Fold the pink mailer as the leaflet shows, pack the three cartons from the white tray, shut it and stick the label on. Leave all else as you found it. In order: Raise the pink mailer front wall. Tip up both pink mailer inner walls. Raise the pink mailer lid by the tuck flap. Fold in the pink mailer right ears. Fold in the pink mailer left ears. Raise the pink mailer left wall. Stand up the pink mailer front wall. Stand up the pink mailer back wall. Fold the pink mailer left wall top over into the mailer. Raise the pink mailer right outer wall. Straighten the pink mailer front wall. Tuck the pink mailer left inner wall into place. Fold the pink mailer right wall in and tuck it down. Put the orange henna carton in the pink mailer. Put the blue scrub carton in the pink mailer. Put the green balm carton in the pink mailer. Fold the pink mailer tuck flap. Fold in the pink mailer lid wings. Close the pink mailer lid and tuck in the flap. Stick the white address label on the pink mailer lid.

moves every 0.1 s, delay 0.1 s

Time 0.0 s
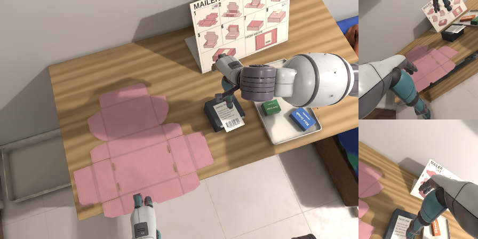C569 R536714361500600500474500597119t521486652i530630654m506630655e657684343 L477728251500600499527499404119t521513652i530370654m506370654e476747141

hold
R500498500 L500498500
R500493500e501487499 L500494500e500495500
R500486499e503477497 L500487500e500489500
R500480499e503471496 L500482499e500483500
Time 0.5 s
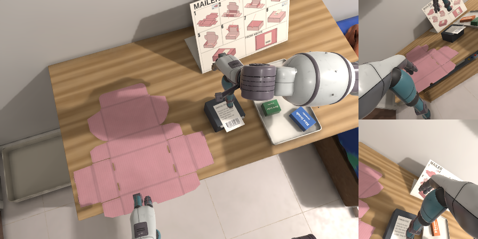C569 R536710361500600500474500597119t521486652i530630654m506630655e657679343 L477725251500600500527499404119t521513652i530370654m506370654e476744141

R500477499e502469496 L501478499e498479500
R500473500e502467495 L500473500e496477502
R500470500501500500500e502466495 L500471500501500500500e495475503
R500475500e502472496 L500476500e497479501
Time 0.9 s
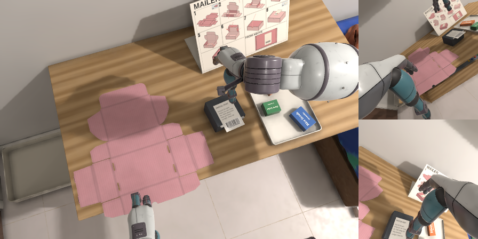C569 R536701361500600501474499597119t521486652i530630654m506630655e657669341 L477715251500600500527500404119t521513652i530370654m506370654e475737142

R500481500e502477497 L500481500e498482501
R500483500e502480497 L500483500e498483502
R500484501e501481497 L499483501e499484502
R500482500e501479497 L500481500e499482502
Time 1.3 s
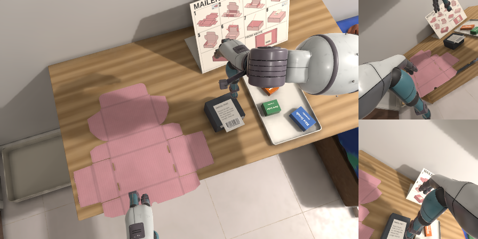C569 R536692361500600501474499596119t521486652i530630654m506630655e658658340 L477707251500600500527500404119t521513652i530370654m506370654e474729142

R500480500e501477497 L500481500e499482501
R500480500e501477497 L500482500e499482501
R500480500e501477497 L500481500e499482502
R500479500e501476496 L500479500e499481502
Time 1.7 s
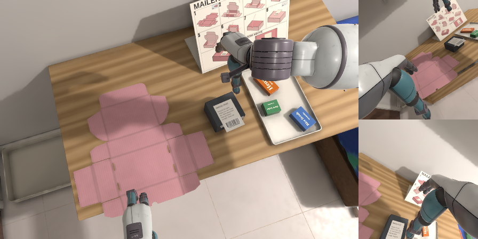C569 R536684361500600501474499596119t521486652i530630654m506630655e658649338 L477699251500600500527500404119t521513652i530370654m506370654e473721143

R500480500e502475496 L500479500e499481501
R500482500e501476496 L500481500e500481501
R500480500e501476496 L500480500e500481501
R500479500e501474495 L500479500e500480501
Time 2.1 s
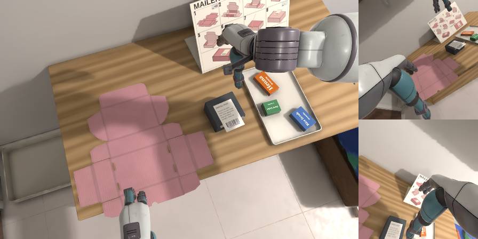C569 R536675361500600501474499597119t521486652i530630654m506630655e659638337 L477690251500600500527500404119t521513652i530370654m506370654e473713143

R500480500e502474495 L500480500e500480501
R500486500e502477495 L500484500e502483500
R500492500499500500500e501482496 L500490500499500500500e504487499
R500499501e501492498
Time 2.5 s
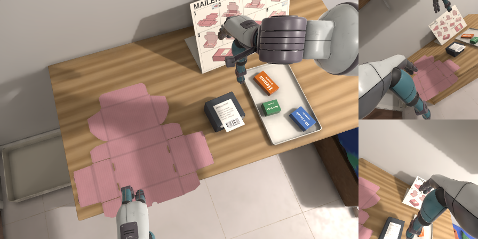C569 R536667361500600501474499596119t521486652i530630654m506630655e659626334 L477682251500600500527500404119t521513652i530370654m506370654e473704143

Re501499500 L500501500
R500503500
hold
hold
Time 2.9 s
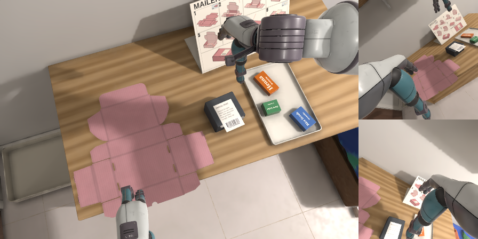C569 R536668361500600500474500596119t521486652i530630654m506630655e659625334 L477682251500600499527499404119t521513652i530370654m506370654e473704143

hold
Li499500500m500504500
Li497500500m500529496
Li494500499m501562475
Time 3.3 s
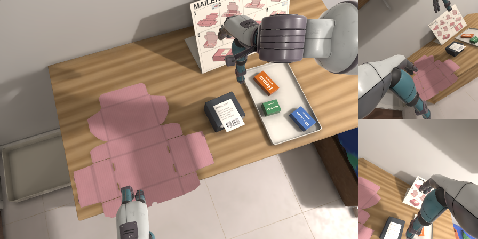C569 R536668361500600500474500596119t521486652i530630654m506630655e659625334 L477682251500600499527499404118t521514652i529370654m506379654e473704143

Li493500499m502563452
Lm502541448
Lm502516468
Lm501504489
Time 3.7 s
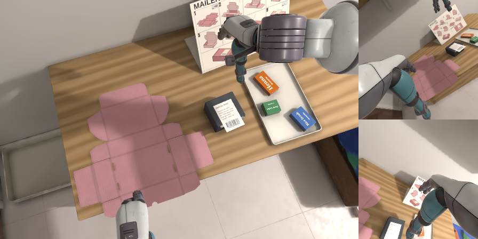C569 R536668361500600500474500596119t521486652i530630654m506630655e659625334 L477682251500600499527499404087t521514652i522371653m508442603e473704143

Lm501502493
Lm500501495
hold
Rm500499500
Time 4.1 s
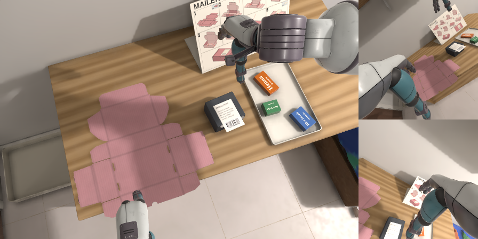C569 R536668361500600500474500596119t521486652i530630654m506630655e659625334 L477682251500600499527499404085t521514652i522371653m508446593e473704143

Ri497500500m500482500
Ri494500500m500450485
Ri493500499m502433457
Ri495500499m503447443
Rm503475456
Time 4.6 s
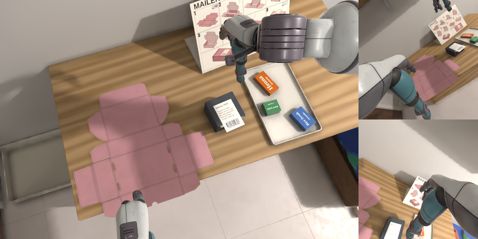C569 R536668361500600500474500596097t521486652i524629653m506579638e659625334 L477682251500600499527499404085t521514652i522371653m508446593e473704143

hold
Rm500499493
Rm500500498
hold
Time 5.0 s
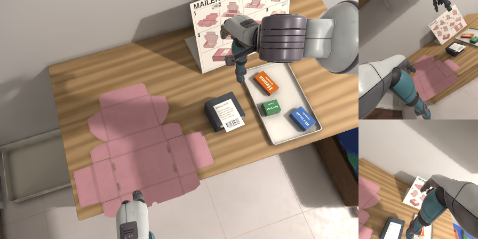C569 R536668361500600500474500596085t521486652i522629653m509555593e659625334 L477682251500600499527499404085t521514652i522371653m508446593e473704143

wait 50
R499501499499500501500
R497503496497500502500
R495506493495500504500e502506501
R493509489493501507500e504506501
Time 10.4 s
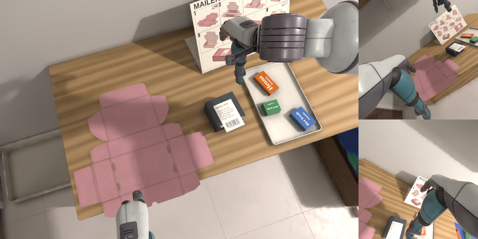C569 R535669360498600498474502596085t521486652i522629653m509555593e659626334 L477682251500600499527499404085t521514652i522371653m508446593e473704143

R490511484490502510500e506511502
R488513480486502512500e507514502
R487514476483502513500e508520503
R485509473481503515500e510522503
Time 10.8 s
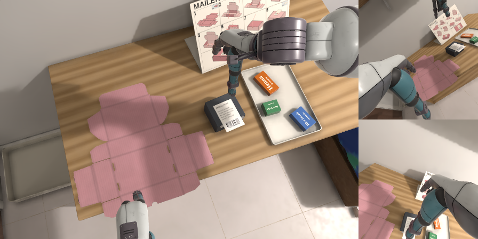C569 R530674352483597482475514596085t521486652i522629653m509555593e661631335 L477682251500600500527499404085t521514652i522371653m508446593e474704143

R484511468477505517500e511526503
R483503466474507519500e513525502
R484500464470508520500e515529501
R485495464466509520500e516533500
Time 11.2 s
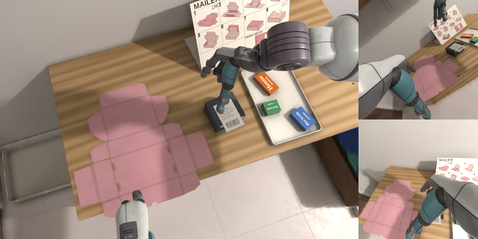C569 R521676337458578454476539589085t521486652i522629653m509555593e665640336 L477682251500600500527499404085t521514652i522371653m508446593e474704143

R487487466463511520500e517535499
R490482470460512520500e519538498
R493476476457513520500e521539497
R497470483453514519500e522539495 L500499500
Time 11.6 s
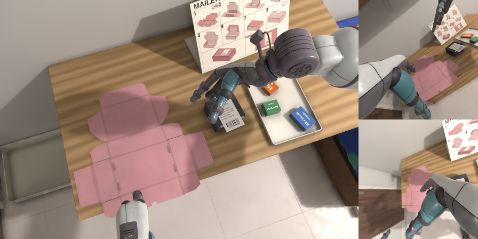C569 R514666321429522433471577556085t521486652i522629653m509555593e674657335 L477682251500600500527499404085t521514652i522371653m508446593e474704143

R503467492450515517500e523540493
R508465501449515516500e524538491
R513468508450515515500e525536490
R517471514450514514500e525534489
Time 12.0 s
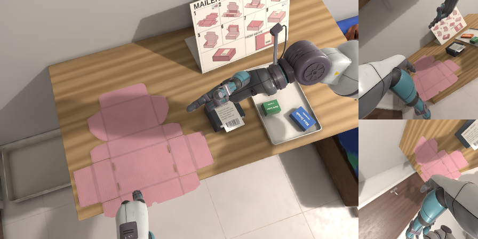C569 R516649321418462458457590501085t521486652i522629653m509555593e684672332 L477682251500600500527500404085t521514652i522371653m508446593e474704143

R521477520449513514500e525533487
R525482528448513513500e526532486
R530490533448512512500
R533499535447511512500
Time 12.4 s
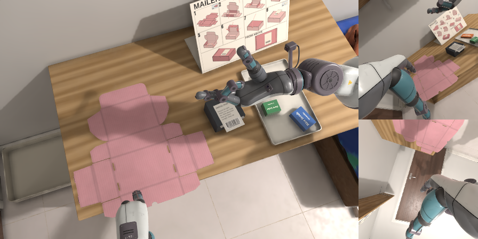C569 R527641334425436515438562452085t521486652i522629653m509555593e695683327 L477682251500600500527499404085t521514652i522371653m508446593e474704143

R536507537447511512500
R538516537447511512500
R539525535448511512500
R540533531448512512500e524526479
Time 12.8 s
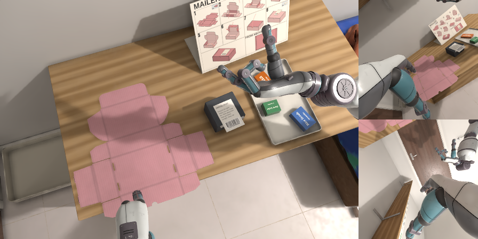C569 R541646350439453564424511436085t521486652i522629653m509555593e704691322 L477682251500600500527500404085t521514652i522371653m508446593e474704143

R541540527450512512500e524522479
R541545521452512512500e524520479
R541550516453513512500e523519479
R541552509456514511500e522516479
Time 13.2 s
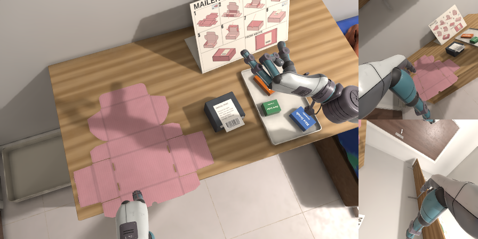C569 R559666362457503590418457462085t521486652i522629653m509555593e714699313 L477682251500600500527499404085t521514652i522371653m508446593e474704143

R540553502458514510500e522514480
R540553497460515509500e521512481
R538552492463515507500e519510482
R537548487466515506500e518507483
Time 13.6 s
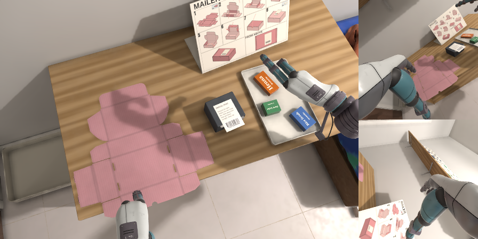C569 R579693361472556578425436518085t521486652i522629653m509555593e726706302 L477682251500600500527500404085t521514652i522371653m508446593e474704143

R535545483469515505500e516506485
R533542481471515504500e515505486
R531538480474514503500e513504487
R529533479477514501500e512502489
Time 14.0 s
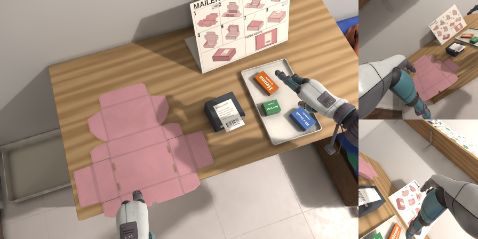C569 R592710353479580556436445554085t521486652i522629653m509555593e732708297 L477682251500600500527499404085t521514652i522371653m508446593e474704143

R526529480480513500500e509502490
R523523481483511500500e508501492
R520521482485510500500e508501493
R517517484487508500500
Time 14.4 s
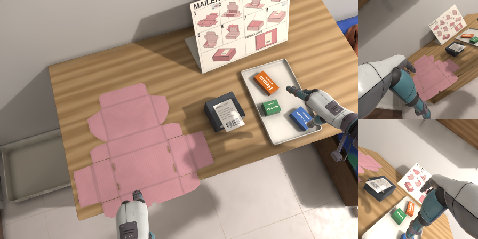C569 R604724343485593533450464579085t521486652i522629653m509555593e738709291 L477682251500600499527499404085t521514652i522371653m508446593e474704143

R514512488490507499500
R510509491493505499500
R506505494496503499500
R503503497498502499500
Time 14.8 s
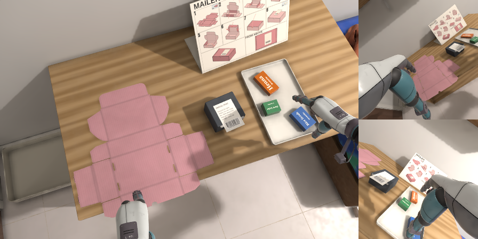C569 R608728338488596524456473586085t521486652i522629653m509555593e739710289 L477682251500600499527499404085t521514652i522371653m508446593e474704143

R501501499
hold
hold
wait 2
R502508492502500501500t500501500i499493502 L515508516501499497500t500499500i500508502
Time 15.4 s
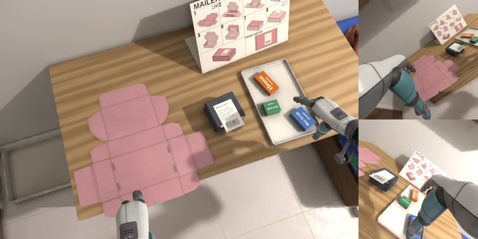C569 R609728338488597523457474586085t521486652i522629653m509555593e739710289 L477682251500600499527499404085t521514652i522371653m508446593e474704143

R503516484504500502500t500504501i499488502 L530515532502498494500t500496501i500511502
R505521480505500503500t500507501i500486502 L538519538503498494500t500493501i500513501
R505520481505500503500t500509501i500488500e514506479 L538518538503499493500t500491501i500512500
R504520480505499503500t500511501i500489500 L538519538503499492500t500489501i500511500
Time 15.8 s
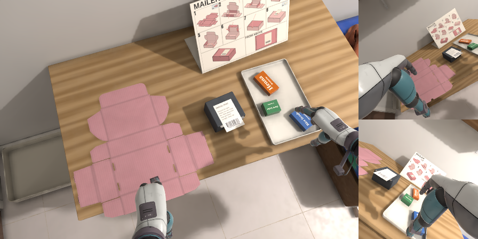C569 R610735332486595529457468585073t522492653i521616655m509555593e742713283 L490688264507600502529499404073t522508653i522384654m508446593e470700146

R503519481505499503500t500511500i500489499 L537519539503499492500t500489500
R504520481505500503500t499511500i500489493 L537519539503498492500t500489500i500506500
R504519481505500503500t500511500i502490488 L537518538504498492500t500489500i500505498e484482525
R504519482505500503500t500509498i501496492 L536517536505498493500t500492499e486485525
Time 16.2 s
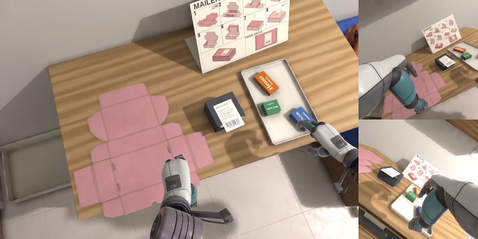C569 R611743324482592536459460582051t521506653i522600650m509555593e747716273 L506696280518598504532498405054t522495653i522394654m508446593e462691155

R504518483505500503500t501510492i501498494 L534516534505498494500t500493500i500509500m500500498e486482527
R503515485504500502500t502509489i500500499 L530514530504498495500t499501500i499500500m500500499e489488528
R503513487503500501500t501509499i501492496m500500498 L525513526504498495500t499500500e502519530
R502512488503500502500t500497503i500500499m500499500 L523512525503498494500t499500499m500500501e510539531
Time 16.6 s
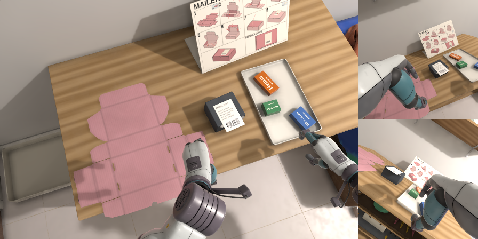C569 R613750317479588542460453579035t523519645i523595642m509555593e751719263 L521703295525596510535501406047t521489653i521398653m508446592e457686170

R502511490t500500495i500501499 L525514527503498494500t497498498e514544535
R501505495501500501500t499504495i500499500m500500499 L530516532503498494500e519547541
Rt499500496i500501500m500501500 L536518537503498494500
Rt500500498i500501500 L537519539503498494500
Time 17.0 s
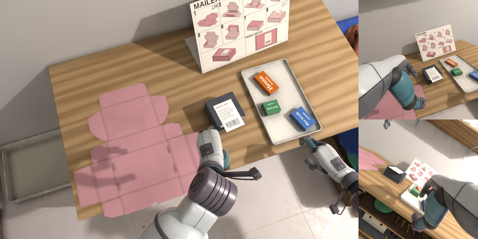C569 R613753314478587544461450577033t523521643i523594641m509554592e752720259 L532709306533594514537501407045t519487651i521397653m508446593e462700183

Rt501499496m500500501 L536519539504498493500
L536519537504498493500
L536519537504498493500
L536519538503498493500
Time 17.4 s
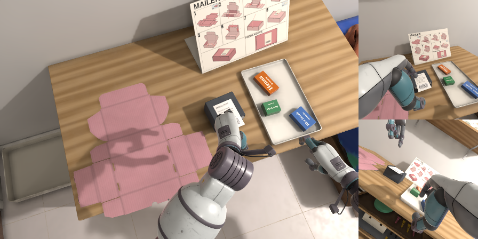C569 R613753314478587544461450577034t523520640i523596641m509554593e752720259 L550718325542589519539501408045t518487651i521397653m508446593e479723204

L536519538503497494500
L536520538504497494500
L536520538504497493500
L535520538504498493500
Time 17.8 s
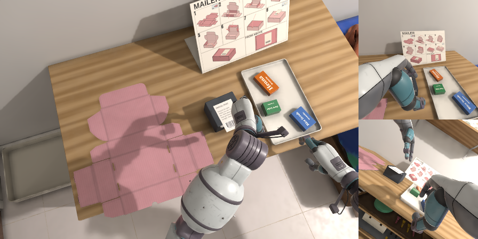C569 R613753314478587544461450578034t523520639i523596641m509554593e752720259 L565725339549584523542500409045t518487651i521397653m508446593e491732214

L535520538504497493500e536519522
L535520538503497493500
L529516531503498495500
L515509516
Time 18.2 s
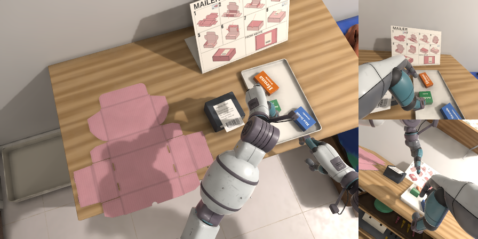C569 R613753314478587544461450578034t523520639i523596641m509554593e752720259 L581733355557578527544499410045t518487651i521397653m508446593e506741225

L502503504501499499500
L497500499
hold
hold
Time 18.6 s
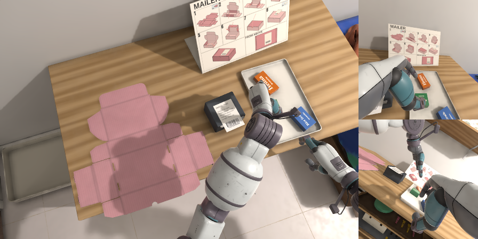C569 R613752314477587544461450577034t523520639i523596641m509554593e752720259 L583734358557577529545500411045t518487651i521397653m508446593e511743227

hold
R501501500 L499501500
hold
R500500500
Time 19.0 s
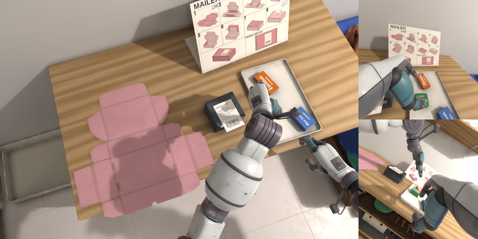C569 R613753314477587544461450577034t523520639i523596641m509554593e752720259 L583734358557577529545500411045t518487651i521397653m508446593e511743227

hold
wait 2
B500502500
B500504499
B500507499
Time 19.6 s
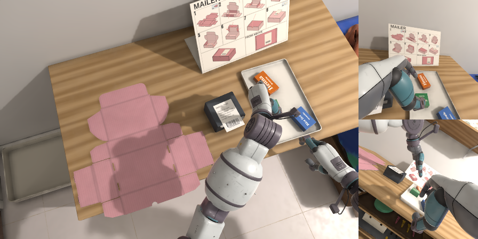C569 R613753314477587544461450578034t523520639i523596641m509554593e752720259 L583734358557577529545500411045t518487651i521397653m508446593e510743227

B499509499
B499512499
B499514498
B499516498
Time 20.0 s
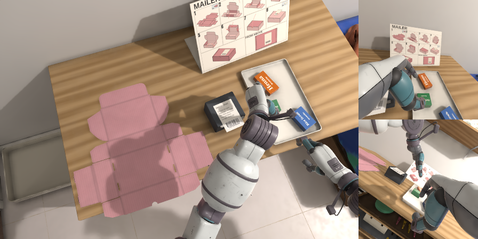C569 R610753313477587544461450578034t523520639i523596641m509554593e749720258 L580734357557577528545500411045t518487651i521397653m508446593e507743226

B499518498
B499520497
B499522497
B499524497
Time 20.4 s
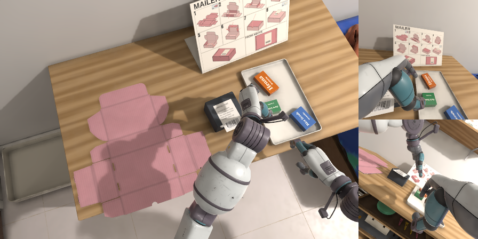C569 R604753311478587544462450578034t523520639i523596641m509554593e742720254 L574734355557577528544500410045t518487651i521397653m508446593e500743224

B499526497
B499528496
B498530496
B498531496
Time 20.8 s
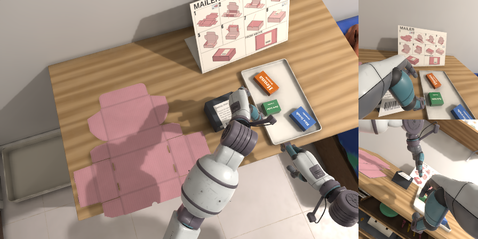C569 R594753307478587545462450578034t523520639i523596641m509554593e732720250 L565734352558577528543500410045t518487651i521397653m508446593e490743222

B498532495
B498534495
B498536495
B499537495
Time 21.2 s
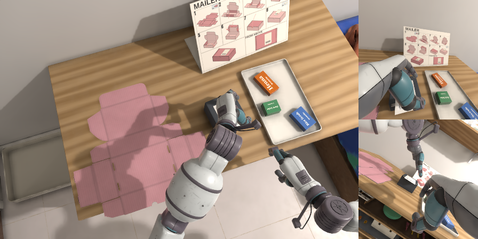C569 R581753303479587545464450579034t523520639i523596641m509554593e717720242 L553734348558577527542500409045t518487651i521397653m508446593e474743219

B499537495
B498538495
B497539495
B498540495
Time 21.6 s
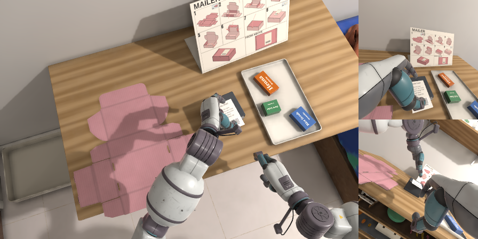C569 R568753299480587545465450579034t523520639i523596641m509554593e702720236 L540734344559577526540500409045t518487651i521397653m508446593e459743216

B498541495
B498541495
B498541494
B498541494
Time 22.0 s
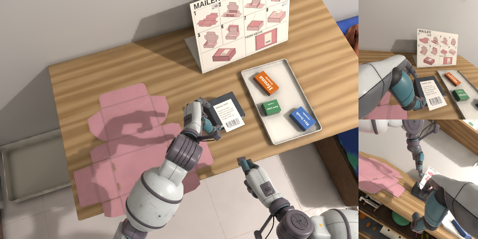C569 R555753294480587546466450580034t523520639i523596641m509554593e690720231 L527734340559577525539500408045t518487651i521397653m508446593e447743214

B498541494
B498541495
B498541495
B498540495
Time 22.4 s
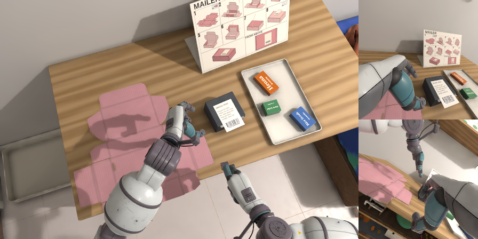C569 R540753290481587546467450580034t523520639i523596641m509554593e674720224 L513734336559577524538500407045t518487651i521397653m508446593e431743211

B498540495
B498539495
B498538495
B498537495
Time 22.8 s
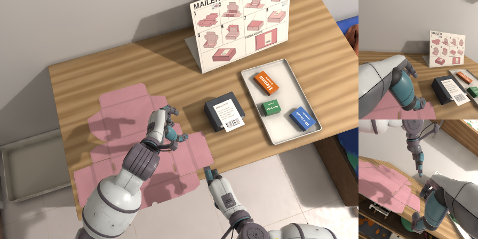C569 R523753286482587546469450581034t523520639i523596641m509554593e655720217 L497734332560577523536500407045t518487651i521397653m508446593e411743208

B498536495
B498535495
B498533495
B498532496
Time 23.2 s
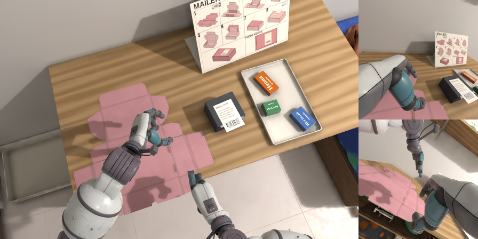C569 R512753283482587546470450581034t523520639i523596641m509554593e644720213 L486734329560577522535500406045t518487651i521397653m508446593e400743207

B499530496
B499529496
B499527496
B498525497
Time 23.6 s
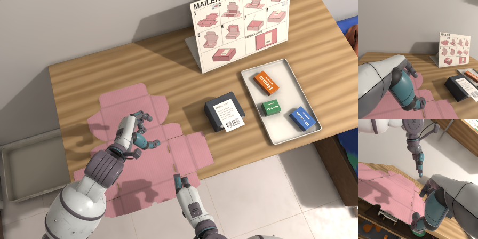C569 R501753280483587547471450582034t523520639i523596641m509554593e632720208 L476734327560577521534500406045t518487651i521397653m508446593e388743206

B498523497
B499521497
B499519498
B499517498
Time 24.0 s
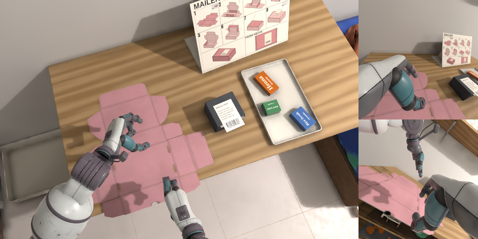C569 R492753278484587547471450582034t523520639i523596641m509554593e622720205 L468734325561577521533500406045t518487651i521397653m508446593e379743205

B499515498
B500512498
B500510499
B500508499
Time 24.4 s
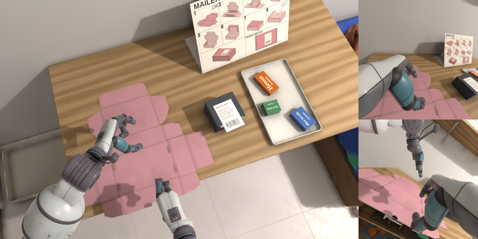C569 R486753277484587547472450582034t523520639i523596641m509554593e616720203 L462734324561577521532500405045t518487651i521397653m508446593e373743204

B499505499
hold
R501500500
hold
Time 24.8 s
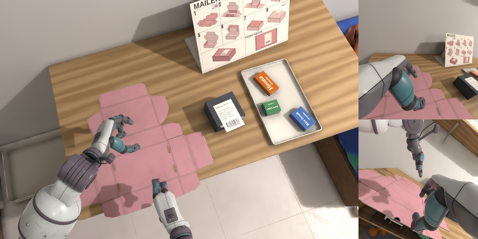C569 R484753276484587547472450582034t523520639i523596641m509554593e614720202 L460734324561577520532500405045t518487651i521397653m508446593e371743204

hold
hold
hold
hold
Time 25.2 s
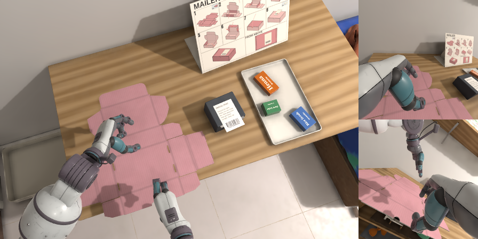C569 R484753276484587547472450582034t523520639i523596641m509554593e614720202 L461734324561577520532500405045t518487651i521397653m508446593e371743204

hold
L500521501
L499542501
L499553500
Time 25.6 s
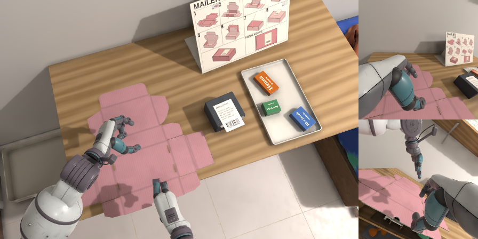C569 R484753276484587547472450582034t523520639i523596641m509554593e614720202 L460743324561577520532500405045t518487651i521397653m508446593e372745200

R500502500 L498550501e501509480
R499513497502500501500 L499544501e501506483
R498525495504501501500 L499536500e502505486
R499529495505501501500 L500524499
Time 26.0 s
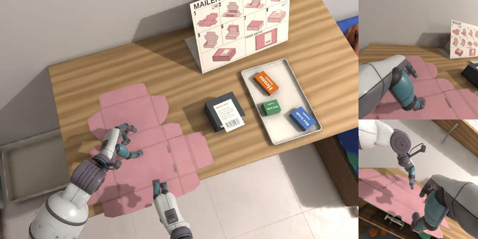C569 R484758276483585549473448581034t523520639i523596641m509554593e614722199 L460761324561577520531500405045t518487651i521397653m508446593e372747193

R499528497504500501500 L499517499
R499525499504500501500 L499510501
R499522501503500501500 L500510501
R499513501e499503497 Lt500499501
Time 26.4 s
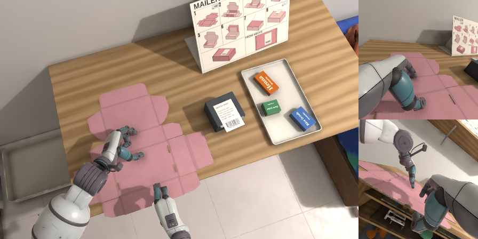C569 R483768275482582554474443578034t523520639i523596641m509554593e612726193 L460766324561577520531499405046t521488651i521397653m508446593e373748192

R500505501e500500502 Lt500499501
hold
L502508500t500499500
L502508500t498499500
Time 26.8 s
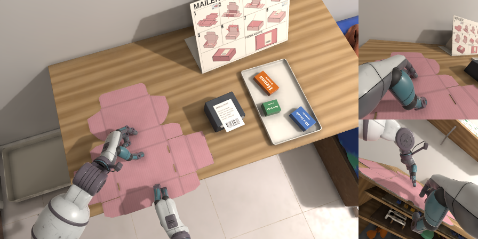C569 R483770275482582554474443578034t523520639i523596641m509554593e612726194 L459766324561577520531500405046t522488652i522397653m508446593e373748192

Lt498499499
R500500502 L502508501500500500500t497499499i499500499
R500499503
Lt496498500i499500500
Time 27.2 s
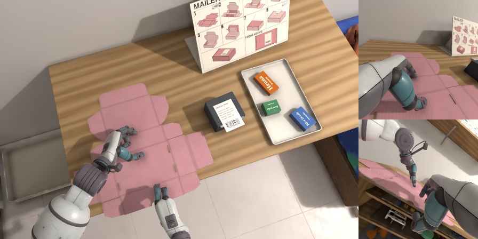C569 R483769275482582554474443578034t523520639i523596641m509554593e612726194 L460766324561576520531500405046t523488651i522397652m508446593e373748191

R500500501 Lt494498499i499501500
Lt494498500
Lt495498500
R499501504 L501508500t496497500i500501501
R497501510 L501510500
R495500515 L501512500t496496500
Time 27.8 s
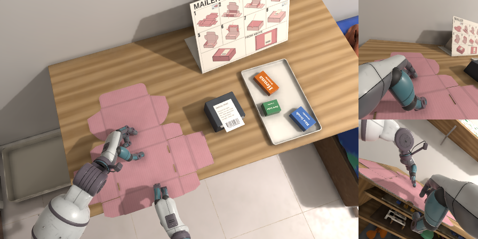C569 R483769276482582554474443578034t523520639i523596641m509554593e611727195 L460766324562576521531500405046t522488651i521397652m508446593e373748191

R495500515 L502513500t496496500
R496498513499500500500 L502514501i499501500
R498493509498500500500 Lt495495500
R499490506497500500500 Lt496495500
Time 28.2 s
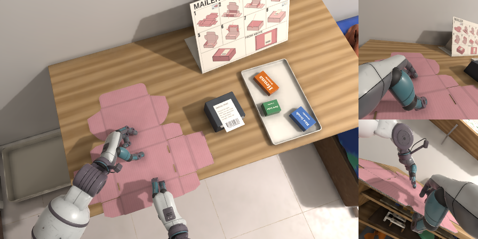C569 R481769281482582554474443578034t523520640i523596641m509554593e609727198 L459766324562576521531501405046t524488651i522397653m508446593e373748191

R499487505497500499500e501495512 Lt495494500
R499487506497500499500e501495514 Li498501500
R499487506497500499500 Lt494493500i498501500
R498488508497500499500t499501500 Lt494493500
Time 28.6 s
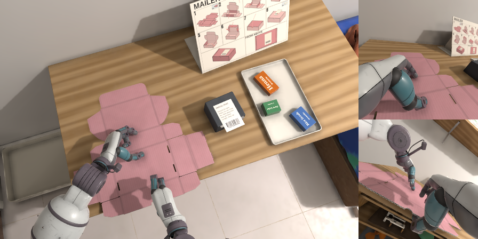C569 R481764282483585550473447580036t524519640i523596641m509554593e609726202 L459766324562576520531500405045t524487651i522397653m508446593e372748192

R498488509497500499500 Lt494493500i498501500
R498491509
R499495506t500503499
Rt500503499
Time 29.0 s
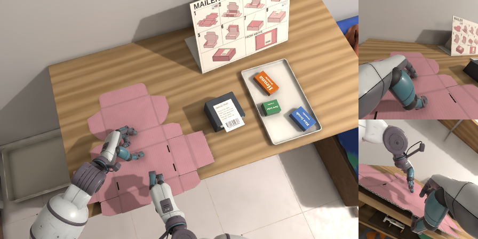C569 R480760284484586548473449582037t523518641i523596641m509554593e609725205 L459766324563576519530499405045t525486651i521397653m508446593e372748192

Lt494494500
Li498502500
R500500503t500501499i501497494
R501501502501500500500t500501500i502496494
R501502501i501496495
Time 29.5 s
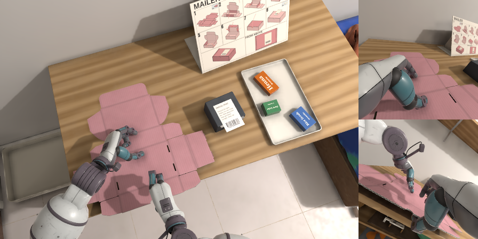C569 R480759284484586548473449582035t523519640i523595640m509554593e609725205 L459766324563576519530499405044t526485652i521397653m508446593e372748192

R501503501502500501500i501496499 Li499502500
R501503500502500501500i500495500 Lt493495500
R502503500502500501500i501495500
R502502500i501495500
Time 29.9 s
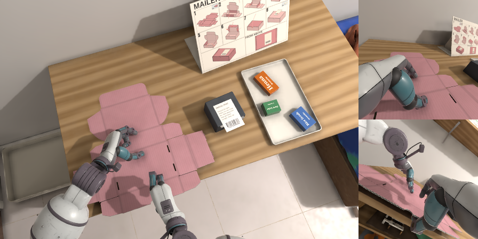C569 R480760284483584551473446580033t523518641i525588635m509554593e609726203 L459766324562576520531500405044t526486652i521397653m508446593e372748192

R502503499501500500500i501495500
R501503499502500500500i500495500
R501503499502500501500i500495500
R501503499502500501500i500495500
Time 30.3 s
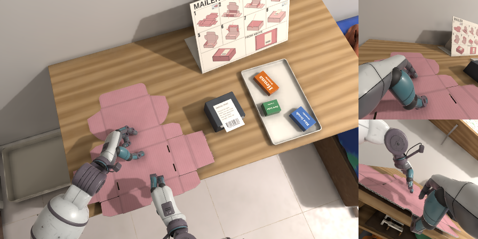C569 R481761283482582554474443578029t523519641i526582635m509554593e610726200 L459766324562576520531500405044t526486652i521397653m508446593e372748192

R502503499502500501500t500501499i501495500
R502503499i501495500
R501503499502500501500i501495500
R501503499i500495500
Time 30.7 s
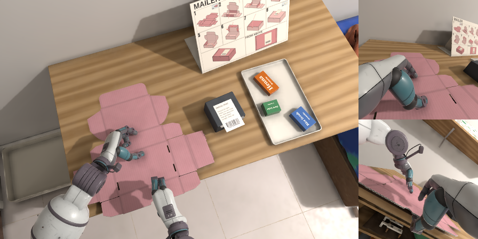C569 R481762282481581556475441577026t523519640i527577635m509554593e610726199 L459766324562576521531500405044t525486652i521397653m508446593e372748192

R501503499502500501500i500495500
R501502499i501495500e502498498 Li499501500
R501503499502500500500i501495500e502498498
R502503500502500500500i501495500
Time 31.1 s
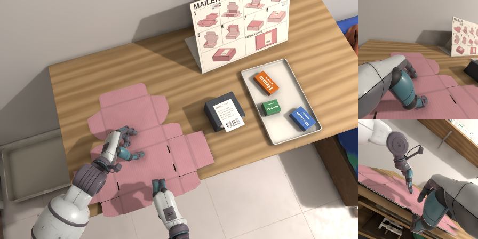C569 R482763282480579559475438575023t523519640i527570635m509554593e610727197 L459766324562576521531501405044t525486652i521398653m508446593e372749191

R502504499502500501500t500505497i500499499
R501502502499500500500t501512495i501495496m500500497 Li499500500
R500499505495500499500t501519494i502490493m500499496
R498496507491500497500t501521493i502487491
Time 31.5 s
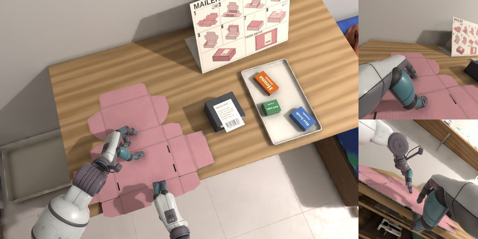C569 R482764281480578560475437574013t524526637i528565633m509554591e611726196 L459766324562576521531500405044t525486652i521397653m508446593e372748191

R498495508489500496500t501515495i502491494m500500496 Lt493495500
R497495509487500496500t502519490i502489496m500500496
R497496510485500495500m500500496
R497497510487500496500t501519490i501491499m500500496
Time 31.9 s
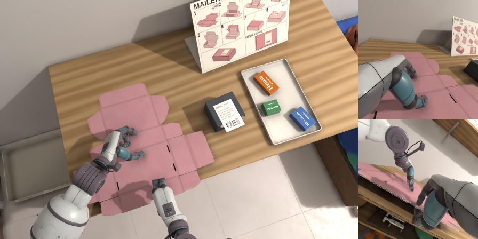C569 R482762282484586549473448581000t525534635i530556627m509554587e610725202 L459766324562576520531499405043t526485652i521397653m508446593e372748192

R497499508493500497500m500500496 Lt493497500
Ri502491496m500500496 Lt493497500i499502500
Rt502519489m500500497 Lt492496500
hold
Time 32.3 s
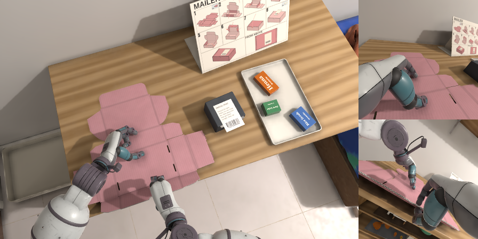C569 R481761284487591539471459586000t524535636i530555630m509554582e608724208 L459766324562576521531500405044t525485652i522397652m508446593e372748191

Rm500501498 Lt492496499
R499502506495500499500
R499503510488500496500e494495524 Lt492497499
R498503515483500494500e489493535 Lt494497500i498502500
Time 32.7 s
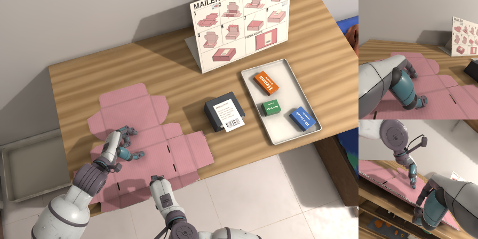C569 R481762284488593535471463588000t524535636i530555629m509555579e608724209 L460766324562576521531501405044t525485652i522397652m508446593e373748191

R496501517481500493500e485493538 Lt493497500
R495499518481500494500e481494538 Lt495498500
R495500519481500493500e479495537 Lt493497500
R494502519480500493500e476496536 Lt494498500
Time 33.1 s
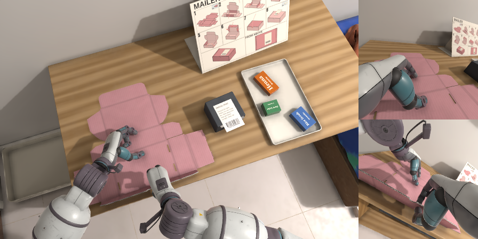C569 R480761289498600508468492595000t524536635i530555630m509555579e601721227 L460766324561576522532502405043t525485652i521396652m508446593e373749191

R494504520480500493500e475496534 Lt495498500
R495507519481500493500e474497531 Lt493498500i499503501
R495508518481500493500i502490493m500501500e473498529 Lt494498500
R495509517483500494500e475498525
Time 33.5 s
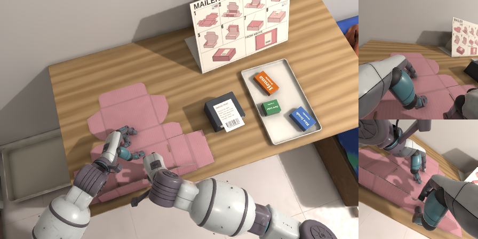C569 R479762294506598484469517593000t525536635i530556631m509555579e593720237 L460766324561576522532502405043t525485652i521397653m508446593e373749191

R496509515486500496500 Lt493499499
R498506509494500499500 Lt494500499
R501501501506500502500
R503497494515500505500 Lt493501500i499504500
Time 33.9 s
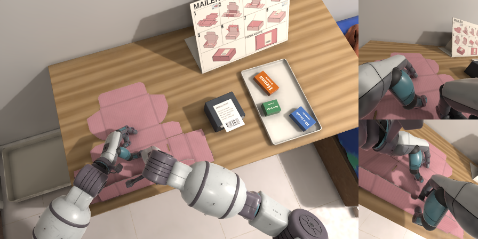C569 R478764296510595469470532590000t524536635i529556632m509556579e585719244 L459766324561576523532502405042t525484651i521396653m508446593e373749191

R504496489518500506500 Lt494501500
R505498487518499507500 L502511499t493502500
R505500486518499507500 L502508499t492502500i498505500
R505501485518500507500 L502504498t494503500i498505499
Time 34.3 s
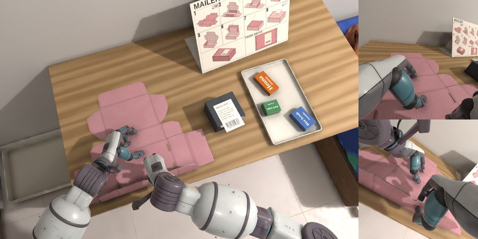C569 R479762293502600494468506595000t525537634i530556631m509556579e595720235 L459766325561576522532502405042t525484651i521396653m508446593e373749191

R505503484518500506500e524502467 L502500498t493502499
R504504487514500505500e518501474 L501495499t495503500
R502504492507499503500 L501488500t495503500i499500500
R496504496502501501500 L500483500t499501500i500497500
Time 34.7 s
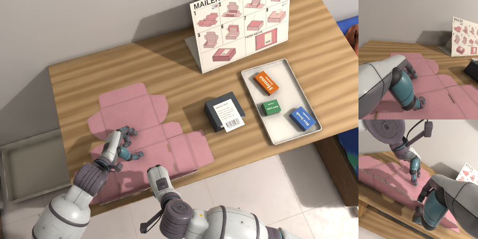C569 R481761288494598517469482593000t525537634i530557630m509556579e604721222 L460763324561576521532500405043t518486651i521400652m508446593e373748192

R487503497500504500500 L500479500t501501500
R481503496499506499500 L500477500
R478504495499507499500 L500477500e495494510
R478503495499507499500 L500482500t501500500
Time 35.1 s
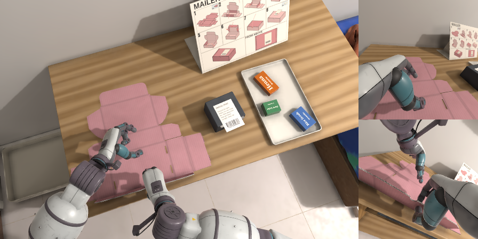C569 R475761287495598518475482595000t525538634i530557631m509556579e599726222 L460755324561576521532500405045t519487651i521398652m508446593e373747194

R478503495499507500500
R478503495500507500500t502514493e468519505 L500498500t502500500
R478503495500507499500e468518506
R483503496499506499500
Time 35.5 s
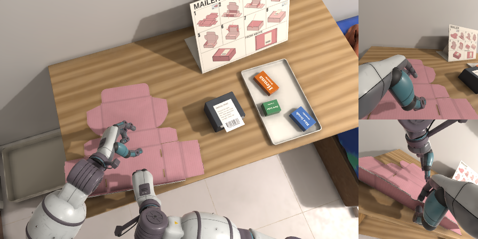C569 R467762285497598518484482597000t524538633i529557632m509556579e586734224 L460751324561577521532500405045t520487651i521398652m508446593e371746197

R491503498
hold
hold
hold
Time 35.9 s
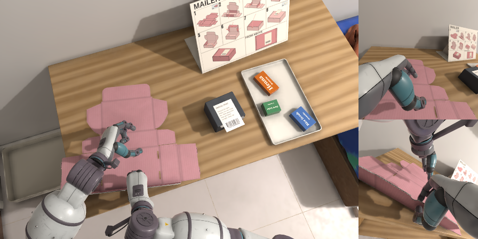C569 R463762285498598517488482598000t524538633i529557632m509556579e579738225 L460751324561577520532500405045t521487651i521398652m508446593e371746197

hold
R500504499t501507497i501493496 L496493499501502501500t501498497i501503494
R500504497t501500500i500499500 L492486497502505502500t501496493i501505492
R500505496t500499500i500501500 L485487494504510503500i502504492
R500505496 L480495492506514504500t501496492i501502494
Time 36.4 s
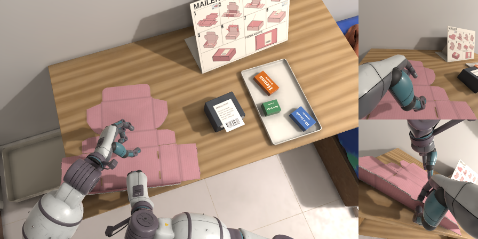C569 R463762284498598517488482598000t524538633i529558632m509556579e579738225 L458748323561577520529502404040t522485648i522401647m508446593e368744197

R501504495t500499499i500501500 L476498491508516504500t500497499i500501500
R501502493t500499500 L475499490508517504500t500493498i500505499m500500497
R501500492t500495500i499505502m500500501 L475500489508518504500t500499498i500500499m500499500
R501499492t500492500i498515502m500499506 L475500489508518504500
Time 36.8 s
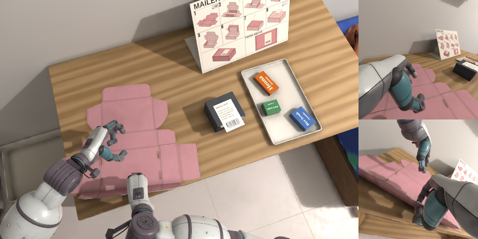C569 R464763282498598517488483598001t524536633i529560632m509556579e580739224 L449747319559580515506513401034t522480643i523404643m508446592e352735194

R501498492t500491501i497521502m500498509 L474500489508518504500m500500502e457459495
R501497492t500492501i497519501m500498509 L474500489508518504500
R501490494t500492504i498515501m500500507 L474500490508517504500
R501483496t497491509i498512500m500500505e498498506 L475501489507517504500
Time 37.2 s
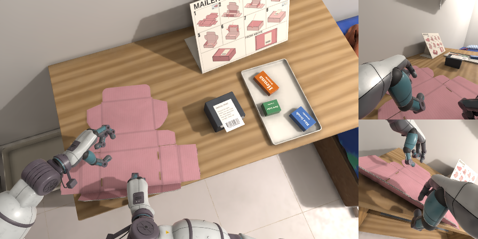C569 R464762279498598517488483598020t524526634i526580635m509554587e580739222 L438747314556582509479525405035t523480640i523404641m508445593e334719192

R500477499t496491514i498511504e496496511 L474501489507517505500
R500475500t498492513i498509506m500500502e496496512 L474500490508517505500
R502476502500498500500t498499506 L475500490508518504500
R506480504500495500500t500502500 L475500489507518504500
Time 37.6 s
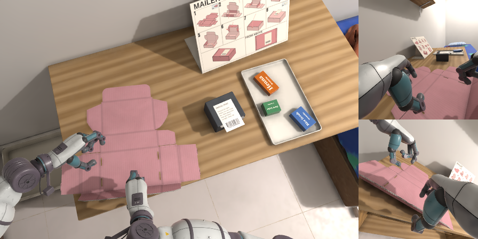C569 R464753278498598517488482598039t521515648i524594639m509554592e579738226 L427747310551586506455533417035t523480640i523403641m508446593e325707190

R512488507501490501500t500502497i500500501 L476500489507518505500
R517495511501485502500t501501496 L476500489508518505500
R520499513501482502500t502501495 L476501489508517505500
R521500513501481502500e552460495 L475501489507517505500
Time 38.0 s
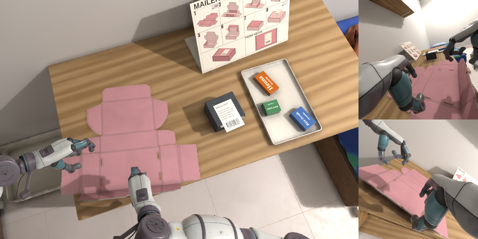C569 R468747281495598518475481595038t521517647i523596641m509554593e589731227 L416747305547588504433538436035t523480640i523403641m508446593e323705187

R521501513501481503500t501501496e550457494 L475501489507518505500
R520502514501481503500t501502497e546457493 L475501489507518505500
R521502514501481503500t501502497 L476501489507518506500
R521500514501481503500t500501498 L475500489507518506500
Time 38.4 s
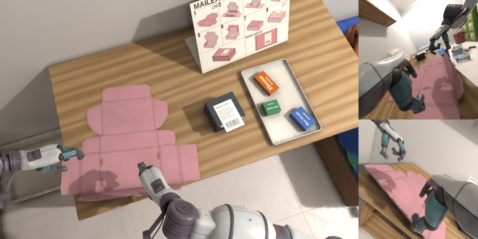C569 R477747286488598517450479584036t523519641i523596641m509554593e608714225 L406748300541591503417539459035t523480640i523403641m508446593e322705186

R521501514501481503500 L476501488507518506500
R521502515501481503500 L477501489507516505500
R521501514501480503500 L485500494504510503500
R521501514500481503500 L494501498
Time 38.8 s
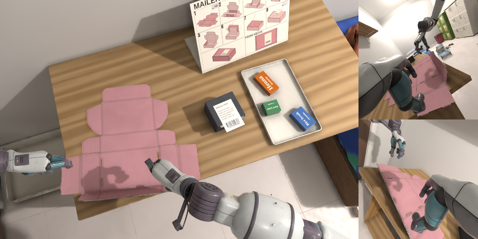C569 R485748292481597515430476567035t523520640i523596641m509554593e621697223 L395748296535594505408535486035t523480640i523403641m508446593e321702186

R520501514500483503500
R519501514500484503500
R517501513501485502500
R517501513501486502500
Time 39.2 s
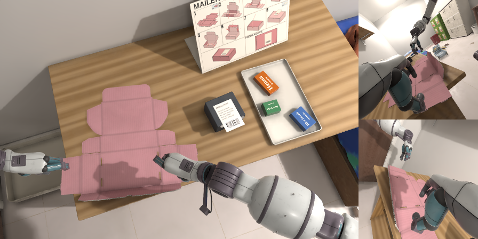C569 R494748298474596510414472544035t523520640i523596641m509554593e628680226 L393748295534594504407534489035t523480640i523403641m508446593e321702187

R516501512500486502500
R518501513500484502500e497509500
R519502514501482502500e494516500 Le498497501
R520502514501481502500
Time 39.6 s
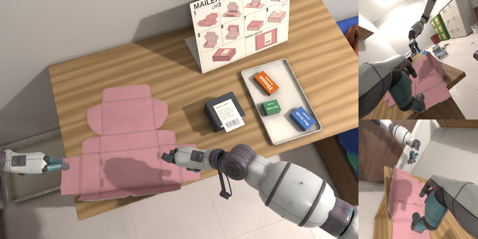C569 R500748302470595506408470526035t523520639i523596641m509554593e627679226 L393748295534594504407534489035t523480640i523403641m508446593e321702187

R520501515501481501500
R520502515501481501500
R518501515501482501500
R512501510500488501500
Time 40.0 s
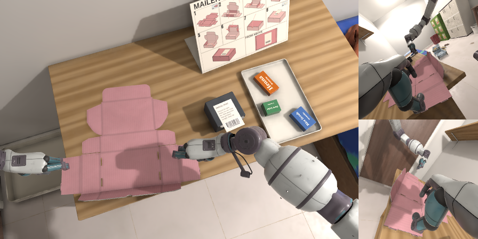C569 R509748308466594500406466499035t523520639i523596641m509554593e624685229 L393748295534594504407534489035t523480640i523403641m508446593e320701187

hold
R501501500
hold
hold
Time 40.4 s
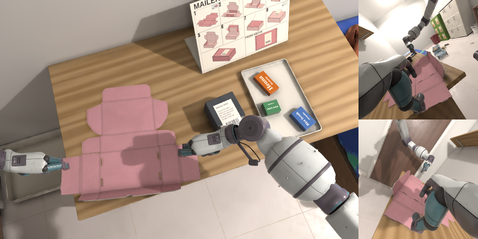C569 R512748310465594496407465489035t523520640i523596641m509554593e621687232 L393748295534594504407534489035t523480640i523403641m508446593e320701187

hold
R500501500
R500501499
R500501499
hold
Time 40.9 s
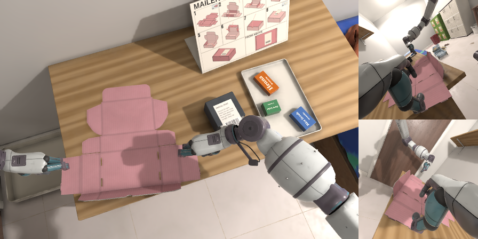C569 R512748310466594496407465489035t523520639i523596641m509554593e621687232 L393748295534594504407534489035t523480640i523403641m508446593e320701187

hold
Li505506503
hold
Li505507503
Li503506503
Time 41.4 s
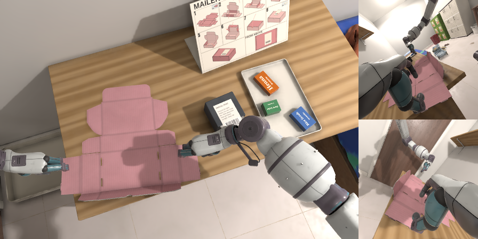C569 R512748310466594496407465489035t523520640i523596641m509554593e621687232 L393748295534594504407534489033t523480640i527408644m508446593e320701187

Li501503503
Li500500503
Li500497503
Li500496503
Li500495502
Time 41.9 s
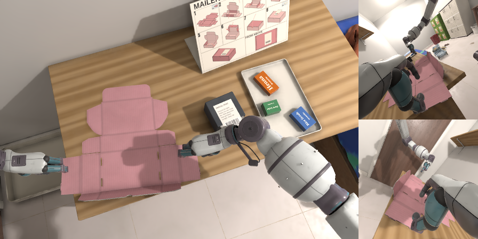C569 R512748310466594496407465489035t523520640i523596641m509554593e621687232 L393748295534594504407534489032t523480640i529409650m508446593e320701187

Li500495502
Li500495502
Li500496502
Li500496502
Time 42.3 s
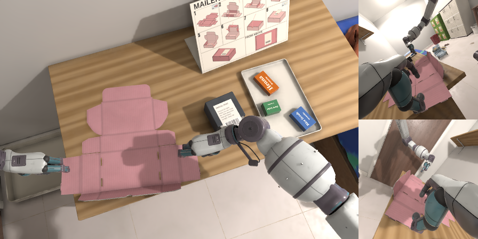C569 R512748310466594496407465489035t523520640i523596641m509554593e621687232 L393748295534594504407534489036t523480640i529402653m508446593e320701187

Li500495502
Li500495501
L500500499i500495501
Li500495501
Li500496501
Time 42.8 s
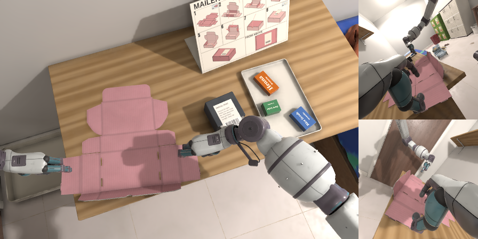C569 R512748310466594496407465489035t523520640i523596641m509554593e621687232 L393748295534594504407534489038t523480640i529397654m508446593e320701187

Li500496501
Li500495501
Ri505494503 Li500495500
Li500495500
Ri504493503 Li500495500
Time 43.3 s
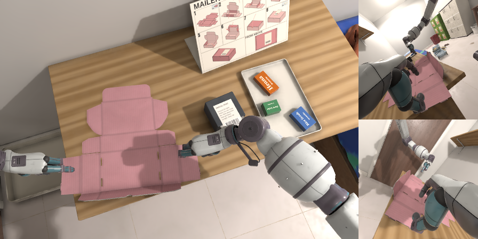C569 R512748310466594496407465489033t523520639i527592644m509554593e621687232 L393748295534594504407534489043t523480640i529387656m508446593e320701187

Ri502495502
Ri501497502 Li500496500
Ri501500502 Li500495500
Ri500502502
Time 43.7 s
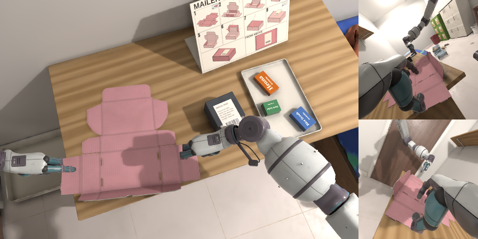C569 R512748310466594496407465489030t523520639i529588647m509554593e621687232 L393748295534594504407534489046t523480640i529381656m508446593e320701187

Ri500503502 Li500495499
Ri500503502 Li500495499
Ri500503502
Ri500503502
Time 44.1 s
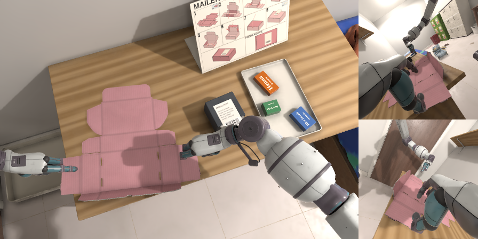C569 R512748310466594496407465489032t523520639i529591649m509554593e621687232 L393748295534594504407534489049t523480640i529375655m508446593e320701187

Ri500503502
Ri500504502
Ri500504502
Ri500504502
R500499500i500504501
Ri500504501
Ri500504501
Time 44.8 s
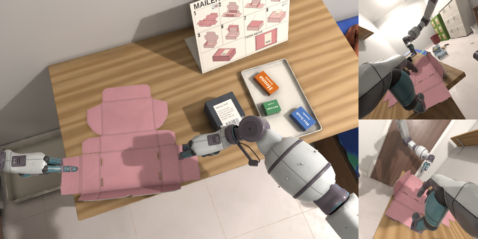C569 R512748310466594496407465489037t523520639i529600653m509554593e621687232 L393748295534594504407534489050t523480640i529374655m508446593e320701187

Ri500504501
Ri500504501
R500503499i500504501 L500502500
R500514498i500504501 L500514499
R500527497i500504501 L500527498
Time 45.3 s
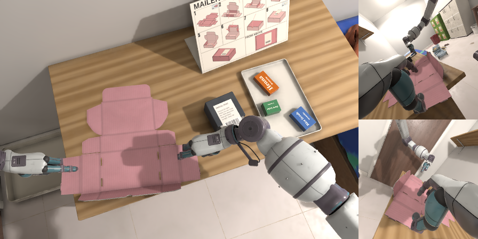C569 R512749310466594496407466489040t523520639i529606655m509554593e621687231 L393748295534594504407534489050t523480640i529374655m508446593e320701187

R500534497i500504501e495511499 L501534498500501500500
R500531498i500504500 L500532499
R501524499i500505500 L500524499
R501518498i500505500 L500517499
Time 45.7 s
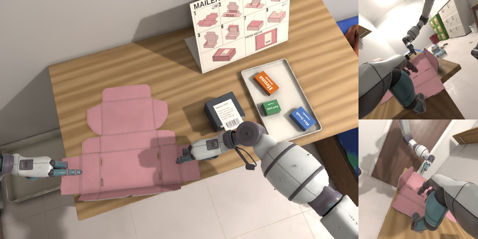C569 R512761309466594496407465489042t523520639i529611656m509554593e619692231 L394761294534594503407534490050t523480640i529374655m508446593e323706186

R500512499 L500512500
R500509500i500504500 L500510500
R500509499i500504500 L500507500
R499508499i501504500 L500503501
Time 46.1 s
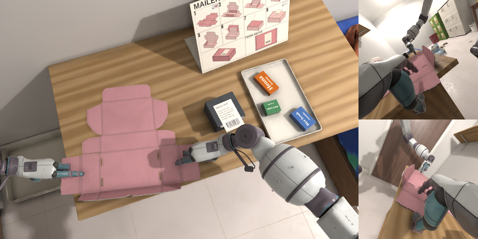C569 R512766308466594497407466489044t523521638i529617656m509554593e618694231 L394767293534594504407534490050t523480640i529374655m508446593e325709186

Ri501505500
Ri500505499
hold
hold
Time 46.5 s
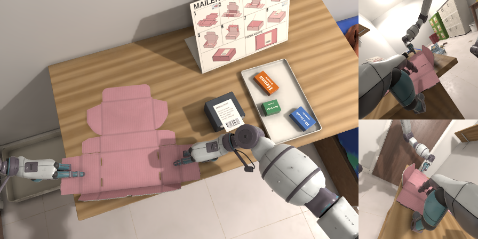C569 R513766308467594497406467489047t523522638i530624655m509554593e618694231 L394767293534594504407534490050t523480640i529374655m508446593e325709186

hold
L499500502
hold
hold
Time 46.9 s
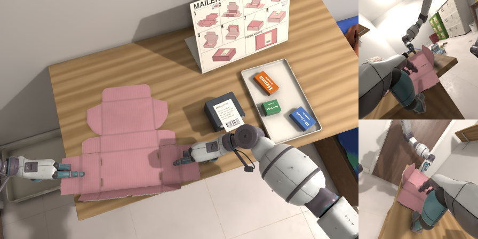C569 R513766308467594497406467489047t524522638i529625655m509554593e618694231 L393767294534594504407534490050t523480640i529374655m508446593e325709186

hold
R493504499 L505498502
R489502499 L509496502
R489502499 L509497502e499498502
R493502499 L506499501
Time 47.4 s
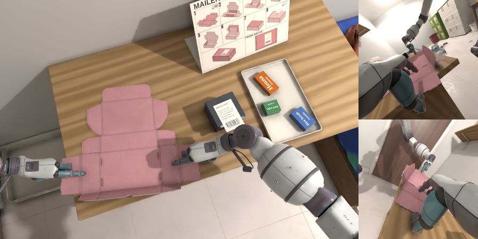C569 R511766308467594496406467489048t523521638i529625655m509554593e618694232 L395766294534594504407534490050t523480640i529374655m508446593e325709187

R494502499 L504500500
R494503499 L504501500
R496502499
R498501499 L501500501
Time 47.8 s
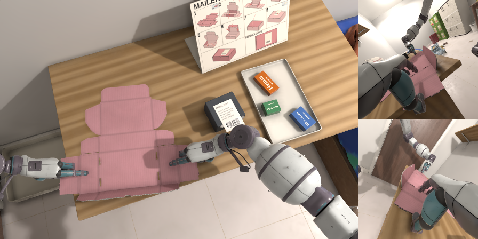C569 R508765308467594496406467489049t523520639i529625655m509554593e617695232 L398766294534594504407534490050t523480640i529374655m508446593e325709187

R498499500 L500497500
R499497500 L500495500
R499495500e502495501 L500494500
R500495500 L500495500
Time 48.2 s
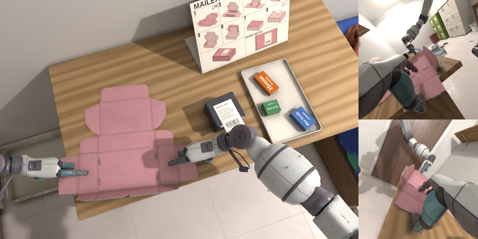C569 R508765308466594496407466489050t523520639i529625655m509554593e617694232 L398764294534594504407534490050t523480640i529374655m508446593e325708187

R500497500
L500500500
hold
hold
hold
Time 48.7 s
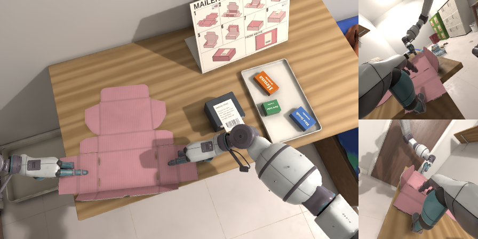C569 R508763308466594496407465489050t523520639i529625655m509554593e618694232 L398763294534594504407534490050t523480640i529374655m508446593e325708187

hold
hold
R500500500 L501500499
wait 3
R504499501 L495500499
R509498501 L491498499
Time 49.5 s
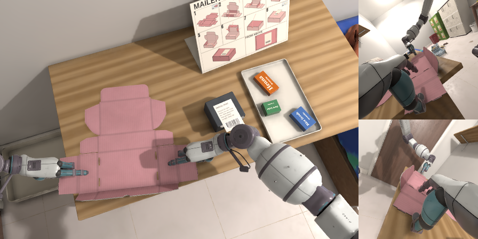C569 R508763308466594496407466489050t523520639i529625655m509554593e618694232 L398763294534594504407534490050t523480640i529374655m508446593e325708187

R511497501 L489497499
R510498501 L490498499
R506499501 L494499499
hold
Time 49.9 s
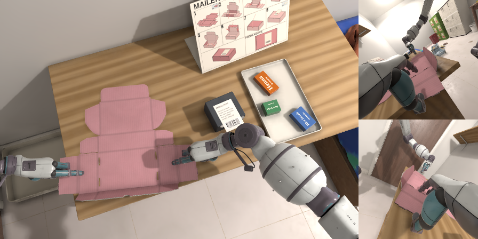C569 R512762308466594497407465489050t523520639i529625655m509554593e619692231 L394762294534594504407534490050t523480640i529374655m508446593e323707186

R500500500
hold
L500500500
R498503500 L499503500
R497506499 L497506501
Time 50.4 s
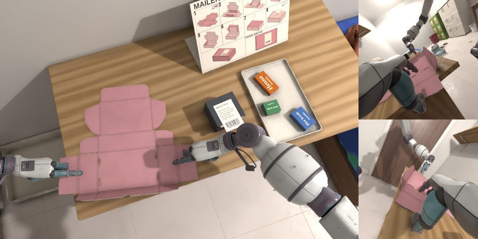C569 R512762308466594496407465489050t523520639i529625655m509554593e619692231 L393762294534594504407534490050t523480640i529374655m508446593e323707186

R496507499 L497507501
R496507500 L497507501
R496507500500501500500 L497507500
R497507499 L497506500
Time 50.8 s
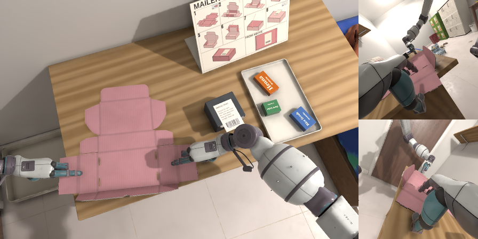C569 R510765308466594496407466490049t523520639i529625655m509554593e618694231 L392766294534594504407534490050t523480640i529374655m508446593e324708186

L498504500
R498505499
hold
hold
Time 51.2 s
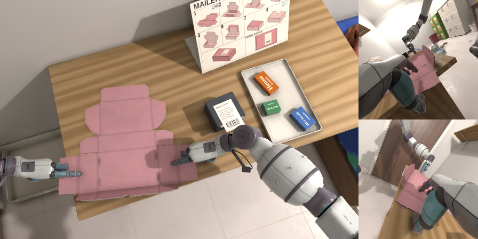C569 R510766308467594497406467490049t522521639i529625655m509554593e618694231 L391767294534594504407534490050t523480640i529374655m508446593e324709186

hold
hold
R494504499 L505499501
R490503498 L509498502
R489502498 L509498502
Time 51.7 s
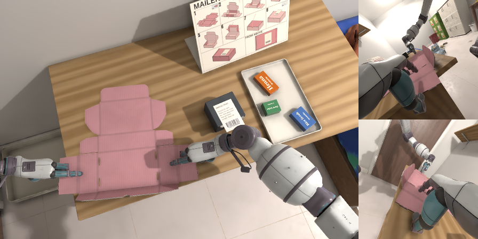C569 R509766308467594497406467490049t522521639i529625655m509554593e618694232 L393766294534594504407534490050t523480640i529374655m508446593e325709186

R491502499 L507499502
R492503499 L507500501e500499502
R491503498 L508501501e500499502
L507501501
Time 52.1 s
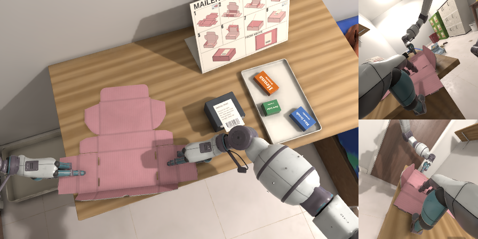C569 R507765308467594497406467490052t523518640i529625655m509554593e617695232 L395766294533594504406533489053t523484642i529374655m508446593e325709187

R493503499 L506501500t500496498
R493501499 L505498500
R495498499 L502496500
R499495500 L500494500
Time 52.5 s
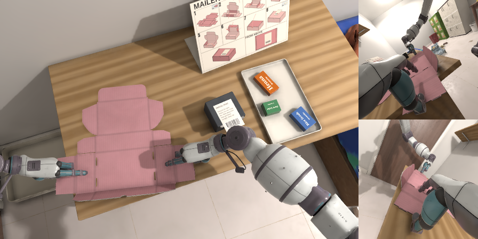C569 R505765308467594496406466490050t523519639i529625655m509554593e616695233 L396765294534594504407534490050t523481640i529374655m508446593e325708187

R500495500 L500495500
hold
hold
R500500500
hold
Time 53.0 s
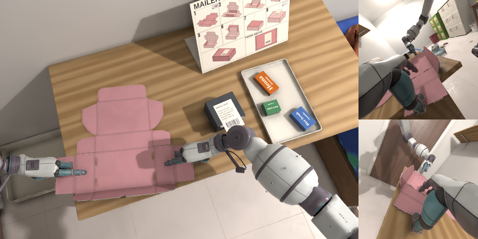C569 R505764308466594497407466490050t523520639i529625655m509554593e616695233 L396764295534594504407534490050t523480640i529374655m508446593e324708187

R501500500e501496502 L499500499
R506499500 L495499499
R510497501 L490497499
R512497501 L488497499
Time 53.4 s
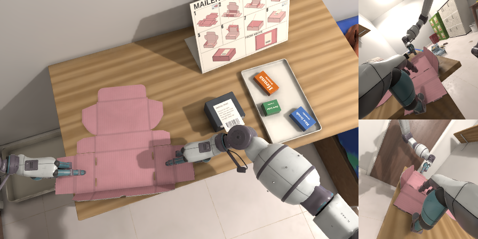C569 R506763308466594497407466490050t523520639i529625655m509554593e617694233 L395763294534594504407534490050t523480640i529374655m508446593e324708187

R512498502 L488497499
R508499501 L492499499
hold
hold
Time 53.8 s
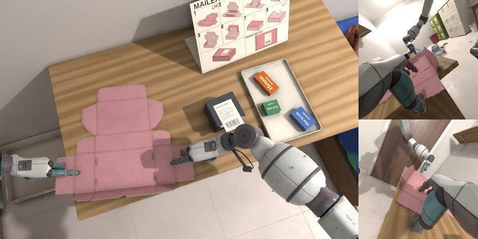C569 R510762308466594497407465490050t523520639i529625655m509554593e619693231 L391762294534594504407534490050t523480640i529374655m508446593e323706186

L500500500
L500500500
R498503500 L498503500
R496506500 L496506500
R495507499 L496507500
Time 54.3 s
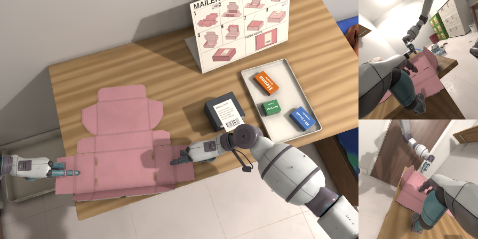C569 R510763308466594496407465490050t523520639i529625655m509554593e619693231 L390763294534594504407534490050t523480640i529374655m508446593e323706186

R495507499 L496507500
R495507499 L496507500
R495506500 L496506500
R497505500 L498504500
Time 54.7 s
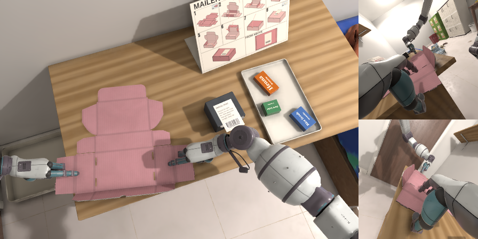C569 R508765308466594497407466490049t523520639i529625655m509554593e617695232 L389766294534594504407534490050t523480640i529374655m508446593e324707186

R498505499 L499502501
hold
hold
R494504499 L505499501
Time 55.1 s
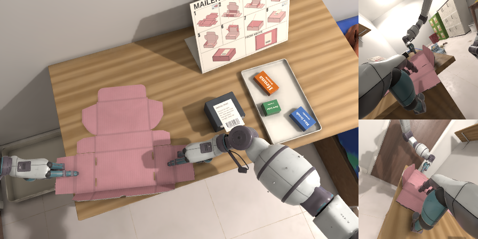C569 R507766308467594497406467490049t523521639i529625655m509554593e617695232 L388767294534594504407534490050t523480640i529374655m508446593e324708186

R489503499 L509498501
R489503499 L510499501
R492503499 L507500502
R493503499 L505500501
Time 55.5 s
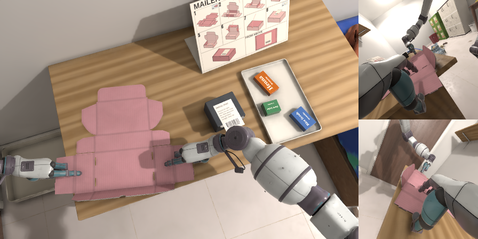C569 R504765308467594497406467490049t523520639i529625655m509554593e616696233 L392766294534594504407534490050t523480640i529374655m508446593e324708186

R493503498 L505500501
R493503498 L505500501
R493503499 L505500501
hold
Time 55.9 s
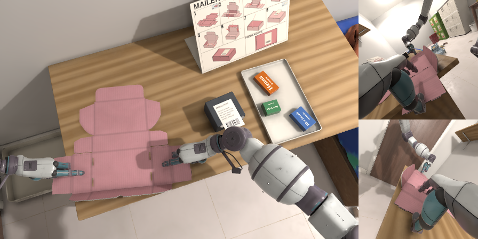C569 R502765307467594497406466490049t523520639i529625655m509554593e615696234 L394766294534594504407534490050t523480640i529374655m508446593e325709187

R498501500 L501499500
R499499499e501497501 L500497500e498495501
R499497500 L500495500
R500496500 L500495501
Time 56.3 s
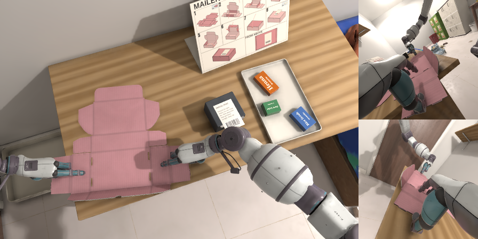C569 R501765307466594497407466490050t523520639i529625655m509554593e615695234 L394765295534594504407534490050t523480640i529374655m508446593e324708187

R500496500 L501496500
L500497500
hold
hold
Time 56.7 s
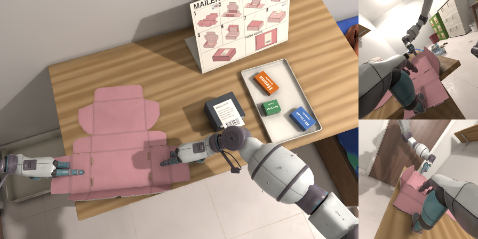C569 R501764307466594497407466490050t523520639i529625655m509554593e615695234 L394764295534594504407534490050t523480640i529374655m508446593e324707187

hold
R506499500 L494499499
R513497501 L488498499
R516497502 L485497498
R513498501 L487497498500501500500
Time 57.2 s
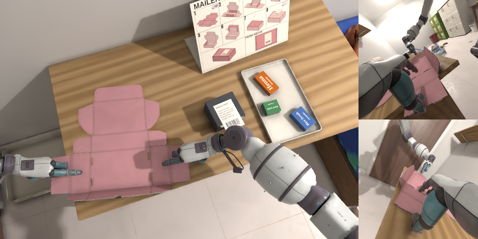C569 R503763307466594497407466490050t523520639i529625655m509554593e616694233 L391763294534594504407534490050t523480640i529374655m508446593e323707186

R508498501 L492498499
R503499501
hold
hold
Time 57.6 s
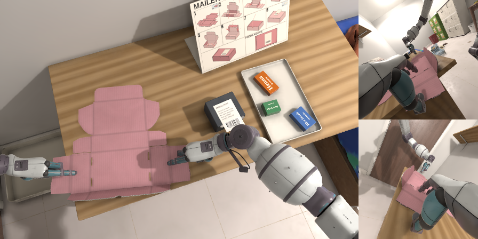C569 R507762308466594497407465490050t523520639i529625655m509554593e618694232 L388762294534594503407534490050t523480640i529374655m508446593e323706186

R497503499 L497503500
R495506499 L495506500
R493507499 L494508500
R493506499 L494507501
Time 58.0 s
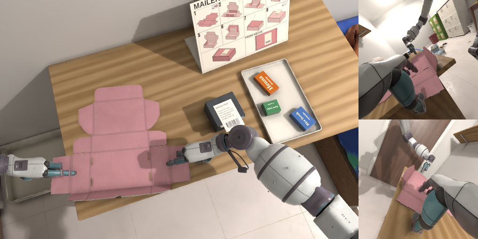C569 R506764307466594496407466490050t523520639i529625655m509554593e617694232 L387763294534594503407534490050t523480640i529374655m508446593e323706186

R493507499500501500500 L494507501
R494506499 L494506500
R496506499 L497504500
hold
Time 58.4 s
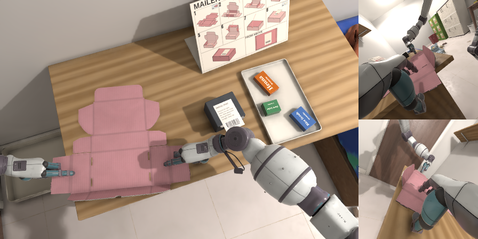C569 R503765307466594497406466491049t523520639i529625655m509554593e616696233 L384766294534594503407534490050t523480640i529374655m508446593e324707186

L500501501
hold
hold
hold
R494504499 L505499501
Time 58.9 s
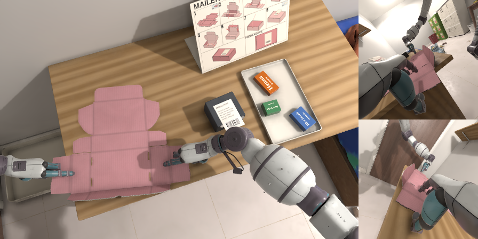C569 R503766307467594497406467491049t523521638i529625655m509554593e616696233 L384767294534594503407534490050t523480640i529374655m508446593e324707186

R489503498 L509498502
R489503498e497502504 L509499502
R493503499 L506500501
R497502500 L503500500
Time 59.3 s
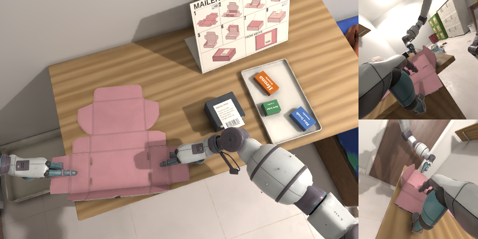C569 R500766307467594497406467491049t523521639i529625655m509554593e615696235 L387766294534594503406534490050t523480640i529374655m508446593e324708187

R498501500 L501498500
R499499500 L500496500e498495501
R499497500 L500495500
R499495500 L500494501
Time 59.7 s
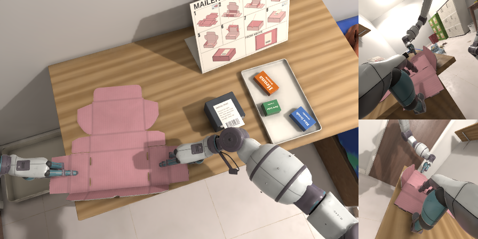C569 R499765307466594497406466491050t523520639i529625655m509554593e615696235 L388765294534594503406534490050t523480640i529374655m508446593e324707186

R500496499 L500496500
R500497500
L500499500
hold
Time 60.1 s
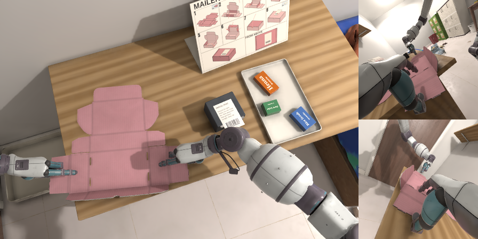C569 R499764307466594497407466491050t523520639i529625655m509554593e615695235 L388763295534594503407534490050t523480640i529374655m508446593e323706186

hold
R504499500 L496499500
R508497501 L492498499
R509497501 L491497499
R508498500 L492498498
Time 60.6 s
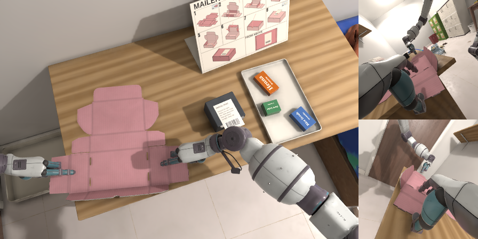C569 R501763307466594497407465491050t523520639i529625655m509554593e616695234 L386763294534594503407534490050t523480640i529374655m508446593e323706186

R505500500 L495499499
R502500500
hold
hold
R499503500 L499504500
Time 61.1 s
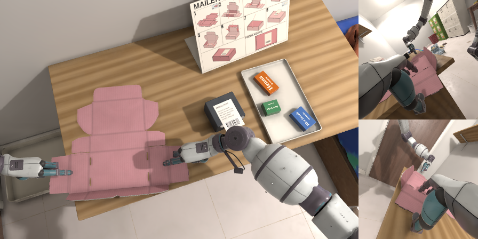C569 R503762307466594497407465491050t523520639i529625655m509554593e617694233 L384762294534594503407534490050t523480640i529374655m508446593e322705186

R498506500 L498508500
R497507499 L497511500500501500500
R498507500 L497510501
R498507500 L499506501
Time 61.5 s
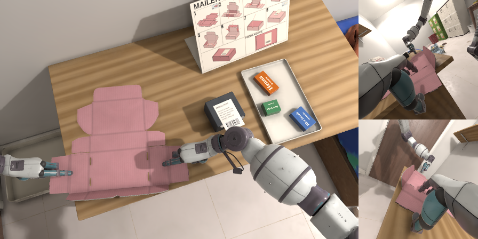C569 R502764307466594497407465491050t523520639i529625655m509554593e616695233 L383765294534594503407534491050t523480640i529374655m508446593e323706186

R498507500 L500502500
hold
L500501500
hold
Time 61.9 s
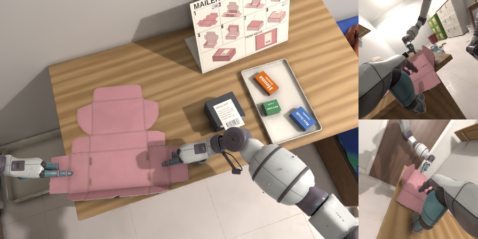C569 R502766307466594497406466491049t523521639i529625655m509554593e615696234 L383766294534594503406534491050t523480640i529374655m508446593e324707186

R499505499
hold
hold
R501499499 L500502501
R505495500 L500503501
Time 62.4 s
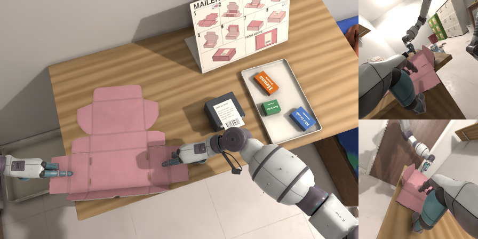C569 R502765307467594497406467491049t523520639i529625655m509554593e615696234 L383767294534594503406534491050t523480640i529374655m508446593e324707186

R515494504 L504503502
R523497506e508493495 L509501504
R518504504 L513500504
R508508502 L513500502
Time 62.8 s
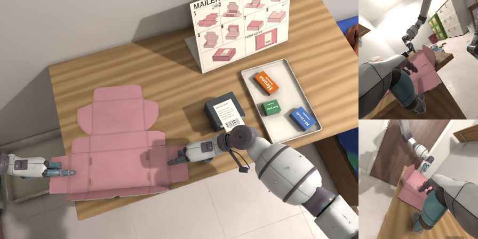C569 R509764308466594497407466491049t523520639i529625655m509554593e618694232 L385768295534594503406534491050t523480640i529374655m508446593e324708187

R500507500 L512500502e501499502
R496504500 L512500502
R493504500 L512500502
R492504500 L513501501
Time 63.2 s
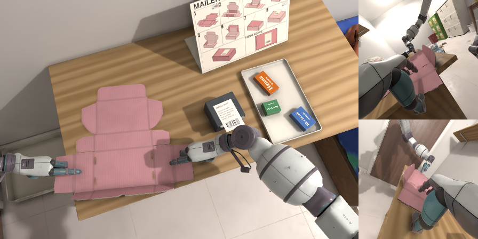C569 R509765308466594497406466491049t523521639i529625655m509554593e618694232 L391767296534594503406534491050t523480640i529374655m508446593e325708189

R492503499 L510500501
R492503499 L507500501
R494503499 L504500501
R495502499500500501500 L503500501
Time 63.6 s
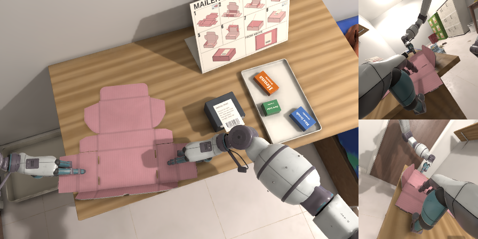C569 R507765308467594497406467491051t523519639i529625655m509554593e617694233 L394767296534594503406534491051t523482640i529374655m508446593e326709189

R496500499 L503498501
R496498499 L503496501
R496496499 L502494500
R497496499 L502495500
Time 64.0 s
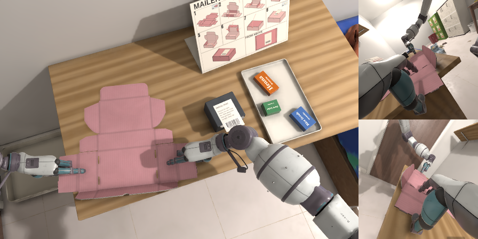C569 R507765308467594497406467491052t523517640i529625655m509554593e617694233 L394766296534594503406534491052t523482641i529374655m508446593e326709189

R497497499 L502497500
hold
hold
hold
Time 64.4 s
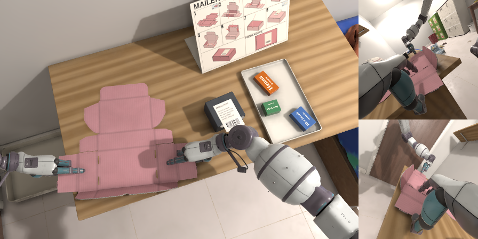C569 R507764308467594497406466491052t523517640i529625655m509554593e617694232 L394765296534594503406534491052t523482641i529374655m508446593e326709189

R496499500500500497500 L504500500500500504500
R493499499501500492500 L507500500499500508500
R491499499501500487500 L508499500498500513500
R491500498501499484500 L509500500498500516500
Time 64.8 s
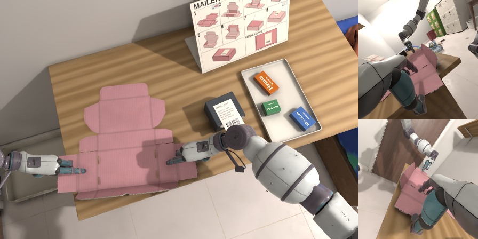C569 R506764308474597498404474491053t523517641i529625655m509554593e617693234 L395765296525597502404526491053t523483641i529374655m508446593e325707190

R491499499502499484500e492486520 L509500501499500516500
R491499499502500486500 L508500500499500514500
R492497499502500488500 L508498500499500512500
R492497498501500489500 L508498500499500510500
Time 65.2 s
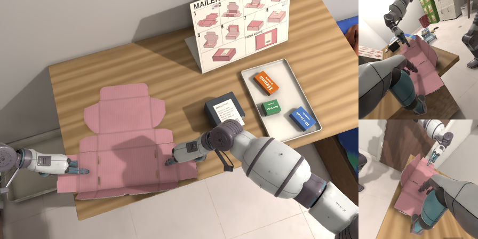C569 R505764308497600500400497491053t523516641i529625655m509554593e614687241 L396765297503600500401503490054t524484641i529374655m508446593e324703195

R492496499501500491500 L508497500499500509500
R491495499501500492500 L508497500499500508500
R490495498500499491500 L509495501499501508500
R489495498501499491500 L510495501499501509500e503495515
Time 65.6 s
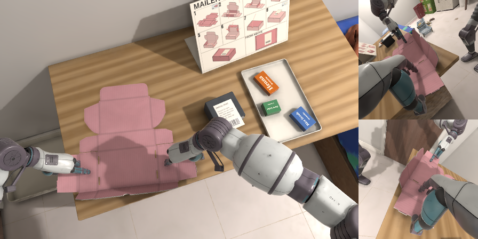C569 R504762308511599501401511491054t523515641i529625655m509554593e611685246 L397763297489599499401489490054t523484641i529374655m508446593e325701199

R489495499501500491500 L511496501499500510500
R488495499501500491500 L511496501499500510500
R487495498501500490500e483494518 L512496501499500509500
R486495498501500490500 L513497501499500509500
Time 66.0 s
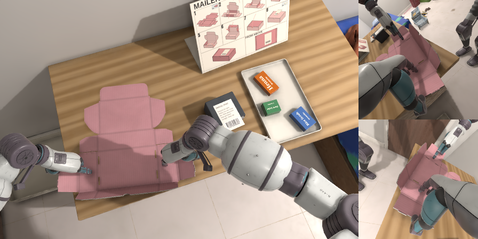C569 R501759308527596503404527491055t523515642i529625655m509554593e605683253 L400760297472596498404472490055t523485642i529374655m508446593e327699207

R485496498501500491500 L513497501498500509500
R486498498500499492500 L513499500498501508500
R488499499500499494500 L511499501499501506500
R491500499500500496500 L508501500500500503500
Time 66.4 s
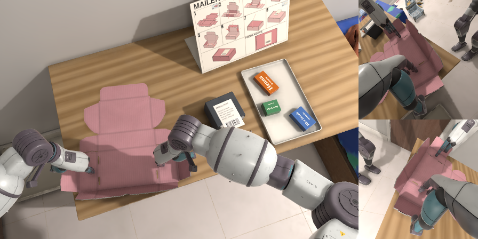C569 R498757307538593504408538491055t523515641i529625655m509554593e600682259 L403758297462592496408461492054t523484641i529374655m508446593e330699212

R497503499500500501500 L500504500500500498500
R503505500499500506500 L494506499500500493500
R509508501499500511500 L489508498501500488500
R512510501498499514500 L488509498502500486500
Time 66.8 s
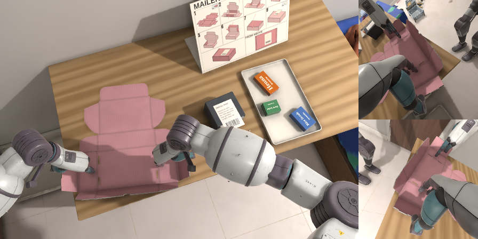C569 R498757307536593503407536492054t523515641i529625655m509554593e599682259 L402759297465594497407465491053t523484641i529374655m508446593e330699212

R512510501498499515500 L487510499502500486500
R511509501498500513500 L487508499501500488500
R511504502 L487503499500500495500
R511496502500500499500 L487495499500500502500
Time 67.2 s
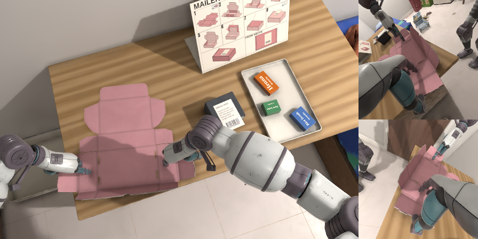C569 R503761308518598501402518491052t523517641i529625655m509554593e608684250 L397762297482598498402482491052t523482640i529374655m508446593e326700203

R511483501501500496500 L489480499500500504500
R509472500501500497500e506483501 L492468499500500503500
R507462501e507480502 L494459499
R505460500 L496459499
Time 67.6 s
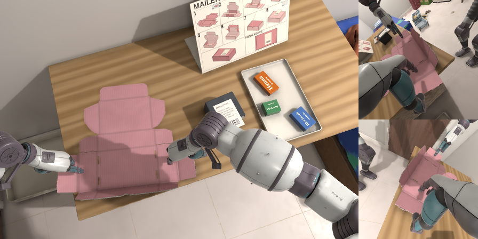C569 R508750308522598503403522491050t523520640i529625655m509554593e612677249 L393749296477597499403477491050t523480640i529374655m508446593e322694203

R502474500 L498474499
L499491500
hold
hold
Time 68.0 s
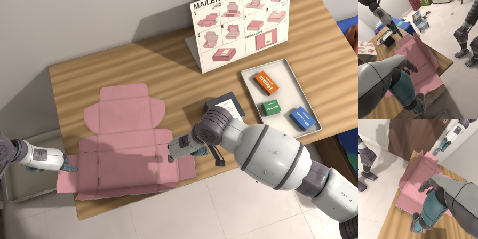C569 R508743308522598503403522491050t523520640i529625655m509554593e613675249 L392742296477597498403477491050t523480640i529374655m508446593e321692203

hold
R501500500
hold
R501500500
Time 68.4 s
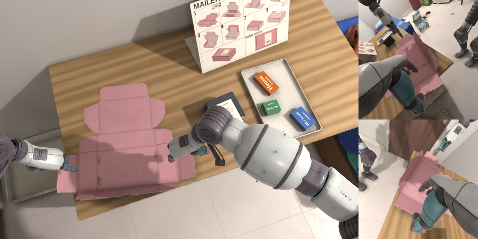C569 R508743308522598502403522491050t523520640i529625655m509554593e613675249 L392743296477597498403477491050t523480640i529374655m508446593e321692203

hold
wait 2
R489502514500508500500t501506494i492494500 L519504502506500497500t500503508i492506500e501503498
R477504529500516501500i492490500 L539508505512501495500t499507512i492510500
R471504536500519501500t501505495i494488500 L548510505515501494500i494511500
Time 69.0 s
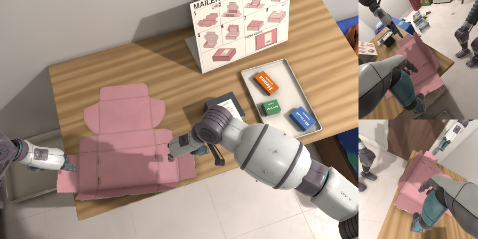C569 R506743312522598501402522498045t523523637i525622655m509554593e609677253 L398743297480598503402480490050t523482645i525378655m508446593e322694203

R471504536501519501500i498489500 L548510506516501494500i498510499
R471503535502519501500i499490500 L548509505516501494500i500510500
R471503534502519501500i500489495e474505519 L548510504516502494500i500508498
R471503535502519501500i501489490e473504519 L547512504515502494500t500492500i500507501m500500498
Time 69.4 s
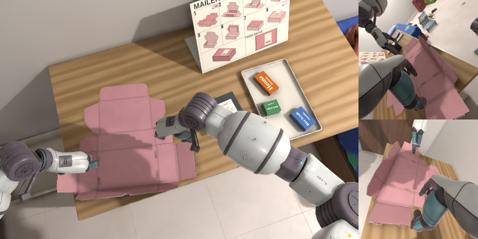C569 R495745325521598495405521522035t524526634i521609655m509554593e600680259 L416747300487597522401489488049t522487652i521390654m508446593e325700202

R471503535502519501500i502490485e472505518 L544515505514501494500t499500500i500501500m500500499
R471505535502519501500i503492485e471506517 L540522505510501495500t500501500i500502500
R471504535502519501500t500499501i500500501e469505517 L533526504506501497500t500496501i501510499m500500499
R472504535502519501500t500506498i500495503m500500497e468505516 L520519502t500502501i500501498m500500501
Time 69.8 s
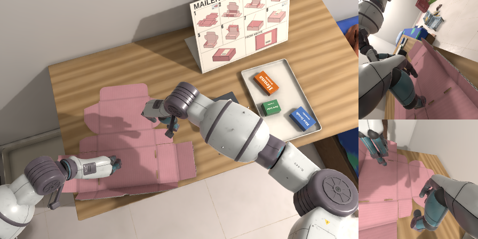C569 R482747342517598490416520551027t524526633i524593638m509554593e584682269 L436755303495592540401499489044t522486652i522397654m508446592e334713203

R471505534503519501500t500499500i501498496m499500500e466505516 L507507500502500499500t497502500
R470507533503519501500t500499500i501498492m500500501 Lt496504499
R470510531502519501500t500498501i501501494 L500500499
R470512531502519501500t501503500i500500501m500501500
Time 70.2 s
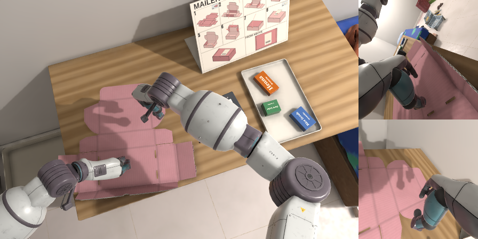C569 R471749355513598488431518570025t524527633i524591636m508554592e573684275 L440758303496591542401500489045t519487652i522397653m508446593e335714202

R470514531502519500500t501510498i501492498m500500496
R470514530502519500500t500499500i500499500m499500500
R469513530503519501500i500501499m500500501e454503510
R469512530503519501500
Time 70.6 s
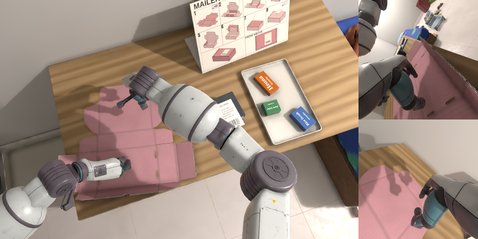C569 R459754368509598485453517587018t525532632i525587635m508554591e555687280 L440758303496591542401501489045t518487652i522397652m508446593e335715202

R470512531503519500500
R470514530502520500500
R471512528502518501500
R481507518502511500500
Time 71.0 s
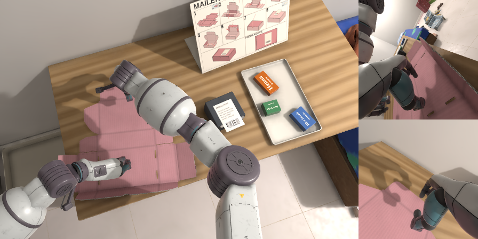C569 R446759381503599484479516596026t524526633i525590635m508555593e532688283 L440758303496591542401501489045t518487652i522397652m508446593e335715202

hold
hold
hold
hold
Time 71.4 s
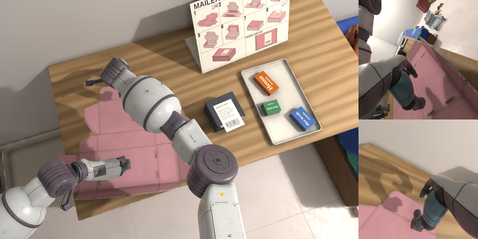C569 R441761385502599485489515598026t524526633i525590635m508555593e521687283 L440758303496591542401501489045t518487652i522397652m508446593e335714202

hold
R498501500
R497501501 L499500501
hold
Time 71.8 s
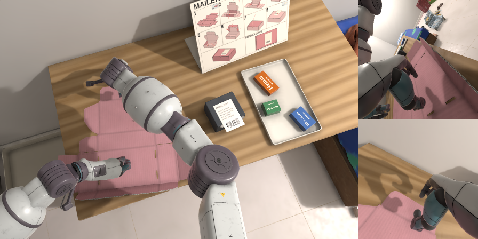C569 R441761385502599486489514598026t524526633i525590635m508555593e522687283 L440758303496591542401501489045t518487652i522397652m508446593e335714202

hold
hold
hold
R500509501 L500509500
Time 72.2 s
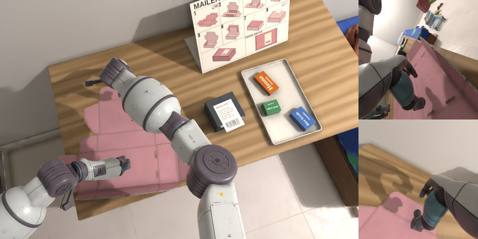C569 R440761386502599486488514598026t524526633i525590635m508555593e521687283 L440758303496591542401501489045t518487652i522397652m508446593e335714202

R500518501500501500500 L499517500
R500519500 L499518501
R500512500 L500512502
R500509500 L501509500
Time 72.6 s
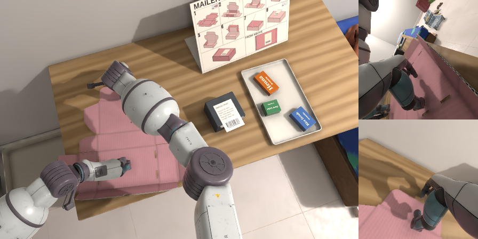C569 R440768386502599486489514598026t524526633i525590635m508555593e518690282 L439765304496591542401501489045t518487652i522397652m508446593e336716201

R500509500 L500509499
L500509499
R500506499500500500500 L499511500t501500500
L499511501
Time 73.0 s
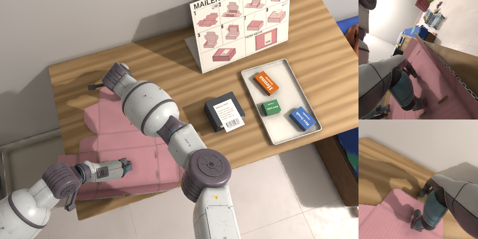C569 R440769386501599487489513599026t524526633i525590634m508555593e517690281 L440766303496590543401500489046t516487651i521397652m508446593e337717200

Ri500500502 Lt503499500
Li501500501
Lt504499500
R500506499i500501502 Lt505499500
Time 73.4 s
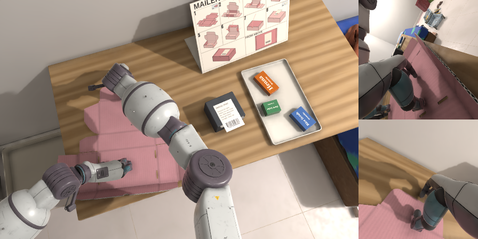C569 R440769386501599488489513599026t524526633i525590634m508555593e518691281 L440766303496590543401501489046t515487651i521397652m508446593e337717200

R500505495e506499502
R501504492 Lt506499500
R501503492
R501504494 Lt505499501i502501501
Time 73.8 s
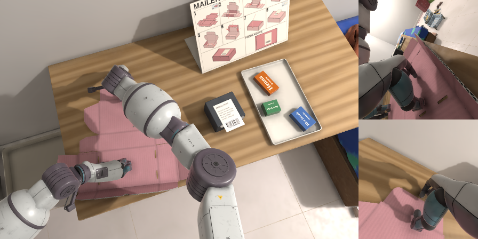C569 R440768384501599488489512599026t524526633i525591635m508555593e520690282 L440766303496590543401501489045t516487651i521397653m508446593e336717200

R501504495 Lt504499501
R501504495 Lt503498500
R501505496i499499501 Lt502497500i502501500
R501505496i499497501 Lt501496500
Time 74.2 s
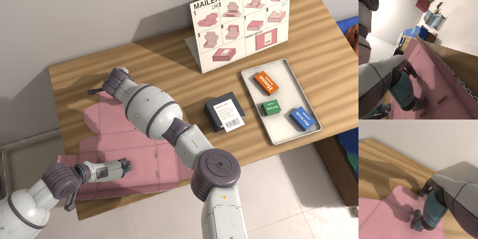C569 R441768382501599488489512599028t524526633i525594636m508555593e523691282 L440766303497590543401501489045t516487651i521397653m508446593e336717200

R501505496i500495500
R502504497 Lt500496500
R502503499496500499500i501492499 Lt500495500
R501500499494500499500i501490499 Lt501495500
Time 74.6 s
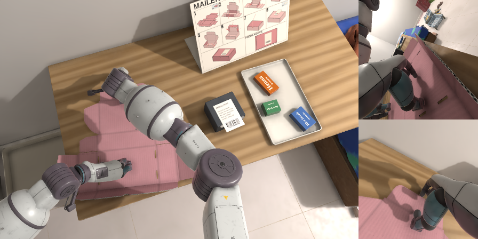C569 R441768381501599487489513599029t524526634i524596637m508555593e525691282 L440766303496590543401501489045t515486651i521397652m508446593e336717200

R501498500491500498500i501490498
R500497501490500498500i501488497 Lt502495501i502501501
R499498500493500499500i501488496
Ri501487496
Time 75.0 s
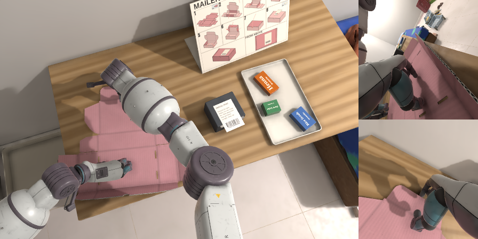C569 R441766381503597476489525596029t524526634i524595637m508555593e517688283 L440766303497590543401502489043t514485651i521397653m508446593e336717200

Ri502487496 Li502502501
Ri502486496
R500502497498500500500i502486495
R500498497496500499500i502486495
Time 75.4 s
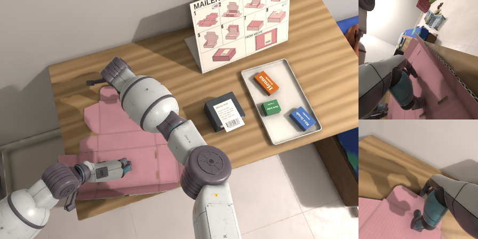C569 R441766382502597475489525596028t524526634i524594636m508555593e516687283 L440766303497590543401502489042t514484651i522397653m508446593e336717200

R499495496493500499500i502485495
R498494495493500499500i502485495 Lt502496499i501501500
R498495494494500499500
R499495495495500499500i502485495
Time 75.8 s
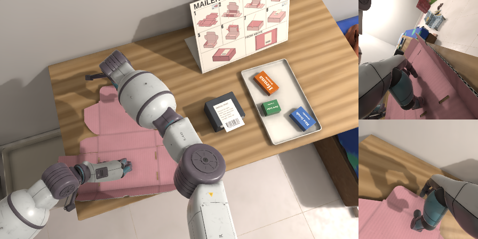C569 R441762381503595468490532594027t524526634i525591635m508555593e513685283 L440766303498590543401502490041t514483651i522397653m508446593e336717200

R499496495
R499497493
R500497492i502487497 Lt502499501i500501501
R500497492500500500500
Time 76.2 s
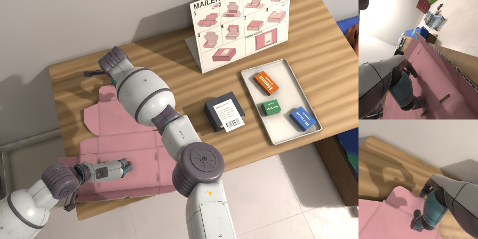C569 R441759379504594465490535593022t524526633i526582631m508555593e513683284 L440766303498590543401502490040t514482650i522397652m508446593e336717200

R501496494504500501500i499503502
R501496495509500501500i498510504e534505501
R501498493512500501500i498511504 Lt502501500
R501499492515500502500 Li500501500
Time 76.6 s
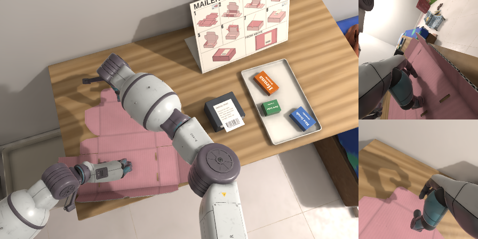C569 R442757377503597475490525596024t524526633i525586634m508555593e522685284 L440766303498590543401502490040t514482651i522397653m508446593e336717200

R501501492516500503500 Lt501502500
R501502492514500502500i500501500
R500502495510500502500
R499503501501500501500 Lt501502501
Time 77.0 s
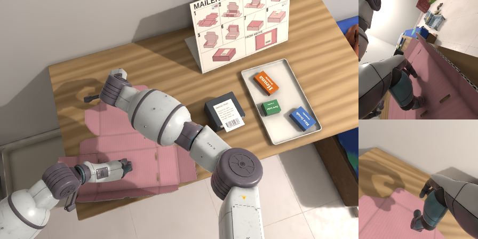C569 R442757374500600498489502599026t524526634i525590635m508555593e539690281 L440766303497590543401502490040t514482650i521397652m508446593e336717200

R499503506492500499500 Lt501503501i501501501
R498503511486500498500
R498505511483500498500e464485507
R498505511483500498500 Lt501503500
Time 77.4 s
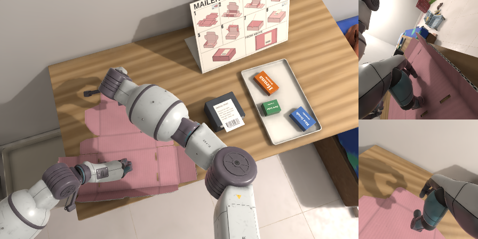C569 R442757375502599484490516598026t524526634i525590635m508555593e533689283 L440766303497590543401502490040t514482651i521398653m508446593e336717200

R498505512486500498500 Lt501504500
R498507511490500498500 Li501500500
R499503512493500499500
R499497513
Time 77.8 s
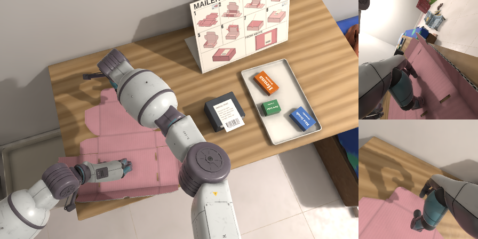C569 R441758379503593465490536593026t524526634i525590635m508555593e512682284 L440766303498590543401502490041t514483650i521397652m508446593e336717200

R499494512 Li501500501
R499495508 Lt501504501
R499499504
hold
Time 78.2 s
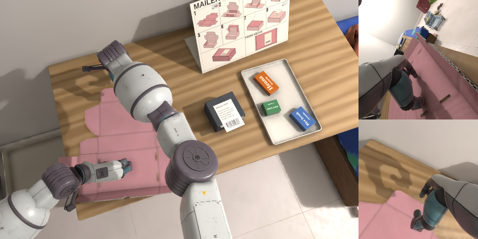C569 R441756382503593464490536593026t524526634i525590635m508555593e507679284 L440766303498590543401502490041t514484651i521398653m508446593e336717200

Lt501504500
Li501499500
hold
R500502502
R501503503
hold
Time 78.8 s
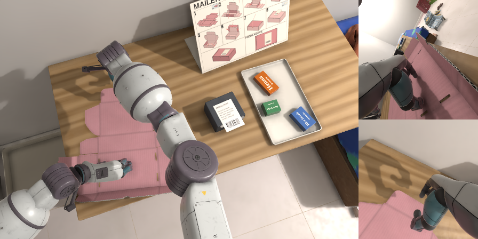C569 R441756382504593464490536593026t524526634i525590635m508555593e507679284 L440766303498590543401502490042t513484650i521397652m508446593e336717200

Lt501502500
hold
R500502501 Li502499501
R500506502503500500500 Lt502502501
R501514502509500501500 L498511502
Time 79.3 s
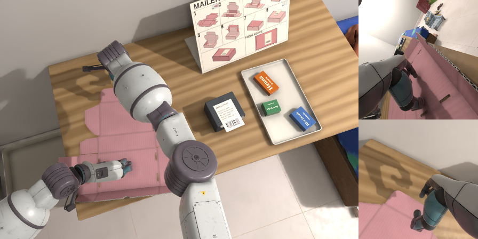C569 R441757383504594465490535593026t524526634i525590635m508555593e508680284 L440766303498590543401503490042t513484650i521397652m508446593e336717200

R502521501513500502500 L498512502t502501501
R504523501514500502500 L499513502i501500501
R502520501511500502500
R500517501506500501500e513508498
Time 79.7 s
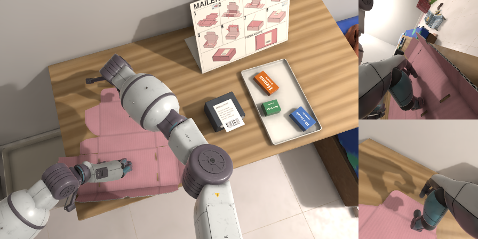C569 R442763384503598481490520597026t524526634i525590635m508555593e519687283 L440766303498590543401503490042t513484651i522397653m508446593e336717200

R499513501
R500512502
R500509500 L498513503i501499501
R501506495
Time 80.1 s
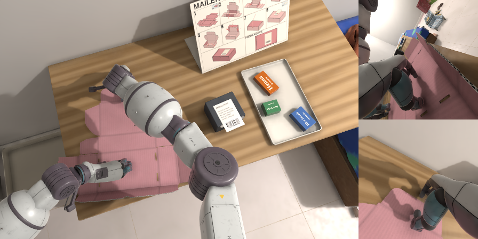C569 R442768384502599486489514598026t524526634i525589634m508555593e522689282 L440766303498590543401503490042t513484651i521397653m508446593e336717200

R501505491500500500500
R501505492i500501501 Lt502500500
R501505494
R501505495 Li502498500
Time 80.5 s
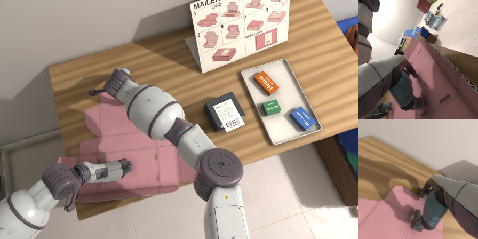C569 R442769381501599488489513599026t524526634i525590635m508555593e526691282 L440766303498590543401503490042t513484651i521398653m508446593e336717200

R501505495
R501505497
R501504498i500495500 Li502499501
R501502499496500499500i500493500 L498513503
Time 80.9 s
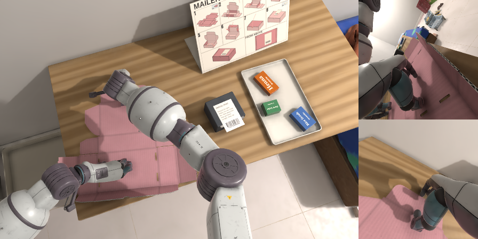C569 R442768379501599488489512599029t524526634i525595636m508555593e528691282 L440766303498590543401503490042t513484650i521397652m508446593e336717200

R501500500493500499500
R501499502490501499500i500491499
R500497502488501498500i500490498
R500495502488500498500i501489497
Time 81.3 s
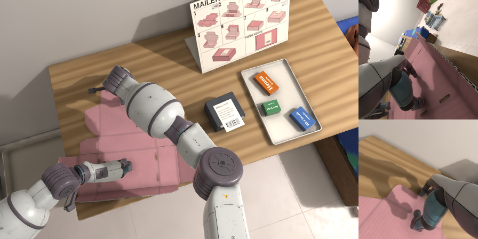C569 R442767379502598480489520597029t524526634i524595637m508555593e524689282 L440766303498590543401503490042t513484650i521397652m508446593e336717200

R500492501489500498500i501489497
R500491500491500499500i501488497 Lt502500501
R500488498494500499500i501488497
R500484497i502487496
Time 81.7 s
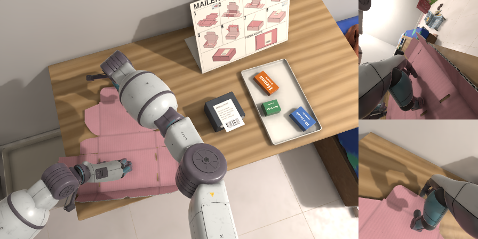C569 R442762380503594465490535593028t524526633i524594636m508555593e512683284 L440766303498590543401503490042t513484650i522397652m508446593e336717200

R500481495 Lt503500501
R501479493498500500500i502487496e516491505
R501477491e518490505
R501474489i501488497e519491504 Li501500501
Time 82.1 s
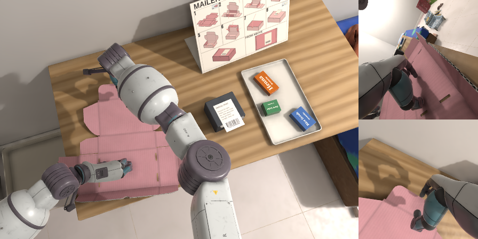C569 R443753379504593464490536593027t524526634i525592635m508555593e516680285 L440766303498590543401503490042t513484651i522397653m508446593e336717200

R500479489e516494502
R500491492
Ri500492499 Lt502500500
Ri500494500 Li500499501
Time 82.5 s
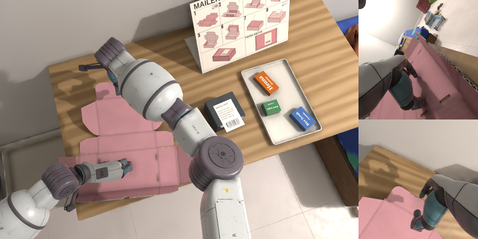C569 R443743376503593464490536593024t524526633i525587633m508555593e522677287 L440766303498590543401503490042t513484651i522397653m508446593e336717200

Ri500495501
Ri500496501
R499505497500500500500i500496501
R499507495503500500500i500497501
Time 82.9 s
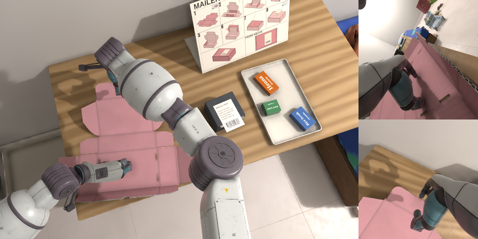C569 R443744376503593464490536593025t524526633i525587634m508555593e522677287 L440766303498590543401503490042t513484651i521397653m508446593e336717200

R500508493506500500500 Li502500501
R500509492507500501500i500496500
R501510492508500501500 Li502500500
R501512492510499501500i500493498
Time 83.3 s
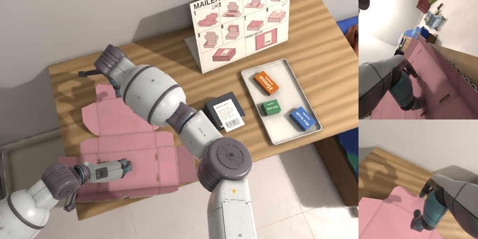C569 R443744375502596473491527596027t524526633i524592636m508555593e529679286 L440766303498590543401503490042t513484651i521397653m508446593e336717200

R501513492511499501500i501491498
R501515492510500501500i501489497
R501517493509500501500e517510495 Li502501501
R500519493508500501500i502486497
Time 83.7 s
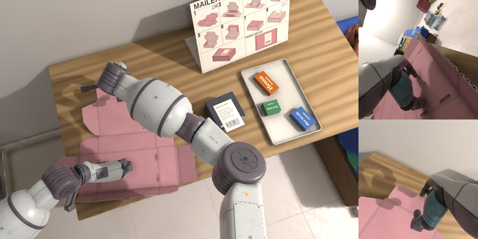C569 R443747374501599490490510599029t524526634i524596636m508555593e538684284 L440766303498590543401502490042t513484650i521396652m508446593e336717200

R500519492507500501500i502483496 Lt502500501
R500519491505500500500i502482496 Lt502500501i501501501
R500517493501500500500i503479494
R499511500495500500500i501490497
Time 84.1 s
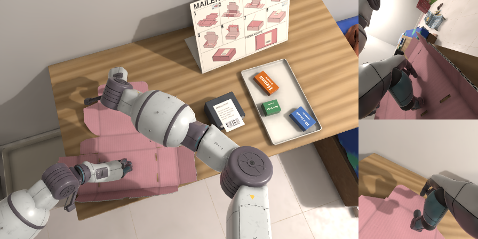C569 R443752373500600502490498599027t524526633i524591636m508555593e543687282 L440766303498590543401503490042t513484651i522397653m508446593e336717200

R499504510490500499500i499506502
R498506513485500498500i498510503
R498506514483500498500i499508502
R498506516483500498500 Li502501500
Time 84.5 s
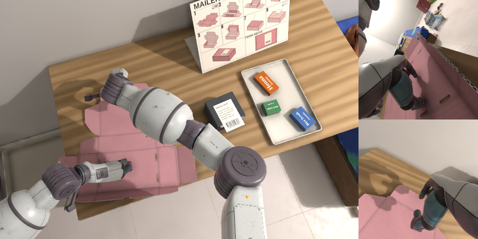C569 R443755374501599486490514599025t524526633i525588635m508555593e533685284 L440766303498590543401502490042t513484651i521397653m508446593e336717200

R498507515485500498500
R498505515488500498500
R498500514492500499500
R498495513 Li501502501
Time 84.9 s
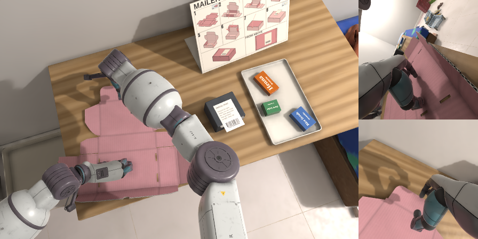C569 R443756379503594466490534593026t524526634i525590635m508555593e515681285 L440766303497590543401502489042t513484651i522397652m508446593e336717200

R499494511
Lt502501500
R500502503500500499500
hold
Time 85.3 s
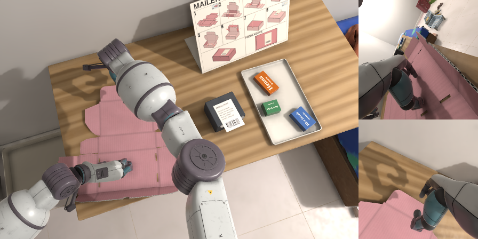C569 R442753382503593465490535593026t524526634i525590635m508555593e511679285 L440766303498590543401502490042t513484651i521397652m508446593e336717200

hold
R499514503504500500500
R500525505507500501500e513512498
R501531505509501501500e515516497
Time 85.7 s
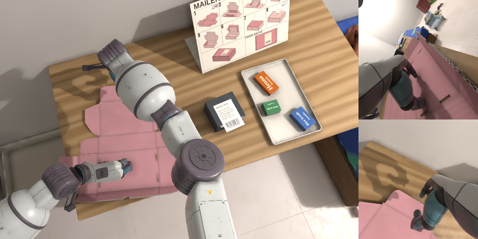C569 R442754382504594467490533594026t524526634i525590635m508555593e512679285 L440766303498590543401503490042t513484651i521397652m508446593e336717200

R501528506509501501500e515515496 Li502502501
R500524502507500501500e513514496
R501519499505500501500e514512497 Lt502500501
R501510496503500501500e515508498
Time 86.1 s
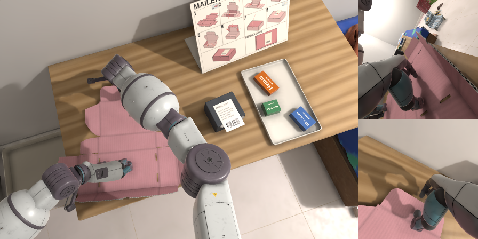C569 R443766384503598478490522597026t524526633i525590635m508555593e517686284 L440766303498590543401503490043t513484651i521397653m508446593e336718200

R501507493e514505498
R500504495
R501503499500500500500 Li501502501
Lt502500500
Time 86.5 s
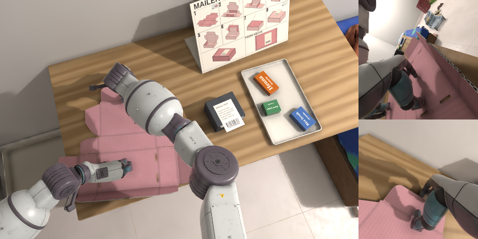C569 R443768381502598481490519598026t524526633i525590635m508555593e522688283 L440766303498590543401503490042t513484651i521397653m508446593e336717200

hold
hold
hold
R499503502
R499503503 Li502502500
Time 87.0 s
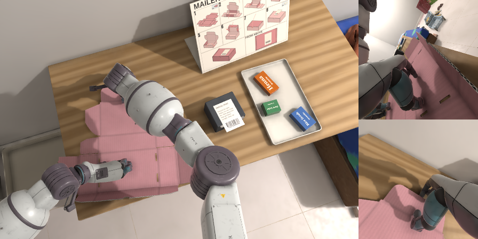C569 R443768381502598481490519598026t524526633i525590635m508555593e523688283 L440766303498590543401503490042t513484651i521397653m508446593e336717200

Lt503499501
hold
hold
R500498501497500500500t500504500i500497500
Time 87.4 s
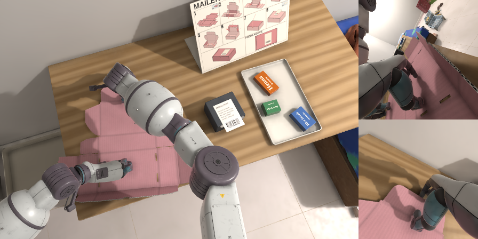C569 R443768382502598481490519598026t524526633i525590635m508555593e522688283 L440766303498590543401502490042t513484651i521397652m508446593e336717200

R500492501495500499500t500505500i500495500
R499489501494500499500t500505500
R500490500494500499500t500503500i501495500
R501492500494500499500t500502500i500500501
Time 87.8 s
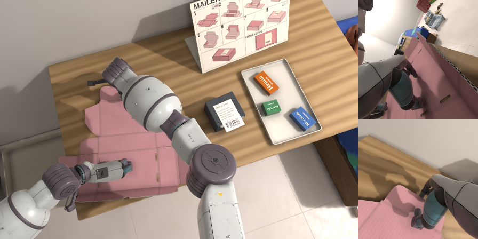C569 R443764381502597475490525596019t524530634i525586635m508555593e520686284 L440766303498590543401502490042t513484651i522397652m508446593e336717200

R500493501494500499500t500502500i500501500 Lt502500500i501503501
R499494501494500499500t500502500
R499494500494500499500t500503500
R500494500494500500500t500503500
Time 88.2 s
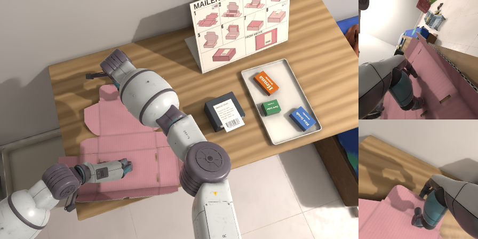C569 R443759380503594466491534594016t524534634i525586635m508555593e515682285 L440766303498590543401503490042t513484651i521397653m508446593e336717200

R500494500495500500500t500503500
R500494501495500499500
R500495501495500499500
R499495501495500499500t500501500
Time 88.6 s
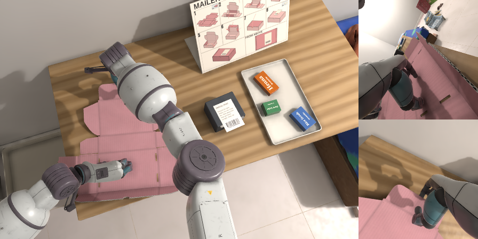C569 R443756379504591459491541591014t524536634i525586635m508555593e510679285 L440766303498590543401503490042t513484651i521397653m508446593e336717200

R500496501495500499500
R500494501495500499500
R499494500496500499500t500501500
R500493499497500500500 Lt503499500
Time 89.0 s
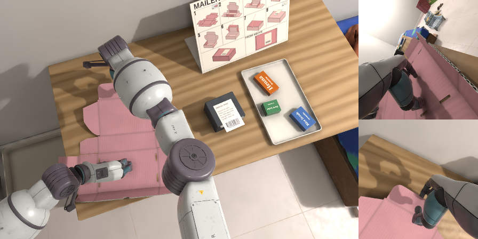C569 R443753378504588454491547588013t524537634i525586635m508555593e505676285 L440766303498590543401503490042t513484651i521397653m508446593e336717200

R500493498498500500500 Li502503500
R501488497t500501500
R501483495
R501474491502500500500e534494506
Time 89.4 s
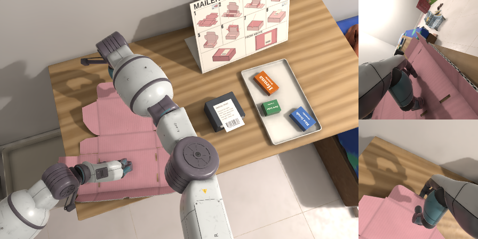C569 R443748376504588452492548587012t525538634i525586635m508555593e507675286 L440766303498590543401503490043t513484650i521397652m508446593e336717200

R501470488503500500500e540493506
R502479492e525495503 Lt503498501
Rt500501500 Li501503501
R499501502
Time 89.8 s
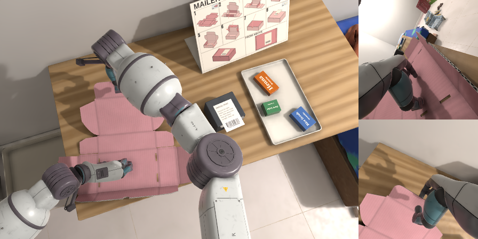C569 R444738372505589455492545589012t525538634i525587635m508555593e521673288 L440766303498590543401503490043t513484650i521397652m508446593e336717200

hold
R500502502500500500500t499498499i500498499 Lt503498501
Rt500504497i501492497m500500497
Rt501510494i502486494m500499496 Li502504501
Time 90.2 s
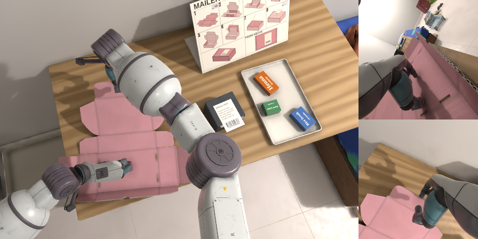C569 R444738372505589455492545589012t524538633i525586635m508555593e520673288 L440766303498590543401502490042t513484651i521397652m508446593e336717200

Rt502515493i503484493
Rt501511495i502489496m500500496
Rt501508497i501492498m500500496
R499502501t501507498i501492499m500500496
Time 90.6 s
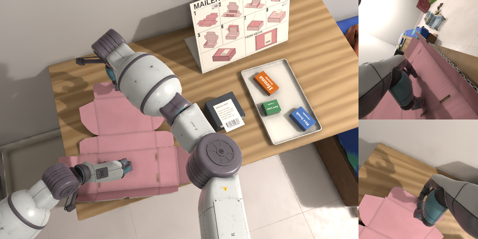C569 R444738372504589455492545589000t526550628i528573630m509554587e521673287 L440766303498590543401502490042t513484651i521397653m508446593e336717200

R499504500t501509498i502490498m500500496
R499506498t501511496i502489496m500500496
R500508496i502488496m500500496
R500508496t500510496i501489496m500500497
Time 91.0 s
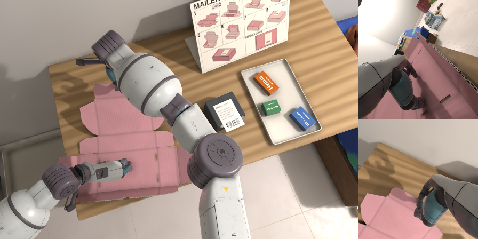C569 R444738371504589455492545589000t526552630i528571632m509554582e522674287 L440766303498590543401503490042t513484651i521397653m508446593e336717200

Rt500508497i501491497m500501497
Rt500506497i501493497
Rt500504498i501494498m500501499
Rt500502499i501496499 Lt502499500i501504500
Rt500501500i500497500
Rt499500500i500498500
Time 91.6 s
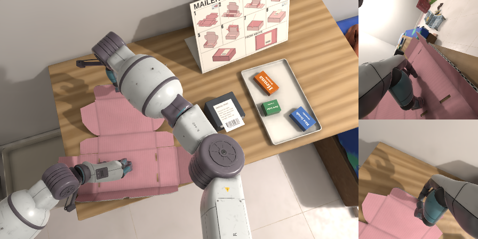C569 R444739371504589455492545589000t525552630i528571633m509555579e522674287 L440766303498590543401502490042t513484651i521397653m508446593e336717200

hold
Rt500499500
Rt500500501
hold
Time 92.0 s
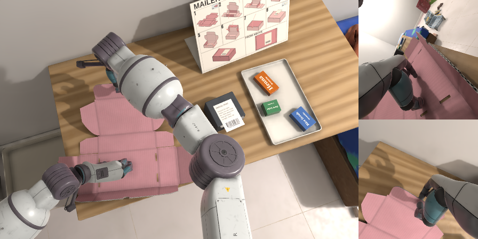C569 R444739370504589455492545589000t525550631i527571633m509555579e522674287 L440766303498590543401502490042t513484651i521397652m508446593e336717200

hold
R499502500 Li502504501
R499492498501500500500t501505498i501494498m500500502 Lt503498500
R500481495502500501500t502511494i502489495m500500503
R500473491504500501500t503515491i503485492m500500501
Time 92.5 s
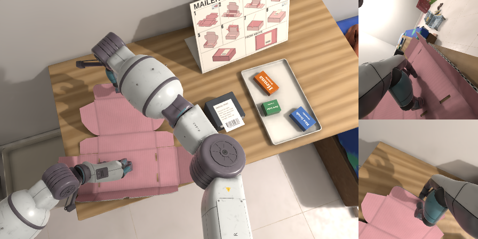C569 R444738370504590456492545589000t524550632i527571633m509555579e524674287 L440766303498590543401503490042t513484651i521397653m508446593e336717200

R501470488507500501500 Li502504501
R503465479510500501500t503517490i503486492m500500498e541491500
R504463469513500502500t503518490i503485492e547489499
R505463463513500502500t503518489
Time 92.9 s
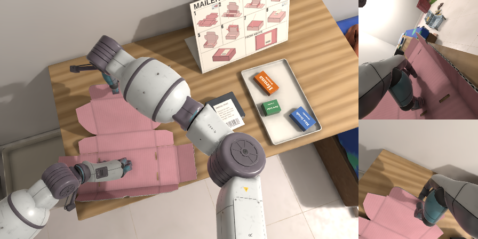C569 R445724361503595468492533594000t525550633i527569634m509555580e543671287 L440766304498590543401503490042t513483650i520397653m508446593e336717200

R505467459511500502500
R505473457509500501500 Li503505501
R504477454509499501500 Li503505500
R505478452509499501500e525496494
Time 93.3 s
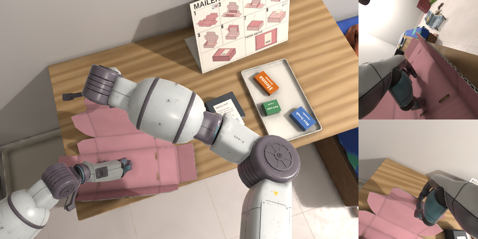C569 R447712343501599485491515598000t525550633i527569635m509555579e557670284 L440766304498590543401503490042t512484650i521397653m508446593e336717200

R505482450509500501500e522496495 Li504505500
R505489449509500501500e518499495
R504495448510500501500e515504494 Lt503498501
R504499448511500501500e511506495
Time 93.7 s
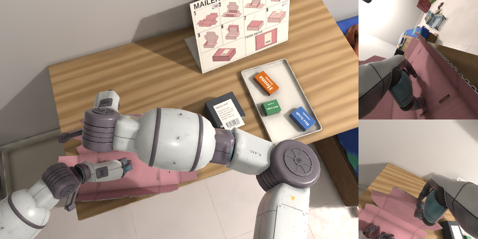C569 R449706322500600501491499600000t525551633i527569635m509555579e566670281 L440766304498590543401503489042t513484650i521397652m508446593e336717200

R504502448511500501500e506507496
R504507449512500501500e502512496 Lt503498501
R503511452513500501500e498514497
R503515453513500501500e493515498
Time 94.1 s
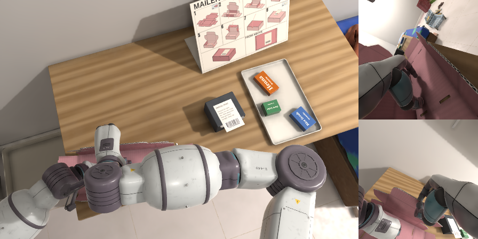C569 R451708304498598518491482598000t525551633i527569635m509555579e569674280 L440766304498590543401503489042t513484651i521397652m508446593e336717200

R502515457512500501500e489516499
R501510473508500500500e490511500
R499503491e495504501
R497495517495500499500e502493501
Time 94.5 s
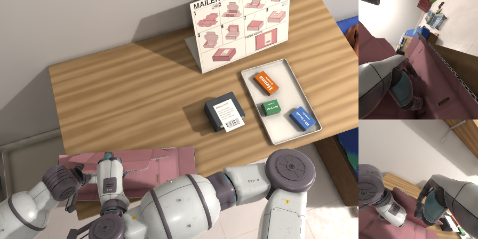C569 R452713289497593537491463593000t525550634i527571636m509555579e566680279 L440766303499589546401504489042t510484651i522397652m508446593e336718198

R495489538490500499500e507485502
R493486552488500499500e507481503
R493487556487500499500e504482504 Lt505499500
R492491557487500499500e500484505 Li502505501
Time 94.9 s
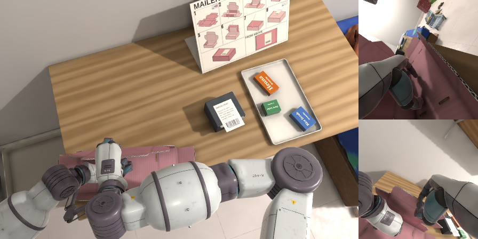C569 R451709301498596527491473596000t525551633i527570635m509555579e568675280 L440766303498590544401503490042t511484651i522397652m508446593e336717199

R492495557488500499500e495489505
R492503556488499499500e491494505
R492510556488499499500e487498505 Lt504498500
R492516556488500499500e482500506
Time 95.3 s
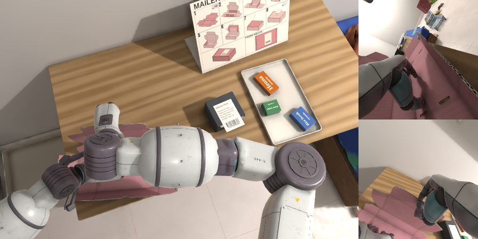C569 R449706323500600508491492599000t525551633i527570635m509555579e566669282 L440766303499590544401503490042t512484651i522397653m508446593e336717199

R492519557488500499500e477500507
R491520556488500499500e472500508
R492518552489500499500e470500507
R494511534494500500500e480500504 Li503504501
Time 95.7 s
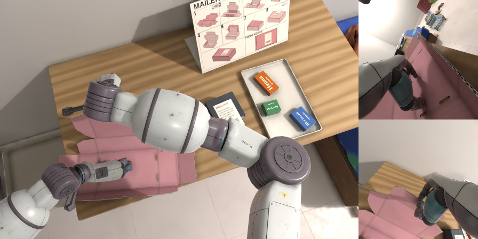C569 R447713346501599488491512599000t525551633i527570635m509555579e556669285 L440766303498590543401503490042t512484650i521398653m508446593e336717200

R498503515e494499501 Li503504501
Re502499500
hold
hold
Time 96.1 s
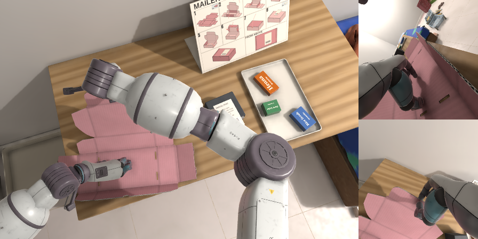C569 R445716353502598482491518598000t525551633i527570635m509555579e551669286 L440766304498590544401503489042t512483650i521397653m508446593e336718200

R500499506t503515490i503486491
R500501507t501507497i501494497
R500501507t500500499i499500500 Li504505501
R500499507t500499500
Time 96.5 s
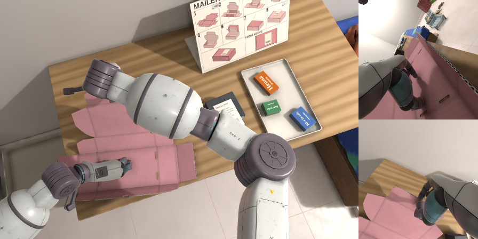C569 R445716354502598482491518598000t525550634i528570636m509555579e550669286 L440766304498590544401503489042t512484650i521397653m508446593e336718200

R501493509i500501499
R500486511t500500499i500501499
R499479514t500498499i500502499 Lt504498501
R498477514t499493500i499506500m500499504 Li505504500
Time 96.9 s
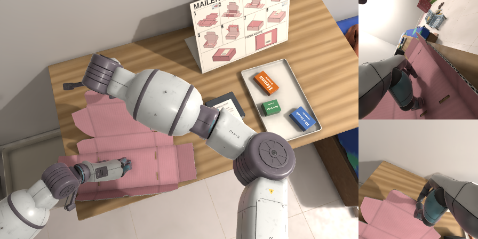C569 R445711358501599483491517598000t525549633i527571635m509555579e548666287 L440766304498590544401503489042t512484650i521398653m508446593e336718200

R498485510t499489500i499509500m500500507
R499495505t500487502i499510500m500500507
Rt500487502i499511500m500500508e500496501
Rt500489501i499511500m500500507
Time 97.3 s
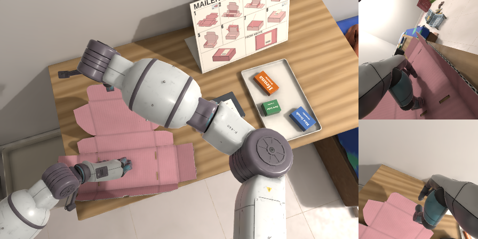C569 R445706361501599483491517598008t524539633i526580635m509555585e547664288 L440766304497590544401503488042t513483651i521397652m508446593e336718200

Rt500490500i498511503m500500505
Rt498489505i498508507 Lt503499501
Ri498506507m500500501
R500501501t498495504i499502503
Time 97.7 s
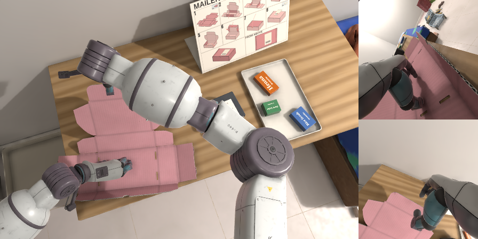C569 R445706361501599483491517598029t524525636i524594639m509555592e547663288 L440766304497590544401503488042t513484651i521397652m508446593e337718200

Ri500501500
hold
Lt503499500
Rt501500500
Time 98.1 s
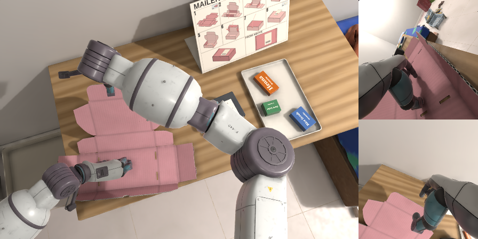C569 R445705361501599483491517598035t522520640i523596642m509555593e547663288 L440766304497590544401502488042t513484651i521397652m508446593e337718200

hold
R507505492500500502500t500496506i499503505 Lt503499500
R520512476501500506500t499493511i498506511
R531519464502500509500t499494510
R535520460502500511500t499497506e563524475 Lt503500501
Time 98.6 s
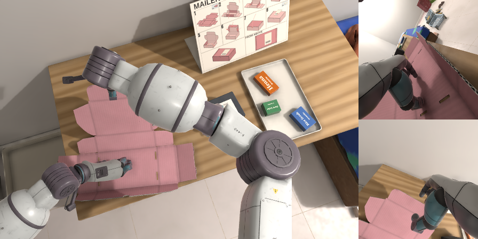C569 R448708356498599484490515598041t522516646i522601648m509555593e555666286 L440766304497590544401503488042t513483650i521396652m508446593e337718200

R533520459502500511500t499497502i500500501e561521471 Lt503500501
R532520460501500511500e558520468 Li505505501
R531521459501500510500t500501500e556520465
R532522459501500510500t500501500e555517461
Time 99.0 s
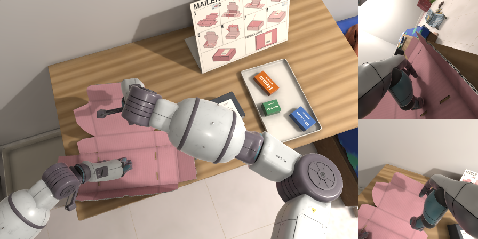C569 R461715338482598489489509599046t521512652i521603653m509555593e581676274 L440766304497590544401503488042t513484651i521397652m508446593e337717200

R532521460501500511500e554515457
R533520460501500511500e552511454
R533522459501500510500e550507452
R532521460502500510500e548502449
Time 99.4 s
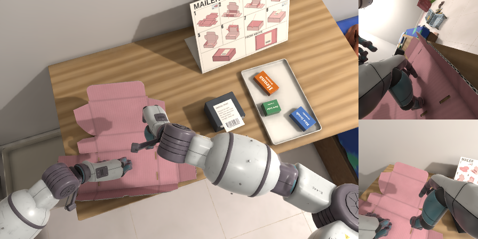C569 R474724321468594492488504599045t521513652i521603653m509555593e603682256 L440766304497590544401503488042t513484651i522397653m508446593e336718200

R532521460502500511500e546498446
R532521460502500511500e544493445
R532522460501500511500 Li504505501
R531523461501500511500
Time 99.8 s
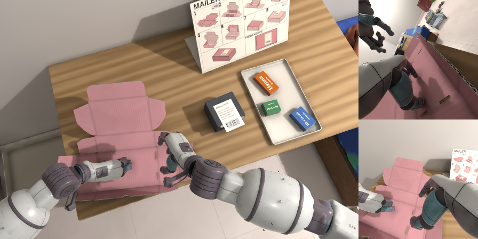C569 R489733301452588497488497599045t521513652i521603653m509555593e627680227 L440766304497590544401503488042t513484651i522397653m508446593e336718200

R531527468502500511500
R531535478502500511500
R525540487501500509500
R515543493501500507500 Lt502500500
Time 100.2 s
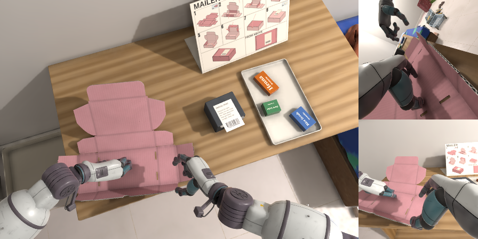C569 R500743289441581500489492599045t521513652i521603653m509555593e635676212 L440766304498590544401503488042t513484651i521397653m508446593e336718200

R500538498
R486531500500500502500e489527504 Li504504500
R478521506
R479513513499501500500
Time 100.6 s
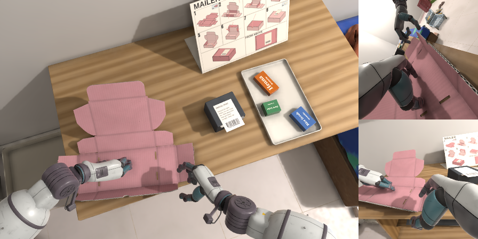C569 R501758286435576501489490599045t521513652i521603653m509555593e634684207 L440766304498590544401503488042t513484651i521397653m508446593e336718199

R484507520
R489503526498500499500
R490500530497500499500
R488498530496500499500t503500500
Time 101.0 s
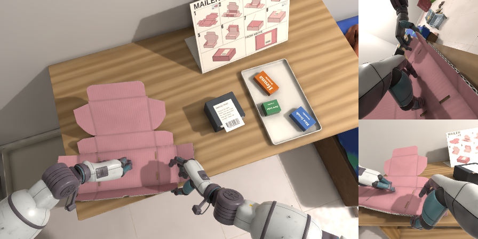C569 R494762294435576500490492599046t521513652i521603653m509555593e628691215 L440766304497590544401503488042t513484651i521397652m508446593e337718200

R484496527495500498500e485498531 Li504504501
R479495523496500496500t503501500e482499533
R475494518498501492500t503502500
R471495510499501489500 Lt503500500
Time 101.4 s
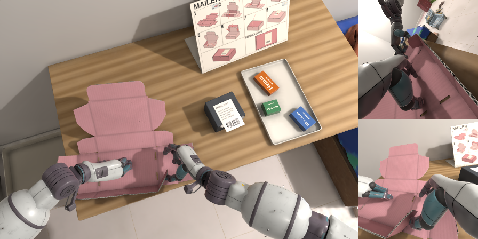C569 R486760306438579494489499599047t523511652i521603653m509555593e620691230 L440766304498590544401503488042t513484651i521397652m508446593e336718200

R469496502501500487500t497503499
R469499495502500487500t501502499
R472501490502500487500t496502499e472512524
R476502487501500488500t500501500 Lt503500501
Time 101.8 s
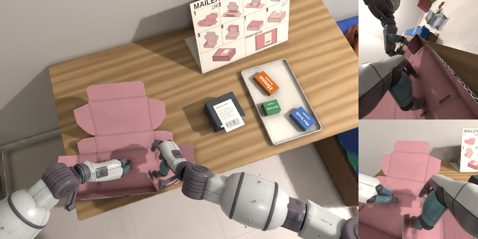C569 R476759306451587495490500599045t522514651i521603653m509555593e612696239 L440766304498590544401503489042t513484650i521397653m508446593e336718200

R483501489501500491500t499500500
R492502494t499500500
Lt503500501
Rt498500500
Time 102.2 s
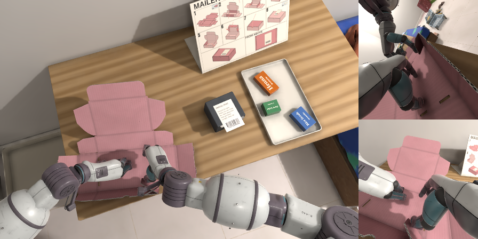C569 R469759302462593497490499599043t520515651i521603653m509555593e604699245 L440766304498590544401503489042t513484651i521397653m508446593e336718200

hold
Rt499500500
R506500507499500502500
R518498517499500506500
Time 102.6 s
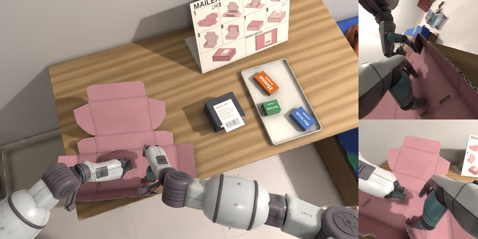C569 R470759303462592496489500599043t519515651i521603653m509555593e605698245 L440766304498590544401503488042t513484651i521397653m508446593e337718200

R530498523499500510500
R539499521498500513500t500499501e534479475
R544500518498500515500t501498501e535476472
R548500518499501514500e533475472
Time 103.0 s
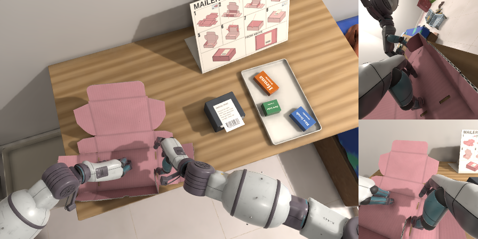C569 R482758310449586494489500599044t519515651i521603653m509555593e614693238 L440766304497590544401503488042t513484651i521397653m508446593e336718200

R545503520499501512500
R538506525499500508500
R523510530499500505500
R505513533
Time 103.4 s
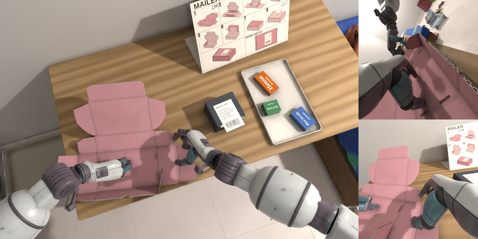C569 R499758319437578494490499599045t520513652i521603653m509555593e624684230 L440766304497590544401503488042t513484651i521397653m508446593e336718200

R489514524
R479511509
R479505492
R486499480
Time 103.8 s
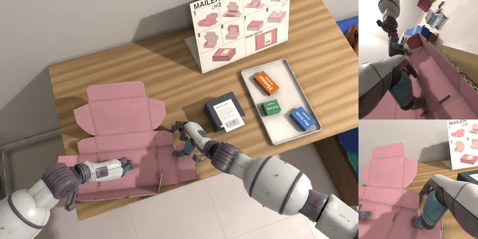C569 R494763325436577493489500599045t520513652i521603653m509555593e619687236 L440766304497590544401503488042t513484651i521397653m508446593e336718200

R493494475e507503487
R495492472 Li504503501
R492491473
R485491475500500499500
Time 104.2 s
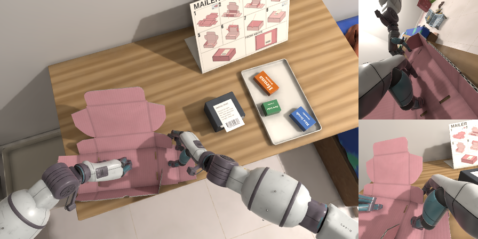C569 R490760313436577494490500600046t520513652i521604653m509555593e621690230 L440766304498590544401503488042t513484651i521397653m508446593e336717200

R479490480500499496500i500498500 Lt503500500
R473491485500499492500
R470495490501500490500e481510521
R468498496501500489500t501499500i501498500e475512526 Lt502500500
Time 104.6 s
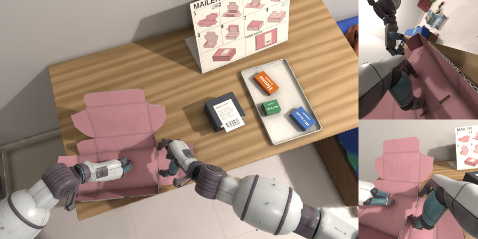C569 R482756306442582494490500600045t519513652i521604652m509555593e619693231 L440766304498590544401503489042t513484651i521397653m508446593e336717199

R469501502501499489500i501498500
R472504508501499490500t502499500 Li504503500
R483509506500500496500
R499513498499500505500
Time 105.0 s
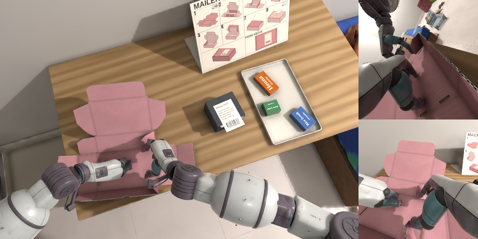C569 R470757307454589496490500599045t520513652i521601652m509555593e608698242 L440766304498590544401503488042t512484650i521397652m508446593e336718199

R511516494499500510500t501500500
R513516495499500510500t501500500i500501501 Lt503501501i504504501
R508514498499500509500
R503513502499500507500t501500499i500502500
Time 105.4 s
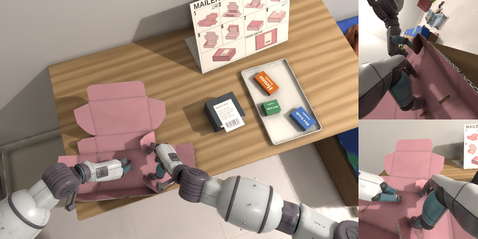C569 R474763305443582494490500599045t522513652i522602653m509555593e612701234 L440766304498590544401503488042t513484650i521397652m508446593e337718200

R502513504499500506500
R502513504499500506500t499499500e502503495
R502512503499500504500t498500500i500502500
Ri499503500
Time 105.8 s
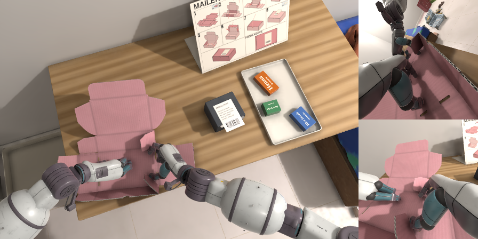C569 R474765306436577494489499599045t524513651i523601653m509555593e612702232 L440766304497590544401503488042t512484651i521397652m508446593e336718200

Rt494501500
Rt494502500i498504500
Ri497505500
Rt494503500 L499504499
Ri497505500 L499488499
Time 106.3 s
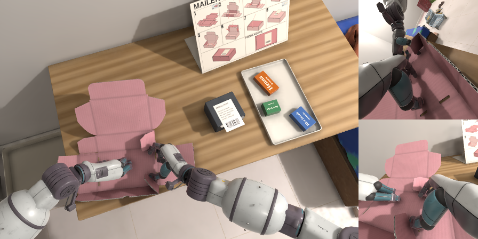C569 R474765306435576493489500599044t524513651i523601653m509555593e613701232 L440766304497590544401503488042t512484651i521397652m508446593e337718200

Rt495503500i497506500 L499472500t502500500
Ri496506500 L500461502t504502501i499500500
Rt495504500 L500463500i497498500
Rt497504500i496507500 L498467499498498499500t504503500i497497499
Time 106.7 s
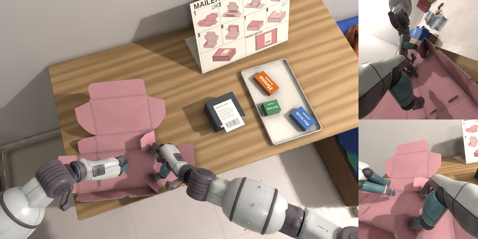C569 R474765306435576493489499599044t524513651i522601652m509555593e613701232 L440754303496590543401501489042t517485651i524400653m508446593e335714202

Rt497504500 L493476497496495496500t502501500
R501511502i496507500 L487486494494491493500i499499500
Rt497505500i496508500 L483495491493488490500
L482497490493486489500
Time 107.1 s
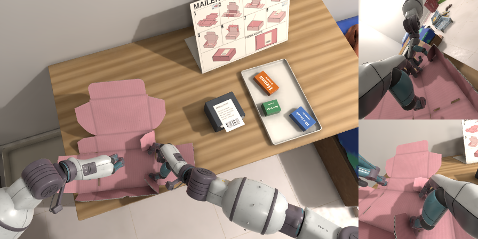C569 R474765306435576493489499599044t524513651i522601653m509555593e613701232 L435744300500593536403509476045t520487652i522397653m508446593e330710199

Ri496509500 L483498489492486489500
L483498490492486489500
Rt497505500 L482498490493487490500
L482498490493487490500e486489474
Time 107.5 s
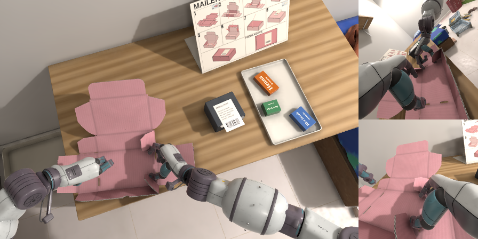C569 R474765306435576493489499599044t524514651i522601653m509555593e613701232 L429743295508596527411519458045t520487652i522397653m508446593e326709190

Ri496509499 L482498490492486489500
L482498490492486489500
Rt495505500i496510499 L482498490493486489500
Rt496505500 L482498490493486489500
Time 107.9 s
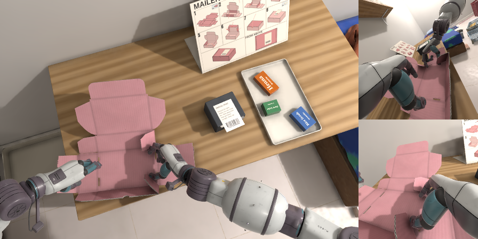C569 R474765306435576493488499599044t524514652i521602652m509555593e613701232 L421741289520596518428527436045t520487652i522397653m508446593e319703176

L482499489492487490500
L482499489492487490500
L482499490493486489500
L482499490493486489500
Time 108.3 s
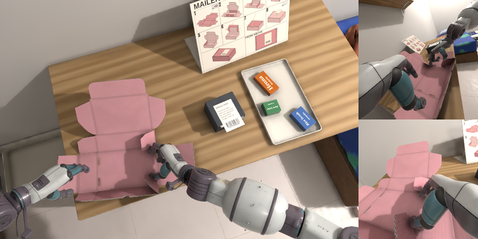C569 R474765305435576493488499599044t524514652i521603652m509555593e613701232 L414740284530594513444529422045t520487652i522397653m508446593e315698168

L483499489492487489500
L483499489492487490500
Ri496510500 L484505491492486490500
L486512494493486489500
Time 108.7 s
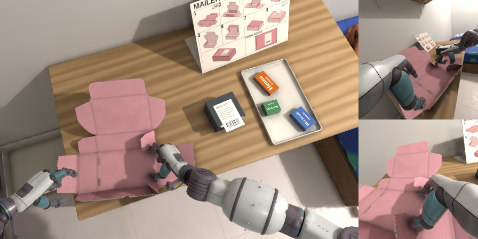C569 R474765305435576493488499599044t524515652i521603652m509555593e613701232 L406739278543589510469526408045t520487652i522397653m508446593e310687155

L488517496493486489500
L488520497492486490500
L489521497492487490500
Rt496504500 L489521496493487489500
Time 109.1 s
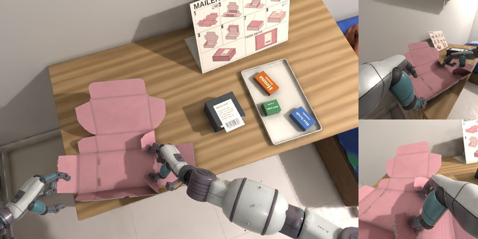C569 R474765305435576493489499599044t524515652i521603653m509555593e613701232 L402745276554584511490519402045t520487652i522397653m508446593e310687149

L491522497493487490500
L495525498494489492500
L503527502496492495500
L513528505
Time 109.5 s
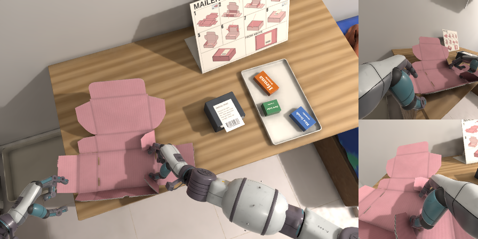C569 R474765305435576493489499599044t524515652i521603653m509555593e613701232 L400754274563577514509510401045t520487652i522397653m508446593e314694142

Rt497503500 L519523510499499500500
L520516516
L515508522
Ri497510499 L507504528498500500500
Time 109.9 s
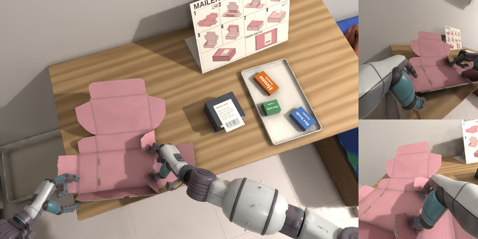C569 R474765305435576493489499599044t524515652i521603653m509555593e613701232 L408762278564576514510509401045t520487652i522397653m508446593e322709143

L502500532497500500500
L503498533496500500500t501500500
Ri497508499 L508496531495500501500
Rt496500499 L514495528495499503500
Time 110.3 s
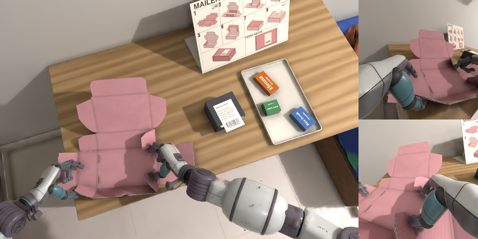C569 R474765306435576494489499599043t525517652i521605652m509555593e613702232 L410762291564577510510504401046t520488652i522397653m508446593e326717154

Rt494500499 L520495523495499506500t502499500
R501511501t496499500i497506500 L526496517497500510500t502498500
Rt495499500i497506500 L530497511498500513500
L531499504498500514500t502498500
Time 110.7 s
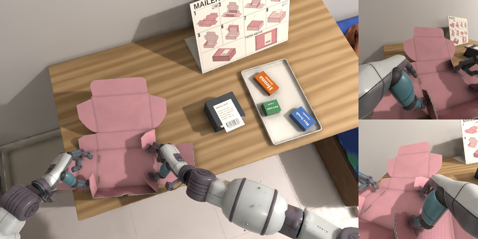C569 R474765306435576494489498599043t525516651i521605652m509555593e613702232 L419759299555583506510500401046t520488652i522397653m508446593e333724168

Ri497505500 L530500498499499513500
Rt494498500 L527503492499499512500t503499500
Ri497505500 L520503492499500509500t501500500
Ri497504500 L510502496t499500500
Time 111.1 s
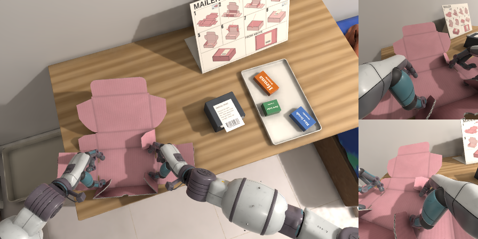C569 R474765306435576494489498599043t525516651i521605652m509555593e613702232 L431760297538592505511500401044t522486651i522397653m508446593e343733177

Rt494498500 Lt497501500
Rt494497500
Ri497504500
Ri497503500 Lt498500500
hold
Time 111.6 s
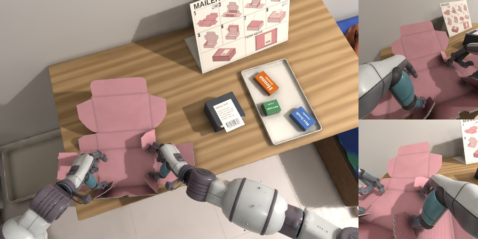C569 R474765306435576494489498599043t525516651i521604652m509555593e613702232 L431760296538593504511500401044t520486651i522397653m508446593e343733178

Rt494497500 L500502502
Lt498500500
Rt494497500i498503501
hold
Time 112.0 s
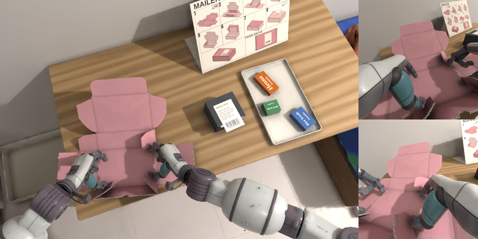C569 R474765306435576494490498599043t525515651i521604652m509555593e613702232 L431760296538593504510500401043t518485651i522397653m508446593e344733178

Rt494497500
Rt494497500
hold
L498501503
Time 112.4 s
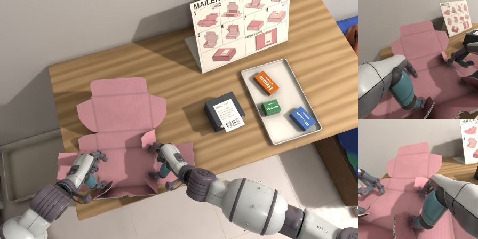C569 R474765306435576495490498599043t525515652i521603653m509555593e613702232 L431760296538593504510500401043t517485651i522397653m508446593e344733178

Rt495496500i498503499 L486498509500500496500
L472496515501500492500
Ri497503499 L461497514501500488500
L456499509502500486500t502501500e471475479
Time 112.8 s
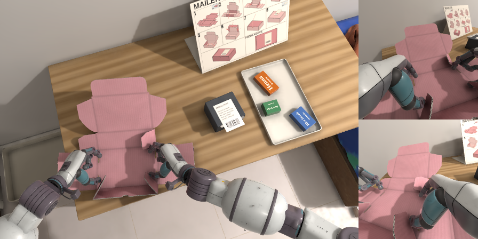C569 R474765306435576494490498599044t525515652i522603653m509555593e613702232 L424758300544589505510500401043t517485651i522397653m508446593e340730176

Rt493496500 L452500508502500486500t502502500
Rt495496500 L451502510502500487500
Rt493496500i497502500 L454505516501499490500t501501500
Rt495496500 L461510521501499493500
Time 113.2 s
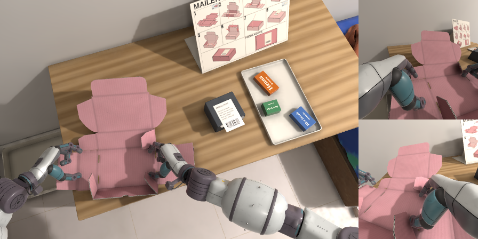C569 R474765306435576494489499599044t525515652i521604652m509555593e613702232 L403759305561579506510500401045t519487651i522397653m508446593e327718169

L478514528
L495517530
L513514520
L523507506
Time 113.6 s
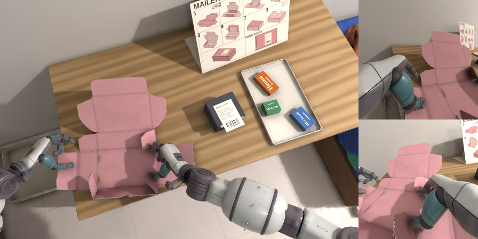C569 R474765306435576494489498599044t525515652i521603652m509555593e613702232 L398764315564576507510500401045t519487651i522397653m508446593e330720174

L522500490
L516495480
L512492475
L513490475
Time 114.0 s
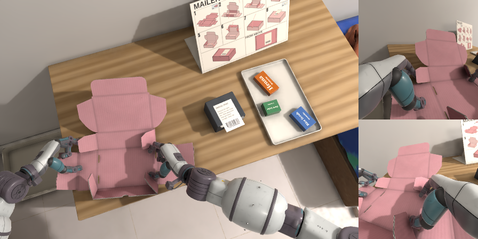C569 R474765306435576494489498599044t525514652i521603652m509555593e613702232 L406763310564577508511501401045t519487651i521396653m508446593e332722173

L517489478499501501500
Ri498502500 L522488483499501502500i500501499
L528489489499500505500
L531493494498500509500
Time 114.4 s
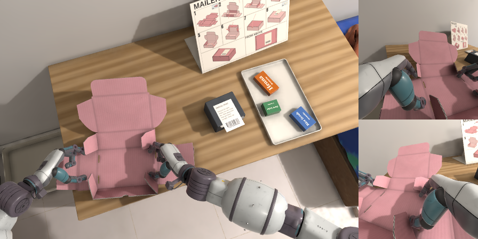C569 R474765306435576494489498599044t525515652i521603652m509555593e613702232 L415757300561579507511501401045t519487651i521397652m508446593e332723168

L531497501498501511500
Rt494496500 L531501506498501511500t502500500
L527504511498500510500
L521504512499500509500i501501501
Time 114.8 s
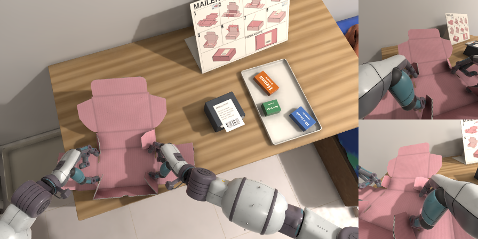C569 R474765306435576494490499599044t525515652i521603652m509555593e613702232 L427757301548588505511500401045t520487651i521398652m508446593e340730177

L507500499499500508500i501500501
L493494483499500506500
L482490477499501505500t499500500
L476490480499501504500t500501500
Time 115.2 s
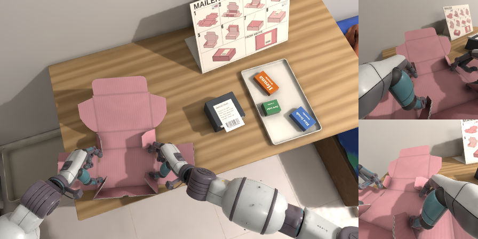C569 R474765306435576494490499599044t525515652i522603652m509555593e613702232 L425755297539592505511500401045t521487651i522398653m508446593e338728177

Ri497501501 L472490486t499500500i500499500e475475483
L470488490499500501500e474473484
L473479493500500502500
Ri497502500 L480471493499500503500
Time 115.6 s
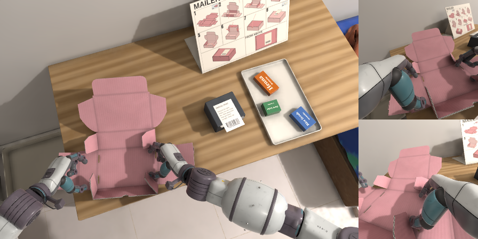C569 R474765307435576495490498599044t525514652i521602653m509555593e613702232 L413749291536593505511501401045t520487651i522397653m508446593e328718170

L486463494499501504500
L490465494499501505500
Ri498502499 L494477497
L498492500499500501500
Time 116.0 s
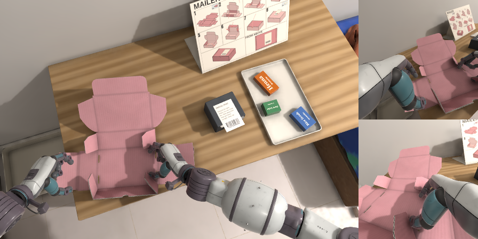C569 R474765306435576495490498599044t525514652i521602653m509555593e613702232 L408735289531595504510501401045t520487651i522397653m508446593e323711171

Ri498502499
Rt495496500
L500501501
L497502502500500499500
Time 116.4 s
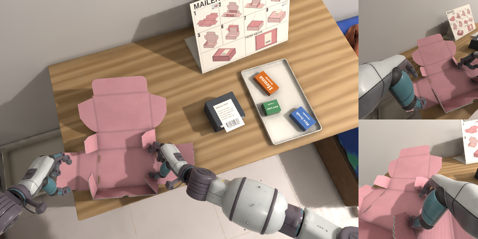C569 R474765306435576494489499599044t525514652i521603652m509555593e613702232 L408735289531595504511500401045t520487651i522397653m508446593e323710172

L480507508500501493500
L462512515501501485500
L452514519502501481500
L452517518502501480500
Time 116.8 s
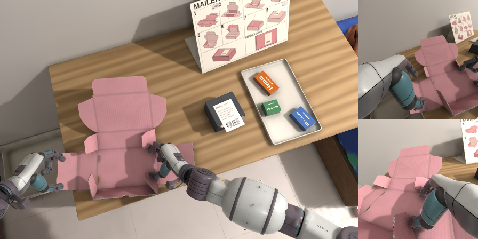C569 R474765306435576494489499599044t525514652i522603652m509555593e613702232 L398738292544590503509499400045t520487651i522397653m508446593e319706167

L457525514503501480500
L463534509503500481500
Ri497501501 L471541504502499483500
Rt495497500 L479543501502498486500
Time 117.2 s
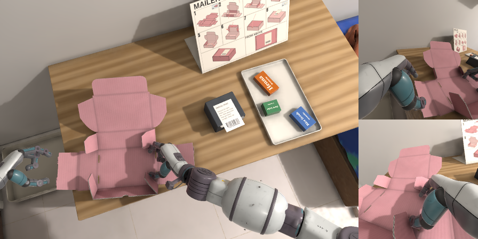C569 R474765306435576494489499599044t525514652i521603652m509555593e613702232 L381750297569572505507500400045t520487651i522397653m508446593e319706157

L490540500501499492500
L500532501
L508523503
L514517502
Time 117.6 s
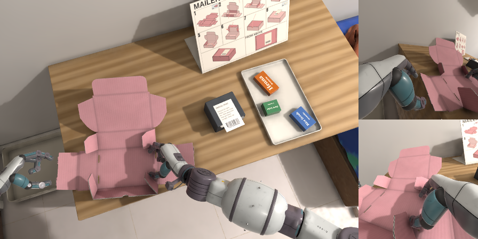C569 R474765306435576495490498599044t525514652i521603653m509555593e613702232 L380763297574567506508500400045t520487651i522397653m508446593e324714155

L519509503500499500500
Ri497502499 L523504503
L524501503
L523499503
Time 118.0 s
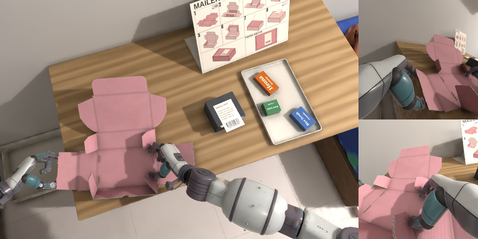C569 R474765306435576495490498599044t525514652i521603653m509555593e613702232 L389766297574567506508501400045t520487651i522397653m508446593e327718156

L519495503
L514489502i499500500
L510484502e494492504
L510482501e493491505
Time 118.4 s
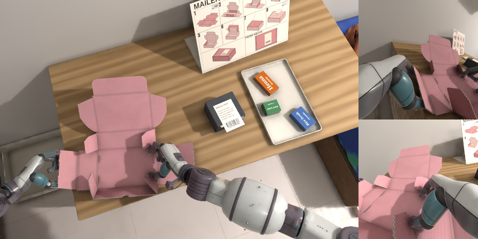C569 R474765306435576494489499599044t525514652i521603652m509555593e613702232 L396762298574567507509501400045t520487651i521397653m508446593e327717158

Ri498501500 L513479502499501502500t501500501i500501500e495493506
L518478502499501503500
L522477503499500505500t502501500i501501500
L525480503499500506500
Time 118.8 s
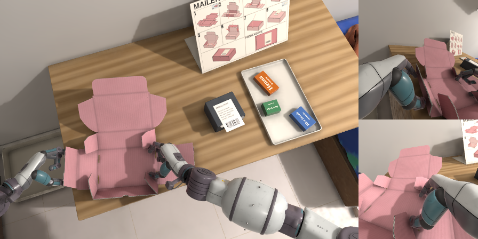C569 R474765306435576494489499599044t525514652i521603652m509555593e613702232 L401754298572569506508500400045t519487652i521397653m508446593e325715161

L528482503499500506500
L531486503499500507500
L531491504499500507500
L530494504499500506500
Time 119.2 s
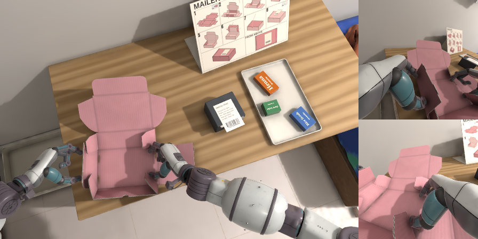C569 R474765306435576494489499599044t525514652i521603652m509555593e613702232 L415746300564577505508500400045t520487651i521397653m508446593e329719169

Rt495498500 L527497503500500505500
L520499503500500504500
L500500501t499500500
L480501500500500502500t498500500
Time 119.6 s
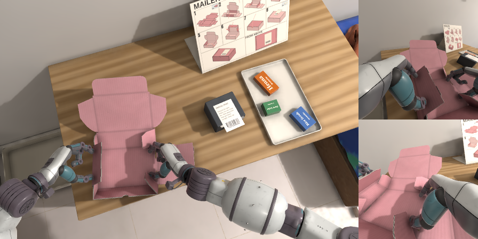C569 R474765306435576494489499599044t525514652i521603652m509555593e613702232 L423745300559580505508500400046t520487651i521397653m508446593e333723173

Ri497501501 L464504498500500503500t498499500
L458507497499500504500
L456508497499500507500
L459504498499500510500t501500500
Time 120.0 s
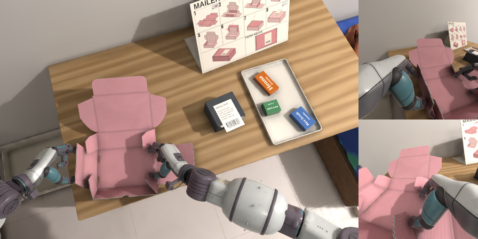C569 R474765306435576495490498599044t525514652i521603653m509555593e613702232 L407747299555583505508500400045t519487651i521397653m508446593e326716169

L469493499498500512500
L481478500498500513500
Ri498501499 L494464500499500514500
L504458501499500513500
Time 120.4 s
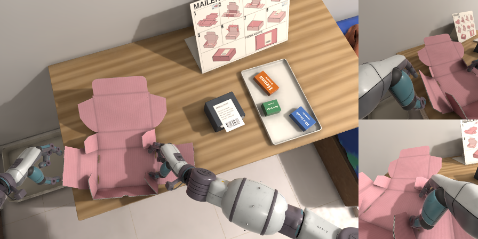C569 R474765306435576495490498599044t525514652i521603653m509555593e613702232 L394739298537593504508501400045t519487651i521397653m508446593e319705170

L505471502
L502489502499501503500
Rt493498500i497501500
Rt495498500
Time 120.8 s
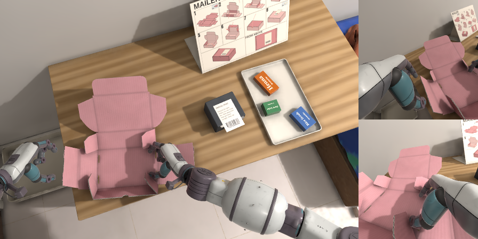C569 R474765306435576494489499599044t525514652i522603652m509555593e613702232 L395731298531595503508501400045t520487651i521397653m508446593e319703174

Rt493498500 Lt501500500i500499500
Rt495498500 Lt501503501i500496501
Lt502511502i500488502
Lt502517502i500479501
Lt501517501i500480499
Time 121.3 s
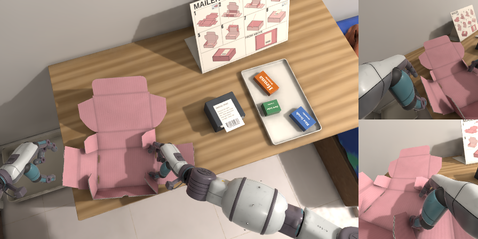C569 R474765306435576494489499599044t525514652i521603652m509555593e613702232 L395731298531595503508500400052t521491652i521392654m508446593e319703175

Lt500515499i500489499
Lt500510498i501494499
Li500498499
hold
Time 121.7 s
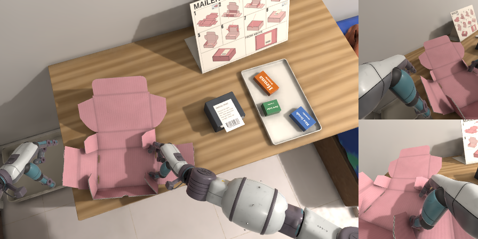C569 R474765306435576494489498599044t525514652i521603652m509555593e613702232 L395731298531595503508500400082t521511653i521372653m508446593e319703175

Ri498500500
Li500496499
hold
L509502497501499501500t500491501i500504500
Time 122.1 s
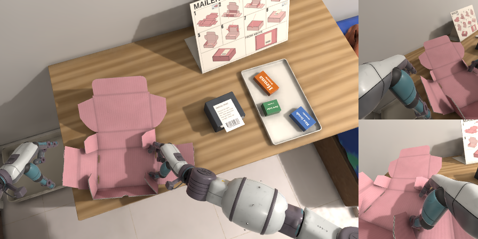C569 R474765306435576494489499599044t525514652i521603652m509555593e613702232 L395731298531595503508500400082t522513652i521375654m508446593e319703175

L524502489505499504500t500488502i500510501
L537503483507499507500t500486501i500512500
L541502481508499507500t500488500i500508499
L539503481509498507500t500489500i500507499
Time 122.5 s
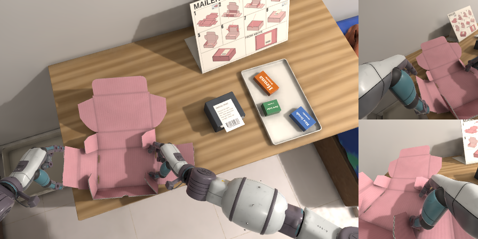C569 R474765306435576494489499599044t525514652i521603652m509555593e613702232 L406731293524596511509509401064t522500653i522386655m508446593e323710174

L538505481508498507500t500489500i500508500
L536508481508499507500t500489500i500510500
L534510480508499507500t500489500i500510500e521527497
L531513479507499507500t500490500i500511500
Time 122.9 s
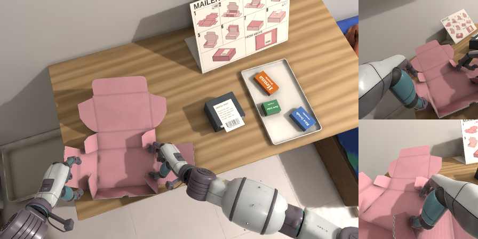C569 R474765306435576494489499599044t525514652i521603652m509555593e613702232 L419733286516596522510521403048t522488653i522394655m508446593e330719174

L529515479505500506500t500491500i500511500
L526517481504498507500t500491500i501511500
L521514485505495508500t500491500i501510500
L517512489507493509500t500493500i501505500
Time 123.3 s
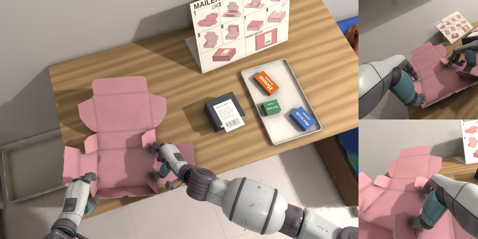C569 R474765306435576494489499599044t525514652i521603652m509555593e613702232 L431738277506595531509531405029t522476653i522408655m508446593e340731171

L516510490508492510500t500498500i500504500e531526496
L518512487508495508500t500502500i499500500e524519491
Ri498500501 L522515482507502503500t500496499i500506499m500500498e510509482
L518519486505506500500t500499500i500501500m500500499e497500480
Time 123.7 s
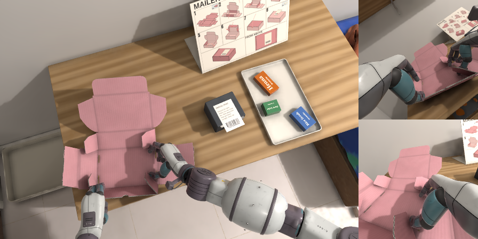C569 R474765306435576494489499599044t525514652i521603652m509555593e613702232 L439743270491590544513544411022t522472653i522414655m508446593e352742165

Rt495499500 L508521498502506498500t500497500i500502500e490494487
L500521509500504498500t500492499i501507499m500500498e490492495
L498520514t500499500i500501500m500500501e494495499
L499519515i500498500e498499502
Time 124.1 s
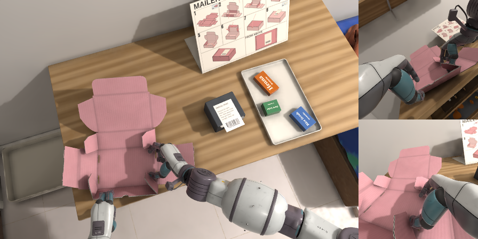C569 R474765306435576495490498599044t525514652i521603653m509555593e613702232 L443750269495588547507547412016t522468653i523417654m509446591e349740162

Ri497501499 L499518514i499495501
L499513511499500499500
L499507506t500501500
L499502503
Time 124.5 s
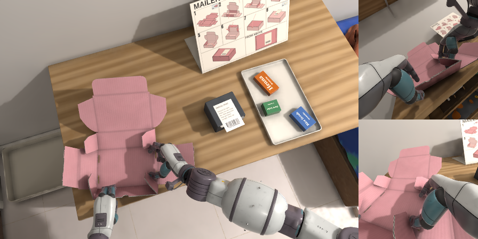C569 R474765306435576494490498599044t525514652i521603653m509555593e613702232 L443757274496589546507546412017t521468653i523415655m509446593e350740163

Ri498500500
hold
Lt500497500i501504500
Lt500496500i501506500
Lt500496500
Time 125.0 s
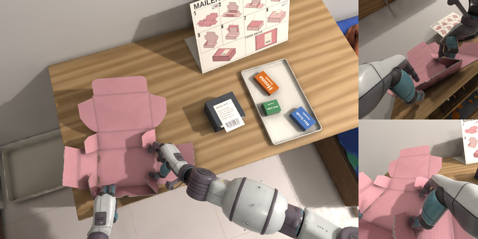C569 R474765306435576494489498599044t525514652i521603653m509555593e613702232 L443757274496589546507546412017t521468653i523416655m509446593e350740163

Lt500496500i500505500
Lt500497500i500505500
Lt500497500i501505500
Lt500497500i501506500
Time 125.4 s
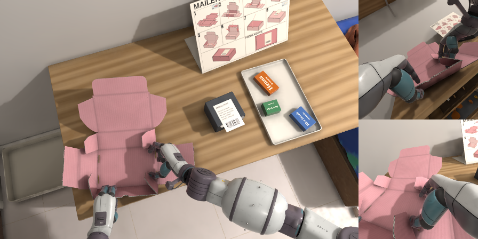C569 R474765306435576494489498599044t525514652i521603653m509555593e613702232 L443757274496589546507546412009t522463653i523423655m509446593e350740163

Lt500496500i501505500
Li500505500
Lt499496500i500505500
Lt499496500i500506500
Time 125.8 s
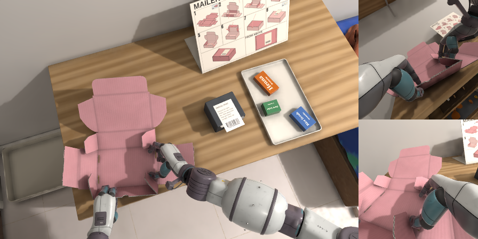C569 R474765306435576494489498599044t525514652i521603653m509555593e613702232 L443757274496589546507546412001t522459653i524429655m509446593e350740163

Lt500496500i501505500
Lt500496500
Li501505498
Lt501487495i502515494m500500497
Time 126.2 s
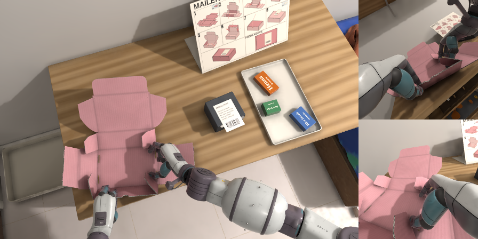C569 R474765306435576494489498599044t525514652i521603653m509555593e613702232 L443757274496589546507546412000t521456653i525434656m509446593e350740163

Lt503476490i505526488m500501496
Lt504470487i506530485
Lt504471488i506529486m500500496
Li506529486m500500496
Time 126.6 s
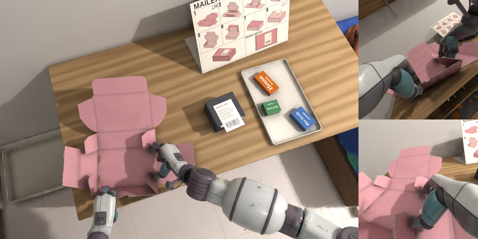C569 R474765306435576494489498599044t525514652i521603653m509555593e613702232 L442757275496589546507546412000t521454652i525436654m509446589e350740163

Lm500500496
L500501501m500500496
hold
L500501502498500500500m500500496
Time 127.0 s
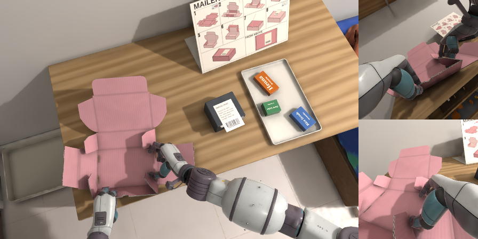C569 R474765306435576494489498599044t525514652i521603653m509555593e613702232 L442757275496589546507547412000t521454653i525437655m509446584e350740163

L500500505494500500500
Ri498499500 L500498509490501499500m500499497
L499497512485501499500
L499497515482500498500
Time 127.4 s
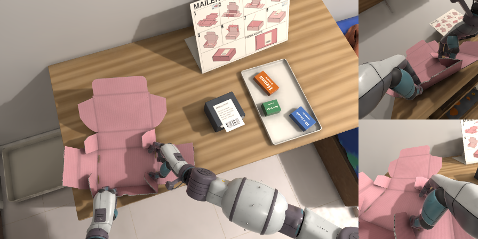C569 R474765306435576494489498599044t525515652i521603653m509555593e613702232 L442756276497593538508538408000t521454653i525437654m509446580e351740170

L499498516481500498500m500499499e507499540
L499499516481501498500e508497540
L499500517481501499500e511498539
Rt495497500 L500501517481500498500t504469487i505526487e514498538
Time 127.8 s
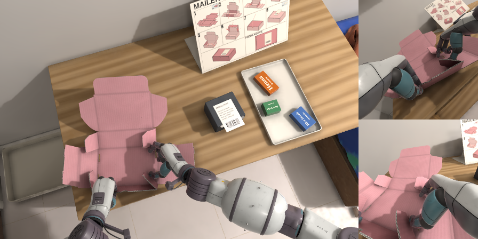C569 R474765307436576495490498600043t525516652i521604652m509555593e613702232 L442756280499599512508512401000t521456653i526439654m509444579e354740185

L501502517481500498500
Rt495494500i499496500 L501501514485500498500i505523489
L502501509491500499500
Rt495491501i500494501 L502501506
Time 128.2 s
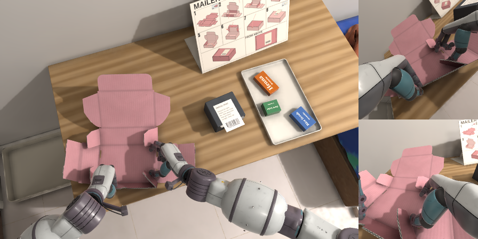C569 R474765307436577496491498600041t525519651i520606652m509555593e613703231 L441756284501600491508491401000t521459654i526440654m509444579e358739194

Rt494490501
Rt494489500i500493500
Rt494488500
Rt493487500i501492500
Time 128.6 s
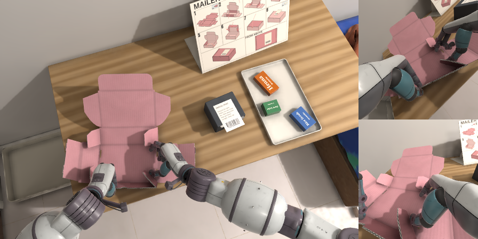C569 R475765307436577496491498600040t525519652i520606653m509555593e613703231 L441756284501599489508489401000t521460654i526440654m509444579e358739195

hold
Rt494486499i501492500 Lt506464486i504522490
L503500507
Rt492487499i500494500 L502500509
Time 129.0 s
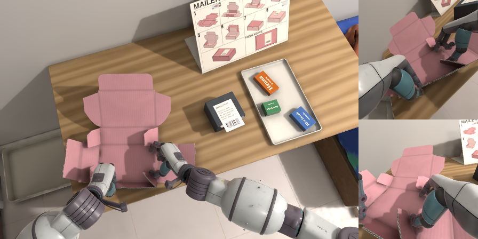C569 R474765307436577496491498600040t525519651i521603653m509555593e613702232 L441756284501599489508489401000t521460654i526440654m509444579e358739195

Rt492486499 L502499511
Rt493486500 L502499511
Rt493486500 L502499512
Ri499497501 L502498512
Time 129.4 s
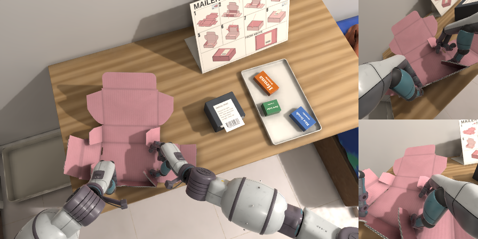C569 R474765307436577496491498600037t523520650i522600652m509555593e613702232 L441756286501599489508489401000t521461654i526441653m509444579e359739197

Rt493486499i499498500 L503498511
Ri499499500 L503499510t505464487i505525487
Ri500499500 L503501509
Rt494485500i500499501 L503502507
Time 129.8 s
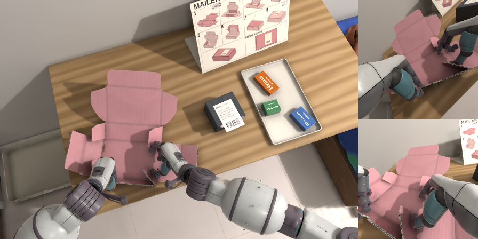C569 R474765307436577496491498600036t522522648i521601653m509555593e613702232 L441755289501599489508489401000t520461654i526442653m509444579e360739199

Rt491486500i500500501 L503503505
Rt493487499 L503504505
Rt492487499i499501500
Rt493486499 L502503504
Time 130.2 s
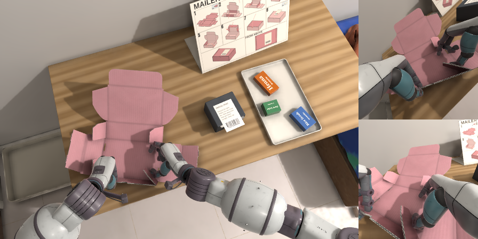C569 R474765307436577496491497600035t520523647i522601653m509555593e613703231 L441756290501599489508489401000t520461654i526443653m509444579e360739199

Rt493484500
Rt493483500i499501500
Rt494481500
Rt493480500
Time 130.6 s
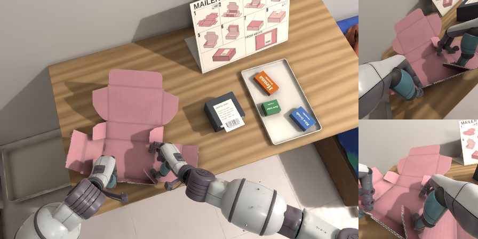C569 R474765307436577497491497600036t520522646i522601653m509555593e612703231 L441756290501599489508489401000t520461654i526443653m509444579e360739199

Rt495479500i499502500
Ri499502500
Rt495489499
Ri498502500
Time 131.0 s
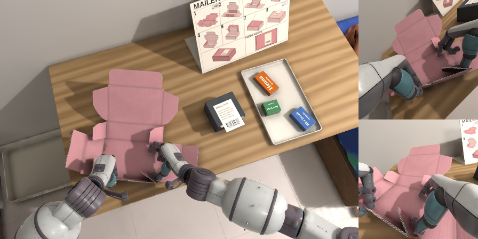C569 R474765307436576495490498599048t520510646i522602653m509555593e613702232 L441755291501599489508489401000t520458653i526441653m509444579e360739200

Rt496492499 L502505500499501500500
hold
Ri497502500
Rt496492499
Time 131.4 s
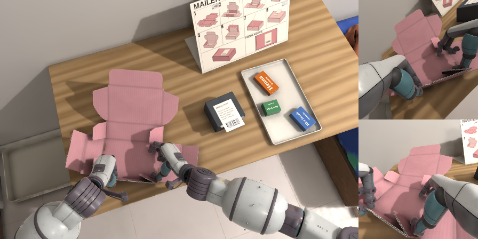C569 R474765307435576495490498599048t520510646i522602653m509555593e613702232 L441756291501599489508489401000t520458654i526441653m509444579e360739200

hold
hold
R500505498t496492499
R500499499t495492499
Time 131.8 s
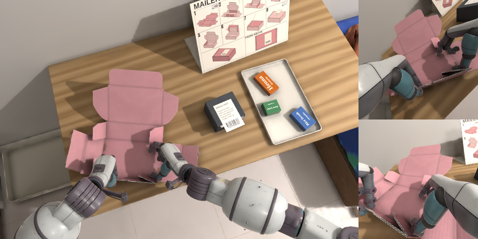C569 R474765307435576495489498599048t520510646i521602653m509555593e613702232 L441756291501599489508489401000t520458654i526441653m509444579e360739200

R502493501499501499500t495492499
R506489501499503500500t496494499
R517487501499507500500 L501505499
R528489501500510500500t499495500
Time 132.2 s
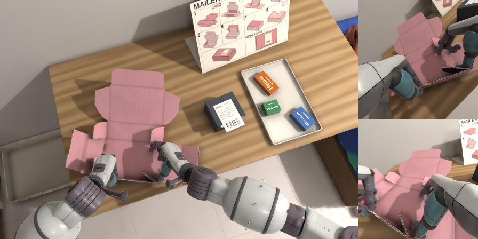C569 R476762307436576495493500600055t513503645i520603653m509555593e615700230 L441755291501599489508489401000t520457653i526441653m509444579e360739200

R535490501500511501500t501500501i499501499e520488479
R536490501500510502500t504508505i500501499
R537488503499506505500t506508506i501499500
R535488504497502508500t505507504
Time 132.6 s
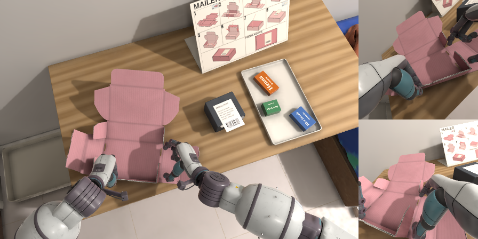C569 R489757308435576504506500600056t514503647i520604652m509555593e622696223 L441755291501599489508489401000t520457653i526441653m509444579e360739200

R527490511494501510500t504505502
R518493517490501512500t502505500
R512494520488501513500t502503500
R510495521488501513500
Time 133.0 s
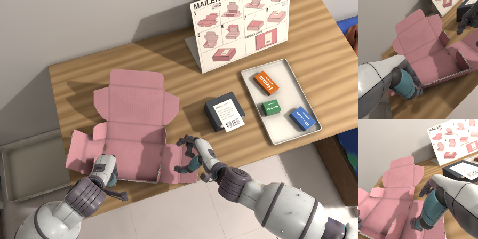C569 R500752311425566500508509599047t520512652i521603653m509555593e629686219 L442755291501599489508489401000t520457653i526441653m509444579e360739200

R509495519489500511500
R508496516490500510500
R508496514491501509500e498477516
R507498512492501507500e498484512
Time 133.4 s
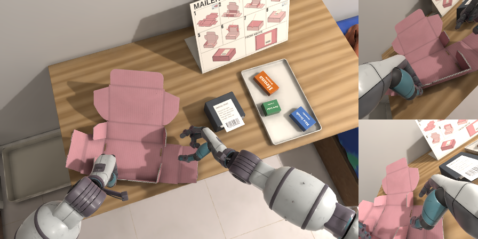C569 R504749319414551491506526596045t521513652i521603653m509555593e629677225 L442755291501599489508489401000t520457653i526441653m509444579e360739200

R506497512493501506500e497494508
R505499511493501506500e498504502
R505498510495501506500e498508499
R503499505497500504500e499506499
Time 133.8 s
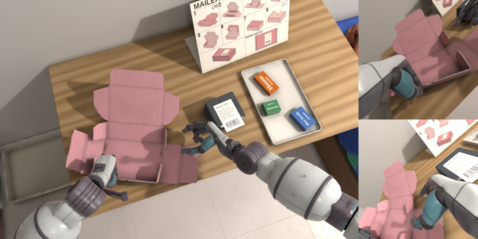C569 R506747324410541488504537593045t521513652i521603653m509555593e628674229 L442755291501599489508489401000t520457653i526441653m509444579e360739200

Re500502499
hold
hold
hold
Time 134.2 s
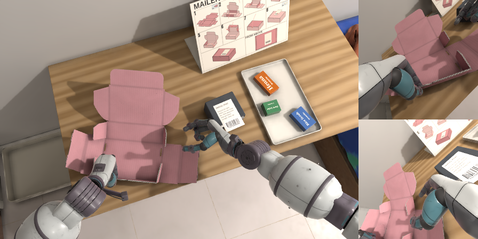C569 R507747325408537487503539592045t521513652i521603653m509555593e628675228 L442755291501599489508489401000t520457653i526441653m509444579e360738200

hold
R500500500
R500500499
Lt505469487
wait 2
Rt497500500i500501500
Rt496490501i500512498m499503509
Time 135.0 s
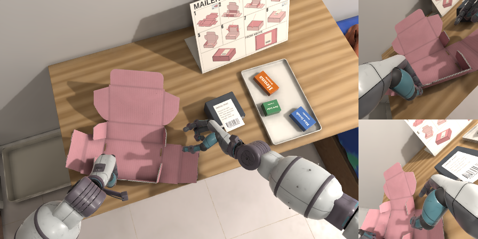C569 R507747324408537487503539592045t521513652i521603653m509555593e628675228 L442755291501599489508489401000t520457653i526441653m509444579e360738200

Rt497472499i503526495m498522534
Rt500457489i507546483m497566546
Rt503455479i508544480m498589529
Rt503471482m499576507
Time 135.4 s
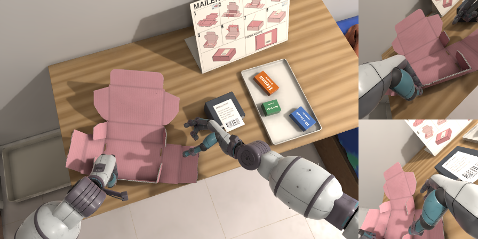C569 R507747324408537487503539592097t518487651i524630647m506577628e628675228 L442755291501599489508489401000t520457653i526441653m509444579e360738200

Rt502484488
Rm500520493
Rt502497497i500501499
Rt501499498
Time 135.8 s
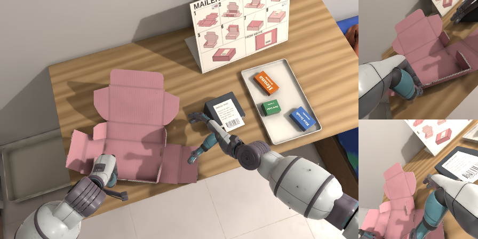C569 R507747324408537487503539592119t521456632i530659631m505656633e628675228 L442755291501599489508489401000t520457653i526441653m509444579e360738200

Rt500499498
hold
Rt500502500i500499501m501499501
R497503502t500506504i500495505m501495505 L501506499499504500500
R494507504t500508508i500492508m500492508 L501507500499507500500
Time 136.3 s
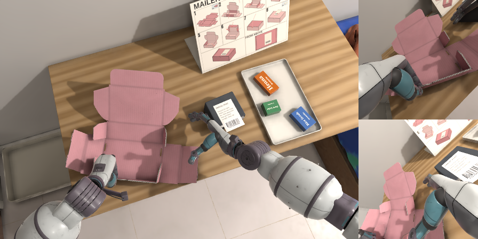C569 R506747324408537487503539592119t521458631i530658632m506659633e627675229 L442756291501599489506489401000t520457653i526441653m509444579e360738200

R493509505t500510509i500490509m500490509 L501508501499507500500
R493509505t500506507i500499501m500499500 L501508502499506500500
R493509505500501500500t500508505i500494503m500497501 L501508502
R491509505t500498499i500497502m500498502 L501508502
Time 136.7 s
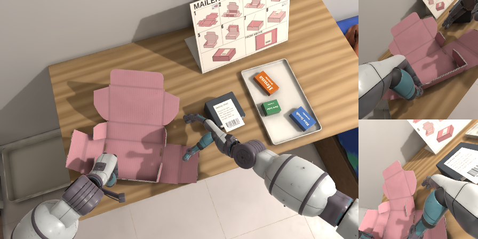C569 R503751326408537487503539592119t521467641i530651638m506652638e625678231 L442756292500599489498489401000t520458653i526442653m509444579e359737200

R484507505t500500499i500496504 L501508503499501500500
R476506505499501500500t500499500m500497504 L501508503
R471504505t500502501m500498502e485496523
R468503505499501500500e484505519
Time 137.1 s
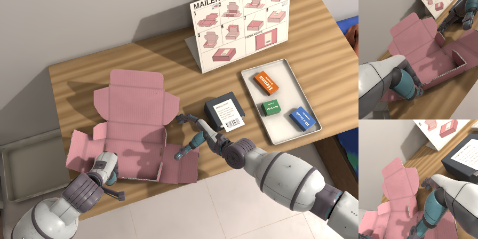C569 R496753328408537488504540592119t521467641i530647642m506648643e622678236 L442756293500599488498488401000t520458653i526442653m509444579e359737201

R468503503499502499500t500502501i500495502m500497501e485517511
R469503500t500509505i500490504m500494501e486526504
R476502493500502499500t500514507i500487505m500493502e492527495
R485501483501502499500t500511505
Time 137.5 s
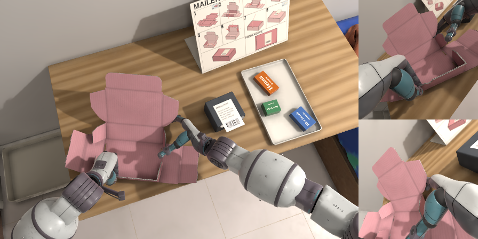C569 R481754327408538490507541591119t521476646i529638646m506642644e615687241 L442756293500599488498488401000t520458653i526442653m509444579e359737201

R491500477501501498500i500497502m500498501
R494500474501501497500t500488494i501513495m500506498
R494501475502501497500i501516493m500507498
R494502476502500496500t497489494i501514493
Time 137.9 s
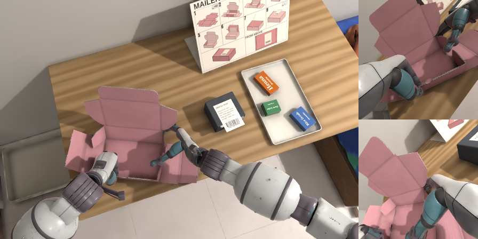C569 R478754317409542493510539592119t521472644i530646643m506645644e617695233 L442756293500599488498488401000t520458653i526442653m509444579e359737201

R493502480502499495500t500497498i501507496
R494501484503498493500
R495502488503498495500i500499501
R497501495501499498500i500496503
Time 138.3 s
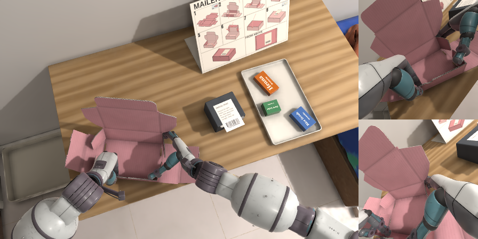C569 R477754310413549494512534593119t521469642i530655638m506649643e617698229 L442756293500599488498488401000t520458653i526442653m509444579e359737201

Ri500494504
Ri500492505
Ri500491505m499498501
Ri500491505
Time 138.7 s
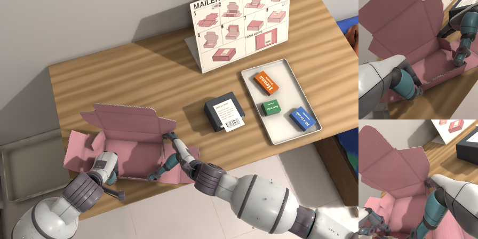C569 R477754310413549494513534593119t522469642i530652640m506648643e617698229 L442756293500599488498488401000t520458653i526442653m509444579e359737201

Ri500491505m499498501
Ri501492504m500498500
Ri501492504
Ri501492503
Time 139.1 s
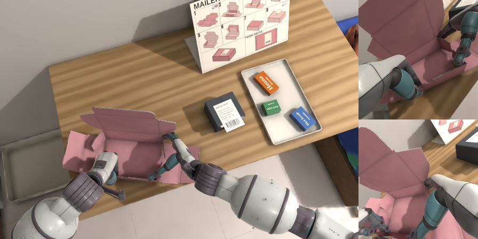C569 R477754310413549495513534593119t522469642i530648642m506647644e617698229 L442756293500599488498488401000t520458653i526442653m509444579e359737201

hold
hold
Ri501495503
R496503498500498499500i501496503
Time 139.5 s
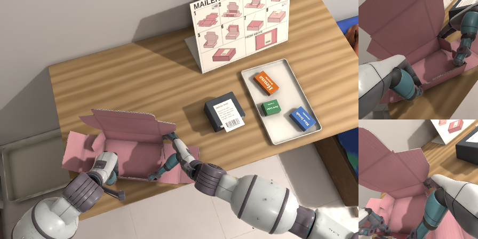C569 R477754310413549495513534593119t521470642i530645642m506647643e617698229 L442756293500599488498488401000t520458653i526442653m509444579e359737201

R494504496503498497500
R492506494505499496500e495508500
R491507495507499496500i501495503
R490508496508499497500
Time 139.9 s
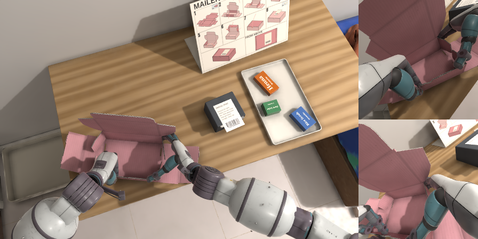C569 R476756309416554499516526595119t521469642i530647642m506647643e616702228 L442756293500599488498488401000t520458653i526442653m509444579e359737201

R491509497508499497500
R492509497507499497500m500501500 L501508500
R493507498t496500500
Rt494501500
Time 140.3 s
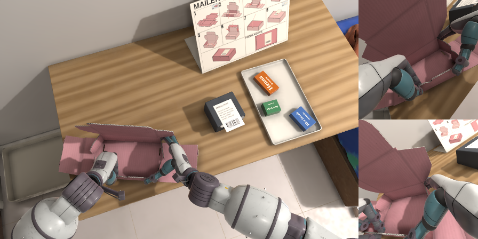C569 R475757309417556505517518597119t526468641i530647642m506647643e614706225 L442756293500599488498488401000t520458653i526441653m509444579e359737201

Rt493501500
Rt492501500
Rt492501500 Lt503480493i503515493
Rt492501500 L501507499t500497499i500503499
Rt492502500 L501506499t500501500i500499500
Rt492502500 L501504500
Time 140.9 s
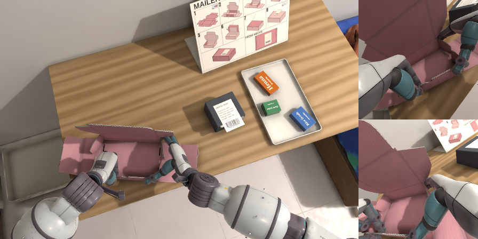C569 R475757309417556505518518597119t524468641i530647642m506648643e614707225 L442756293500599488498488401000t520459653i526441653m509444579e359737201

Rt491502500i500494502 L500501501t501500500
L500499501i499496501
L500494500t501501499i499493500
Ri500497501 L500482500t502503499i498483501m500501506
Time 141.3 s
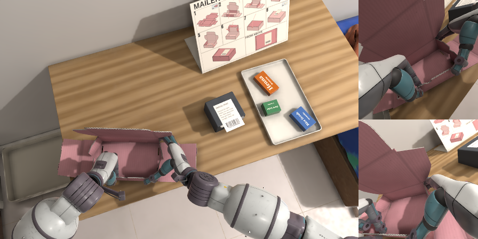C569 R474757308417556503516519597119t522469641i531645643m506648643e614706226 L442756293500599488498488401000t519463654i526442653m509444579e359737201

R498506500503499499500t492501500 L500472501t502507499i497477500m500502509
R497507500503497499500i499498501 L500469501t501511499i497480501m500503507e499490517
R497507501503496499500m500499500 L496471498501503500500t500510500i498485501m500500506
R497507501503496499500i499499501 L485480493503509498500t500510501i499489501m500499506
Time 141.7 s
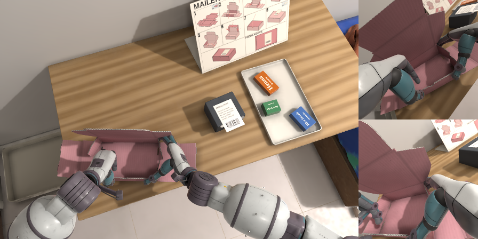C569 R473757308417556502515519597119t522469641i530645643m506648643e614706226 L442746293500599488498488401015t521469653i523420654m509447587e359735206

R497506501503496499500 L475487489504515496500t500509501i499490501m500498504
R496506500503496499500t490502500 L471489487504517495500t500510500i499489500m500500503
R496506501503496500500i501498501 L471489487505517495500t500511500i499489500m500500501
R496506501503495500500t489503500 L472490487505517495500t500510500i499490500m500500501
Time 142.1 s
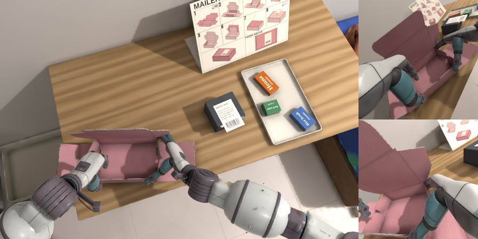C569 R472757308417556497509519598119t522468641i529646642m506647643e614702229 L432738288503600494476495403037t521483653i522405655m509446592e342726194

R497506502503495500500t490503501 L472491487505518495500
R497506502503496499500i501499502 L471491488505518495500t500502500
R497507502503496499500m500500501 L471490488504517494500t500499500
R497506502503495500500t489503501 L471490488504517494500t500497500
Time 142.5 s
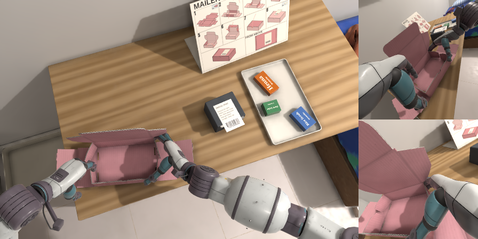C569 R471757308418556492504519598119t523468641i530647642m506647643e614700232 L422734284507600500454503411049t521490653i521397655m509446593e330717183

R498506501504496500500i501497501 L471492491505517495500
R499506501504498500500 L470496498505517495500
R500506501 L469500506504517494500
Rt489504501m500500499 L468503512504517494500
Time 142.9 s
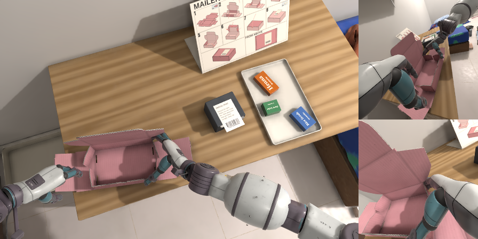C569 R470757308418556489500519598119t522468641i530647643m506648644e614698234 L410730280515599504434513426046t521488653i521397655m509446593e318704170

L468505514505517495500
L469505514505517495500
L472507514505516495500
Ri500498501 L477511516505516496500
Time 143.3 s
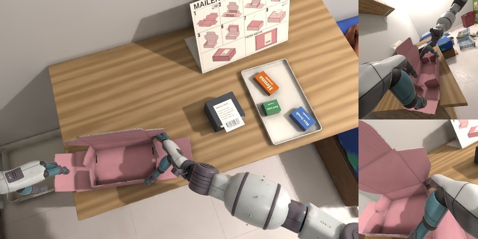C569 R470757308418556489500519598119t522468641i530647643m506648643e614698234 L396732285525597506418525449046t521488653i521397655m509446593e317702169

Rt488505501 L484517519504517496500
L492522521504517496500
L497525522505517496500
Ri500498500 L498525523505517497500
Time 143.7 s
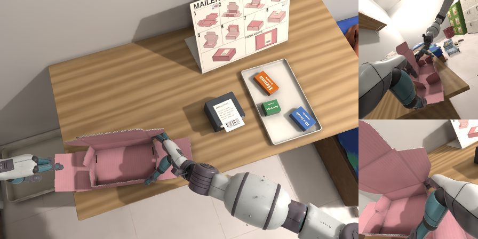C569 R470757308418556489500519598119t522468641i530647643m506648643e614698234 L391739293534594506410534473046t521488653i521397655m509446593e325712180

L498521519504515497500
L499512511
Ri500498501m500499501
hold
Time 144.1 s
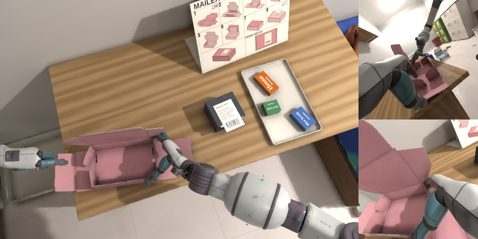C569 R470757308418556488499519598119t522468641i530646642m506648643e614698235 L391746299539592505409539490046t521488653i521397655m509446593e331716189

Rt488506502
hold
L500502501
L497511500500499500500
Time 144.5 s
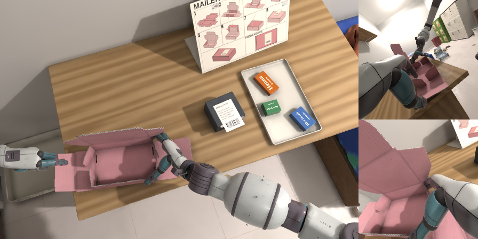C569 R470757308418556489499519598119t521468641i530647642m506648643e614698235 L390746299538592505408538490046t521488653i521397655m509446593e330716189

Ri500499502 L495523499500497500500
Rm499499500 L498529500500497500500
L505528502
Rm499498500 L514522503499500503500e505505503
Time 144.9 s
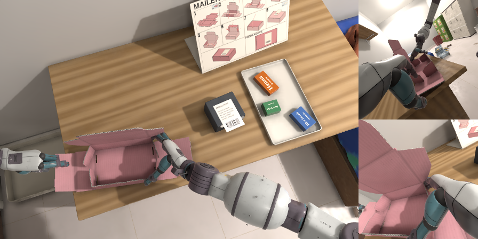C569 R470757308418556489500519598119t521468641i530648642m506648643e614698235 L389753298538592506409538487046t521488653i521397655m509446593e332718186

Rt489507502i501497501 L522516504499500505500
Rm500499500 L525510505499500506500
Ri501497501 L526507504499500505500
L523504504500499506500
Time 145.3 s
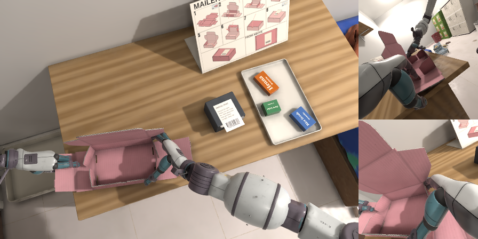C569 R470757308418556489500519598119t521468641i530647642m505647643e614698234 L399761300532595504406532487046t521488653i521397655m509446593e335721190

L520502503499500506500
L516497503498500510500
Rm500498501 L513494503498500515500
L512492503497500518500
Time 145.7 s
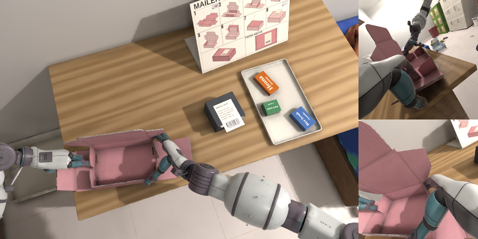C569 R470757308418556489500519598119t521469641i530647642m506648643e614698234 L406761301519598503403519486046t521488653i521397655m509446593e335719195

L512491502497500519500
L512489502497500517500t501499500i501499499
L512488502498500515500
Rt490507503m500498501 L513485500499500507500
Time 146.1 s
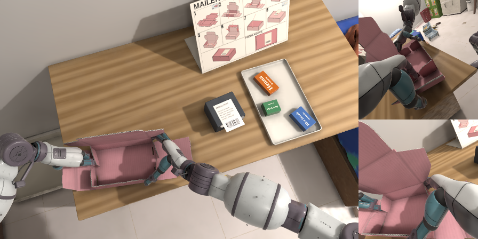C569 R470757308418556489500519598119t521469641i530647643m506648643e614698234 L409757301496600500401496486046t521488653i521397655m509446593e336715202

Ri501498501 L515482498500500497500t500499500i500499500
L514482495501500488500
L513484492502500483500
Rm500499500 L505485491503500481500
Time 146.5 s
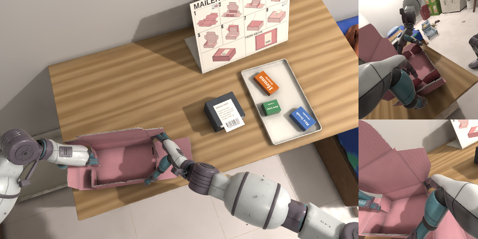C569 R470757308418556489500519598119t521469642i530646643m506647644e614698234 L416749300500600500401500485046t522487653i522396654m509446593e336715203

L496485491503500480500
L486485491503500481500
L479485491503500482500t499500500
L469483492502500487500t499500500
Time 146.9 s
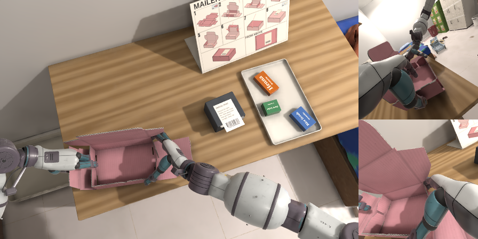C569 R470757308418556489499519598119t521469642i530646643m506647644e614698234 L414742296527596504405527486046t522487653i522396654m509446593e333718191

Rt490508502 L461482492t500501500e483486481
L471486495500500498500t501500500e486486489
Ri500499500 L487495498
hold
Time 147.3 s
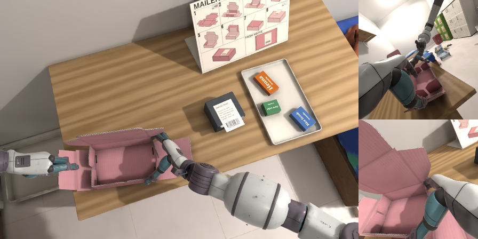C569 R470757308418556489499519598119t521469641i530647643m506647644e614698234 L403735293535594506407535487046t521488653i522396654m509446593e328714185

hold
L489503500500500497500t500499500i500502500
Rt490506502m499499500 L478506498501500494500t500495500i500505500
Ri500499501 L473507497501500493500t500492500i500509500
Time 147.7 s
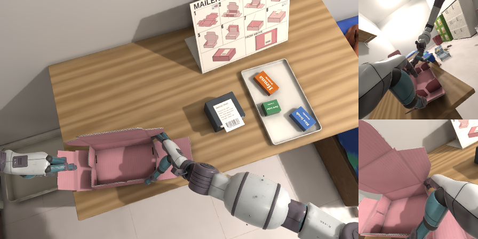C569 R470757308418556489499519598119t521470642i530647642m506647643e613698235 L401736293536593506408537487046t522487653i522396654m509446593e328714184

L473507497501500493500t500490500i500510500
L474507497501500494500t500497500i500503500
L475508497500500494500t500488499i501512499m500500497
L475508498500500494500t499500500i500501500m500500501
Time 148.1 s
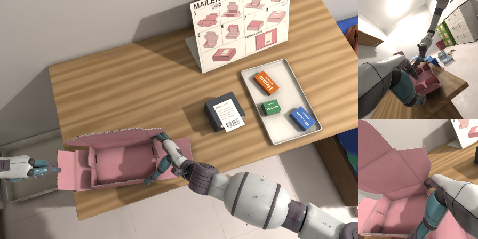C569 R470757308418556489499519598119t521469641i530647642m506647643e613698235 L390738291546589508412547487032t522479653i522406654m509446593e327715179

L477511498501500494500t500498500i500502501m500500501e500501495
L484519499t500493499i500506499m500501500
L493529500500500499500t500499500i499500500m500500501
L503533502500500499500t500501500i500498500m500500501
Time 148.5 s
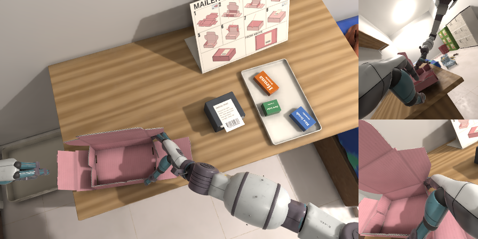C569 R470757308418556489499519598119t521469641i530647642m506647643e613698234 L380745290553584509417554488022t522472653i522413654m509446592e329718176

Ri500498502m500499501 L510529503500500498500m500499501
Rt490506503 L518517504500500497500
L525505504500500496500
Ri501497501 L528498505501500496500
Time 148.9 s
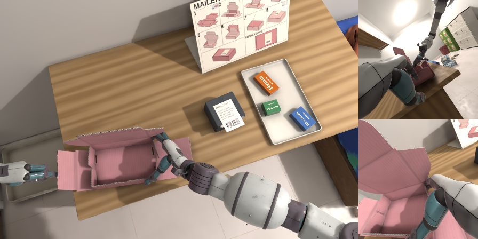C569 R470757308418556489500519598119t521468641i530648642m506647644e614698235 L386754291557582508419557488027t521475653i522409655m509445593e334724177

Ri501496501m500499500 L529497505501500496500e508509504
Rt491507502 L530492505
L530489505500500498500i499500500
L530489505
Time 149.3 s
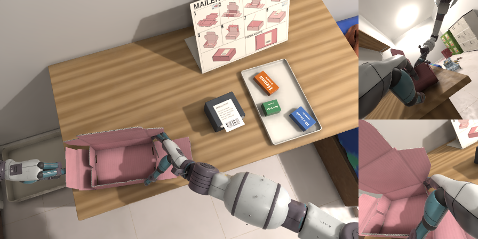C569 R470757308418556489499519598119t522468641i530646642m506647644e614698235 L399751293560579509422561489027t521475653i522409654m509445593e337727179

L529493505500500499500
Rt489507503 L528496505500500498500
L527499505501500496500
Ri500498501 L525506505501500495500
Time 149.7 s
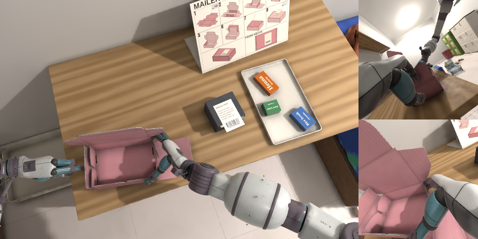C569 R470757308418556489499519598119t522469641i530646642m506647644e614698235 L410748294562578509423562489027t521475653i522410654m509445593e340729181

Rt490507502 L522512504501499494500e515513502
L513510503
L505504501500500498500i499498501
Rt489507502 L501501501i499498501
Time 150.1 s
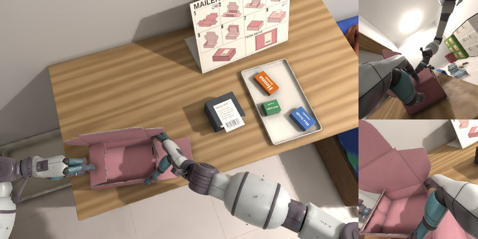C569 R470757308418556489499519598119t522469641i530646642m506647644e614698235 L419751296567573510427568489027t521475653i522410654m509445593e346734182

Rm500500499
Ri500499501 L501502501500500502500t500499500i500503500
L504506501499500508500t500495500i501507499
Rm500499500 L506509502498500514500
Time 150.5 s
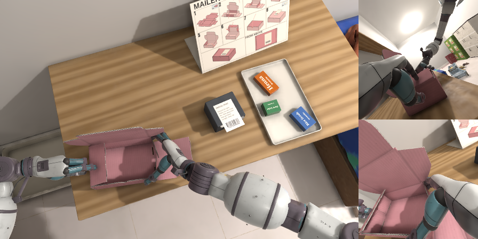C569 R470757308418556489499519598119t522469641i530647642m506648643e614698235 L419751296566574510427567489028t521475653i522408655m509445593e345733183

Ri500497502m500499501 L507509501497500518500t500496500
L506508501497500518500t500499500i500504500
L505506501497500518500t500497499i501506499m500500498
L505506501497500518500m500500497
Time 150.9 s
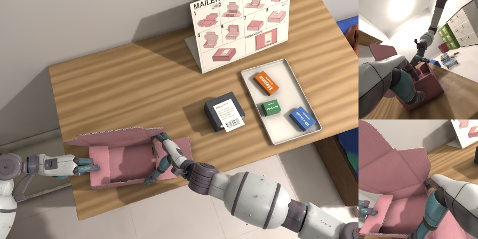C569 R470757308418556489500519598119t521469641i529647642m506648643e614698235 L421755296546588507413547487021t522470653i522412655m509445593e340727187

L505505501497500518500m500500496
Ri501497501 L505504501497500517500
L503502501498500511500t500499500i500504500
Rm500498501 Lm500500499
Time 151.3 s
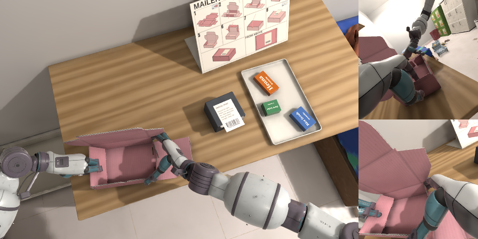C569 R470757308418556489500519598119t521469641i529647643m506648643e613698235 L422756296523597503404523486017t522468652i523416654m509445589e338722194

Lt500498500i500503500
Rt490506503i501498501 Lt500497500i500504499m500500499
hold
L500501501500500500500t500503501i500497501m500500505
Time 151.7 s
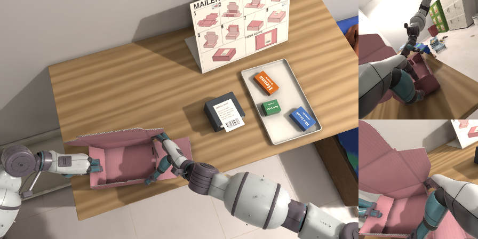C569 R470757308418556489500519598119t521469641i530646642m506647643e614698235 L422757296521598503403522486014t522466652i523417654m509445588e338722194

Ri501498501 L500503501500500504500t499501501
Rm499499500 L500505501499500510500t499498501
L501507501498500513500
Rt490507502i501499501 L501508501497500514500t500495500
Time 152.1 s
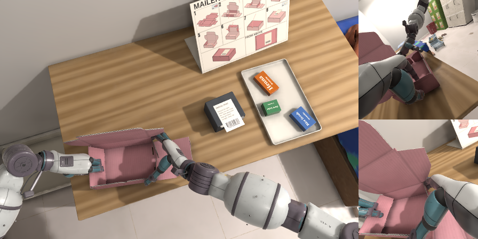C569 R470757308418556489499519598119t521468642i530646643m506647644e614698235 L421757296515599503402515486016t521466653i523413655m509445593e337721196

L501509500497500513500t500495500
L500510500497500512500t500495500
Rt489507502 L499510500498500508500t500496500
L498510499499500504500t500496500
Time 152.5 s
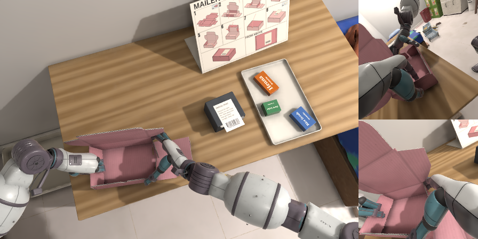C569 R470757308418556488499519598119t522469642i530647642m505647643e613698235 L421758296494600500401494485010t521459653i523413655m509446589e338718203

Lt500496500
L497510499t500496500
Rm500498501 L496510499499500498500t500496500
Rt488507502 L496510499499500497500t500496500
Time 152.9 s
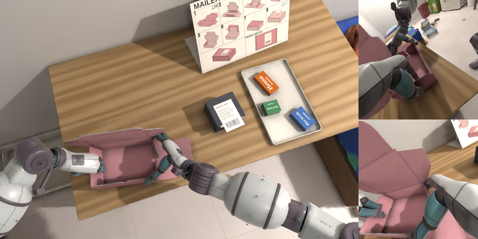C569 R470757308418556488499519598119t522469642i530647642m505648643e613698235 L421759296493600500401493485006t521455653i523413655m509446589e338718203

L495509499499500497500t501495498i501508498m499500504
L495509499499500497500m500501502
Ri501497501 L495510499499500496500t501494497i501510498m500501500
Rt488506502m500498500 L494509499499499496500t501493498i501510499m500501500
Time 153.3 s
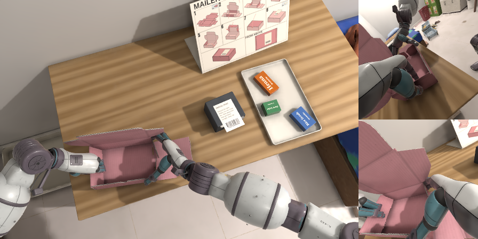C569 R470757308418556488500519598119t522469642i530647642m506648644e613698235 L421759296496600501401496486005t522454653i523413655m509445589e338718202

L493508499499499497500t501491498i501511498m500501500
L494508499i501511498m500502500
Lt501491497i502513497m500501500
hold
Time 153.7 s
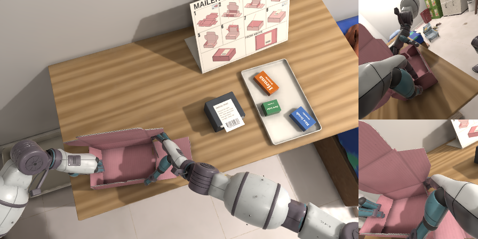C569 R470757308418556488499519598119t521469642i530646642m506648643e613698235 L420759296499600501401499486003t521453653i522414655m509444586e338718201

Ri500499501 Lt501490497i502515497m500501500
Lt501489496m500501500
L497508500499500500500t501493498i501509498
L500508500498500503500t500499500i500501500m500500501
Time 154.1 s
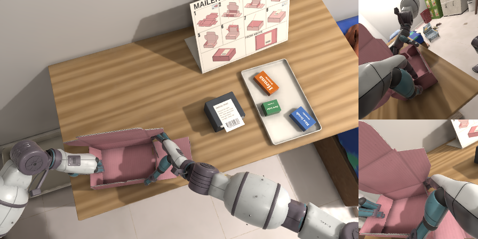C569 R470757308418556489500519598119t521469642i530647642m506648643e613698235 L420759296499600501401499485002t521452652i522414655m509444585e338718201

Rt489505502 L503509500498500506500t500501500i500499500
L505509501498500507500t500501500
Ri501498501m500498501 L506509501498500505500t500501500i500499500
hold
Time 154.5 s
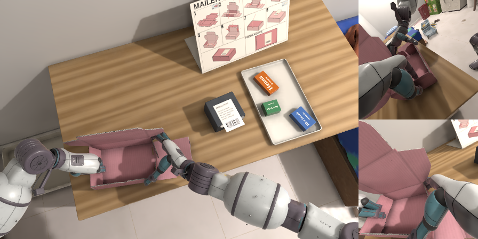C569 R470757308418556489500519598119t520469642i529647642m506647643e613698235 L421760296492600500401492485006t521455653i522413655m509444583e339718203

Rt490506502 L501506500499500501500
Lt501495499i500501500m500500504
Rt490506502 Lt501494498
Rt491506502 Lt501491497i501510498m500502508
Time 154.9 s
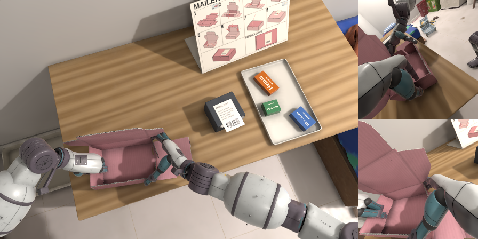C569 R470757308418556489500519598119t521469642i530647642m506647644e613698235 L422760296489599499402489485010t521458654i522412655m509444584e339718205

Lt503480493i503522494m500502505
Lt504469488i505531490m500501501
Ri501498500 Lt504467487m500500497
Li504523492m500500497
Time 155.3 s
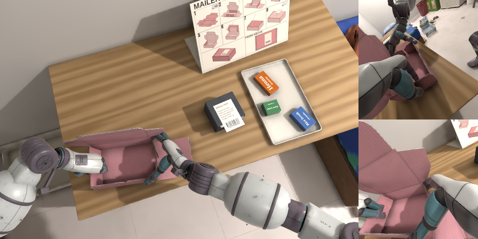C569 R470757308418556489499519598119t521469642i530647642m506647644e613698235 L422760296489599499402489486005t521457653i523420653m509444585e340718205

Rm500498500 L497504500500500496500m500500497
Rt490506501 L496504500500500494500m500500497
Ri501500501 L495504499500500494500m500500497
L494504499500500494500m500501498
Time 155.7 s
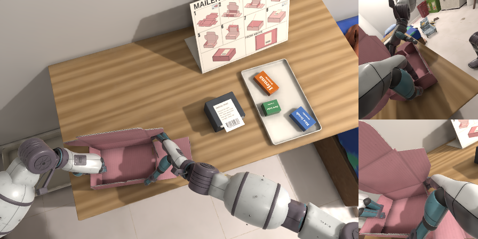C569 R470757308418556489499519598119t522469641i530646642m506647643e613698235 L421760296492600500401492486003t521455653i523419654m509443581e339718203

L494503499500499494500
L495503500500499495500t504472488i504526491m500502499
L496503500500500496500
hold
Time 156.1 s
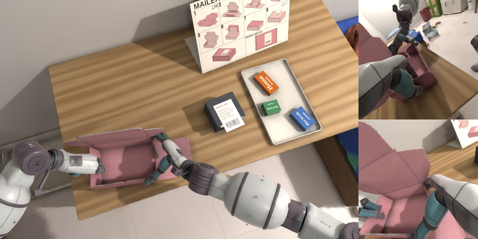C569 R470757308418556489500519598119t521470642i530647642m506648643e613698235 L421760296498600500401498485002t521453652i523418654m509442579e338719201

Rt491504501
hold
L498503501499500500500t502484494i502516496m500501500
L500504501499500502500t500497499i500503499m500500501
L502504501499499504500t500499500i500501500
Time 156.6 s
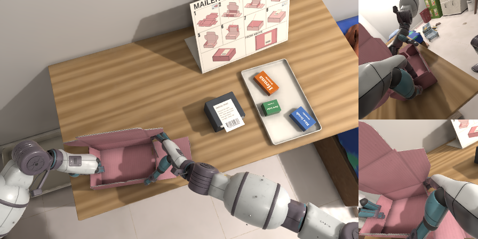C569 R470757308418556489500519598119t521470642i530647642m506648643e613698235 L421760296498600500401498486002t521453652i523418654m509443578e338719201

Rm500497501 L503505501498499506500t500499500i500501500m500500501
Rt491504501 L504505502498500506500
hold
Rt492503501 Lt500497499m500500501
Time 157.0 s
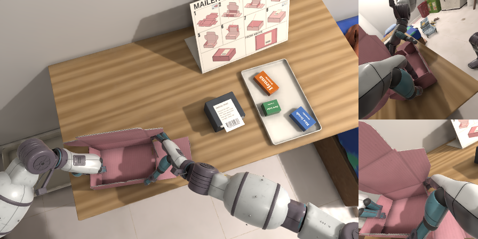C569 R470757308418556489500519598119t521470641i530647642m506647643e613698235 L421761296489599499402489485006t521456653i523416654m509443579e339718205

Lt500496498
Lt500495498i500503499
Lt501491498i501507499m500503513
Lt503480494i503518496m500503510
Lt504470488i505528491m500502505
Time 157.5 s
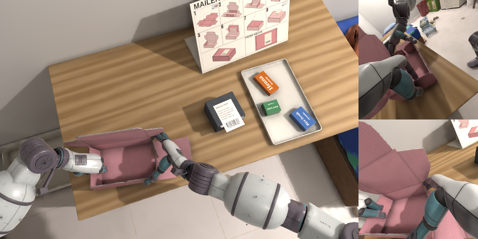C569 R470757308418556489499519598119t522469641i530647642m506647643e613698235 L421760296489599499402489485005t521457653i523418654m509445581e339718205

Rm499498501 Lt504469487m500499500
L500505500499500499500t504467486i504525491m500499498
Rt490503501 L498504500499500497500i504523491
Ri500499501 L497503500500500495500m500500498
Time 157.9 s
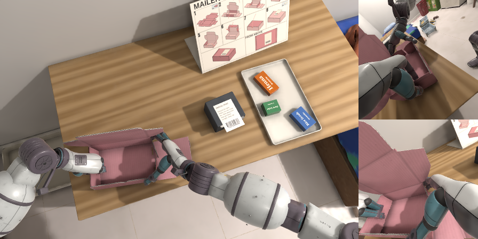C569 R470757308418556489499519598119t522469641i530647642m506647644e613698235 L421760296489599499402489485001t521455653i524423654m509444581e339718205

L497503499500500494500
L496503499500500494500
L496503499500500494500
L496502499500500495500
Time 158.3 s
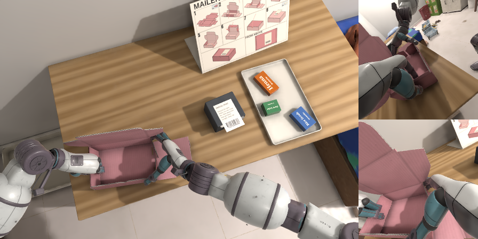C569 R470757308418556489499519598119t522469641i530647643m506647644e613698234 L421760296497600501401497485000t522453652i525422654m509442579e338719201

Rt490503501 Lt503471488i502526490m500502500
hold
Ri500498500
Rm500498500
Rt490504501 L498503501t502482494i502516495m500501500
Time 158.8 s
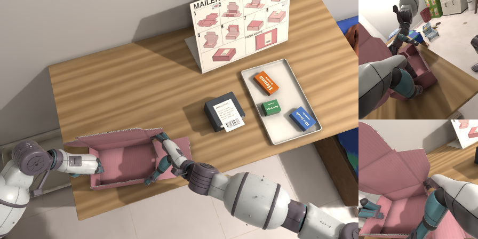C569 R470757308418556489499518598119t522469642i530646643m506647644e613698234 L420760296498600500401498485000t522452652i523422654m509443578e338719201

L500503501499500502500t500497499i500503499m500500501
L501504501499500505500t500501500i500499500
Ri500500501 L503504501498500505500i500501500e501496509
L503504501499500505500t500499500
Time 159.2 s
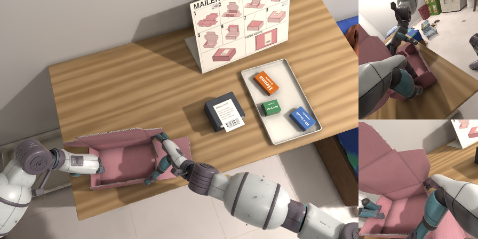C569 R470757308418557489499518598119t522469642i530646642m506647643e613698235 L420760296493600500401493486003t521454653i523419654m509443578e338718202

L502504501
Ri501499500
Lm500500501
Lt500496498
Rt489503501 L500503501499500500500t501491497i501507498m499503513
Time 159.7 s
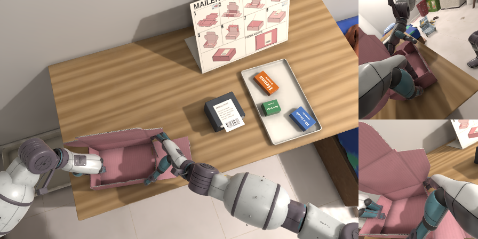C569 R470757308418557489499518598119t522469642i530646642m506647643e613698234 L421761296489599499402489485004t521456653i523420655m509443579e338717204

Lt502480493i503518495m500503510
Rm501498501 Lt504470488i505528490m500502506
Lt504469487i505526490m500499500
Rt491504501 L500505500499500498500t503469487m500499498
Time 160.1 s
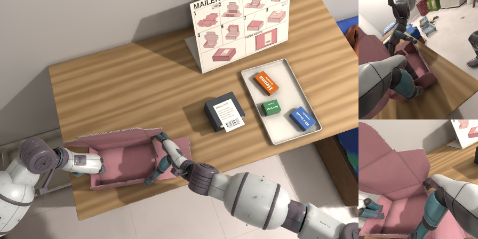C569 R470757308418557489500519598119t521468642i530646642m506647643e613698235 L421760296489599500402489485000t522454653i525425653m509445582e338717205

L499504500499500496500
Ri500500501 L498504499499500495500t503469487m500500498
Rm500498501 L498503499500500495500
L497503499500500494500
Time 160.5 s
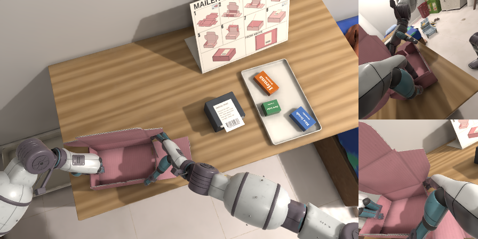C569 R470757308418557489500519598119t522468642i530647643m506647644e613698234 L420760296492600500401492485000t522453653i526425654m509443579e338717204

Rt490504500 L497503499500500494500
Ri500499500m499498500 L497503500500500495500
hold
hold
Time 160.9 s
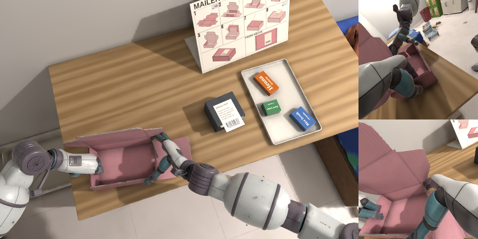C569 R470757308418557489500518598119t521469641i530647643m506647643e613698234 L420760296498600501401498485000t523452652i526424654m509443579e337718201

L498503500
hold
Rt491500499i500502498m500501498 L497503500500500495500t503476490i502521492m500502500
R501506501t491498498i500504496m500503496 L496504499501500490500t502481493i501516494
R501506500t491498498i500505495m500503496 L494505499501500488500t501484495i500513496
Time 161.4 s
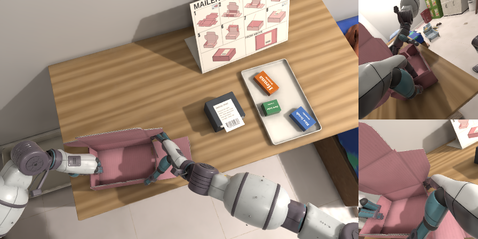C569 R470757308418556489500519598119t521469641i530648642m506648642e613698234 L420760296501600501401501485000t523452652i526424654m509443579e337718200

R501506500t492498497m500503498 L495508500500500491500t501486495i500511496
Rt496498498 L497510500t501487496i500509497
R501504501t499498499i500499501m500501501 L498513501499500501500t500488496i501509497
Rt501500500 L499515501498500503500t500489496i501508498
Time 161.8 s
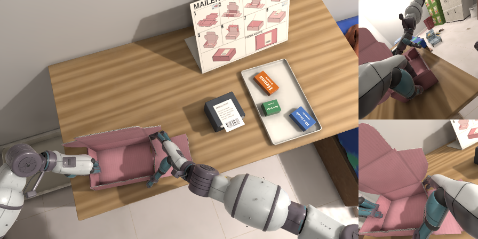C569 R471758307418557490499517599119t514464638i530653637m506652639e614699233 L420760296508600502401508486000t523453653i524424654m509443578e336719197

Rt505502502i499500500m501500500 L499517501498499504500i501507498
Rt505505504i499498501m500499500 L499519501498499504500t500490497
L499520500498500503500i501506498m500501502
Rt502506504i500497501 L499520500497500503500
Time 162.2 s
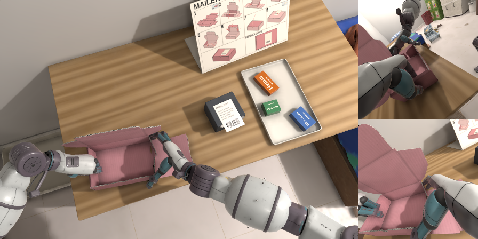C569 R471758307418556490499516599119t518463638i530654637m506651640e614699233 L420761296501600502401502486000t523453653i524425653m509443576e337718199

Rt500505503 L499521500497500504500t500490497i501505499
L499520500498499503500
Rt499505503i501497502 L499520500i500503499
Rt499504502
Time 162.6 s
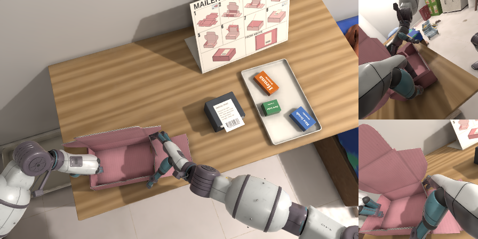C569 R471758307418556490498516599119t518464639i531654636m506651640e614699233 L420761296496600502401496485000t523454653i524427653m509444574e337718201

hold
hold
L498516500t500487496i501505499m500501505
Ri501497502 L498514500497500499500t501477492i502515495m500501506
L498511500t503470488i504522492
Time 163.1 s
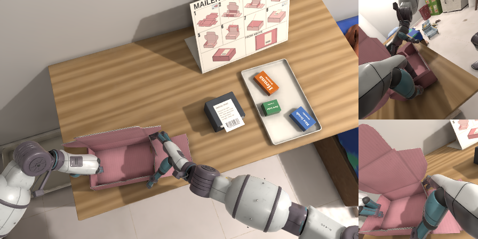C569 R471758307418556490499516599119t517464639i531653637m506651640e614699233 L420761296495600502401496485000t523454653i524427653m509444574e337718201

L498509500i504521491m500500505
L499509500t503470487i504521491
Lm500501504
L499510500
L499512500
L499514500
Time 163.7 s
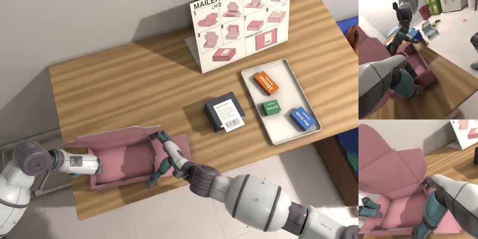C569 R471758307418556490499516599119t517464639i532653637m506651640e614699233 L420761296495600501401495485000t523452653i525429653m509443575e337718201

R498503502 L499515500
Ri500497501 L499517500
L499519500
hold
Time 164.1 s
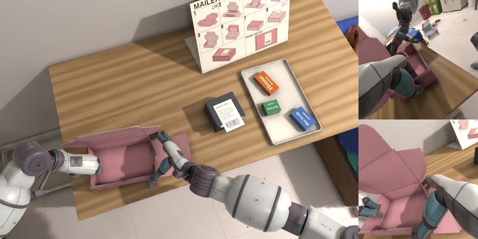C569 R471758307418556490499516599119t517464639i532653637m506651640e614699233 L420761296495600502401495485000t523452653i525429653m509444575e337718201

hold
Lt501485495i501511496m500500502
Lt500499500i500501500m500500501
Lt500501500i500499500
hold
Lt500498499i500498500m500500502
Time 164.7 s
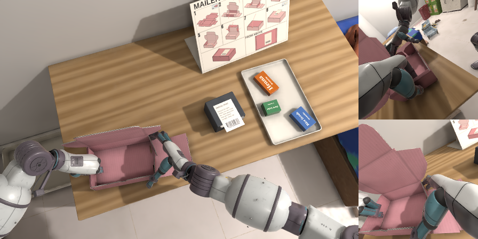C569 R471758307418556490499516599119t517464639i532653637m506651640e614699233 L420762296495600501401495485000t523457654i525428653m509444573e338718202

Lt500498499i500498500m500500504
Lt500501499i500495500m500500505
Lt500501499m500499506
Lt500501499i499497500m500499507
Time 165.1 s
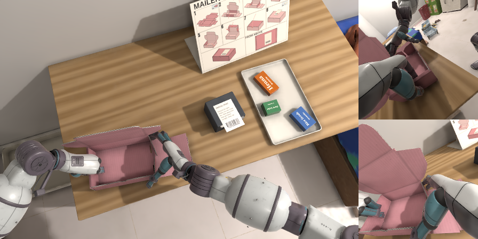C569 R471758307418556490499516599119t517464639i532653637m506651640e614699233 L420762296495600501401495485003t523458653i525425653m509444572e338718202

hold
Lm499499508
Lt499499500i499496501m499501521
L497512499t499494499i499501500m499501517
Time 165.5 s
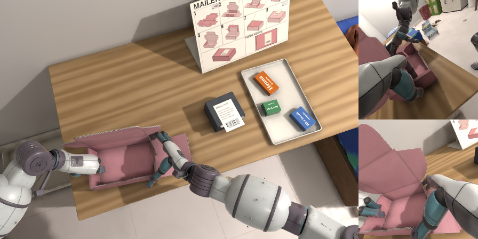C569 R471758307418556490499516599119t517464639i532653637m506651640e614699233 L420762296495600501401496485006t523459652i524421653m509444573e338718201

L497506499t500489498i501507499m500501512
L497502499498500498500t501488497i502510498m500499504
L498497499t501492497i501508498m500499500
L499489499t500495499i500503500m500499498
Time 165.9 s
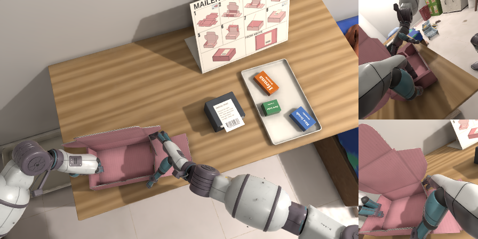C569 R471758308418556489499517599119t517464639i532653637m506651640e614699233 L419760296496600501401497485000t522454652i524423653m509445582e337718201

L500479500t500497499i500499500
L500472500499500498500t500499500i499496501
R499503500500500500500 L501468500t500499500i499496501m500500502
L501467500500500498500t500499500m500501503
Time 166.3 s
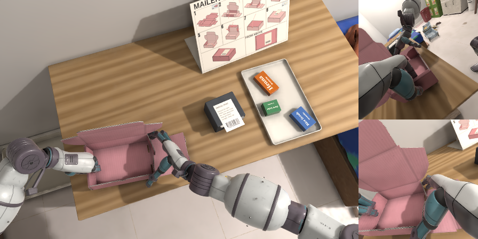C569 R471758308418556490499516599119t517465639i532653637m506651640e614699233 L419753296497600500401497485002t522456653i524422654m509445580e336715202

Rt504503502i498498501 L501466500t500499500i500499500m500501505
L503473498500496499500m500501505
L505484497500490499500t500499500m500500505
Rt501502501i500499501m500499500 L507495495499486499500t499500500i500501500
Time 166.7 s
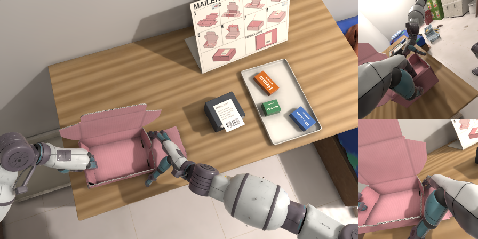C569 R470758308418556489499516599119t520468641i530651638m506651640e614699233 L420739296499600501402499482005t522457653i523417655m509446585e334712204

L508499495499483499500m499500503
Rt500503501i500498501 L509502495500481500500t500499499
L510503495500481500500m500500502
Rt501500500m499499501 L510503494500481500500m500500502
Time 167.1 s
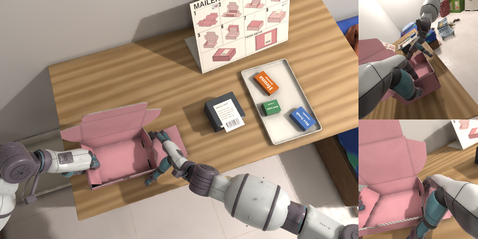C569 R470758308418556490499516599119t521471643i530650639m506650640e614699233 L423738294499600500409499459008t520460654i523417655m508446589e333713200

L511503494501480500500
Rt501498499i500501500 L511503494501480499500t503495499
Rt502496498m500501500 L511504494500481499500t504493499
Rt501498499i500502500 L510504495500481500500t503493499
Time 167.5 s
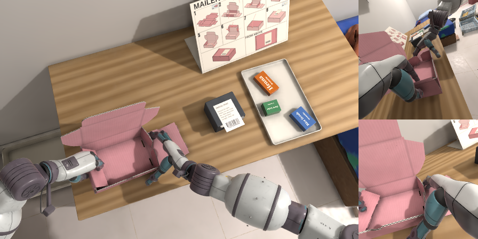C569 R471758308418556489498516599119t521470642i530649639m506649641e614699233 L428739291500600500427500432010t520462654i523417655m509446591e334717194

Rt500495497m500502499 L510503495500481501500t503493499i500503500m500500498
Rt500496498 L510503495500481500500
Rm499501500 L510503495500480500500t502495499i500502499m500500498
L509503495500480501500
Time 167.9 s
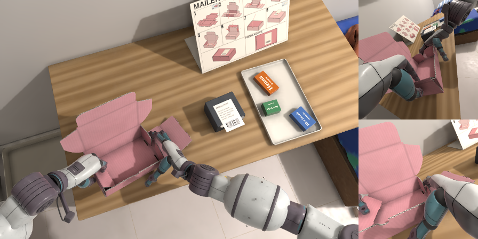C569 R470758308418556490499516599119t521465639i530651639m506652639e614700233 L432740289501600500449500414009t520461654i523417655m509446589e339724193

L510504495500481501500t502495499
Ri500499501 L509504495500481501500m500500501
L509503495500480501500t503493499i500503500
Rm499498501 L510503495500480501500t504491498i500504499m500500498
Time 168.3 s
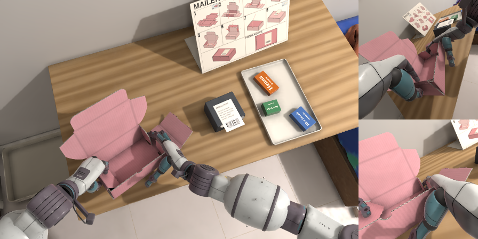C569 R470758308418556490499516599119t521464639i530651639m506653640e614700233 L435741287501600500476500403010t519462654i523417654m509446589e347731193

L510503496500480501500m500500497
L511503496500481501500t506492498m500500497
L511503496500481501500t507492499i500502500
L509502496499484501500
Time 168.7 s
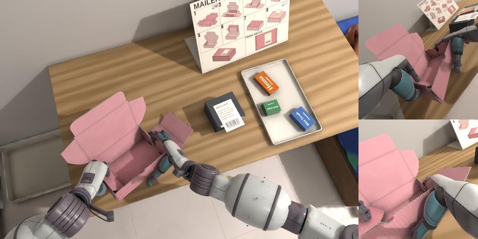C569 R471758308418556490499516599119t521464639i530651640m506651640e614699233 L438742285501600500501500400011t515464654i523418654m509446586e355737194

Rm498500500 L506501498t511489498i500502500
Lt511489499m500499499
Rt500499499 Lt511490499i500501500m500499500
Rt501500500 L502500502500499500500t510491499m500500501
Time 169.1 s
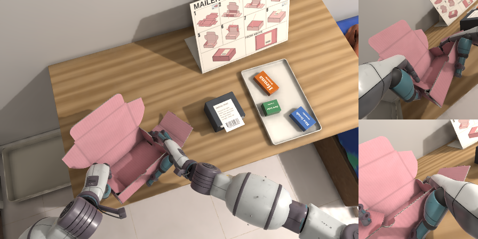C569 R471758309417555489498517599119t521464639i530651640m505651641e614698234 L440742283500600500514500401012t512465654i524419654m509446586e361741196

Ri500500499 Li499500500m500500502
Rt500501500m500501499 L502500501t510492499m500500503
hold
R500498501 L502500501500503500500t513483497i500505499
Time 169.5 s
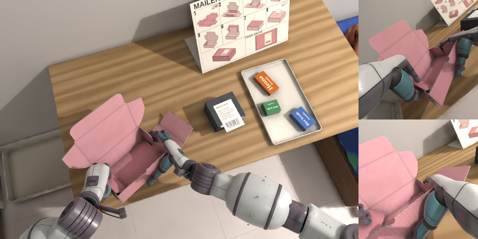C569 R471758309417555489498517599119t521464638i530651639m506651640e614698234 L440742284500600500515500401013t512465654i523418655m509446588e361741196

R505490509 L502500501500509500500t516472492i502515496m500500499
R511484516502500498500e505480508 L501500501499514500500t516462487i504525492m500500496
R517480521503499498500 L500500501499515500500t513463486i504529490
R523480524504497498500 L499500501500514500500t508468487i505530489m500500496
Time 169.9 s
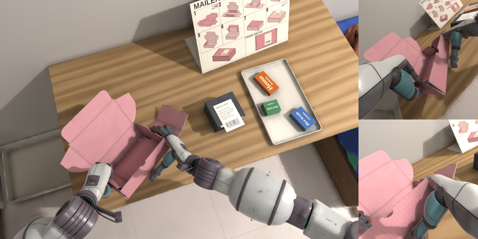C569 R475753313418556489497516599119t521464638i530651639m506652640e615694236 L441742284500600500500500400004t521456653i523418655m509445586e358739195

R528480525505494498500m500500501e511466507 L500501500500513500500t506472488m500500496
R529479525506492499500e511466505 L500501500500512500500t502473489
R525483518506493499500e509470504 L500502500500510500500i505530489m500500497
R520487510506494499500e507474502 L499503500499508499500m500499497
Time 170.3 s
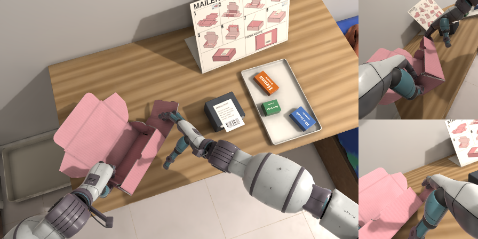C569 R486745323420559486489508599119t521464639i530651639m506652640e620680239 L441742284499600501481501402002t527454652i524418655m509445581e352735194

R518491505505494499500e507479499 L500505499499508499500
R519491505505495499500e506488496 L500504500500508500500
R520493501506494498500e509501487 L499506500500508500500t498475490i504531489
R522493497507492498500e512509479 L498505502500508500500
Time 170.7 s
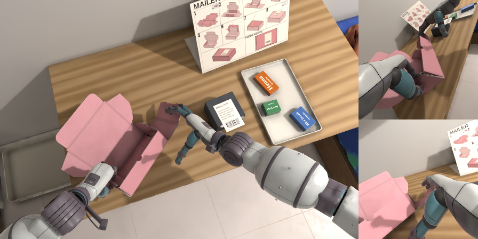C569 R494741325423562485481500598119t521464639i530651639m506652640e623671238 L441744284500600500470500405002t527453652i524419655m509444579e349733193

R523493493507491499500e512513476 L497505503500509500500
R526492491508489499500e512513474 L496507503500511500500t497474489i505529489
R529492490510487498500 L495509503499513499500
R526493491512486498500 L492512506499514500500
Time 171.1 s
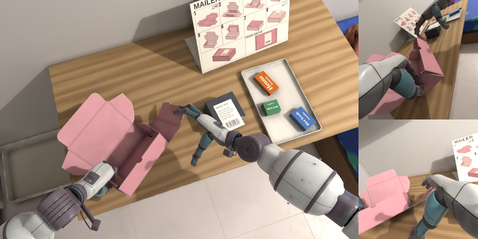C569 R505738322427566481466490594119t521464639i530651639m506652640e627675229 L440746285500600501456501410001t528454652i523420654m509444579e345730192

R516498494513485498500 L488515508499515500500
R506503497512485498500 L486519510499515500500t497473489i505527490
R499506499512485498500 L484523512499515501500
R496507500512485497500 L483526512498515501500
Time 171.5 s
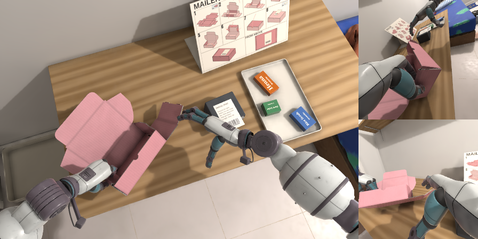C569 R512737318434572479447474581119t521464639i530651639m506652640e629680222 L437746288501600502438503422001t530454652i524422653m509444579e339724192

R496507500512485497500 L483530512498515502500
R497506500511485497500 L485530511498515502500
R497505499511485497500 L487522509498515502500
R498504499512486498500 L488519508498516501500e495490508
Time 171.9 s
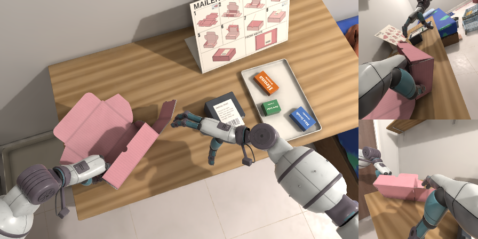C569 R510739317442578479430464561119t521464639i530651639m506652640e626686224 L430751292501600502422502437000t531454652i524422653m509444579e334718194

R498506499512486498500 L487519508499516502500
R497505499512485497500 L485518509500516503500
R496505498512485497500 L484517509500516503500
R496505498512485497500 L485516509501516504500
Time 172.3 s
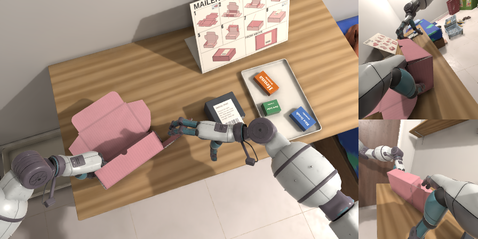C569 R510742316449585483416457534119t521464639i530651639m506652640e622691228 L427752296504600499409503459000t533449651i524419654m509444579e333714199

R496505498512486497500 L487515507501516504500
R497505498512486497500 L489516505502516505500
R498505498512485497500 L489516505502516505500
R497506498511485497500e493501510 L491516504502513505500
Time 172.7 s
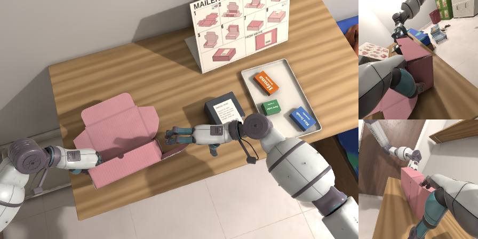C569 R509744314456589490410456507119t521464639i530651639m506652640e619694231 L423753298504600498402504480000t534447650i524418654m509444579e335713204

R496506498511486497500
R497505499509489498500
R498502500505494499500
Ri500500501
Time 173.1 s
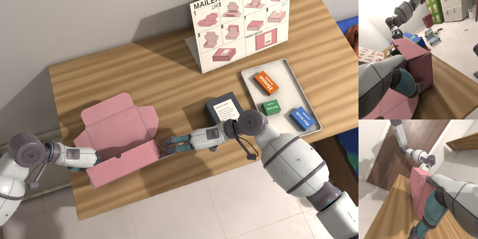C569 R509746313460591495410459487119t521464639i530651638m506652640e617694233 L423753299505600497401504485000t534446650i523418654m509444579e336713206

hold
L495514500503501505500
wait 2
Ri501500500
hold
R498501502
hold
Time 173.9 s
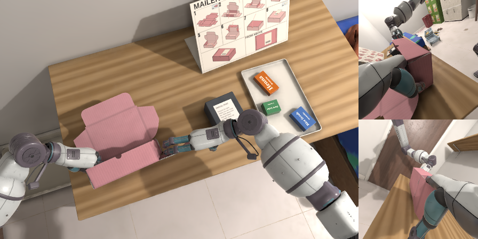C569 R509746313460591495410459487119t521464639i530651639m506652640e617694233 L423753299504600498401504486000t534446650i523417654m509444579e336712206

hold
hold
R503493504
R506485506 L495513500
R509480506 L495509500
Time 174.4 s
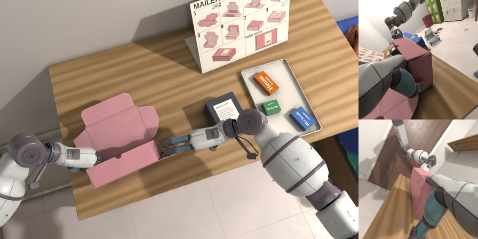C569 R509745314460591495410459487119t521464639i530651639m506652640e617694234 L423753299504600498401504486000t534446650i523417654m509444579e335712206

R512482503 L495505500
R515482502i499500500 L496501501505501506500
R516483500 L498498502509501507500
R510489499e506489498 L499496503513502508500
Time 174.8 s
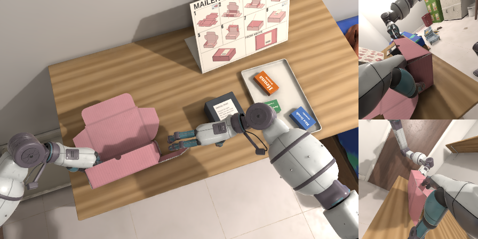C569 R515735315460591495409460487119t521464639i530651639m506652640e620689232 L422753299501600501401501486000t533447650i523418654m509444579e334711205

R504496499e503494500 L499496504516503508500
R500500500 L498496505517503508500t497480490
L498497505517502507500
L499497505517503507500
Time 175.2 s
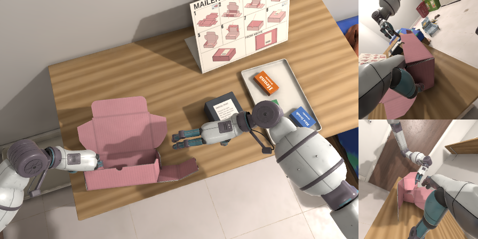C569 R517733315460591495409460487119t521464639i530651639m506652640e621687232 L421751302492598520401495489000t530449651i524419654m509444579e332710203

L499499505517503507500t498476489i504527490
L498500505518503507500
L498501505518504506500
L498502506517504506500t500475489
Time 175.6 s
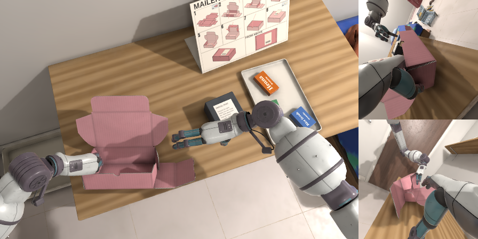C569 R517733315460591495409460487119t521464639i530651639m506652640e621687232 L420749305485588544401488491000t529451651i523420654m509444579e330710198

L498504506517503506500
L498505506518503506500
L498506505518503506500i504525491
L498506505517503505500
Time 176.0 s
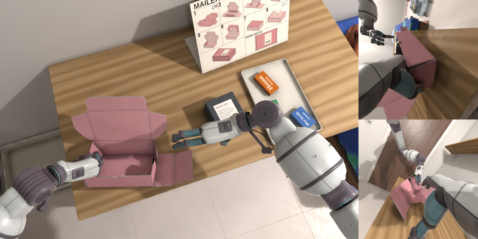C569 R517733315460591495409460487119t521464639i530651639m506652640e621687232 L419750309482573566402483493000t531451651i523421654m509444579e328712191

L498506505516502505500
L498503504511501504500
L500502501
hold
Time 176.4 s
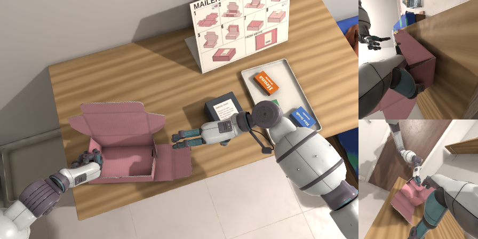C569 R517733315460591495409460487119t521464639i530651639m506652640e621687232 L418750312481556581403478492000t532450651i523420654m509444579e328715184

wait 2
Lt498475488
L500500499
R501500499
hold
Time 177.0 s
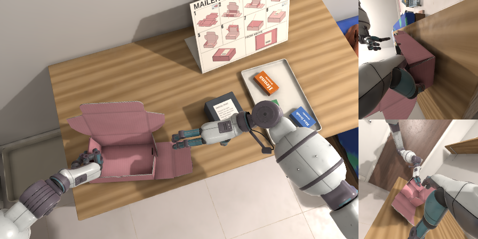C569 R517733315460591495409460487119t521464639i530651639m506652640e621687232 L418751311481556581403478492000t532450651i523420654m509444579e328715184

hold
R500500500
hold
R499501500497503500500t500497496i500503496m500503496 L500502499502500500500
R497502499492509501500t501495495i500506494m500506494 L500504497505500501500
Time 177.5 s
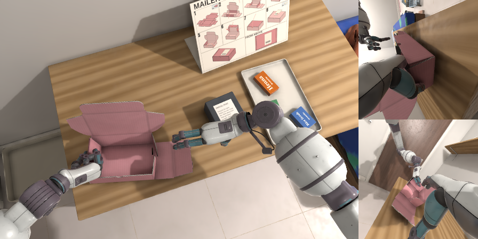C569 R517733315460591495409460487119t521464639i530651639m506652640e621687231 L418751311481556581403478492000t532450651i523420654m509444579e328715184

R495504498489514502500m500506494 L500505495507500501500
R495504497489515502500t500497497 L500505494509500501500
R496504498489515502500 L500506495508500501500
R496504498488515503500 L501506495507500501500
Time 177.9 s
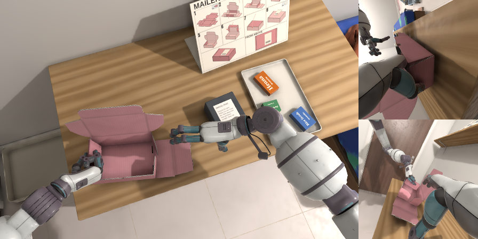C569 R515734314457590489410457508119t522460634i530657633m506658634e623687229 L418752310481548586403479491000t533449651i523420654m509444579e329717178

R495505498488515503500 L501505497505500501500
R495505498489515503500e508494490 L500505498503500501500
R496504497489515502500 L500503499
R496504498489515502500 L500504498
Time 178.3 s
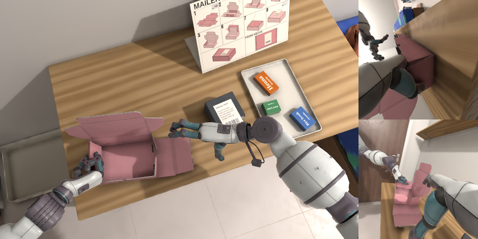C569 R513736313450585484416458535119t521459632i530657633m506658634e626686225 L419754309481541589403479489000t533449651i523420654m509444579e330720173

R495505497489515503500 L500504499t498476489i504524492
R495505498489515503500
R495504497489515502500
R495505497489515502500
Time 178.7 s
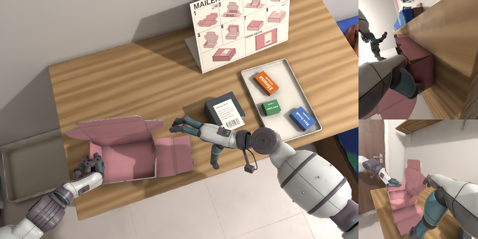C569 R511737312444580481428464560119t521459632i530657633m506658634e629684221 L419755308481541589403479489000t533449651i523420654m509444579e330721172

R495504497489515502500
R495505497489515503500
R496504498489515503500
R495504498488515502500
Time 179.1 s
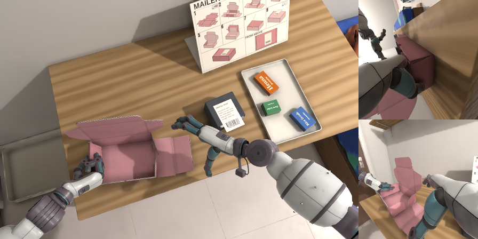C569 R508739311437575481445474579119t521459632i530657633m506658634e631680219 L419755308481541589403479489000t533449651i523420654m509444579e330721172

R495503498489514502500e504481504
R495504497489514502500
R496504497490513501500
R496504497491511501500
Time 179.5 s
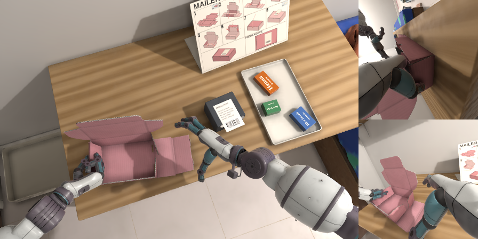C569 R506741310430570483465487593119t521459632i530657633m506658634e632673220 L419755308481540589403479489000t533449651i523420654m509444579e330721172

R496503498492510502500e501496501
R495504498492510502500e500508496
R488509498492510502500e496522496
R480515498493509503500
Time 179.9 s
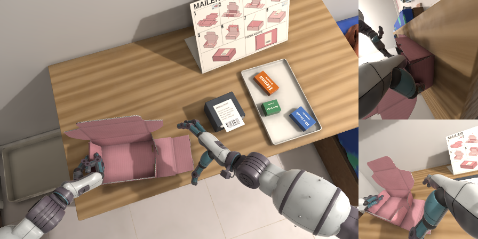C569 R504742308426566486480498598119t521459632i530657633m506658634e633671221 L419755308481541589403479489000t533449651i523420654m509444579e330721172

R469524498495508505500
R461529499497506506500 Lt499476489
R457534498498505506500
R461530499499504505500
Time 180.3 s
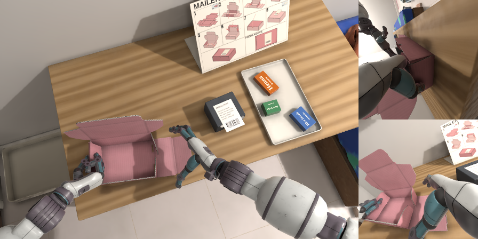C569 R489752308420559489491506599119t521459632i530657633m506658634e623695221 L419755308481541589403479489000t533449651i523420654m509444579e330720172

R477518499
hold
hold
hold
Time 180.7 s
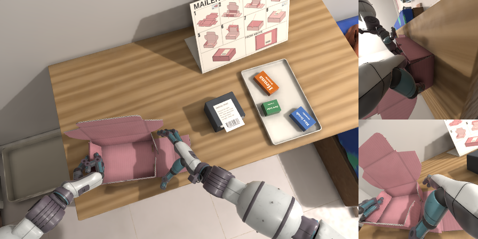C569 R481759307418556491494506600119t521459632i530657633m506658634e619704220 L419755308481541589403479489000t533449651i523420654m509444579e330720172

R497503508499499505500
R494505515498497510500
R490506514498498509500
R487504507499499505500
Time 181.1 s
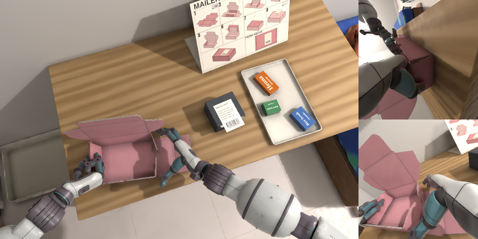C569 R479759310414550489491507599119t521459632i530657633m506658634e618702225 L419755308481540590403479489000t533449650i523420654m509444579e330721172

R484503499499500502500
R483501498499500502500
R482503497
R483502499500500501500
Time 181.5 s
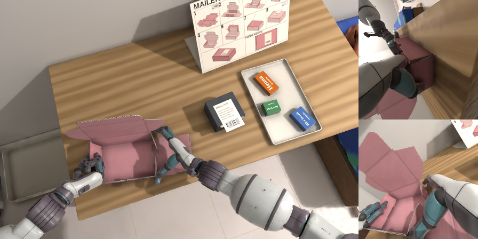C569 R473760311412545487490508599119t521458632i530657633m506658634e614705228 L419755308481540589403479489000t533449651i523420654m509444579e330721173

R488502500 Lt500474487
Rt502504503 Lt500474488i504522493
R495501501t502505503
hold
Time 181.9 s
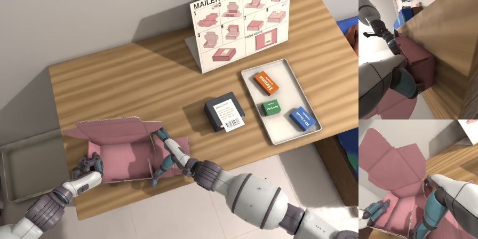C569 R470761310411544485488509599119t520455630i530657633m506658634e612706229 L418755309481540589403478489000t533451651i523422654m509444579e330720173

Rt502506504 Lt500472487i503521493
Rt502504503i500498502m500498502
Rt502507505i500495505m500495505
R496501502t501509510i500491508m500491508
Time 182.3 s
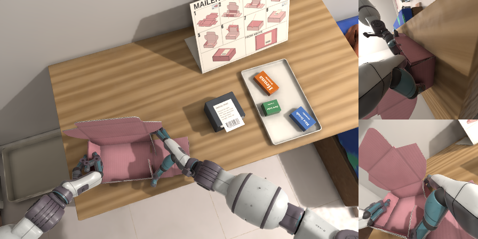C569 R470761310411544485488509599119t520455629i530657634m506658634e612705230 L418755309481540589403478489000t533451651i523422654m509444579e330720173

R496500502500503500500t501513512i500489509m500490509
R497500502i500489509m500489509
Rt502513509i500500499m500489508
R496500501t503509507m500494504
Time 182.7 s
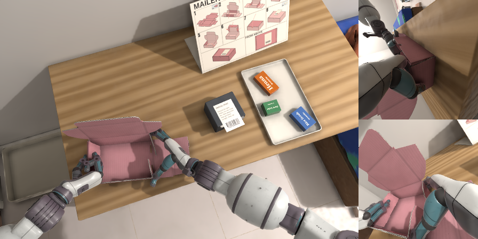C569 R470760311411544486488509599119t518457634i530651641m506645646e612706229 L418755309481540589403478489000t533451651i523422654m509444579e330720173

Rt503507504i500490505m500499500
R497500501t503508504i500488508m500497500
R498499502t503506503m500496500
Rt503508505
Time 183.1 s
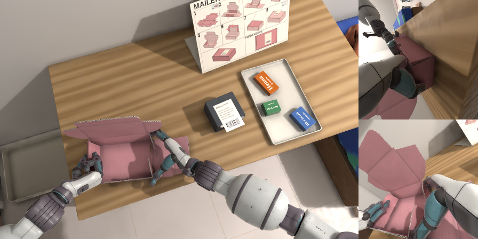C569 R470760311411544486489508599119t518458634i529650641m506645647e612707228 L418755309481540589403478489000t533451651i523422654m509444579e330720173

R498500500i501491505
R498499500499501500500
R498499500
R498499500
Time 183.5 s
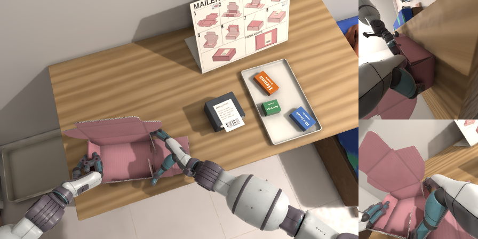C569 R470760311411543487490509599119t518458634i530649642m506644647e612707228 L418755308481540589403478489000t533451651i523422654m509444579e330720173

Lt500471486i503520493
hold
R498500500
Rt504509506i500492504m500499500
L504501499499500499500t500476489i502518494
L503501499494499497500t499480492i501513496
L503500500488499496500t497484494i501510497
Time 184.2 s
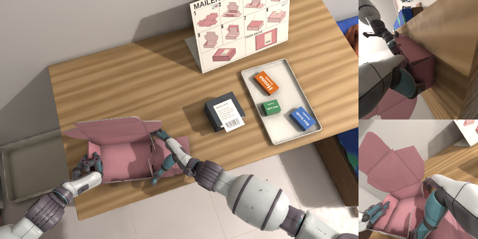C569 R471760311411543487490509599119t518458634i530649642m506644647e612707227 L418755308481541589403478489000t533451651i523422654m509444579e330720173

L503500500485499495500t497486495i501509498
Rt504508505i500493503m500498500 L502500500484498495500t496488495i501507498
L502499500484498494500t496489496i500506498
L502499500484499494500t496489496i500505498
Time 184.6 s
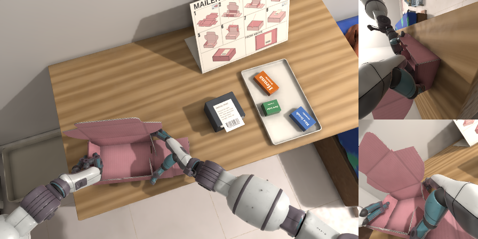C569 R471760311411543487490509599119t519462636i530645644m506642647e612707227 L418755308482562577402483490000t531453652i523422654m509444579e327714182

L502499501484499495500t497489497i500504499
L502499501484499495500t497490496
L502499501485499494500
L502499501485499494500t499489496i500504499
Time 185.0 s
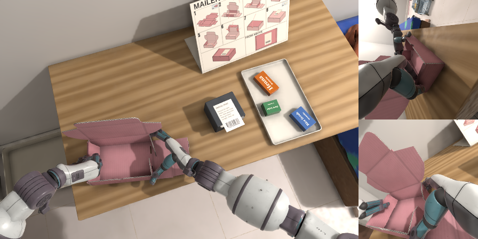C569 R471760311411543487490509599119t519462636i530645644m506642646e612707228 L418755308485576563401487492001t528455653i523422654m509444579e327711188

L502498501484499495500
L501499502484499495500
L501499502484498495500
Rt502505503i500497501 L501499501485498495500
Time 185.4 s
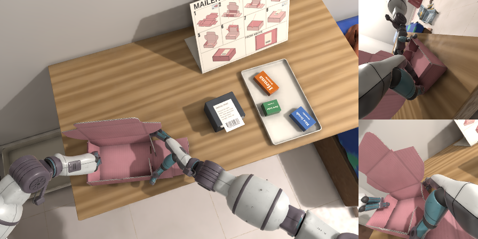C569 R471760311411543487490509599119t519462636i530645644m506642646e612707228 L417756308490589545401493492001t527455652i523422654m509444579e328709195

L502499501485499495500
L501500502485499495500
L501500502484499495500
L501500501485499495500
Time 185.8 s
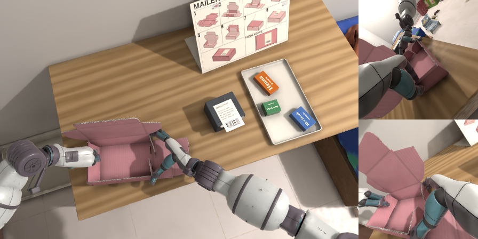C569 R470760311411543487490509599119t519462636i530644644m506642646e612707228 L417756308495597525400497490001t527454652i523422654m509444579e331709202

L502499501491499497500
hold
hold
hold
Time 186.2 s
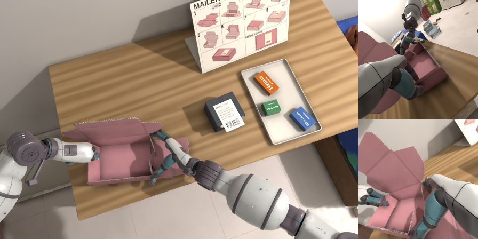C569 R471760311411543487489509599119t519462636i530644644m506642646e612706228 L417756308498599515401500489001t526454652i523422654m509444579e333709206

R498501501502501500500t502506504 L502500499
R498502501504501500500
R499503500504501500500
R498504500505501500500t500506503
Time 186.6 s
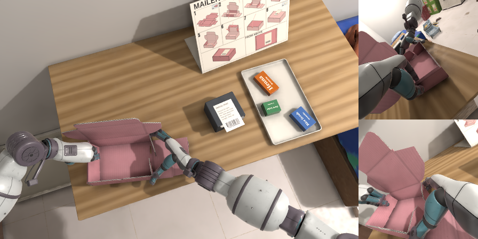C569 R471760311411544487489506599119t521463637i529644644m506642646e612707227 L417756308498599515401500489001t526454652i523422654m509444579e333709206

R498505501505501500500
R498505501505502501500t498506503i501498501
R498504500506502501500
R498505500506501501500
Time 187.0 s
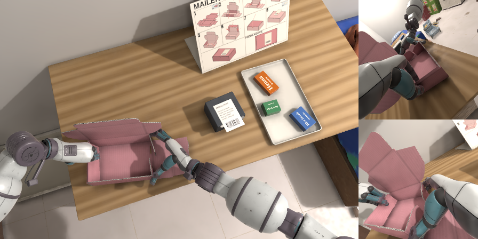C569 R471761311411544490489501599119t521463636i530645644m506642646e611710225 L417756308498599515401500489001t526454652i523422654m509444579e333709206

Lt502490497
Rt497505503i501497502 Lt502489497
hold
hold
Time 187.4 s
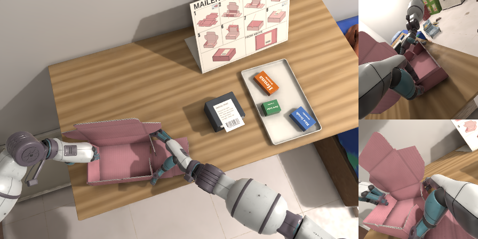C569 R471762311410544491489498599119t520463636i530645644m506642646e611712224 L417756308498599515401500489001t526454653i523422654m509444579e333709206

L502503497497500497500
L501506495496500495500
L500508495496500495500t502490497
L500510495497500495500
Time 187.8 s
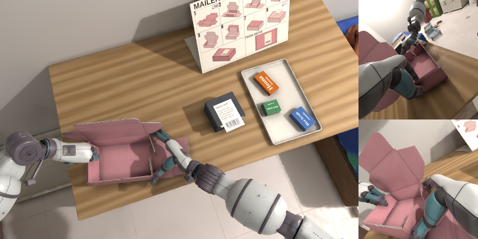C569 R471762311410544491489498599119t520463637i530645644m506642646e611712224 L417757307503599511401504489000t525454652i523422654m509444579e333710205

L500511497499500495500t503490497
L500511498500501496500
L501511499500501497500
L502513499t503491497
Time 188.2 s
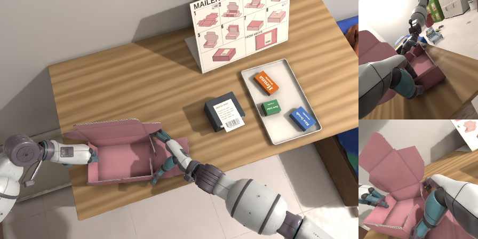C569 R471762311410544491489498599119t519463637i530645644m506642646e611712224 L417760306509599510401510490000t525453652i523421654m509444579e333712203

L502512500499500501500
L502512500499500504500t497493498i501508498
L503514500499500505500
L503516500499499505500
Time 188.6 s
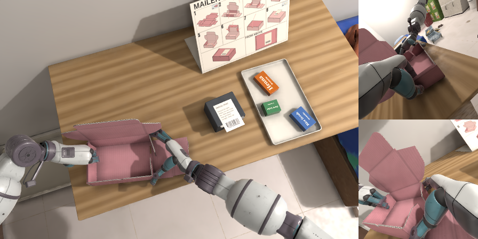C569 R471762311410543491489498599119t519464637i530645644m506642646e611712224 L417761306506599511401507489000t525453652i524423654m509444576e334712204

L503517499498499505500
L502518499498500505500
L502518499498500505500
L502519499498500504500
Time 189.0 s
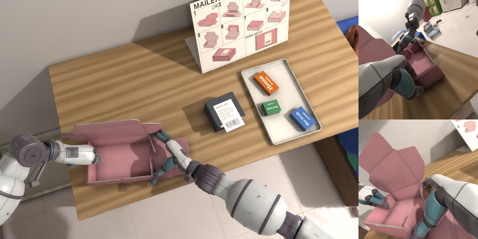C569 R471762311410543491489497599119t519464637i530645644m506642646e611712224 L417761306499599510401500488000t524454653i524426653m509444574e334711206

L501519499498500503500
L501518499
hold
hold
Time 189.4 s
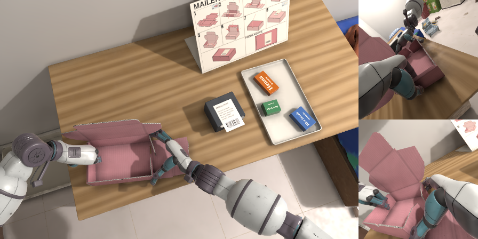C569 R471762311410543491489497599119t519464637i530645644m506642646e611712224 L417762306495599510401496488000t523455653i524426653m509444573e335711207

R497502500
hold
R497501499
R498501499
R498501499t500502501i502495502
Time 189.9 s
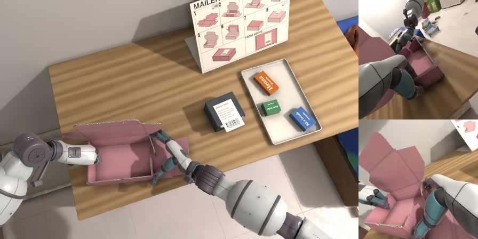C569 R471762310410543492489497599119t518465637i530646643m506642646e611713223 L417762306495599510401496488000t523455653i524426653m509444573e335711207

R498501498
hold
hold
Rt499502501i501495503
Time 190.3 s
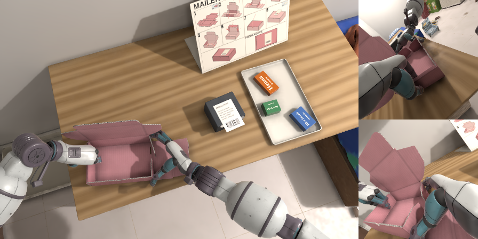C569 R471762310410543492490497599119t519465637i531646643m506642646e611714222 L417762306495599510401496488000t523455653i524426653m509444573e335711207

hold
hold
Ri501494503 L500516499t501483494i502510497m500500506
L500515500498501500500t502473489i504519492
L500514500498501501500t502472488i504520491
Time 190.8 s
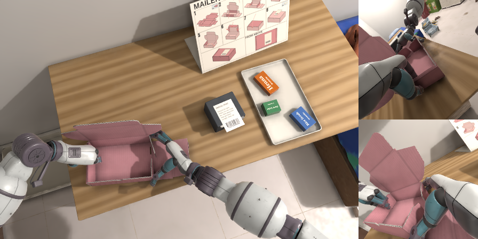C569 R471762310410543492490497599119t519465637i530646644m506642646e611714221 L417762306495599510401496488000t523455653i524427653m509444573e335711207

L500513500t502470488i503520492
L500512500497501500500t502471488m500500505
hold
hold
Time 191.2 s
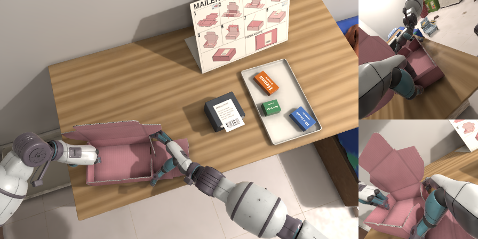C569 R471762310410543492490497599119t519465637i530646644m506642646e611714221 L417762306493599510401494489000t523454652i525430652m509444574e335710208

hold
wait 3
L500515500t502475490i503516493
L500518500t501477491i502513494
L500520500498500500500t501479492i502512495
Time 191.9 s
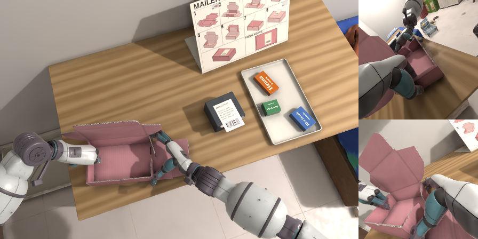C569 R471761310410543493490497599119t519465637i530646644m506642646e611714221 L417762306494599510401495490000t523454653i525430652m509444574e335710208

L500522500498500501500t501480493i502510496
L501523500t501481493
R497503501 L501524500497500501500i502509497
R497503501 L500525500497500501500t500482493i501508497
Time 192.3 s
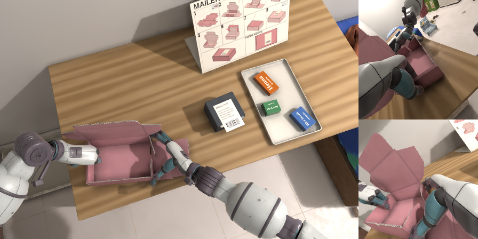C569 R471761310410543493490497599119t519465637i530646644m506642646e611714221 L417762306492599510401493489000t523454653i525431652m509445573e335710208

L500525500498500501500t501482494
hold
L500525499497500500500
hold
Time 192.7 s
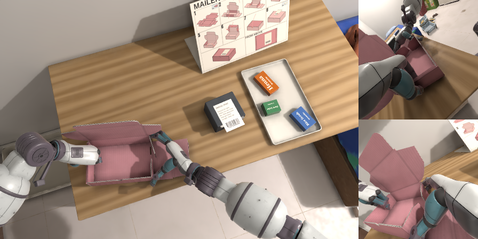C569 R471762310410543493490497599119t519465637i530646644m506642646e611714221 L417762306490599510401491489000t523455653i525431651m509445572e336710209

hold
hold
Rt499501501 L499515500498500498500t500490497i500503499m500500503
L499507500498501496500t500499500i500501500m500500501e498500497
L500502500t500501500i500499500
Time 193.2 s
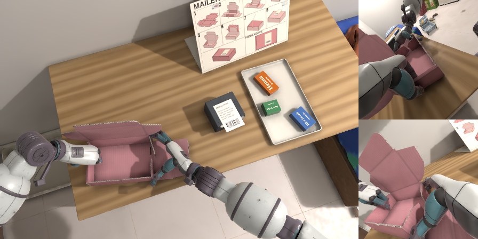C569 R471762310410543493490497599119t519464637i530645644m506642646e611715221 L418762306491599509401492489000t522456653i525431651m509444573e335710209

Rt500502501 L501498500
L503495500t500500499i500499500
L504493500t500499499i500498500m500500501
Rt501502502i500497501 L505494500t500502499i499493501m500501503
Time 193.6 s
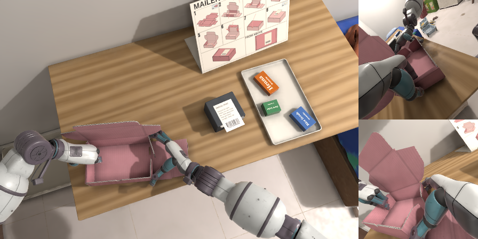C569 R470762310410543493490496599119t518464637i531644645m506642646e610715221 L418761306493599508401494490004t522461654i525429652m509445573e335709209

L505497500t500505499i498487502m500502510
L504498500500500500500t499504499i497484503m500501508
L504498500t499502499i498486502m500500511
L504498500500500501500i498490501m499499509
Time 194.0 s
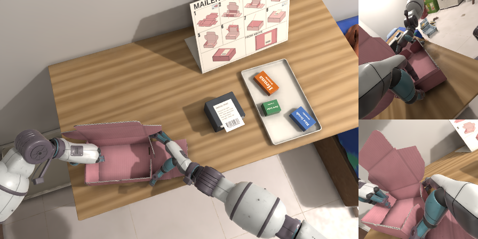C569 R470762310410543493490496599119t519465638i531643645m506642646e610715221 L419759307493599508401494490017t522469653i523417654m509447581e335709210

L503499500t499497500i500502501m499499510
Lt500498500i501505500
L501500500t500498500i500503500
Lt501489498i501507498m500500499
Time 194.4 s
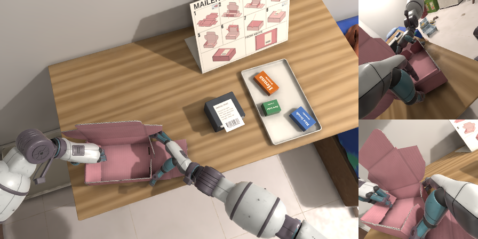C569 R470762310410543493490496599119t519464638i531643645m506642646e610715221 L420758307492599508401493490023t521472654i522411655m508446592e336709211

Lt501481496i502514496m500501496
L500501500t502472493i503522494
Lt502471491i503520494m500500496
Lt503472492i502512497m500500496
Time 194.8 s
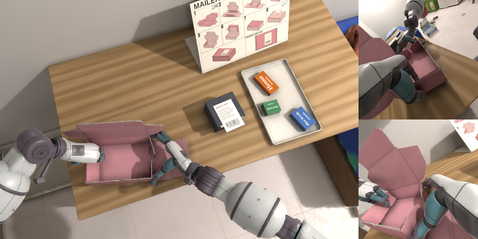C569 R471762310410543493490496599119t519464638i530643645m506642646e611715221 L420758307492599508401493490012t522467653i524424652m508446590e336709211

Lt503479495i500500501
Lt502485496i498493503m500500496
Lt502489497i498490503
Lt502492498i498490502m500500496
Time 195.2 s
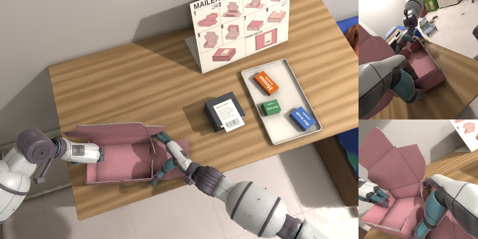C569 R471762310410543492490496599119t518463637i531643645m506642646e611714221 L420759307491599508401492490007t521464653i525430651m508444588e336709211

Lt502494499i499492502m500500496
Lt501495499i499494501
Lt501495499m500501497
Lt500496499m500501499
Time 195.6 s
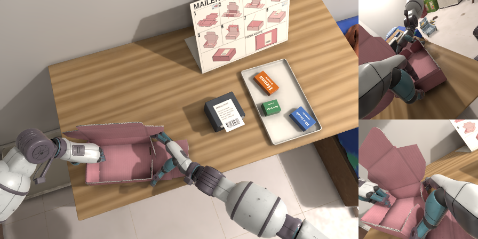C569 R471762310410543492490496599119t518463637i531643645m506642646e611714221 L420758307492599508401493490016t522467653i523419654m508444584e336709211

Lm500502501
Lt501494499m500501502
Lt501491499i500503500
Lt501489498i500505499m500500498
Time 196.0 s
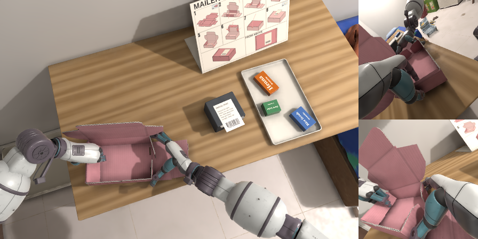C569 R471762310410543492490497599119t519463637i531643645m506642646e611714221 L420758307492599508401493490017t522468654i523417654m508445584e336709211

Rt502503501i500494504 Lm500499497
Lt501491498i500502500m500500496
Rt502504502 Lt501493498i500498500m500500498
Rt501504503 Lt500495499i499497501m500500501
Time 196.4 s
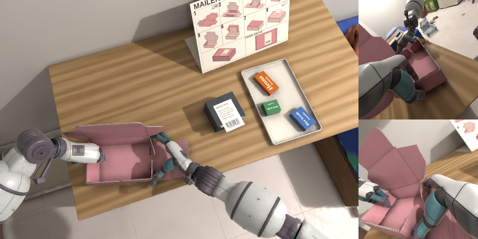C569 R471762310410543492490496599119t519463636i530642646m506642646e611714221 L420759307492599508401493490015t522467654i523419654m508445580e336709211

Ri501496502 Lt500496499i499497500m500500503
Lt501494499m500500504
hold
Lt501491499i500503500
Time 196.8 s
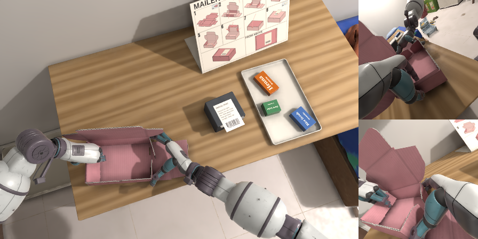C569 R471762310410543492490496599119t519464637i530642647m506642646e611714221 L420758307492599508401493490018t522469654i523416654m508445583e336709211

Lt501488497i501506499m500500499
Lt501487497i501507499m500500497
Lt501489497i500504499m500500496
Lt501491498i499500500
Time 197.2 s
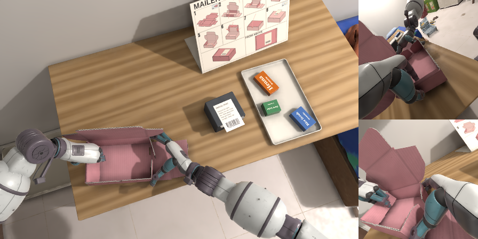C569 R471762310410543492490496599119t519464637i530642647m506642646e611714221 L420759307492599508401493490015t522468653i523420654m508445583e336709211

Lt500493499i499497501m500500498
L501500500t501487497i500502499m500500501
L500501500t502477494i502513496m500500502
L499502500500500499500t504467489i504524492
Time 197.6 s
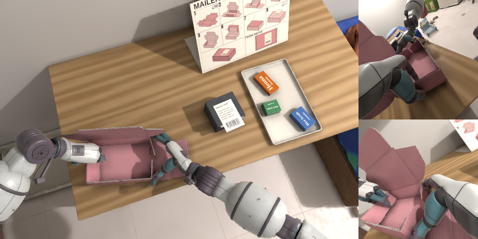C569 R471762310410543492490496599119t519464637i530642647m506642646e611714221 L420759307492599508401493490015t522467653i523419654m509445580e336709211

L499503500t504468489m500500499
L499502500500501499500t504466487i502513496
L499502500500501498500t504465487i501505499
L499502500m500501499
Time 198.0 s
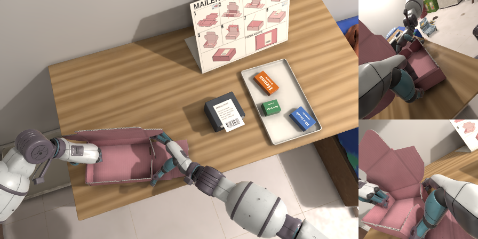C569 R471762310410543492490496599119t519464637i531641647m506642646e611714221 L418760307492599509401493491000t523461652i526436649m509443579e335709210

L499502499500500497500i501506498
L499501499500500496500t503470488i501508497
L498502499500500496500
L498502500500500496500
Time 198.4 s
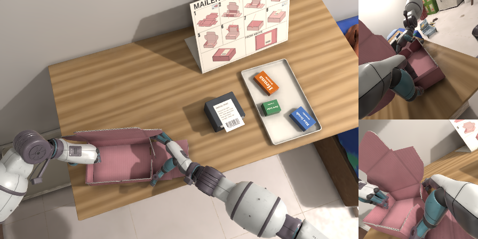C569 R471762310410543492490496599119t519464637i531641647m506642646e611714221 L417761307496600509400497491000t522458652i525434651m509443578e335710208

L498502500500500496500t504471487
L498503500501500496500
L498503500500500496500
L498504500500500496500
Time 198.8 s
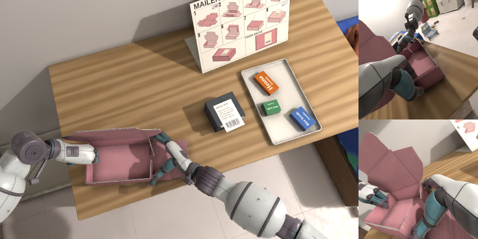C569 R470762310410543492490496599119t520464637i531641647m506642646e611714221 L417761307500600509400500492000t523457652i525434651m508443578e334710207

L498504500500500496500
L498504500
hold
L498505500500500498500t505470488
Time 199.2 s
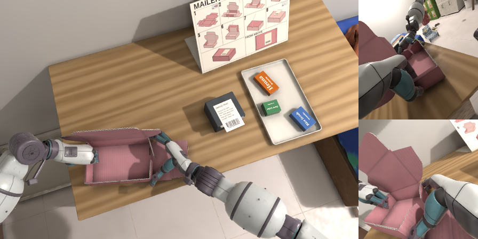C569 R470762310410543492490496599119t521464638i531641647m506642646e611714221 L417761307503600509400503492000t523457652i525434651m508442578e334711206

Li501508497
hold
Lt505470487
hold
L498505500499499497500t504474489i501506497
L497504500500500495500t504475490i500504498
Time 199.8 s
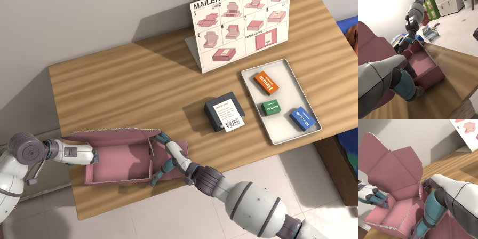C569 R470762310410543492490496599119t521464638i531641647m506642646e611714221 L417761307503599510400504493000t523457652i525434651m508442578e334711206

L496504500500500493500t504476491i500503499
L496504500500500493500i500503499
L496505500500500494500i500502499
Ri500497501 L498507500500500495500
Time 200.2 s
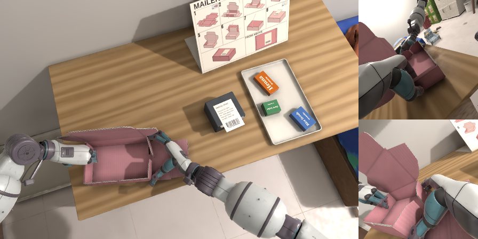C569 R470762310410544492490496599119t521465638i531639648m506642646e611714221 L416761306510599511401511493000t523457652i525433651m508442578e334712203

Ri500496502 L498509500t504477491
L499511500499500499500i500502500
Ri500496503 L499514500498500500500
L499516500498499501500t500481494i501508497
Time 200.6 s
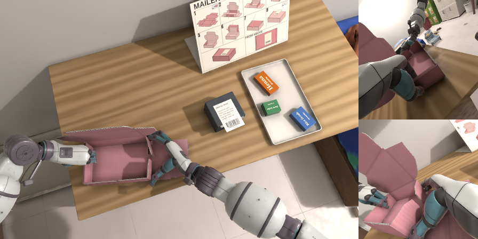C569 R470762310410543492490496599119t521466638i532639648m506642646e610714221 L416762307510599511401511494000t524457652i525432652m508442577e334712204

L499518500498499501500
L499520500498499501500
L499522500498499501500
L499523500498499501500
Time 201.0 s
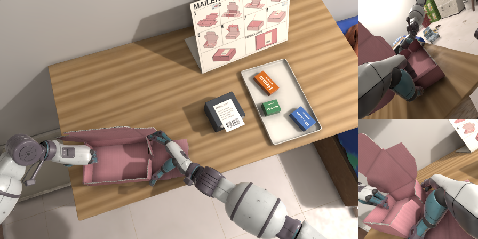C569 R471762310410543493490496599119t521466638i532640649m506642646e610715221 L416762307505599511400506493000t523457652i525433651m508443576e334712205

L499524500497500500500
hold
L498523500498500499500t501481493
hold
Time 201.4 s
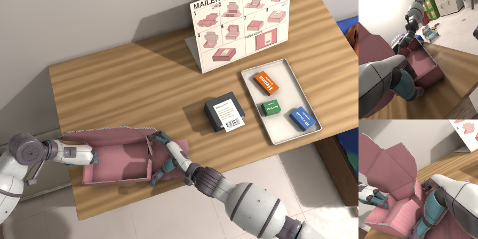C569 R471762309410543493490496599119t521466639i532640649m506642646e610715220 L416762307503599511400504493000t523457652i525433651m508443575e335711205

hold
L499522500498500499500t502478492i502510496
L500522500498499501500t502475490i503513494
L501522500497499502500t502474490
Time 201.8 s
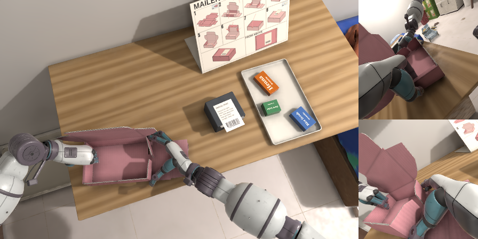C569 R471762309410543493490496599119t521466638i532640649m506642646e610715220 L416763307501599511400502492000t523457652i526434650m509444575e335711206

L501521500497500502500i502513494
L502521500498500502500
L503521501498500502500
L503521501497500502500
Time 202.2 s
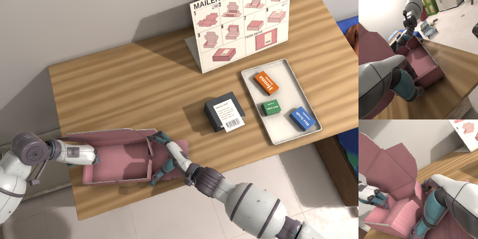C569 R471762309410543493491496599119t520466638i531639649m506642646e610715220 L416763307496599511400497492000t523457652i526434650m509444574e335711207

L503520501497500502500
L503520500498500502500
hold
hold
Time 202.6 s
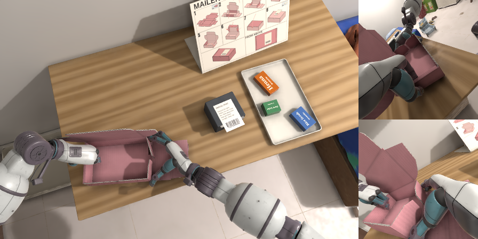C569 R471762309410543493491496599119t520466638i531639649m506642646e610715220 L417763307492599510401493491000t523458652i526435649m509444574e336710209

L501517500498501498500t502476491i502510497
L500514500t501482495i501503500
L499512500499500497500t500488496i499499501
L499510500499500497500t500492498i499496502
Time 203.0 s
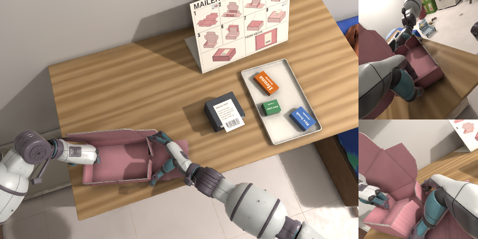C569 R471762310410543493491496600119t520466638i531639649m506642646e610715220 L416763307494599509400494492000t523458652i526434650m509444575e336710209

L499507500499500497500t499495499i498493502e499500498
L499505500t500497499i499492502
L498505501499500498500t499503501i499492503m500502520
Lt499504501m500502521
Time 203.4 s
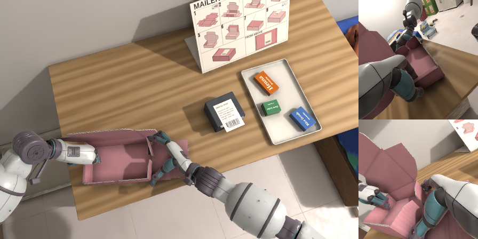C569 R471762310410543493491496599119t520465638i531638650m506642646e610715220 L416762307497600509400497492005t522460652i524424653m509445577e335710208

L499507500m500500522
Lm499497518
Lm499495515
Lt500499500m499495516
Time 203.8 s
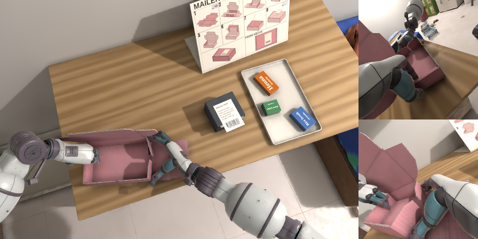C569 R471762310410543493491496599119t520466638i530638650m506642646e610715220 L416761307498599510400498492007t522463653i524422655m509448587e334709207

L500514500m499495516
hold
Lm499497508
Ri500498501 Lm500498505
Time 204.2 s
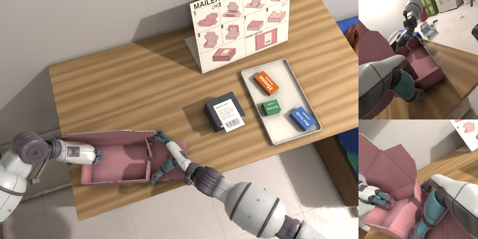C569 R470762310410543493490496599119t520466639i531635651m506642646e610715220 L416763307497600509400498492011t522464654i524422655m508443600e335710207

Ri500497501 L499501500500500499500m500499503
Ri500496502 L498500500500500498500t500497499
Ri500496502 L498497500t500496499m500502500
Ri500496502 L498496500500500498500m500502497
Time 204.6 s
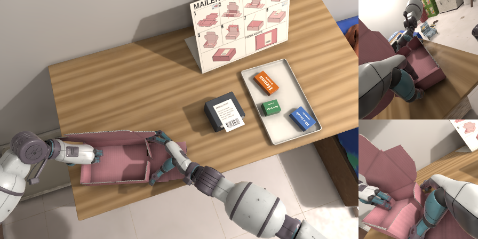C569 R470762310410543493490496599119t520467639i531633652m506642646e610715221 L416763307498600509400499492012t521464654i524422655m508441603e334710207

L498495499500500498500t500495499m500503497
Ri500497501 L498496499500500498500t500494499m500503495
Ri500497501 L499497500t500493499m500503495
Lm501502495
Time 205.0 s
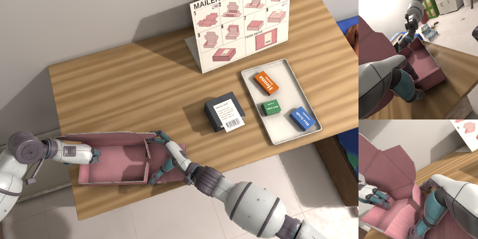C569 R470762310410543493490496599119t520467639i531629654m506642646e610715221 L415761307500600509400501492012t521465654i524422655m508443600e334710206

Lt500492498m501502496
Lt500491498m501502495
Lm500502495
Lt500491498m500503495
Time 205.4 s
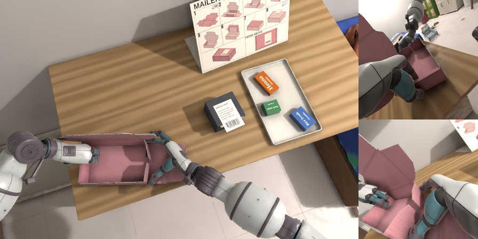C569 R470762310410543493490496599119t520467639i531628654m506642646e610715221 L415761307500600509400501492011t521465654i524422655m509444594e334710206

Rt501497499i499499500m500500501 Lt500492498i499498500m500503496
R502502500t501501502m500497503 L499501500
R505503500t501505504m500493505 L497501500t500492497
R506503500t500509506m500490506 L496502499m500502499
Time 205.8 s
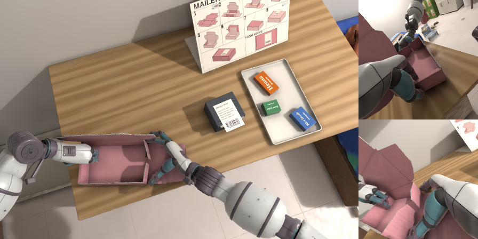C569 R471762310410543493490496599119t522467641i530627654m506640648e610715221 L415761307500600509400501492012t521465654i523421655m509446591e334710206

R506502500t499510505m500489505 L497500499t500491497
R507501500t499511506m500489503 L498492496500502500500
R508500500t499511506m500489501 L499482493499503500500m500502500
R509498500t499510505m500499500 L499477491499503500500t501489497
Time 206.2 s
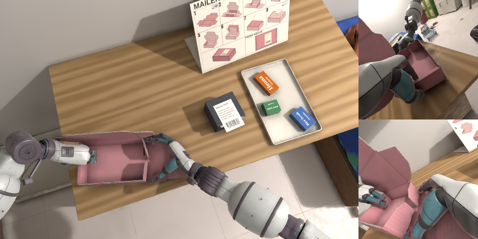C569 R474763310410543493490497599119t523479648i530627654m506627654e612713221 L413759306500600510400500494012t521466653i523420655m509446591e333709206

R510497499500501499500t498511504 L500476491498503500500m500502501
R512496498499502499500t497504501i499494502m500497501 L500475490496502499500
R514495497498503499500t497514502i499486503m500487501 L500475491494500499500t501488498
R516492496496504498500t500528504i499479504m501484501 L500477491494497499500t501494499m500500499
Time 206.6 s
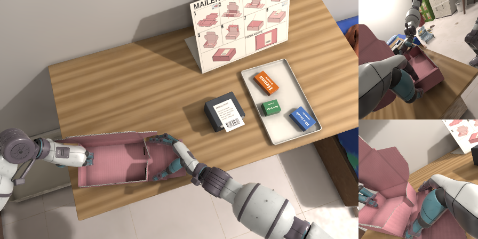C569 R478762310411544494492498600119t522484651i530624655m505627654e615711219 L413749302499600506400499497004t522458651i523420655m509447593e330705206

R515490494495504497500t500533505i499476501m501483500e511494486 L503480491495495499500t500503501m500498500
R515490493496503497500t501529503i500480498m500486499e513489490 L504484491497489499500t499508502
R516489494497502497500t500520501i500486497m500489499 L505488492498484499500t499508502
R517487495498500496500t499482497i501522498m500501500 L505490493499482499500
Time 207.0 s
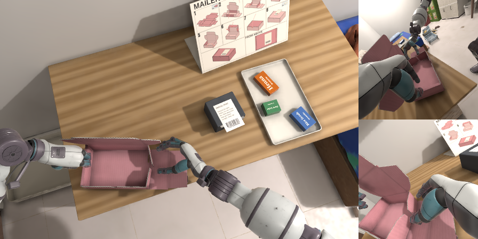C569 R485758307412547495497504600059t522521657i529595656m506605654e620708213 L415741298500600501401500485007t521460652i523420655m509446592e328702206

R518484497499499496500t499479497i500523499m500501500 L506490494500482500500e490493486
R518484498499497495500t499484497i500515499m500499501 L507495493500482500500
R517485496499497495500t500501498i500497499m500497500 L507499493500482500500
R515484496500498496500t500508499i500491499 L508502493500481499500
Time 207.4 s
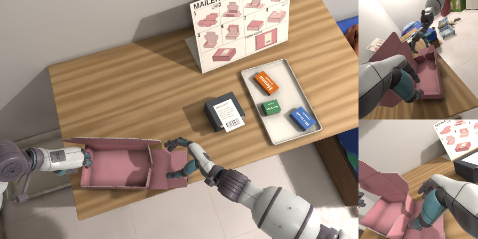C569 R493751306415553493496506600083t521506654i530614655m506604655e626696213 L417737295500600500409500459010t521464653i523420655m509446592e324700200

R511484494500498496500t500504500i500490500 L507502494500481500500
R506483492501500497500t500504500i500496500 L507503494500482500500
R502483490501503498500i500496500 L507503495501482500500
R497484486501505499500t500511500i500494500m500496500 L508504494500482500500
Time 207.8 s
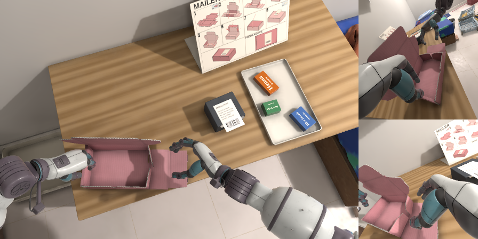C569 R497744303418557493496506600071t521512653i530605655m506603654e631687212 L420738293500600499424500435010t521464653i523420655m509446592e323701195

R493482485502507500500t500501500i500499500m499500500 L508503494500482500500
R491483485503508500500i501500500m500501500 L508503494500482500500
R491483485503508500500i500502500m500502500 L508503494500481501500
R491482485503508500500 L508503494500481501500
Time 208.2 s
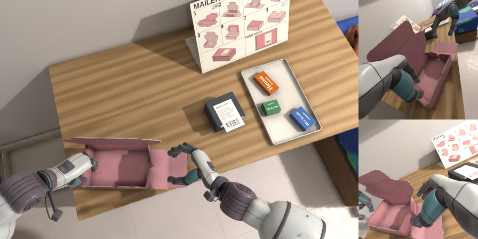C569 R494736296419558505508502600068t521514653i530603655m506603654e631695202 L424740290500600499447500415010t521464653i523420655m509446592e326707193

R492484486502507500500 L508503495501482501500
R495490492501504500500 L508504495501482500500
L508504494500482500500
R499500500 L508504494499482501500
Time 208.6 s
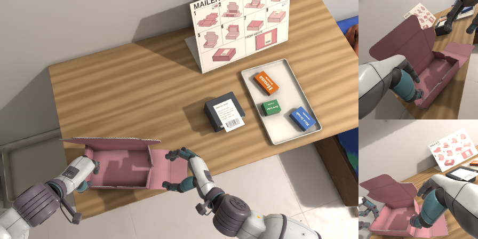C569 R492731293419558512514500599069t521514653i530603655m506603654e630700199 L427741287501600500472501404010t521464653i523420655m509446592e331714192

R500500500500500501500e501498500 L507504495499481501500
Re501498500 L508503495500481501500
L508503494500483501500
L505502496500489501500
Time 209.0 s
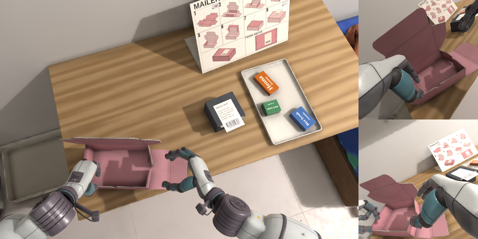C569 R492731293419557512515500599069t521514653i530603655m506603654e630699199 L430742285501600500499500400010t521464653i523420655m509446592e339723194

hold
hold
hold
L503506493501502501500
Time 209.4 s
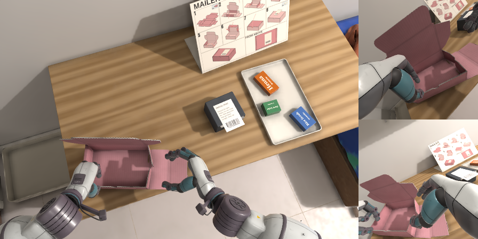C569 R492731293419557512515500599069t521514653i530603655m506603654e630699199 L431742285501600501503501400010t521464653i523420655m509446592e340724195

L505512488502503501500e495500489
L504517490
L502518495501502500500
L501521498
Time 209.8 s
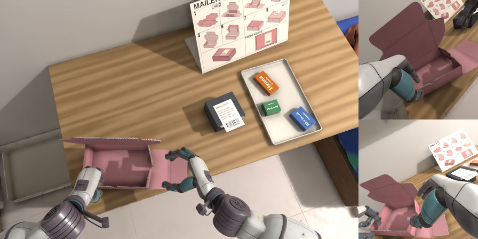C569 R492731292419557512514500599069t521514653i530603655m506603654e630699199 L432748281500600503500503400010t521464653i523420655m509446592e339725190

L500520500
L500513501
hold
hold
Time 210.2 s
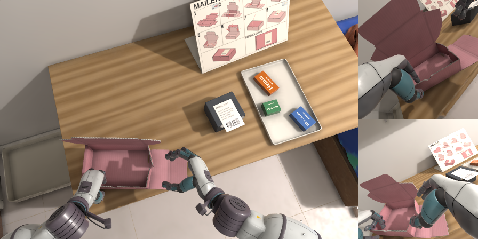C569 R492731293419557512515500599069t521514653i530603655m506603654e630699199 L432754281500600503499503400010t521464653i523420655m509446592e339726188

hold
hold
hold
L500499500
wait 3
Lt500496500i500504500
Lt501495500i501505500
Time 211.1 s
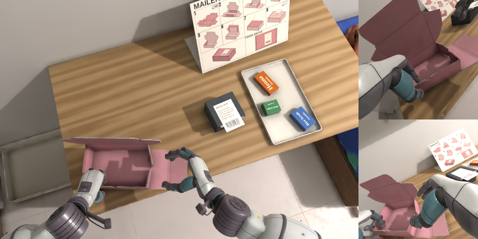C569 R492731293419557512515500599069t521514653i530603655m506603654e630699199 L432754281500600503499503400010t521464653i523420655m509446592e339726188

Lt501495500i501505500
Lt500496500i501506500
Lt500496500
Lt500496500i501505500
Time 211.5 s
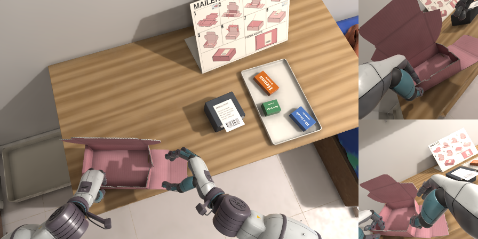C569 R492731293419557512515500599069t521514653i530603655m506603654e630699199 L432754281500600503499503400001t522458653i524427655m509446593e339726188

Lt500496500i501505500
Lt500496500i501505500
Lt500496500i500502500
Lt499496500i499499500
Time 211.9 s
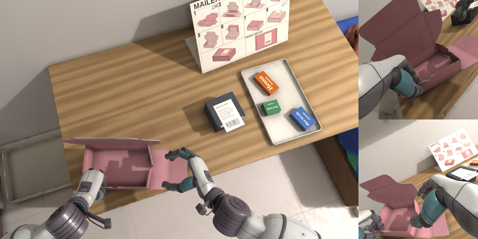C569 R492731293419557512515500599069t521514653i530603655m506603654e630699199 L432754281500600503499503400000t522453653i525432656m509446593e339726188

Lt500495498i500507497
Lt502484494i503520493m500500497
Lt504474489i506530487m500501496
Lt504471487i506531485
Lt504470487m500500496
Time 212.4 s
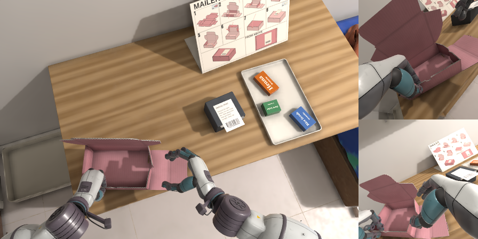C569 R492731293419557512515500599069t521514653i530603655m506603654e630699199 L432754281500600503499503400000t522452653i525435655m509446589e339726188

Lm500500496
Lm500500496
Lm500500496
hold
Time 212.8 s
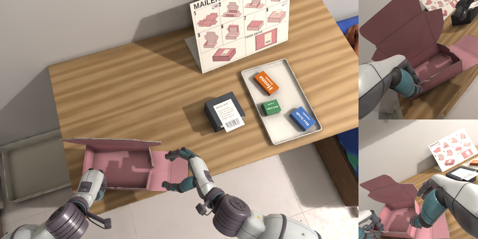C569 R492731293419557512515500599069t521514653i530603655m506603654e630699199 L432754281500600503499503400000t522452653i525435655m509446584e339726188

Lm500500496
L500500503499499500500
L501501508499497500500m500499497
L501501512499496500500
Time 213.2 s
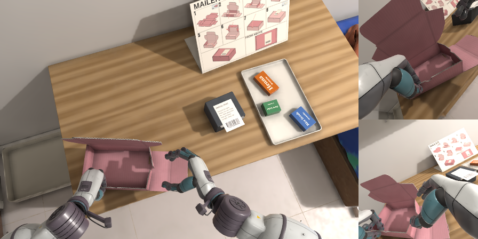C569 R492731292419557512515500599069t521514653i530603655m506603654e630699199 L432754282500600502501502400000t522452653i525435655m509446580e339726188

L500500513499496500500
L500500512499496500500
L500500512500496500500
L500501512500496500500
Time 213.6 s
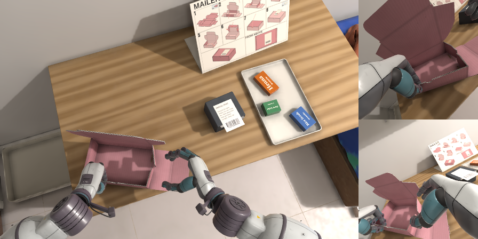C569 R492731293419557512515500599069t521514653i530603655m506603654e630699199 L433754287500600501507501400000t521451653i525435654m509445579e343728192

L500500512500496500500e506501509
L500500509500497500500e504500508
L500500505
hold
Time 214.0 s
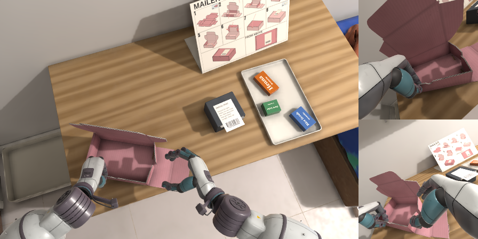C569 R492732293419557512515500599069t521514653i530603655m506603654e630699199 L433754292500600501512501401000t520451653i525436654m509445579e346729196

hold
hold
R485499505502504505500
R471497510503509510500 Lt506470486i505528486m500499499
R464497512503512512500e451572489
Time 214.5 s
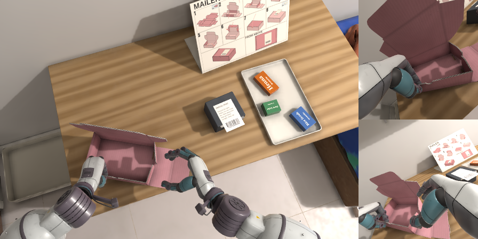C569 R489731293418555514516499599069t521514653i530603655m506603654e628703198 L433754292500600501512501401000t520451653i525436654m509445579e346729196

R463496512503512512500
R464496512504511512500
R468497512504510511500
R477497513503508508500
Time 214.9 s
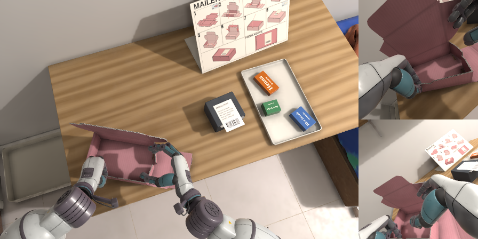C569 R474729299413539529532499595069t521514653i530603655m506603654e606732194 L433754292500600501512501401000t520451652i526435654m509444578e346729196

R486498515501505505500e470522499 Lt507470487
R493499515e485509507
R497500514500501501500e492503509
R496500512e493502510
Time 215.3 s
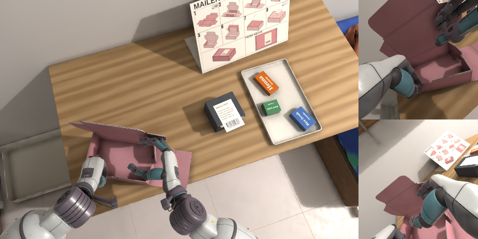C569 R467728305412531537539500592069t521514653i530603655m506603654e591743193 L433754292500600501512501401000t520451652i526435654m509444578e346729196

R493500511e492503511
R491501511e490503511
R491500511e490503511
R491500510e490503510 L500500500500500500500
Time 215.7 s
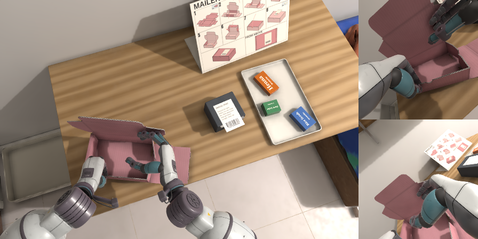C569 R464728310412531537539500592069t521514653i530603655m506602654e588744197 L433754292500600501512501401000t521451653i526435655m509444578e346729196

R490500510e490503510
R490499510e490503510
R491500509m500501500e491503509
R494501505e494502506
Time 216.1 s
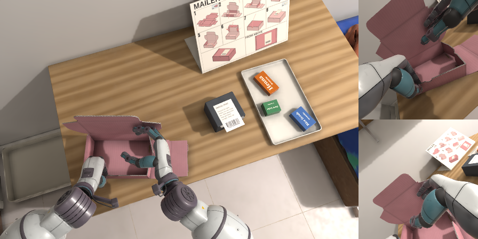C569 R460727315412531537539500592069t521514653i530603655m506602654e584745202 L433754292500600502512502401000t521451653i526435655m509444578e346729196

Re498500502
R500500500
hold
R500500501
R499500503501502501500
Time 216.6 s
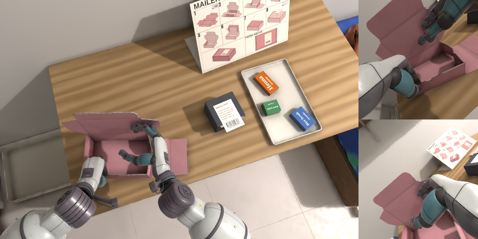C569 R459728316412531537539500592069t521514653i530603655m506603654e582746203 L433754292500600502512502401000t521451653i526435655m509444578e346729196

R498500505501505502500
R497500505501506502500
R496499505501506502500 L500501500t507469487i505528487
R497499506501506502500m500502500 L500503500
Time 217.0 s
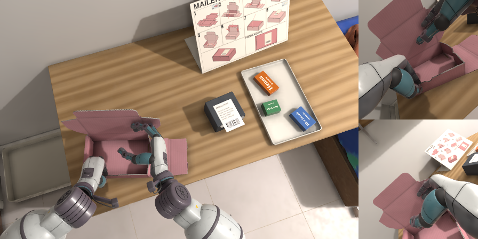C569 R458727318414529543545500589068t521514653i530603655m506602654e574751199 L433754292500600502512502401000t521451653i526435655m509444578e346729196

R497500506501506502500e481510494 L500505500
R497500505501506501500e481509494 L499507500
R496500504501505501500 L499509500
R497500506500505500500
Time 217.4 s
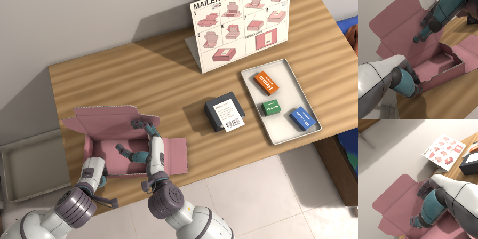C569 R457727320418526550552500585069t521513653i530603655m506602654e566755197 L433754292500600502512502401000t522451653i525435655m509444578e346729196

R497501509500504500500 Lt504471487i506530485
R497501513
R498501514m500502501
R499501512
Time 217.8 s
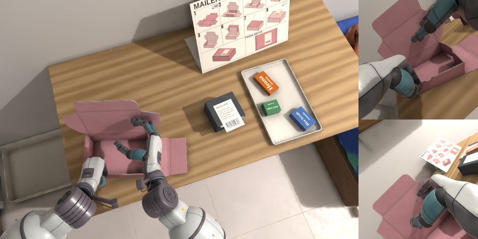C569 R456727323420526554556500583069t521513653i530603655m506603654e561756197 L433754292500600502512502401000t521451653i525435655m509444578e346729196

R499502506
R500503494
R501504481e506503484
R503506471e508503476
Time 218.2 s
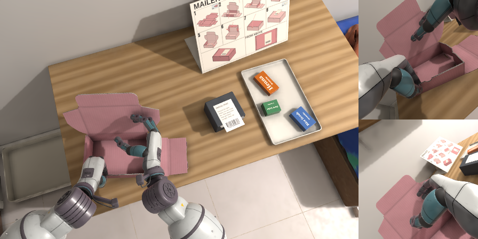C569 R456727325420526554556500583069t521514653i530603655m506604655e560756198 L433754292500600502512502401000t521452653i525436655m509444578e346729196

R504505470499501499500m500500499e507503473
R508504476497503496500m500499499e504502481
R511503485494506493500e500501492
R514503493490508491500m500499500e495501503
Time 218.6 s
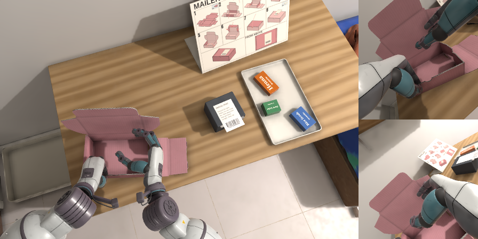C569 R459730312423530556559500581069t521513653i530603655m506604654e563758187 L433754292500600502512502401000t521452653i525435655m509444578e346730196

R515503497489510489500e489502510
R516503498488511488500
R516503499488511487500
R515502499488510487500
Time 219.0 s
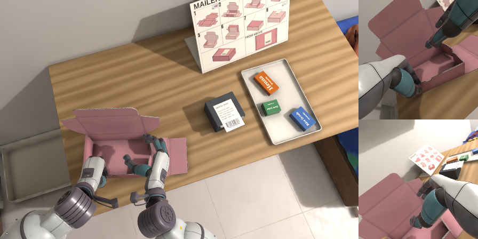C569 R466732310435547560569502573069t521513653i530603655m506603654e559759190 L433754292500600502512502401000t521452653i525435655m509444578e346730196

R515503499488510487500
R514503501491507488500e489498518
R513504502494501489500e504495515
R511505503499493491500e524492508
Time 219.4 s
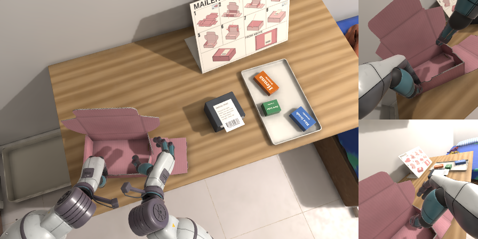C569 R474733309454567558578499563069t521513653i530603655m506603654e553758197 L433754292500600502512502401000t521452653i525436655m509444578e346729196

R509505503504487493500e541489501
R508505504506483494500e550485499
R507504504506482495500e552481499
R507504504506482495500e551478500
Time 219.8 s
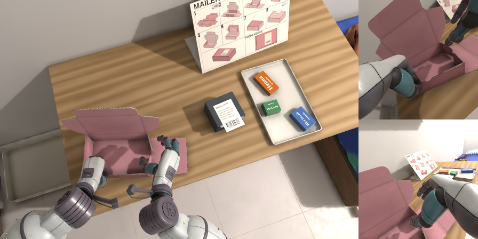C569 R477735310452570553566489574069t521513653i530603655m506603654e567754198 L433754292500600502512502401000t521452653i525436655m509444578e346729196

R507504504507482495500e551475501
R507504504507482495500
R507504504507482495500
R507504504506482495500
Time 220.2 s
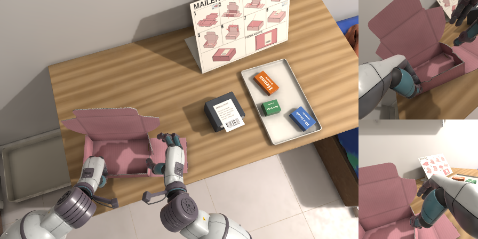C569 R480737311445570546541475588069t521513653i530603655m506603654e591742199 L433754292500600502512502401000t521452653i525436655m509444578e346729196

R507504504506481495500
R508504504506481495500
R508504504506482495500e538461512
R506504505506482495500e534460515
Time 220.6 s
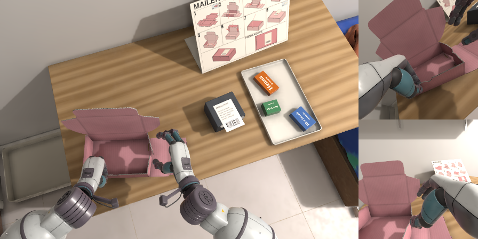C569 R483739312441571538518466592069t521513653i530603655m506603654e604731201 L433754292500600502512502401000t521452653i525436655m509444578e346729196

R506504505506482495500e530460516
R507505505506481495500e527460517
R507504504506481495500e525458520
R507504504506482495500e521456523
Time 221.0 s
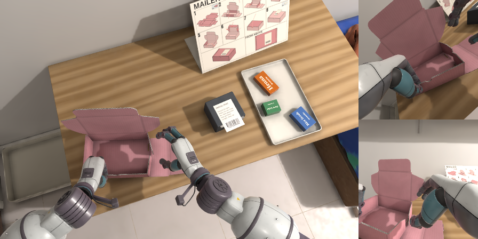C569 R486741313438573529491457590069t521513653i530603655m506603654e616715208 L433754292500600502512502401000t521452653i525436655m509444578e346729196

R507504504506483495500
R506503504505484496500
R505503504504486497500
R504502504503488497500
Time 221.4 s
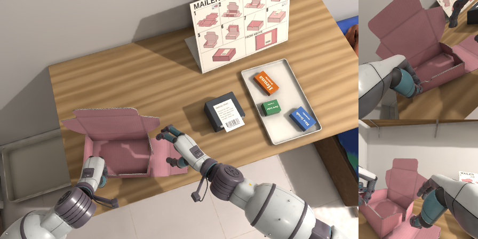C569 R488743314438576521466451580069t521513653i530603655m506603654e624698217 L433754292500600502512502401000t521452653i525436655m509444578e346729196

R504502503503489497500
R504502503503490497500
R503503503503490497500
R503503503503490497500
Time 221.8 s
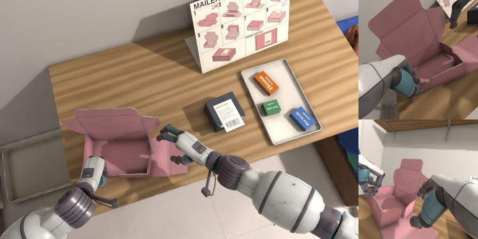C569 R490743315439578515452448571069t521513653i530603655m506603654e626684226 L433754292500600502512502401000t521452653i525436655m509444578e346729196

R503502503503490497500
R504503503503490496500
R504503503503489496500e494472521
R504503503504486495500e492475521
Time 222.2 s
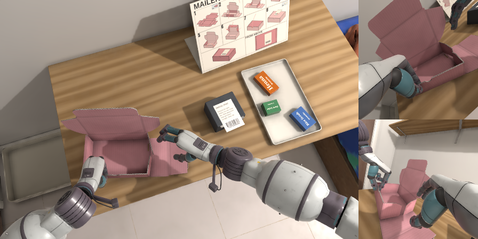C569 R492744315440580511440447560069t521513653i530603655m506603654e625671235 L433754292500600502512502401000t521452653i525436655m509444578e346729196

R504505503505483494500
R505504504505482494500
R506505505505482494500
R505505504506482493500
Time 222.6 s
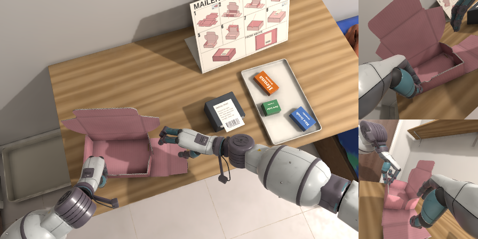C569 R494746316445583504425448540069t521513653i530603655m506603654e621662243 L433754292500600502512502401000t521452653i525436655m509444578e346730196

R505505504506482493500
R504504504506482494500
R504504504505483494500
R502503503503489496500
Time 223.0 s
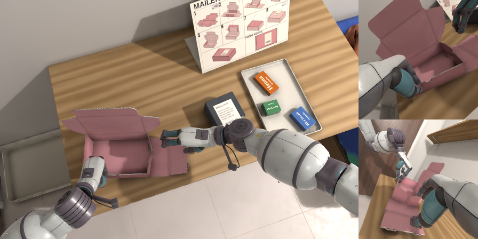C569 R497748317452588499413453514069t521513653i530603655m506603654e616656251 L433754292500600502512502401000t521452653i525436655m509444578e346730196

hold
R499501501500499499500
R499500501
R499500501500499499500
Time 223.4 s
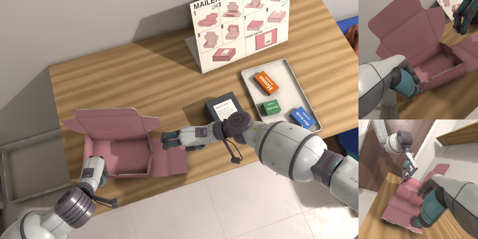C569 R498748318456590498410456504069t521513653i530603655m506603654e613654254 L433754292500600502512502401000t521452653i525436655m509444578e346730196

R501502502502494498500
R503504503504488496500
R503504502503489496500
hold
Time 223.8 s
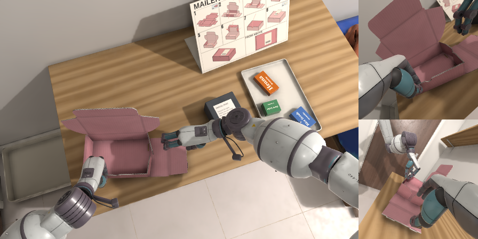C569 R499749318458591497409458495069t521513653i530603655m506603654e611653257 L433754292500600502512502401000t521452653i525436655m509444578e346730196

hold
R500500501500500500500
R500501500500501501500
R503508495500505506500 L499509500
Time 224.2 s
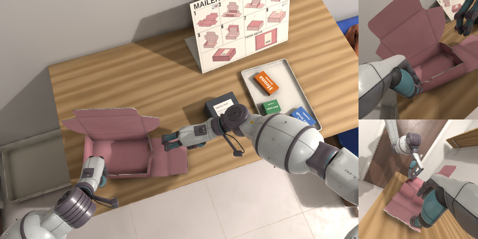C569 R500749318460592496409460490069t521513653i530603655m506603654e610652258 L433754292500600502512502401000t521452653i525436655m509444578e346730196

R508515489500509511500 L499510500
R512519486500510512500 L500511500
R510518489500509511500 L500512500
R505516494500506508500 L499512500
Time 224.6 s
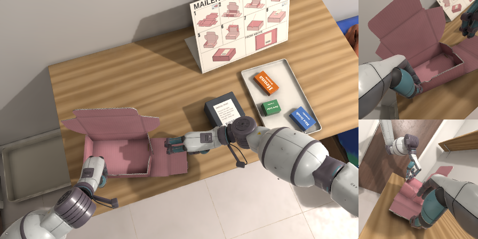C569 R502754314448585501415448501069t521513653i530603655m506603654e617664247 L433754292500600502512502401000t521452653i525436655m509444578e346730196

R501514498500504505500
R500511501500502503500
R500511501500501502500
R499509501
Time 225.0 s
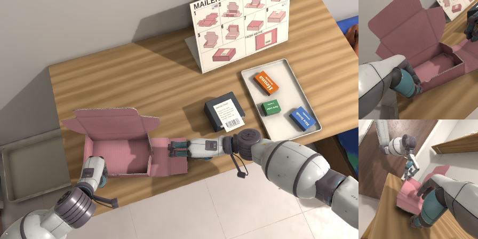C569 R503759313442582504418442505067t522515653i530603655m506603654e618668245 L433754292500600502512502401000t521452653i525436654m509444578e346730196

Rt499496500
Rt499494500
Rt499492501
Rt499491501
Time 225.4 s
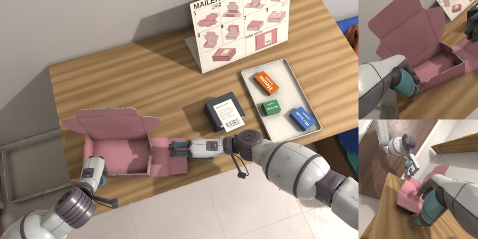C569 R503759313443582504418442505064t522519653i530603655m506603654e618668245 L433754292500600502512502401000t521452653i525436655m509444578e346730196

R496504501t499490501
R494503500t499489500
R493502500500501502500t499489500
R493502500t499490500
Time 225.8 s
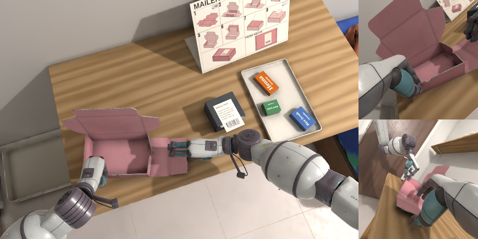C569 R502758312442582505419442505070t521513653i530603655m506603654e618668245 L433754292500600502512502401000t521452653i525436655m509444578e346730196

R493503500t500493500
R492503501
R492503501t501497500
R492501501t501498500
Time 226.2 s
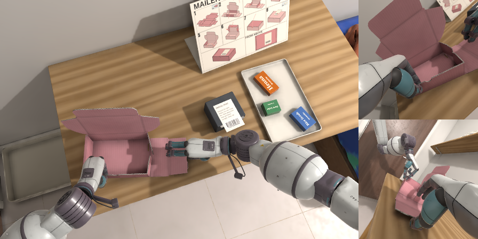C569 R500758312442581505419442506074t520508653i530603655m506603654e618668246 L433754292500600502512502401000t521452653i525436655m509444578e346730196

R493499500499499501500t501500500
R492497500499499500500t501501500
R492496500500499499500t501503500e496493506
R491496500500498498500t501504500
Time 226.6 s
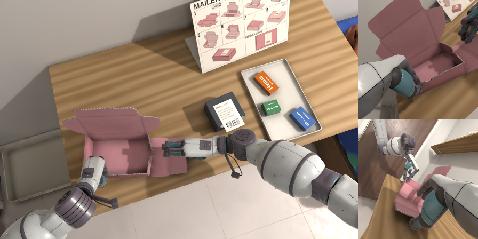C569 R497756312442582504419442505074t521508653i530603655m506603654e617668247 L433754292500600502512502401000t521452653i525436654m509444578e346730196

R490497501500498497500t501505500
R489499501500498497500t501505500
R493499501500499498500
Rt500503501
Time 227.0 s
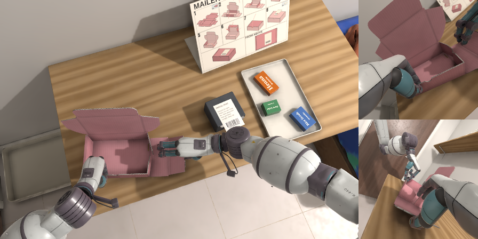C569 R493755312445584503416445503070t522512653i530603655m506603654e615665250 L433754292500600502512502401000t521452653i525436654m509444578e346729196

hold
hold
Rt500502500
hold
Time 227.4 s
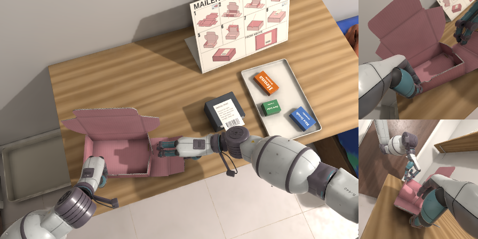C569 R494755312446584503416446503069t522514654i530603655m506603654e615664250 L433754292500600502512502401000t521452653i525436654m509444578e346729196

R498502502
hold
R498502502t499500499
hold
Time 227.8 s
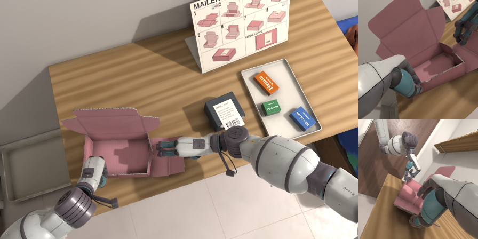C569 R493755312446584503416446503068t522514653i530603655m506603654e614665251 L433754292500600502512502401000t521452653i525436654m509444578e346729196

hold
hold
R490505501499498493500
R480509501499496487500t500499500
R475507502500495484500
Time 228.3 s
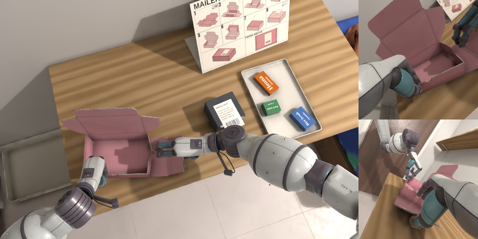C569 R491757312451587501413451502069t521514653i530603655m506603654e613663252 L433754292500600502512502401000t521452653i525436655m509444578e346729196

R478506501500496482500
R482500501500497481500
R485496501500499480500t500501501
R486494502501500480500
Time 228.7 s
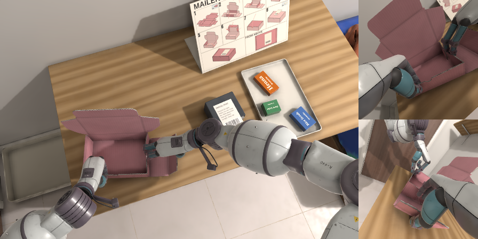C569 R484758312474597499404474497070t521512653i530603655m506603654e599648267 L433754292500600502512502401000t521452653i525436654m509444578e346729196

R486494502501500480500
R486493502500499480500e433437524
R485491502500499481500t500504500e442453517
R484488501e466474508
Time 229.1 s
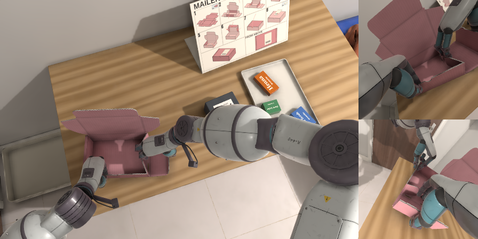C569 R479755312504600500400504497072t522511654i530603655m506602654e571619280 L433754292500600502512502401000t521452653i525436655m509444578e346730196

R482485500500500498500t499505500e492490501
R482485497500500508500e517512496
R481484495499500515500t499507500
R480486492499500519500
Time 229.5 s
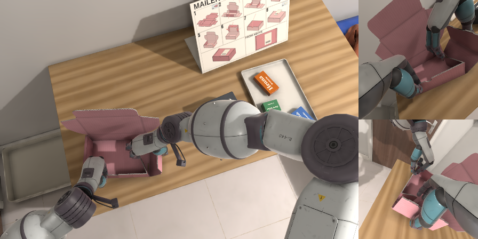C569 R471748311497600501400497497071t520511653i530603655m506602654e575621278 L433754292500600502512502401000t521452653i525436655m509444578e346729196

R480487490499500520500t501507500
R481490490499500519500t502505499
R484492492499500517500
R500495496499500512500
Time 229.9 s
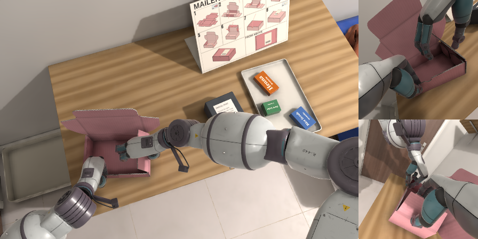C569 R463743307474597500403475497067t520515653i530603655m506603654e588636274 L433754292500600502512502401000t521452653i525436655m509444578e346729196

R521497500499500507500t503504500
R538501503
R547504504499501503500
R547498505499501504500t501500501
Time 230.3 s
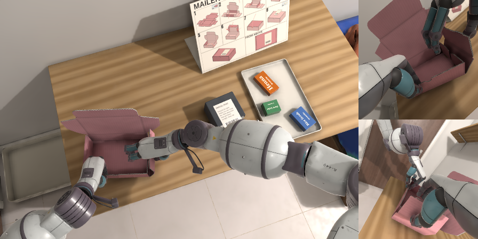C569 R473742307466594500406466497066t522517653i530603655m506603654e601646266 L433754292500600502512502401000t521452653i525436655m509444578e346729196

R542486507500500505500t500498500
R532472508500499506500t499497500
R523461508499500508500t499497500
R513468506499500507500
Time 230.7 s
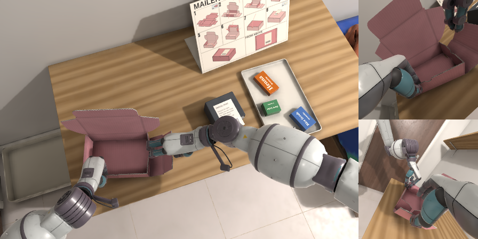C569 R489733309459591500409459497068t522515653i530603655m506603654e615649253 L433754292500600502512502401000t521452653i525436655m509444578e346729196

R505486503
hold
hold
hold
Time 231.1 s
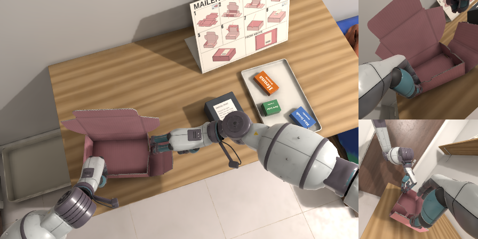C569 R491727309454589500411454497069t522513653i530603655m506603654e619649248 L433754292500600502512502401000t521452653i525436654m509444578e346729196

hold
Rt500499500i500502500m500498499
Rt500492501i498510501m500481492
Rt500482501i495515501m501464473
Rt500481500i493521498m502458455
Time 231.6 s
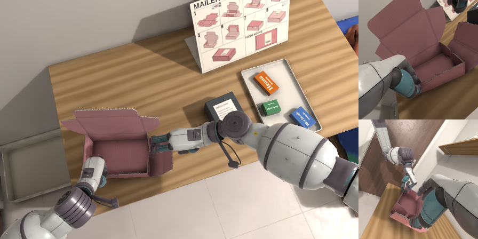C569 R491727309454589499411454497072t522505654i528613656m506582644e619649248 L433754292500600502512502401000t521452653i525436655m509444578e346729196

Rt500482497i494513498m502472454
Ri497510497
Ri499505499
Rm501499493
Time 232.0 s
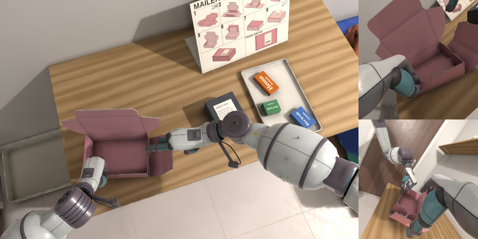C569 R491727309454589499411454497082t522488652i522627653m508554599e619649248 L433754292500600502512502401000t521452653i525436655m509444578e346729196

Rt500499500m500500494 Lt504471487i506529485
hold
R502504502t500510502i500490502
R507508502499500502500t500514502i500488502
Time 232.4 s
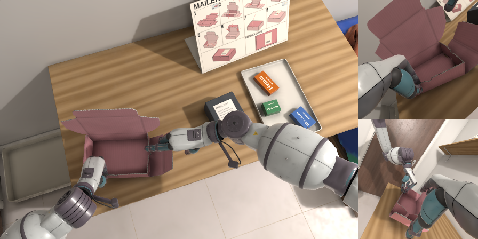C569 R491727309454589499411454497085t522486652i522629653m508554593e619649248 L433754292500600502512502401000t521452653i525436654m509444578e346729196

R512512502499500504500t500516501i500490501
R514513503500500504500t500512500i500492500
R513513503500500503500t500510500i500492500
R512513503500500503500t500510500i500490500
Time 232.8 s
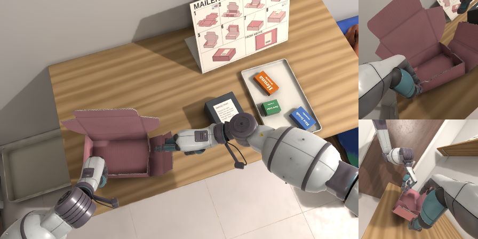C569 R497732310450586499414450497057t522506653i522613655m508554593e621655245 L433754292500600502512502401000t521452653i525436654m509444578e346729196

R512513503500500504500t500511500i500490500
R512513502500500504500t500511500i500489500
R512513502500500503500t500510500i500489500
R512513502499500503500t500509500i500489500
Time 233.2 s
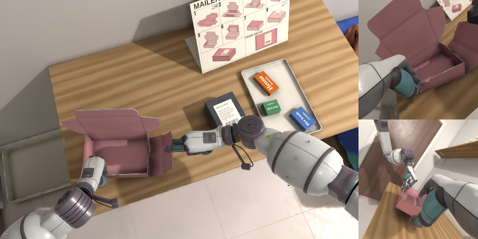C569 R502737310445584499416445497037t522519653i522600655m508554593e622659242 L433754292500600502512502401000t521452653i525436654m509444578e346729196

R512512503499500503500t500500499i500497500
R513513502500500504500t501511498i501488498m501500497
R510511502t500499500i500498500m501500500
Ri499500500m500500501
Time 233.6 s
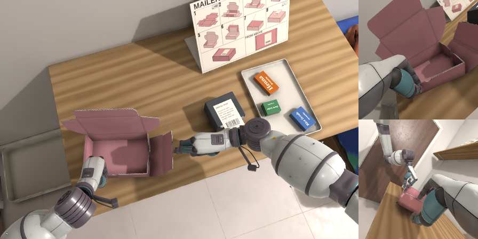C569 R507742311441581499419441497024t522527652i523589654m509554591e623663240 L433754292500600502512502401000t521452653i525436654m509444578e346729196

Rt500508499i501492499m500500499
Rt499500500i499500500m500500501
Rt500504500i500496500m500501500
R501511501t499496501i499505501m500500502
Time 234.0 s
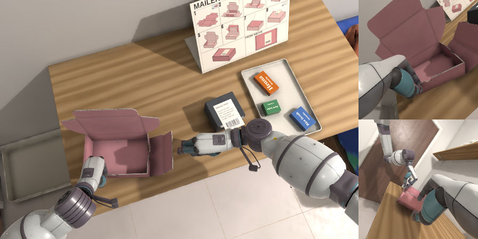C569 R507742311441581499419441497024t521527653i522589654m509554592e623663240 L433754292500600502512502401000t521452653i525436654m509444578e346729196

R502529501
R497535501499500501500
R487526501t500499500
R479513501500500501500
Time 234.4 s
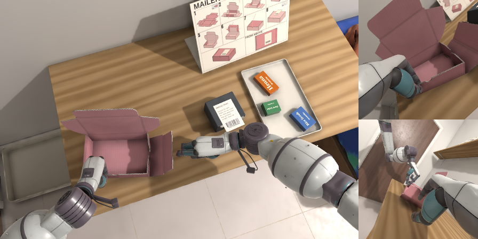C569 R506752311441580498420441498027t521525653i522591655m509554593e621668242 L433754292500600502512502401000t521452652i525436654m509444578e346730196

R475505500500500502500e490505511
R474500500e491503510
R473496500500500501500e492503508
R473493499e492502508
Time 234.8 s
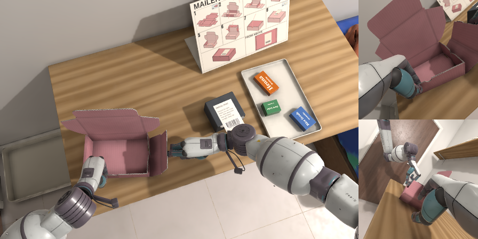C569 R494753310439579498421439497027t521525653i522591655m509554593e616672247 L433754292500600502512502401000t521452652i525436654m509444578e346730196

R472490500e492499509
R473490501500501501500e492500509
R473494500500500502500
R474498500500500502500
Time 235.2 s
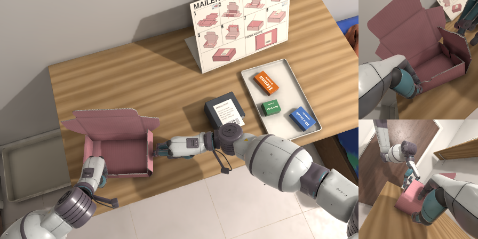C569 R484749310438579498422438498026t521525653i522590655m509554593e613671250 L433754292500600502512502401000t521452652i525436654m509444578e346729196

R474499500500500503500
R476503500500500504500
R478511500500500505500i499503500
R483512500500501505500i499503500
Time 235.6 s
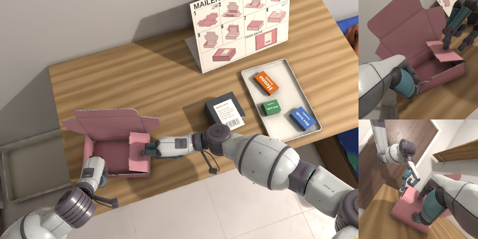C569 R474749310434575498425434497026t521525653i522589654m509554593e608675254 L433754292500600502512502401000t521452652i525436654m509444578e346730196

R491509500
Ri500501500
hold
hold
R496505501500500492500t500504500i500501500
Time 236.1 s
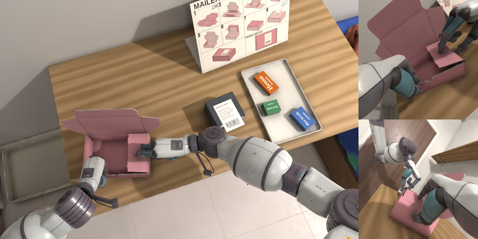C569 R471751310432573499427432498027t521525653i522592654m509554593e606681254 L433754292500600502512502401000t521452652i525436654m509444578e346730196

R493506501500500485500t500505500
R491505501500500482500i500501500
R493506501500500481500i500497500m500500499
R494506501501499481500t501503499i501494500m500500498
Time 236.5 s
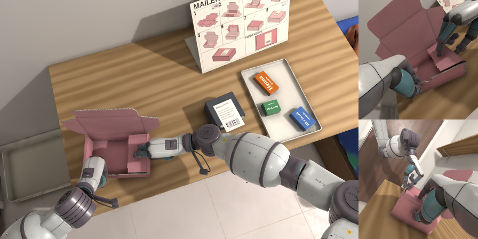C569 R469753310447585499415447498024t521529653i522594654m509554593e602667262 L433754292500600502512502401000t521452652i525436654m509444578e346730196

R494505500501499481500t501504499i501493500m500500497
R494505500500500481500t501504499m500500497
R495505501500500482500t500505500
R497504501500500487500t501505500
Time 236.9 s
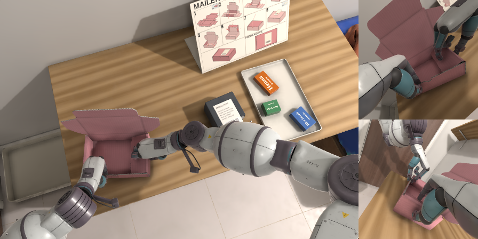C569 R468755310468595499405468497020t521531653i522588654m509554590e593651271 L433754292500600502512502401000t521452652i525436654m509444578e346730196

Ri500498500m500500499
Rt501505499
Rt501506499i500497500
Ri501496499
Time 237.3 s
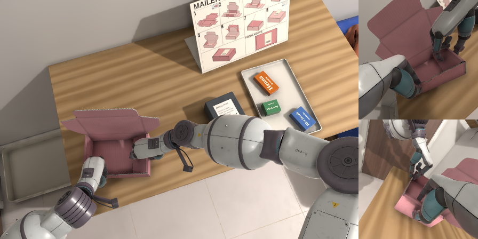C569 R468755310478598500402478498018t521532653i522588654m509554589e586641275 L433754292500600502512502401000t521452652i525436654m509444578e346730196

Rm500500499
R498504500500500496500
R498507500500499491500t501506499i500496500
R497508500500499487500t501506499i500495500
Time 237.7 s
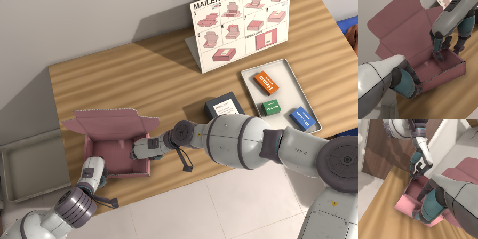C569 R468756310480598500402480498017t521533653i523587654m509554588e584639276 L433754292500600502512502401000t521452652i525436654m509444578e346730196

R497509500500500486500t501507499i500495500
R498509500500500486500t501508499i501494499m500500499
R499509500500500487500t501509498i501494499e454470510
R499507501500500490500t501510498i501494499e470484506
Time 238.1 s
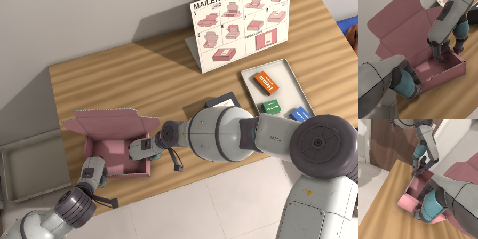C569 R469758310498600500400498497012t522536652i523582654m509554587e566624282 L433754292500600502512502401000t521452652i525436654m509444578e346730196

Rt501510498i501494499m500500499e485494503
R500504501500500498500t501511498i501494499
R500504501500500500500t501512497i501494498
R500504501500500501500t501513497i501493498m500500499
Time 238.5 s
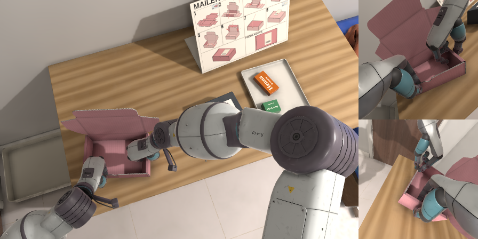C569 R469759310507600501400507498007t522539652i524578653m509554586e558619284 L433754292500600502512502401000t521452652i525436654m509444578e346729196

R500504501499500502500t501514496i501491498
R501503501499499503500t501514496m500500499
R501504501500500504500t501515496i501489497m500500499
R501504501500500504500t502516496i502487497
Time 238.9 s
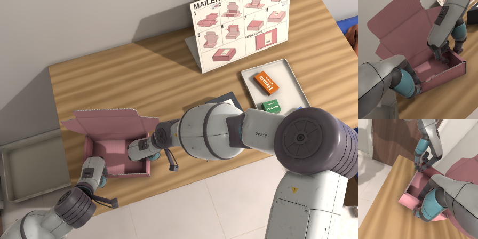C569 R470759310505600501400505497005t523541652i524578654m509554585e562621283 L433754292500600502512502401000t521452652i525436654m509444578e346729196

R501503501499500503500i502486496m500500499
R500504501499500502500t502517495i502485496
Rt502518494i503482494m500500499
hold
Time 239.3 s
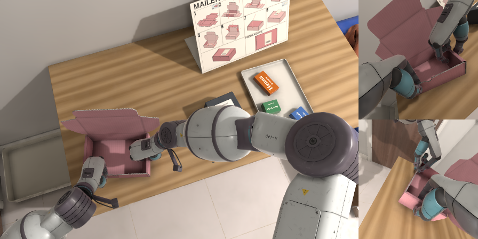C569 R470759310501600501400501497004t523542652i523579654m509555583e567624282 L433754292500600502512502401000t521452652i525436654m509444578e346729196

R499504501t502519494i503480494m500500498
Rt502520493
Rt502521493i503480493
Rt502522492i503480493m500501499
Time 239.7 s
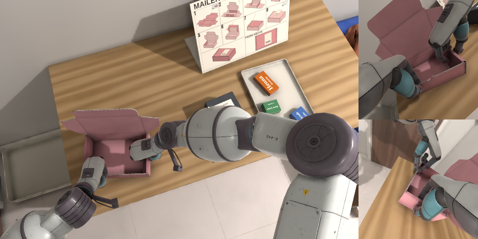C569 R470759310501600501400501497003t523543652i524577654m509555582e567624282 L433754292500600502512502401000t521452652i525436654m509444578e346729196

Rt503523492i504480493
Rt503524491i504480492
hold
Rt503525491i503480492m500500499
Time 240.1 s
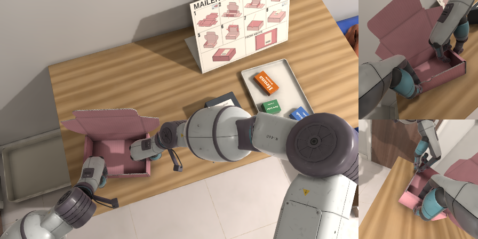C569 R470759310501600501400501497001t523544652i525574653m509556580e567624282 L433754292500600502512502401000t521452652i525436654m509444578e346729196

R498503500499500501500
Rt503526490i503480492
R498504500t503526489i502486494m500499499
hold
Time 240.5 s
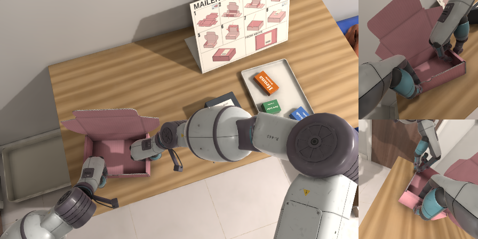C569 R470759310501600501400501498000t523545652i526569651m509556579e567624282 L433754292500600502512502401000t521452652i525436654m509444578e346729196

R497504500499500500500t502516495i501491497
R495504500499500497500t500502499i500498499m500500501
R493505500500500494500t500499500i501500500e475489506
R492506499500500493500t500499500i500501500e473490506
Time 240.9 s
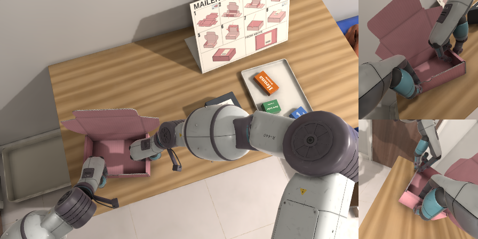C569 R470759310504600501400504497000t523543652i525569652m509556579e565623283 L433754292500600502512502401000t521452652i525436654m509444578e346729196

R494505500500500494500e479491504
Ri500501500e489496502
R498503500i500499500
Rt501506499
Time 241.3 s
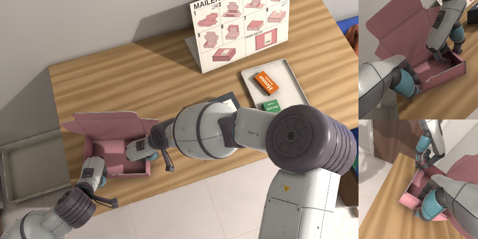C569 R469760310510599501401510498004t523539653i525570652m509556579e557619284 L433754292500600502512502401000t521452652i525436654m509444578e346730196

Rt501507498i500498500
Rt499501500i498508503m499498514
Rt499500500i498506503
Ri499503502
Ri500498501
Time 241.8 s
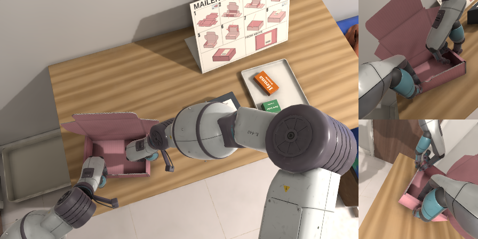C569 R468760310510599501401510498008t522536653i524575654m508554588e556618284 L433754292500600502512502401000t521452652i525436654m509444578e346730196

Ri501496501
Ri501496500
Rt500501500i501494500
Ri501494500
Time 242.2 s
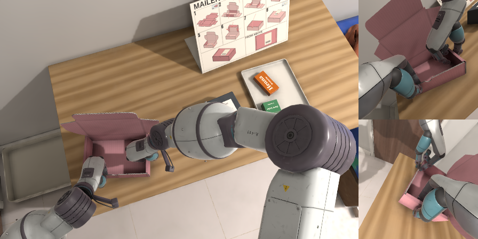C569 R469760309510599501401510498005t522537653i525571655m508554593e557619285 L433754292500600502512502401000t521452652i525436654m509444578e346730196

Ri500494500
Rt500508498i500494497m500500499
Rt501518495i502486493m500500496
Rt503529490i505478488
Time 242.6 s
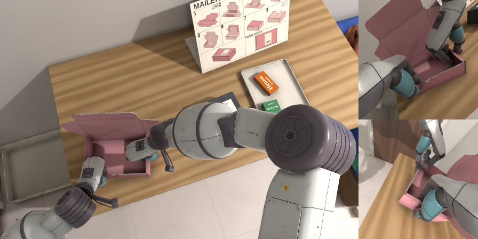C569 R468760309510599501401510498002t521537653i525565655m508554593e557619285 L433754292500600502512502401000t521452652i525436654m509444578e346730196

Rt504532488i505476487m501500496
R501500501499500502500m501500496
R502499501499500504500
R504500501500500505500m500500496
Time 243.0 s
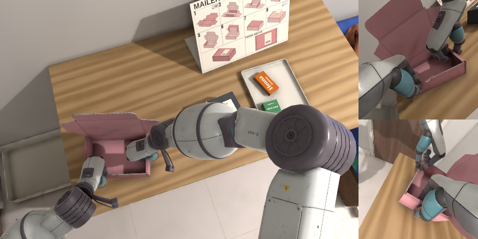C569 R469760309510600501400510498000t522539653i526563653m509555590e558620284 L433754292500600502512502401000t521452652i525436654m509444578e346730196

R504500501500500506500m500500496
R505500502499501506500
R506500502500501506500m500500496
hold
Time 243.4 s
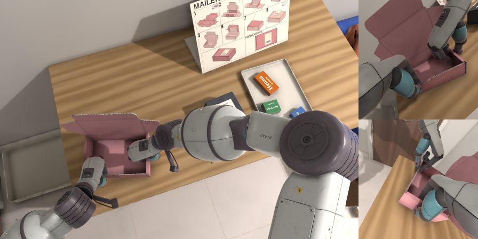C569 R469760309504600500400504497001t522540653i525563653m509559589e565625283 L433754292500600502512502401000t521452652i525436654m509444578e346730196

Rm500500496
R502500503499500502500
hold
Rt503529489m500500497
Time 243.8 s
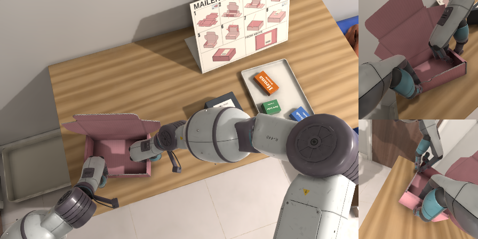C569 R470760309502600500400502497002t522540652i525564653m508561588e568626282 L433754292500600503512502401000t521452652i525436654m509444578e347730196

hold
R502501502
R502503502500501503500
R502506502500501504500
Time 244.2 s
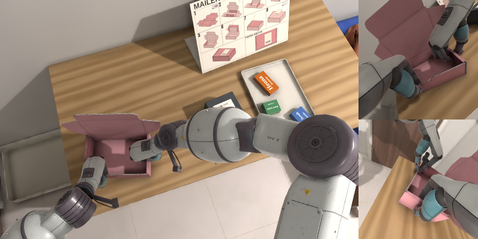C569 R470760309501600500400501497002t522541652i525564653m508562587e569627282 L433754292500600502512502401000t521452652i525436654m509444578e347730196

R502508501500501504500
R502510501500501504500
R502513501
R502514501
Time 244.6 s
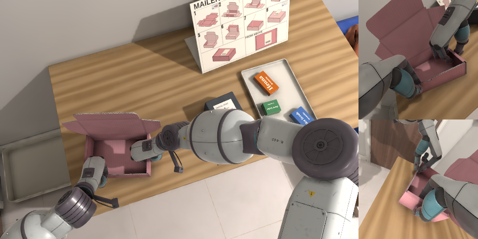C569 R470761309498600500400498498003t522540652i525563653m508563587e572630281 L433754292500600503512503401000t521452652i525436654m509444578e347730196

hold
hold
hold
R502511501 L498510499
R501508501500500501500 L498508499
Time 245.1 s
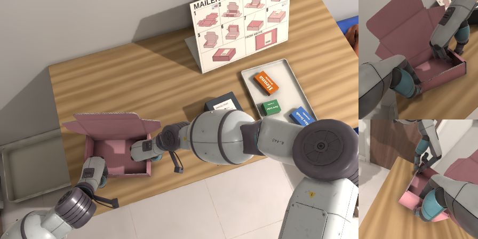C569 R470761309498600501400498499003t522540652i526563653m508564586e572630282 L433754292500600503512503401000t521451652i525435654m509444578e347730196

R500506501 L498506500
R500504501500500501500 L498505499
R499503504500498501500
R497503507500496501500
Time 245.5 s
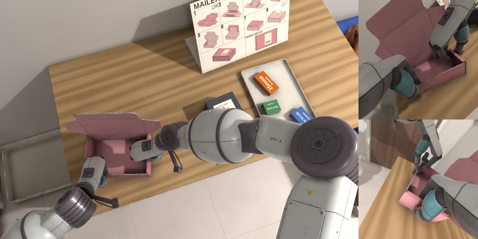C569 R470761310500600500400500497003t522540652i526563653m508563587e570629282 L433754292500600502512502401000t521452652i525435654m509444578e347730196

R497503509500495502500
R496503509500494502500
R497503509500494502500
R496504509499494501500
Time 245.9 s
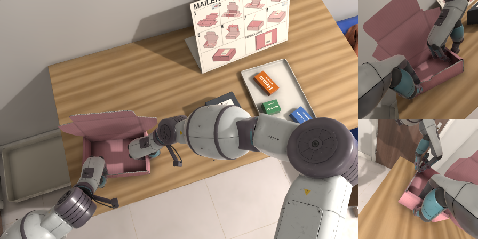C569 R468761312499600500401499489003t522540652i526563653m508563587e570633283 L433754292500600502512502401000t522452652i525435654m509444578e346730196

hold
R499504504500499502500
hold
hold
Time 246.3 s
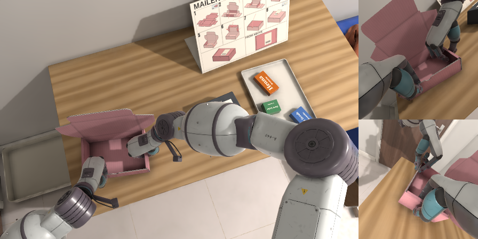C569 R467761314499600500401499485003t522540652i526563653m508563587e569634283 L433754292500600502512502401000t522452652i525435654m509444578e347730196

Rt502523493i504482492
Rt500508498i501494498m500499500
Rt500499500i500501500m500500501
Rm500501500
Ri500501500m500501500
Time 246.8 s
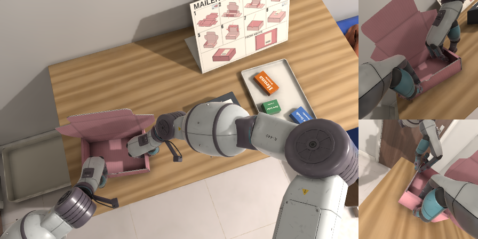C569 R467761314499600500401499485005t522538653i525564653m508563587e570634283 L433754292500600502512502401000t522452652i525435654m509444578e346730196

R501503501t500500499i500501500m500499500
Rt500498500i500503500m500499500
Rt499495500i498511500m500496502
Rt499495501i498514501m500495502
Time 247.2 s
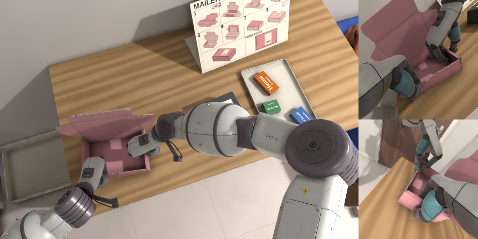C569 R467761314498600500401498485010t522535653i525568653m508563587e570635283 L433754292500600502512502401000t522452652i525435654m509444578e346730196

Rt499497500i498511501m500492505
Rt499501500i499505501m500493503
Rt500503500i500502501
Rt500503500m500495503
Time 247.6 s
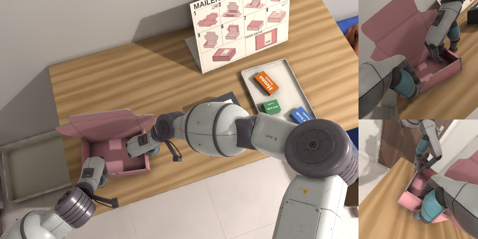C569 R466760314498600501401498485014t521533653i523579654m508557590e570635283 L433754292500600502512502401000t522452652i525435654m509444578e347730196

Rm500495504
Rt500503500m501495504
Rm501495505
Rt500504500
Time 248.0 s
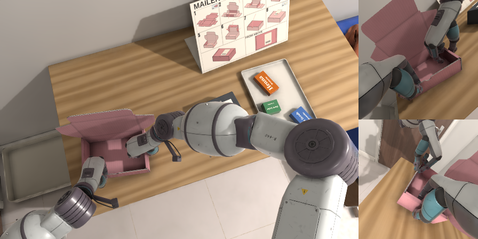C569 R466760314499600501401499485013t521534653i524580655m509553593e569634283 L433754292500600502512502401000t522452652i525435654m509444578e347730196

Rm500497503
Rt500505500
Rt500505499
Rt500506499 L499505500
R504504501
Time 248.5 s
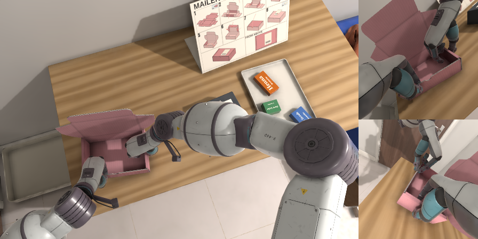C569 R466760314499600501401499485012t521534654i524580655m509553594e569634283 L433754292500600502512502401000t522452652i525435654m509444578e347730196

R505502501499501500500t500506499m499498502
R505500502
R504498502t500506498
R503497502499500501500t500506498m500499498
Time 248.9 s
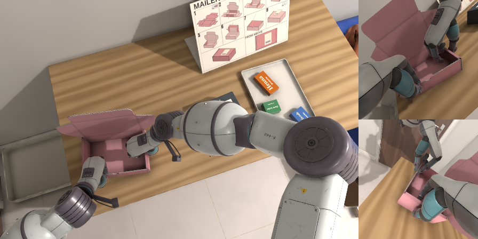C569 R467759314500600501401501485010t521536654i524580655m508553597e568632283 L433754292500600502512502401000t522452652i525435654m509444578e347730196

R503496502m500499496
Lt502470487
R501499501m501499496
Rt500502499m501499498
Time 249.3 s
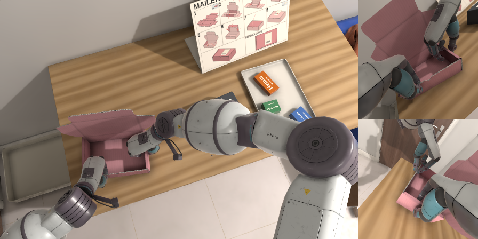C569 R468757314500600501401500485008t522538653i524580655m508553595e569631283 L433754292500600502512502401000t522452652i525435654m509444578e347730196

Rm501499498
Rt500502500m500500498 Lt501477491i504523490
R502498500t500502500 Lt500492497i501508497
R503494500t500501500 Lt500501500i499500500
R503489500 Li499500500
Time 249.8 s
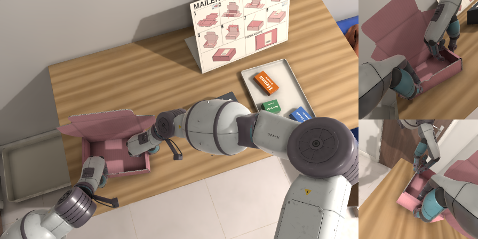C569 R468757314500600500401500485008t522538653i524580655m509553592e570631282 L433754292500600502512502401000t522452653i526435655m509444578e347730196

R502485500t500498501m500501501 Lt500501500i500499500
R501479500t500497501 L499501499
R500475500e505482495 L500498499t500503500i500498499
R500469499t500499500e510485493 L500497500t500507500i499492499m500501504
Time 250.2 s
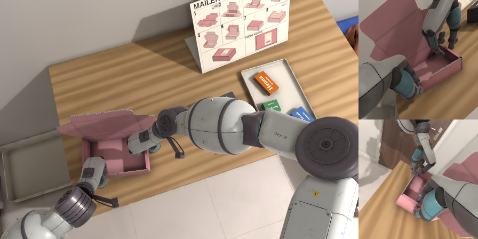C569 R469751314499600500401500485009t521537653i524580655m509554592e572627281 L433755292500600501512501401000t522454653i525433655m509444578e346730196

R500466499e512486492 L500497500t500511500i498486499m500501505
R501477500500500499500e507491495 L500498500t500512500i498486500m500501510
Re501497499 Lt500507501i499491501m500499506
R500501500 Lm500499505
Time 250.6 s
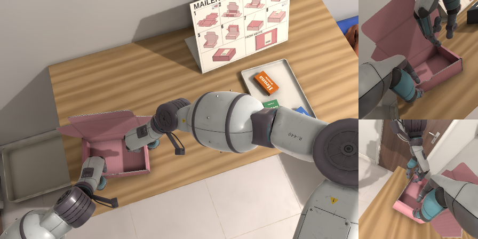C569 R469738314500600501401500485010t521536653i524580655m509554593e576620278 L433754292500600501512501401013t522466653i523419654m509446586e346730196

R499500501 Lm500500503
Lm500500503
hold
R501500499 Lm500500502
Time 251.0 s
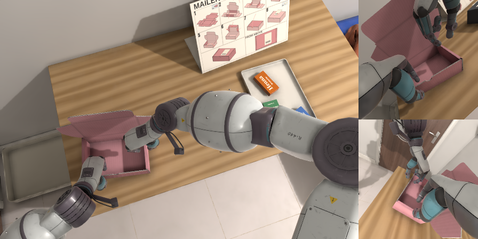C569 R469738314500600500401500485010t521536653i524580655m509554593e576620278 L433754292500600501512501401016t521468654i523417655m509445590e346730196

R501500499
R501500499 Lm500501502
hold
L501500499
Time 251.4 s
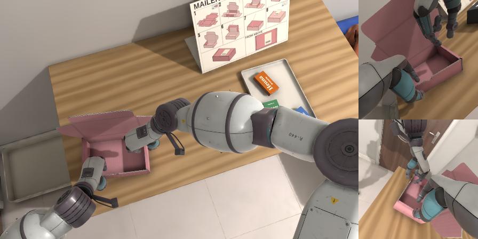C569 R469738313500600500401500485010t521536653i524580655m509554593e576620278 L433754292500600501512501401016t521467654i523417655m509446593e346730196

hold
R505498500500504503500t500497500i499503500 L500493500t500502500i500498500
R515495501500510506500t500493500i499506500 L500479500
R524492501500515509500t500490500i499509500 L500469500e497490512
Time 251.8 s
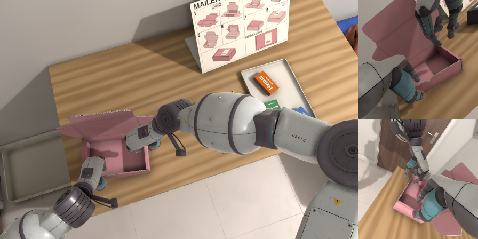C569 R470738313498600500401498489012t521535653i523581655m509554593e578620277 L432752292500600501512501401017t521468654i523416655m509446593e346730197

R527492500500517510500t500489500i499511500 L499467499500502500500
R528494500499517510500t500489500i499511500 L494472499500505500500
R527496500499516509500t500489500i499511500 L487481499500510500500
R527496501499516509500t500489500i499511500 L482487499500515500500
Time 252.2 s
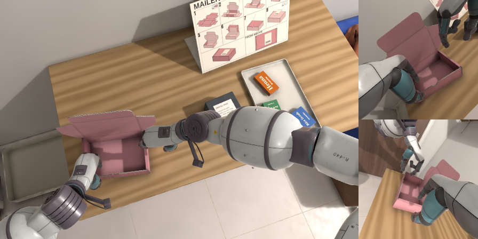C569 R482734314484599502402484514032t521522653i522594655m509554593e595622267 L431739291500600502507502400019t521469654i523415655m509446593e344725200

R528496501499517509500t500489500i499511500 L478491498500518500500
R529496502499518508500t500492500 L477493498499519500500
R529496504500517508500 L476493498500519500500
R528497507500517508500 L476494499500519499500
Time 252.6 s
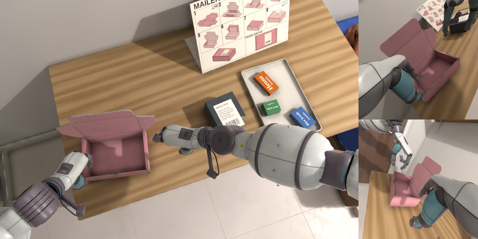C569 R493732315473596507412473538050t521510653i521606655m509554593e611626255 L422735291499600501481501402019t521469654i523415655m509446593e332715195

R528499508500518507500 L476494499500520499500
R528498511500518506500 L476494499500520500500
R528498512501518506500 L475495499500519500500
R529498515501518506500 L475496501499519499500
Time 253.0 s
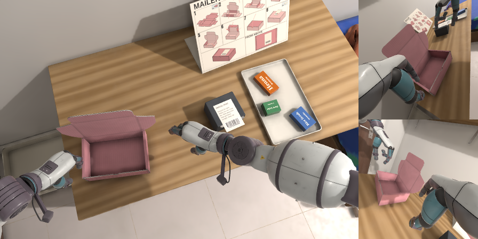C569 R505731319466593515428464559051t521509653i521607655m509554593e622630243 L412733290499600502453501412019t521469654i523415655m509446593e321703187

R529498517501518505500 L476497501499519499500
R529498519502518504500 L475498502500519499500
R529499520503519503500e512513483 L475499502500519500500
R530499522502519502500e511516484 L475499502500520500500
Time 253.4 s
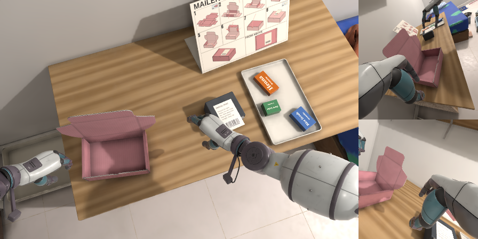C569 R518730327464590526449458575051t521509653i521607655m509554593e628633235 L401732291500600501430501428019t521469654i523415655m509446593e315693183

R530499524501519501500e508512489 L475499502499520500500
R530499526500518501500e504509494 L475498503499519500500
R529503526497518500500e501507499 L476501502499519500500
R528499528495518499500e498502503 L475497503500519500500
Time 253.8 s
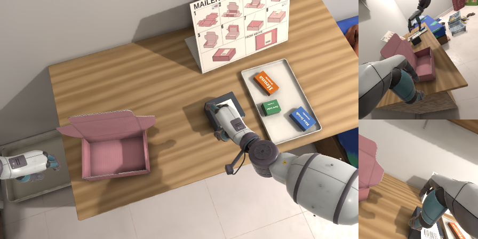C569 R533729339471589535475458587051t521509653i521607655m509554593e631639230 L390731291500600501411501455019t521469654i523415655m509446593e313689183

R527502526493518499500e496502507 L475499501499519500500
R527502527493518499500e495502509 L475499501499519501500
R528502528493518499500e494505510 L476500502499519501500
R528501529494518499500e494507510 L481498502499515501500
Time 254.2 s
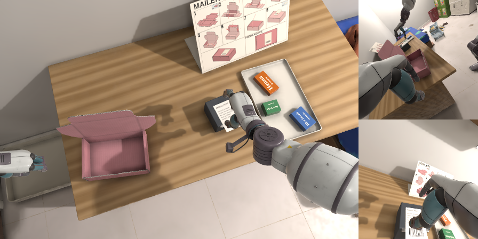C569 R544730348479592532496466594051t521509653i521607655m509554593e630640232 L380730292501600501402501478019t521469654i523415655m509446593e314689185

R528502528493518499500e492503513
R528503527493518499500e488497518 L498501500499502501500
R527501528493518498500
R526504528493518498500
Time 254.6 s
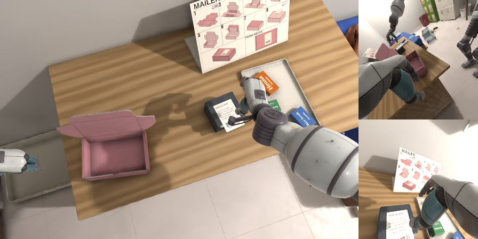C569 R558731361488596526524478594051t521509653i521607655m509554593e625640239 L377730292500600500401500488019t521469654i523415655m509446593e315689189

R525510528493518499500
R525514527493518499500e479498526
R525516527493518498500e476498528
R524517527493518498500e473501530
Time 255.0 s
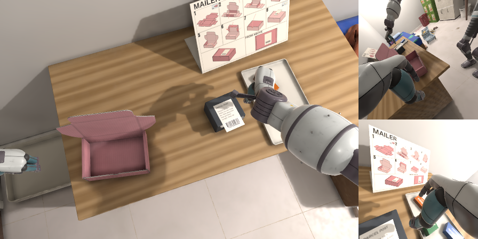C569 R568735371493598518545487588051t521509653i521607655m509554593e620640247 L377730292500600500401500488019t521469654i523415655m509446593e315689189

R524519527493518498500e471505530
R525518528493518499500e469507530
R525518527493518499500e467511530
R525519527493518498500e464514529
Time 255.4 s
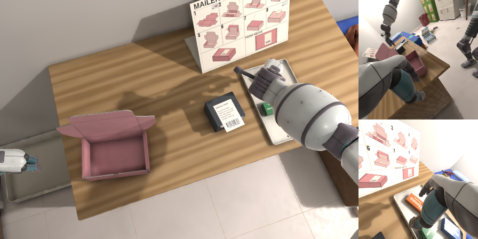C569 R579743381497600508567496574051t521509653i521607655m509554593e608641259 L377730292500600500401500488019t521469654i523415655m509446593e315689189

R525519527494517498500e460517531
R519514521495513498500e467516523
R509506511498507498500
hold
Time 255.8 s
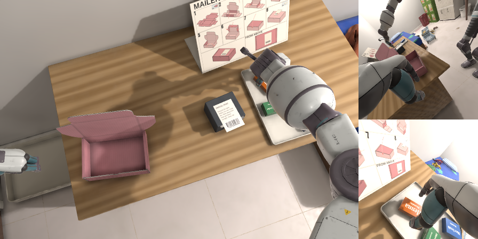C569 R589750390499600499581501558051t521509653i521607655m509554593e594648271 L377730292500600500401500488019t521469654i523415655m509446593e315689189

hold
hold
hold
L500501501
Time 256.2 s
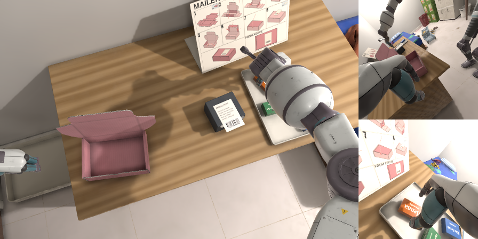C569 R589749390500600500582500558051t521509653i521607655m509554593e592649271 L377730292500600500401500488019t521469654i523415655m509446593e315689189

R499501502 L500501502
hold
L499500500
hold
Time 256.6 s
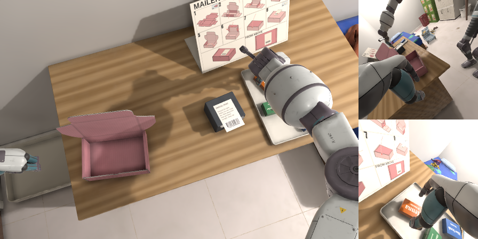C569 R588750391500600500582500558051t521509653i521607655m509554593e592649272 L377730292500600500401500488019t521469654i523415655m509446593e315689189

hold
R502507501495500497500t500502500i501501500
R503514503490499493500t500505500i501498500
R502518504488499491500 L500501501
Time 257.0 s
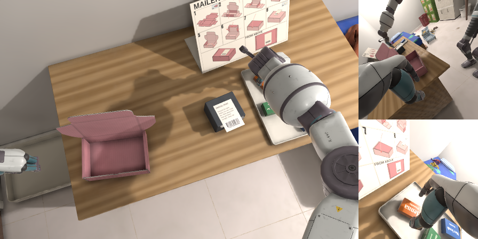C569 R589751391503600495582500558051t521510653i521607655m509554593e590650273 L377730292500600500401500488019t521469654i523415655m509446593e315689189

R503517504488499491500t500504500
R502519502492500494500t500504500i500497500
R501519500
R500517499t500503500i499497500
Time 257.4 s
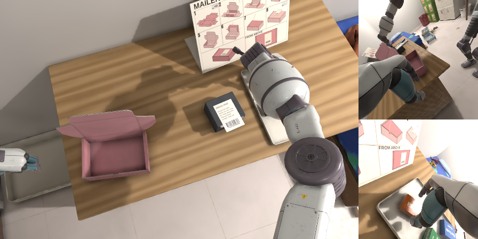C569 R591760391512597481581501558043t521516653i522603655m509554593e575660280 L376730293500600500401500488019t521469654i523415655m509446593e315689189

R500512500t500503500i499497500
R499506500t500503500i500497500
Rt501503500i501496500
Rt500504500
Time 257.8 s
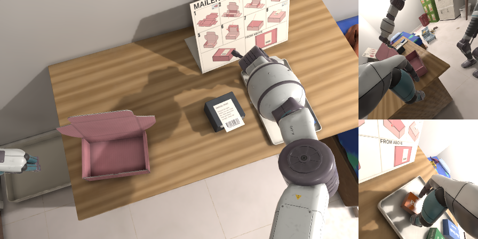C569 R591763391513598482581500558040t521518653i520602655m509554593e574662280 L377730292500600500401500488019t521469654i523415655m509446593e315689189

R500503500
Rt500504500i500495500
Rt501504500
Ri501495500
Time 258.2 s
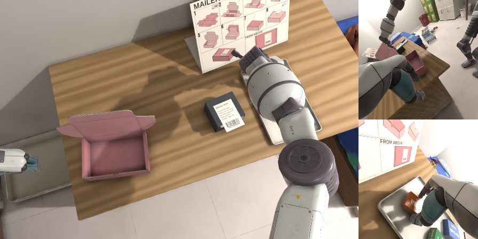C569 R591763392513598482581500558035t521521654i521599655m509554593e574662280 L377730292500600500401500488019t521469654i523415655m509446593e315689189

Rt501504500i501495500
Rt501504500i501494500
R500502500i501494500
R500492500t501504500i501494500e503490500
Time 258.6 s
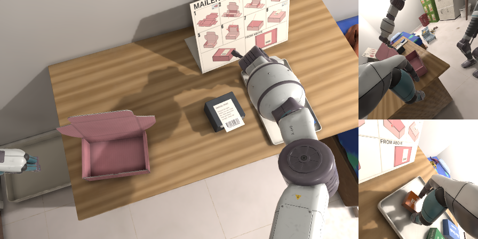C569 R591762392513598482581500558030t521524654i521596655m509554593e574662280 L377730292500600500401500488019t521469654i523415655m509446593e315689189

R499480499t500504500i501494500e508481499
R500470500500500500500t500500499i500498500
R500470500t500508498i501491498m500500498
R500482499t501516497i502483497m500499496
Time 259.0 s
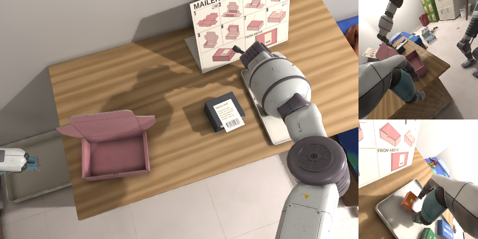C569 R591754392513598482581499559028t522525653i522593655m509554593e577656280 L377730293500600500401500488019t521469654i523415655m509446593e315689189

R500494500t502522495i503478495
Ri503480496m500500496
Rt502522495i503479495m500500496
Rm500500496
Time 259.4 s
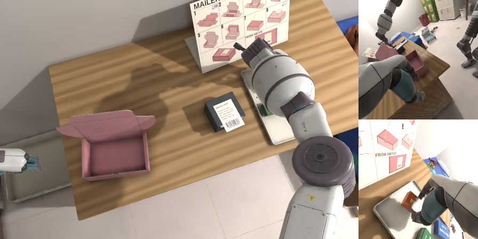C569 R591751392513597482581500558025t522526653i522591655m509554587e578653279 L377730293500600500401500488019t521469654i523415655m509446593e315689189

Rm500500496
R500498499
R500498499m500500496
hold
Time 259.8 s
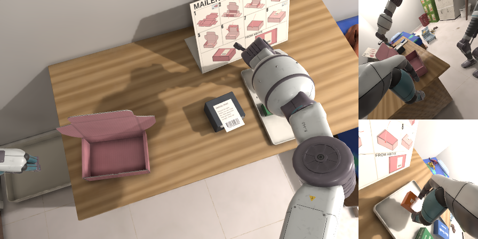C569 R591751391513598482581500558025t522526653i522590654m509554583e578653279 L377730292500600500401500488019t521469654i523415655m509446593e315689189

hold
Rm500501498
Re503504498
Re506511496
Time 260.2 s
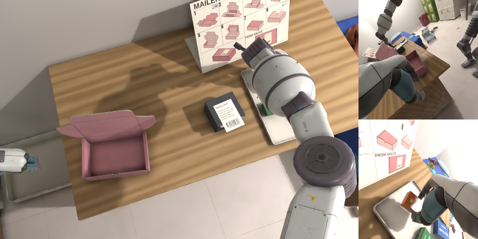C569 R591750391513598482581500558026t522526653i522590654m509554580e579653279 L377730292500600500401500488019t521469654i523415655m509446593e315689189

Rm500501499e507515495
Re507516494
Re505517495
Re504517495
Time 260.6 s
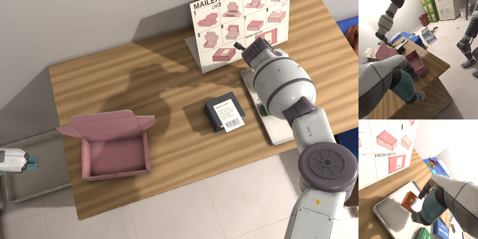C569 R591750391513597482581500558026t522526653i522590654m509555579e581658277 L377730292500600500401500488019t521469654i523415655m509446593e315689189

R500499500e504517495
Re504517495
Re503517495
Re501517495
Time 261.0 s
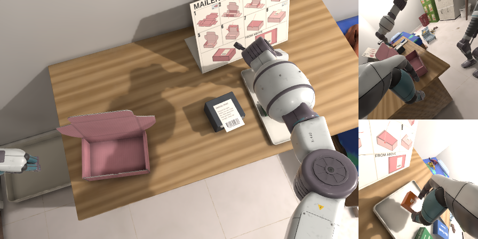C569 R591750391513597482581500558026t522526653i522590654m509555579e583667275 L377730292500600500401500488019t521469654i523415655m509446593e315689189

Re500517495
R500500500e499517496
Re498518496
Re498518496
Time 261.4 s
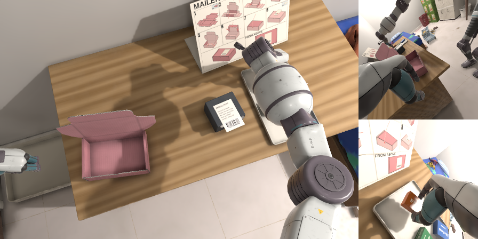C569 R591750391513597482581500558026t522526653i522590654m509555579e583673273 L377730292500600500401500488019t521469654i523415655m509446593e315689189

hold
R501501500
hold
hold
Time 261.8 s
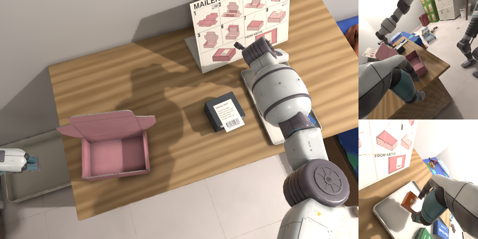C569 R591750391513597482581500558026t522526653i522590654m509555579e583677272 L377730292500600500401500488019t521469654i523415655m509446593e315689189

hold
R489485493500492500500
R478471485500484500500
R474463481501481500500
R473465480500481500500
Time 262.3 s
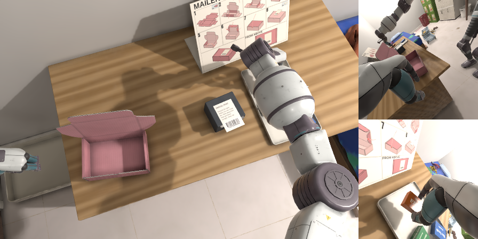C569 R586745389515597483574500567026t522526653i522590654m509555579e590676268 L377730293500600500401500488019t521469654i523415655m509446593e315689189

R472471479499482501500
R469478478499482501500
R467487475499481501500
R466493471499481501500
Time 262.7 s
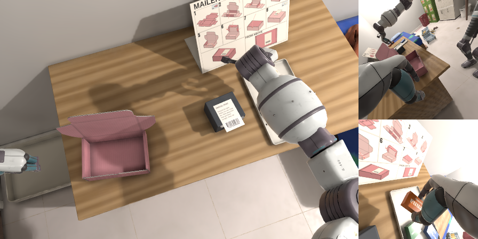C569 R575732380520597489553499585026t522526653i522590654m509555579e603672260 L377730292500600500401500488019t521469654i523415655m509446593e315689189

R465497468499481501500
R464498468499481501500
R463499469499481501500e514496487
R464500469499482501500e512495488
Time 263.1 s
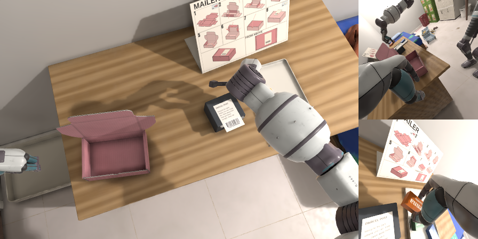C569 R558730366523597496524499597026t522526653i522590654m509555579e612671251 L377730292500600500401500488019t521469654i523415655m509446593e315689189

R464499469499482501500e511496489
R464499469499481501500
R464499469499481501500
R464498469499481501500
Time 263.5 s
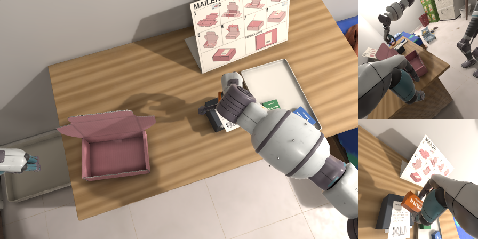C569 R543730354523597502497499600026t522526653i522590654m509555579e616671247 L377730292500600500401500488019t521469654i523415655m509446593e315689189

R464499469499481501500
R464501469499481501500e505498495
R466503468499481501500e504497496
R466504467499481500500
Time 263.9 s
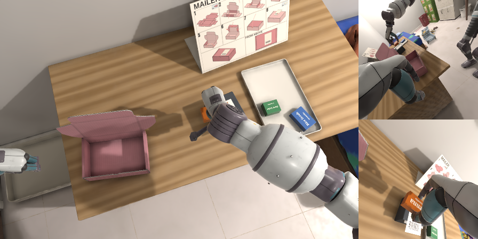C569 R529730343522597507473499596026t522526653i522590654m509555579e618670245 L377730292500600500401500488019t521469654i523415655m509446593e315689189

R466505467499481501500
R466507467499481501500
R467507468499481501500
R467507468499481501500e498502501
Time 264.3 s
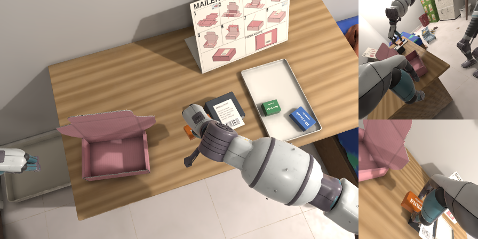C569 R515732329520597513447500585026t522526653i522590654m509555579e619671243 L377730292500600500401500488019t521469654i523415655m509446593e315689189

R466507469499482500500e497501504
R465506471500481500500
R463506477500481501500
R460505484499481501500
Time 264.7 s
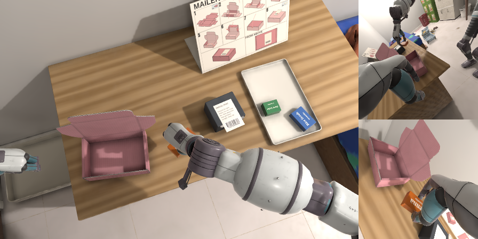C569 R500735316516597518426500567026t522526653i522590654m509555579e617673245 L377730292500600500401500488019t521469654i523415655m509446593e315689189

R457504491499481501500
R456504496499482500500e475504525
R455504497499482500500e472502526
R454504497500481501500e471503525
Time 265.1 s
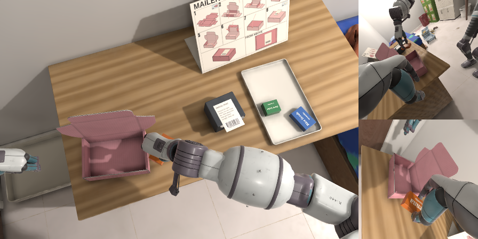C569 R483737312511597521410500545026t522526653i522590654m509555579e609676253 L377730292500600500401500488019t521469654i523415655m509446593e315689189

R455503496500481501500e470503524
R456504496500482500500e468503524
R455503497500482500500e466502524
R455504497500481501500e464502523
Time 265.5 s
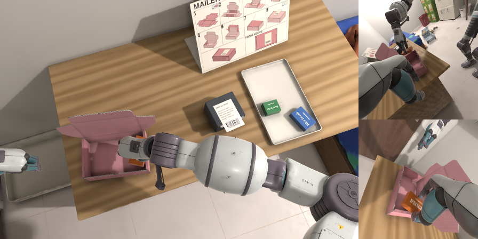C569 R461738311504597523401501515026t522526653i522590654m509555579e591677267 L377730292500600500401500488019t521469654i523415655m509446593e315689189

R455504497499481501500
R458503498500483501500
R474502499500490500500
R491501499
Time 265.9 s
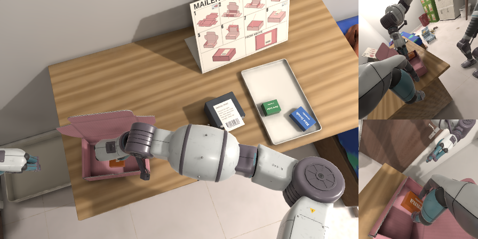C569 R442740310498597523401500489026t522526653i522590654m509555579e577678275 L376730292500600500401500488019t521469654i523415655m509446593e315689189

hold
R501499499500500501500
hold
hold
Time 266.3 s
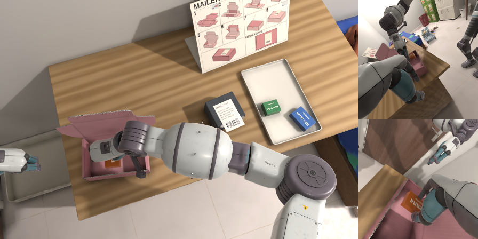C569 R441740309497597523401500488026t522526653i522590654m509555579e577678275 L377730292500600500401500488019t521469654i523415655m509446593e315689189

hold
hold
R501500501
R501501501
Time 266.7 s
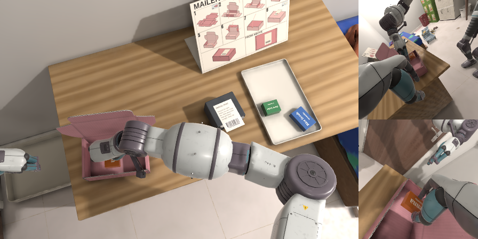C569 R441740310497597523401500488026t522526653i522590654m509555579e577678275 L377730292500600500401500488019t521469654i523415655m509446593e315689189

hold
hold
hold
R498509503500499500500
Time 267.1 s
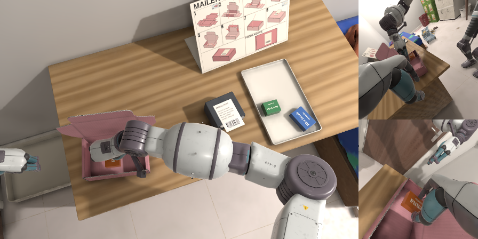C569 R441741310497597523401500488026t522526653i522590654m509555579e577678275 L377730292500600500401500488019t521469654i523415655m509446593e315689189

R496519506500498500500
R497527505
R499529503e495511498
R500530500e496511497
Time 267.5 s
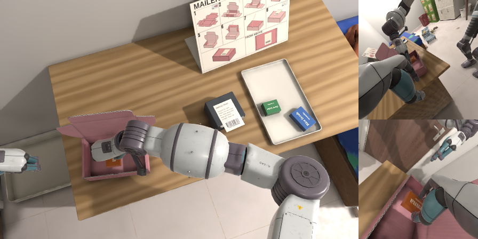C569 R440751312497597522401500486026t522526653i522590654m509555579e575683274 L377730293500600500401500488019t521469654i523415655m509446593e315689189

R500528500e497512497
R499522500
R500517500
R500512500
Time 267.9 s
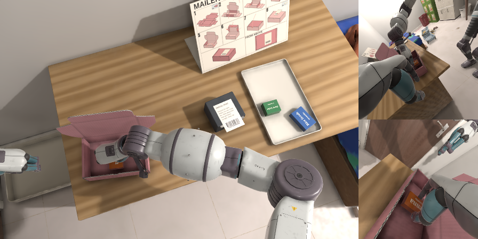C569 R440760312497597522401500486026t522526653i522590654m509555579e573687273 L377730292500600500401500488019t521469654i523415655m509446593e315689189

R500511499
hold
R501503500
hold
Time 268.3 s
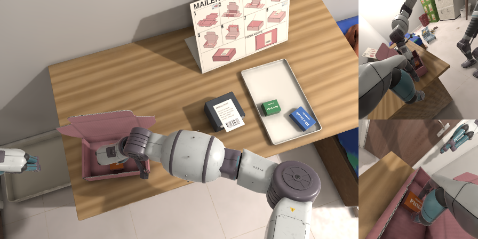C569 R440763312497597523401500486026t522526653i522590654m509555579e573689273 L377730292500600500401500488019t521469654i523415655m509446593e315689189

hold
Rt501511498i501490498
Rt500501500i500499500
Rt500499500i500501500
hold
Rt500499500
Ri500501500
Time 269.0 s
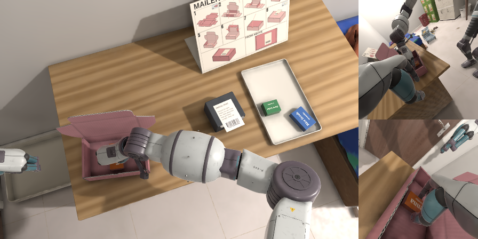C569 R440763312497597523401500486029t522524653i522592654m509555579e573689273 L377730292500600500401500488019t521469654i523415655m509446593e315689189

Rt500496500i500504500
hold
Rm500500501
Rm500499506
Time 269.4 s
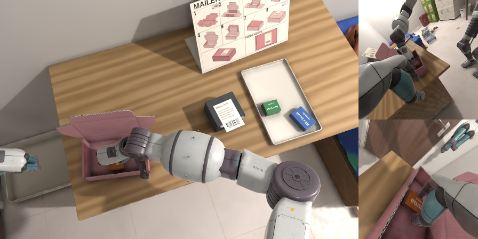C569 R440764312497597523401500486035t521520653i522596654m509555579e573689273 L377730292500600500401500488019t521469654i523415655m509446593e315689189

Rm500500507
Rm500500507
R500495500m500500507
R500486500m500499506
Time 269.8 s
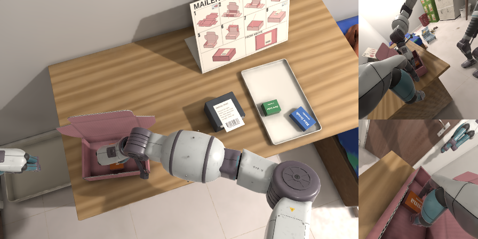C569 R440763312497597523401500486035t522520653i522596654m509555588e573689273 L377730292500600500401500488019t521469654i523415655m509446593e315689189

R500475500m500499505
R500466499m500500503e504482505
R500458497e505478505
R501454492e507478504
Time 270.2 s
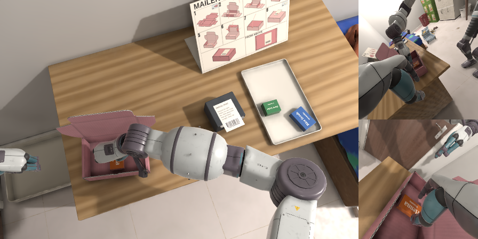C569 R440752312497597523401500486035t522520653i522596654m509554593e574685274 L377730292500600500401500488019t521469654i523415655m509446593e315689189

R501464491e506483503
R501483494
R500496499
hold
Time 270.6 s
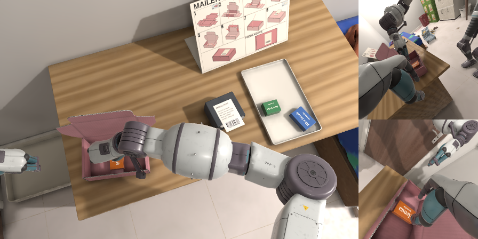C569 R441740308497597523401500486035t522520653i522596654m509554593e577677275 L377730292500600500401500488019t521469654i523415655m509446593e315689189

hold
hold
R522499502499503500500t500498500i500502500
R544498505499507501500t500494500i500506500
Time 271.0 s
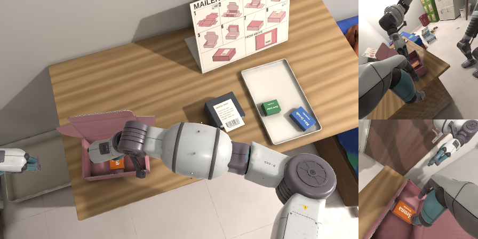C569 R443740309498597522401500488035t522520653i522596654m509554593e579677274 L376730292500600500401500488019t521469654i523415655m509446593e315689189

R556497506498509501500t500491500i500509500e548493475
R556498505498509501500t500489500i500510500e545491474
R554498506498509501500t500489500i500511500e543490473
R552498506498509500500t500489500i500511500e540490472
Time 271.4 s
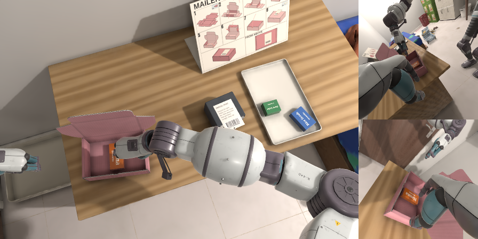C569 R467738311498598520400498501053t522508653i522608654m509554593e599674262 L377730292500600500401500488019t521469654i523415655m509446593e315689189

R553498506498509500500t500489500i500511500e537490471
R553497506498509500500t500489500i500510500e537489469
R554499507498509501500t500491500i500508500e534489469
R553498508498509501500
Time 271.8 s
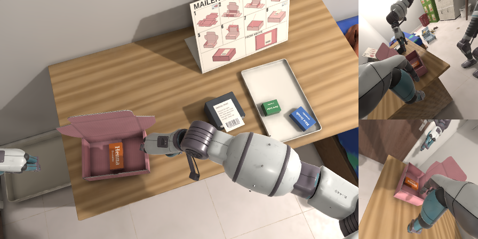C569 R487737313500598518401497513072t521496653i521621654m509554593e611671252 L377730292500600500401500488019t521469654i523415655m509446593e315689189

R553499510497509500500
R552498513498509500500
R551498516498509500500
R551498518498509500500e517488478
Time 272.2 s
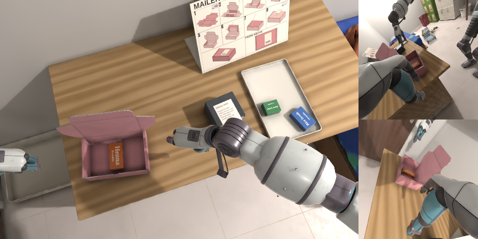C569 R512737318501599515404497528077t521492653i521624654m509554593e625666237 L377730292500600500401500488019t521469654i523415655m509446593e315689189

R551499518498509501500e515489479
R551499518498509501500e514490480
R551500517498509500500e512492482
R551498518498509500500e510492484
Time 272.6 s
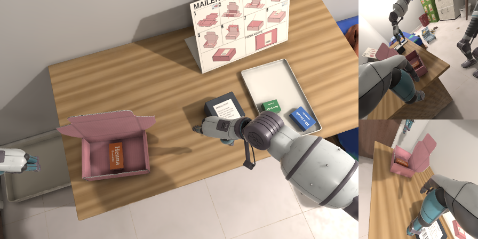C569 R532736325501599512408496539076t521492653i521624654m509554593e630662230 L377730292500600500401500488019t521469654i523415655m509446593e315689189

R550499518498509500500
R550501517499508500500
R549504516499508500500
R548506515498509501500
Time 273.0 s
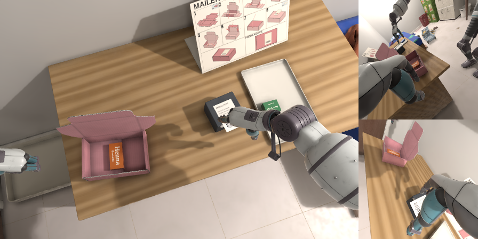C569 R556736333502600509414497552076t521492653i521624654m509554593e634659222 L377730292500600500401500488019t521469654i523415655m509446593e315689189

R547508514498509501500
R547509513499508500500
R547509513499508500500e502498497
R547508514498508500500e501497499
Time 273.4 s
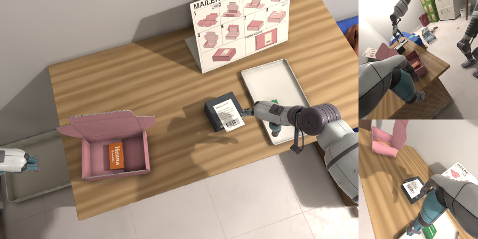C569 R573740337501600507421497561076t521492653i521624654m509554593e636659219 L377730292500600500401500488019t521469654i523415655m509446593e315689189

R547508514499508500500
R547509514499509500500
R547509514499509500500
R547509514499508500500
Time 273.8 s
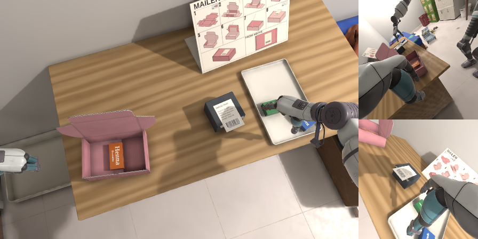C569 R596743344500600504430498571076t521492653i521624654m509554593e636660219 L377730292500600500401500488019t521469654i523415655m509446593e315689189

R547509514498508500500
R547509514498508500500e495503509
R546509513499508500500
R544508513499508499500
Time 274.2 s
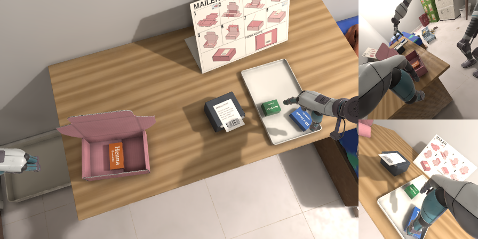C569 R614747349499600501437499578076t521492653i521624654m509554593e634662222 L377730292500600500401500488019t521469654i523415655m509446593e315689189

R527505508499505499500
R509502503
hold
hold
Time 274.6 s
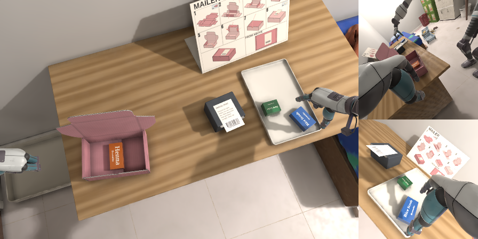C569 R623749351500600500442500582076t521492653i521624654m509554593e633663225 L377730292500600500401500488019t521469654i523415655m509446593e315689189

hold
hold
R495508503500498500500t500504500i500496500
R490516505500495500500t500505500i500494500
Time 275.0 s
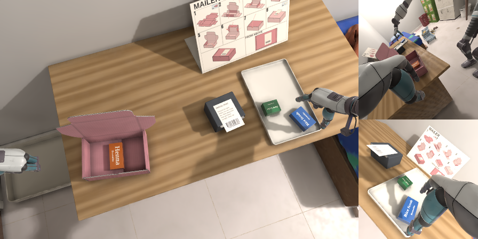C569 R623749352500600500441500581075t521493653i522622655m509554593e632664225 L377730292500600500401500488019t521469654i523415655m509446593e315689189

R492519504t500505500
R497517502t500503501i500497501m500500499
R500515500t500509501i500491501m500500497
R500514499t500501500i500499500m499500500
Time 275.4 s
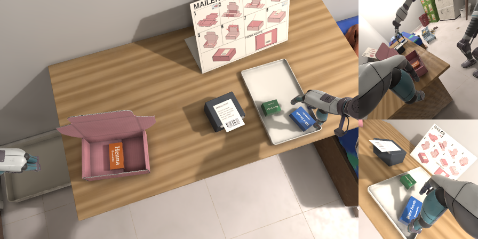C569 R621756353500600500439500579067t522498654i522617655m509554592e630667228 L377730293500600500401500488019t521469654i523415655m509446593e315689189

R500512500i500502499m500500501
R500512500t500497499
R500511500
R500508500e499500503
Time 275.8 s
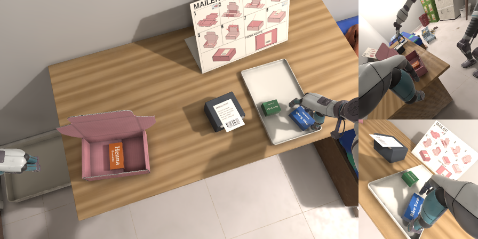C569 R621761353500600500439500579067t522499653i522617655m509554593e629670229 L377730292500600500401500488019t521469654i523415655m509446593e315689189

hold
R500501500
R500500500
hold
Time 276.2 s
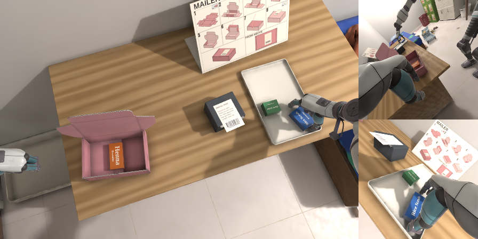C569 R621763352500600500439500579067t522498653i522617655m509554593e628670230 L377730292500600500401500488019t521469654i523415655m509446593e315689189

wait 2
Rt500505500i500496500
Rt500506500i500494500
Rt500502500
Rt500499500i500494500
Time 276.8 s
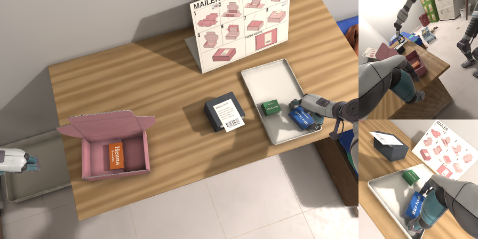C569 R621763353500600500439500579060t522503653i522612655m509554593e628670230 L377730292500600500401500488019t521469654i523415655m509446593e315689189

Ri500494500
Ri500494500
Ri500495500
Ri500494500
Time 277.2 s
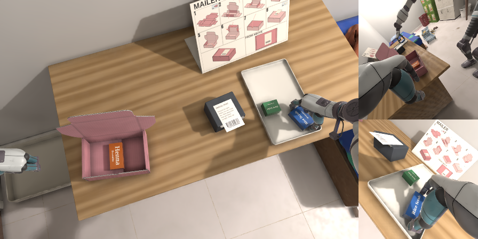C569 R621763353500600500439500579058t522501653i522606654m509554593e628670230 L377730292500600500401500488019t521469654i523415655m509446593e315689189

Rt500501500i500499500
Rt500510501i501493500m500500499
Rt500519501i501486500m500499496
Rt501525500i502479498
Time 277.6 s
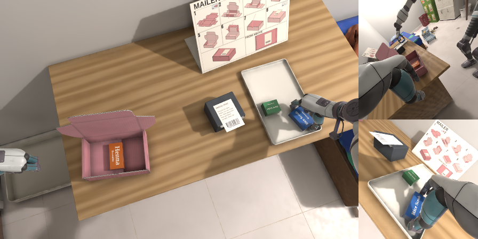C569 R621763353500600500439500579056t522502653i522604655m509554592e628670230 L377730292500600500401500488019t521469654i523415655m509446593e315689189

Rt501523500i502479498m500500496
Ri502478498m500500496
Rm500500496
Ri502478498m500500496
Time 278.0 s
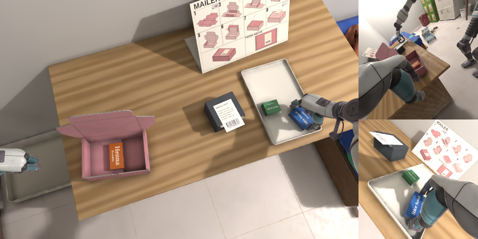C569 R621763353500600500439500579054t522504654i522603655m509554586e628670230 L377730292500600500401500488019t521469654i523415655m509446593e315689189

hold
Rm500500496
R500493500
R500481500m500500497
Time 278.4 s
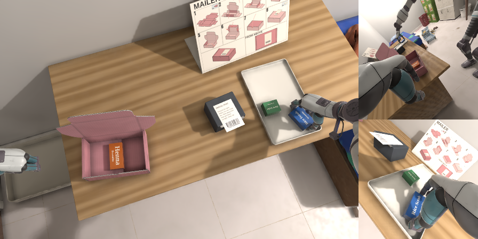C569 R621763353500600500439500579054t522504654i521603655m509554582e628670230 L377730292500600500401500488019t521469654i523415655m509446593e315689189

R500471500m500501498
R501468500
R500476499
R500488500m500501499
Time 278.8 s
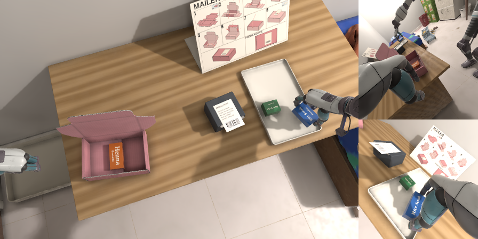C569 R621751353500600501439500579055t522504654i521603655m509555580e631666227 L377730292500600500401500488019t521469654i523415655m509446593e315689189

hold
hold
hold
R480492492500501500500
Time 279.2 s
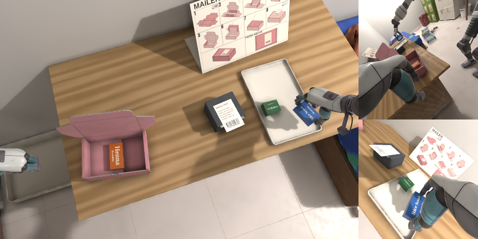C569 R621750353500600500439500579055t522504654i521603655m509556579e631665227 L377730293500600500401500488019t521469654i523415655m509446593e315689189

R460484485500503500500
R451479481500504500500e513481479
R452479481500504501500e510482484
R452480482500504501500
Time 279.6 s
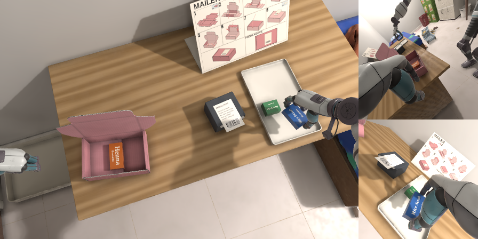C569 R605744347501600500442500582055t522504654i521603655m509556579e635660221 L377730292500600500401500488019t521469654i523415655m509446593e315689189

R452483482500503501500
R451487481500503501500
R450489481500504500500
R449492481500504500500
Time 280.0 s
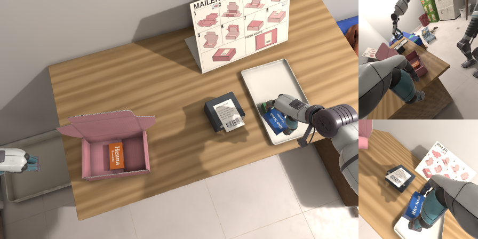C569 R582737338501600501448500585055t522504654i521603655m509556579e638655215 L377730292500600500401500488019t521469654i523415655m509446593e315689189

R449495481500504501500
R449496480499503501500
R449496481499503501500e497501508
R449497482500504501500e496502510
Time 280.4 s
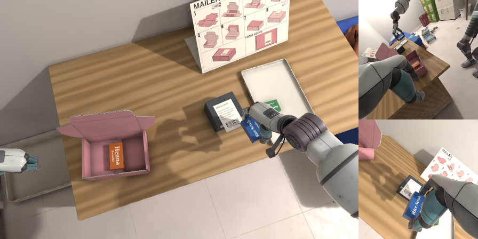C569 R560735330500600500453500588055t522504654i521603655m509556579e637656216 L377730292500600500401500488019t521469654i523415655m509446593e315689189

R449498483500504501500e494505513
R448500484499504500500e490507520
R447502486499504500500
R447503487500504500500
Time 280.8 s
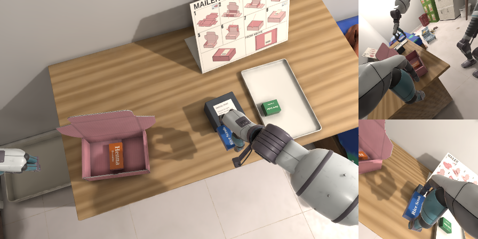C569 R537735323500600500458500591055t522504654i521603655m509556579e633659224 L377730292500600500401500488019t521469654i523415655m509446593e315689189

R448503487500503500500
R448503488500503500500
R447503488500504500500
R447503488500504500500e472517534
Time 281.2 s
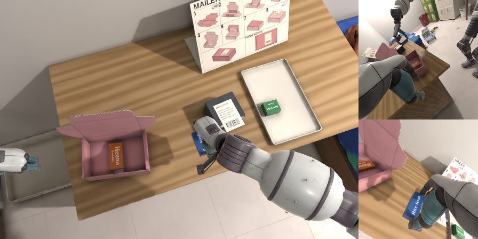C569 R518736319500600500463500593055t522504654i521603655m509556579e628664233 L377730292500600500401500488019t521469654i523415655m509446593e315689189

R447502488500504500500e471515534
R448502490500504500500e467517534
R449502492500504500500e464518534
R450502493500503500500e462517533
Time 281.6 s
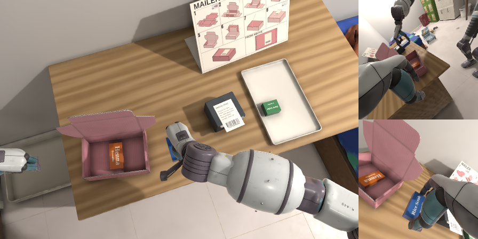C569 R493737314499600500469500595055t522504654i521603655m509556579e611674251 L377730292500600500401500488019t521469654i523415655m509446593e315689189

R451502494500503500500e459517531
R451502495500503500500e456515530
R450502494501504500500e454515529
R450501494501504500500e452515527
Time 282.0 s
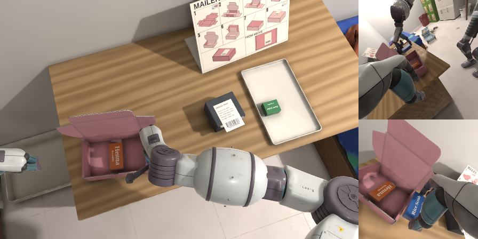C569 R474738313499600500473500596055t522504654i521603655m509556579e598679261 L377730292500600500401500488019t521469654i523415655m509446593e315689189

R450502494500503500500e451515524
R451501494500503500500e451513521
R451502494500503500500e448512519
R450501494500504500500e447510518
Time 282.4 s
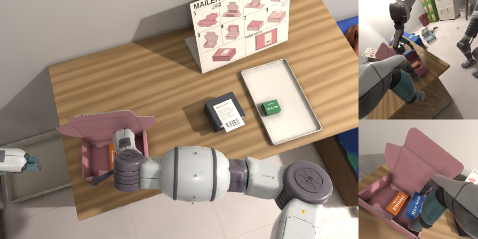C569 R450739310500600500479500598055t522504654i521603655m509556579e572686274 L377730292500600500401500488019t521469654i523415655m509446593e315689189

R450502494500504500500e446510516
R450502494501503500500e447509513
R454501495501503500500e450507509
R471500497
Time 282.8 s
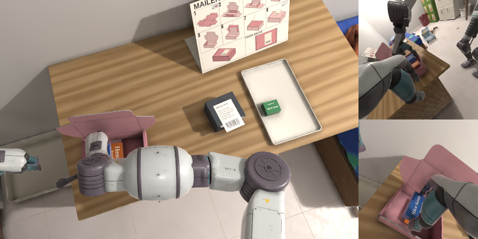C569 R429740308500600500485500599055t522504654i521603655m509556579e550690280 L376730292500600500401500488019t521469654i523415655m509446593e315689189

hold
hold
hold
hold
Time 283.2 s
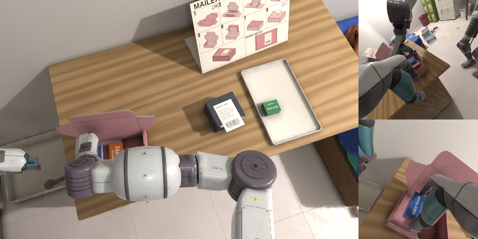C569 R427740308500600500485500599055t522504654i521603655m509556579e547691280 L377730292500600500401500488019t521469654i523415655m509446593e315689189

hold
R499509504500501500500
R499519508
R499526507
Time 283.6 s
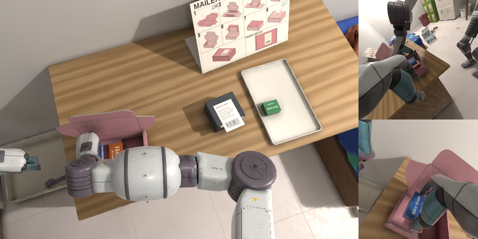C569 R427743309500600500486500599055t522504654i521603655m509556579e547691280 L376730292500600500401500488019t521469654i523415655m509446593e315689189

R499528504e499510496
R500529501e499510495
R500527500e499511494
R500522499e499510495
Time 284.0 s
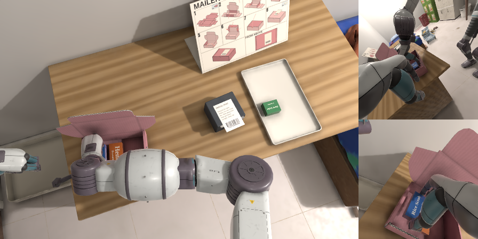C569 R426754310500600500486500599055t522504654i521603655m509556579e547696278 L377730293500600500401500488019t521469654i523415655m509446593e315689189

R500518499e499508496
R500513500e499506497
R500511500
hold
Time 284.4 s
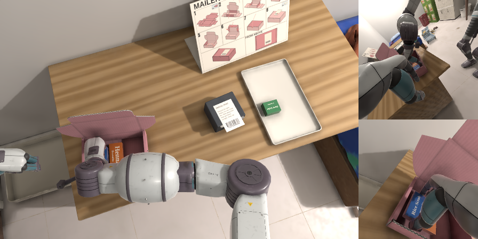C569 R426762310500600500486500599055t522504654i521603655m509556579e546699276 L377730292500600500401500488019t521469654i523415655m509446593e315689189

R500502500
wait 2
Rt501517500i502483499
Rt500506500i500494500
Rt500499500i500501500
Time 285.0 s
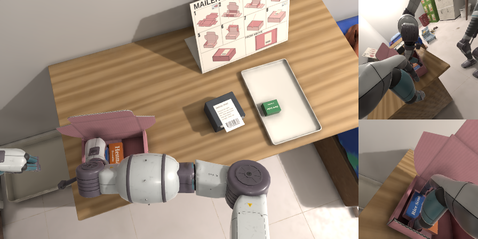C569 R426763310500600500486500599055t522504653i522603655m509556579e546700275 L377730292500600500401500488019t521469654i523415655m509446593e315689189

hold
Ri500501500
Rt500499500
Rt500498500i500503500
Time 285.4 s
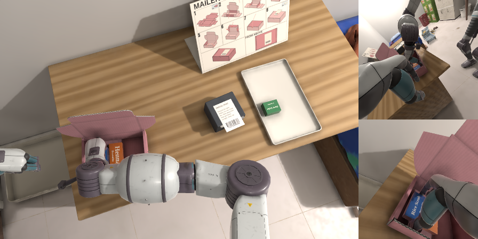C569 R426763310500600500486500599059t521501653i521605655m509556579e546700275 L377730292500600500401500488019t521469654i523415655m509446593e315689189

Rt500497500i500504500
Ri500503500
Rt500499500i500504500m500499506
Rt500501500i500504500m500500507
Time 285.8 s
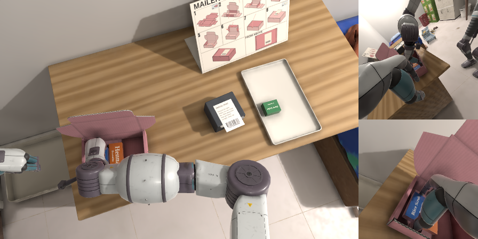C569 R426763310500600500486500599063t521498653i521609655m509556579e546700275 L377730292500600500401500488019t521469654i523415655m509446593e315689189

Rt500502500i500504500m500500507
R500499500t500503500m500500507
R500494500t500503500m500499506
R500487500m500499505
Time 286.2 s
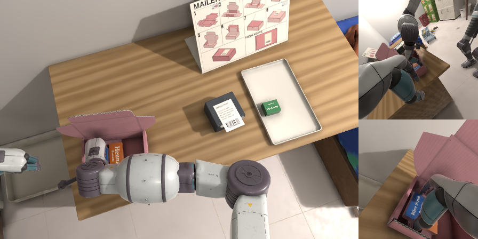C569 R426763310500600500486500599063t522501653i521613655m509555589e546700275 L377730292500600500401500488019t521469654i523415655m509446593e315689189

R500481500
R500478500e500489506
R500473499e500486507
R501468498m500500501e500485507
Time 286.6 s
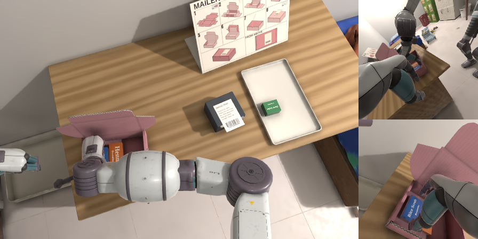C569 R426753310499600501486499599061t522502653i521613655m509554592e547696278 L377730292500600500401500488019t521469654i523415655m509446593e315689189

R501464494e500485507
R502465491e499486506
R501477493e499490504
hold
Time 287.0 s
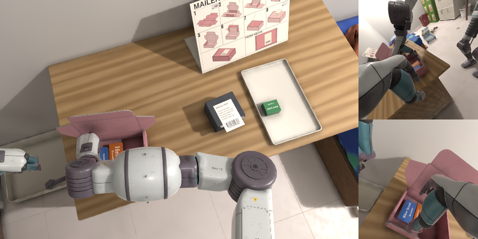C569 R427740307499600501486499599061t522502653i521613655m509554593e547691280 L377730292500600500401500488019t521469654i523415655m509446593e315689189

hold
hold
hold
hold
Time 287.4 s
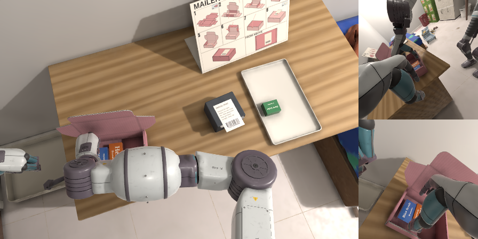C569 R427739307500600500486500599061t522502653i521613655m509554593e547690280 L377730293500600500401500488019t521469654i523415655m509446593e315689189

R523499502t500503500i500497500
R547498505t500505500i500496500e547495491
R559498507500500500500i500496500e558491488
R558497506500499500500t500505500i500496500e557490485
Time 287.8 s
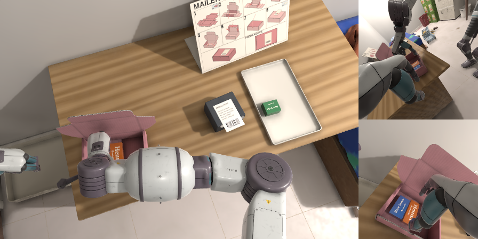C569 R442739309500600501486499599055t522506653i521610655m509554593e563688277 L377730292500600500401500488019t521469654i523415655m509446593e315689189

R556498506t500503500m500500499e556490482
R555498506t500510500i501490500m500500497e555488479
R556499506499499499500t499501500i500499500m499500500e554487476
R557498506t500499500m500500501e552486473
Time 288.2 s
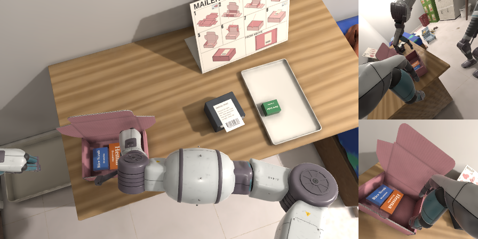C569 R463738311500600501485499599046t522512653i522603655m509554591e581685270 L376730292500600500401500488019t521469654i523415655m509446593e315689189

R557499506500499500500e551485471
R556498507e548483469
R554498511499499500500e544483469
R552496516e539482470
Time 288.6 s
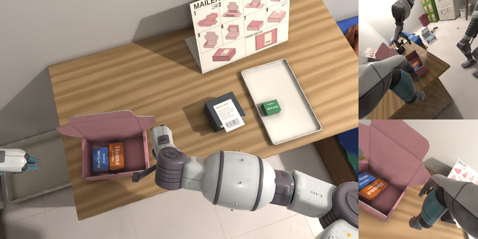C569 R488737313500600501483499599050t522510653i521606655m509554593e602679258 L377730292500600500401500488019t521469654i523415655m509446593e315689189

R552499520500499500500e534483471
R551497523e530483472
R551497524e526483474
R551497524500499500500
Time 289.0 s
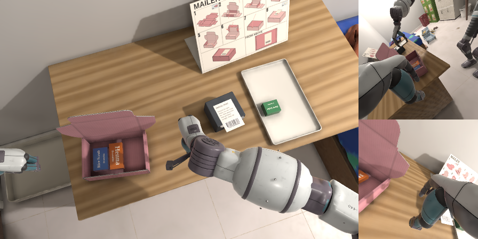C569 R510736322500600501482499598050t522510653i521606655m509554593e617671245 L377730292500600500401500488019t521469654i523415655m509446593e315689189

R551497525
R551497525500499500500
R550497525
R550498525e513488484
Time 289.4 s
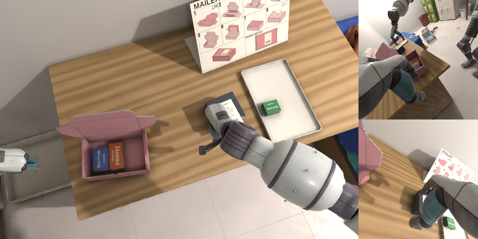C569 R532735332500600500480500598050t522510653i521606655m509554593e626665235 L377730292500600500401500488019t521469654i523415655m509446593e315689189

R550500526500499500500e510489487
R550502527e508492489
R549503528e506495491
R549506528e503498495
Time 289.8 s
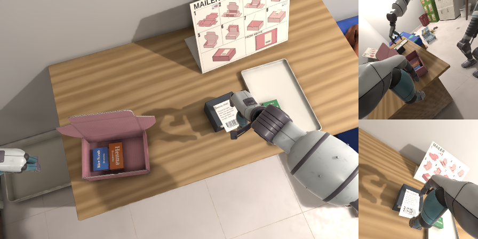C569 R553735343500600500479500598050t522510653i521606655m509554593e630661229 L377730292500600500401500488019t521469654i523415655m509446593e315689189

R548506528501499500500e501500498
R547509527
R545515524
R543520521
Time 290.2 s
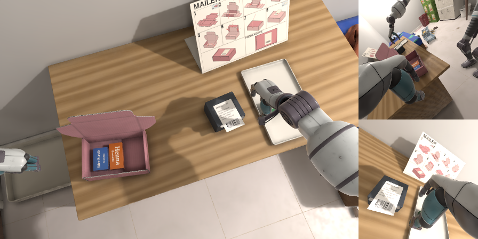C569 R576739356499600500478500598050t522510653i521606655m509554593e630662229 L377730292500600500401500488019t521469654i523415655m509446593e315689189

R541525520e495505508
R538524519501499499500
R523515512
R509505503
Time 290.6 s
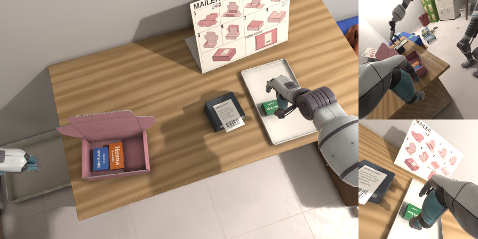C569 R590748363500600500477500597050t522510653i521606655m509554593e629664231 L377730292500600500401500488019t521469654i523415655m509446593e315689189

hold
R499499499
R499500500500500500500
hold
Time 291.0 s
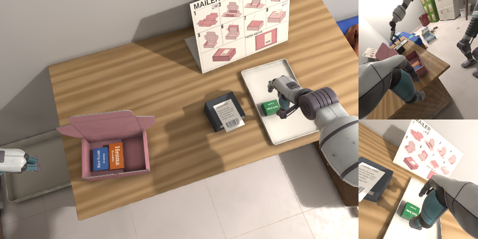C569 R591748363500600500477500597050t522510653i521606655m509554593e628664232 L377730292500600500401500488019t521469654i523415655m509446593e315689189

R501508500t500503500i500497500
R501522500500498500500t500505500i500496500
R501529500i500496500
R500527500t499505500i500495500
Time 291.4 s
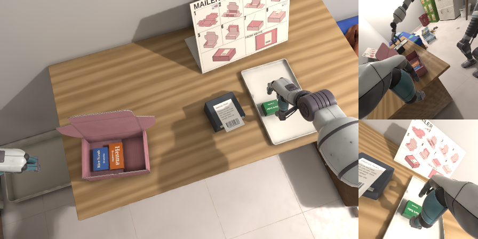C569 R591756363500600500475500597045t522513653i521603655m509554593e627667233 L377730292500600500401500488019t521469654i523415655m509446593e315689189

R500519501t499504500i500495500
R500514500t500504500i500495500
R500508500t500504500i500495500
Rt500504500i500495500
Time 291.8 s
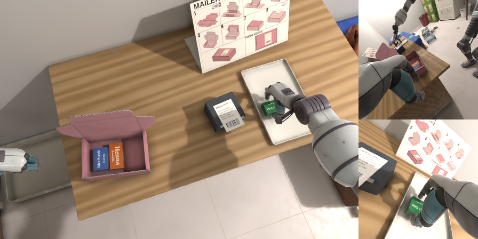C569 R591762363500600500475500597037t521518653i521597655m509554593e626670234 L377730292500600500401500488019t521469654i523415655m509446593e315689189

Rt500504500i500495500
Rt500504500i501495500
Rt500504500i501495500
Rt500504500i501494500
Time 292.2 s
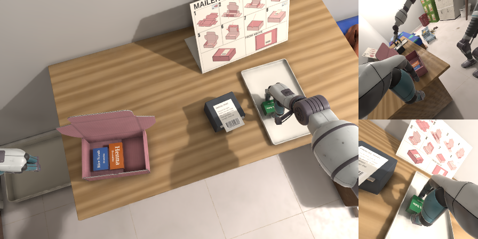C569 R591762363500600500475500597031t521522653i522592655m509554593e626670234 L377730292500600500401500488019t521469654i523415655m509446593e315689189

Rt501500500i500499500
Rt501507499i501492499m500500499
Rt502516497i502485497m500499496
Rt502522496i503479495
R500493500t501521496m500500496
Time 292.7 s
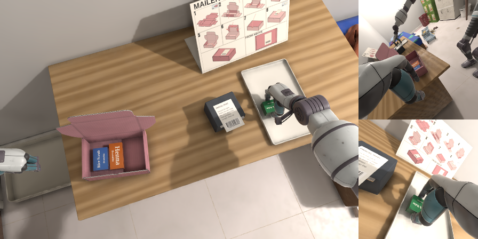C569 R591762363500600500475500597028t522523653i522589655m509554591e626670234 L377730292500600500401500488019t521469654i523415655m509446593e315689189

R500481500t501522496i503478495m500500496
R500471500m500500496
R500468500m500500496e506485495
R500475500
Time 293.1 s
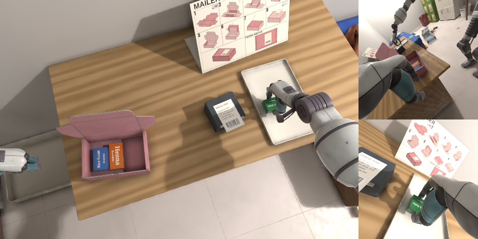C569 R591755363500600501475499597026t521524653i522588655m509554586e627668233 L377730293500600500401500488019t521469654i523415655m509446593e315689189

R500488500m500500496
hold
Rm500500497
Rm500501498
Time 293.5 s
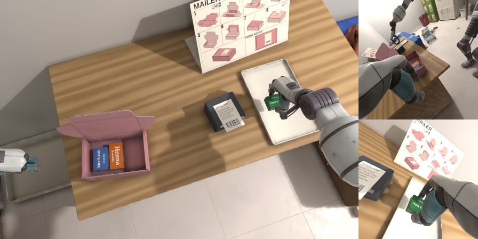C569 R591749363500600500475500597027t521524653i522588655m509554582e628665232 L377730292500600500401500488019t521469654i523415655m509446593e315689189

R493490494
R480475484
R470465477500501500500m500501499
R464466473
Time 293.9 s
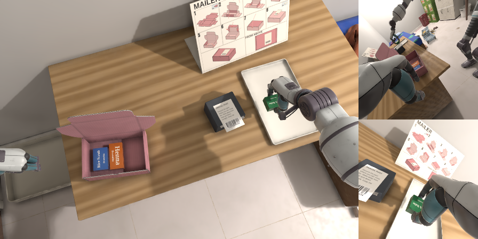C569 R587745360500600501475500597027t521524653i522588655m509555580e630663229 L377730293500600500401500488019t521469654i523415655m509446593e315689189

R460475473499501500500
R455486473499501500500
R452493473499501500500e501497499
R450496472499501501500e499498502
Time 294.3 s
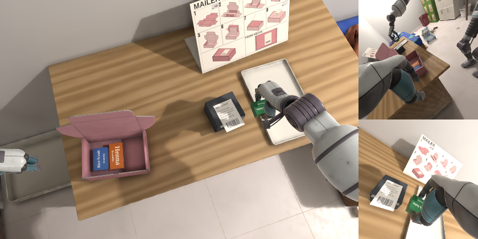C569 R571734349500600501477499597027t521524653i522588655m509556579e633659225 L377730292500600500401500488019t521469654i523415655m509446593e315689189

R450496472500501501500e497501505
R450497472500501500500e495504508
R450499473499501500500e493506512
R449500475499501500500
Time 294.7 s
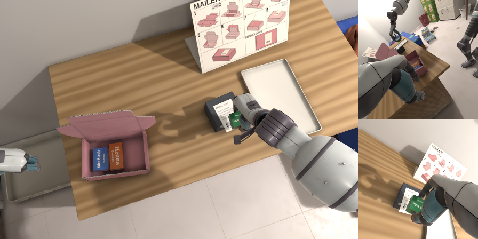C569 R549732337500600501479499598027t521524653i522588655m509556579e632660226 L377730292500600500401500488019t521469654i523415655m509446593e315689189

R449504475499501500500
R449504476
R448505476500501501500e482513523
R448506475500502500500e479514526
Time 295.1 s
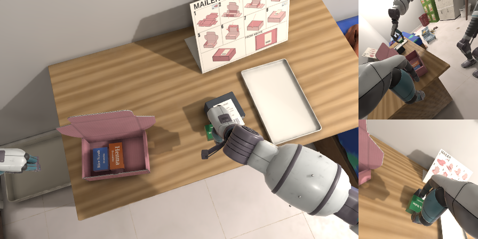C569 R528733327500600501481500598027t521524653i522588655m509556579e627664234 L377730292500600500401500488019t521469654i523415655m509446593e315689189

R449505476e476515528
R449506478499501500500e473519528
R448505483e469518530
R448504487500501500500e465517532
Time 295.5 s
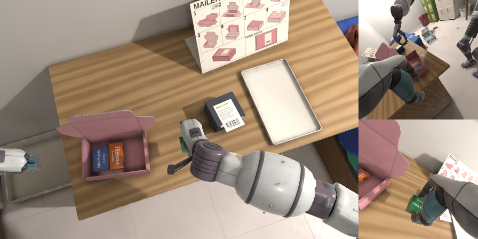C569 R505735317500600501483499599027t521524653i522588655m509556579e617671245 L377730292500600500401500488019t521469654i523415655m509446593e315689189

R448504491e460517533
R448504494500501500500e457517532
R448503495e455516530
R448503495500501500500e453515528
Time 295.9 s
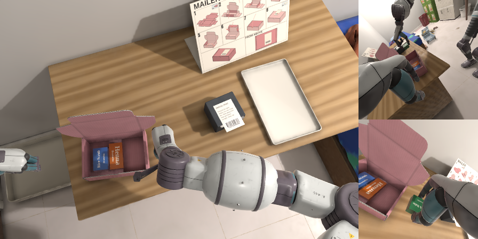C569 R483737313500600500484500599027t521524653i522588655m509556579e601679259 L377730292500600500401500488019t521469654i523415655m509446593e315689189

R448504495e451515526
R448504495500501500500e450514524
R460503496e460510517
R480500498
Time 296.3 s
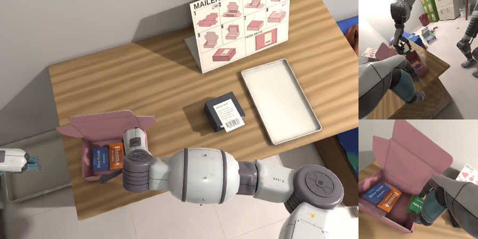C569 R458739310500600500486500599027t521524653i522588655m509556579e577686272 L377730292500600500401500488019t521469654i523415655m509446593e315689189

hold
hold
hold
hold
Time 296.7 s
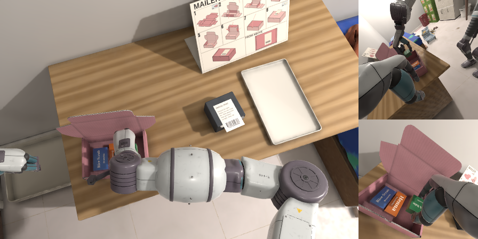C569 R456739310500600500486500599027t521524653i522588655m509556579e576686272 L377730292500600500401500488019t521469654i523415655m509446593e315689189

hold
R499500500
Rt503522496
R500500500
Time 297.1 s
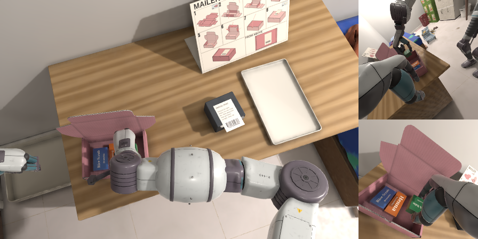C569 R456739310500600500486500599027t521524653i522588655m509556579e576686272 L376730292500600500401500488019t521469654i523415655m509446593e315689189

hold
hold
R499509505
R498518510
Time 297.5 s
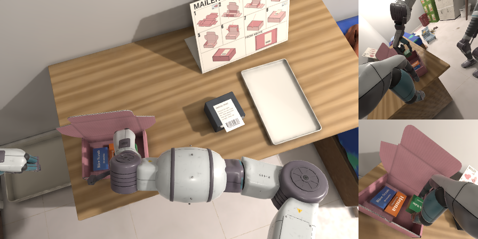C569 R456739311500600500486500599027t522524653i522588655m509556579e575687272 L377730292500600500401500488019t521469654i523415655m509446593e315689189

R499526508
R499529504e498511496
R500531501e498511496
R500529500e498512495
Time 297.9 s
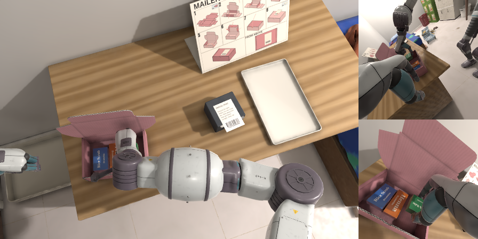C569 R455751314500600500486500599027t522524653i522588655m509556579e574691271 L377730292500600500401500488019t521469654i523415655m509446593e315689189

R500523499e499511495
R500516500e499507497
R500514500
R500512500
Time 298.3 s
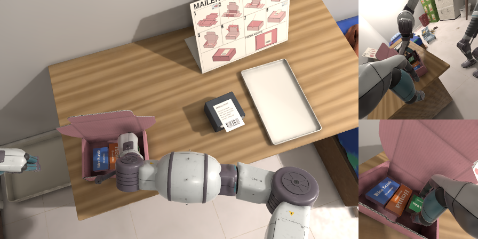C569 R455759313500600500486500599027t522524653i522588655m509556579e574694270 L377730292500600500401500488019t521469654i523415655m509446593e315689189

hold
R500501500
hold
hold
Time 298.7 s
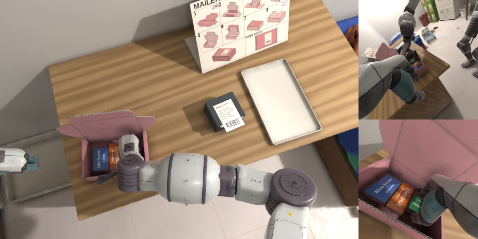C569 R455762314500600500486500599027t522524653i522588655m509556579e574696269 L377730292500600500401500488019t521469654i523415655m509446593e315689189

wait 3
R501499499
Rt501522495
R500500500
hold
Rt501517497i502484496
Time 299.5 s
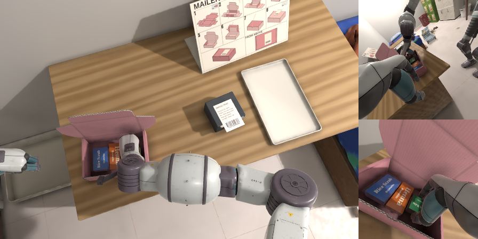C569 R455762313500600500486500599027t522524653i522589655m509556579e574696269 L377730292500600500401500488019t521469654i523415655m509446593e315689189

Rt501506499i501494499
Rt500499500i500501500
hold
Rt500499500
Ri500501500
Rt500497500i499502500
Rt500495500i499507500m500499504
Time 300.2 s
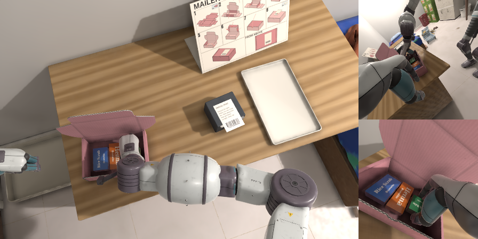C569 R455762313500600500486500599031t522522653i522591655m509556579e574696269 L377730292500600500401500488019t521469654i523415655m509446593e315689189

Ri499506500m500499508
Rt500499500i500503500m500498509
Rt500501500m500500508
Rt500502500m500500506
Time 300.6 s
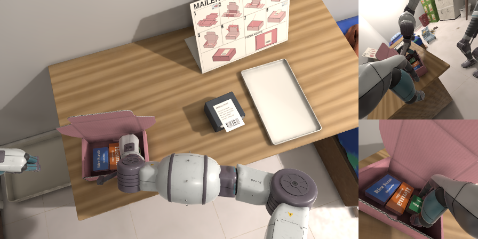C569 R455762313500600500486500599037t522518653i521597655m509554586e574696269 L377730292500600500401500488019t521469654i523415655m509446593e315689189

R500498500
R500490500m500500502
R500480500
R500470500e501485506
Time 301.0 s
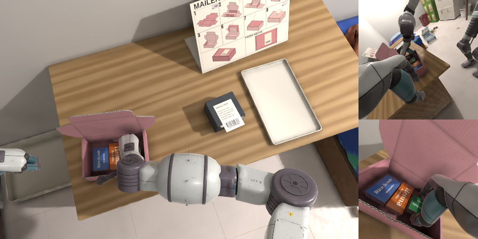C569 R455761313500600500486500599035t522519653i521596655m509554592e574696269 L377730292500600500401500488019t521469654i523415655m509446593e315689189

R501463499m500500501e502481508
R501457494e502480508
R502458490e503483506
R501471493e501488504
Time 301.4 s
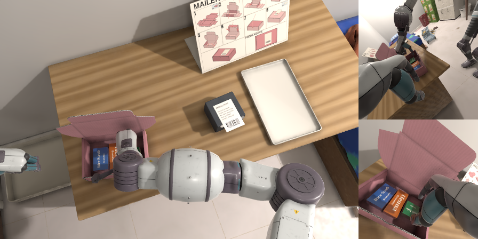C569 R455746312499600501486499599035t521519653i521596655m509554593e575689272 L377730292500600500401500488019t521469654i523415655m509446593e315689189

hold
R500500500
hold
R499497500501501500500t500502500i500498500 L503501501
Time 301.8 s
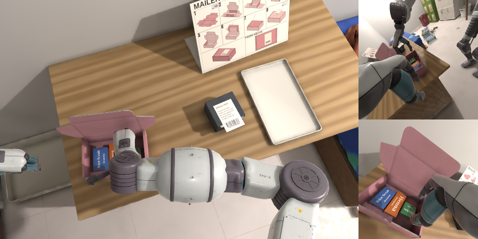C569 R456738310500600500486500599035t521519653i521596655m509554593e576686273 L377730292500600500401500488019t521469654i523415655m509446593e315689189

R494481497506501501500t500505500i500494500 L519505502
R488464494512500502500t500508500i501491500e491491508 L536510504
R485456493515500502500t500510500i501494500e487487511 L544513505500499500500e511514515
R484456493516500502500t500504500i501494500e484487511 L545513505
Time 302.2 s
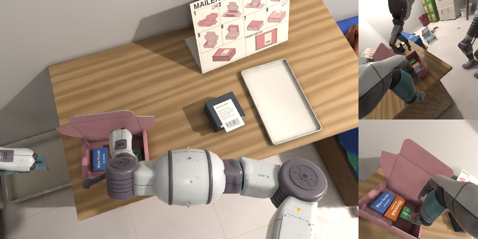C569 R452728309498599512487488598026t522525653i522589655m509554593e573683275 L387733294500600500401500488019t521469654i523415655m509446593e318694194

R484455494516500502500t500503500e483487511 L543512506
R485457496515500502500i500496499e482487511 L542513507
R486460504515500502500t500508498i501491498m500500497e484487510 L541513509
R487464513516500502500t500502500i499500500m500501500e487487508 L538512509
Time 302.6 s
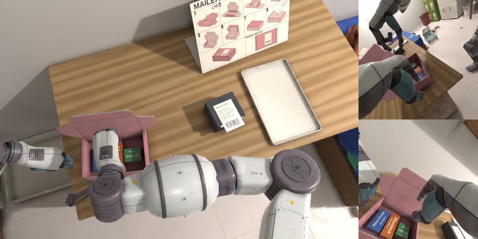C569 R446709308495594534487465593019t522529653i523584654m509554593e566677280 L405739296500600500401500487019t521469654i523415655m509446593e325701202

R489467523516500502500t500503499i500497500m500500499e490487506 L524508506
R490470530516500502500t499498501i499504501m500500502e494487505
R490471533516500502500t500498500e495486505 L500499500
R491474531515500502500e496488504
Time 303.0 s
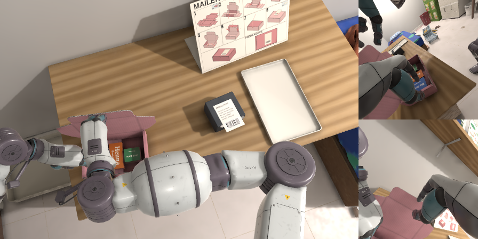C569 R442696318493585553489447584015t522533653i523582654m509554592e563673282 L414741298499600500401499487019t521469654i523415655m509446593e329703205

R495483520509500502500t500499500
hold
R500500501
R500500500501500500500
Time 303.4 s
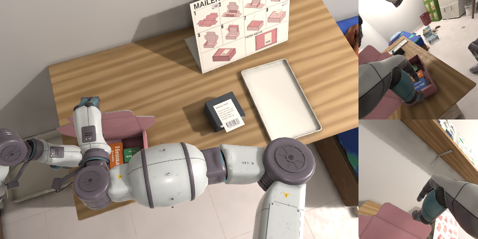C569 R439688327491577563490436576018t521531653i523584655m509554593e562669283 L414741298500600500401500487019t521469654i523415655m509446593e328703205

hold
hold
hold
hold
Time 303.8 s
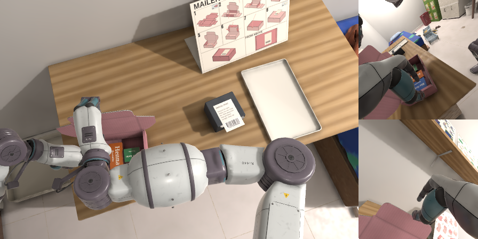C569 R439688327491576564490435576018t521531653i523584655m509554593e562669283 L414741298500600500401500487019t521469654i523415655m509446593e328703205

hold
L500500499
hold
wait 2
R500509501t500503500i500496500 L501509501t500494500i500504500
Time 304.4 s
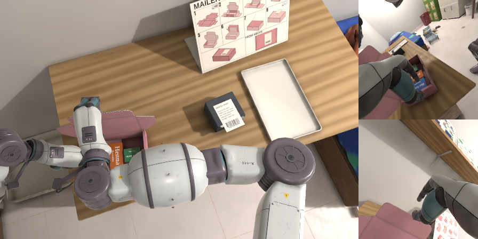C569 R439688327491576564490435576018t521531653i523584655m509554593e562669283 L414741298500600500401500487019t521469654i523415655m509446593e328703205

R500517502t500505500i501495500 L501517501t500493500i500505500
R500522504i501495500e501509498 L501522500t500493500i500505500
R500520504t500504500i501495500 L500521501t500494500i500506500
R500520503t500503500i500495500 L501522501t500494499i501505500
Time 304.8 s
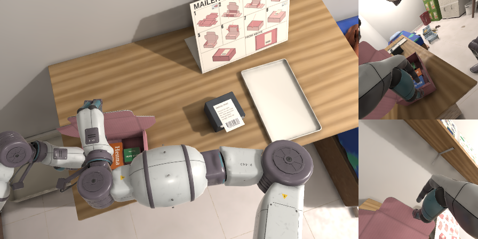C569 R439696328491576564490435576010t521536653i524579655m509554593e562673282 L414749298500600500401500487008t522462654i523420655m509446593e330706204

R500518503t500503500i500495500 L501520500t500494500i501506500
R500512502t500504500i501495500 L501513500500499500500t500495500i501506500
Rt500504500i501495500 Lt500496500i501505500
Rt500504500i501495500 Lt500501500i501506500
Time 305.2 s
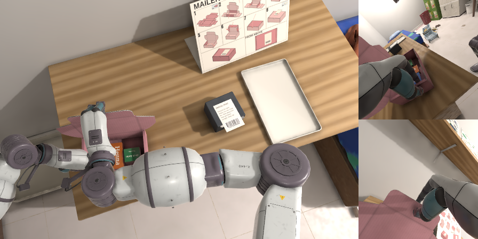C569 R439701329491576564490435576004t522539653i524573655m509554593e563676281 L414755298500600500401500487000t522457654i524427655m509446593e331708203

Rt499504500i500495500 Li500505500
Rt499504500i500495500 Lt500492498i500506498
Rt500504500i501495500 Lt502480493i503517493m500500497
Rt501505499i501494498m500500499 L499500500t503469488i505526487m500501496
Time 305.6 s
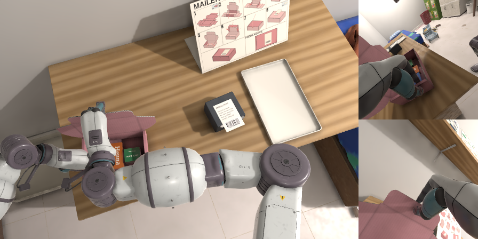C569 R439701329491576564490435576000t521543653i524569656m509554593e563677281 L414755298500600500401500486000t522456653i524431655m509446592e331708203

R500500499t502516495i503482493m500500497 Lt504468487i506529486
R501502495502500500500t503527489i505472486m500499496e501499500 L500501500m500500496
R502503490504500501500t504530487i506472486m500499496e501502499 L500502500t503470487m500500496
R502503487505500501500t503530487i505473487m500500496e501505498 L500503499m500500496
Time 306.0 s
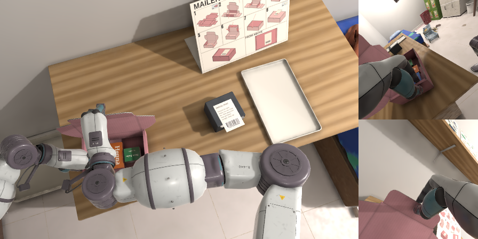C569 R439702327491575566490433574000t522546653i525564654m509553589e563677281 L414755299500600500401500486000t522454653i524431655m509446587e331708203

R502504487505500501500m500500496e501507498 L500504499m500500496
R502507489505500500500m500500496 L500505500
R502509489504500500500m500500496 Lm500500496
R501511490504500500500
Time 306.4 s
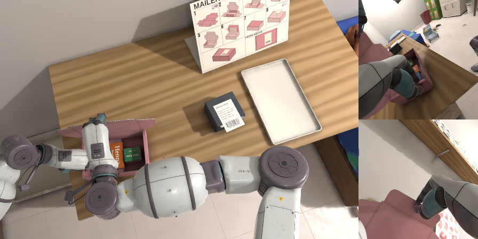C569 R440703322490570570491429570000t522547652i526565654m509554585e563679280 L414755298500600500401500486000t522454653i524431655m509446583e331708203

R501512491505500500500t503527489i505472486m500500496 Lm500499497
R501514493505500500500
R501517494504500500500e499508498
R501519495504500500500t504523490i506470485m500501498e499507498 Lm500499499
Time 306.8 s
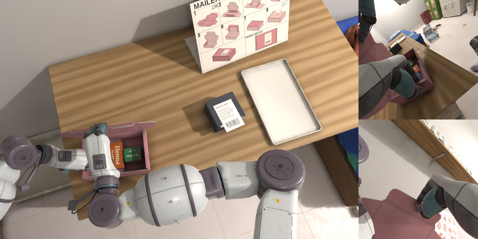C569 R441705318489565575492424564000t522551651i525567655m509554581e563683279 L414755298500600500401500486000t521454653i524431655m509445580e331708203

R501520496504500499500t503523490
R501522498503500499500
R501521499503500500500m500501499
R501521499504500500500
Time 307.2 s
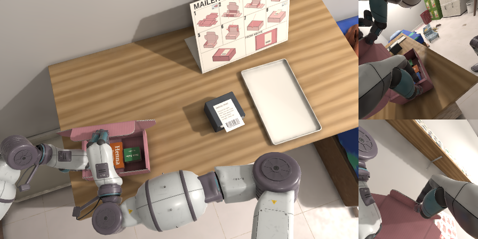C569 R441711315488559580493419558000t522549652i525566655m509555579e562687278 L414755298500600500401500486000t521454653i524431655m509444579e331708203

R500519500504500500500t504526488i506471486
R500515501e498504499
hold
hold
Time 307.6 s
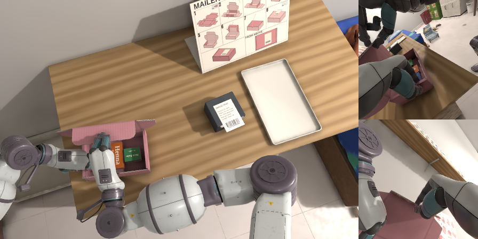C569 R441713314488554584494416553000t522547652i525566655m509555578e561689277 L414755298500600500401500486000t521454653i524431655m509444579e331708203

R501512501499497498500t502521492i504477490
R502514498500493499500t501507498i502492498
R503515497500491499500t500499500i499500500
R503515497501490499500i499500500
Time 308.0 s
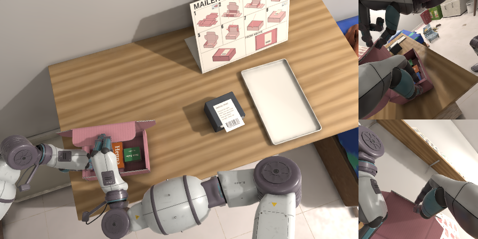C569 R442716312481551584490414550000t523545653i525570656m509555578e566689276 L414755298500600500401500486000t521454653i524431655m509444579e331708203

R504514498501489499500t499500499e521492495
R504514499500488500500i500497498e522489495
R505515500500487500500t499499499i500498498e524488494
R505518502499486500500t499495500i499502498m500499503e524488493
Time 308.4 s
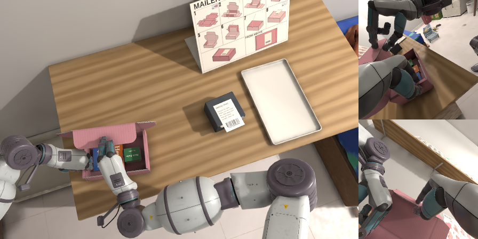C569 R442720311467548581482413545002t522543653i524574656m509555578e575685273 L414755298500600500401500486000t521454653i524431655m509444579e331708203

R504520505499488499500t499490500i499506498m500500505
R503519507499491499500t499486500i499509497m500497507
R501518508t500491500i499507497m500499508
R500517510498498500500t501497500i500503497m499500508
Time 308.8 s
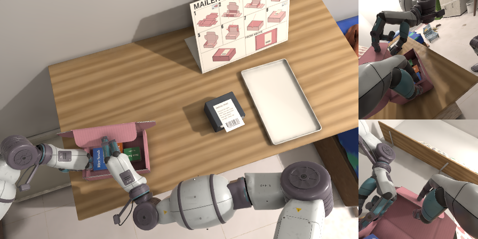C569 R443726312458548577476412542019t521531653i522588654m509553585e580683271 L414755298500600500401500486000t521454653i524431655m509444579e331708203

Ri500498499m499501506
R500506504i500496500m500501504
Ri501495501
Ri501493501
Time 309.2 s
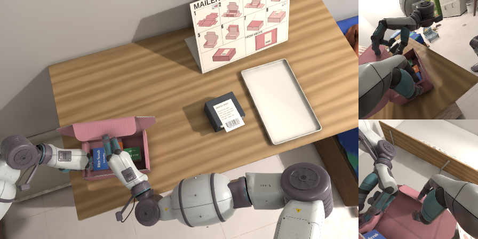C569 R443729314457549576476413543021t522531653i522591653m509554592e580684271 L414755298500600500401500486000t521454653i524431655m509444579e331708203

Ri501492500
Ri501492500
Ri500493500
Ri500494500
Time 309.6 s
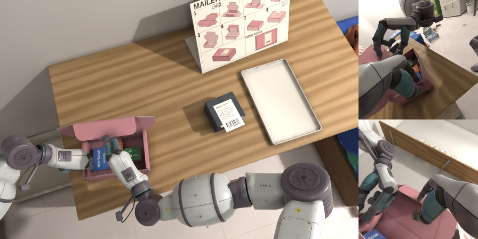C569 R443729314457549576476413543019t522531653i523586655m509554592e580684271 L414755298500600500401500486000t521454653i524431655m509444579e331708203

hold
Ri500495499
R500503503
R499505505e497497502
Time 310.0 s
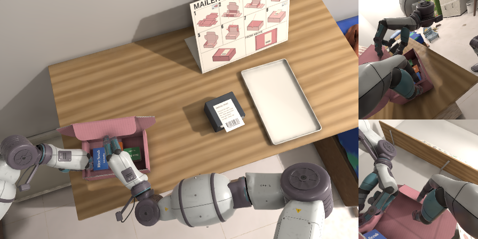C569 R443729314457549576476413543018t522531653i523584655m509554592e580684271 L414755298500600500401500486000t521454653i524431655m509444579e331708203

R498505506i500497500
R499498501i500498500
R501490495
R502481492i500499500e506491501
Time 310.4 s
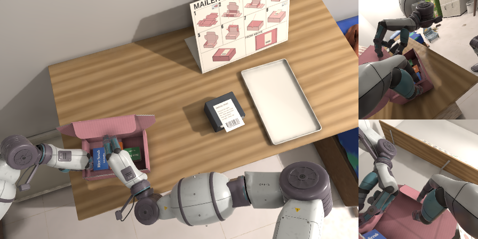C569 R443728313457549575476413543017t522531653i523582655m509554592e580683271 L414755299500600500401500486000t522454653i524431655m509444579e331708203

R502476491i499500500e506488502
R500473493e505486503
R500474495i500501500e505487502
R501478490e505490501
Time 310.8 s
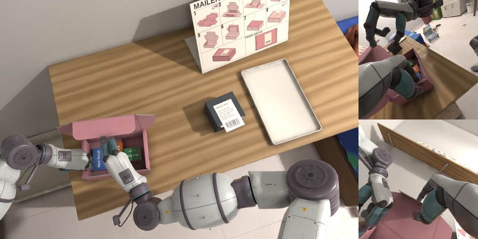C569 R443718310457550575475413543017t522531653i523583655m509554593e582679272 L414755299500600500401500486000t522454653i524431655m509444579e331708203

R503482483i500502500e505495499
R503485477e504498499
R503488478e503500498
R502494487e501501499
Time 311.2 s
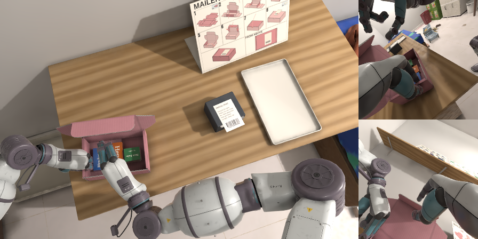C569 R445710301457550575475413543018t522531653i523585655m509554593e584676271 L414755299500600500401500486000t522454653i524431655m509444579e331708203

R500499496
hold
hold
hold
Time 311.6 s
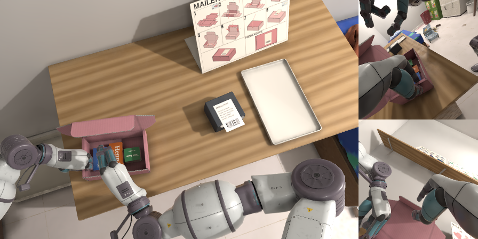C569 R445709300457550575475413543018t522531653i523585655m509554593e584677271 L414755299500600500401500486000t522454653i524431655m509444579e331708203

hold
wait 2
R511503501496499502500t499498501i499503500 Lt503479492i504520491
R522505501491499505500t499496501i499504500e528494485 Lt501494498i501506498
R529505500489499506500t500496500e534491481 Lt500501500i500501500
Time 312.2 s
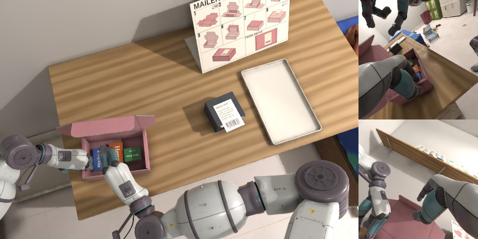C569 R448710300456552573477415547020t521530653i522586655m509554593e586676270 L414755299500600500401500486000t522454653i525430655m509444579e331708203

R529504500489499506500i500502500e534491479 L501504499i499500500
R528505501489499506500e534491478 L500502499t500501500i500499500
R527504500489499507500e532490477 L500499500
R527504500489499507500e532489476 L500496500t500502500i500497500
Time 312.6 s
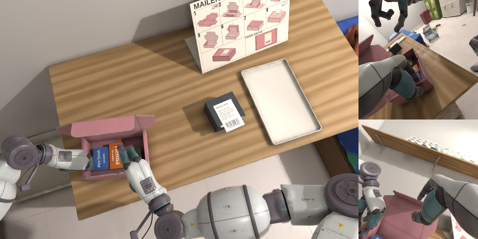C569 R459712300449558563484421560025t521527653i522589655m509554593e601673261 L414756298500600500401500486000t521457653i524428655m509444579e331708203

R528504500489499506500e531488474 L500491500t500507500i499493500m500500502
R528505500488499506500e530488473 L501483499t500511500i498489500m500501509
R527504501489499506500e529488472 L500476500t500512500i498488500m500501506
R526505503489499506500e527488473 L498474500499498498500t500511500i499489500m500503506
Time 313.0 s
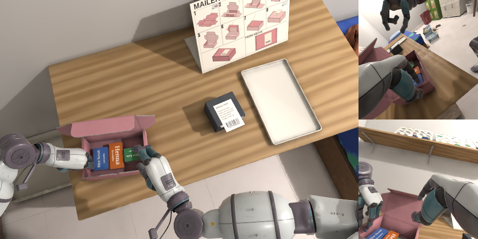C569 R472715299442563551491432573025t522527653i522589655m509554593e617667248 L414749298500600500401500486015t521467653i523418655m509445586e330706204

R526505506489499506500e524487474 L495476500497494496500m500502505
R524504511489499506500 L490482500495490493500
R523503515489499506500 L486485502494487491500t500501500m500498505
R522503517489498506500 L484489502494485490500
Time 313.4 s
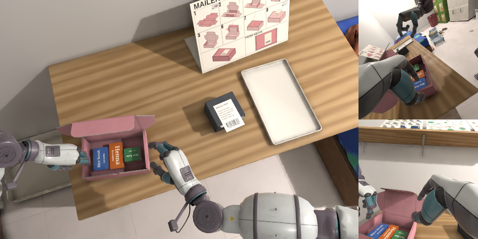C569 R482716303435564540496444583025t522527653i522589655m509554593e626662237 L411740298509599495404507473024t521473653i522411655m509447591e326703201

R522503518489499506500 L485491502494485490500
R522503518489499506500 L484490502494485490500
R522503519489499506500e509489487 L485490501493485490500
R519502520489499506500 L484490501493484490500
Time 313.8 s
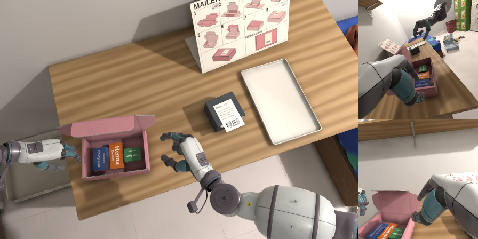C569 R490718309429564530498456590025t522527653i522589655m509554593e630659231 L406736299523597490413516454025t521473653i522411655m509445593e324703195

R514502521489499506500 L485490502494484490500
R508503522489499506500 L484491503494485490500
R502501524489499506500 L485492505494485490500
R496501526489499506500 L486493507494485490500
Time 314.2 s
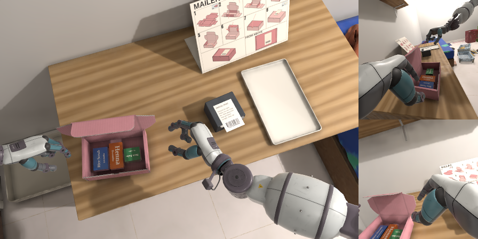C569 R495718319422560517500474596025t522527653i522589655m509554593e630656230 L399731300542590488431523431025t521473653i522411655m509445593e320701185

R493500527489499506500 L485493508494485490500e494494486
R491500527489499505500 L486493509493484490500
R492500527489500505500e487497520 L486493509494484490500
R492500526489500506500e486499520 L486493508494485490500
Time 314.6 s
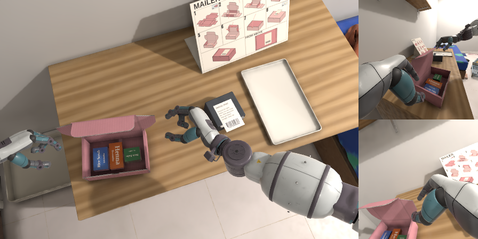C569 R492718329417555507500488599025t522527653i522589655m509554593e627655237 L395728304555583490450523417025t521473653i522411655m509445593e318699181

R492500524490499506500e486495520 L486492507494485490500
R495499516494500503500e490494514 L487493508494484490500
Re496497505 L487493508494484490500
L489493507494485490500
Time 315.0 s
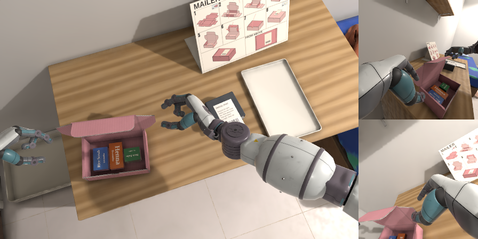C569 R489718337413550500500500600025t522527653i522589655m509554593e621653245 L389725308568573497473521406025t521473653i522411655m509445593e316697176

L491492509494485490500
R500501500500500500500 L495495511494484490500
L499495513494484490500
L501496514494485490500
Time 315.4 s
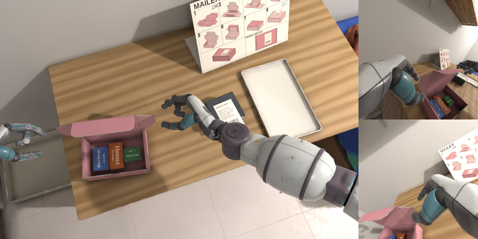C569 R489718336413550500500500600025t522527653i522589655m509554593e621653245 L387721313579561509501512401025t521473653i522411655m509445593e314694172

L502495514494485490500
L503495514494484490500
L503495513495485491500
L502497508497491495500
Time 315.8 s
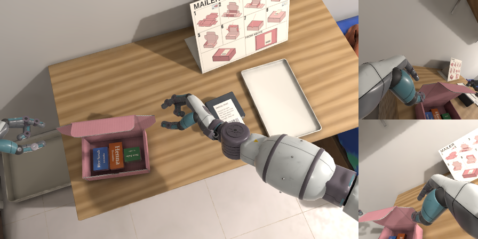C569 R489718336413550500500500600025t522527653i522589655m509554593e621653245 L388719319583552520522503402025t521473653i522411655m509445593e313692173

hold
L499500500500499500500
hold
L500500500
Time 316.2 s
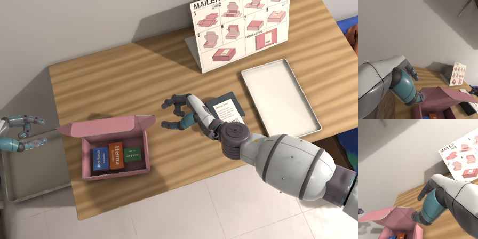C569 R489718337413550500500500600025t522527653i522589655m509554593e621653245 L388718320583550524527500404025t521473653i522411655m509445593e312690173

hold
hold
R490506500t500504500i500496500 L507506505t500497500i500504500
R480511500t500505500i501494500 L515512510500501500500t500495500i500506500
R475515500500501500500t500505500 L520515511
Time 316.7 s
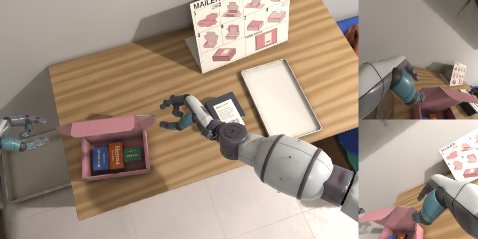C569 R485720336413550500500500600020t522529653i523586655m509554593e619656247 L391720322583550523527500404021t521471653i523414655m509445593e314694176

R476514501t500504500i501494500 L521514509t500496500i501506500
R476514499t499503500i500495500 L522513506t500497500i501506500
R478512499t499503500i500495500 L521512505t500497500i501506500
R486507499t500504500i500495500 L512507503t500496500i500506500
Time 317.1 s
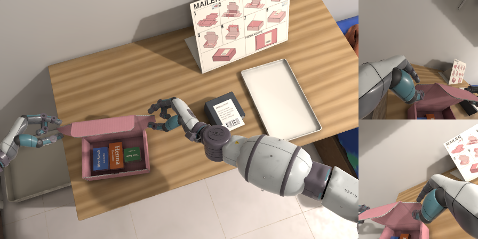C569 R476725337413550501501500600014t521533653i523580655m509554593e615662251 L399725325584550523526500403014t521467653i523420655m509445593e317699180

Rt500504500i500495500 Lt500496500i500505500
R500500500t500504500i500495500e500497501 Lt500496500i501506500
Rt500504500i501494500 Lt500496500i501506500e498497501
Rt500504500i501494500 L500500500t500496500i501506500
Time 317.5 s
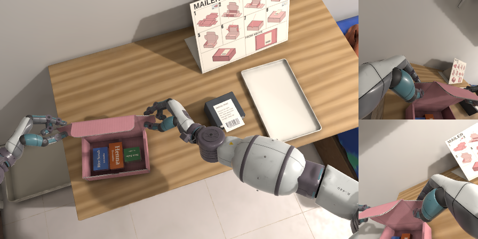C569 R474726336413550501501499600005t521538653i524573655m509554593e612664253 L401727326583550523526500404005t522462653i524428655m509445593e318701181

Rt500504500i501494500 Lt500496500i501506500
Rt500504500i501494500 Lt500496500i501506500
Rt500504500 Lt499496500i500504500
Rt500504500 Lt500496500
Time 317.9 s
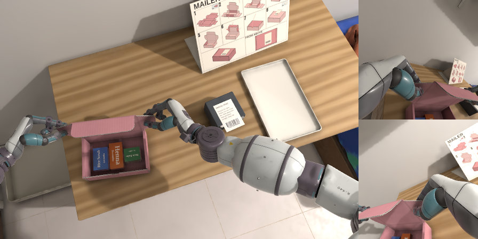C569 R474726337413550501501500600000t522542653i525567656m509554593e612664253 L401727326583550523526500404000t522458653i525433656m509445593e318700181

Rt500504500 Lt500495500
Rt499500500i500498500 Lt500499500i500503499
R500500500500501500500t501510497i502487496m500500498 L501500499500499500500t501489496i502514495m500500498
R500500497500506500500t502521492i504476490m500499496 L502501497499494500500t503478491i505525489m500501496e505511492
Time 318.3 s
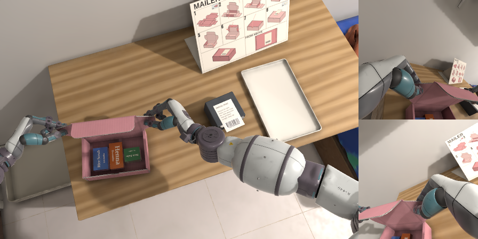C569 R474726337413550501501500600000t521544653i525565655m509554593e612664253 L401727326583550523527500404000t521456654i525436655m509445593e318700181

R500500494500512500500t504531486i506470485e504521490 L503501494499489500500t504468486i506530485e512526484
R499500492500516500500i505472486m500500496 L504501492500484500500m500500496e520539479
R499500492500518500500t504532487i505470485m500500496 L504500492500482500500t504468487i506530485m500500496e529548479
R498499493500519500500i506470485m500500496e494525497 L504501494500481500500m500500496e537552481
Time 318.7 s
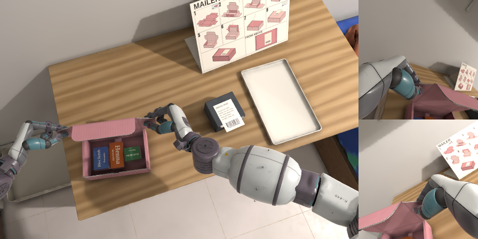C569 R474726335415550516519500598000t521546652i526562654m509554588e613670250 L402727324578550537543500410000t521454653i526438654m509446588e322709176

R497500493500519501500m500500496e491532497 L504501495501480500500m500500496e543553484
R496501492501519501500e486532501 L504502494501480500500e547553488
R495500492501519500500t505530487m500500496e481528506 L505501493500480500500m500500496e551550492
R494499492501520500500e477534506 L506501494500480500500
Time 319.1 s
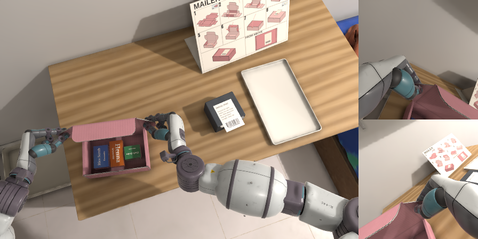C569 R474727333422550539545500589000t520547653i525563655m509554583e610681249 L403727322565550557566500425000t521454653i526438654m509446583e338730169

R493500492500520500500t506530487m500501497e472538505 L507501495500480501500m500500497
R493501492500520500500e468541505 L508502494500480501500m500499498
R492499492501519500500e464542505 L509501494500481501500
R491501492501518500500e460545502 L510502495500481500500
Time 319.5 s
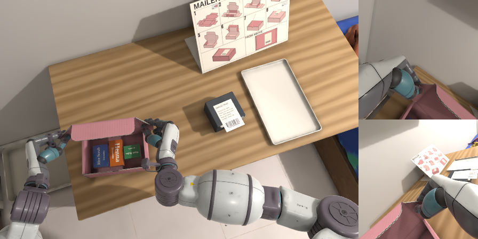C569 R473726330438550561570500571000t520547652i525563655m509555580e597700251 L404727319545550574586500449000t521454653i526438654m509445580e365750167

R490500492501518500500e458544500 L511501496500482500500
R489500493500515499500e461536500 L512501496500486501500
R489500494500510499500e468528500 L511502497500490501500
R489500495501507500500e475522499 L511502498499493501500
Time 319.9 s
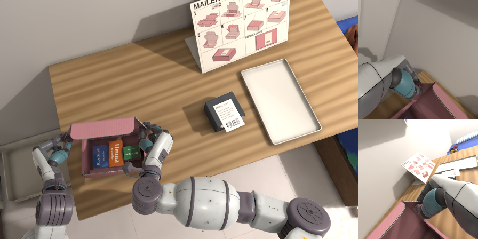C569 R471726328451550571582500557000t521548652i525564655m509555580e586712251 L407726318530549582594500466000t521454653i525438654m509445579e380756169

R490501495501504500500e480518498 L511502499499496501500
R492500497500502500500m500501499e487511498 L508501500
L505502500500500500500
hold
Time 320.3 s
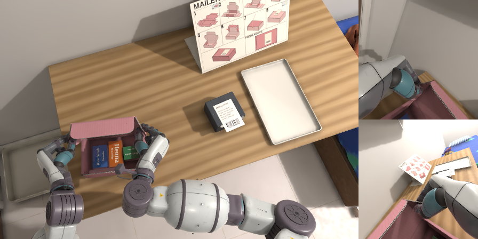C569 R469726326455550574586500551000t521548652i525564655m509556579e579719250 L409726317524550583596500472000t522454653i525438655m509445579e387759171

hold
R495500497500495500500t504524491i505474488 L504502499499505500500t503475490i505525488m500499499
R494500495500492500500t502509497i502490496 L504503498499509500500t501490497i502510496m500500499
R494500494500490500500t500499500i500499500 L504503496500511500500t500501500i500499500m500501500
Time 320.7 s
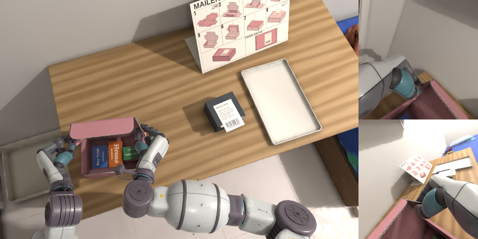C569 R468726326453550573584500554000t521547653i525564655m509556579e579719249 L410726317527550582595500469000t522454653i525437655m509444579e387758170

R493501493500490500500i500499500 L505502496500512500500m500501501
R492501492500488500500i500499500e517490497 L507501495500513500500e468488491
R491501491500485500500t500499500e520487497 L510501495500515500500t499500500i500502500
R489500491500483500500t500498500i501497499e522485496 L512501495500517500500t499502500i500502500
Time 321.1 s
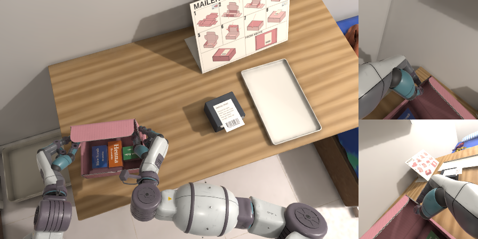C569 R466727322443550565575500566000t522545653i524572657m509556579e585716248 L412727314540550577589500454000t522457653i524431656m509445580e376755166

R489500492500482501500t499495499i500500497m500499503e522484495 L513501495499518500500t499505499i500500499m500500503
R489500494500481501500t499492499i500504496m500500507e525481495 L511501496499519499500t499507499i499492499m500500507
R492501497500479501500t499489499i500509495m500500507e527478495 L509502497500520499500t498508498i499491497m500500507
R500501500500479500500t499486499i499511495m500500504e532473492 L499500499500521500500t499509499i499488494m500500508
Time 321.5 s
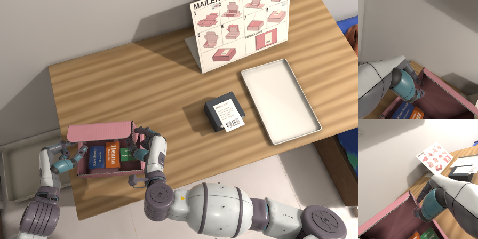C569 R461727319427550547554499584014t521535653i523582654m509556585e597707245 L417727311560550563572500431013t521467653i523421656m509446586e355744163

R509500502500480500500t500488500i499514496m500500503 L491499499500521500500t500510500i499482494m500500503
R513498503500480501500t500495500i499510498m500499506 L486497499500520499500t500509501i498481496m500500503
R514500502499480501500t500500501i499506500 L485500499500520499500t501509500i498481498m499500503
R515500504499480500500t500503501i500496503m500499505e527464494 L485498501500520499500t500505500i498488500
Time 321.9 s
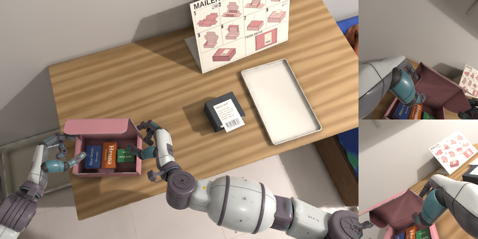C569 R465727319417550525529499596030t521525653i522596651m509555591e610695241 L414727310575550543549500413035t521478653i521400650m509446591e331723164

R515500505500481500500t500503501i500493504e522464497 L484499502500519499500t500502500i499495501m500500502
R514499506500483500500i500492503 L484499503500516500500t500499500i500501502
R512500506499486500500 L485499504500513500500t500497500i500504503
R511499506499487500500i500497500 L486499504500511500500t500497500i500507503
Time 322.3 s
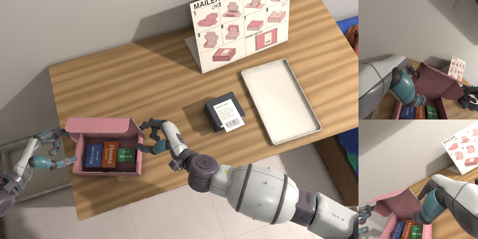C569 R470727320414550507507499600024t521527654i522590655m509554593e616685240 L409728310583550525529500404039t521480653i520395652m509446592e317702169

R511500507500488500500 L486499504500511500500i501508502
R509499507500488500500 L487499505500511500500i501508501
R509500506500488500500 L489499505500511500500i501507501
R508499507500489500500 L490499504500510500500
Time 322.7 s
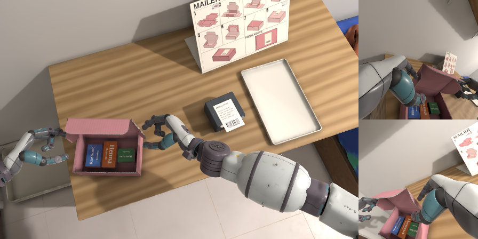C569 R474727322414550490488499599023t521527654i522588655m509554593e618670245 L403727311586550510512500401032t521477653i521405655m509446592e313691175

R509499507500490500500 L490499503500510500500
R509498507500490500500 L491498504500510500500
R510499508499490500500 L490499504500510500500
R512498511499487499500 L486498507500513500500
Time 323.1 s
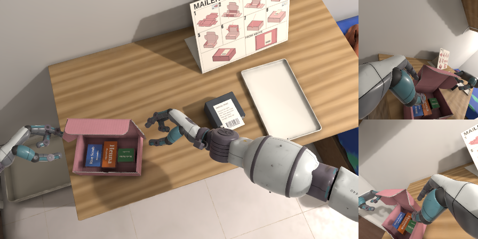C569 R477726324416549479475499597023t521527654i522588655m509554593e616657250 L400727312586550499499500400030t521477653i522407655m509446592e315695177

R515498513500484499500e475455526 L481497509500516500500
R516497516500482499500e475467523 L479497511500518500500
R516499515500481499500e477483520 L480498510501518500500
R505496513504483498500e480494517 L488497507506513499500
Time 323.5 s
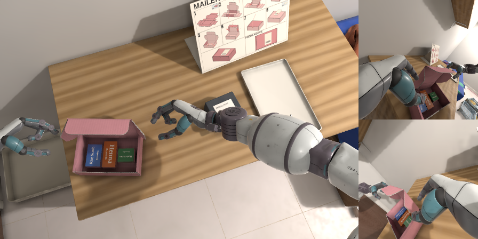C569 R485725329424550458451499587023t521527654i522588655m509554593e605640262 L391726315583550477473501404030t521477653i522407655m509446592e322701190

R491494511510485497500e482501515 L497495504513508498500
R482492510513487496500e481501515 L502495501517505498500
R480491510513488496500e478495516 L502495500517504497500
R480491511513488497500 L503495501517504497500
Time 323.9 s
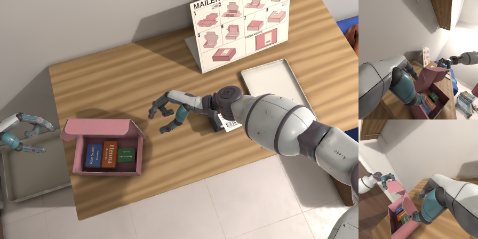C569 R481723333434559453436490576023t521527654i522588655m509554593e600640266 L390724316583552479465520409030t521477653i522407655m509446592e325706192

R482493511513488497500 L503498502517504497500
R483494511513488497500 L503497503517504496500e512516503
R482492510513488498500 L503496502517504496500
R481492509513488498500 L503496501517504497500
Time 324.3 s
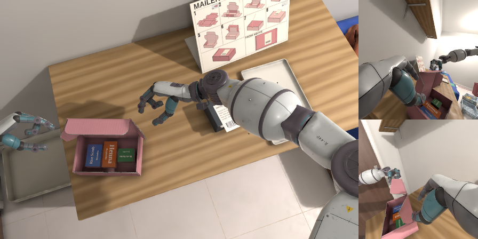C569 R474720338446571455423480560023t521527654i522588655m509554593e590637273 L392722318585552487461544419030t521477653i522407655m509446592e330713193

R482493509512489497500 L503496501517504497500
R489495507508492498500 L503497502517504496500
L503497502517504496500
R500500501501500500500 L504497501517504497500
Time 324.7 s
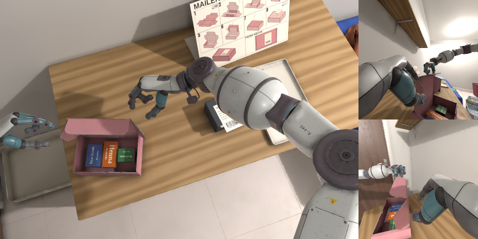C569 R468718341454579459415474546023t521527654i522588655m509554593e581636278 L393720319587549497460567438030t521477653i522407655m509446592e338722196

L504496501517505497500e515509512
L503496502517505497500
L502496503517504497500
R500501500 L503498502517504497500
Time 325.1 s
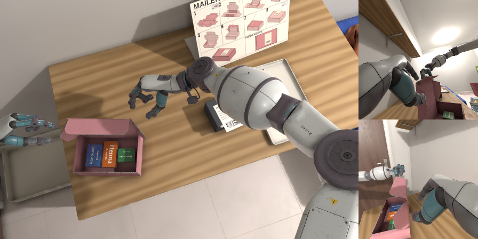C569 R468718341454579459415474546023t521527654i522588655m509554593e582636277 L395718320589546502460581457030t521477653i522407655m509446592e343725200

L503497502517505497500
L503496502517505497500
L504496502517504497500
L504497502517504497500e512500517
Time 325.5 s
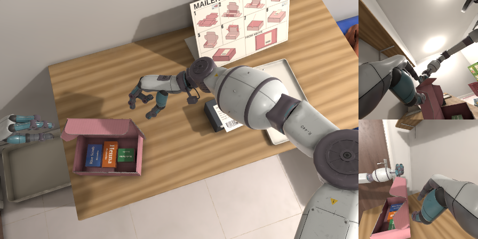C569 R468718341454579459415474546023t521527654i522588655m509554593e582636277 L396716321592539509463592485030t521477653i522407655m509446592e352728207

L503497502516505497500
L501498502510503498500
L501500501
hold
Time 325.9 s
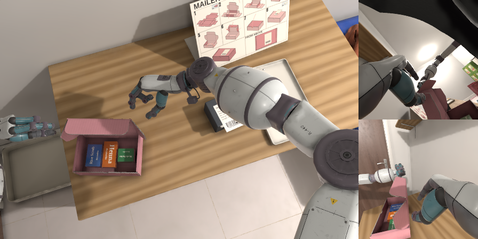C569 R468718341454579459415474546023t521527654i522588655m509554593e582636277 L397716322593534511466594501030t521477653i522407655m509446592e355728212

hold
hold
hold
R498502496500502499500 L501501503497501500500
R495504491500503499500 L502501505493501500500
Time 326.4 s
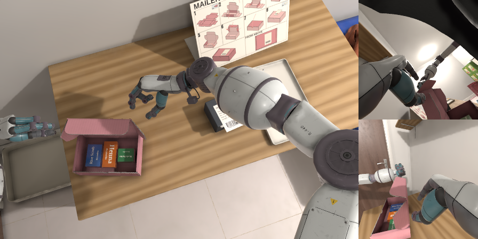C569 R468718341454579459415474546023t521527654i522588655m509554593e582636277 L397715321593534510466594500030t521477653i522407655m509446592e355728212

R494505489500504499500 L502501506491500500500
R494505489500504499500 L502502506491500500500
R494504490500504499500 L503502506491500500500
R494505490500504499500 L504502505491499500500
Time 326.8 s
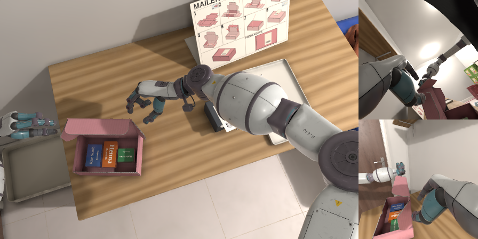C569 R466720337453580462417476551023t521527654i522588655m509554593e584634276 L398716324593535505466593490030t521477653i522407655m509446592e355727214

R495506491499505500500 L506502502492498500500
R496506492497506501500 L510502499492496501500
R497506494495507503500 L511502498492496501500
R498505495494509504500 L510500497493496501500
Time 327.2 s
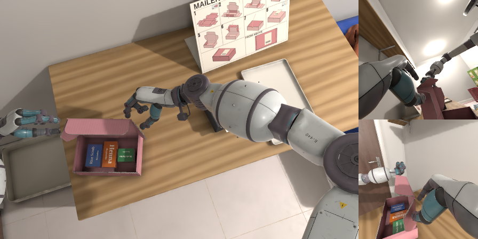C569 R463723334450578463422477558023t521527654i522588655m509554593e587636275 L401717325593537504465590476030t521477653i522407655m509446592e354729210

R498505495493512506500 L510500497493495501500e492504484
R498503495493514507500 L510500498494496501500
R499503494494514507500t501501499 L509501498495497501500
R499501495494515507500 L509501499497498500500
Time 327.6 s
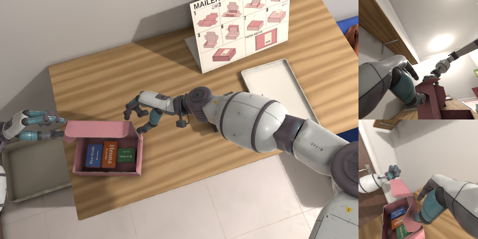C569 R462724332439571465433478571024t520527654i522588655m509554593e592641272 L405717324592539505465587466031t521477653i522407655m509446592e352730205

R499502495495515507500 L508502499
R498502495496515506500t502502500 L508503500499499500500
R497502494496515506500 L505502500499499500500
R497501495497514505500t502502500
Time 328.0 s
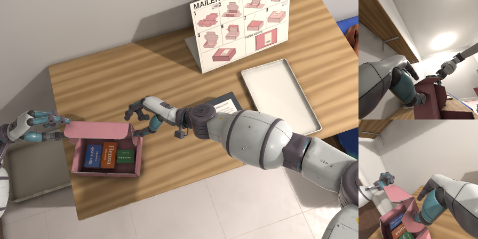C569 R461724330426563474452478585023t520527653i522588655m509554593e601652265 L408718323592540505465586462031t521478653i522407655m509446592e352731204

R499501497498509503500
Rt502502500 L501500500
Lt501499501
Rt503502500
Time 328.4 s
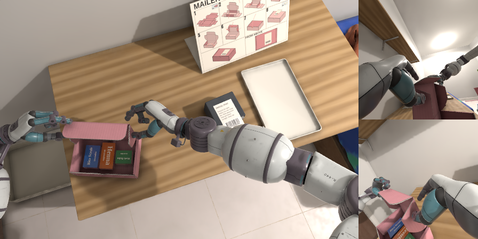C569 R461724329421559482465480591023t521528653i522588655m509554593e605662260 L409718323592540506465586462031t521477653i522407655m509446592e352731203

hold
Rt502501500
Lt501500500
hold
R498500499501501501500 L500502498502502499500
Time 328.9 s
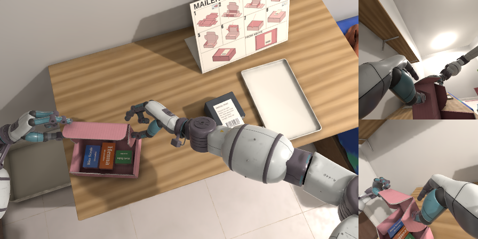C569 R461725329421558482465479591023t521528653i522588655m509554593e605662260 L409718323592540506465586462030t521476654i522407655m509446592e352731203

R497500497 L499505493506505499500t501501499
R497501495501502500500 L499507490509507498500
R497502494502502500500 L499507490510507498500
R497503492 L499508490510507498500
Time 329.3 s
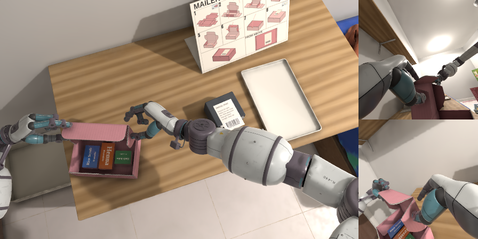C569 R460725328420558484466478591023t522528653i522588655m509554593e606665259 L409720321593538503465589470030t522477653i522407655m509446592e355732205

R498505491502501500500 L499507490509507499500
R499505491502501501500t501501501 L500508491509507499500i500500499e503499507
R499506491503500501500 L500508491509506499500t499500500e503499507
R499506490504500501500 L500508491509506500500
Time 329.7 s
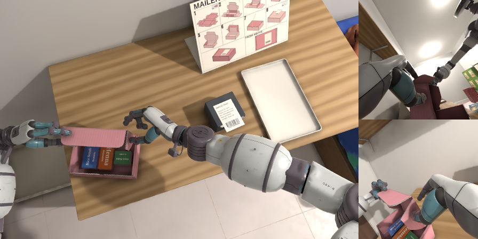C569 R459727324420558487467475591022t522528653i522588655m509554593e608673255 L408723316594535499465593488031t522477653i522406655m509446592e357733208

R499506490505500501500t501500500 L500507491509506500500i500501500
R499508490505500502500 L500508491509506500500t499496500i500505500m500500499
R499507491505500502500t500499500 L499508491508506500500t500491499i501510499m500500496
R499506493 L500507493507505500500t501487498i502514498
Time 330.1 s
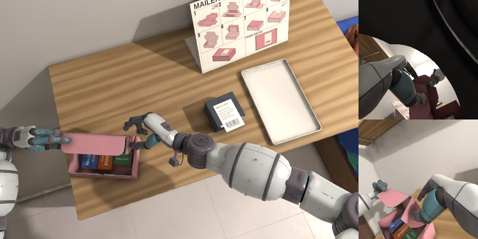C569 R459729321419558490467469589022t522529654i522588655m509554593e609680251 L408725312594535497465594502031t522477653i521405655m509446592e359733209

R499503496502500501500t500499500 L500504496t500491499i501510499m500500496
R499501499 Lt500496500m500500496
Lt499500501i500503500m500500496
Lt499501501m500500496
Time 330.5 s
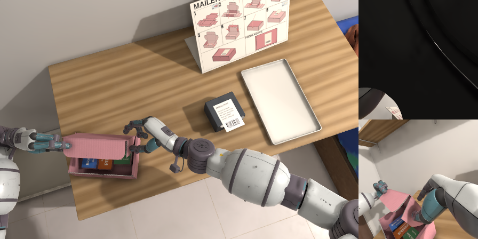C569 R459730319419558492467466588023t522528654i522588655m509554593e610685248 L408727310594535495466594509018t522468652i522412654m509446587e360733211

R499502499t500500499 L499502498503500500500t499503501i500501500
R498505495500500499500 L498506494508498499500m500499500
R498507492 L498509490513497499500t499503500i500500501m500500502
R498507491 L497510488515497499500i500501500m500500504
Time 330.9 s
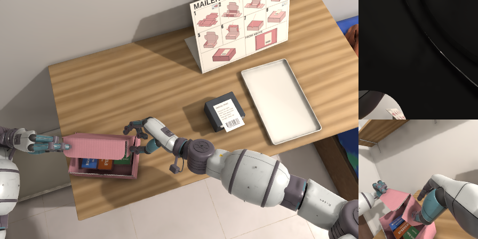C569 R459731318419558492467466588023t521528653i522588655m509554593e610686247 L407728309594534499467593516022t522470653i522410655m509445584e360734208

R498507491500499500500 L497509489515498499500i500501500m500501504e499505489
R498507492501498500500 L498511490513499499500t500501500m500500504
R498508493 L497510492513501500500
R499509493502499500500t501500501 L498511492512503501500m500500502
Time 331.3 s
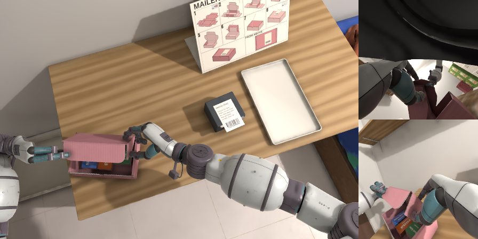C569 R458734314419558491465466587023t521528653i522588655m509554593e610688246 L406732305594532508467589532024t521472653i522409655m509446588e360736205

R499509493503499500500 L498511493512504502500t500501500
R499509493503499500500 L498511494511504502500m500500501
R499509492503498500500 L497510495511505502500m500500501
R500510492504497500500 L497511495512506504500e495492508
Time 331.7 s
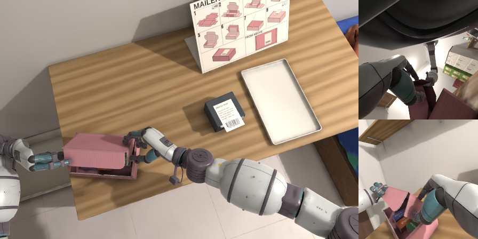C569 R458738311420559492464462585024t521527653i522589655m509554593e610693242 L405737301594532510468580551025t521473653i522409655m509446590e361736206

R500510493505497500500t501501500 L498510496512507505500e488486509
R500510492506497500500t502501500i501497499 L498509497512508506500e484483510
R500509493505497500500 L498508498510507505500e486486508
Ri501495499 L499504500m500500501e492492504
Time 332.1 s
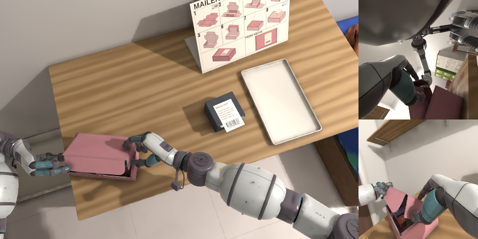C569 R458741308420560493460455580025t521527654i522591655m509554593e610699238 L404741299593536506470568567025t522473653i522409655m509446591e356731209

R499503499t501502500i500498500 L500501500501501502500e498497501
Rt500505499i500495499m500500499 L500499501500500501500
Rt500507498i500494499m500500496
Rt500507499
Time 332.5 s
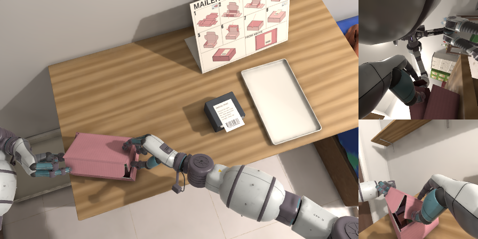C569 R458742307420560494459454579023t522529653i522591654m509554593e610699238 L403742299593537505470565570025t522473653i522409655m509446591e356730210

R499502500499498498500t500504499 Lt500501500i500500499
R500502499498496495500t500499500i500497500m500500501 L500499500t500506501i500495500e496497499
R501503499496494493500t500493500i500501500m500500503 L499499500t500512500i500489500m500500501e493495499
R500504498495493493500t500492501i499502501m500500504 L496499499t499513500i499488500e494495499
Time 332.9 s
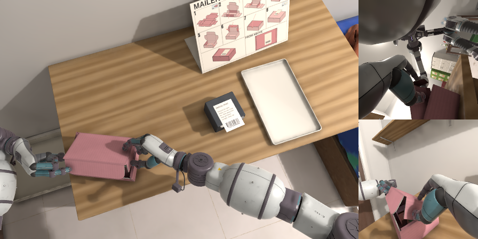C569 R458742307423563490455457578020t521532652i522590654m509554590e610690245 L404741299592538505469565569030t522476654i522407655m509446591e354729209

R501504498495493492500 L493499500t499511500e496497500
R501503498495493491500i499501500 L491498500t500507500i500496500e496497501
R501504498495492490500e485448533 L489498500t500502500e493494501
R501504498494491490500e481449532 L487498500e490491501
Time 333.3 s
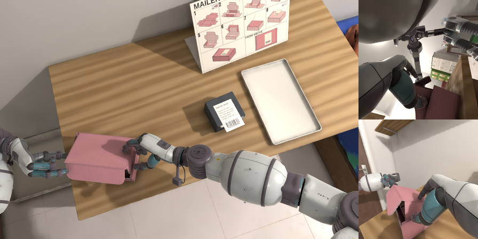C569 R459744306431569478443468576029t521524653i521594655m509554593e606671257 L401741299593538505470565569048t521489653i521396655m509446592e352727210

R501503499495493492500 L488498500498499500500e490492499
Ri500496500 L491498501494497500500
R500501499499498498500i500495500 L496497500490495500500
Ri501494500 L499497499486493500500
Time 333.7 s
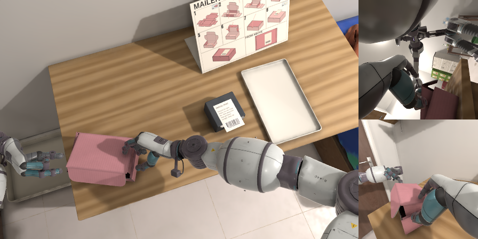C569 R459744305439573470436476573030t521524653i521596655m509554593e603662262 L396740299592538506468568566047t521489653i522396655m509446592e349725209

Ri501493499 L500498500483491500500
Ri501493499 L499500500482490499500
L499499500483491498500e492503480
L500499499483491499500
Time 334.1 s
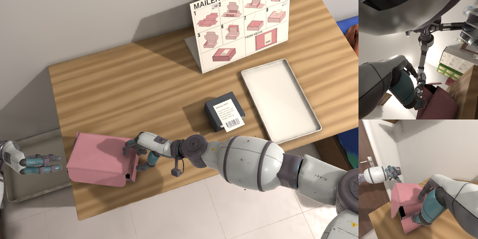C569 R460744305439573469435476572029t521524653i522593655m509554593e602661263 L396739299591540507461581544047t521489653i522396655m509446592e347727203

Ri500495499 L500498499483491499500
L500498499483490499500
L500499500483490499500e496505477
L500499500483491499500e504512477
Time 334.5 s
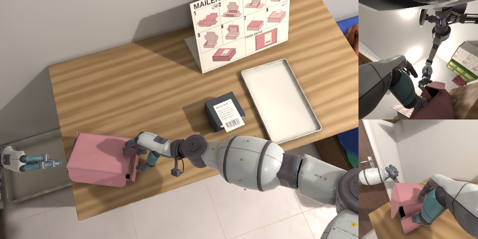C569 R460744305439573469435477572029t521524653i522592654m509554593e602661263 L396739299590542509457589517047t521489653i522396655m509446592e343727194

Ri500496500 L501499499483491499500e505513477
L501499499483490499500
L500497500483490499500
L500499500483491499500
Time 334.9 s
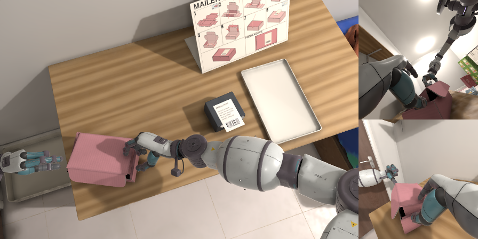C569 R460745305440573469435477572028t521524653i522591654m509554593e602661263 L396738299589545510457589484047t521489653i522396655m509446592e342730182

Ri500497500 L500499500483491499500
R500501500i500498500 L500499500483490499500
L500499499483490499500e495500477
L500498499483491499500
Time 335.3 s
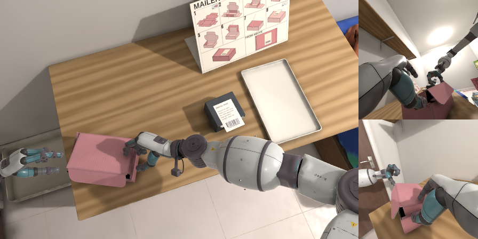C569 R460745305440573469435477572028t521524653i522591655m509554593e602661263 L396738299588547510462581456047t521489653i522396655m509446592e338729174

L501498500483491499500
L500498500483491500500
Ri499498500 L501499500483491500500
Ri499499500 L501499500483490500500
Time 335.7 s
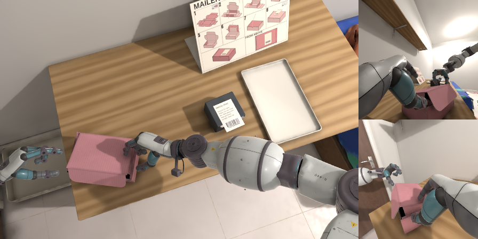C569 R460745305440573469435477572028t521524653i522591655m509554593e602661263 L396737299587549509469567432047t521489653i522396655m509446592e332724167

L501499500483490500500
L501499500483491500500
L501499500483491500500
L500499500483491500500
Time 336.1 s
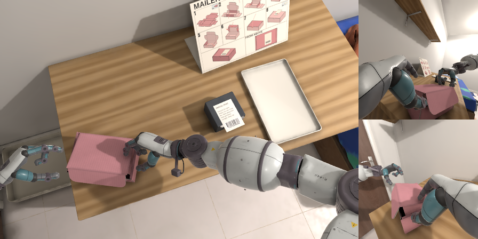C569 R460744305440573469435477572028t521524653i522591655m509554593e602661263 L397737299586551508480547414047t521489653i522396655m509446592e323713163

Ri499499500 L500499500483491500500
L501499501483491500500
Ri499500500 L505499500485492500500
Ri499500499 L510501499489494500500
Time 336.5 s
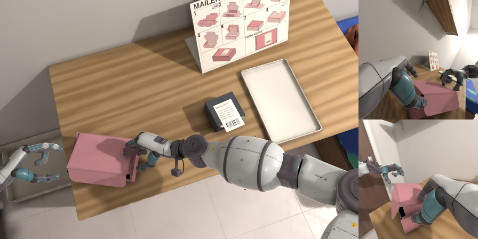C569 R460744305440573469435477572028t521524653i522591655m509554593e602661263 L397736299585553506492524403047t521489653i522396655m509446592e315698164

L518503498494496500500e492481508
L524504498e497491509
L520503499e499498506
L510502499e500501503
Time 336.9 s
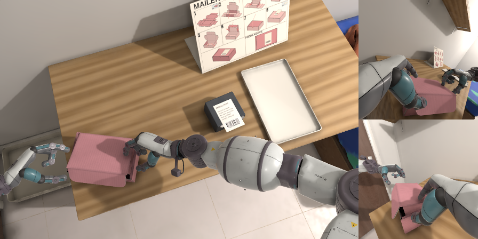C569 R460745305440573469435477572028t521524653i522592654m509554593e602661263 L405737298585553506496516401047t521489653i522396655m509446592e313694167

Ri499500500
hold
hold
L500504500501500500500
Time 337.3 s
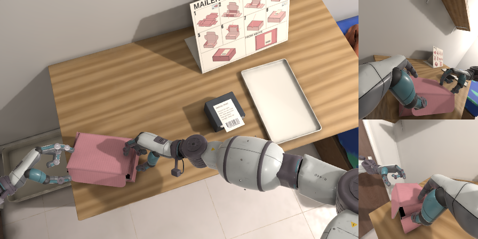C569 R460745305440573469435477572028t521524653i522592654m509554593e602661263 L406738298584553506496516401047t521489653i522396655m509446592e313693167

L500509500504501500500
L500513499506501500500
Ri499501501 L500514499507500500500
L500513499508501500500
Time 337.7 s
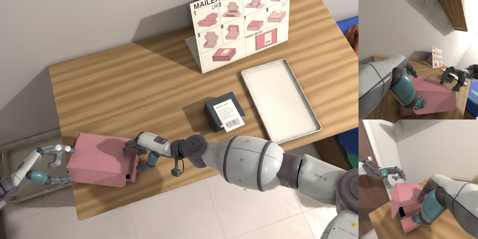C569 R460745305440573469435477572028t521524653i522592654m509554593e602661263 L406742298584553508496522403047t521489653i522396655m509446592e316702164

L500513499507501500500
R504495501 L499510499505500500500
R511486504i499499500 L499505500
R514479508501499500500i500499500
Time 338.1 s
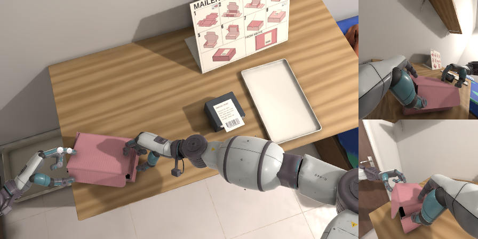C569 R460744305440573469435477572029t521524653i521593655m509554593e603660263 L406746298584552512495530405047t521489653i522396655m509446592e321709161

R513478511502498499500i500499499
R506480520505494499500 Lt500499500
R497482531509489499500
R491485539511486499500
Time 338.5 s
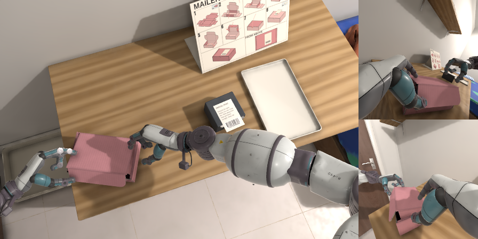C569 R465734312442576470430473567028t521524653i522592654m509554593e603651264 L406746297584552512495531405047t522489653i522396655m509446592e321710161

R489486541512485499500
R485494536512485499500
R480505528512485498500 Lt499499500
R475517521513486498500
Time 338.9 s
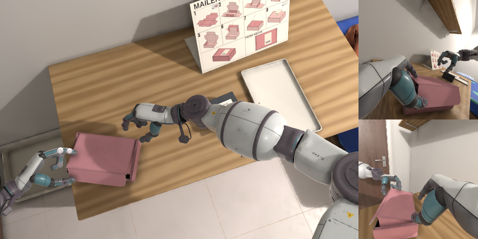C569 R461730326449581471419465547029t521524653i522592654m509554593e593651271 L406746298584552512495531405047t522489653i522396655m509446592e321710161

R471524517513486499500
R469529514512486499500
R469528514512486499500
R471527511510489499500 L500500500t499500499
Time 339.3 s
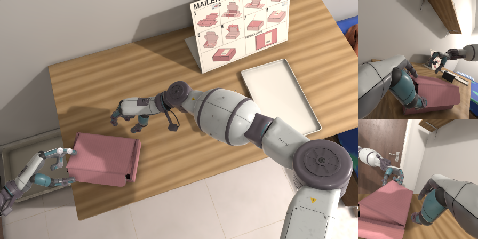C569 R448741335457587477410461518029t521524653i522592654m509554593e571662281 L406746298584552512495531405047t522488653i522396655m509446592e321710161

R472525506507493499500
R473524501
R473523499
R474523498 Lt499499500
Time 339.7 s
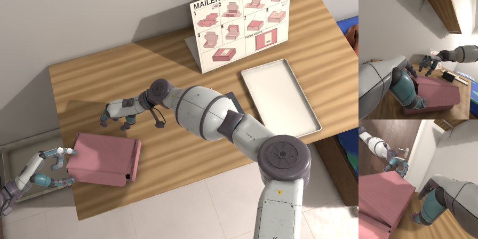C569 R436752338460590480408461506029t521524653i522592654m509554593e558670284 L406746298584552512495531405047t521488653i522396655m509446592e321710161

R474522498
R481517499
R491508499 Lt499500501
hold
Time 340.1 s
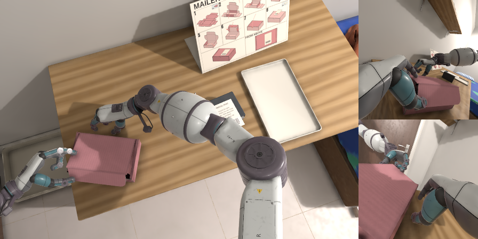C569 R427760337461590480408461506029t521524653i522592654m509554593e550675285 L406746298584552512495531405047t521488653i522396655m509446592e321710161

hold
hold
hold
R499500497500499500500 L500501501501500500500
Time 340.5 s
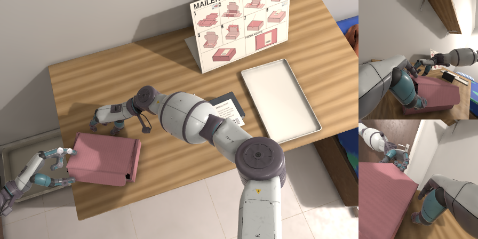C569 R427760337460590481408461507029t521524653i522592654m509554593e550675285 L406746298584552512495531405047t521489653i522396655m509446592e321710161

R499500494
R499500493 L501501501502499500500
R499500493500499500500 L501500502
L502498505499499500500
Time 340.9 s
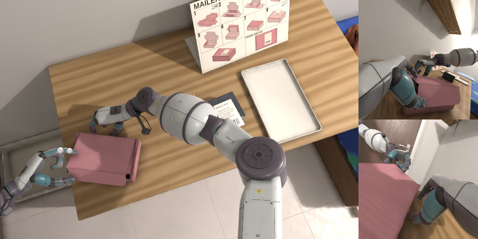C569 R427760335461590480408461506029t521524653i522592654m509554593e551675285 L406746298584552514495532406047t521489654i522396655m509446592e322711160

R499500499 L501495508496500500500
L501493509493500500500t500498499
L501493509491500500500
L501492509490500500500
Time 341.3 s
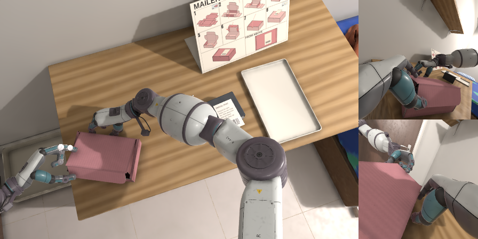C569 R426760334461590480408461505029t521524653i522592654m509554593e551674285 L407744301584553510496526403047t521489653i522396655m509446592e318704167

L501493509490500500500
L501493509489500499500
L500494510489500499500t501498500
L500496510490500499500e497486520
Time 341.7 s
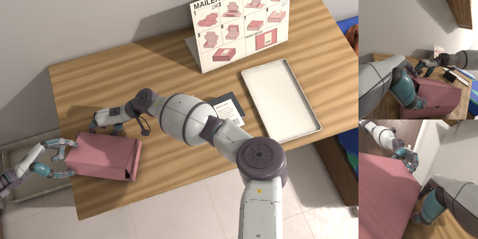C569 R426760334461590480408461505029t521524653i522592654m509554593e551674285 L407741304585553503496512401047t521489653i522396655m509446592e315698173

L501499510492500500500
L501502509494500500500t500497501
Ri500501501 L501504509496500500500
L501503506
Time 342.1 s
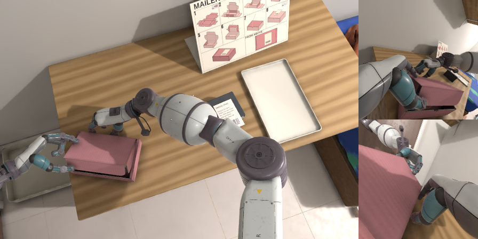C569 R426760334461590480408461505029t521524653i522592654m509554593e551674285 L407741308585552496495499400048t522490653i522396655m509446592e315694180

hold
Lt500496500
hold
L500501500t500496500
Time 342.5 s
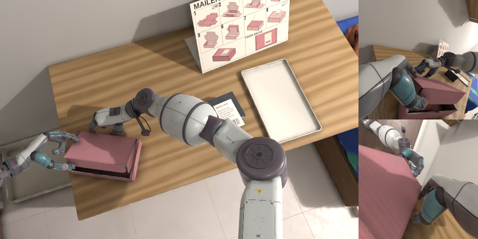C569 R426760334461590480408461505029t521524653i522592655m509554593e551674285 L407741309585552495495498400048t522489653i522396655m509446592e315694182

L500504499503500500500
Ri500500499 L500506498506500500500
L500508497507499500500t500496500
L500508497507499501500
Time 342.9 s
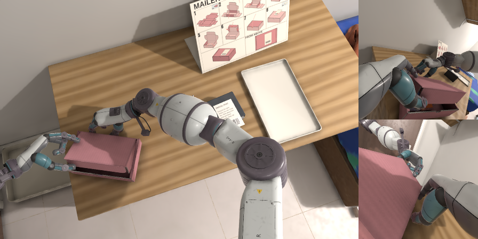C569 R426760334461590480408461505029t521524653i522592654m509554593e551674285 L407743308585552498495504400047t522489653i522396655m509446592e316697179

L500508497507500501500t500496500
L500508497507500500500i499500500
L500508497502499500500
L499507497498499500500t500496500
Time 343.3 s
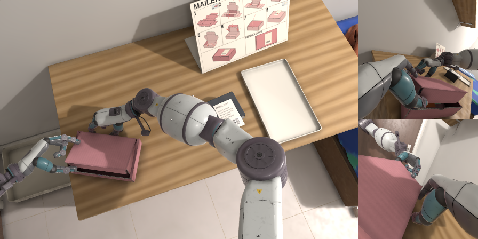C569 R426760334461590480408461505029t521524653i522592654m509554593e551674285 L407746307585553502495512401047t522489653i522396655m509446592e318701176

L500505498497500500500
hold
Li499503500
Ri500500501 Lt500493500i499506500m500500498
L500504499t500491500i499508500m500500496
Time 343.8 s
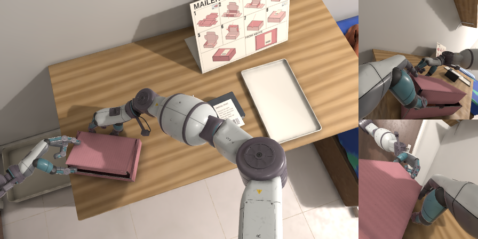C569 R426760334461590480408461505029t521524653i522592654m509554593e551674285 L407746307585553502496510401048t522489653i523394655m509446592e318701176

L500504498496501500500t500496500i499504500m500500498
L499505497493503500500t500506500i498496500m500500501
L499505496491503500500t501512500i499491500m500500504e495488508
L499505495492502500500t501512500i498491500
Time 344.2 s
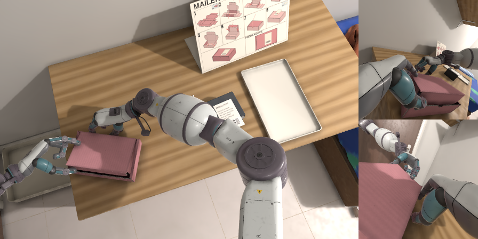C569 R426760334461590480408461505029t521524653i522592655m509554593e551674285 L407747305585552496494504400055t521493653i523390655m509446591e317699178

L499504495492501500500i498492499
L499504496493501500500t500503500
Ri500500499 L499503497493501500500
L499504497494500500500t500499500i497499500
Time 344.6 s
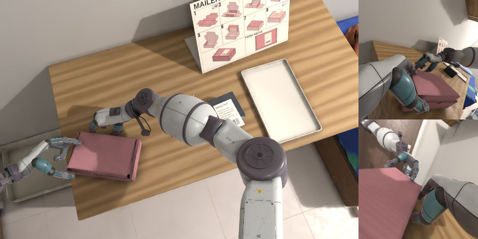C569 R427759334461590480408461505029t521524653i522592655m509554593e551674285 L407747304586551492492496400066t521500653i523382655m509446593e316697179

L500503498496500500500i497501500
L500502498497500500500i496502500
L499502499497500500500
L499503499497500500500i496503500
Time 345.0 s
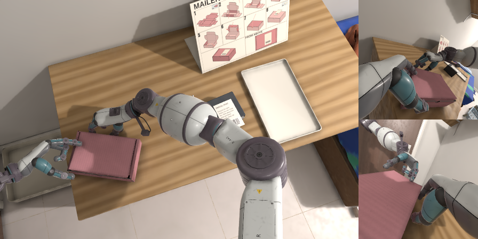C569 R426760334461590480408461505029t521524653i522592654m509554593e551674285 L407747304586550489492492401065t521499653i522381654m509446593e315695180

L499505499496500500500i496504500
L499505499495500500500i497504500
L499504499496500500500i497505500
hold
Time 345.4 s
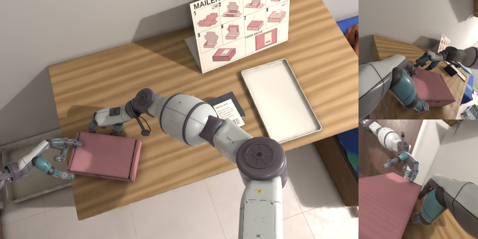C569 R426760334461590480408461505029t521524653i522592654m509554593e551674285 L406748304586549487492488401065t521499653i522382654m509446593e316695180

L500505498497500501500i497505500
Ri500500501 Li497505500
Li497505500
hold
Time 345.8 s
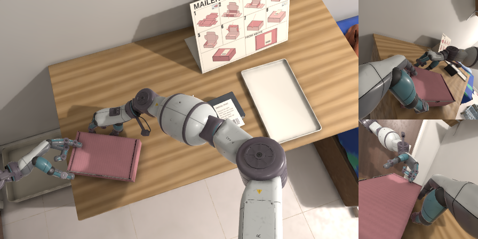C569 R426760334461590480408461505029t521524653i522592655m509554593e551674285 L406748304586549487492487401064t521499653i521384654m509446593e316695181

R501499501t500502500i500497500 L499502498t500499500i498504500
R505495507500501500500t501506500i501494500 L499495499t500496500i500506500
R509490512500502500500t500505500i501493500 L500487501498501501500t500492500i500509500
R514482511500502500500t500505500i501493500 L502480507498502504500t500490500i501510500
R518477507t500504500i501495500 L505480513498503508500t500489500i501510500
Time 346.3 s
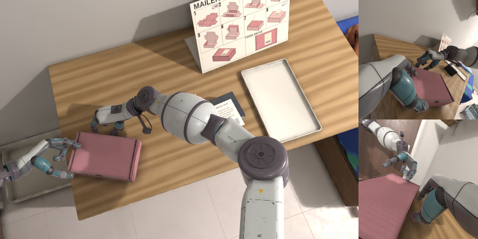C569 R428758337460590481408461506022t522528653i522587655m509554593e552673285 L406746304586549486492486401057t521496653i521391654m509446593e315693181

R525474503500502501500t500504500i500497500 L508481521497504512500t500490500i500510500
R531475499500504501500t500502499i500496499m500500499 L510482527496506514500t500490500i500511500
R540476497499508501500t500507498i501492498m500500497 L511482530496506516500t500491500i501511500e510486546
R547477495498511502500t500502500i500500499m499500500 L511483528497506515500t500491500i501511500e511486544
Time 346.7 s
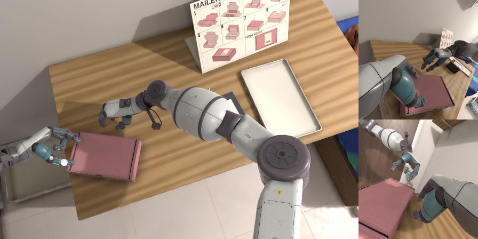C569 R438747338459590483409460510015t522533653i523582655m509554593e564666283 L408738312576561479489480403038t521483653i521404654m509446593e316688193

R553478493499512503500i500503501 L507489518499503510500t500491500i501511501
R554479492499512502500i499504501 Lt500490500i501511501
R553481491499513502500t500499500 L499499499500500501500t500490500i501505500
R553486490498513502500 Lt500490500i501505500
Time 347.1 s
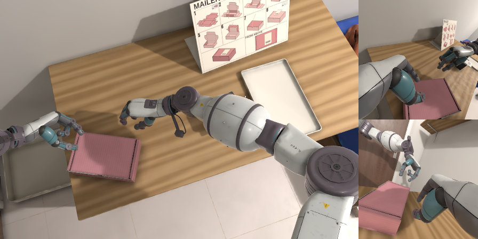C569 R460738336454588489413458526013t521535653i523582655m508554593e588658273 L411734320565571473487476404020t521472654i523417656m509446593e319685205

R555492491498512502500 Lt500495499i501509498m500500499
R557495492499512502500 Lt500500499i500502500m499500500
R557497490499513502500 Lt500499500
R556497490499513503500 Lt500498500
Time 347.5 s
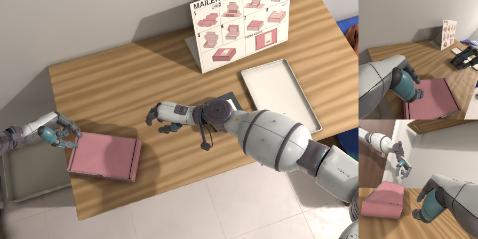C569 R483733332450587497421456543013t521534653i523582655m508554593e610655257 L411734319565571473487476404008t521464653i524426654m509446593e319685205

R556497491499512503500
R557499492498512502500
R557501494498513502500
R556502496499513502500
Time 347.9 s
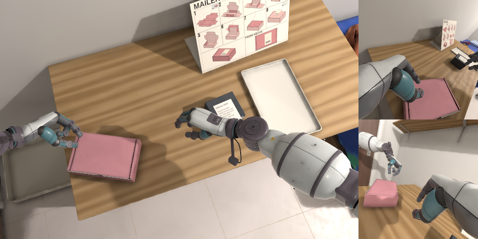C569 R507732328447585506432454558013t521534653i523582655m508554593e626655237 L411734319565571474487476404007t522462653i524423655m508446593e319685205

R557503496499513502500
R557502496499513502500
R556502495499512502500
R556502496499512502500
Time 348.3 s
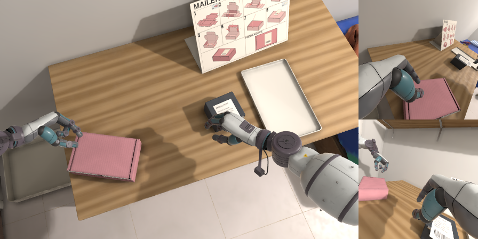C569 R532732326447583515447453570013t521534653i523582655m508554593e637655218 L411734319565571474487476404007t522462653i524423655m508446593e319685205

R556502496499513502500
R553502496499512502500
R533502498500508501500
R511501500500503500500
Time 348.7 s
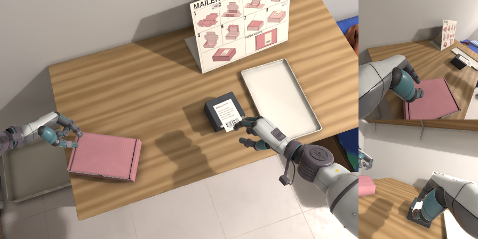C569 R555733324447582523462453579013t521534653i523582655m508554593e642653202 L411734319565571474487476404007t522462653i524423655m508446593e319685205

hold
hold
hold
hold
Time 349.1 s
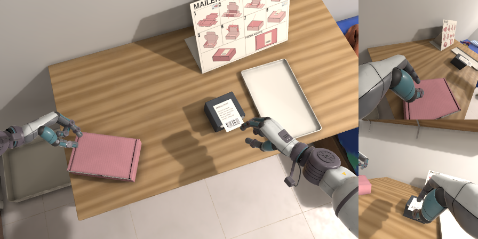C569 R558733325448582525464453580013t521534653i523582655m508554593e643653201 L411734319565571473487476404007t522462653i524423655m508446593e319685205

R501499499 L501500499
hold
hold
R499500500 L500500500
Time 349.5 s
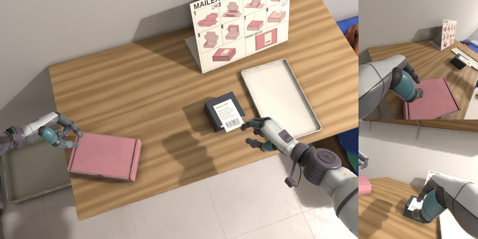C569 R559733324448582525464453580013t521534653i523582655m508554593e643652201 L411734319565571473487476404007t522462653i524423655m508446593e319685205

hold
hold
R498506501503499502500t500503500i500497500
R497513502507500504500t501505499i501495499m500500499
R498517504509500504500t500501500i500499500m501500500
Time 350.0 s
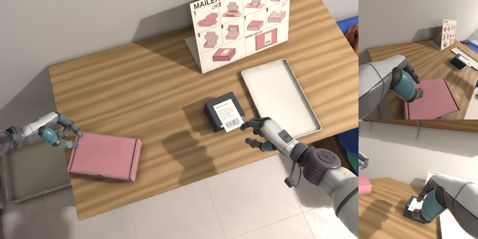C569 R558734324447581526464451579013t521535653i523581655m508554593e643653201 L411734319565571473487476404007t522462653i524423655m508446593e319685205

R499518506510501504500t500501500i500498500
R496522508513500506500t500508498i501492498m500500497
R495526510514501507500t500500501i500500501m499500500
R494524513513501506500i500503501m500500501
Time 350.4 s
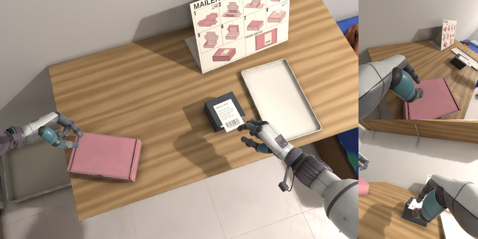C569 R556743328441571539468435569003t522541652i524574654m509554591e640664206 L411734319565571474487476404007t522462653i524423655m508446593e319685205

R493519515510501504500i499505501m500500502
R493511515505500503500t500499500
R494505514502500501500e492511514
R494501513e494505511
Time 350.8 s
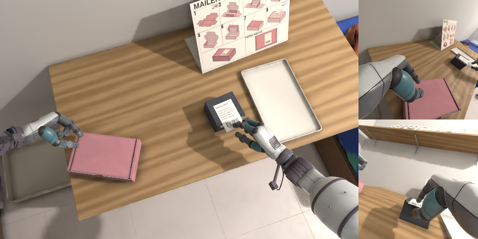C569 R553749334437562547473426561009t522537653i523579655m508554593e636672213 L411734319565571473487476404007t522462653i524423655m508446593e319685205

R494501510e496504508
hold
hold
hold
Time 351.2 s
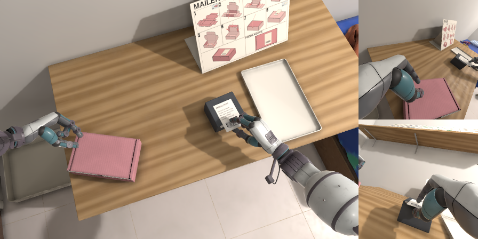C569 R552749338437562547472426561009t522537653i523579655m508554593e635673215 L411734319565571473487476404007t522462653i524423655m508446593e319685205

hold
Rt499503500i500498500
Rt500505500i501495500
hold
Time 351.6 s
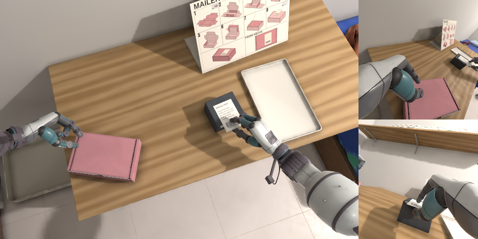C569 R552749338438562547472426561008t522538653i523579655m508554593e635673215 L411734319565571473487476404007t522462653i524423655m508446593e319685205

Rt500504500i500495500
Rt500504500i500496500
Rt500504500i501495500
Rt500504500i501495500
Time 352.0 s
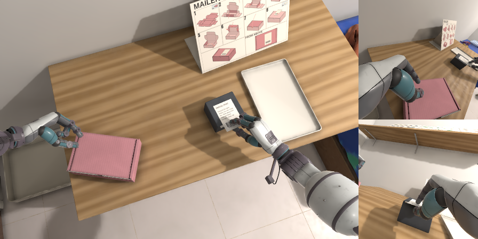C569 R552749338438562547472426561000t522543653i524573655m508554593e635673215 L411734319565571473487476404007t522462653i524423655m508446593e319685205

Rt500504500i501495500
Rt499500500i500499500
Rt500504498i500496498m500500499
Rt501508497i501491497m500500496
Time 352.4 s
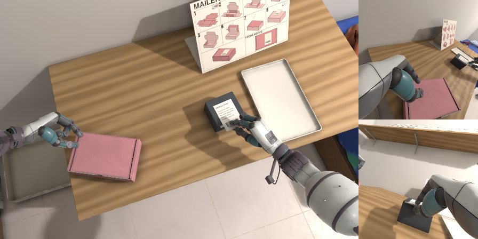C569 R552749338438562548473426561000t521546654i525570656m508554593e635673215 L411734319565571473487476404007t522462653i524423655m508446593e319685205

Rt501511496i502488495
Ri502488496m500500496
R500501500500500500500m500500496
R501500499501500500500m500500496
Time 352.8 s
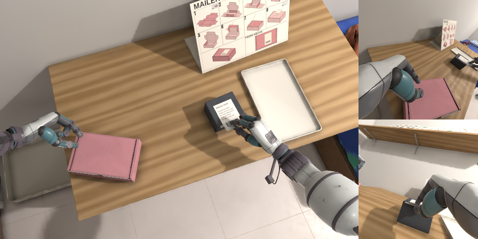C569 R552749338437562548473425561000t522549652i525569655m508554588e635673215 L411734319565571473487476404007t522462653i524423655m508446593e319685205

R502498497503500501500i502488496m500500496
R503494494505500503500m500500496
R505491491507500504500t501507498m500500496
R505487490508500504500m500500496
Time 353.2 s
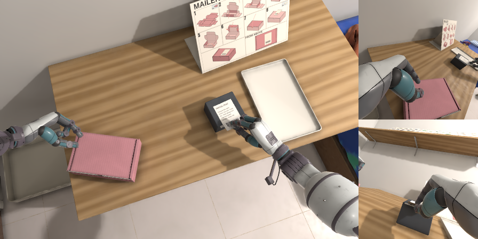C569 R552747337436558550474422558000t522550652i525567654m508554584e635674214 L411734319565571473487476404007t522462653i524423655m508446593e319685205

R506483487507500503500
R506477485506500503500i501492497m500501498
R507473483506500503500t501506498i501493497m500501498
R508472482505499502500t501507498i501492497
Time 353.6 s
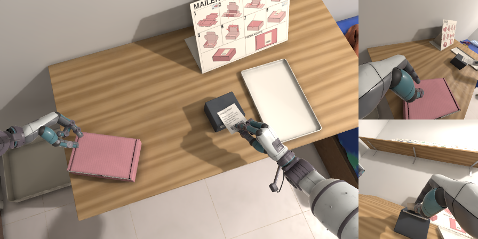C569 R555740332434550556478416549000t522550652i525566654m509555580e638671209 L411734319565571473487476404007t522462653i524423655m508446593e319685205

R509472481505499502500
R507476484504500502500
R503487492
hold
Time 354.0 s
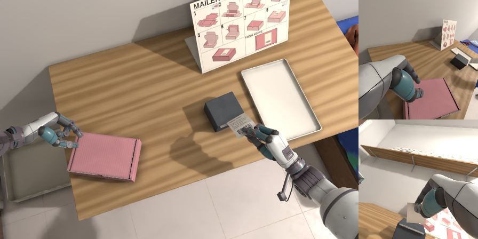C569 R558728324433544560480412543000t521550652i525566654m509555578e641663202 L411734319565571473487476404007t522462653i524423655m508446593e319685205

R500501501
hold
hold
R479499496501502501500
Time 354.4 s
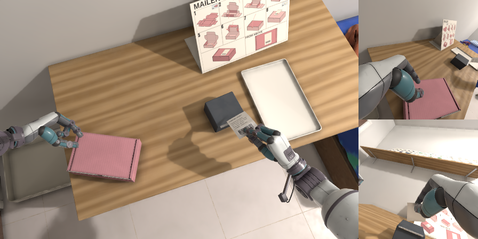C569 R558727324433544560481412543000t521550652i525566654m509555578e641662202 L411734319565571473487476404007t522462653i524423655m508446593e319685205

R458499492501505501500
R448500490501507500500
R449499490501508500500e495513509
R449499490501507500500
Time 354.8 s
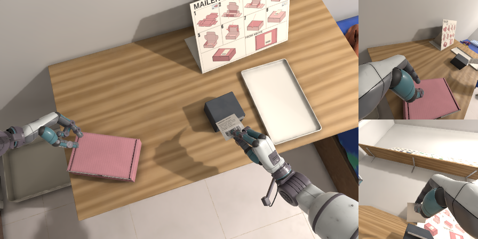C569 R544727322436542564484411543000t521550652i525566654m509555578e640666203 L411734319565571473487476404007t522462653i524423655m508446593e319685205

R450498491501507500500
R450500491501507500500
R449499491501507500500
R449499490501507500500
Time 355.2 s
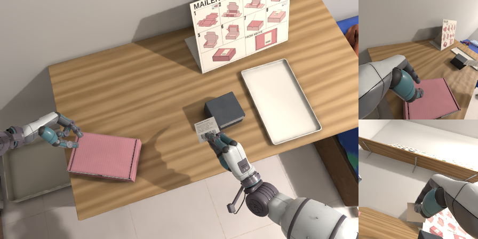C569 R520726318444541572489410543000t521550652i525566654m509555578e635679210 L411734319565571473487476404007t522462653i524423655m508446593e319685205

R449498490501507500500e479534520
R450499490501507500500e475536522
R450499491501507500500e471539522
R450500491501507500500e467542521
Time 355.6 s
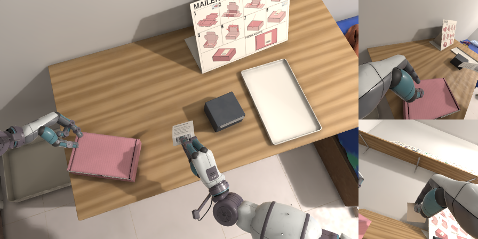C569 R499726314452540578494410543000t521550652i525566654m509555578e625694219 L411734319565571473487476404007t522462653i524423655m508446593e319685205

R449499491501507500500e463543521
R449499491501507500500e458544520
R449499491501507500500e454544518
R450499491501507500500e450542517
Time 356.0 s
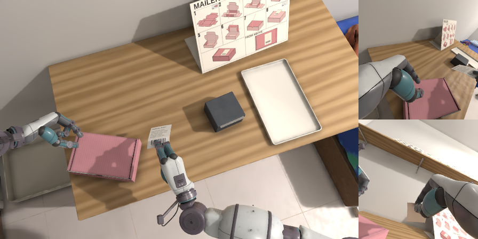C569 R477725311460539583498409542000t521550652i525566654m509555578e607713228 L411734319565571473487476404007t522462653i524423655m508446593e319685205

R450500491501507500500e447540516
R449499491500507500500e443539514
R450499491500507500500t502507498e441536511
R453502491501506500500e444531507
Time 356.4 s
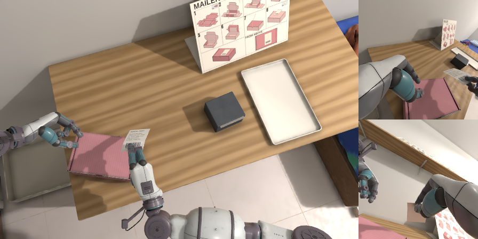C569 R458725308468538586502409541000t521550652i525566654m509555578e590726233 L411734319565571473487476404007t522462653i524423655m508446593e319685205

R457505491501505500500e449525504
R464510491e459520501
R471513492e470515499
R484511494e483508498
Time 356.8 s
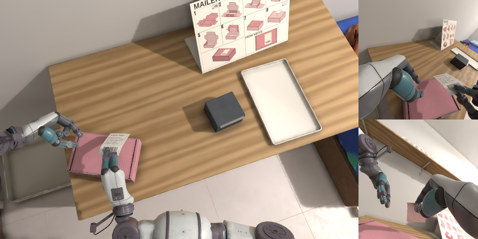C569 R440727304474538589505409540000t522550652i525566654m509555578e569737235 L411734319565571473487476404007t522462653i524423655m508446593e319684205

R495503498
hold
hold
hold
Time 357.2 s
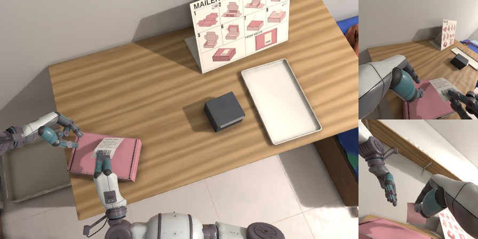C569 R436730303474538589505409540000t522550652i525566654m509555578e564739235 L411734319565571473487476404007t522462653i524423655m508446593e319684205

hold
R499504499501501506500
R498509499502503512500
R497511498502503515500
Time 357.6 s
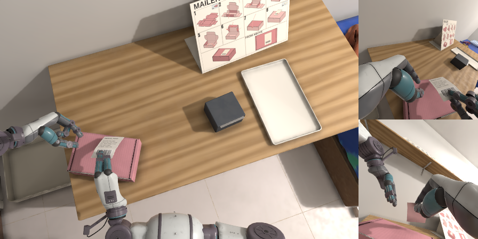C569 R436730303473536589508409540000t522550652i525566654m509555578e564740234 L411734319565571473487476404007t522462653i524423655m508446593e319684205

R497510498502503514500
R499507499501502509500
hold
R500500500
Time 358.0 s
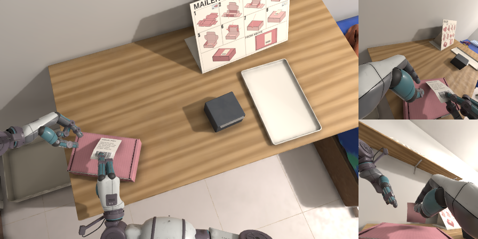C569 R435734302470529591526411537000t522550652i525566654m509555578e559745229 L411734319565571473487476404007t522462653i524423655m508446593e319685205

hold
Re500498503
R500504500
R500508500 L503501500
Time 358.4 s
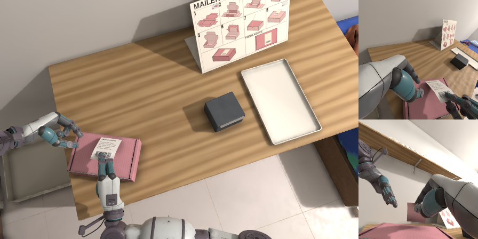C569 R435734302470529591527411537000t522550652i525566654m509555578e558744229 L411734319565571473487476404007t522462653i524423655m508446593e319685205

R500510499 L516506498
R500509499 L530511497
R500510498 L537514496
R500510497 L538514496
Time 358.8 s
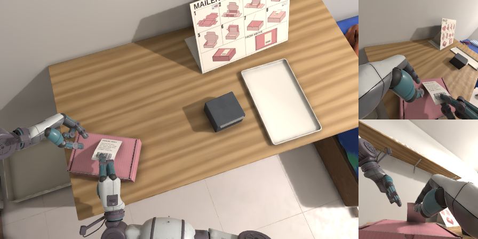C569 R435738302471529591527411537000t522550652i525566654m509555578e558745228 L419737318565571473487476404007t522462653i524423655m508446593e322688208

R499509496 L534513496
R499509496 L529512496
L518512498
R500502499t503507498i501491497 L508512499
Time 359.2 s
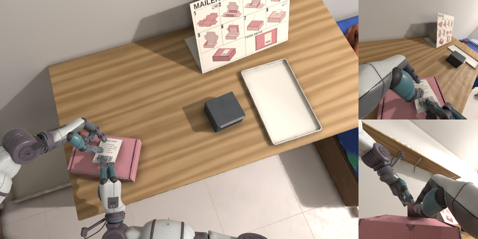C569 R434742300471529591527411537000t522550652i525566654m509555578e558746226 L433742316565571473487476404007t522462653i524423655m508446593e326693212

L502511499
L501510499e501501501
L501510499
L501509500
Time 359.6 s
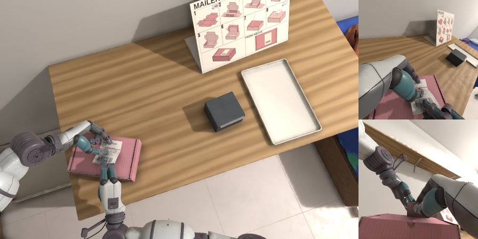C569 R434742300470529591527411537000t522550652i525566654m509555578e558746226 L434747316565571473487476404007t522461653i524423655m508446593e327694212

L501508499
Lt497502501
hold
Lt496502501i499498500
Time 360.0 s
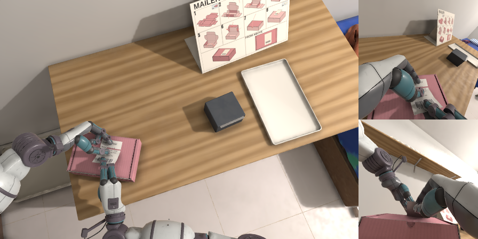C569 R434742300471529591527411537000t522550652i525566654m509555578e558746226 L434748316566571474487476404006t524461653i524423655m508446593e327694212

Rt502506498i501493497
Rt500502499i500498499 Lt495503500i499497500
Rt500499500i500501500
Lt494503500
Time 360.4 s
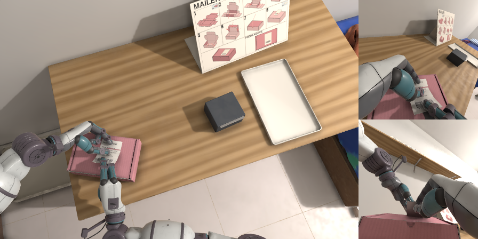C569 R434742300471529591527411537000t522549652i525567654m509555578e558746226 L434748316566571474487476404006t523461653i524423654m508446593e327694212

Ri500501500
Rt501500500 Li499496501
Rt501498500i500503500
Rt501495500i499507500m500499503
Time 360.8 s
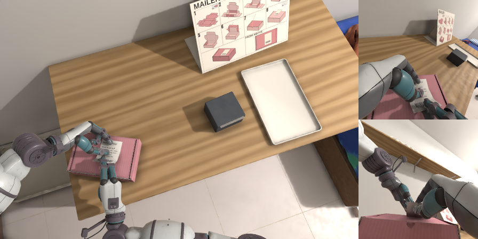C569 R434742300471529591527411537000t521546653i525569655m509555578e558746226 L434748316566571474487476404007t521462653i524423654m508446593e327694212

Rt501493500i499508500m500500505 Lt498502500i499495501
Rt501493500i499505500m500497507
Rt501494500m500499508
Rm500500506e500498504 Lt502499500
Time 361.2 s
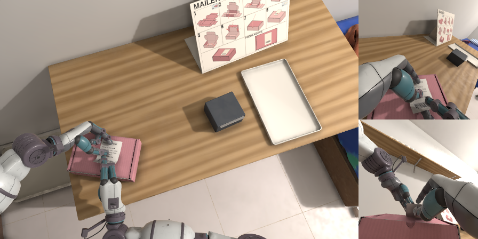C569 R435742300471529591527411537005t521540653i524576655m509554583e558746226 L434748316566571474487477404009t518464653i524423654m508446593e327694212

R500500501m500501505 Lt503498500i499495502
R500499501t501499501 Li498494502
R500499500t501500501m500500503
R499499496
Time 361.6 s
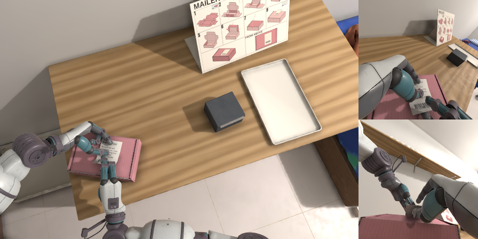C569 R435742300471529591527411537008t521536653i524576655m509554590e558746227 L434748316566571474487477404007t521462653i524423655m508446593e327694212

R498500492t501501500m500501502
R498500489t501502500 Li498493501
R498499488
R499498486t502504500 Li498491501
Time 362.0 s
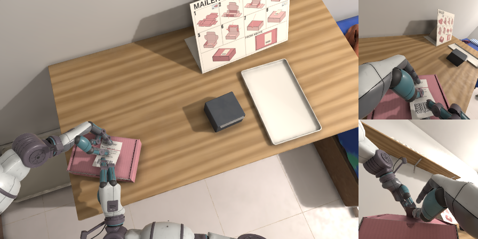C569 R434741297471529591527411537009t520536654i524576655m509555593e558747225 L434748316566571474487477404006t521462653i524425654m508446593e327694212

R500497486t502504499 Li498490502
R509493484t503504499e510499495 Li498490502
R519489483t502504499e520496495 Li498491501
R529485482e530493493 Li498491501
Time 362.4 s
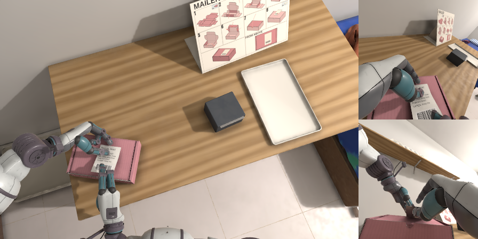C569 R435740292471529591527411537005t522540653i524576655m509555593e559747223 L434748316566571474487477404007t521462653i524423655m508446593e327694212

R535482481t500501500e535492491
R537480480e537490490
R534481481t499499500e534489490 Li498491502
R521488489
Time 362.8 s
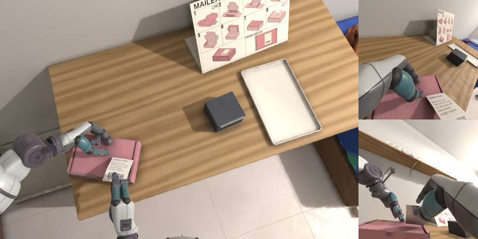C569 R451731282470529591527411537004t523541653i524576655m509555593e577742219 L434748316566571474487477404007t521462653i523422654m508446593e327694212

R508497497
R500501501t499499500
Rt499499501
Rt499499501
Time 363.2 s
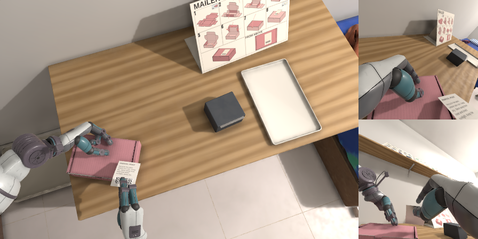C569 R454729280470529591527411537005t522540653i524576655m509555593e579742218 L434748316566571474487477404007t521462653i523422655m508446593e327694212

hold
R500501501
R500501502
hold
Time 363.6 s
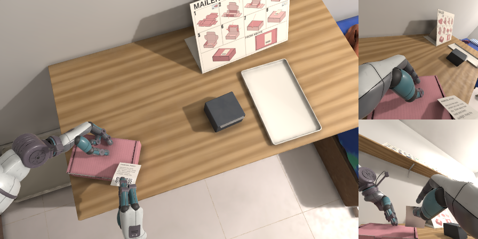C569 R455729280470529591527411537006t521539654i524576655m509555593e579742218 L434748316566571474487477404007t521462653i523422655m508446593e327694212

Rt500500499 Li498490502
hold
hold
hold
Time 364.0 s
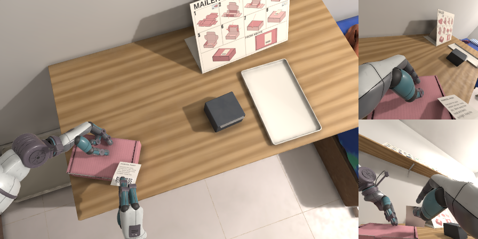C569 R455729280470529591527411537005t521539653i524576655m509555593e579742218 L434748316566571474487477404007t521462653i523422655m508446593e327694212

hold
Rt500499500i500499500 L500497500i498490501
Ri500497500 L498490500
L493485501
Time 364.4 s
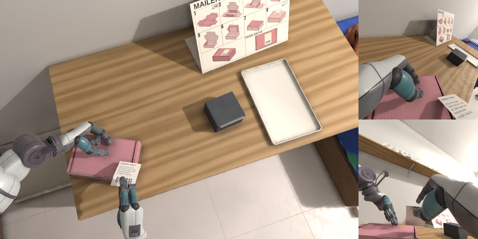C569 R455730280471529591527411537006t521539653i524576655m509555593e579742218 L434748316566571474487476404009t521462653i523419656m508446593e327694211

Ri500496500 L485482501i500505499
Ri500496500 L472481502i501508499
L461481502i501508499
Ri500496500 L455482502500501500500e486483486
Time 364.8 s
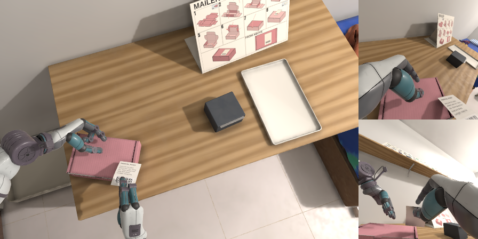C569 R455729280470529591527411537004t521538653i524572655m509555593e579742218 L428740316565571474487476404010t521462653i523417656m508446593e324690209

R498501502i500496500 L457483502e487483487
R490502510i500496500 L473489502
R482503519t500501500i500499500 L490497501
R478503524t501505499i501497498m500500498
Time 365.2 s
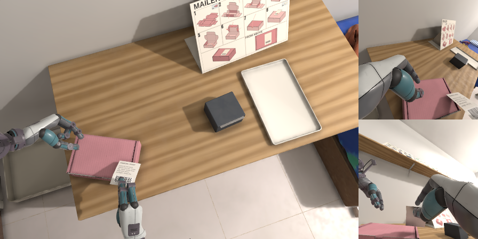C569 R452730283470529591527411537002t521538653i525567655m509555593e575743220 L411734317565571473487476404008t521462653i523422655m508446593e319684204

R477503524t501509498i501493497m500499496e476503515
R477503523t501511497i501491496e476502516
R477503523500500500500i501494498m500500496e476502514
R477503523i501495498m500500496e476502513
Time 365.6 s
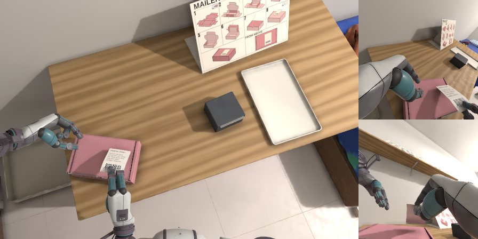C569 R442731294471529591527411536000t522545652i526562653m509554589e565744226 L411734317565571473486476404008t521462653i523422655m508446593e319684204

R479503522m500500496e477501511
R487502514i501494498m500500496e486500507
Rm500500496
Rm500500496
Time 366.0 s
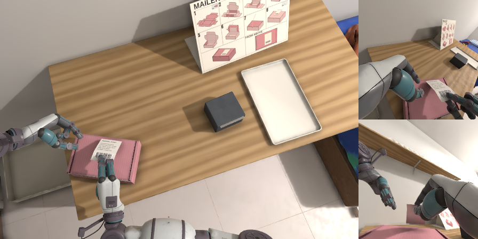C569 R435732301471528591527411536000t522545651i526562653m509554584e558744229 L411734318565571473486476404008t521462653i523422655m508446593e319684204

Rt501506498m500500496
Rm500501497
hold
Rm500501499
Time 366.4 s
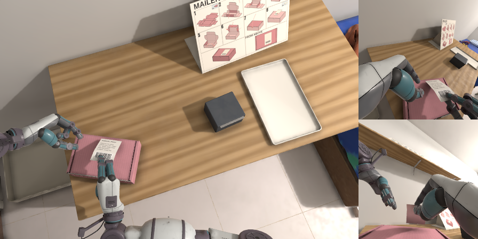C569 R435732301471529591527411537000t522545651i526561653m509555580e559744229 L411734317565571473486476404008t521462653i523422655m508446593e319684204

R500500499 L499501501
hold
hold
hold
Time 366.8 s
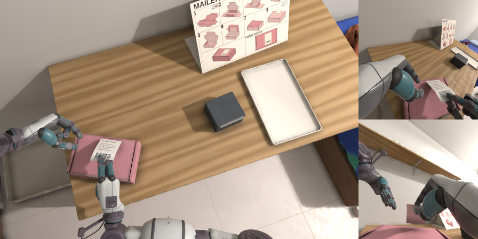C569 R435732301471529591527411537000t522545651i526561653m509556579e559744229 L411734318565571473486476404008t521462653i523422655m508446593e319684204

R499504500
R499508499t501506499 L503501499
R500511499 L516506498
R500511499 L530511496
R500510498t501507498i501494498 L538514495
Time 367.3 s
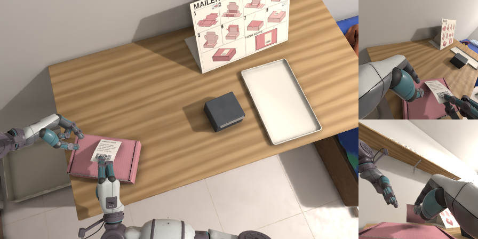C569 R435736300471529591527411537000t522545652i526562653m509556579e558745228 L415736317565571473486476404008t521462653i523422655m508446593e320686206

R500510497 L538514496
R500510497i501493498 L534514496
R500510497e499501499 L528513497e509508510
R500506498e499500501 L518512497
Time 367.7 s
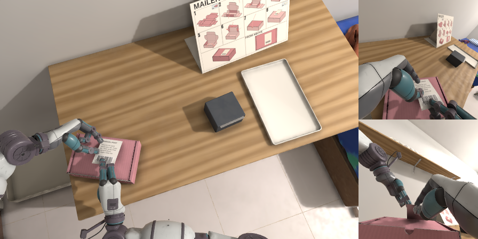C569 R435740299471529591527411537000t522545652i526561653m509556579e558746226 L431742315565571473486476404008t521462653i523422655m508446593e325691210

R500502499t501508498 L508510498
Ri501493498 L502510499
L501511500
L502511499
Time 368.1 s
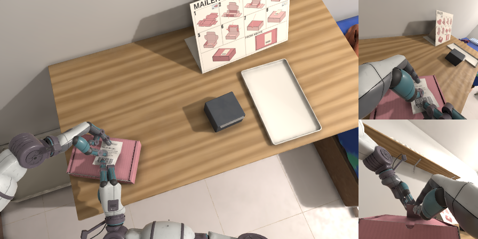C569 R435741299471529591527411537000t522545652i526561654m509556579e558746227 L434746315565571473486476404008t521462653i523422655m508446593e326693211

Rt501510498i501492497 L501510499
L500507499
L500506499
hold
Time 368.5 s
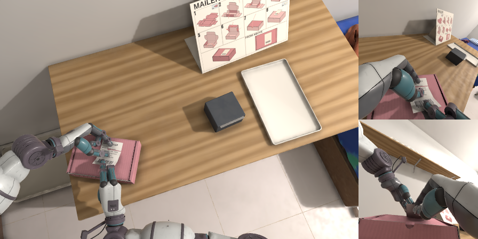C569 R435741299471529591527411537000t522545653i525562654m509556579e558746227 L434748315565571473486477404007t523462653i524423655m508446593e326694211

Lt497501500
hold
Lt496501500i499498500
R500499502
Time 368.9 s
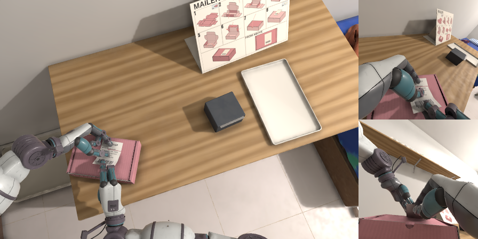C569 R435741299471529591527411537000t522545653i525562654m509556579e558746227 L434748315565571474486477404007t523462653i524423655m508446593e326694211

Lt495501500
hold
R500499501 Li499498501
Lt495501500
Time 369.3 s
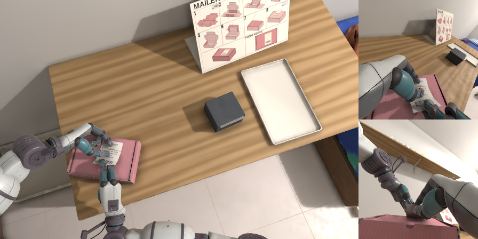C569 R435741299471529591527411537000t522544653i525562654m509556579e558746227 L434748315565571474486477404007t523462653i524423654m508446593e326694211

Lt494501500i499497501
Rt501505498i501495498
Rt500499500i500499500 Lt494502500
Ri500501500 Lt493502500
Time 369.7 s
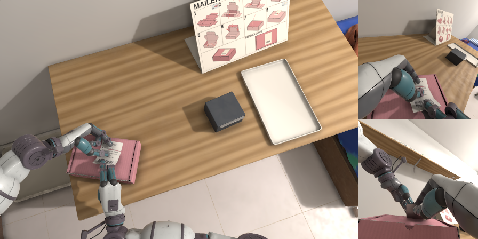C569 R435741299471529591527411537000t522544653i525562654m509556579e558746227 L434748315566571474486477404007t523461653i523423655m508446593e326694211

Li499496501
Rt501501500i500502500
Rt501501499i499507501
Rt501498499i498512501m500500501 Lt498501500i499495501
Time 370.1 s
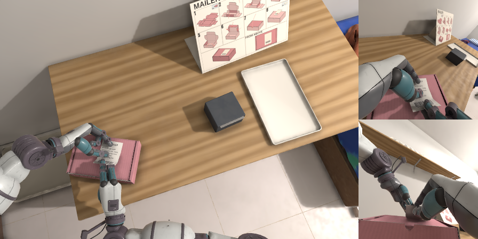C569 R435741299471529591527411537000t521540654i526561654m509556579e558746227 L434748315565571474486477404007t519462653i524423655m508446593e326694211

Rt501495499i497519500m500499506 Lt499501500
Ri498517500m500500507 Lt500501500
Rt501496500i499506500m500497507
Rt502498500m500498505 Lt502500500i498494501
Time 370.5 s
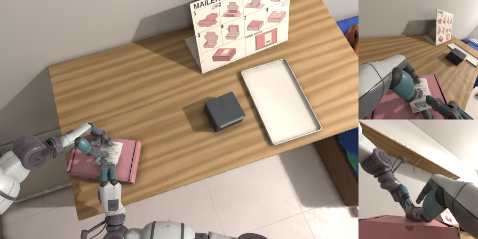C569 R435741299471529591527411537010t520536653i523578655m509555584e558746227 L434748315565571474486477404008t518463653i524423655m508446593e326694211

Rm500499505 Lt503499500
Rm500500503
Rm500500503
Rm500501502 Li498494501
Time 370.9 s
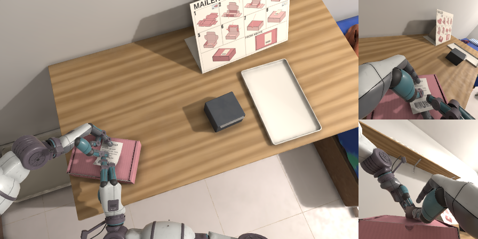C569 R435741299471529591527411537010t521535653i523577655m509553590e558746227 L434748315565571474486477404008t521462653i524423655m508446593e326694211

Rt502500501
Rm500501501
Rm500501501 Li498493501
hold
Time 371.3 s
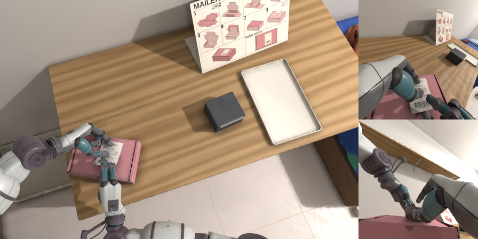C569 R435741299471529591527411537010t522535653i523577655m509554592e558746227 L434748315565571474486477404007t521462653i523423655m508446593e326694211

hold
Rt500501500
hold
hold
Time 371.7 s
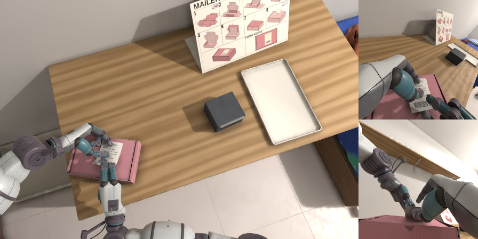C569 R435741299471529591527411537010t522535653i523577655m509555593e558746227 L434748315565571474486477404007t521462653i523423654m508446593e326694211

Rt499500500
Li498492502
R500501501
hold
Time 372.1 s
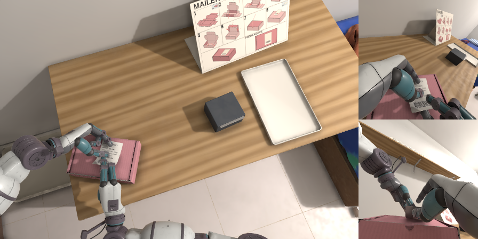C569 R435741299471529591527411537009t522536653i523577655m509555593e558746227 L434748314565571474486477404007t521462653i523423655m508446593e326694211

Rt499500500
hold
hold
hold
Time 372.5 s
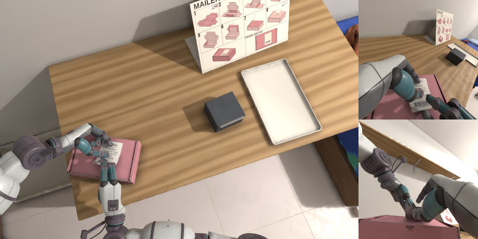C569 R435741299471529591527411537009t522536653i523577655m509555593e558746227 L434748314565571474486477404007t521462653i523423655m508446593e326694211

R500501499t499500500
R499501497
R499500497 Li497491501
R500500497
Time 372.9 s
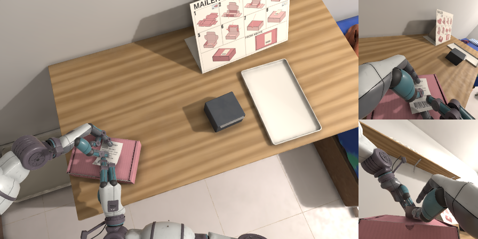C569 R435741298471529591527411537010t522536653i523577655m509555593e558746226 L434748314565571474486477404007t521462653i523423655m508446593e326694211

R500500497
R500500496
Rt500503499
hold
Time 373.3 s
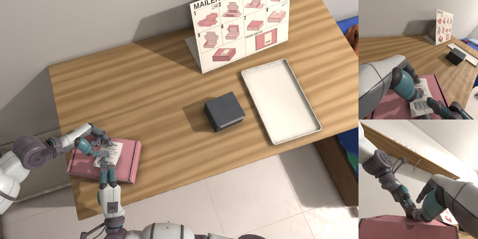C569 R434741297471529591527411536012t521533654i523577655m509555593e558747226 L434748315565571474486477404007t521462653i523423655m508446593e326694211

Rt501504499
Rt501504499 Li497490502
hold
R499500499t502504499 L500506500
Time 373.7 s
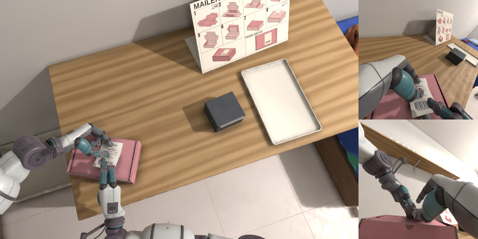C569 R435741297471528591527411536011t520535653i523577655m509555593e558747226 L434748314565571474486477404007t522462653i523423655m508446593e326694211

L500507500
L500509500t499500500
Rt503503499 L500509500i497489502
R500500498 Li497488502
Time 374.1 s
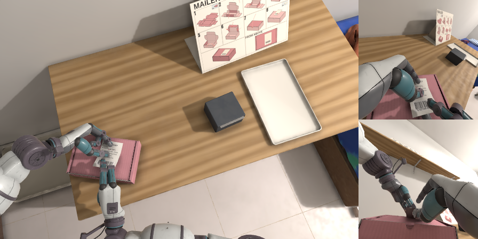C569 R434741297471528591527411536010t520536653i523577655m509555593e558747226 L435748315566571474486477404007t522462653i524424655m508446593e326694211

R499500497
R499500497 L500509499i497487502
R499500496t503504500 Lt498500500i496486502
R499499496
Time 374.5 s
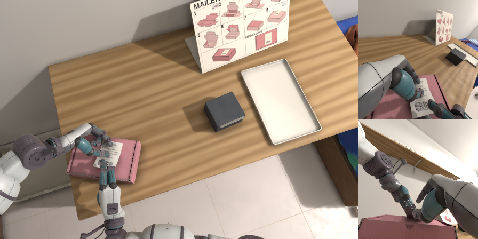C569 R434741296471528591527411536010t520535653i523577655m509555593e558747225 L435748315566571474486477404006t522462653i524424654m508446593e326694211

R499499496 Li496485502
R498499496t504504499
R498500496t504505499 Li496484502
hold
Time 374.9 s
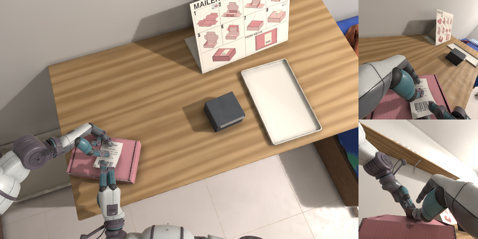C569 R434741295471528591527411536010t520535654i523577655m509555593e558747225 L435748315566571474486477404007t522462653i524424654m508446593e326694211

R499499497 Li496483503
hold
Rt504504499 Li496482503
Rt501501500
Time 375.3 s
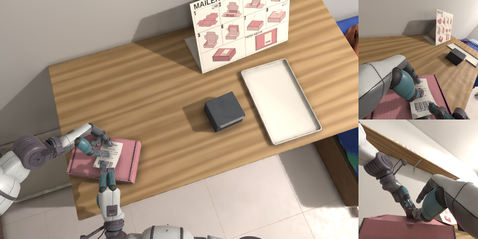C569 R434741295471528591527411536008t522538653i523577655m509555593e558747225 L435748315566571474486477404006t521462653i524424655m508446593e326694211

Rt498498500 Lt501500500
Rt497499501 L500510501498500501500
Rt498500500 Li496482502
hold
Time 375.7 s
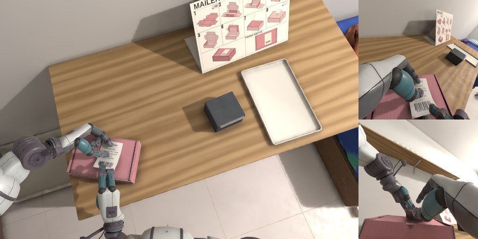C569 R434740294471528591527411536007t522538653i523577655m509555593e558748224 L434748315566571474486477404007t521462653i524423655m508446593e326694211

R499501500 Li496481502
R499501499
R499501498 Li496480502
R499501498
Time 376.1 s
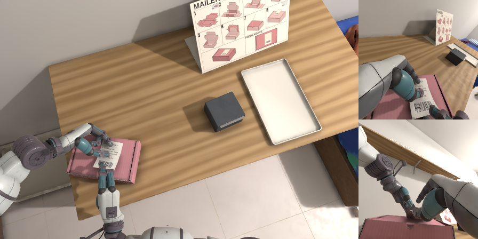C569 R434740293471529591527411536006t522539653i523577655m509555593e558748224 L434748315566571474486477404007t521462653i524424655m508446593e326694211

R499501497 L500509500
R499501497e499499501
R499501497 Li495480502
R500501498
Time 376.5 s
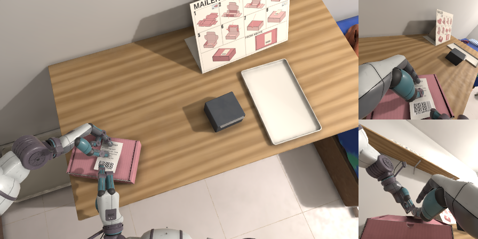C569 R434740292471529591527411537006t522539653i523577655m509555593e557748224 L434748315566571474486477404007t521462653i524423654m508446593e326694211

R500501499
hold
Li495480503
hold
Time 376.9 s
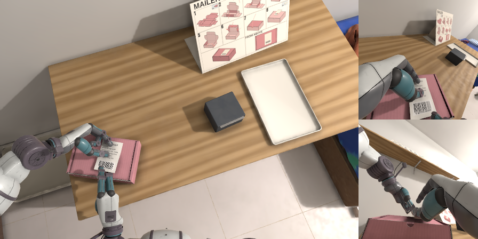C569 R434740290471528591527411536006t522539653i523577655m509555593e557748223 L435748315566571474486477404007t521462653i523422654m508446593e327694211

hold
hold
R500502502
hold
hold
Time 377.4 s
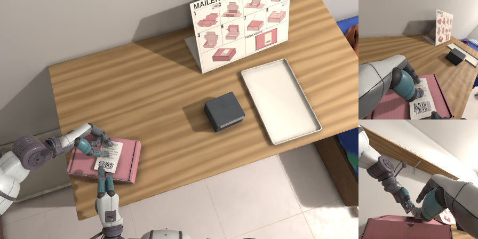C569 R434740291471528591527411536006t522539653i523577655m509555593e557748223 L434748315566571474486477404007t521462653i523422655m508446593e326694211

R500501501 L500508500
R503497494t500496500i500504500 L500500497501500501500i495479501
R507493486t500493500i499507499 L500491493503500501500i496479501
R515489482t500490500i499510499 L498489487508500500500i496483500
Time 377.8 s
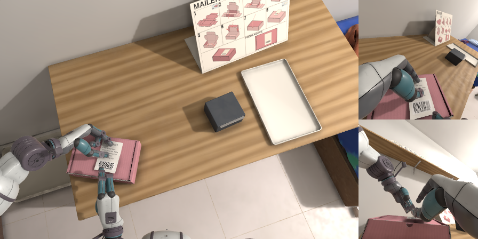C569 R435739288471529591527411537011t521536653i523580655m509555593e559748222 L434746313565572475486479403015t521462653i521407657m508446593e325693209

R523485481t500490500i499510500e522495494 L498492482513500499500i499500500
R531482481e529492495 L497498477516500499500i502515499
R535482482e534490493 L497501477515500498500i502518498
R537482483e535488491 L498506484511500498500i502514498
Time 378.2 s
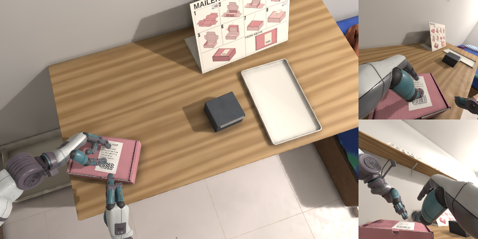C569 R447732280471529591527411537025t521526653i522590655m509555593e571745219 L433745305566574491486500401011t521462653i522415656m508446593e319693197

R534483485e532487491 L499508492506500499500i501507499
R522490491 L500510497
L500511499
L500512500
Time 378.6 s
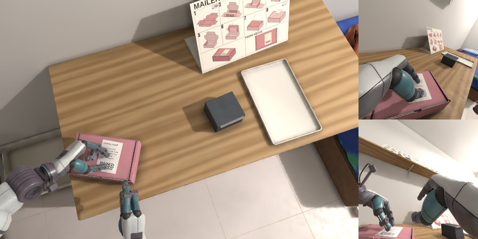C569 R457727275470529591527411537026t521526653i522590655m509555593e581742216 L433748303567574495486506401007t521462653i523422655m508446593e318693193

R499501501500501500500 L499509500499500500500
R500500500 L499499498497500501500e499495503
L500491496494500501500t497501500e497490505
L500488490490500501500
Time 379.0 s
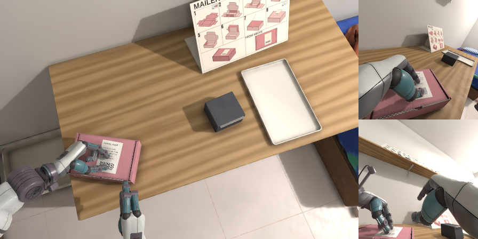C569 R457727275471529591527411537026t521526653i522590655m509555593e581742216 L433749303567574492486503401007t522461653i523422655m508446593e319694194

L498492483487500501500
L497497481488500501500
L498501484490501501500
L499505491
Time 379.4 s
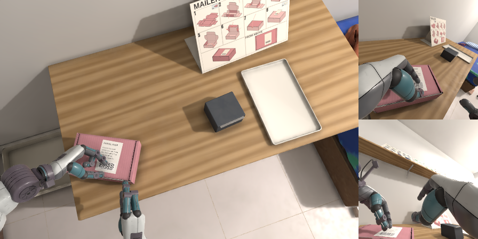C569 R457727275471529591527411537026t521526653i522590655m509555593e580742216 L432746295566573479486484402008t521462653i523422655m508446593e316689194

L499508497
L500510499
L500509500
L500506500
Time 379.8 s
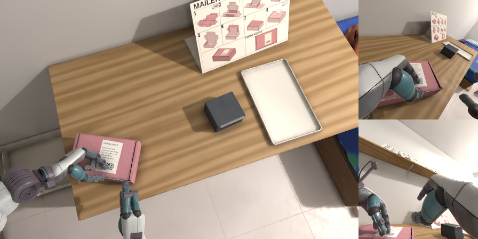C569 R457727275471529591527411537026t521526653i522590655m509555593e580742216 L432749294565572478486483402007t521462653i524422655m508446593e317689194

hold
hold
Li499498500
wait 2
R499500499 Li499497501
hold
Li498497501
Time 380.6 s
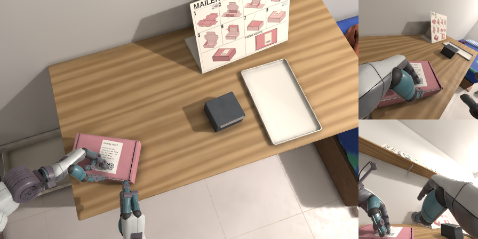C569 R457727275471529591527411537026t521526653i522590655m509555593e580742216 L432749294565572478486484402007t521462653i524423654m508446593e317690194

hold
hold
L496493499t500504500i498493501
L491481499t500507500i497488501
R500499500 L481474498t500509500i498488500
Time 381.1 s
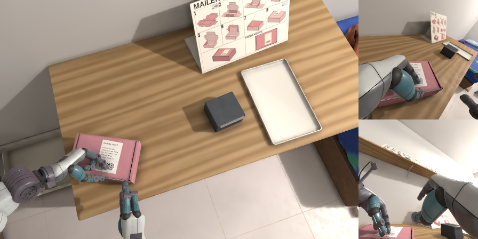C569 R456727275471529591527411537026t521526653i522590655m509555593e580742216 L431747294565572478486483402011t521464653i523419655m508446593e316688193

L472474496t500507500i499495499
L462477495i500499499
L456478494e485472476
L454479494
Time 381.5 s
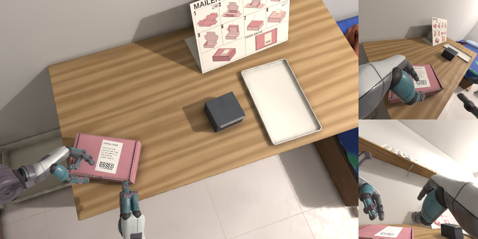C569 R457727275471529591527411537026t521526653i522590655m509555593e580742216 L417736292565573478486483402022t521472653i522412655m508446593e310678184

L454478494
L454478494
L457480494
L473488496
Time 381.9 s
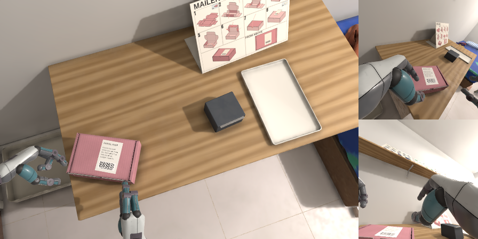C569 R456727275471529591527411537026t521526653i522590655m509555593e580742216 L400728290565573478486483402023t521472653i522412655m508446593e306670176

hold
hold
hold
hold
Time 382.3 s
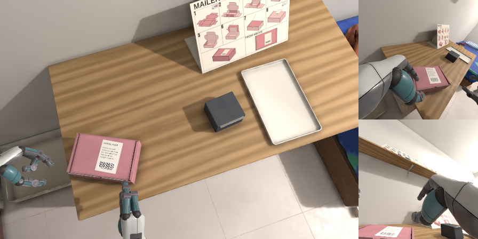C569 R456727275471529591527411537026t521526653i522590655m509555593e580742216 L393725289565572478486483402023t521472653i522412655m508446593e305667172

hold
hold
hold
hold
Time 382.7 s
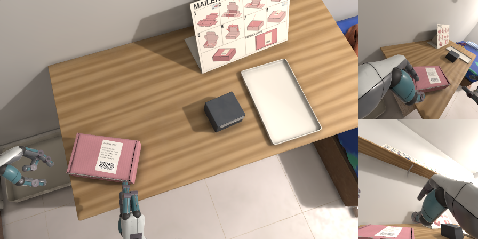C569 R456727275471529591527411537026t521526653i522590655m509555593e580742216 L393725289565572478486483403023t521472653i522412655m508446593e305667172

hold
hold
hold
hold
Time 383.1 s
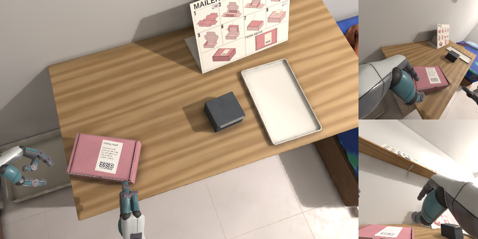C569 R456727275471529591527411537026t521526653i522590655m509555593e580742216 L393725289565572478486483403023t521472653i522412655m508446593e305667172

hold
hold
hold
hold
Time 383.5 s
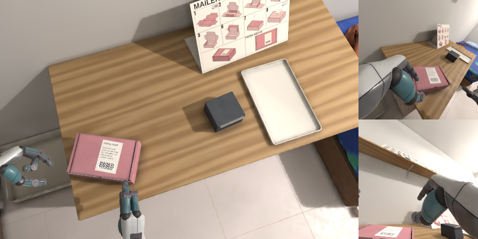C569 R456727275471529591527411537026t521526653i522590655m509555593e580742216 L393725289565572478486483403023t521472653i522412655m508446593e305667172

done
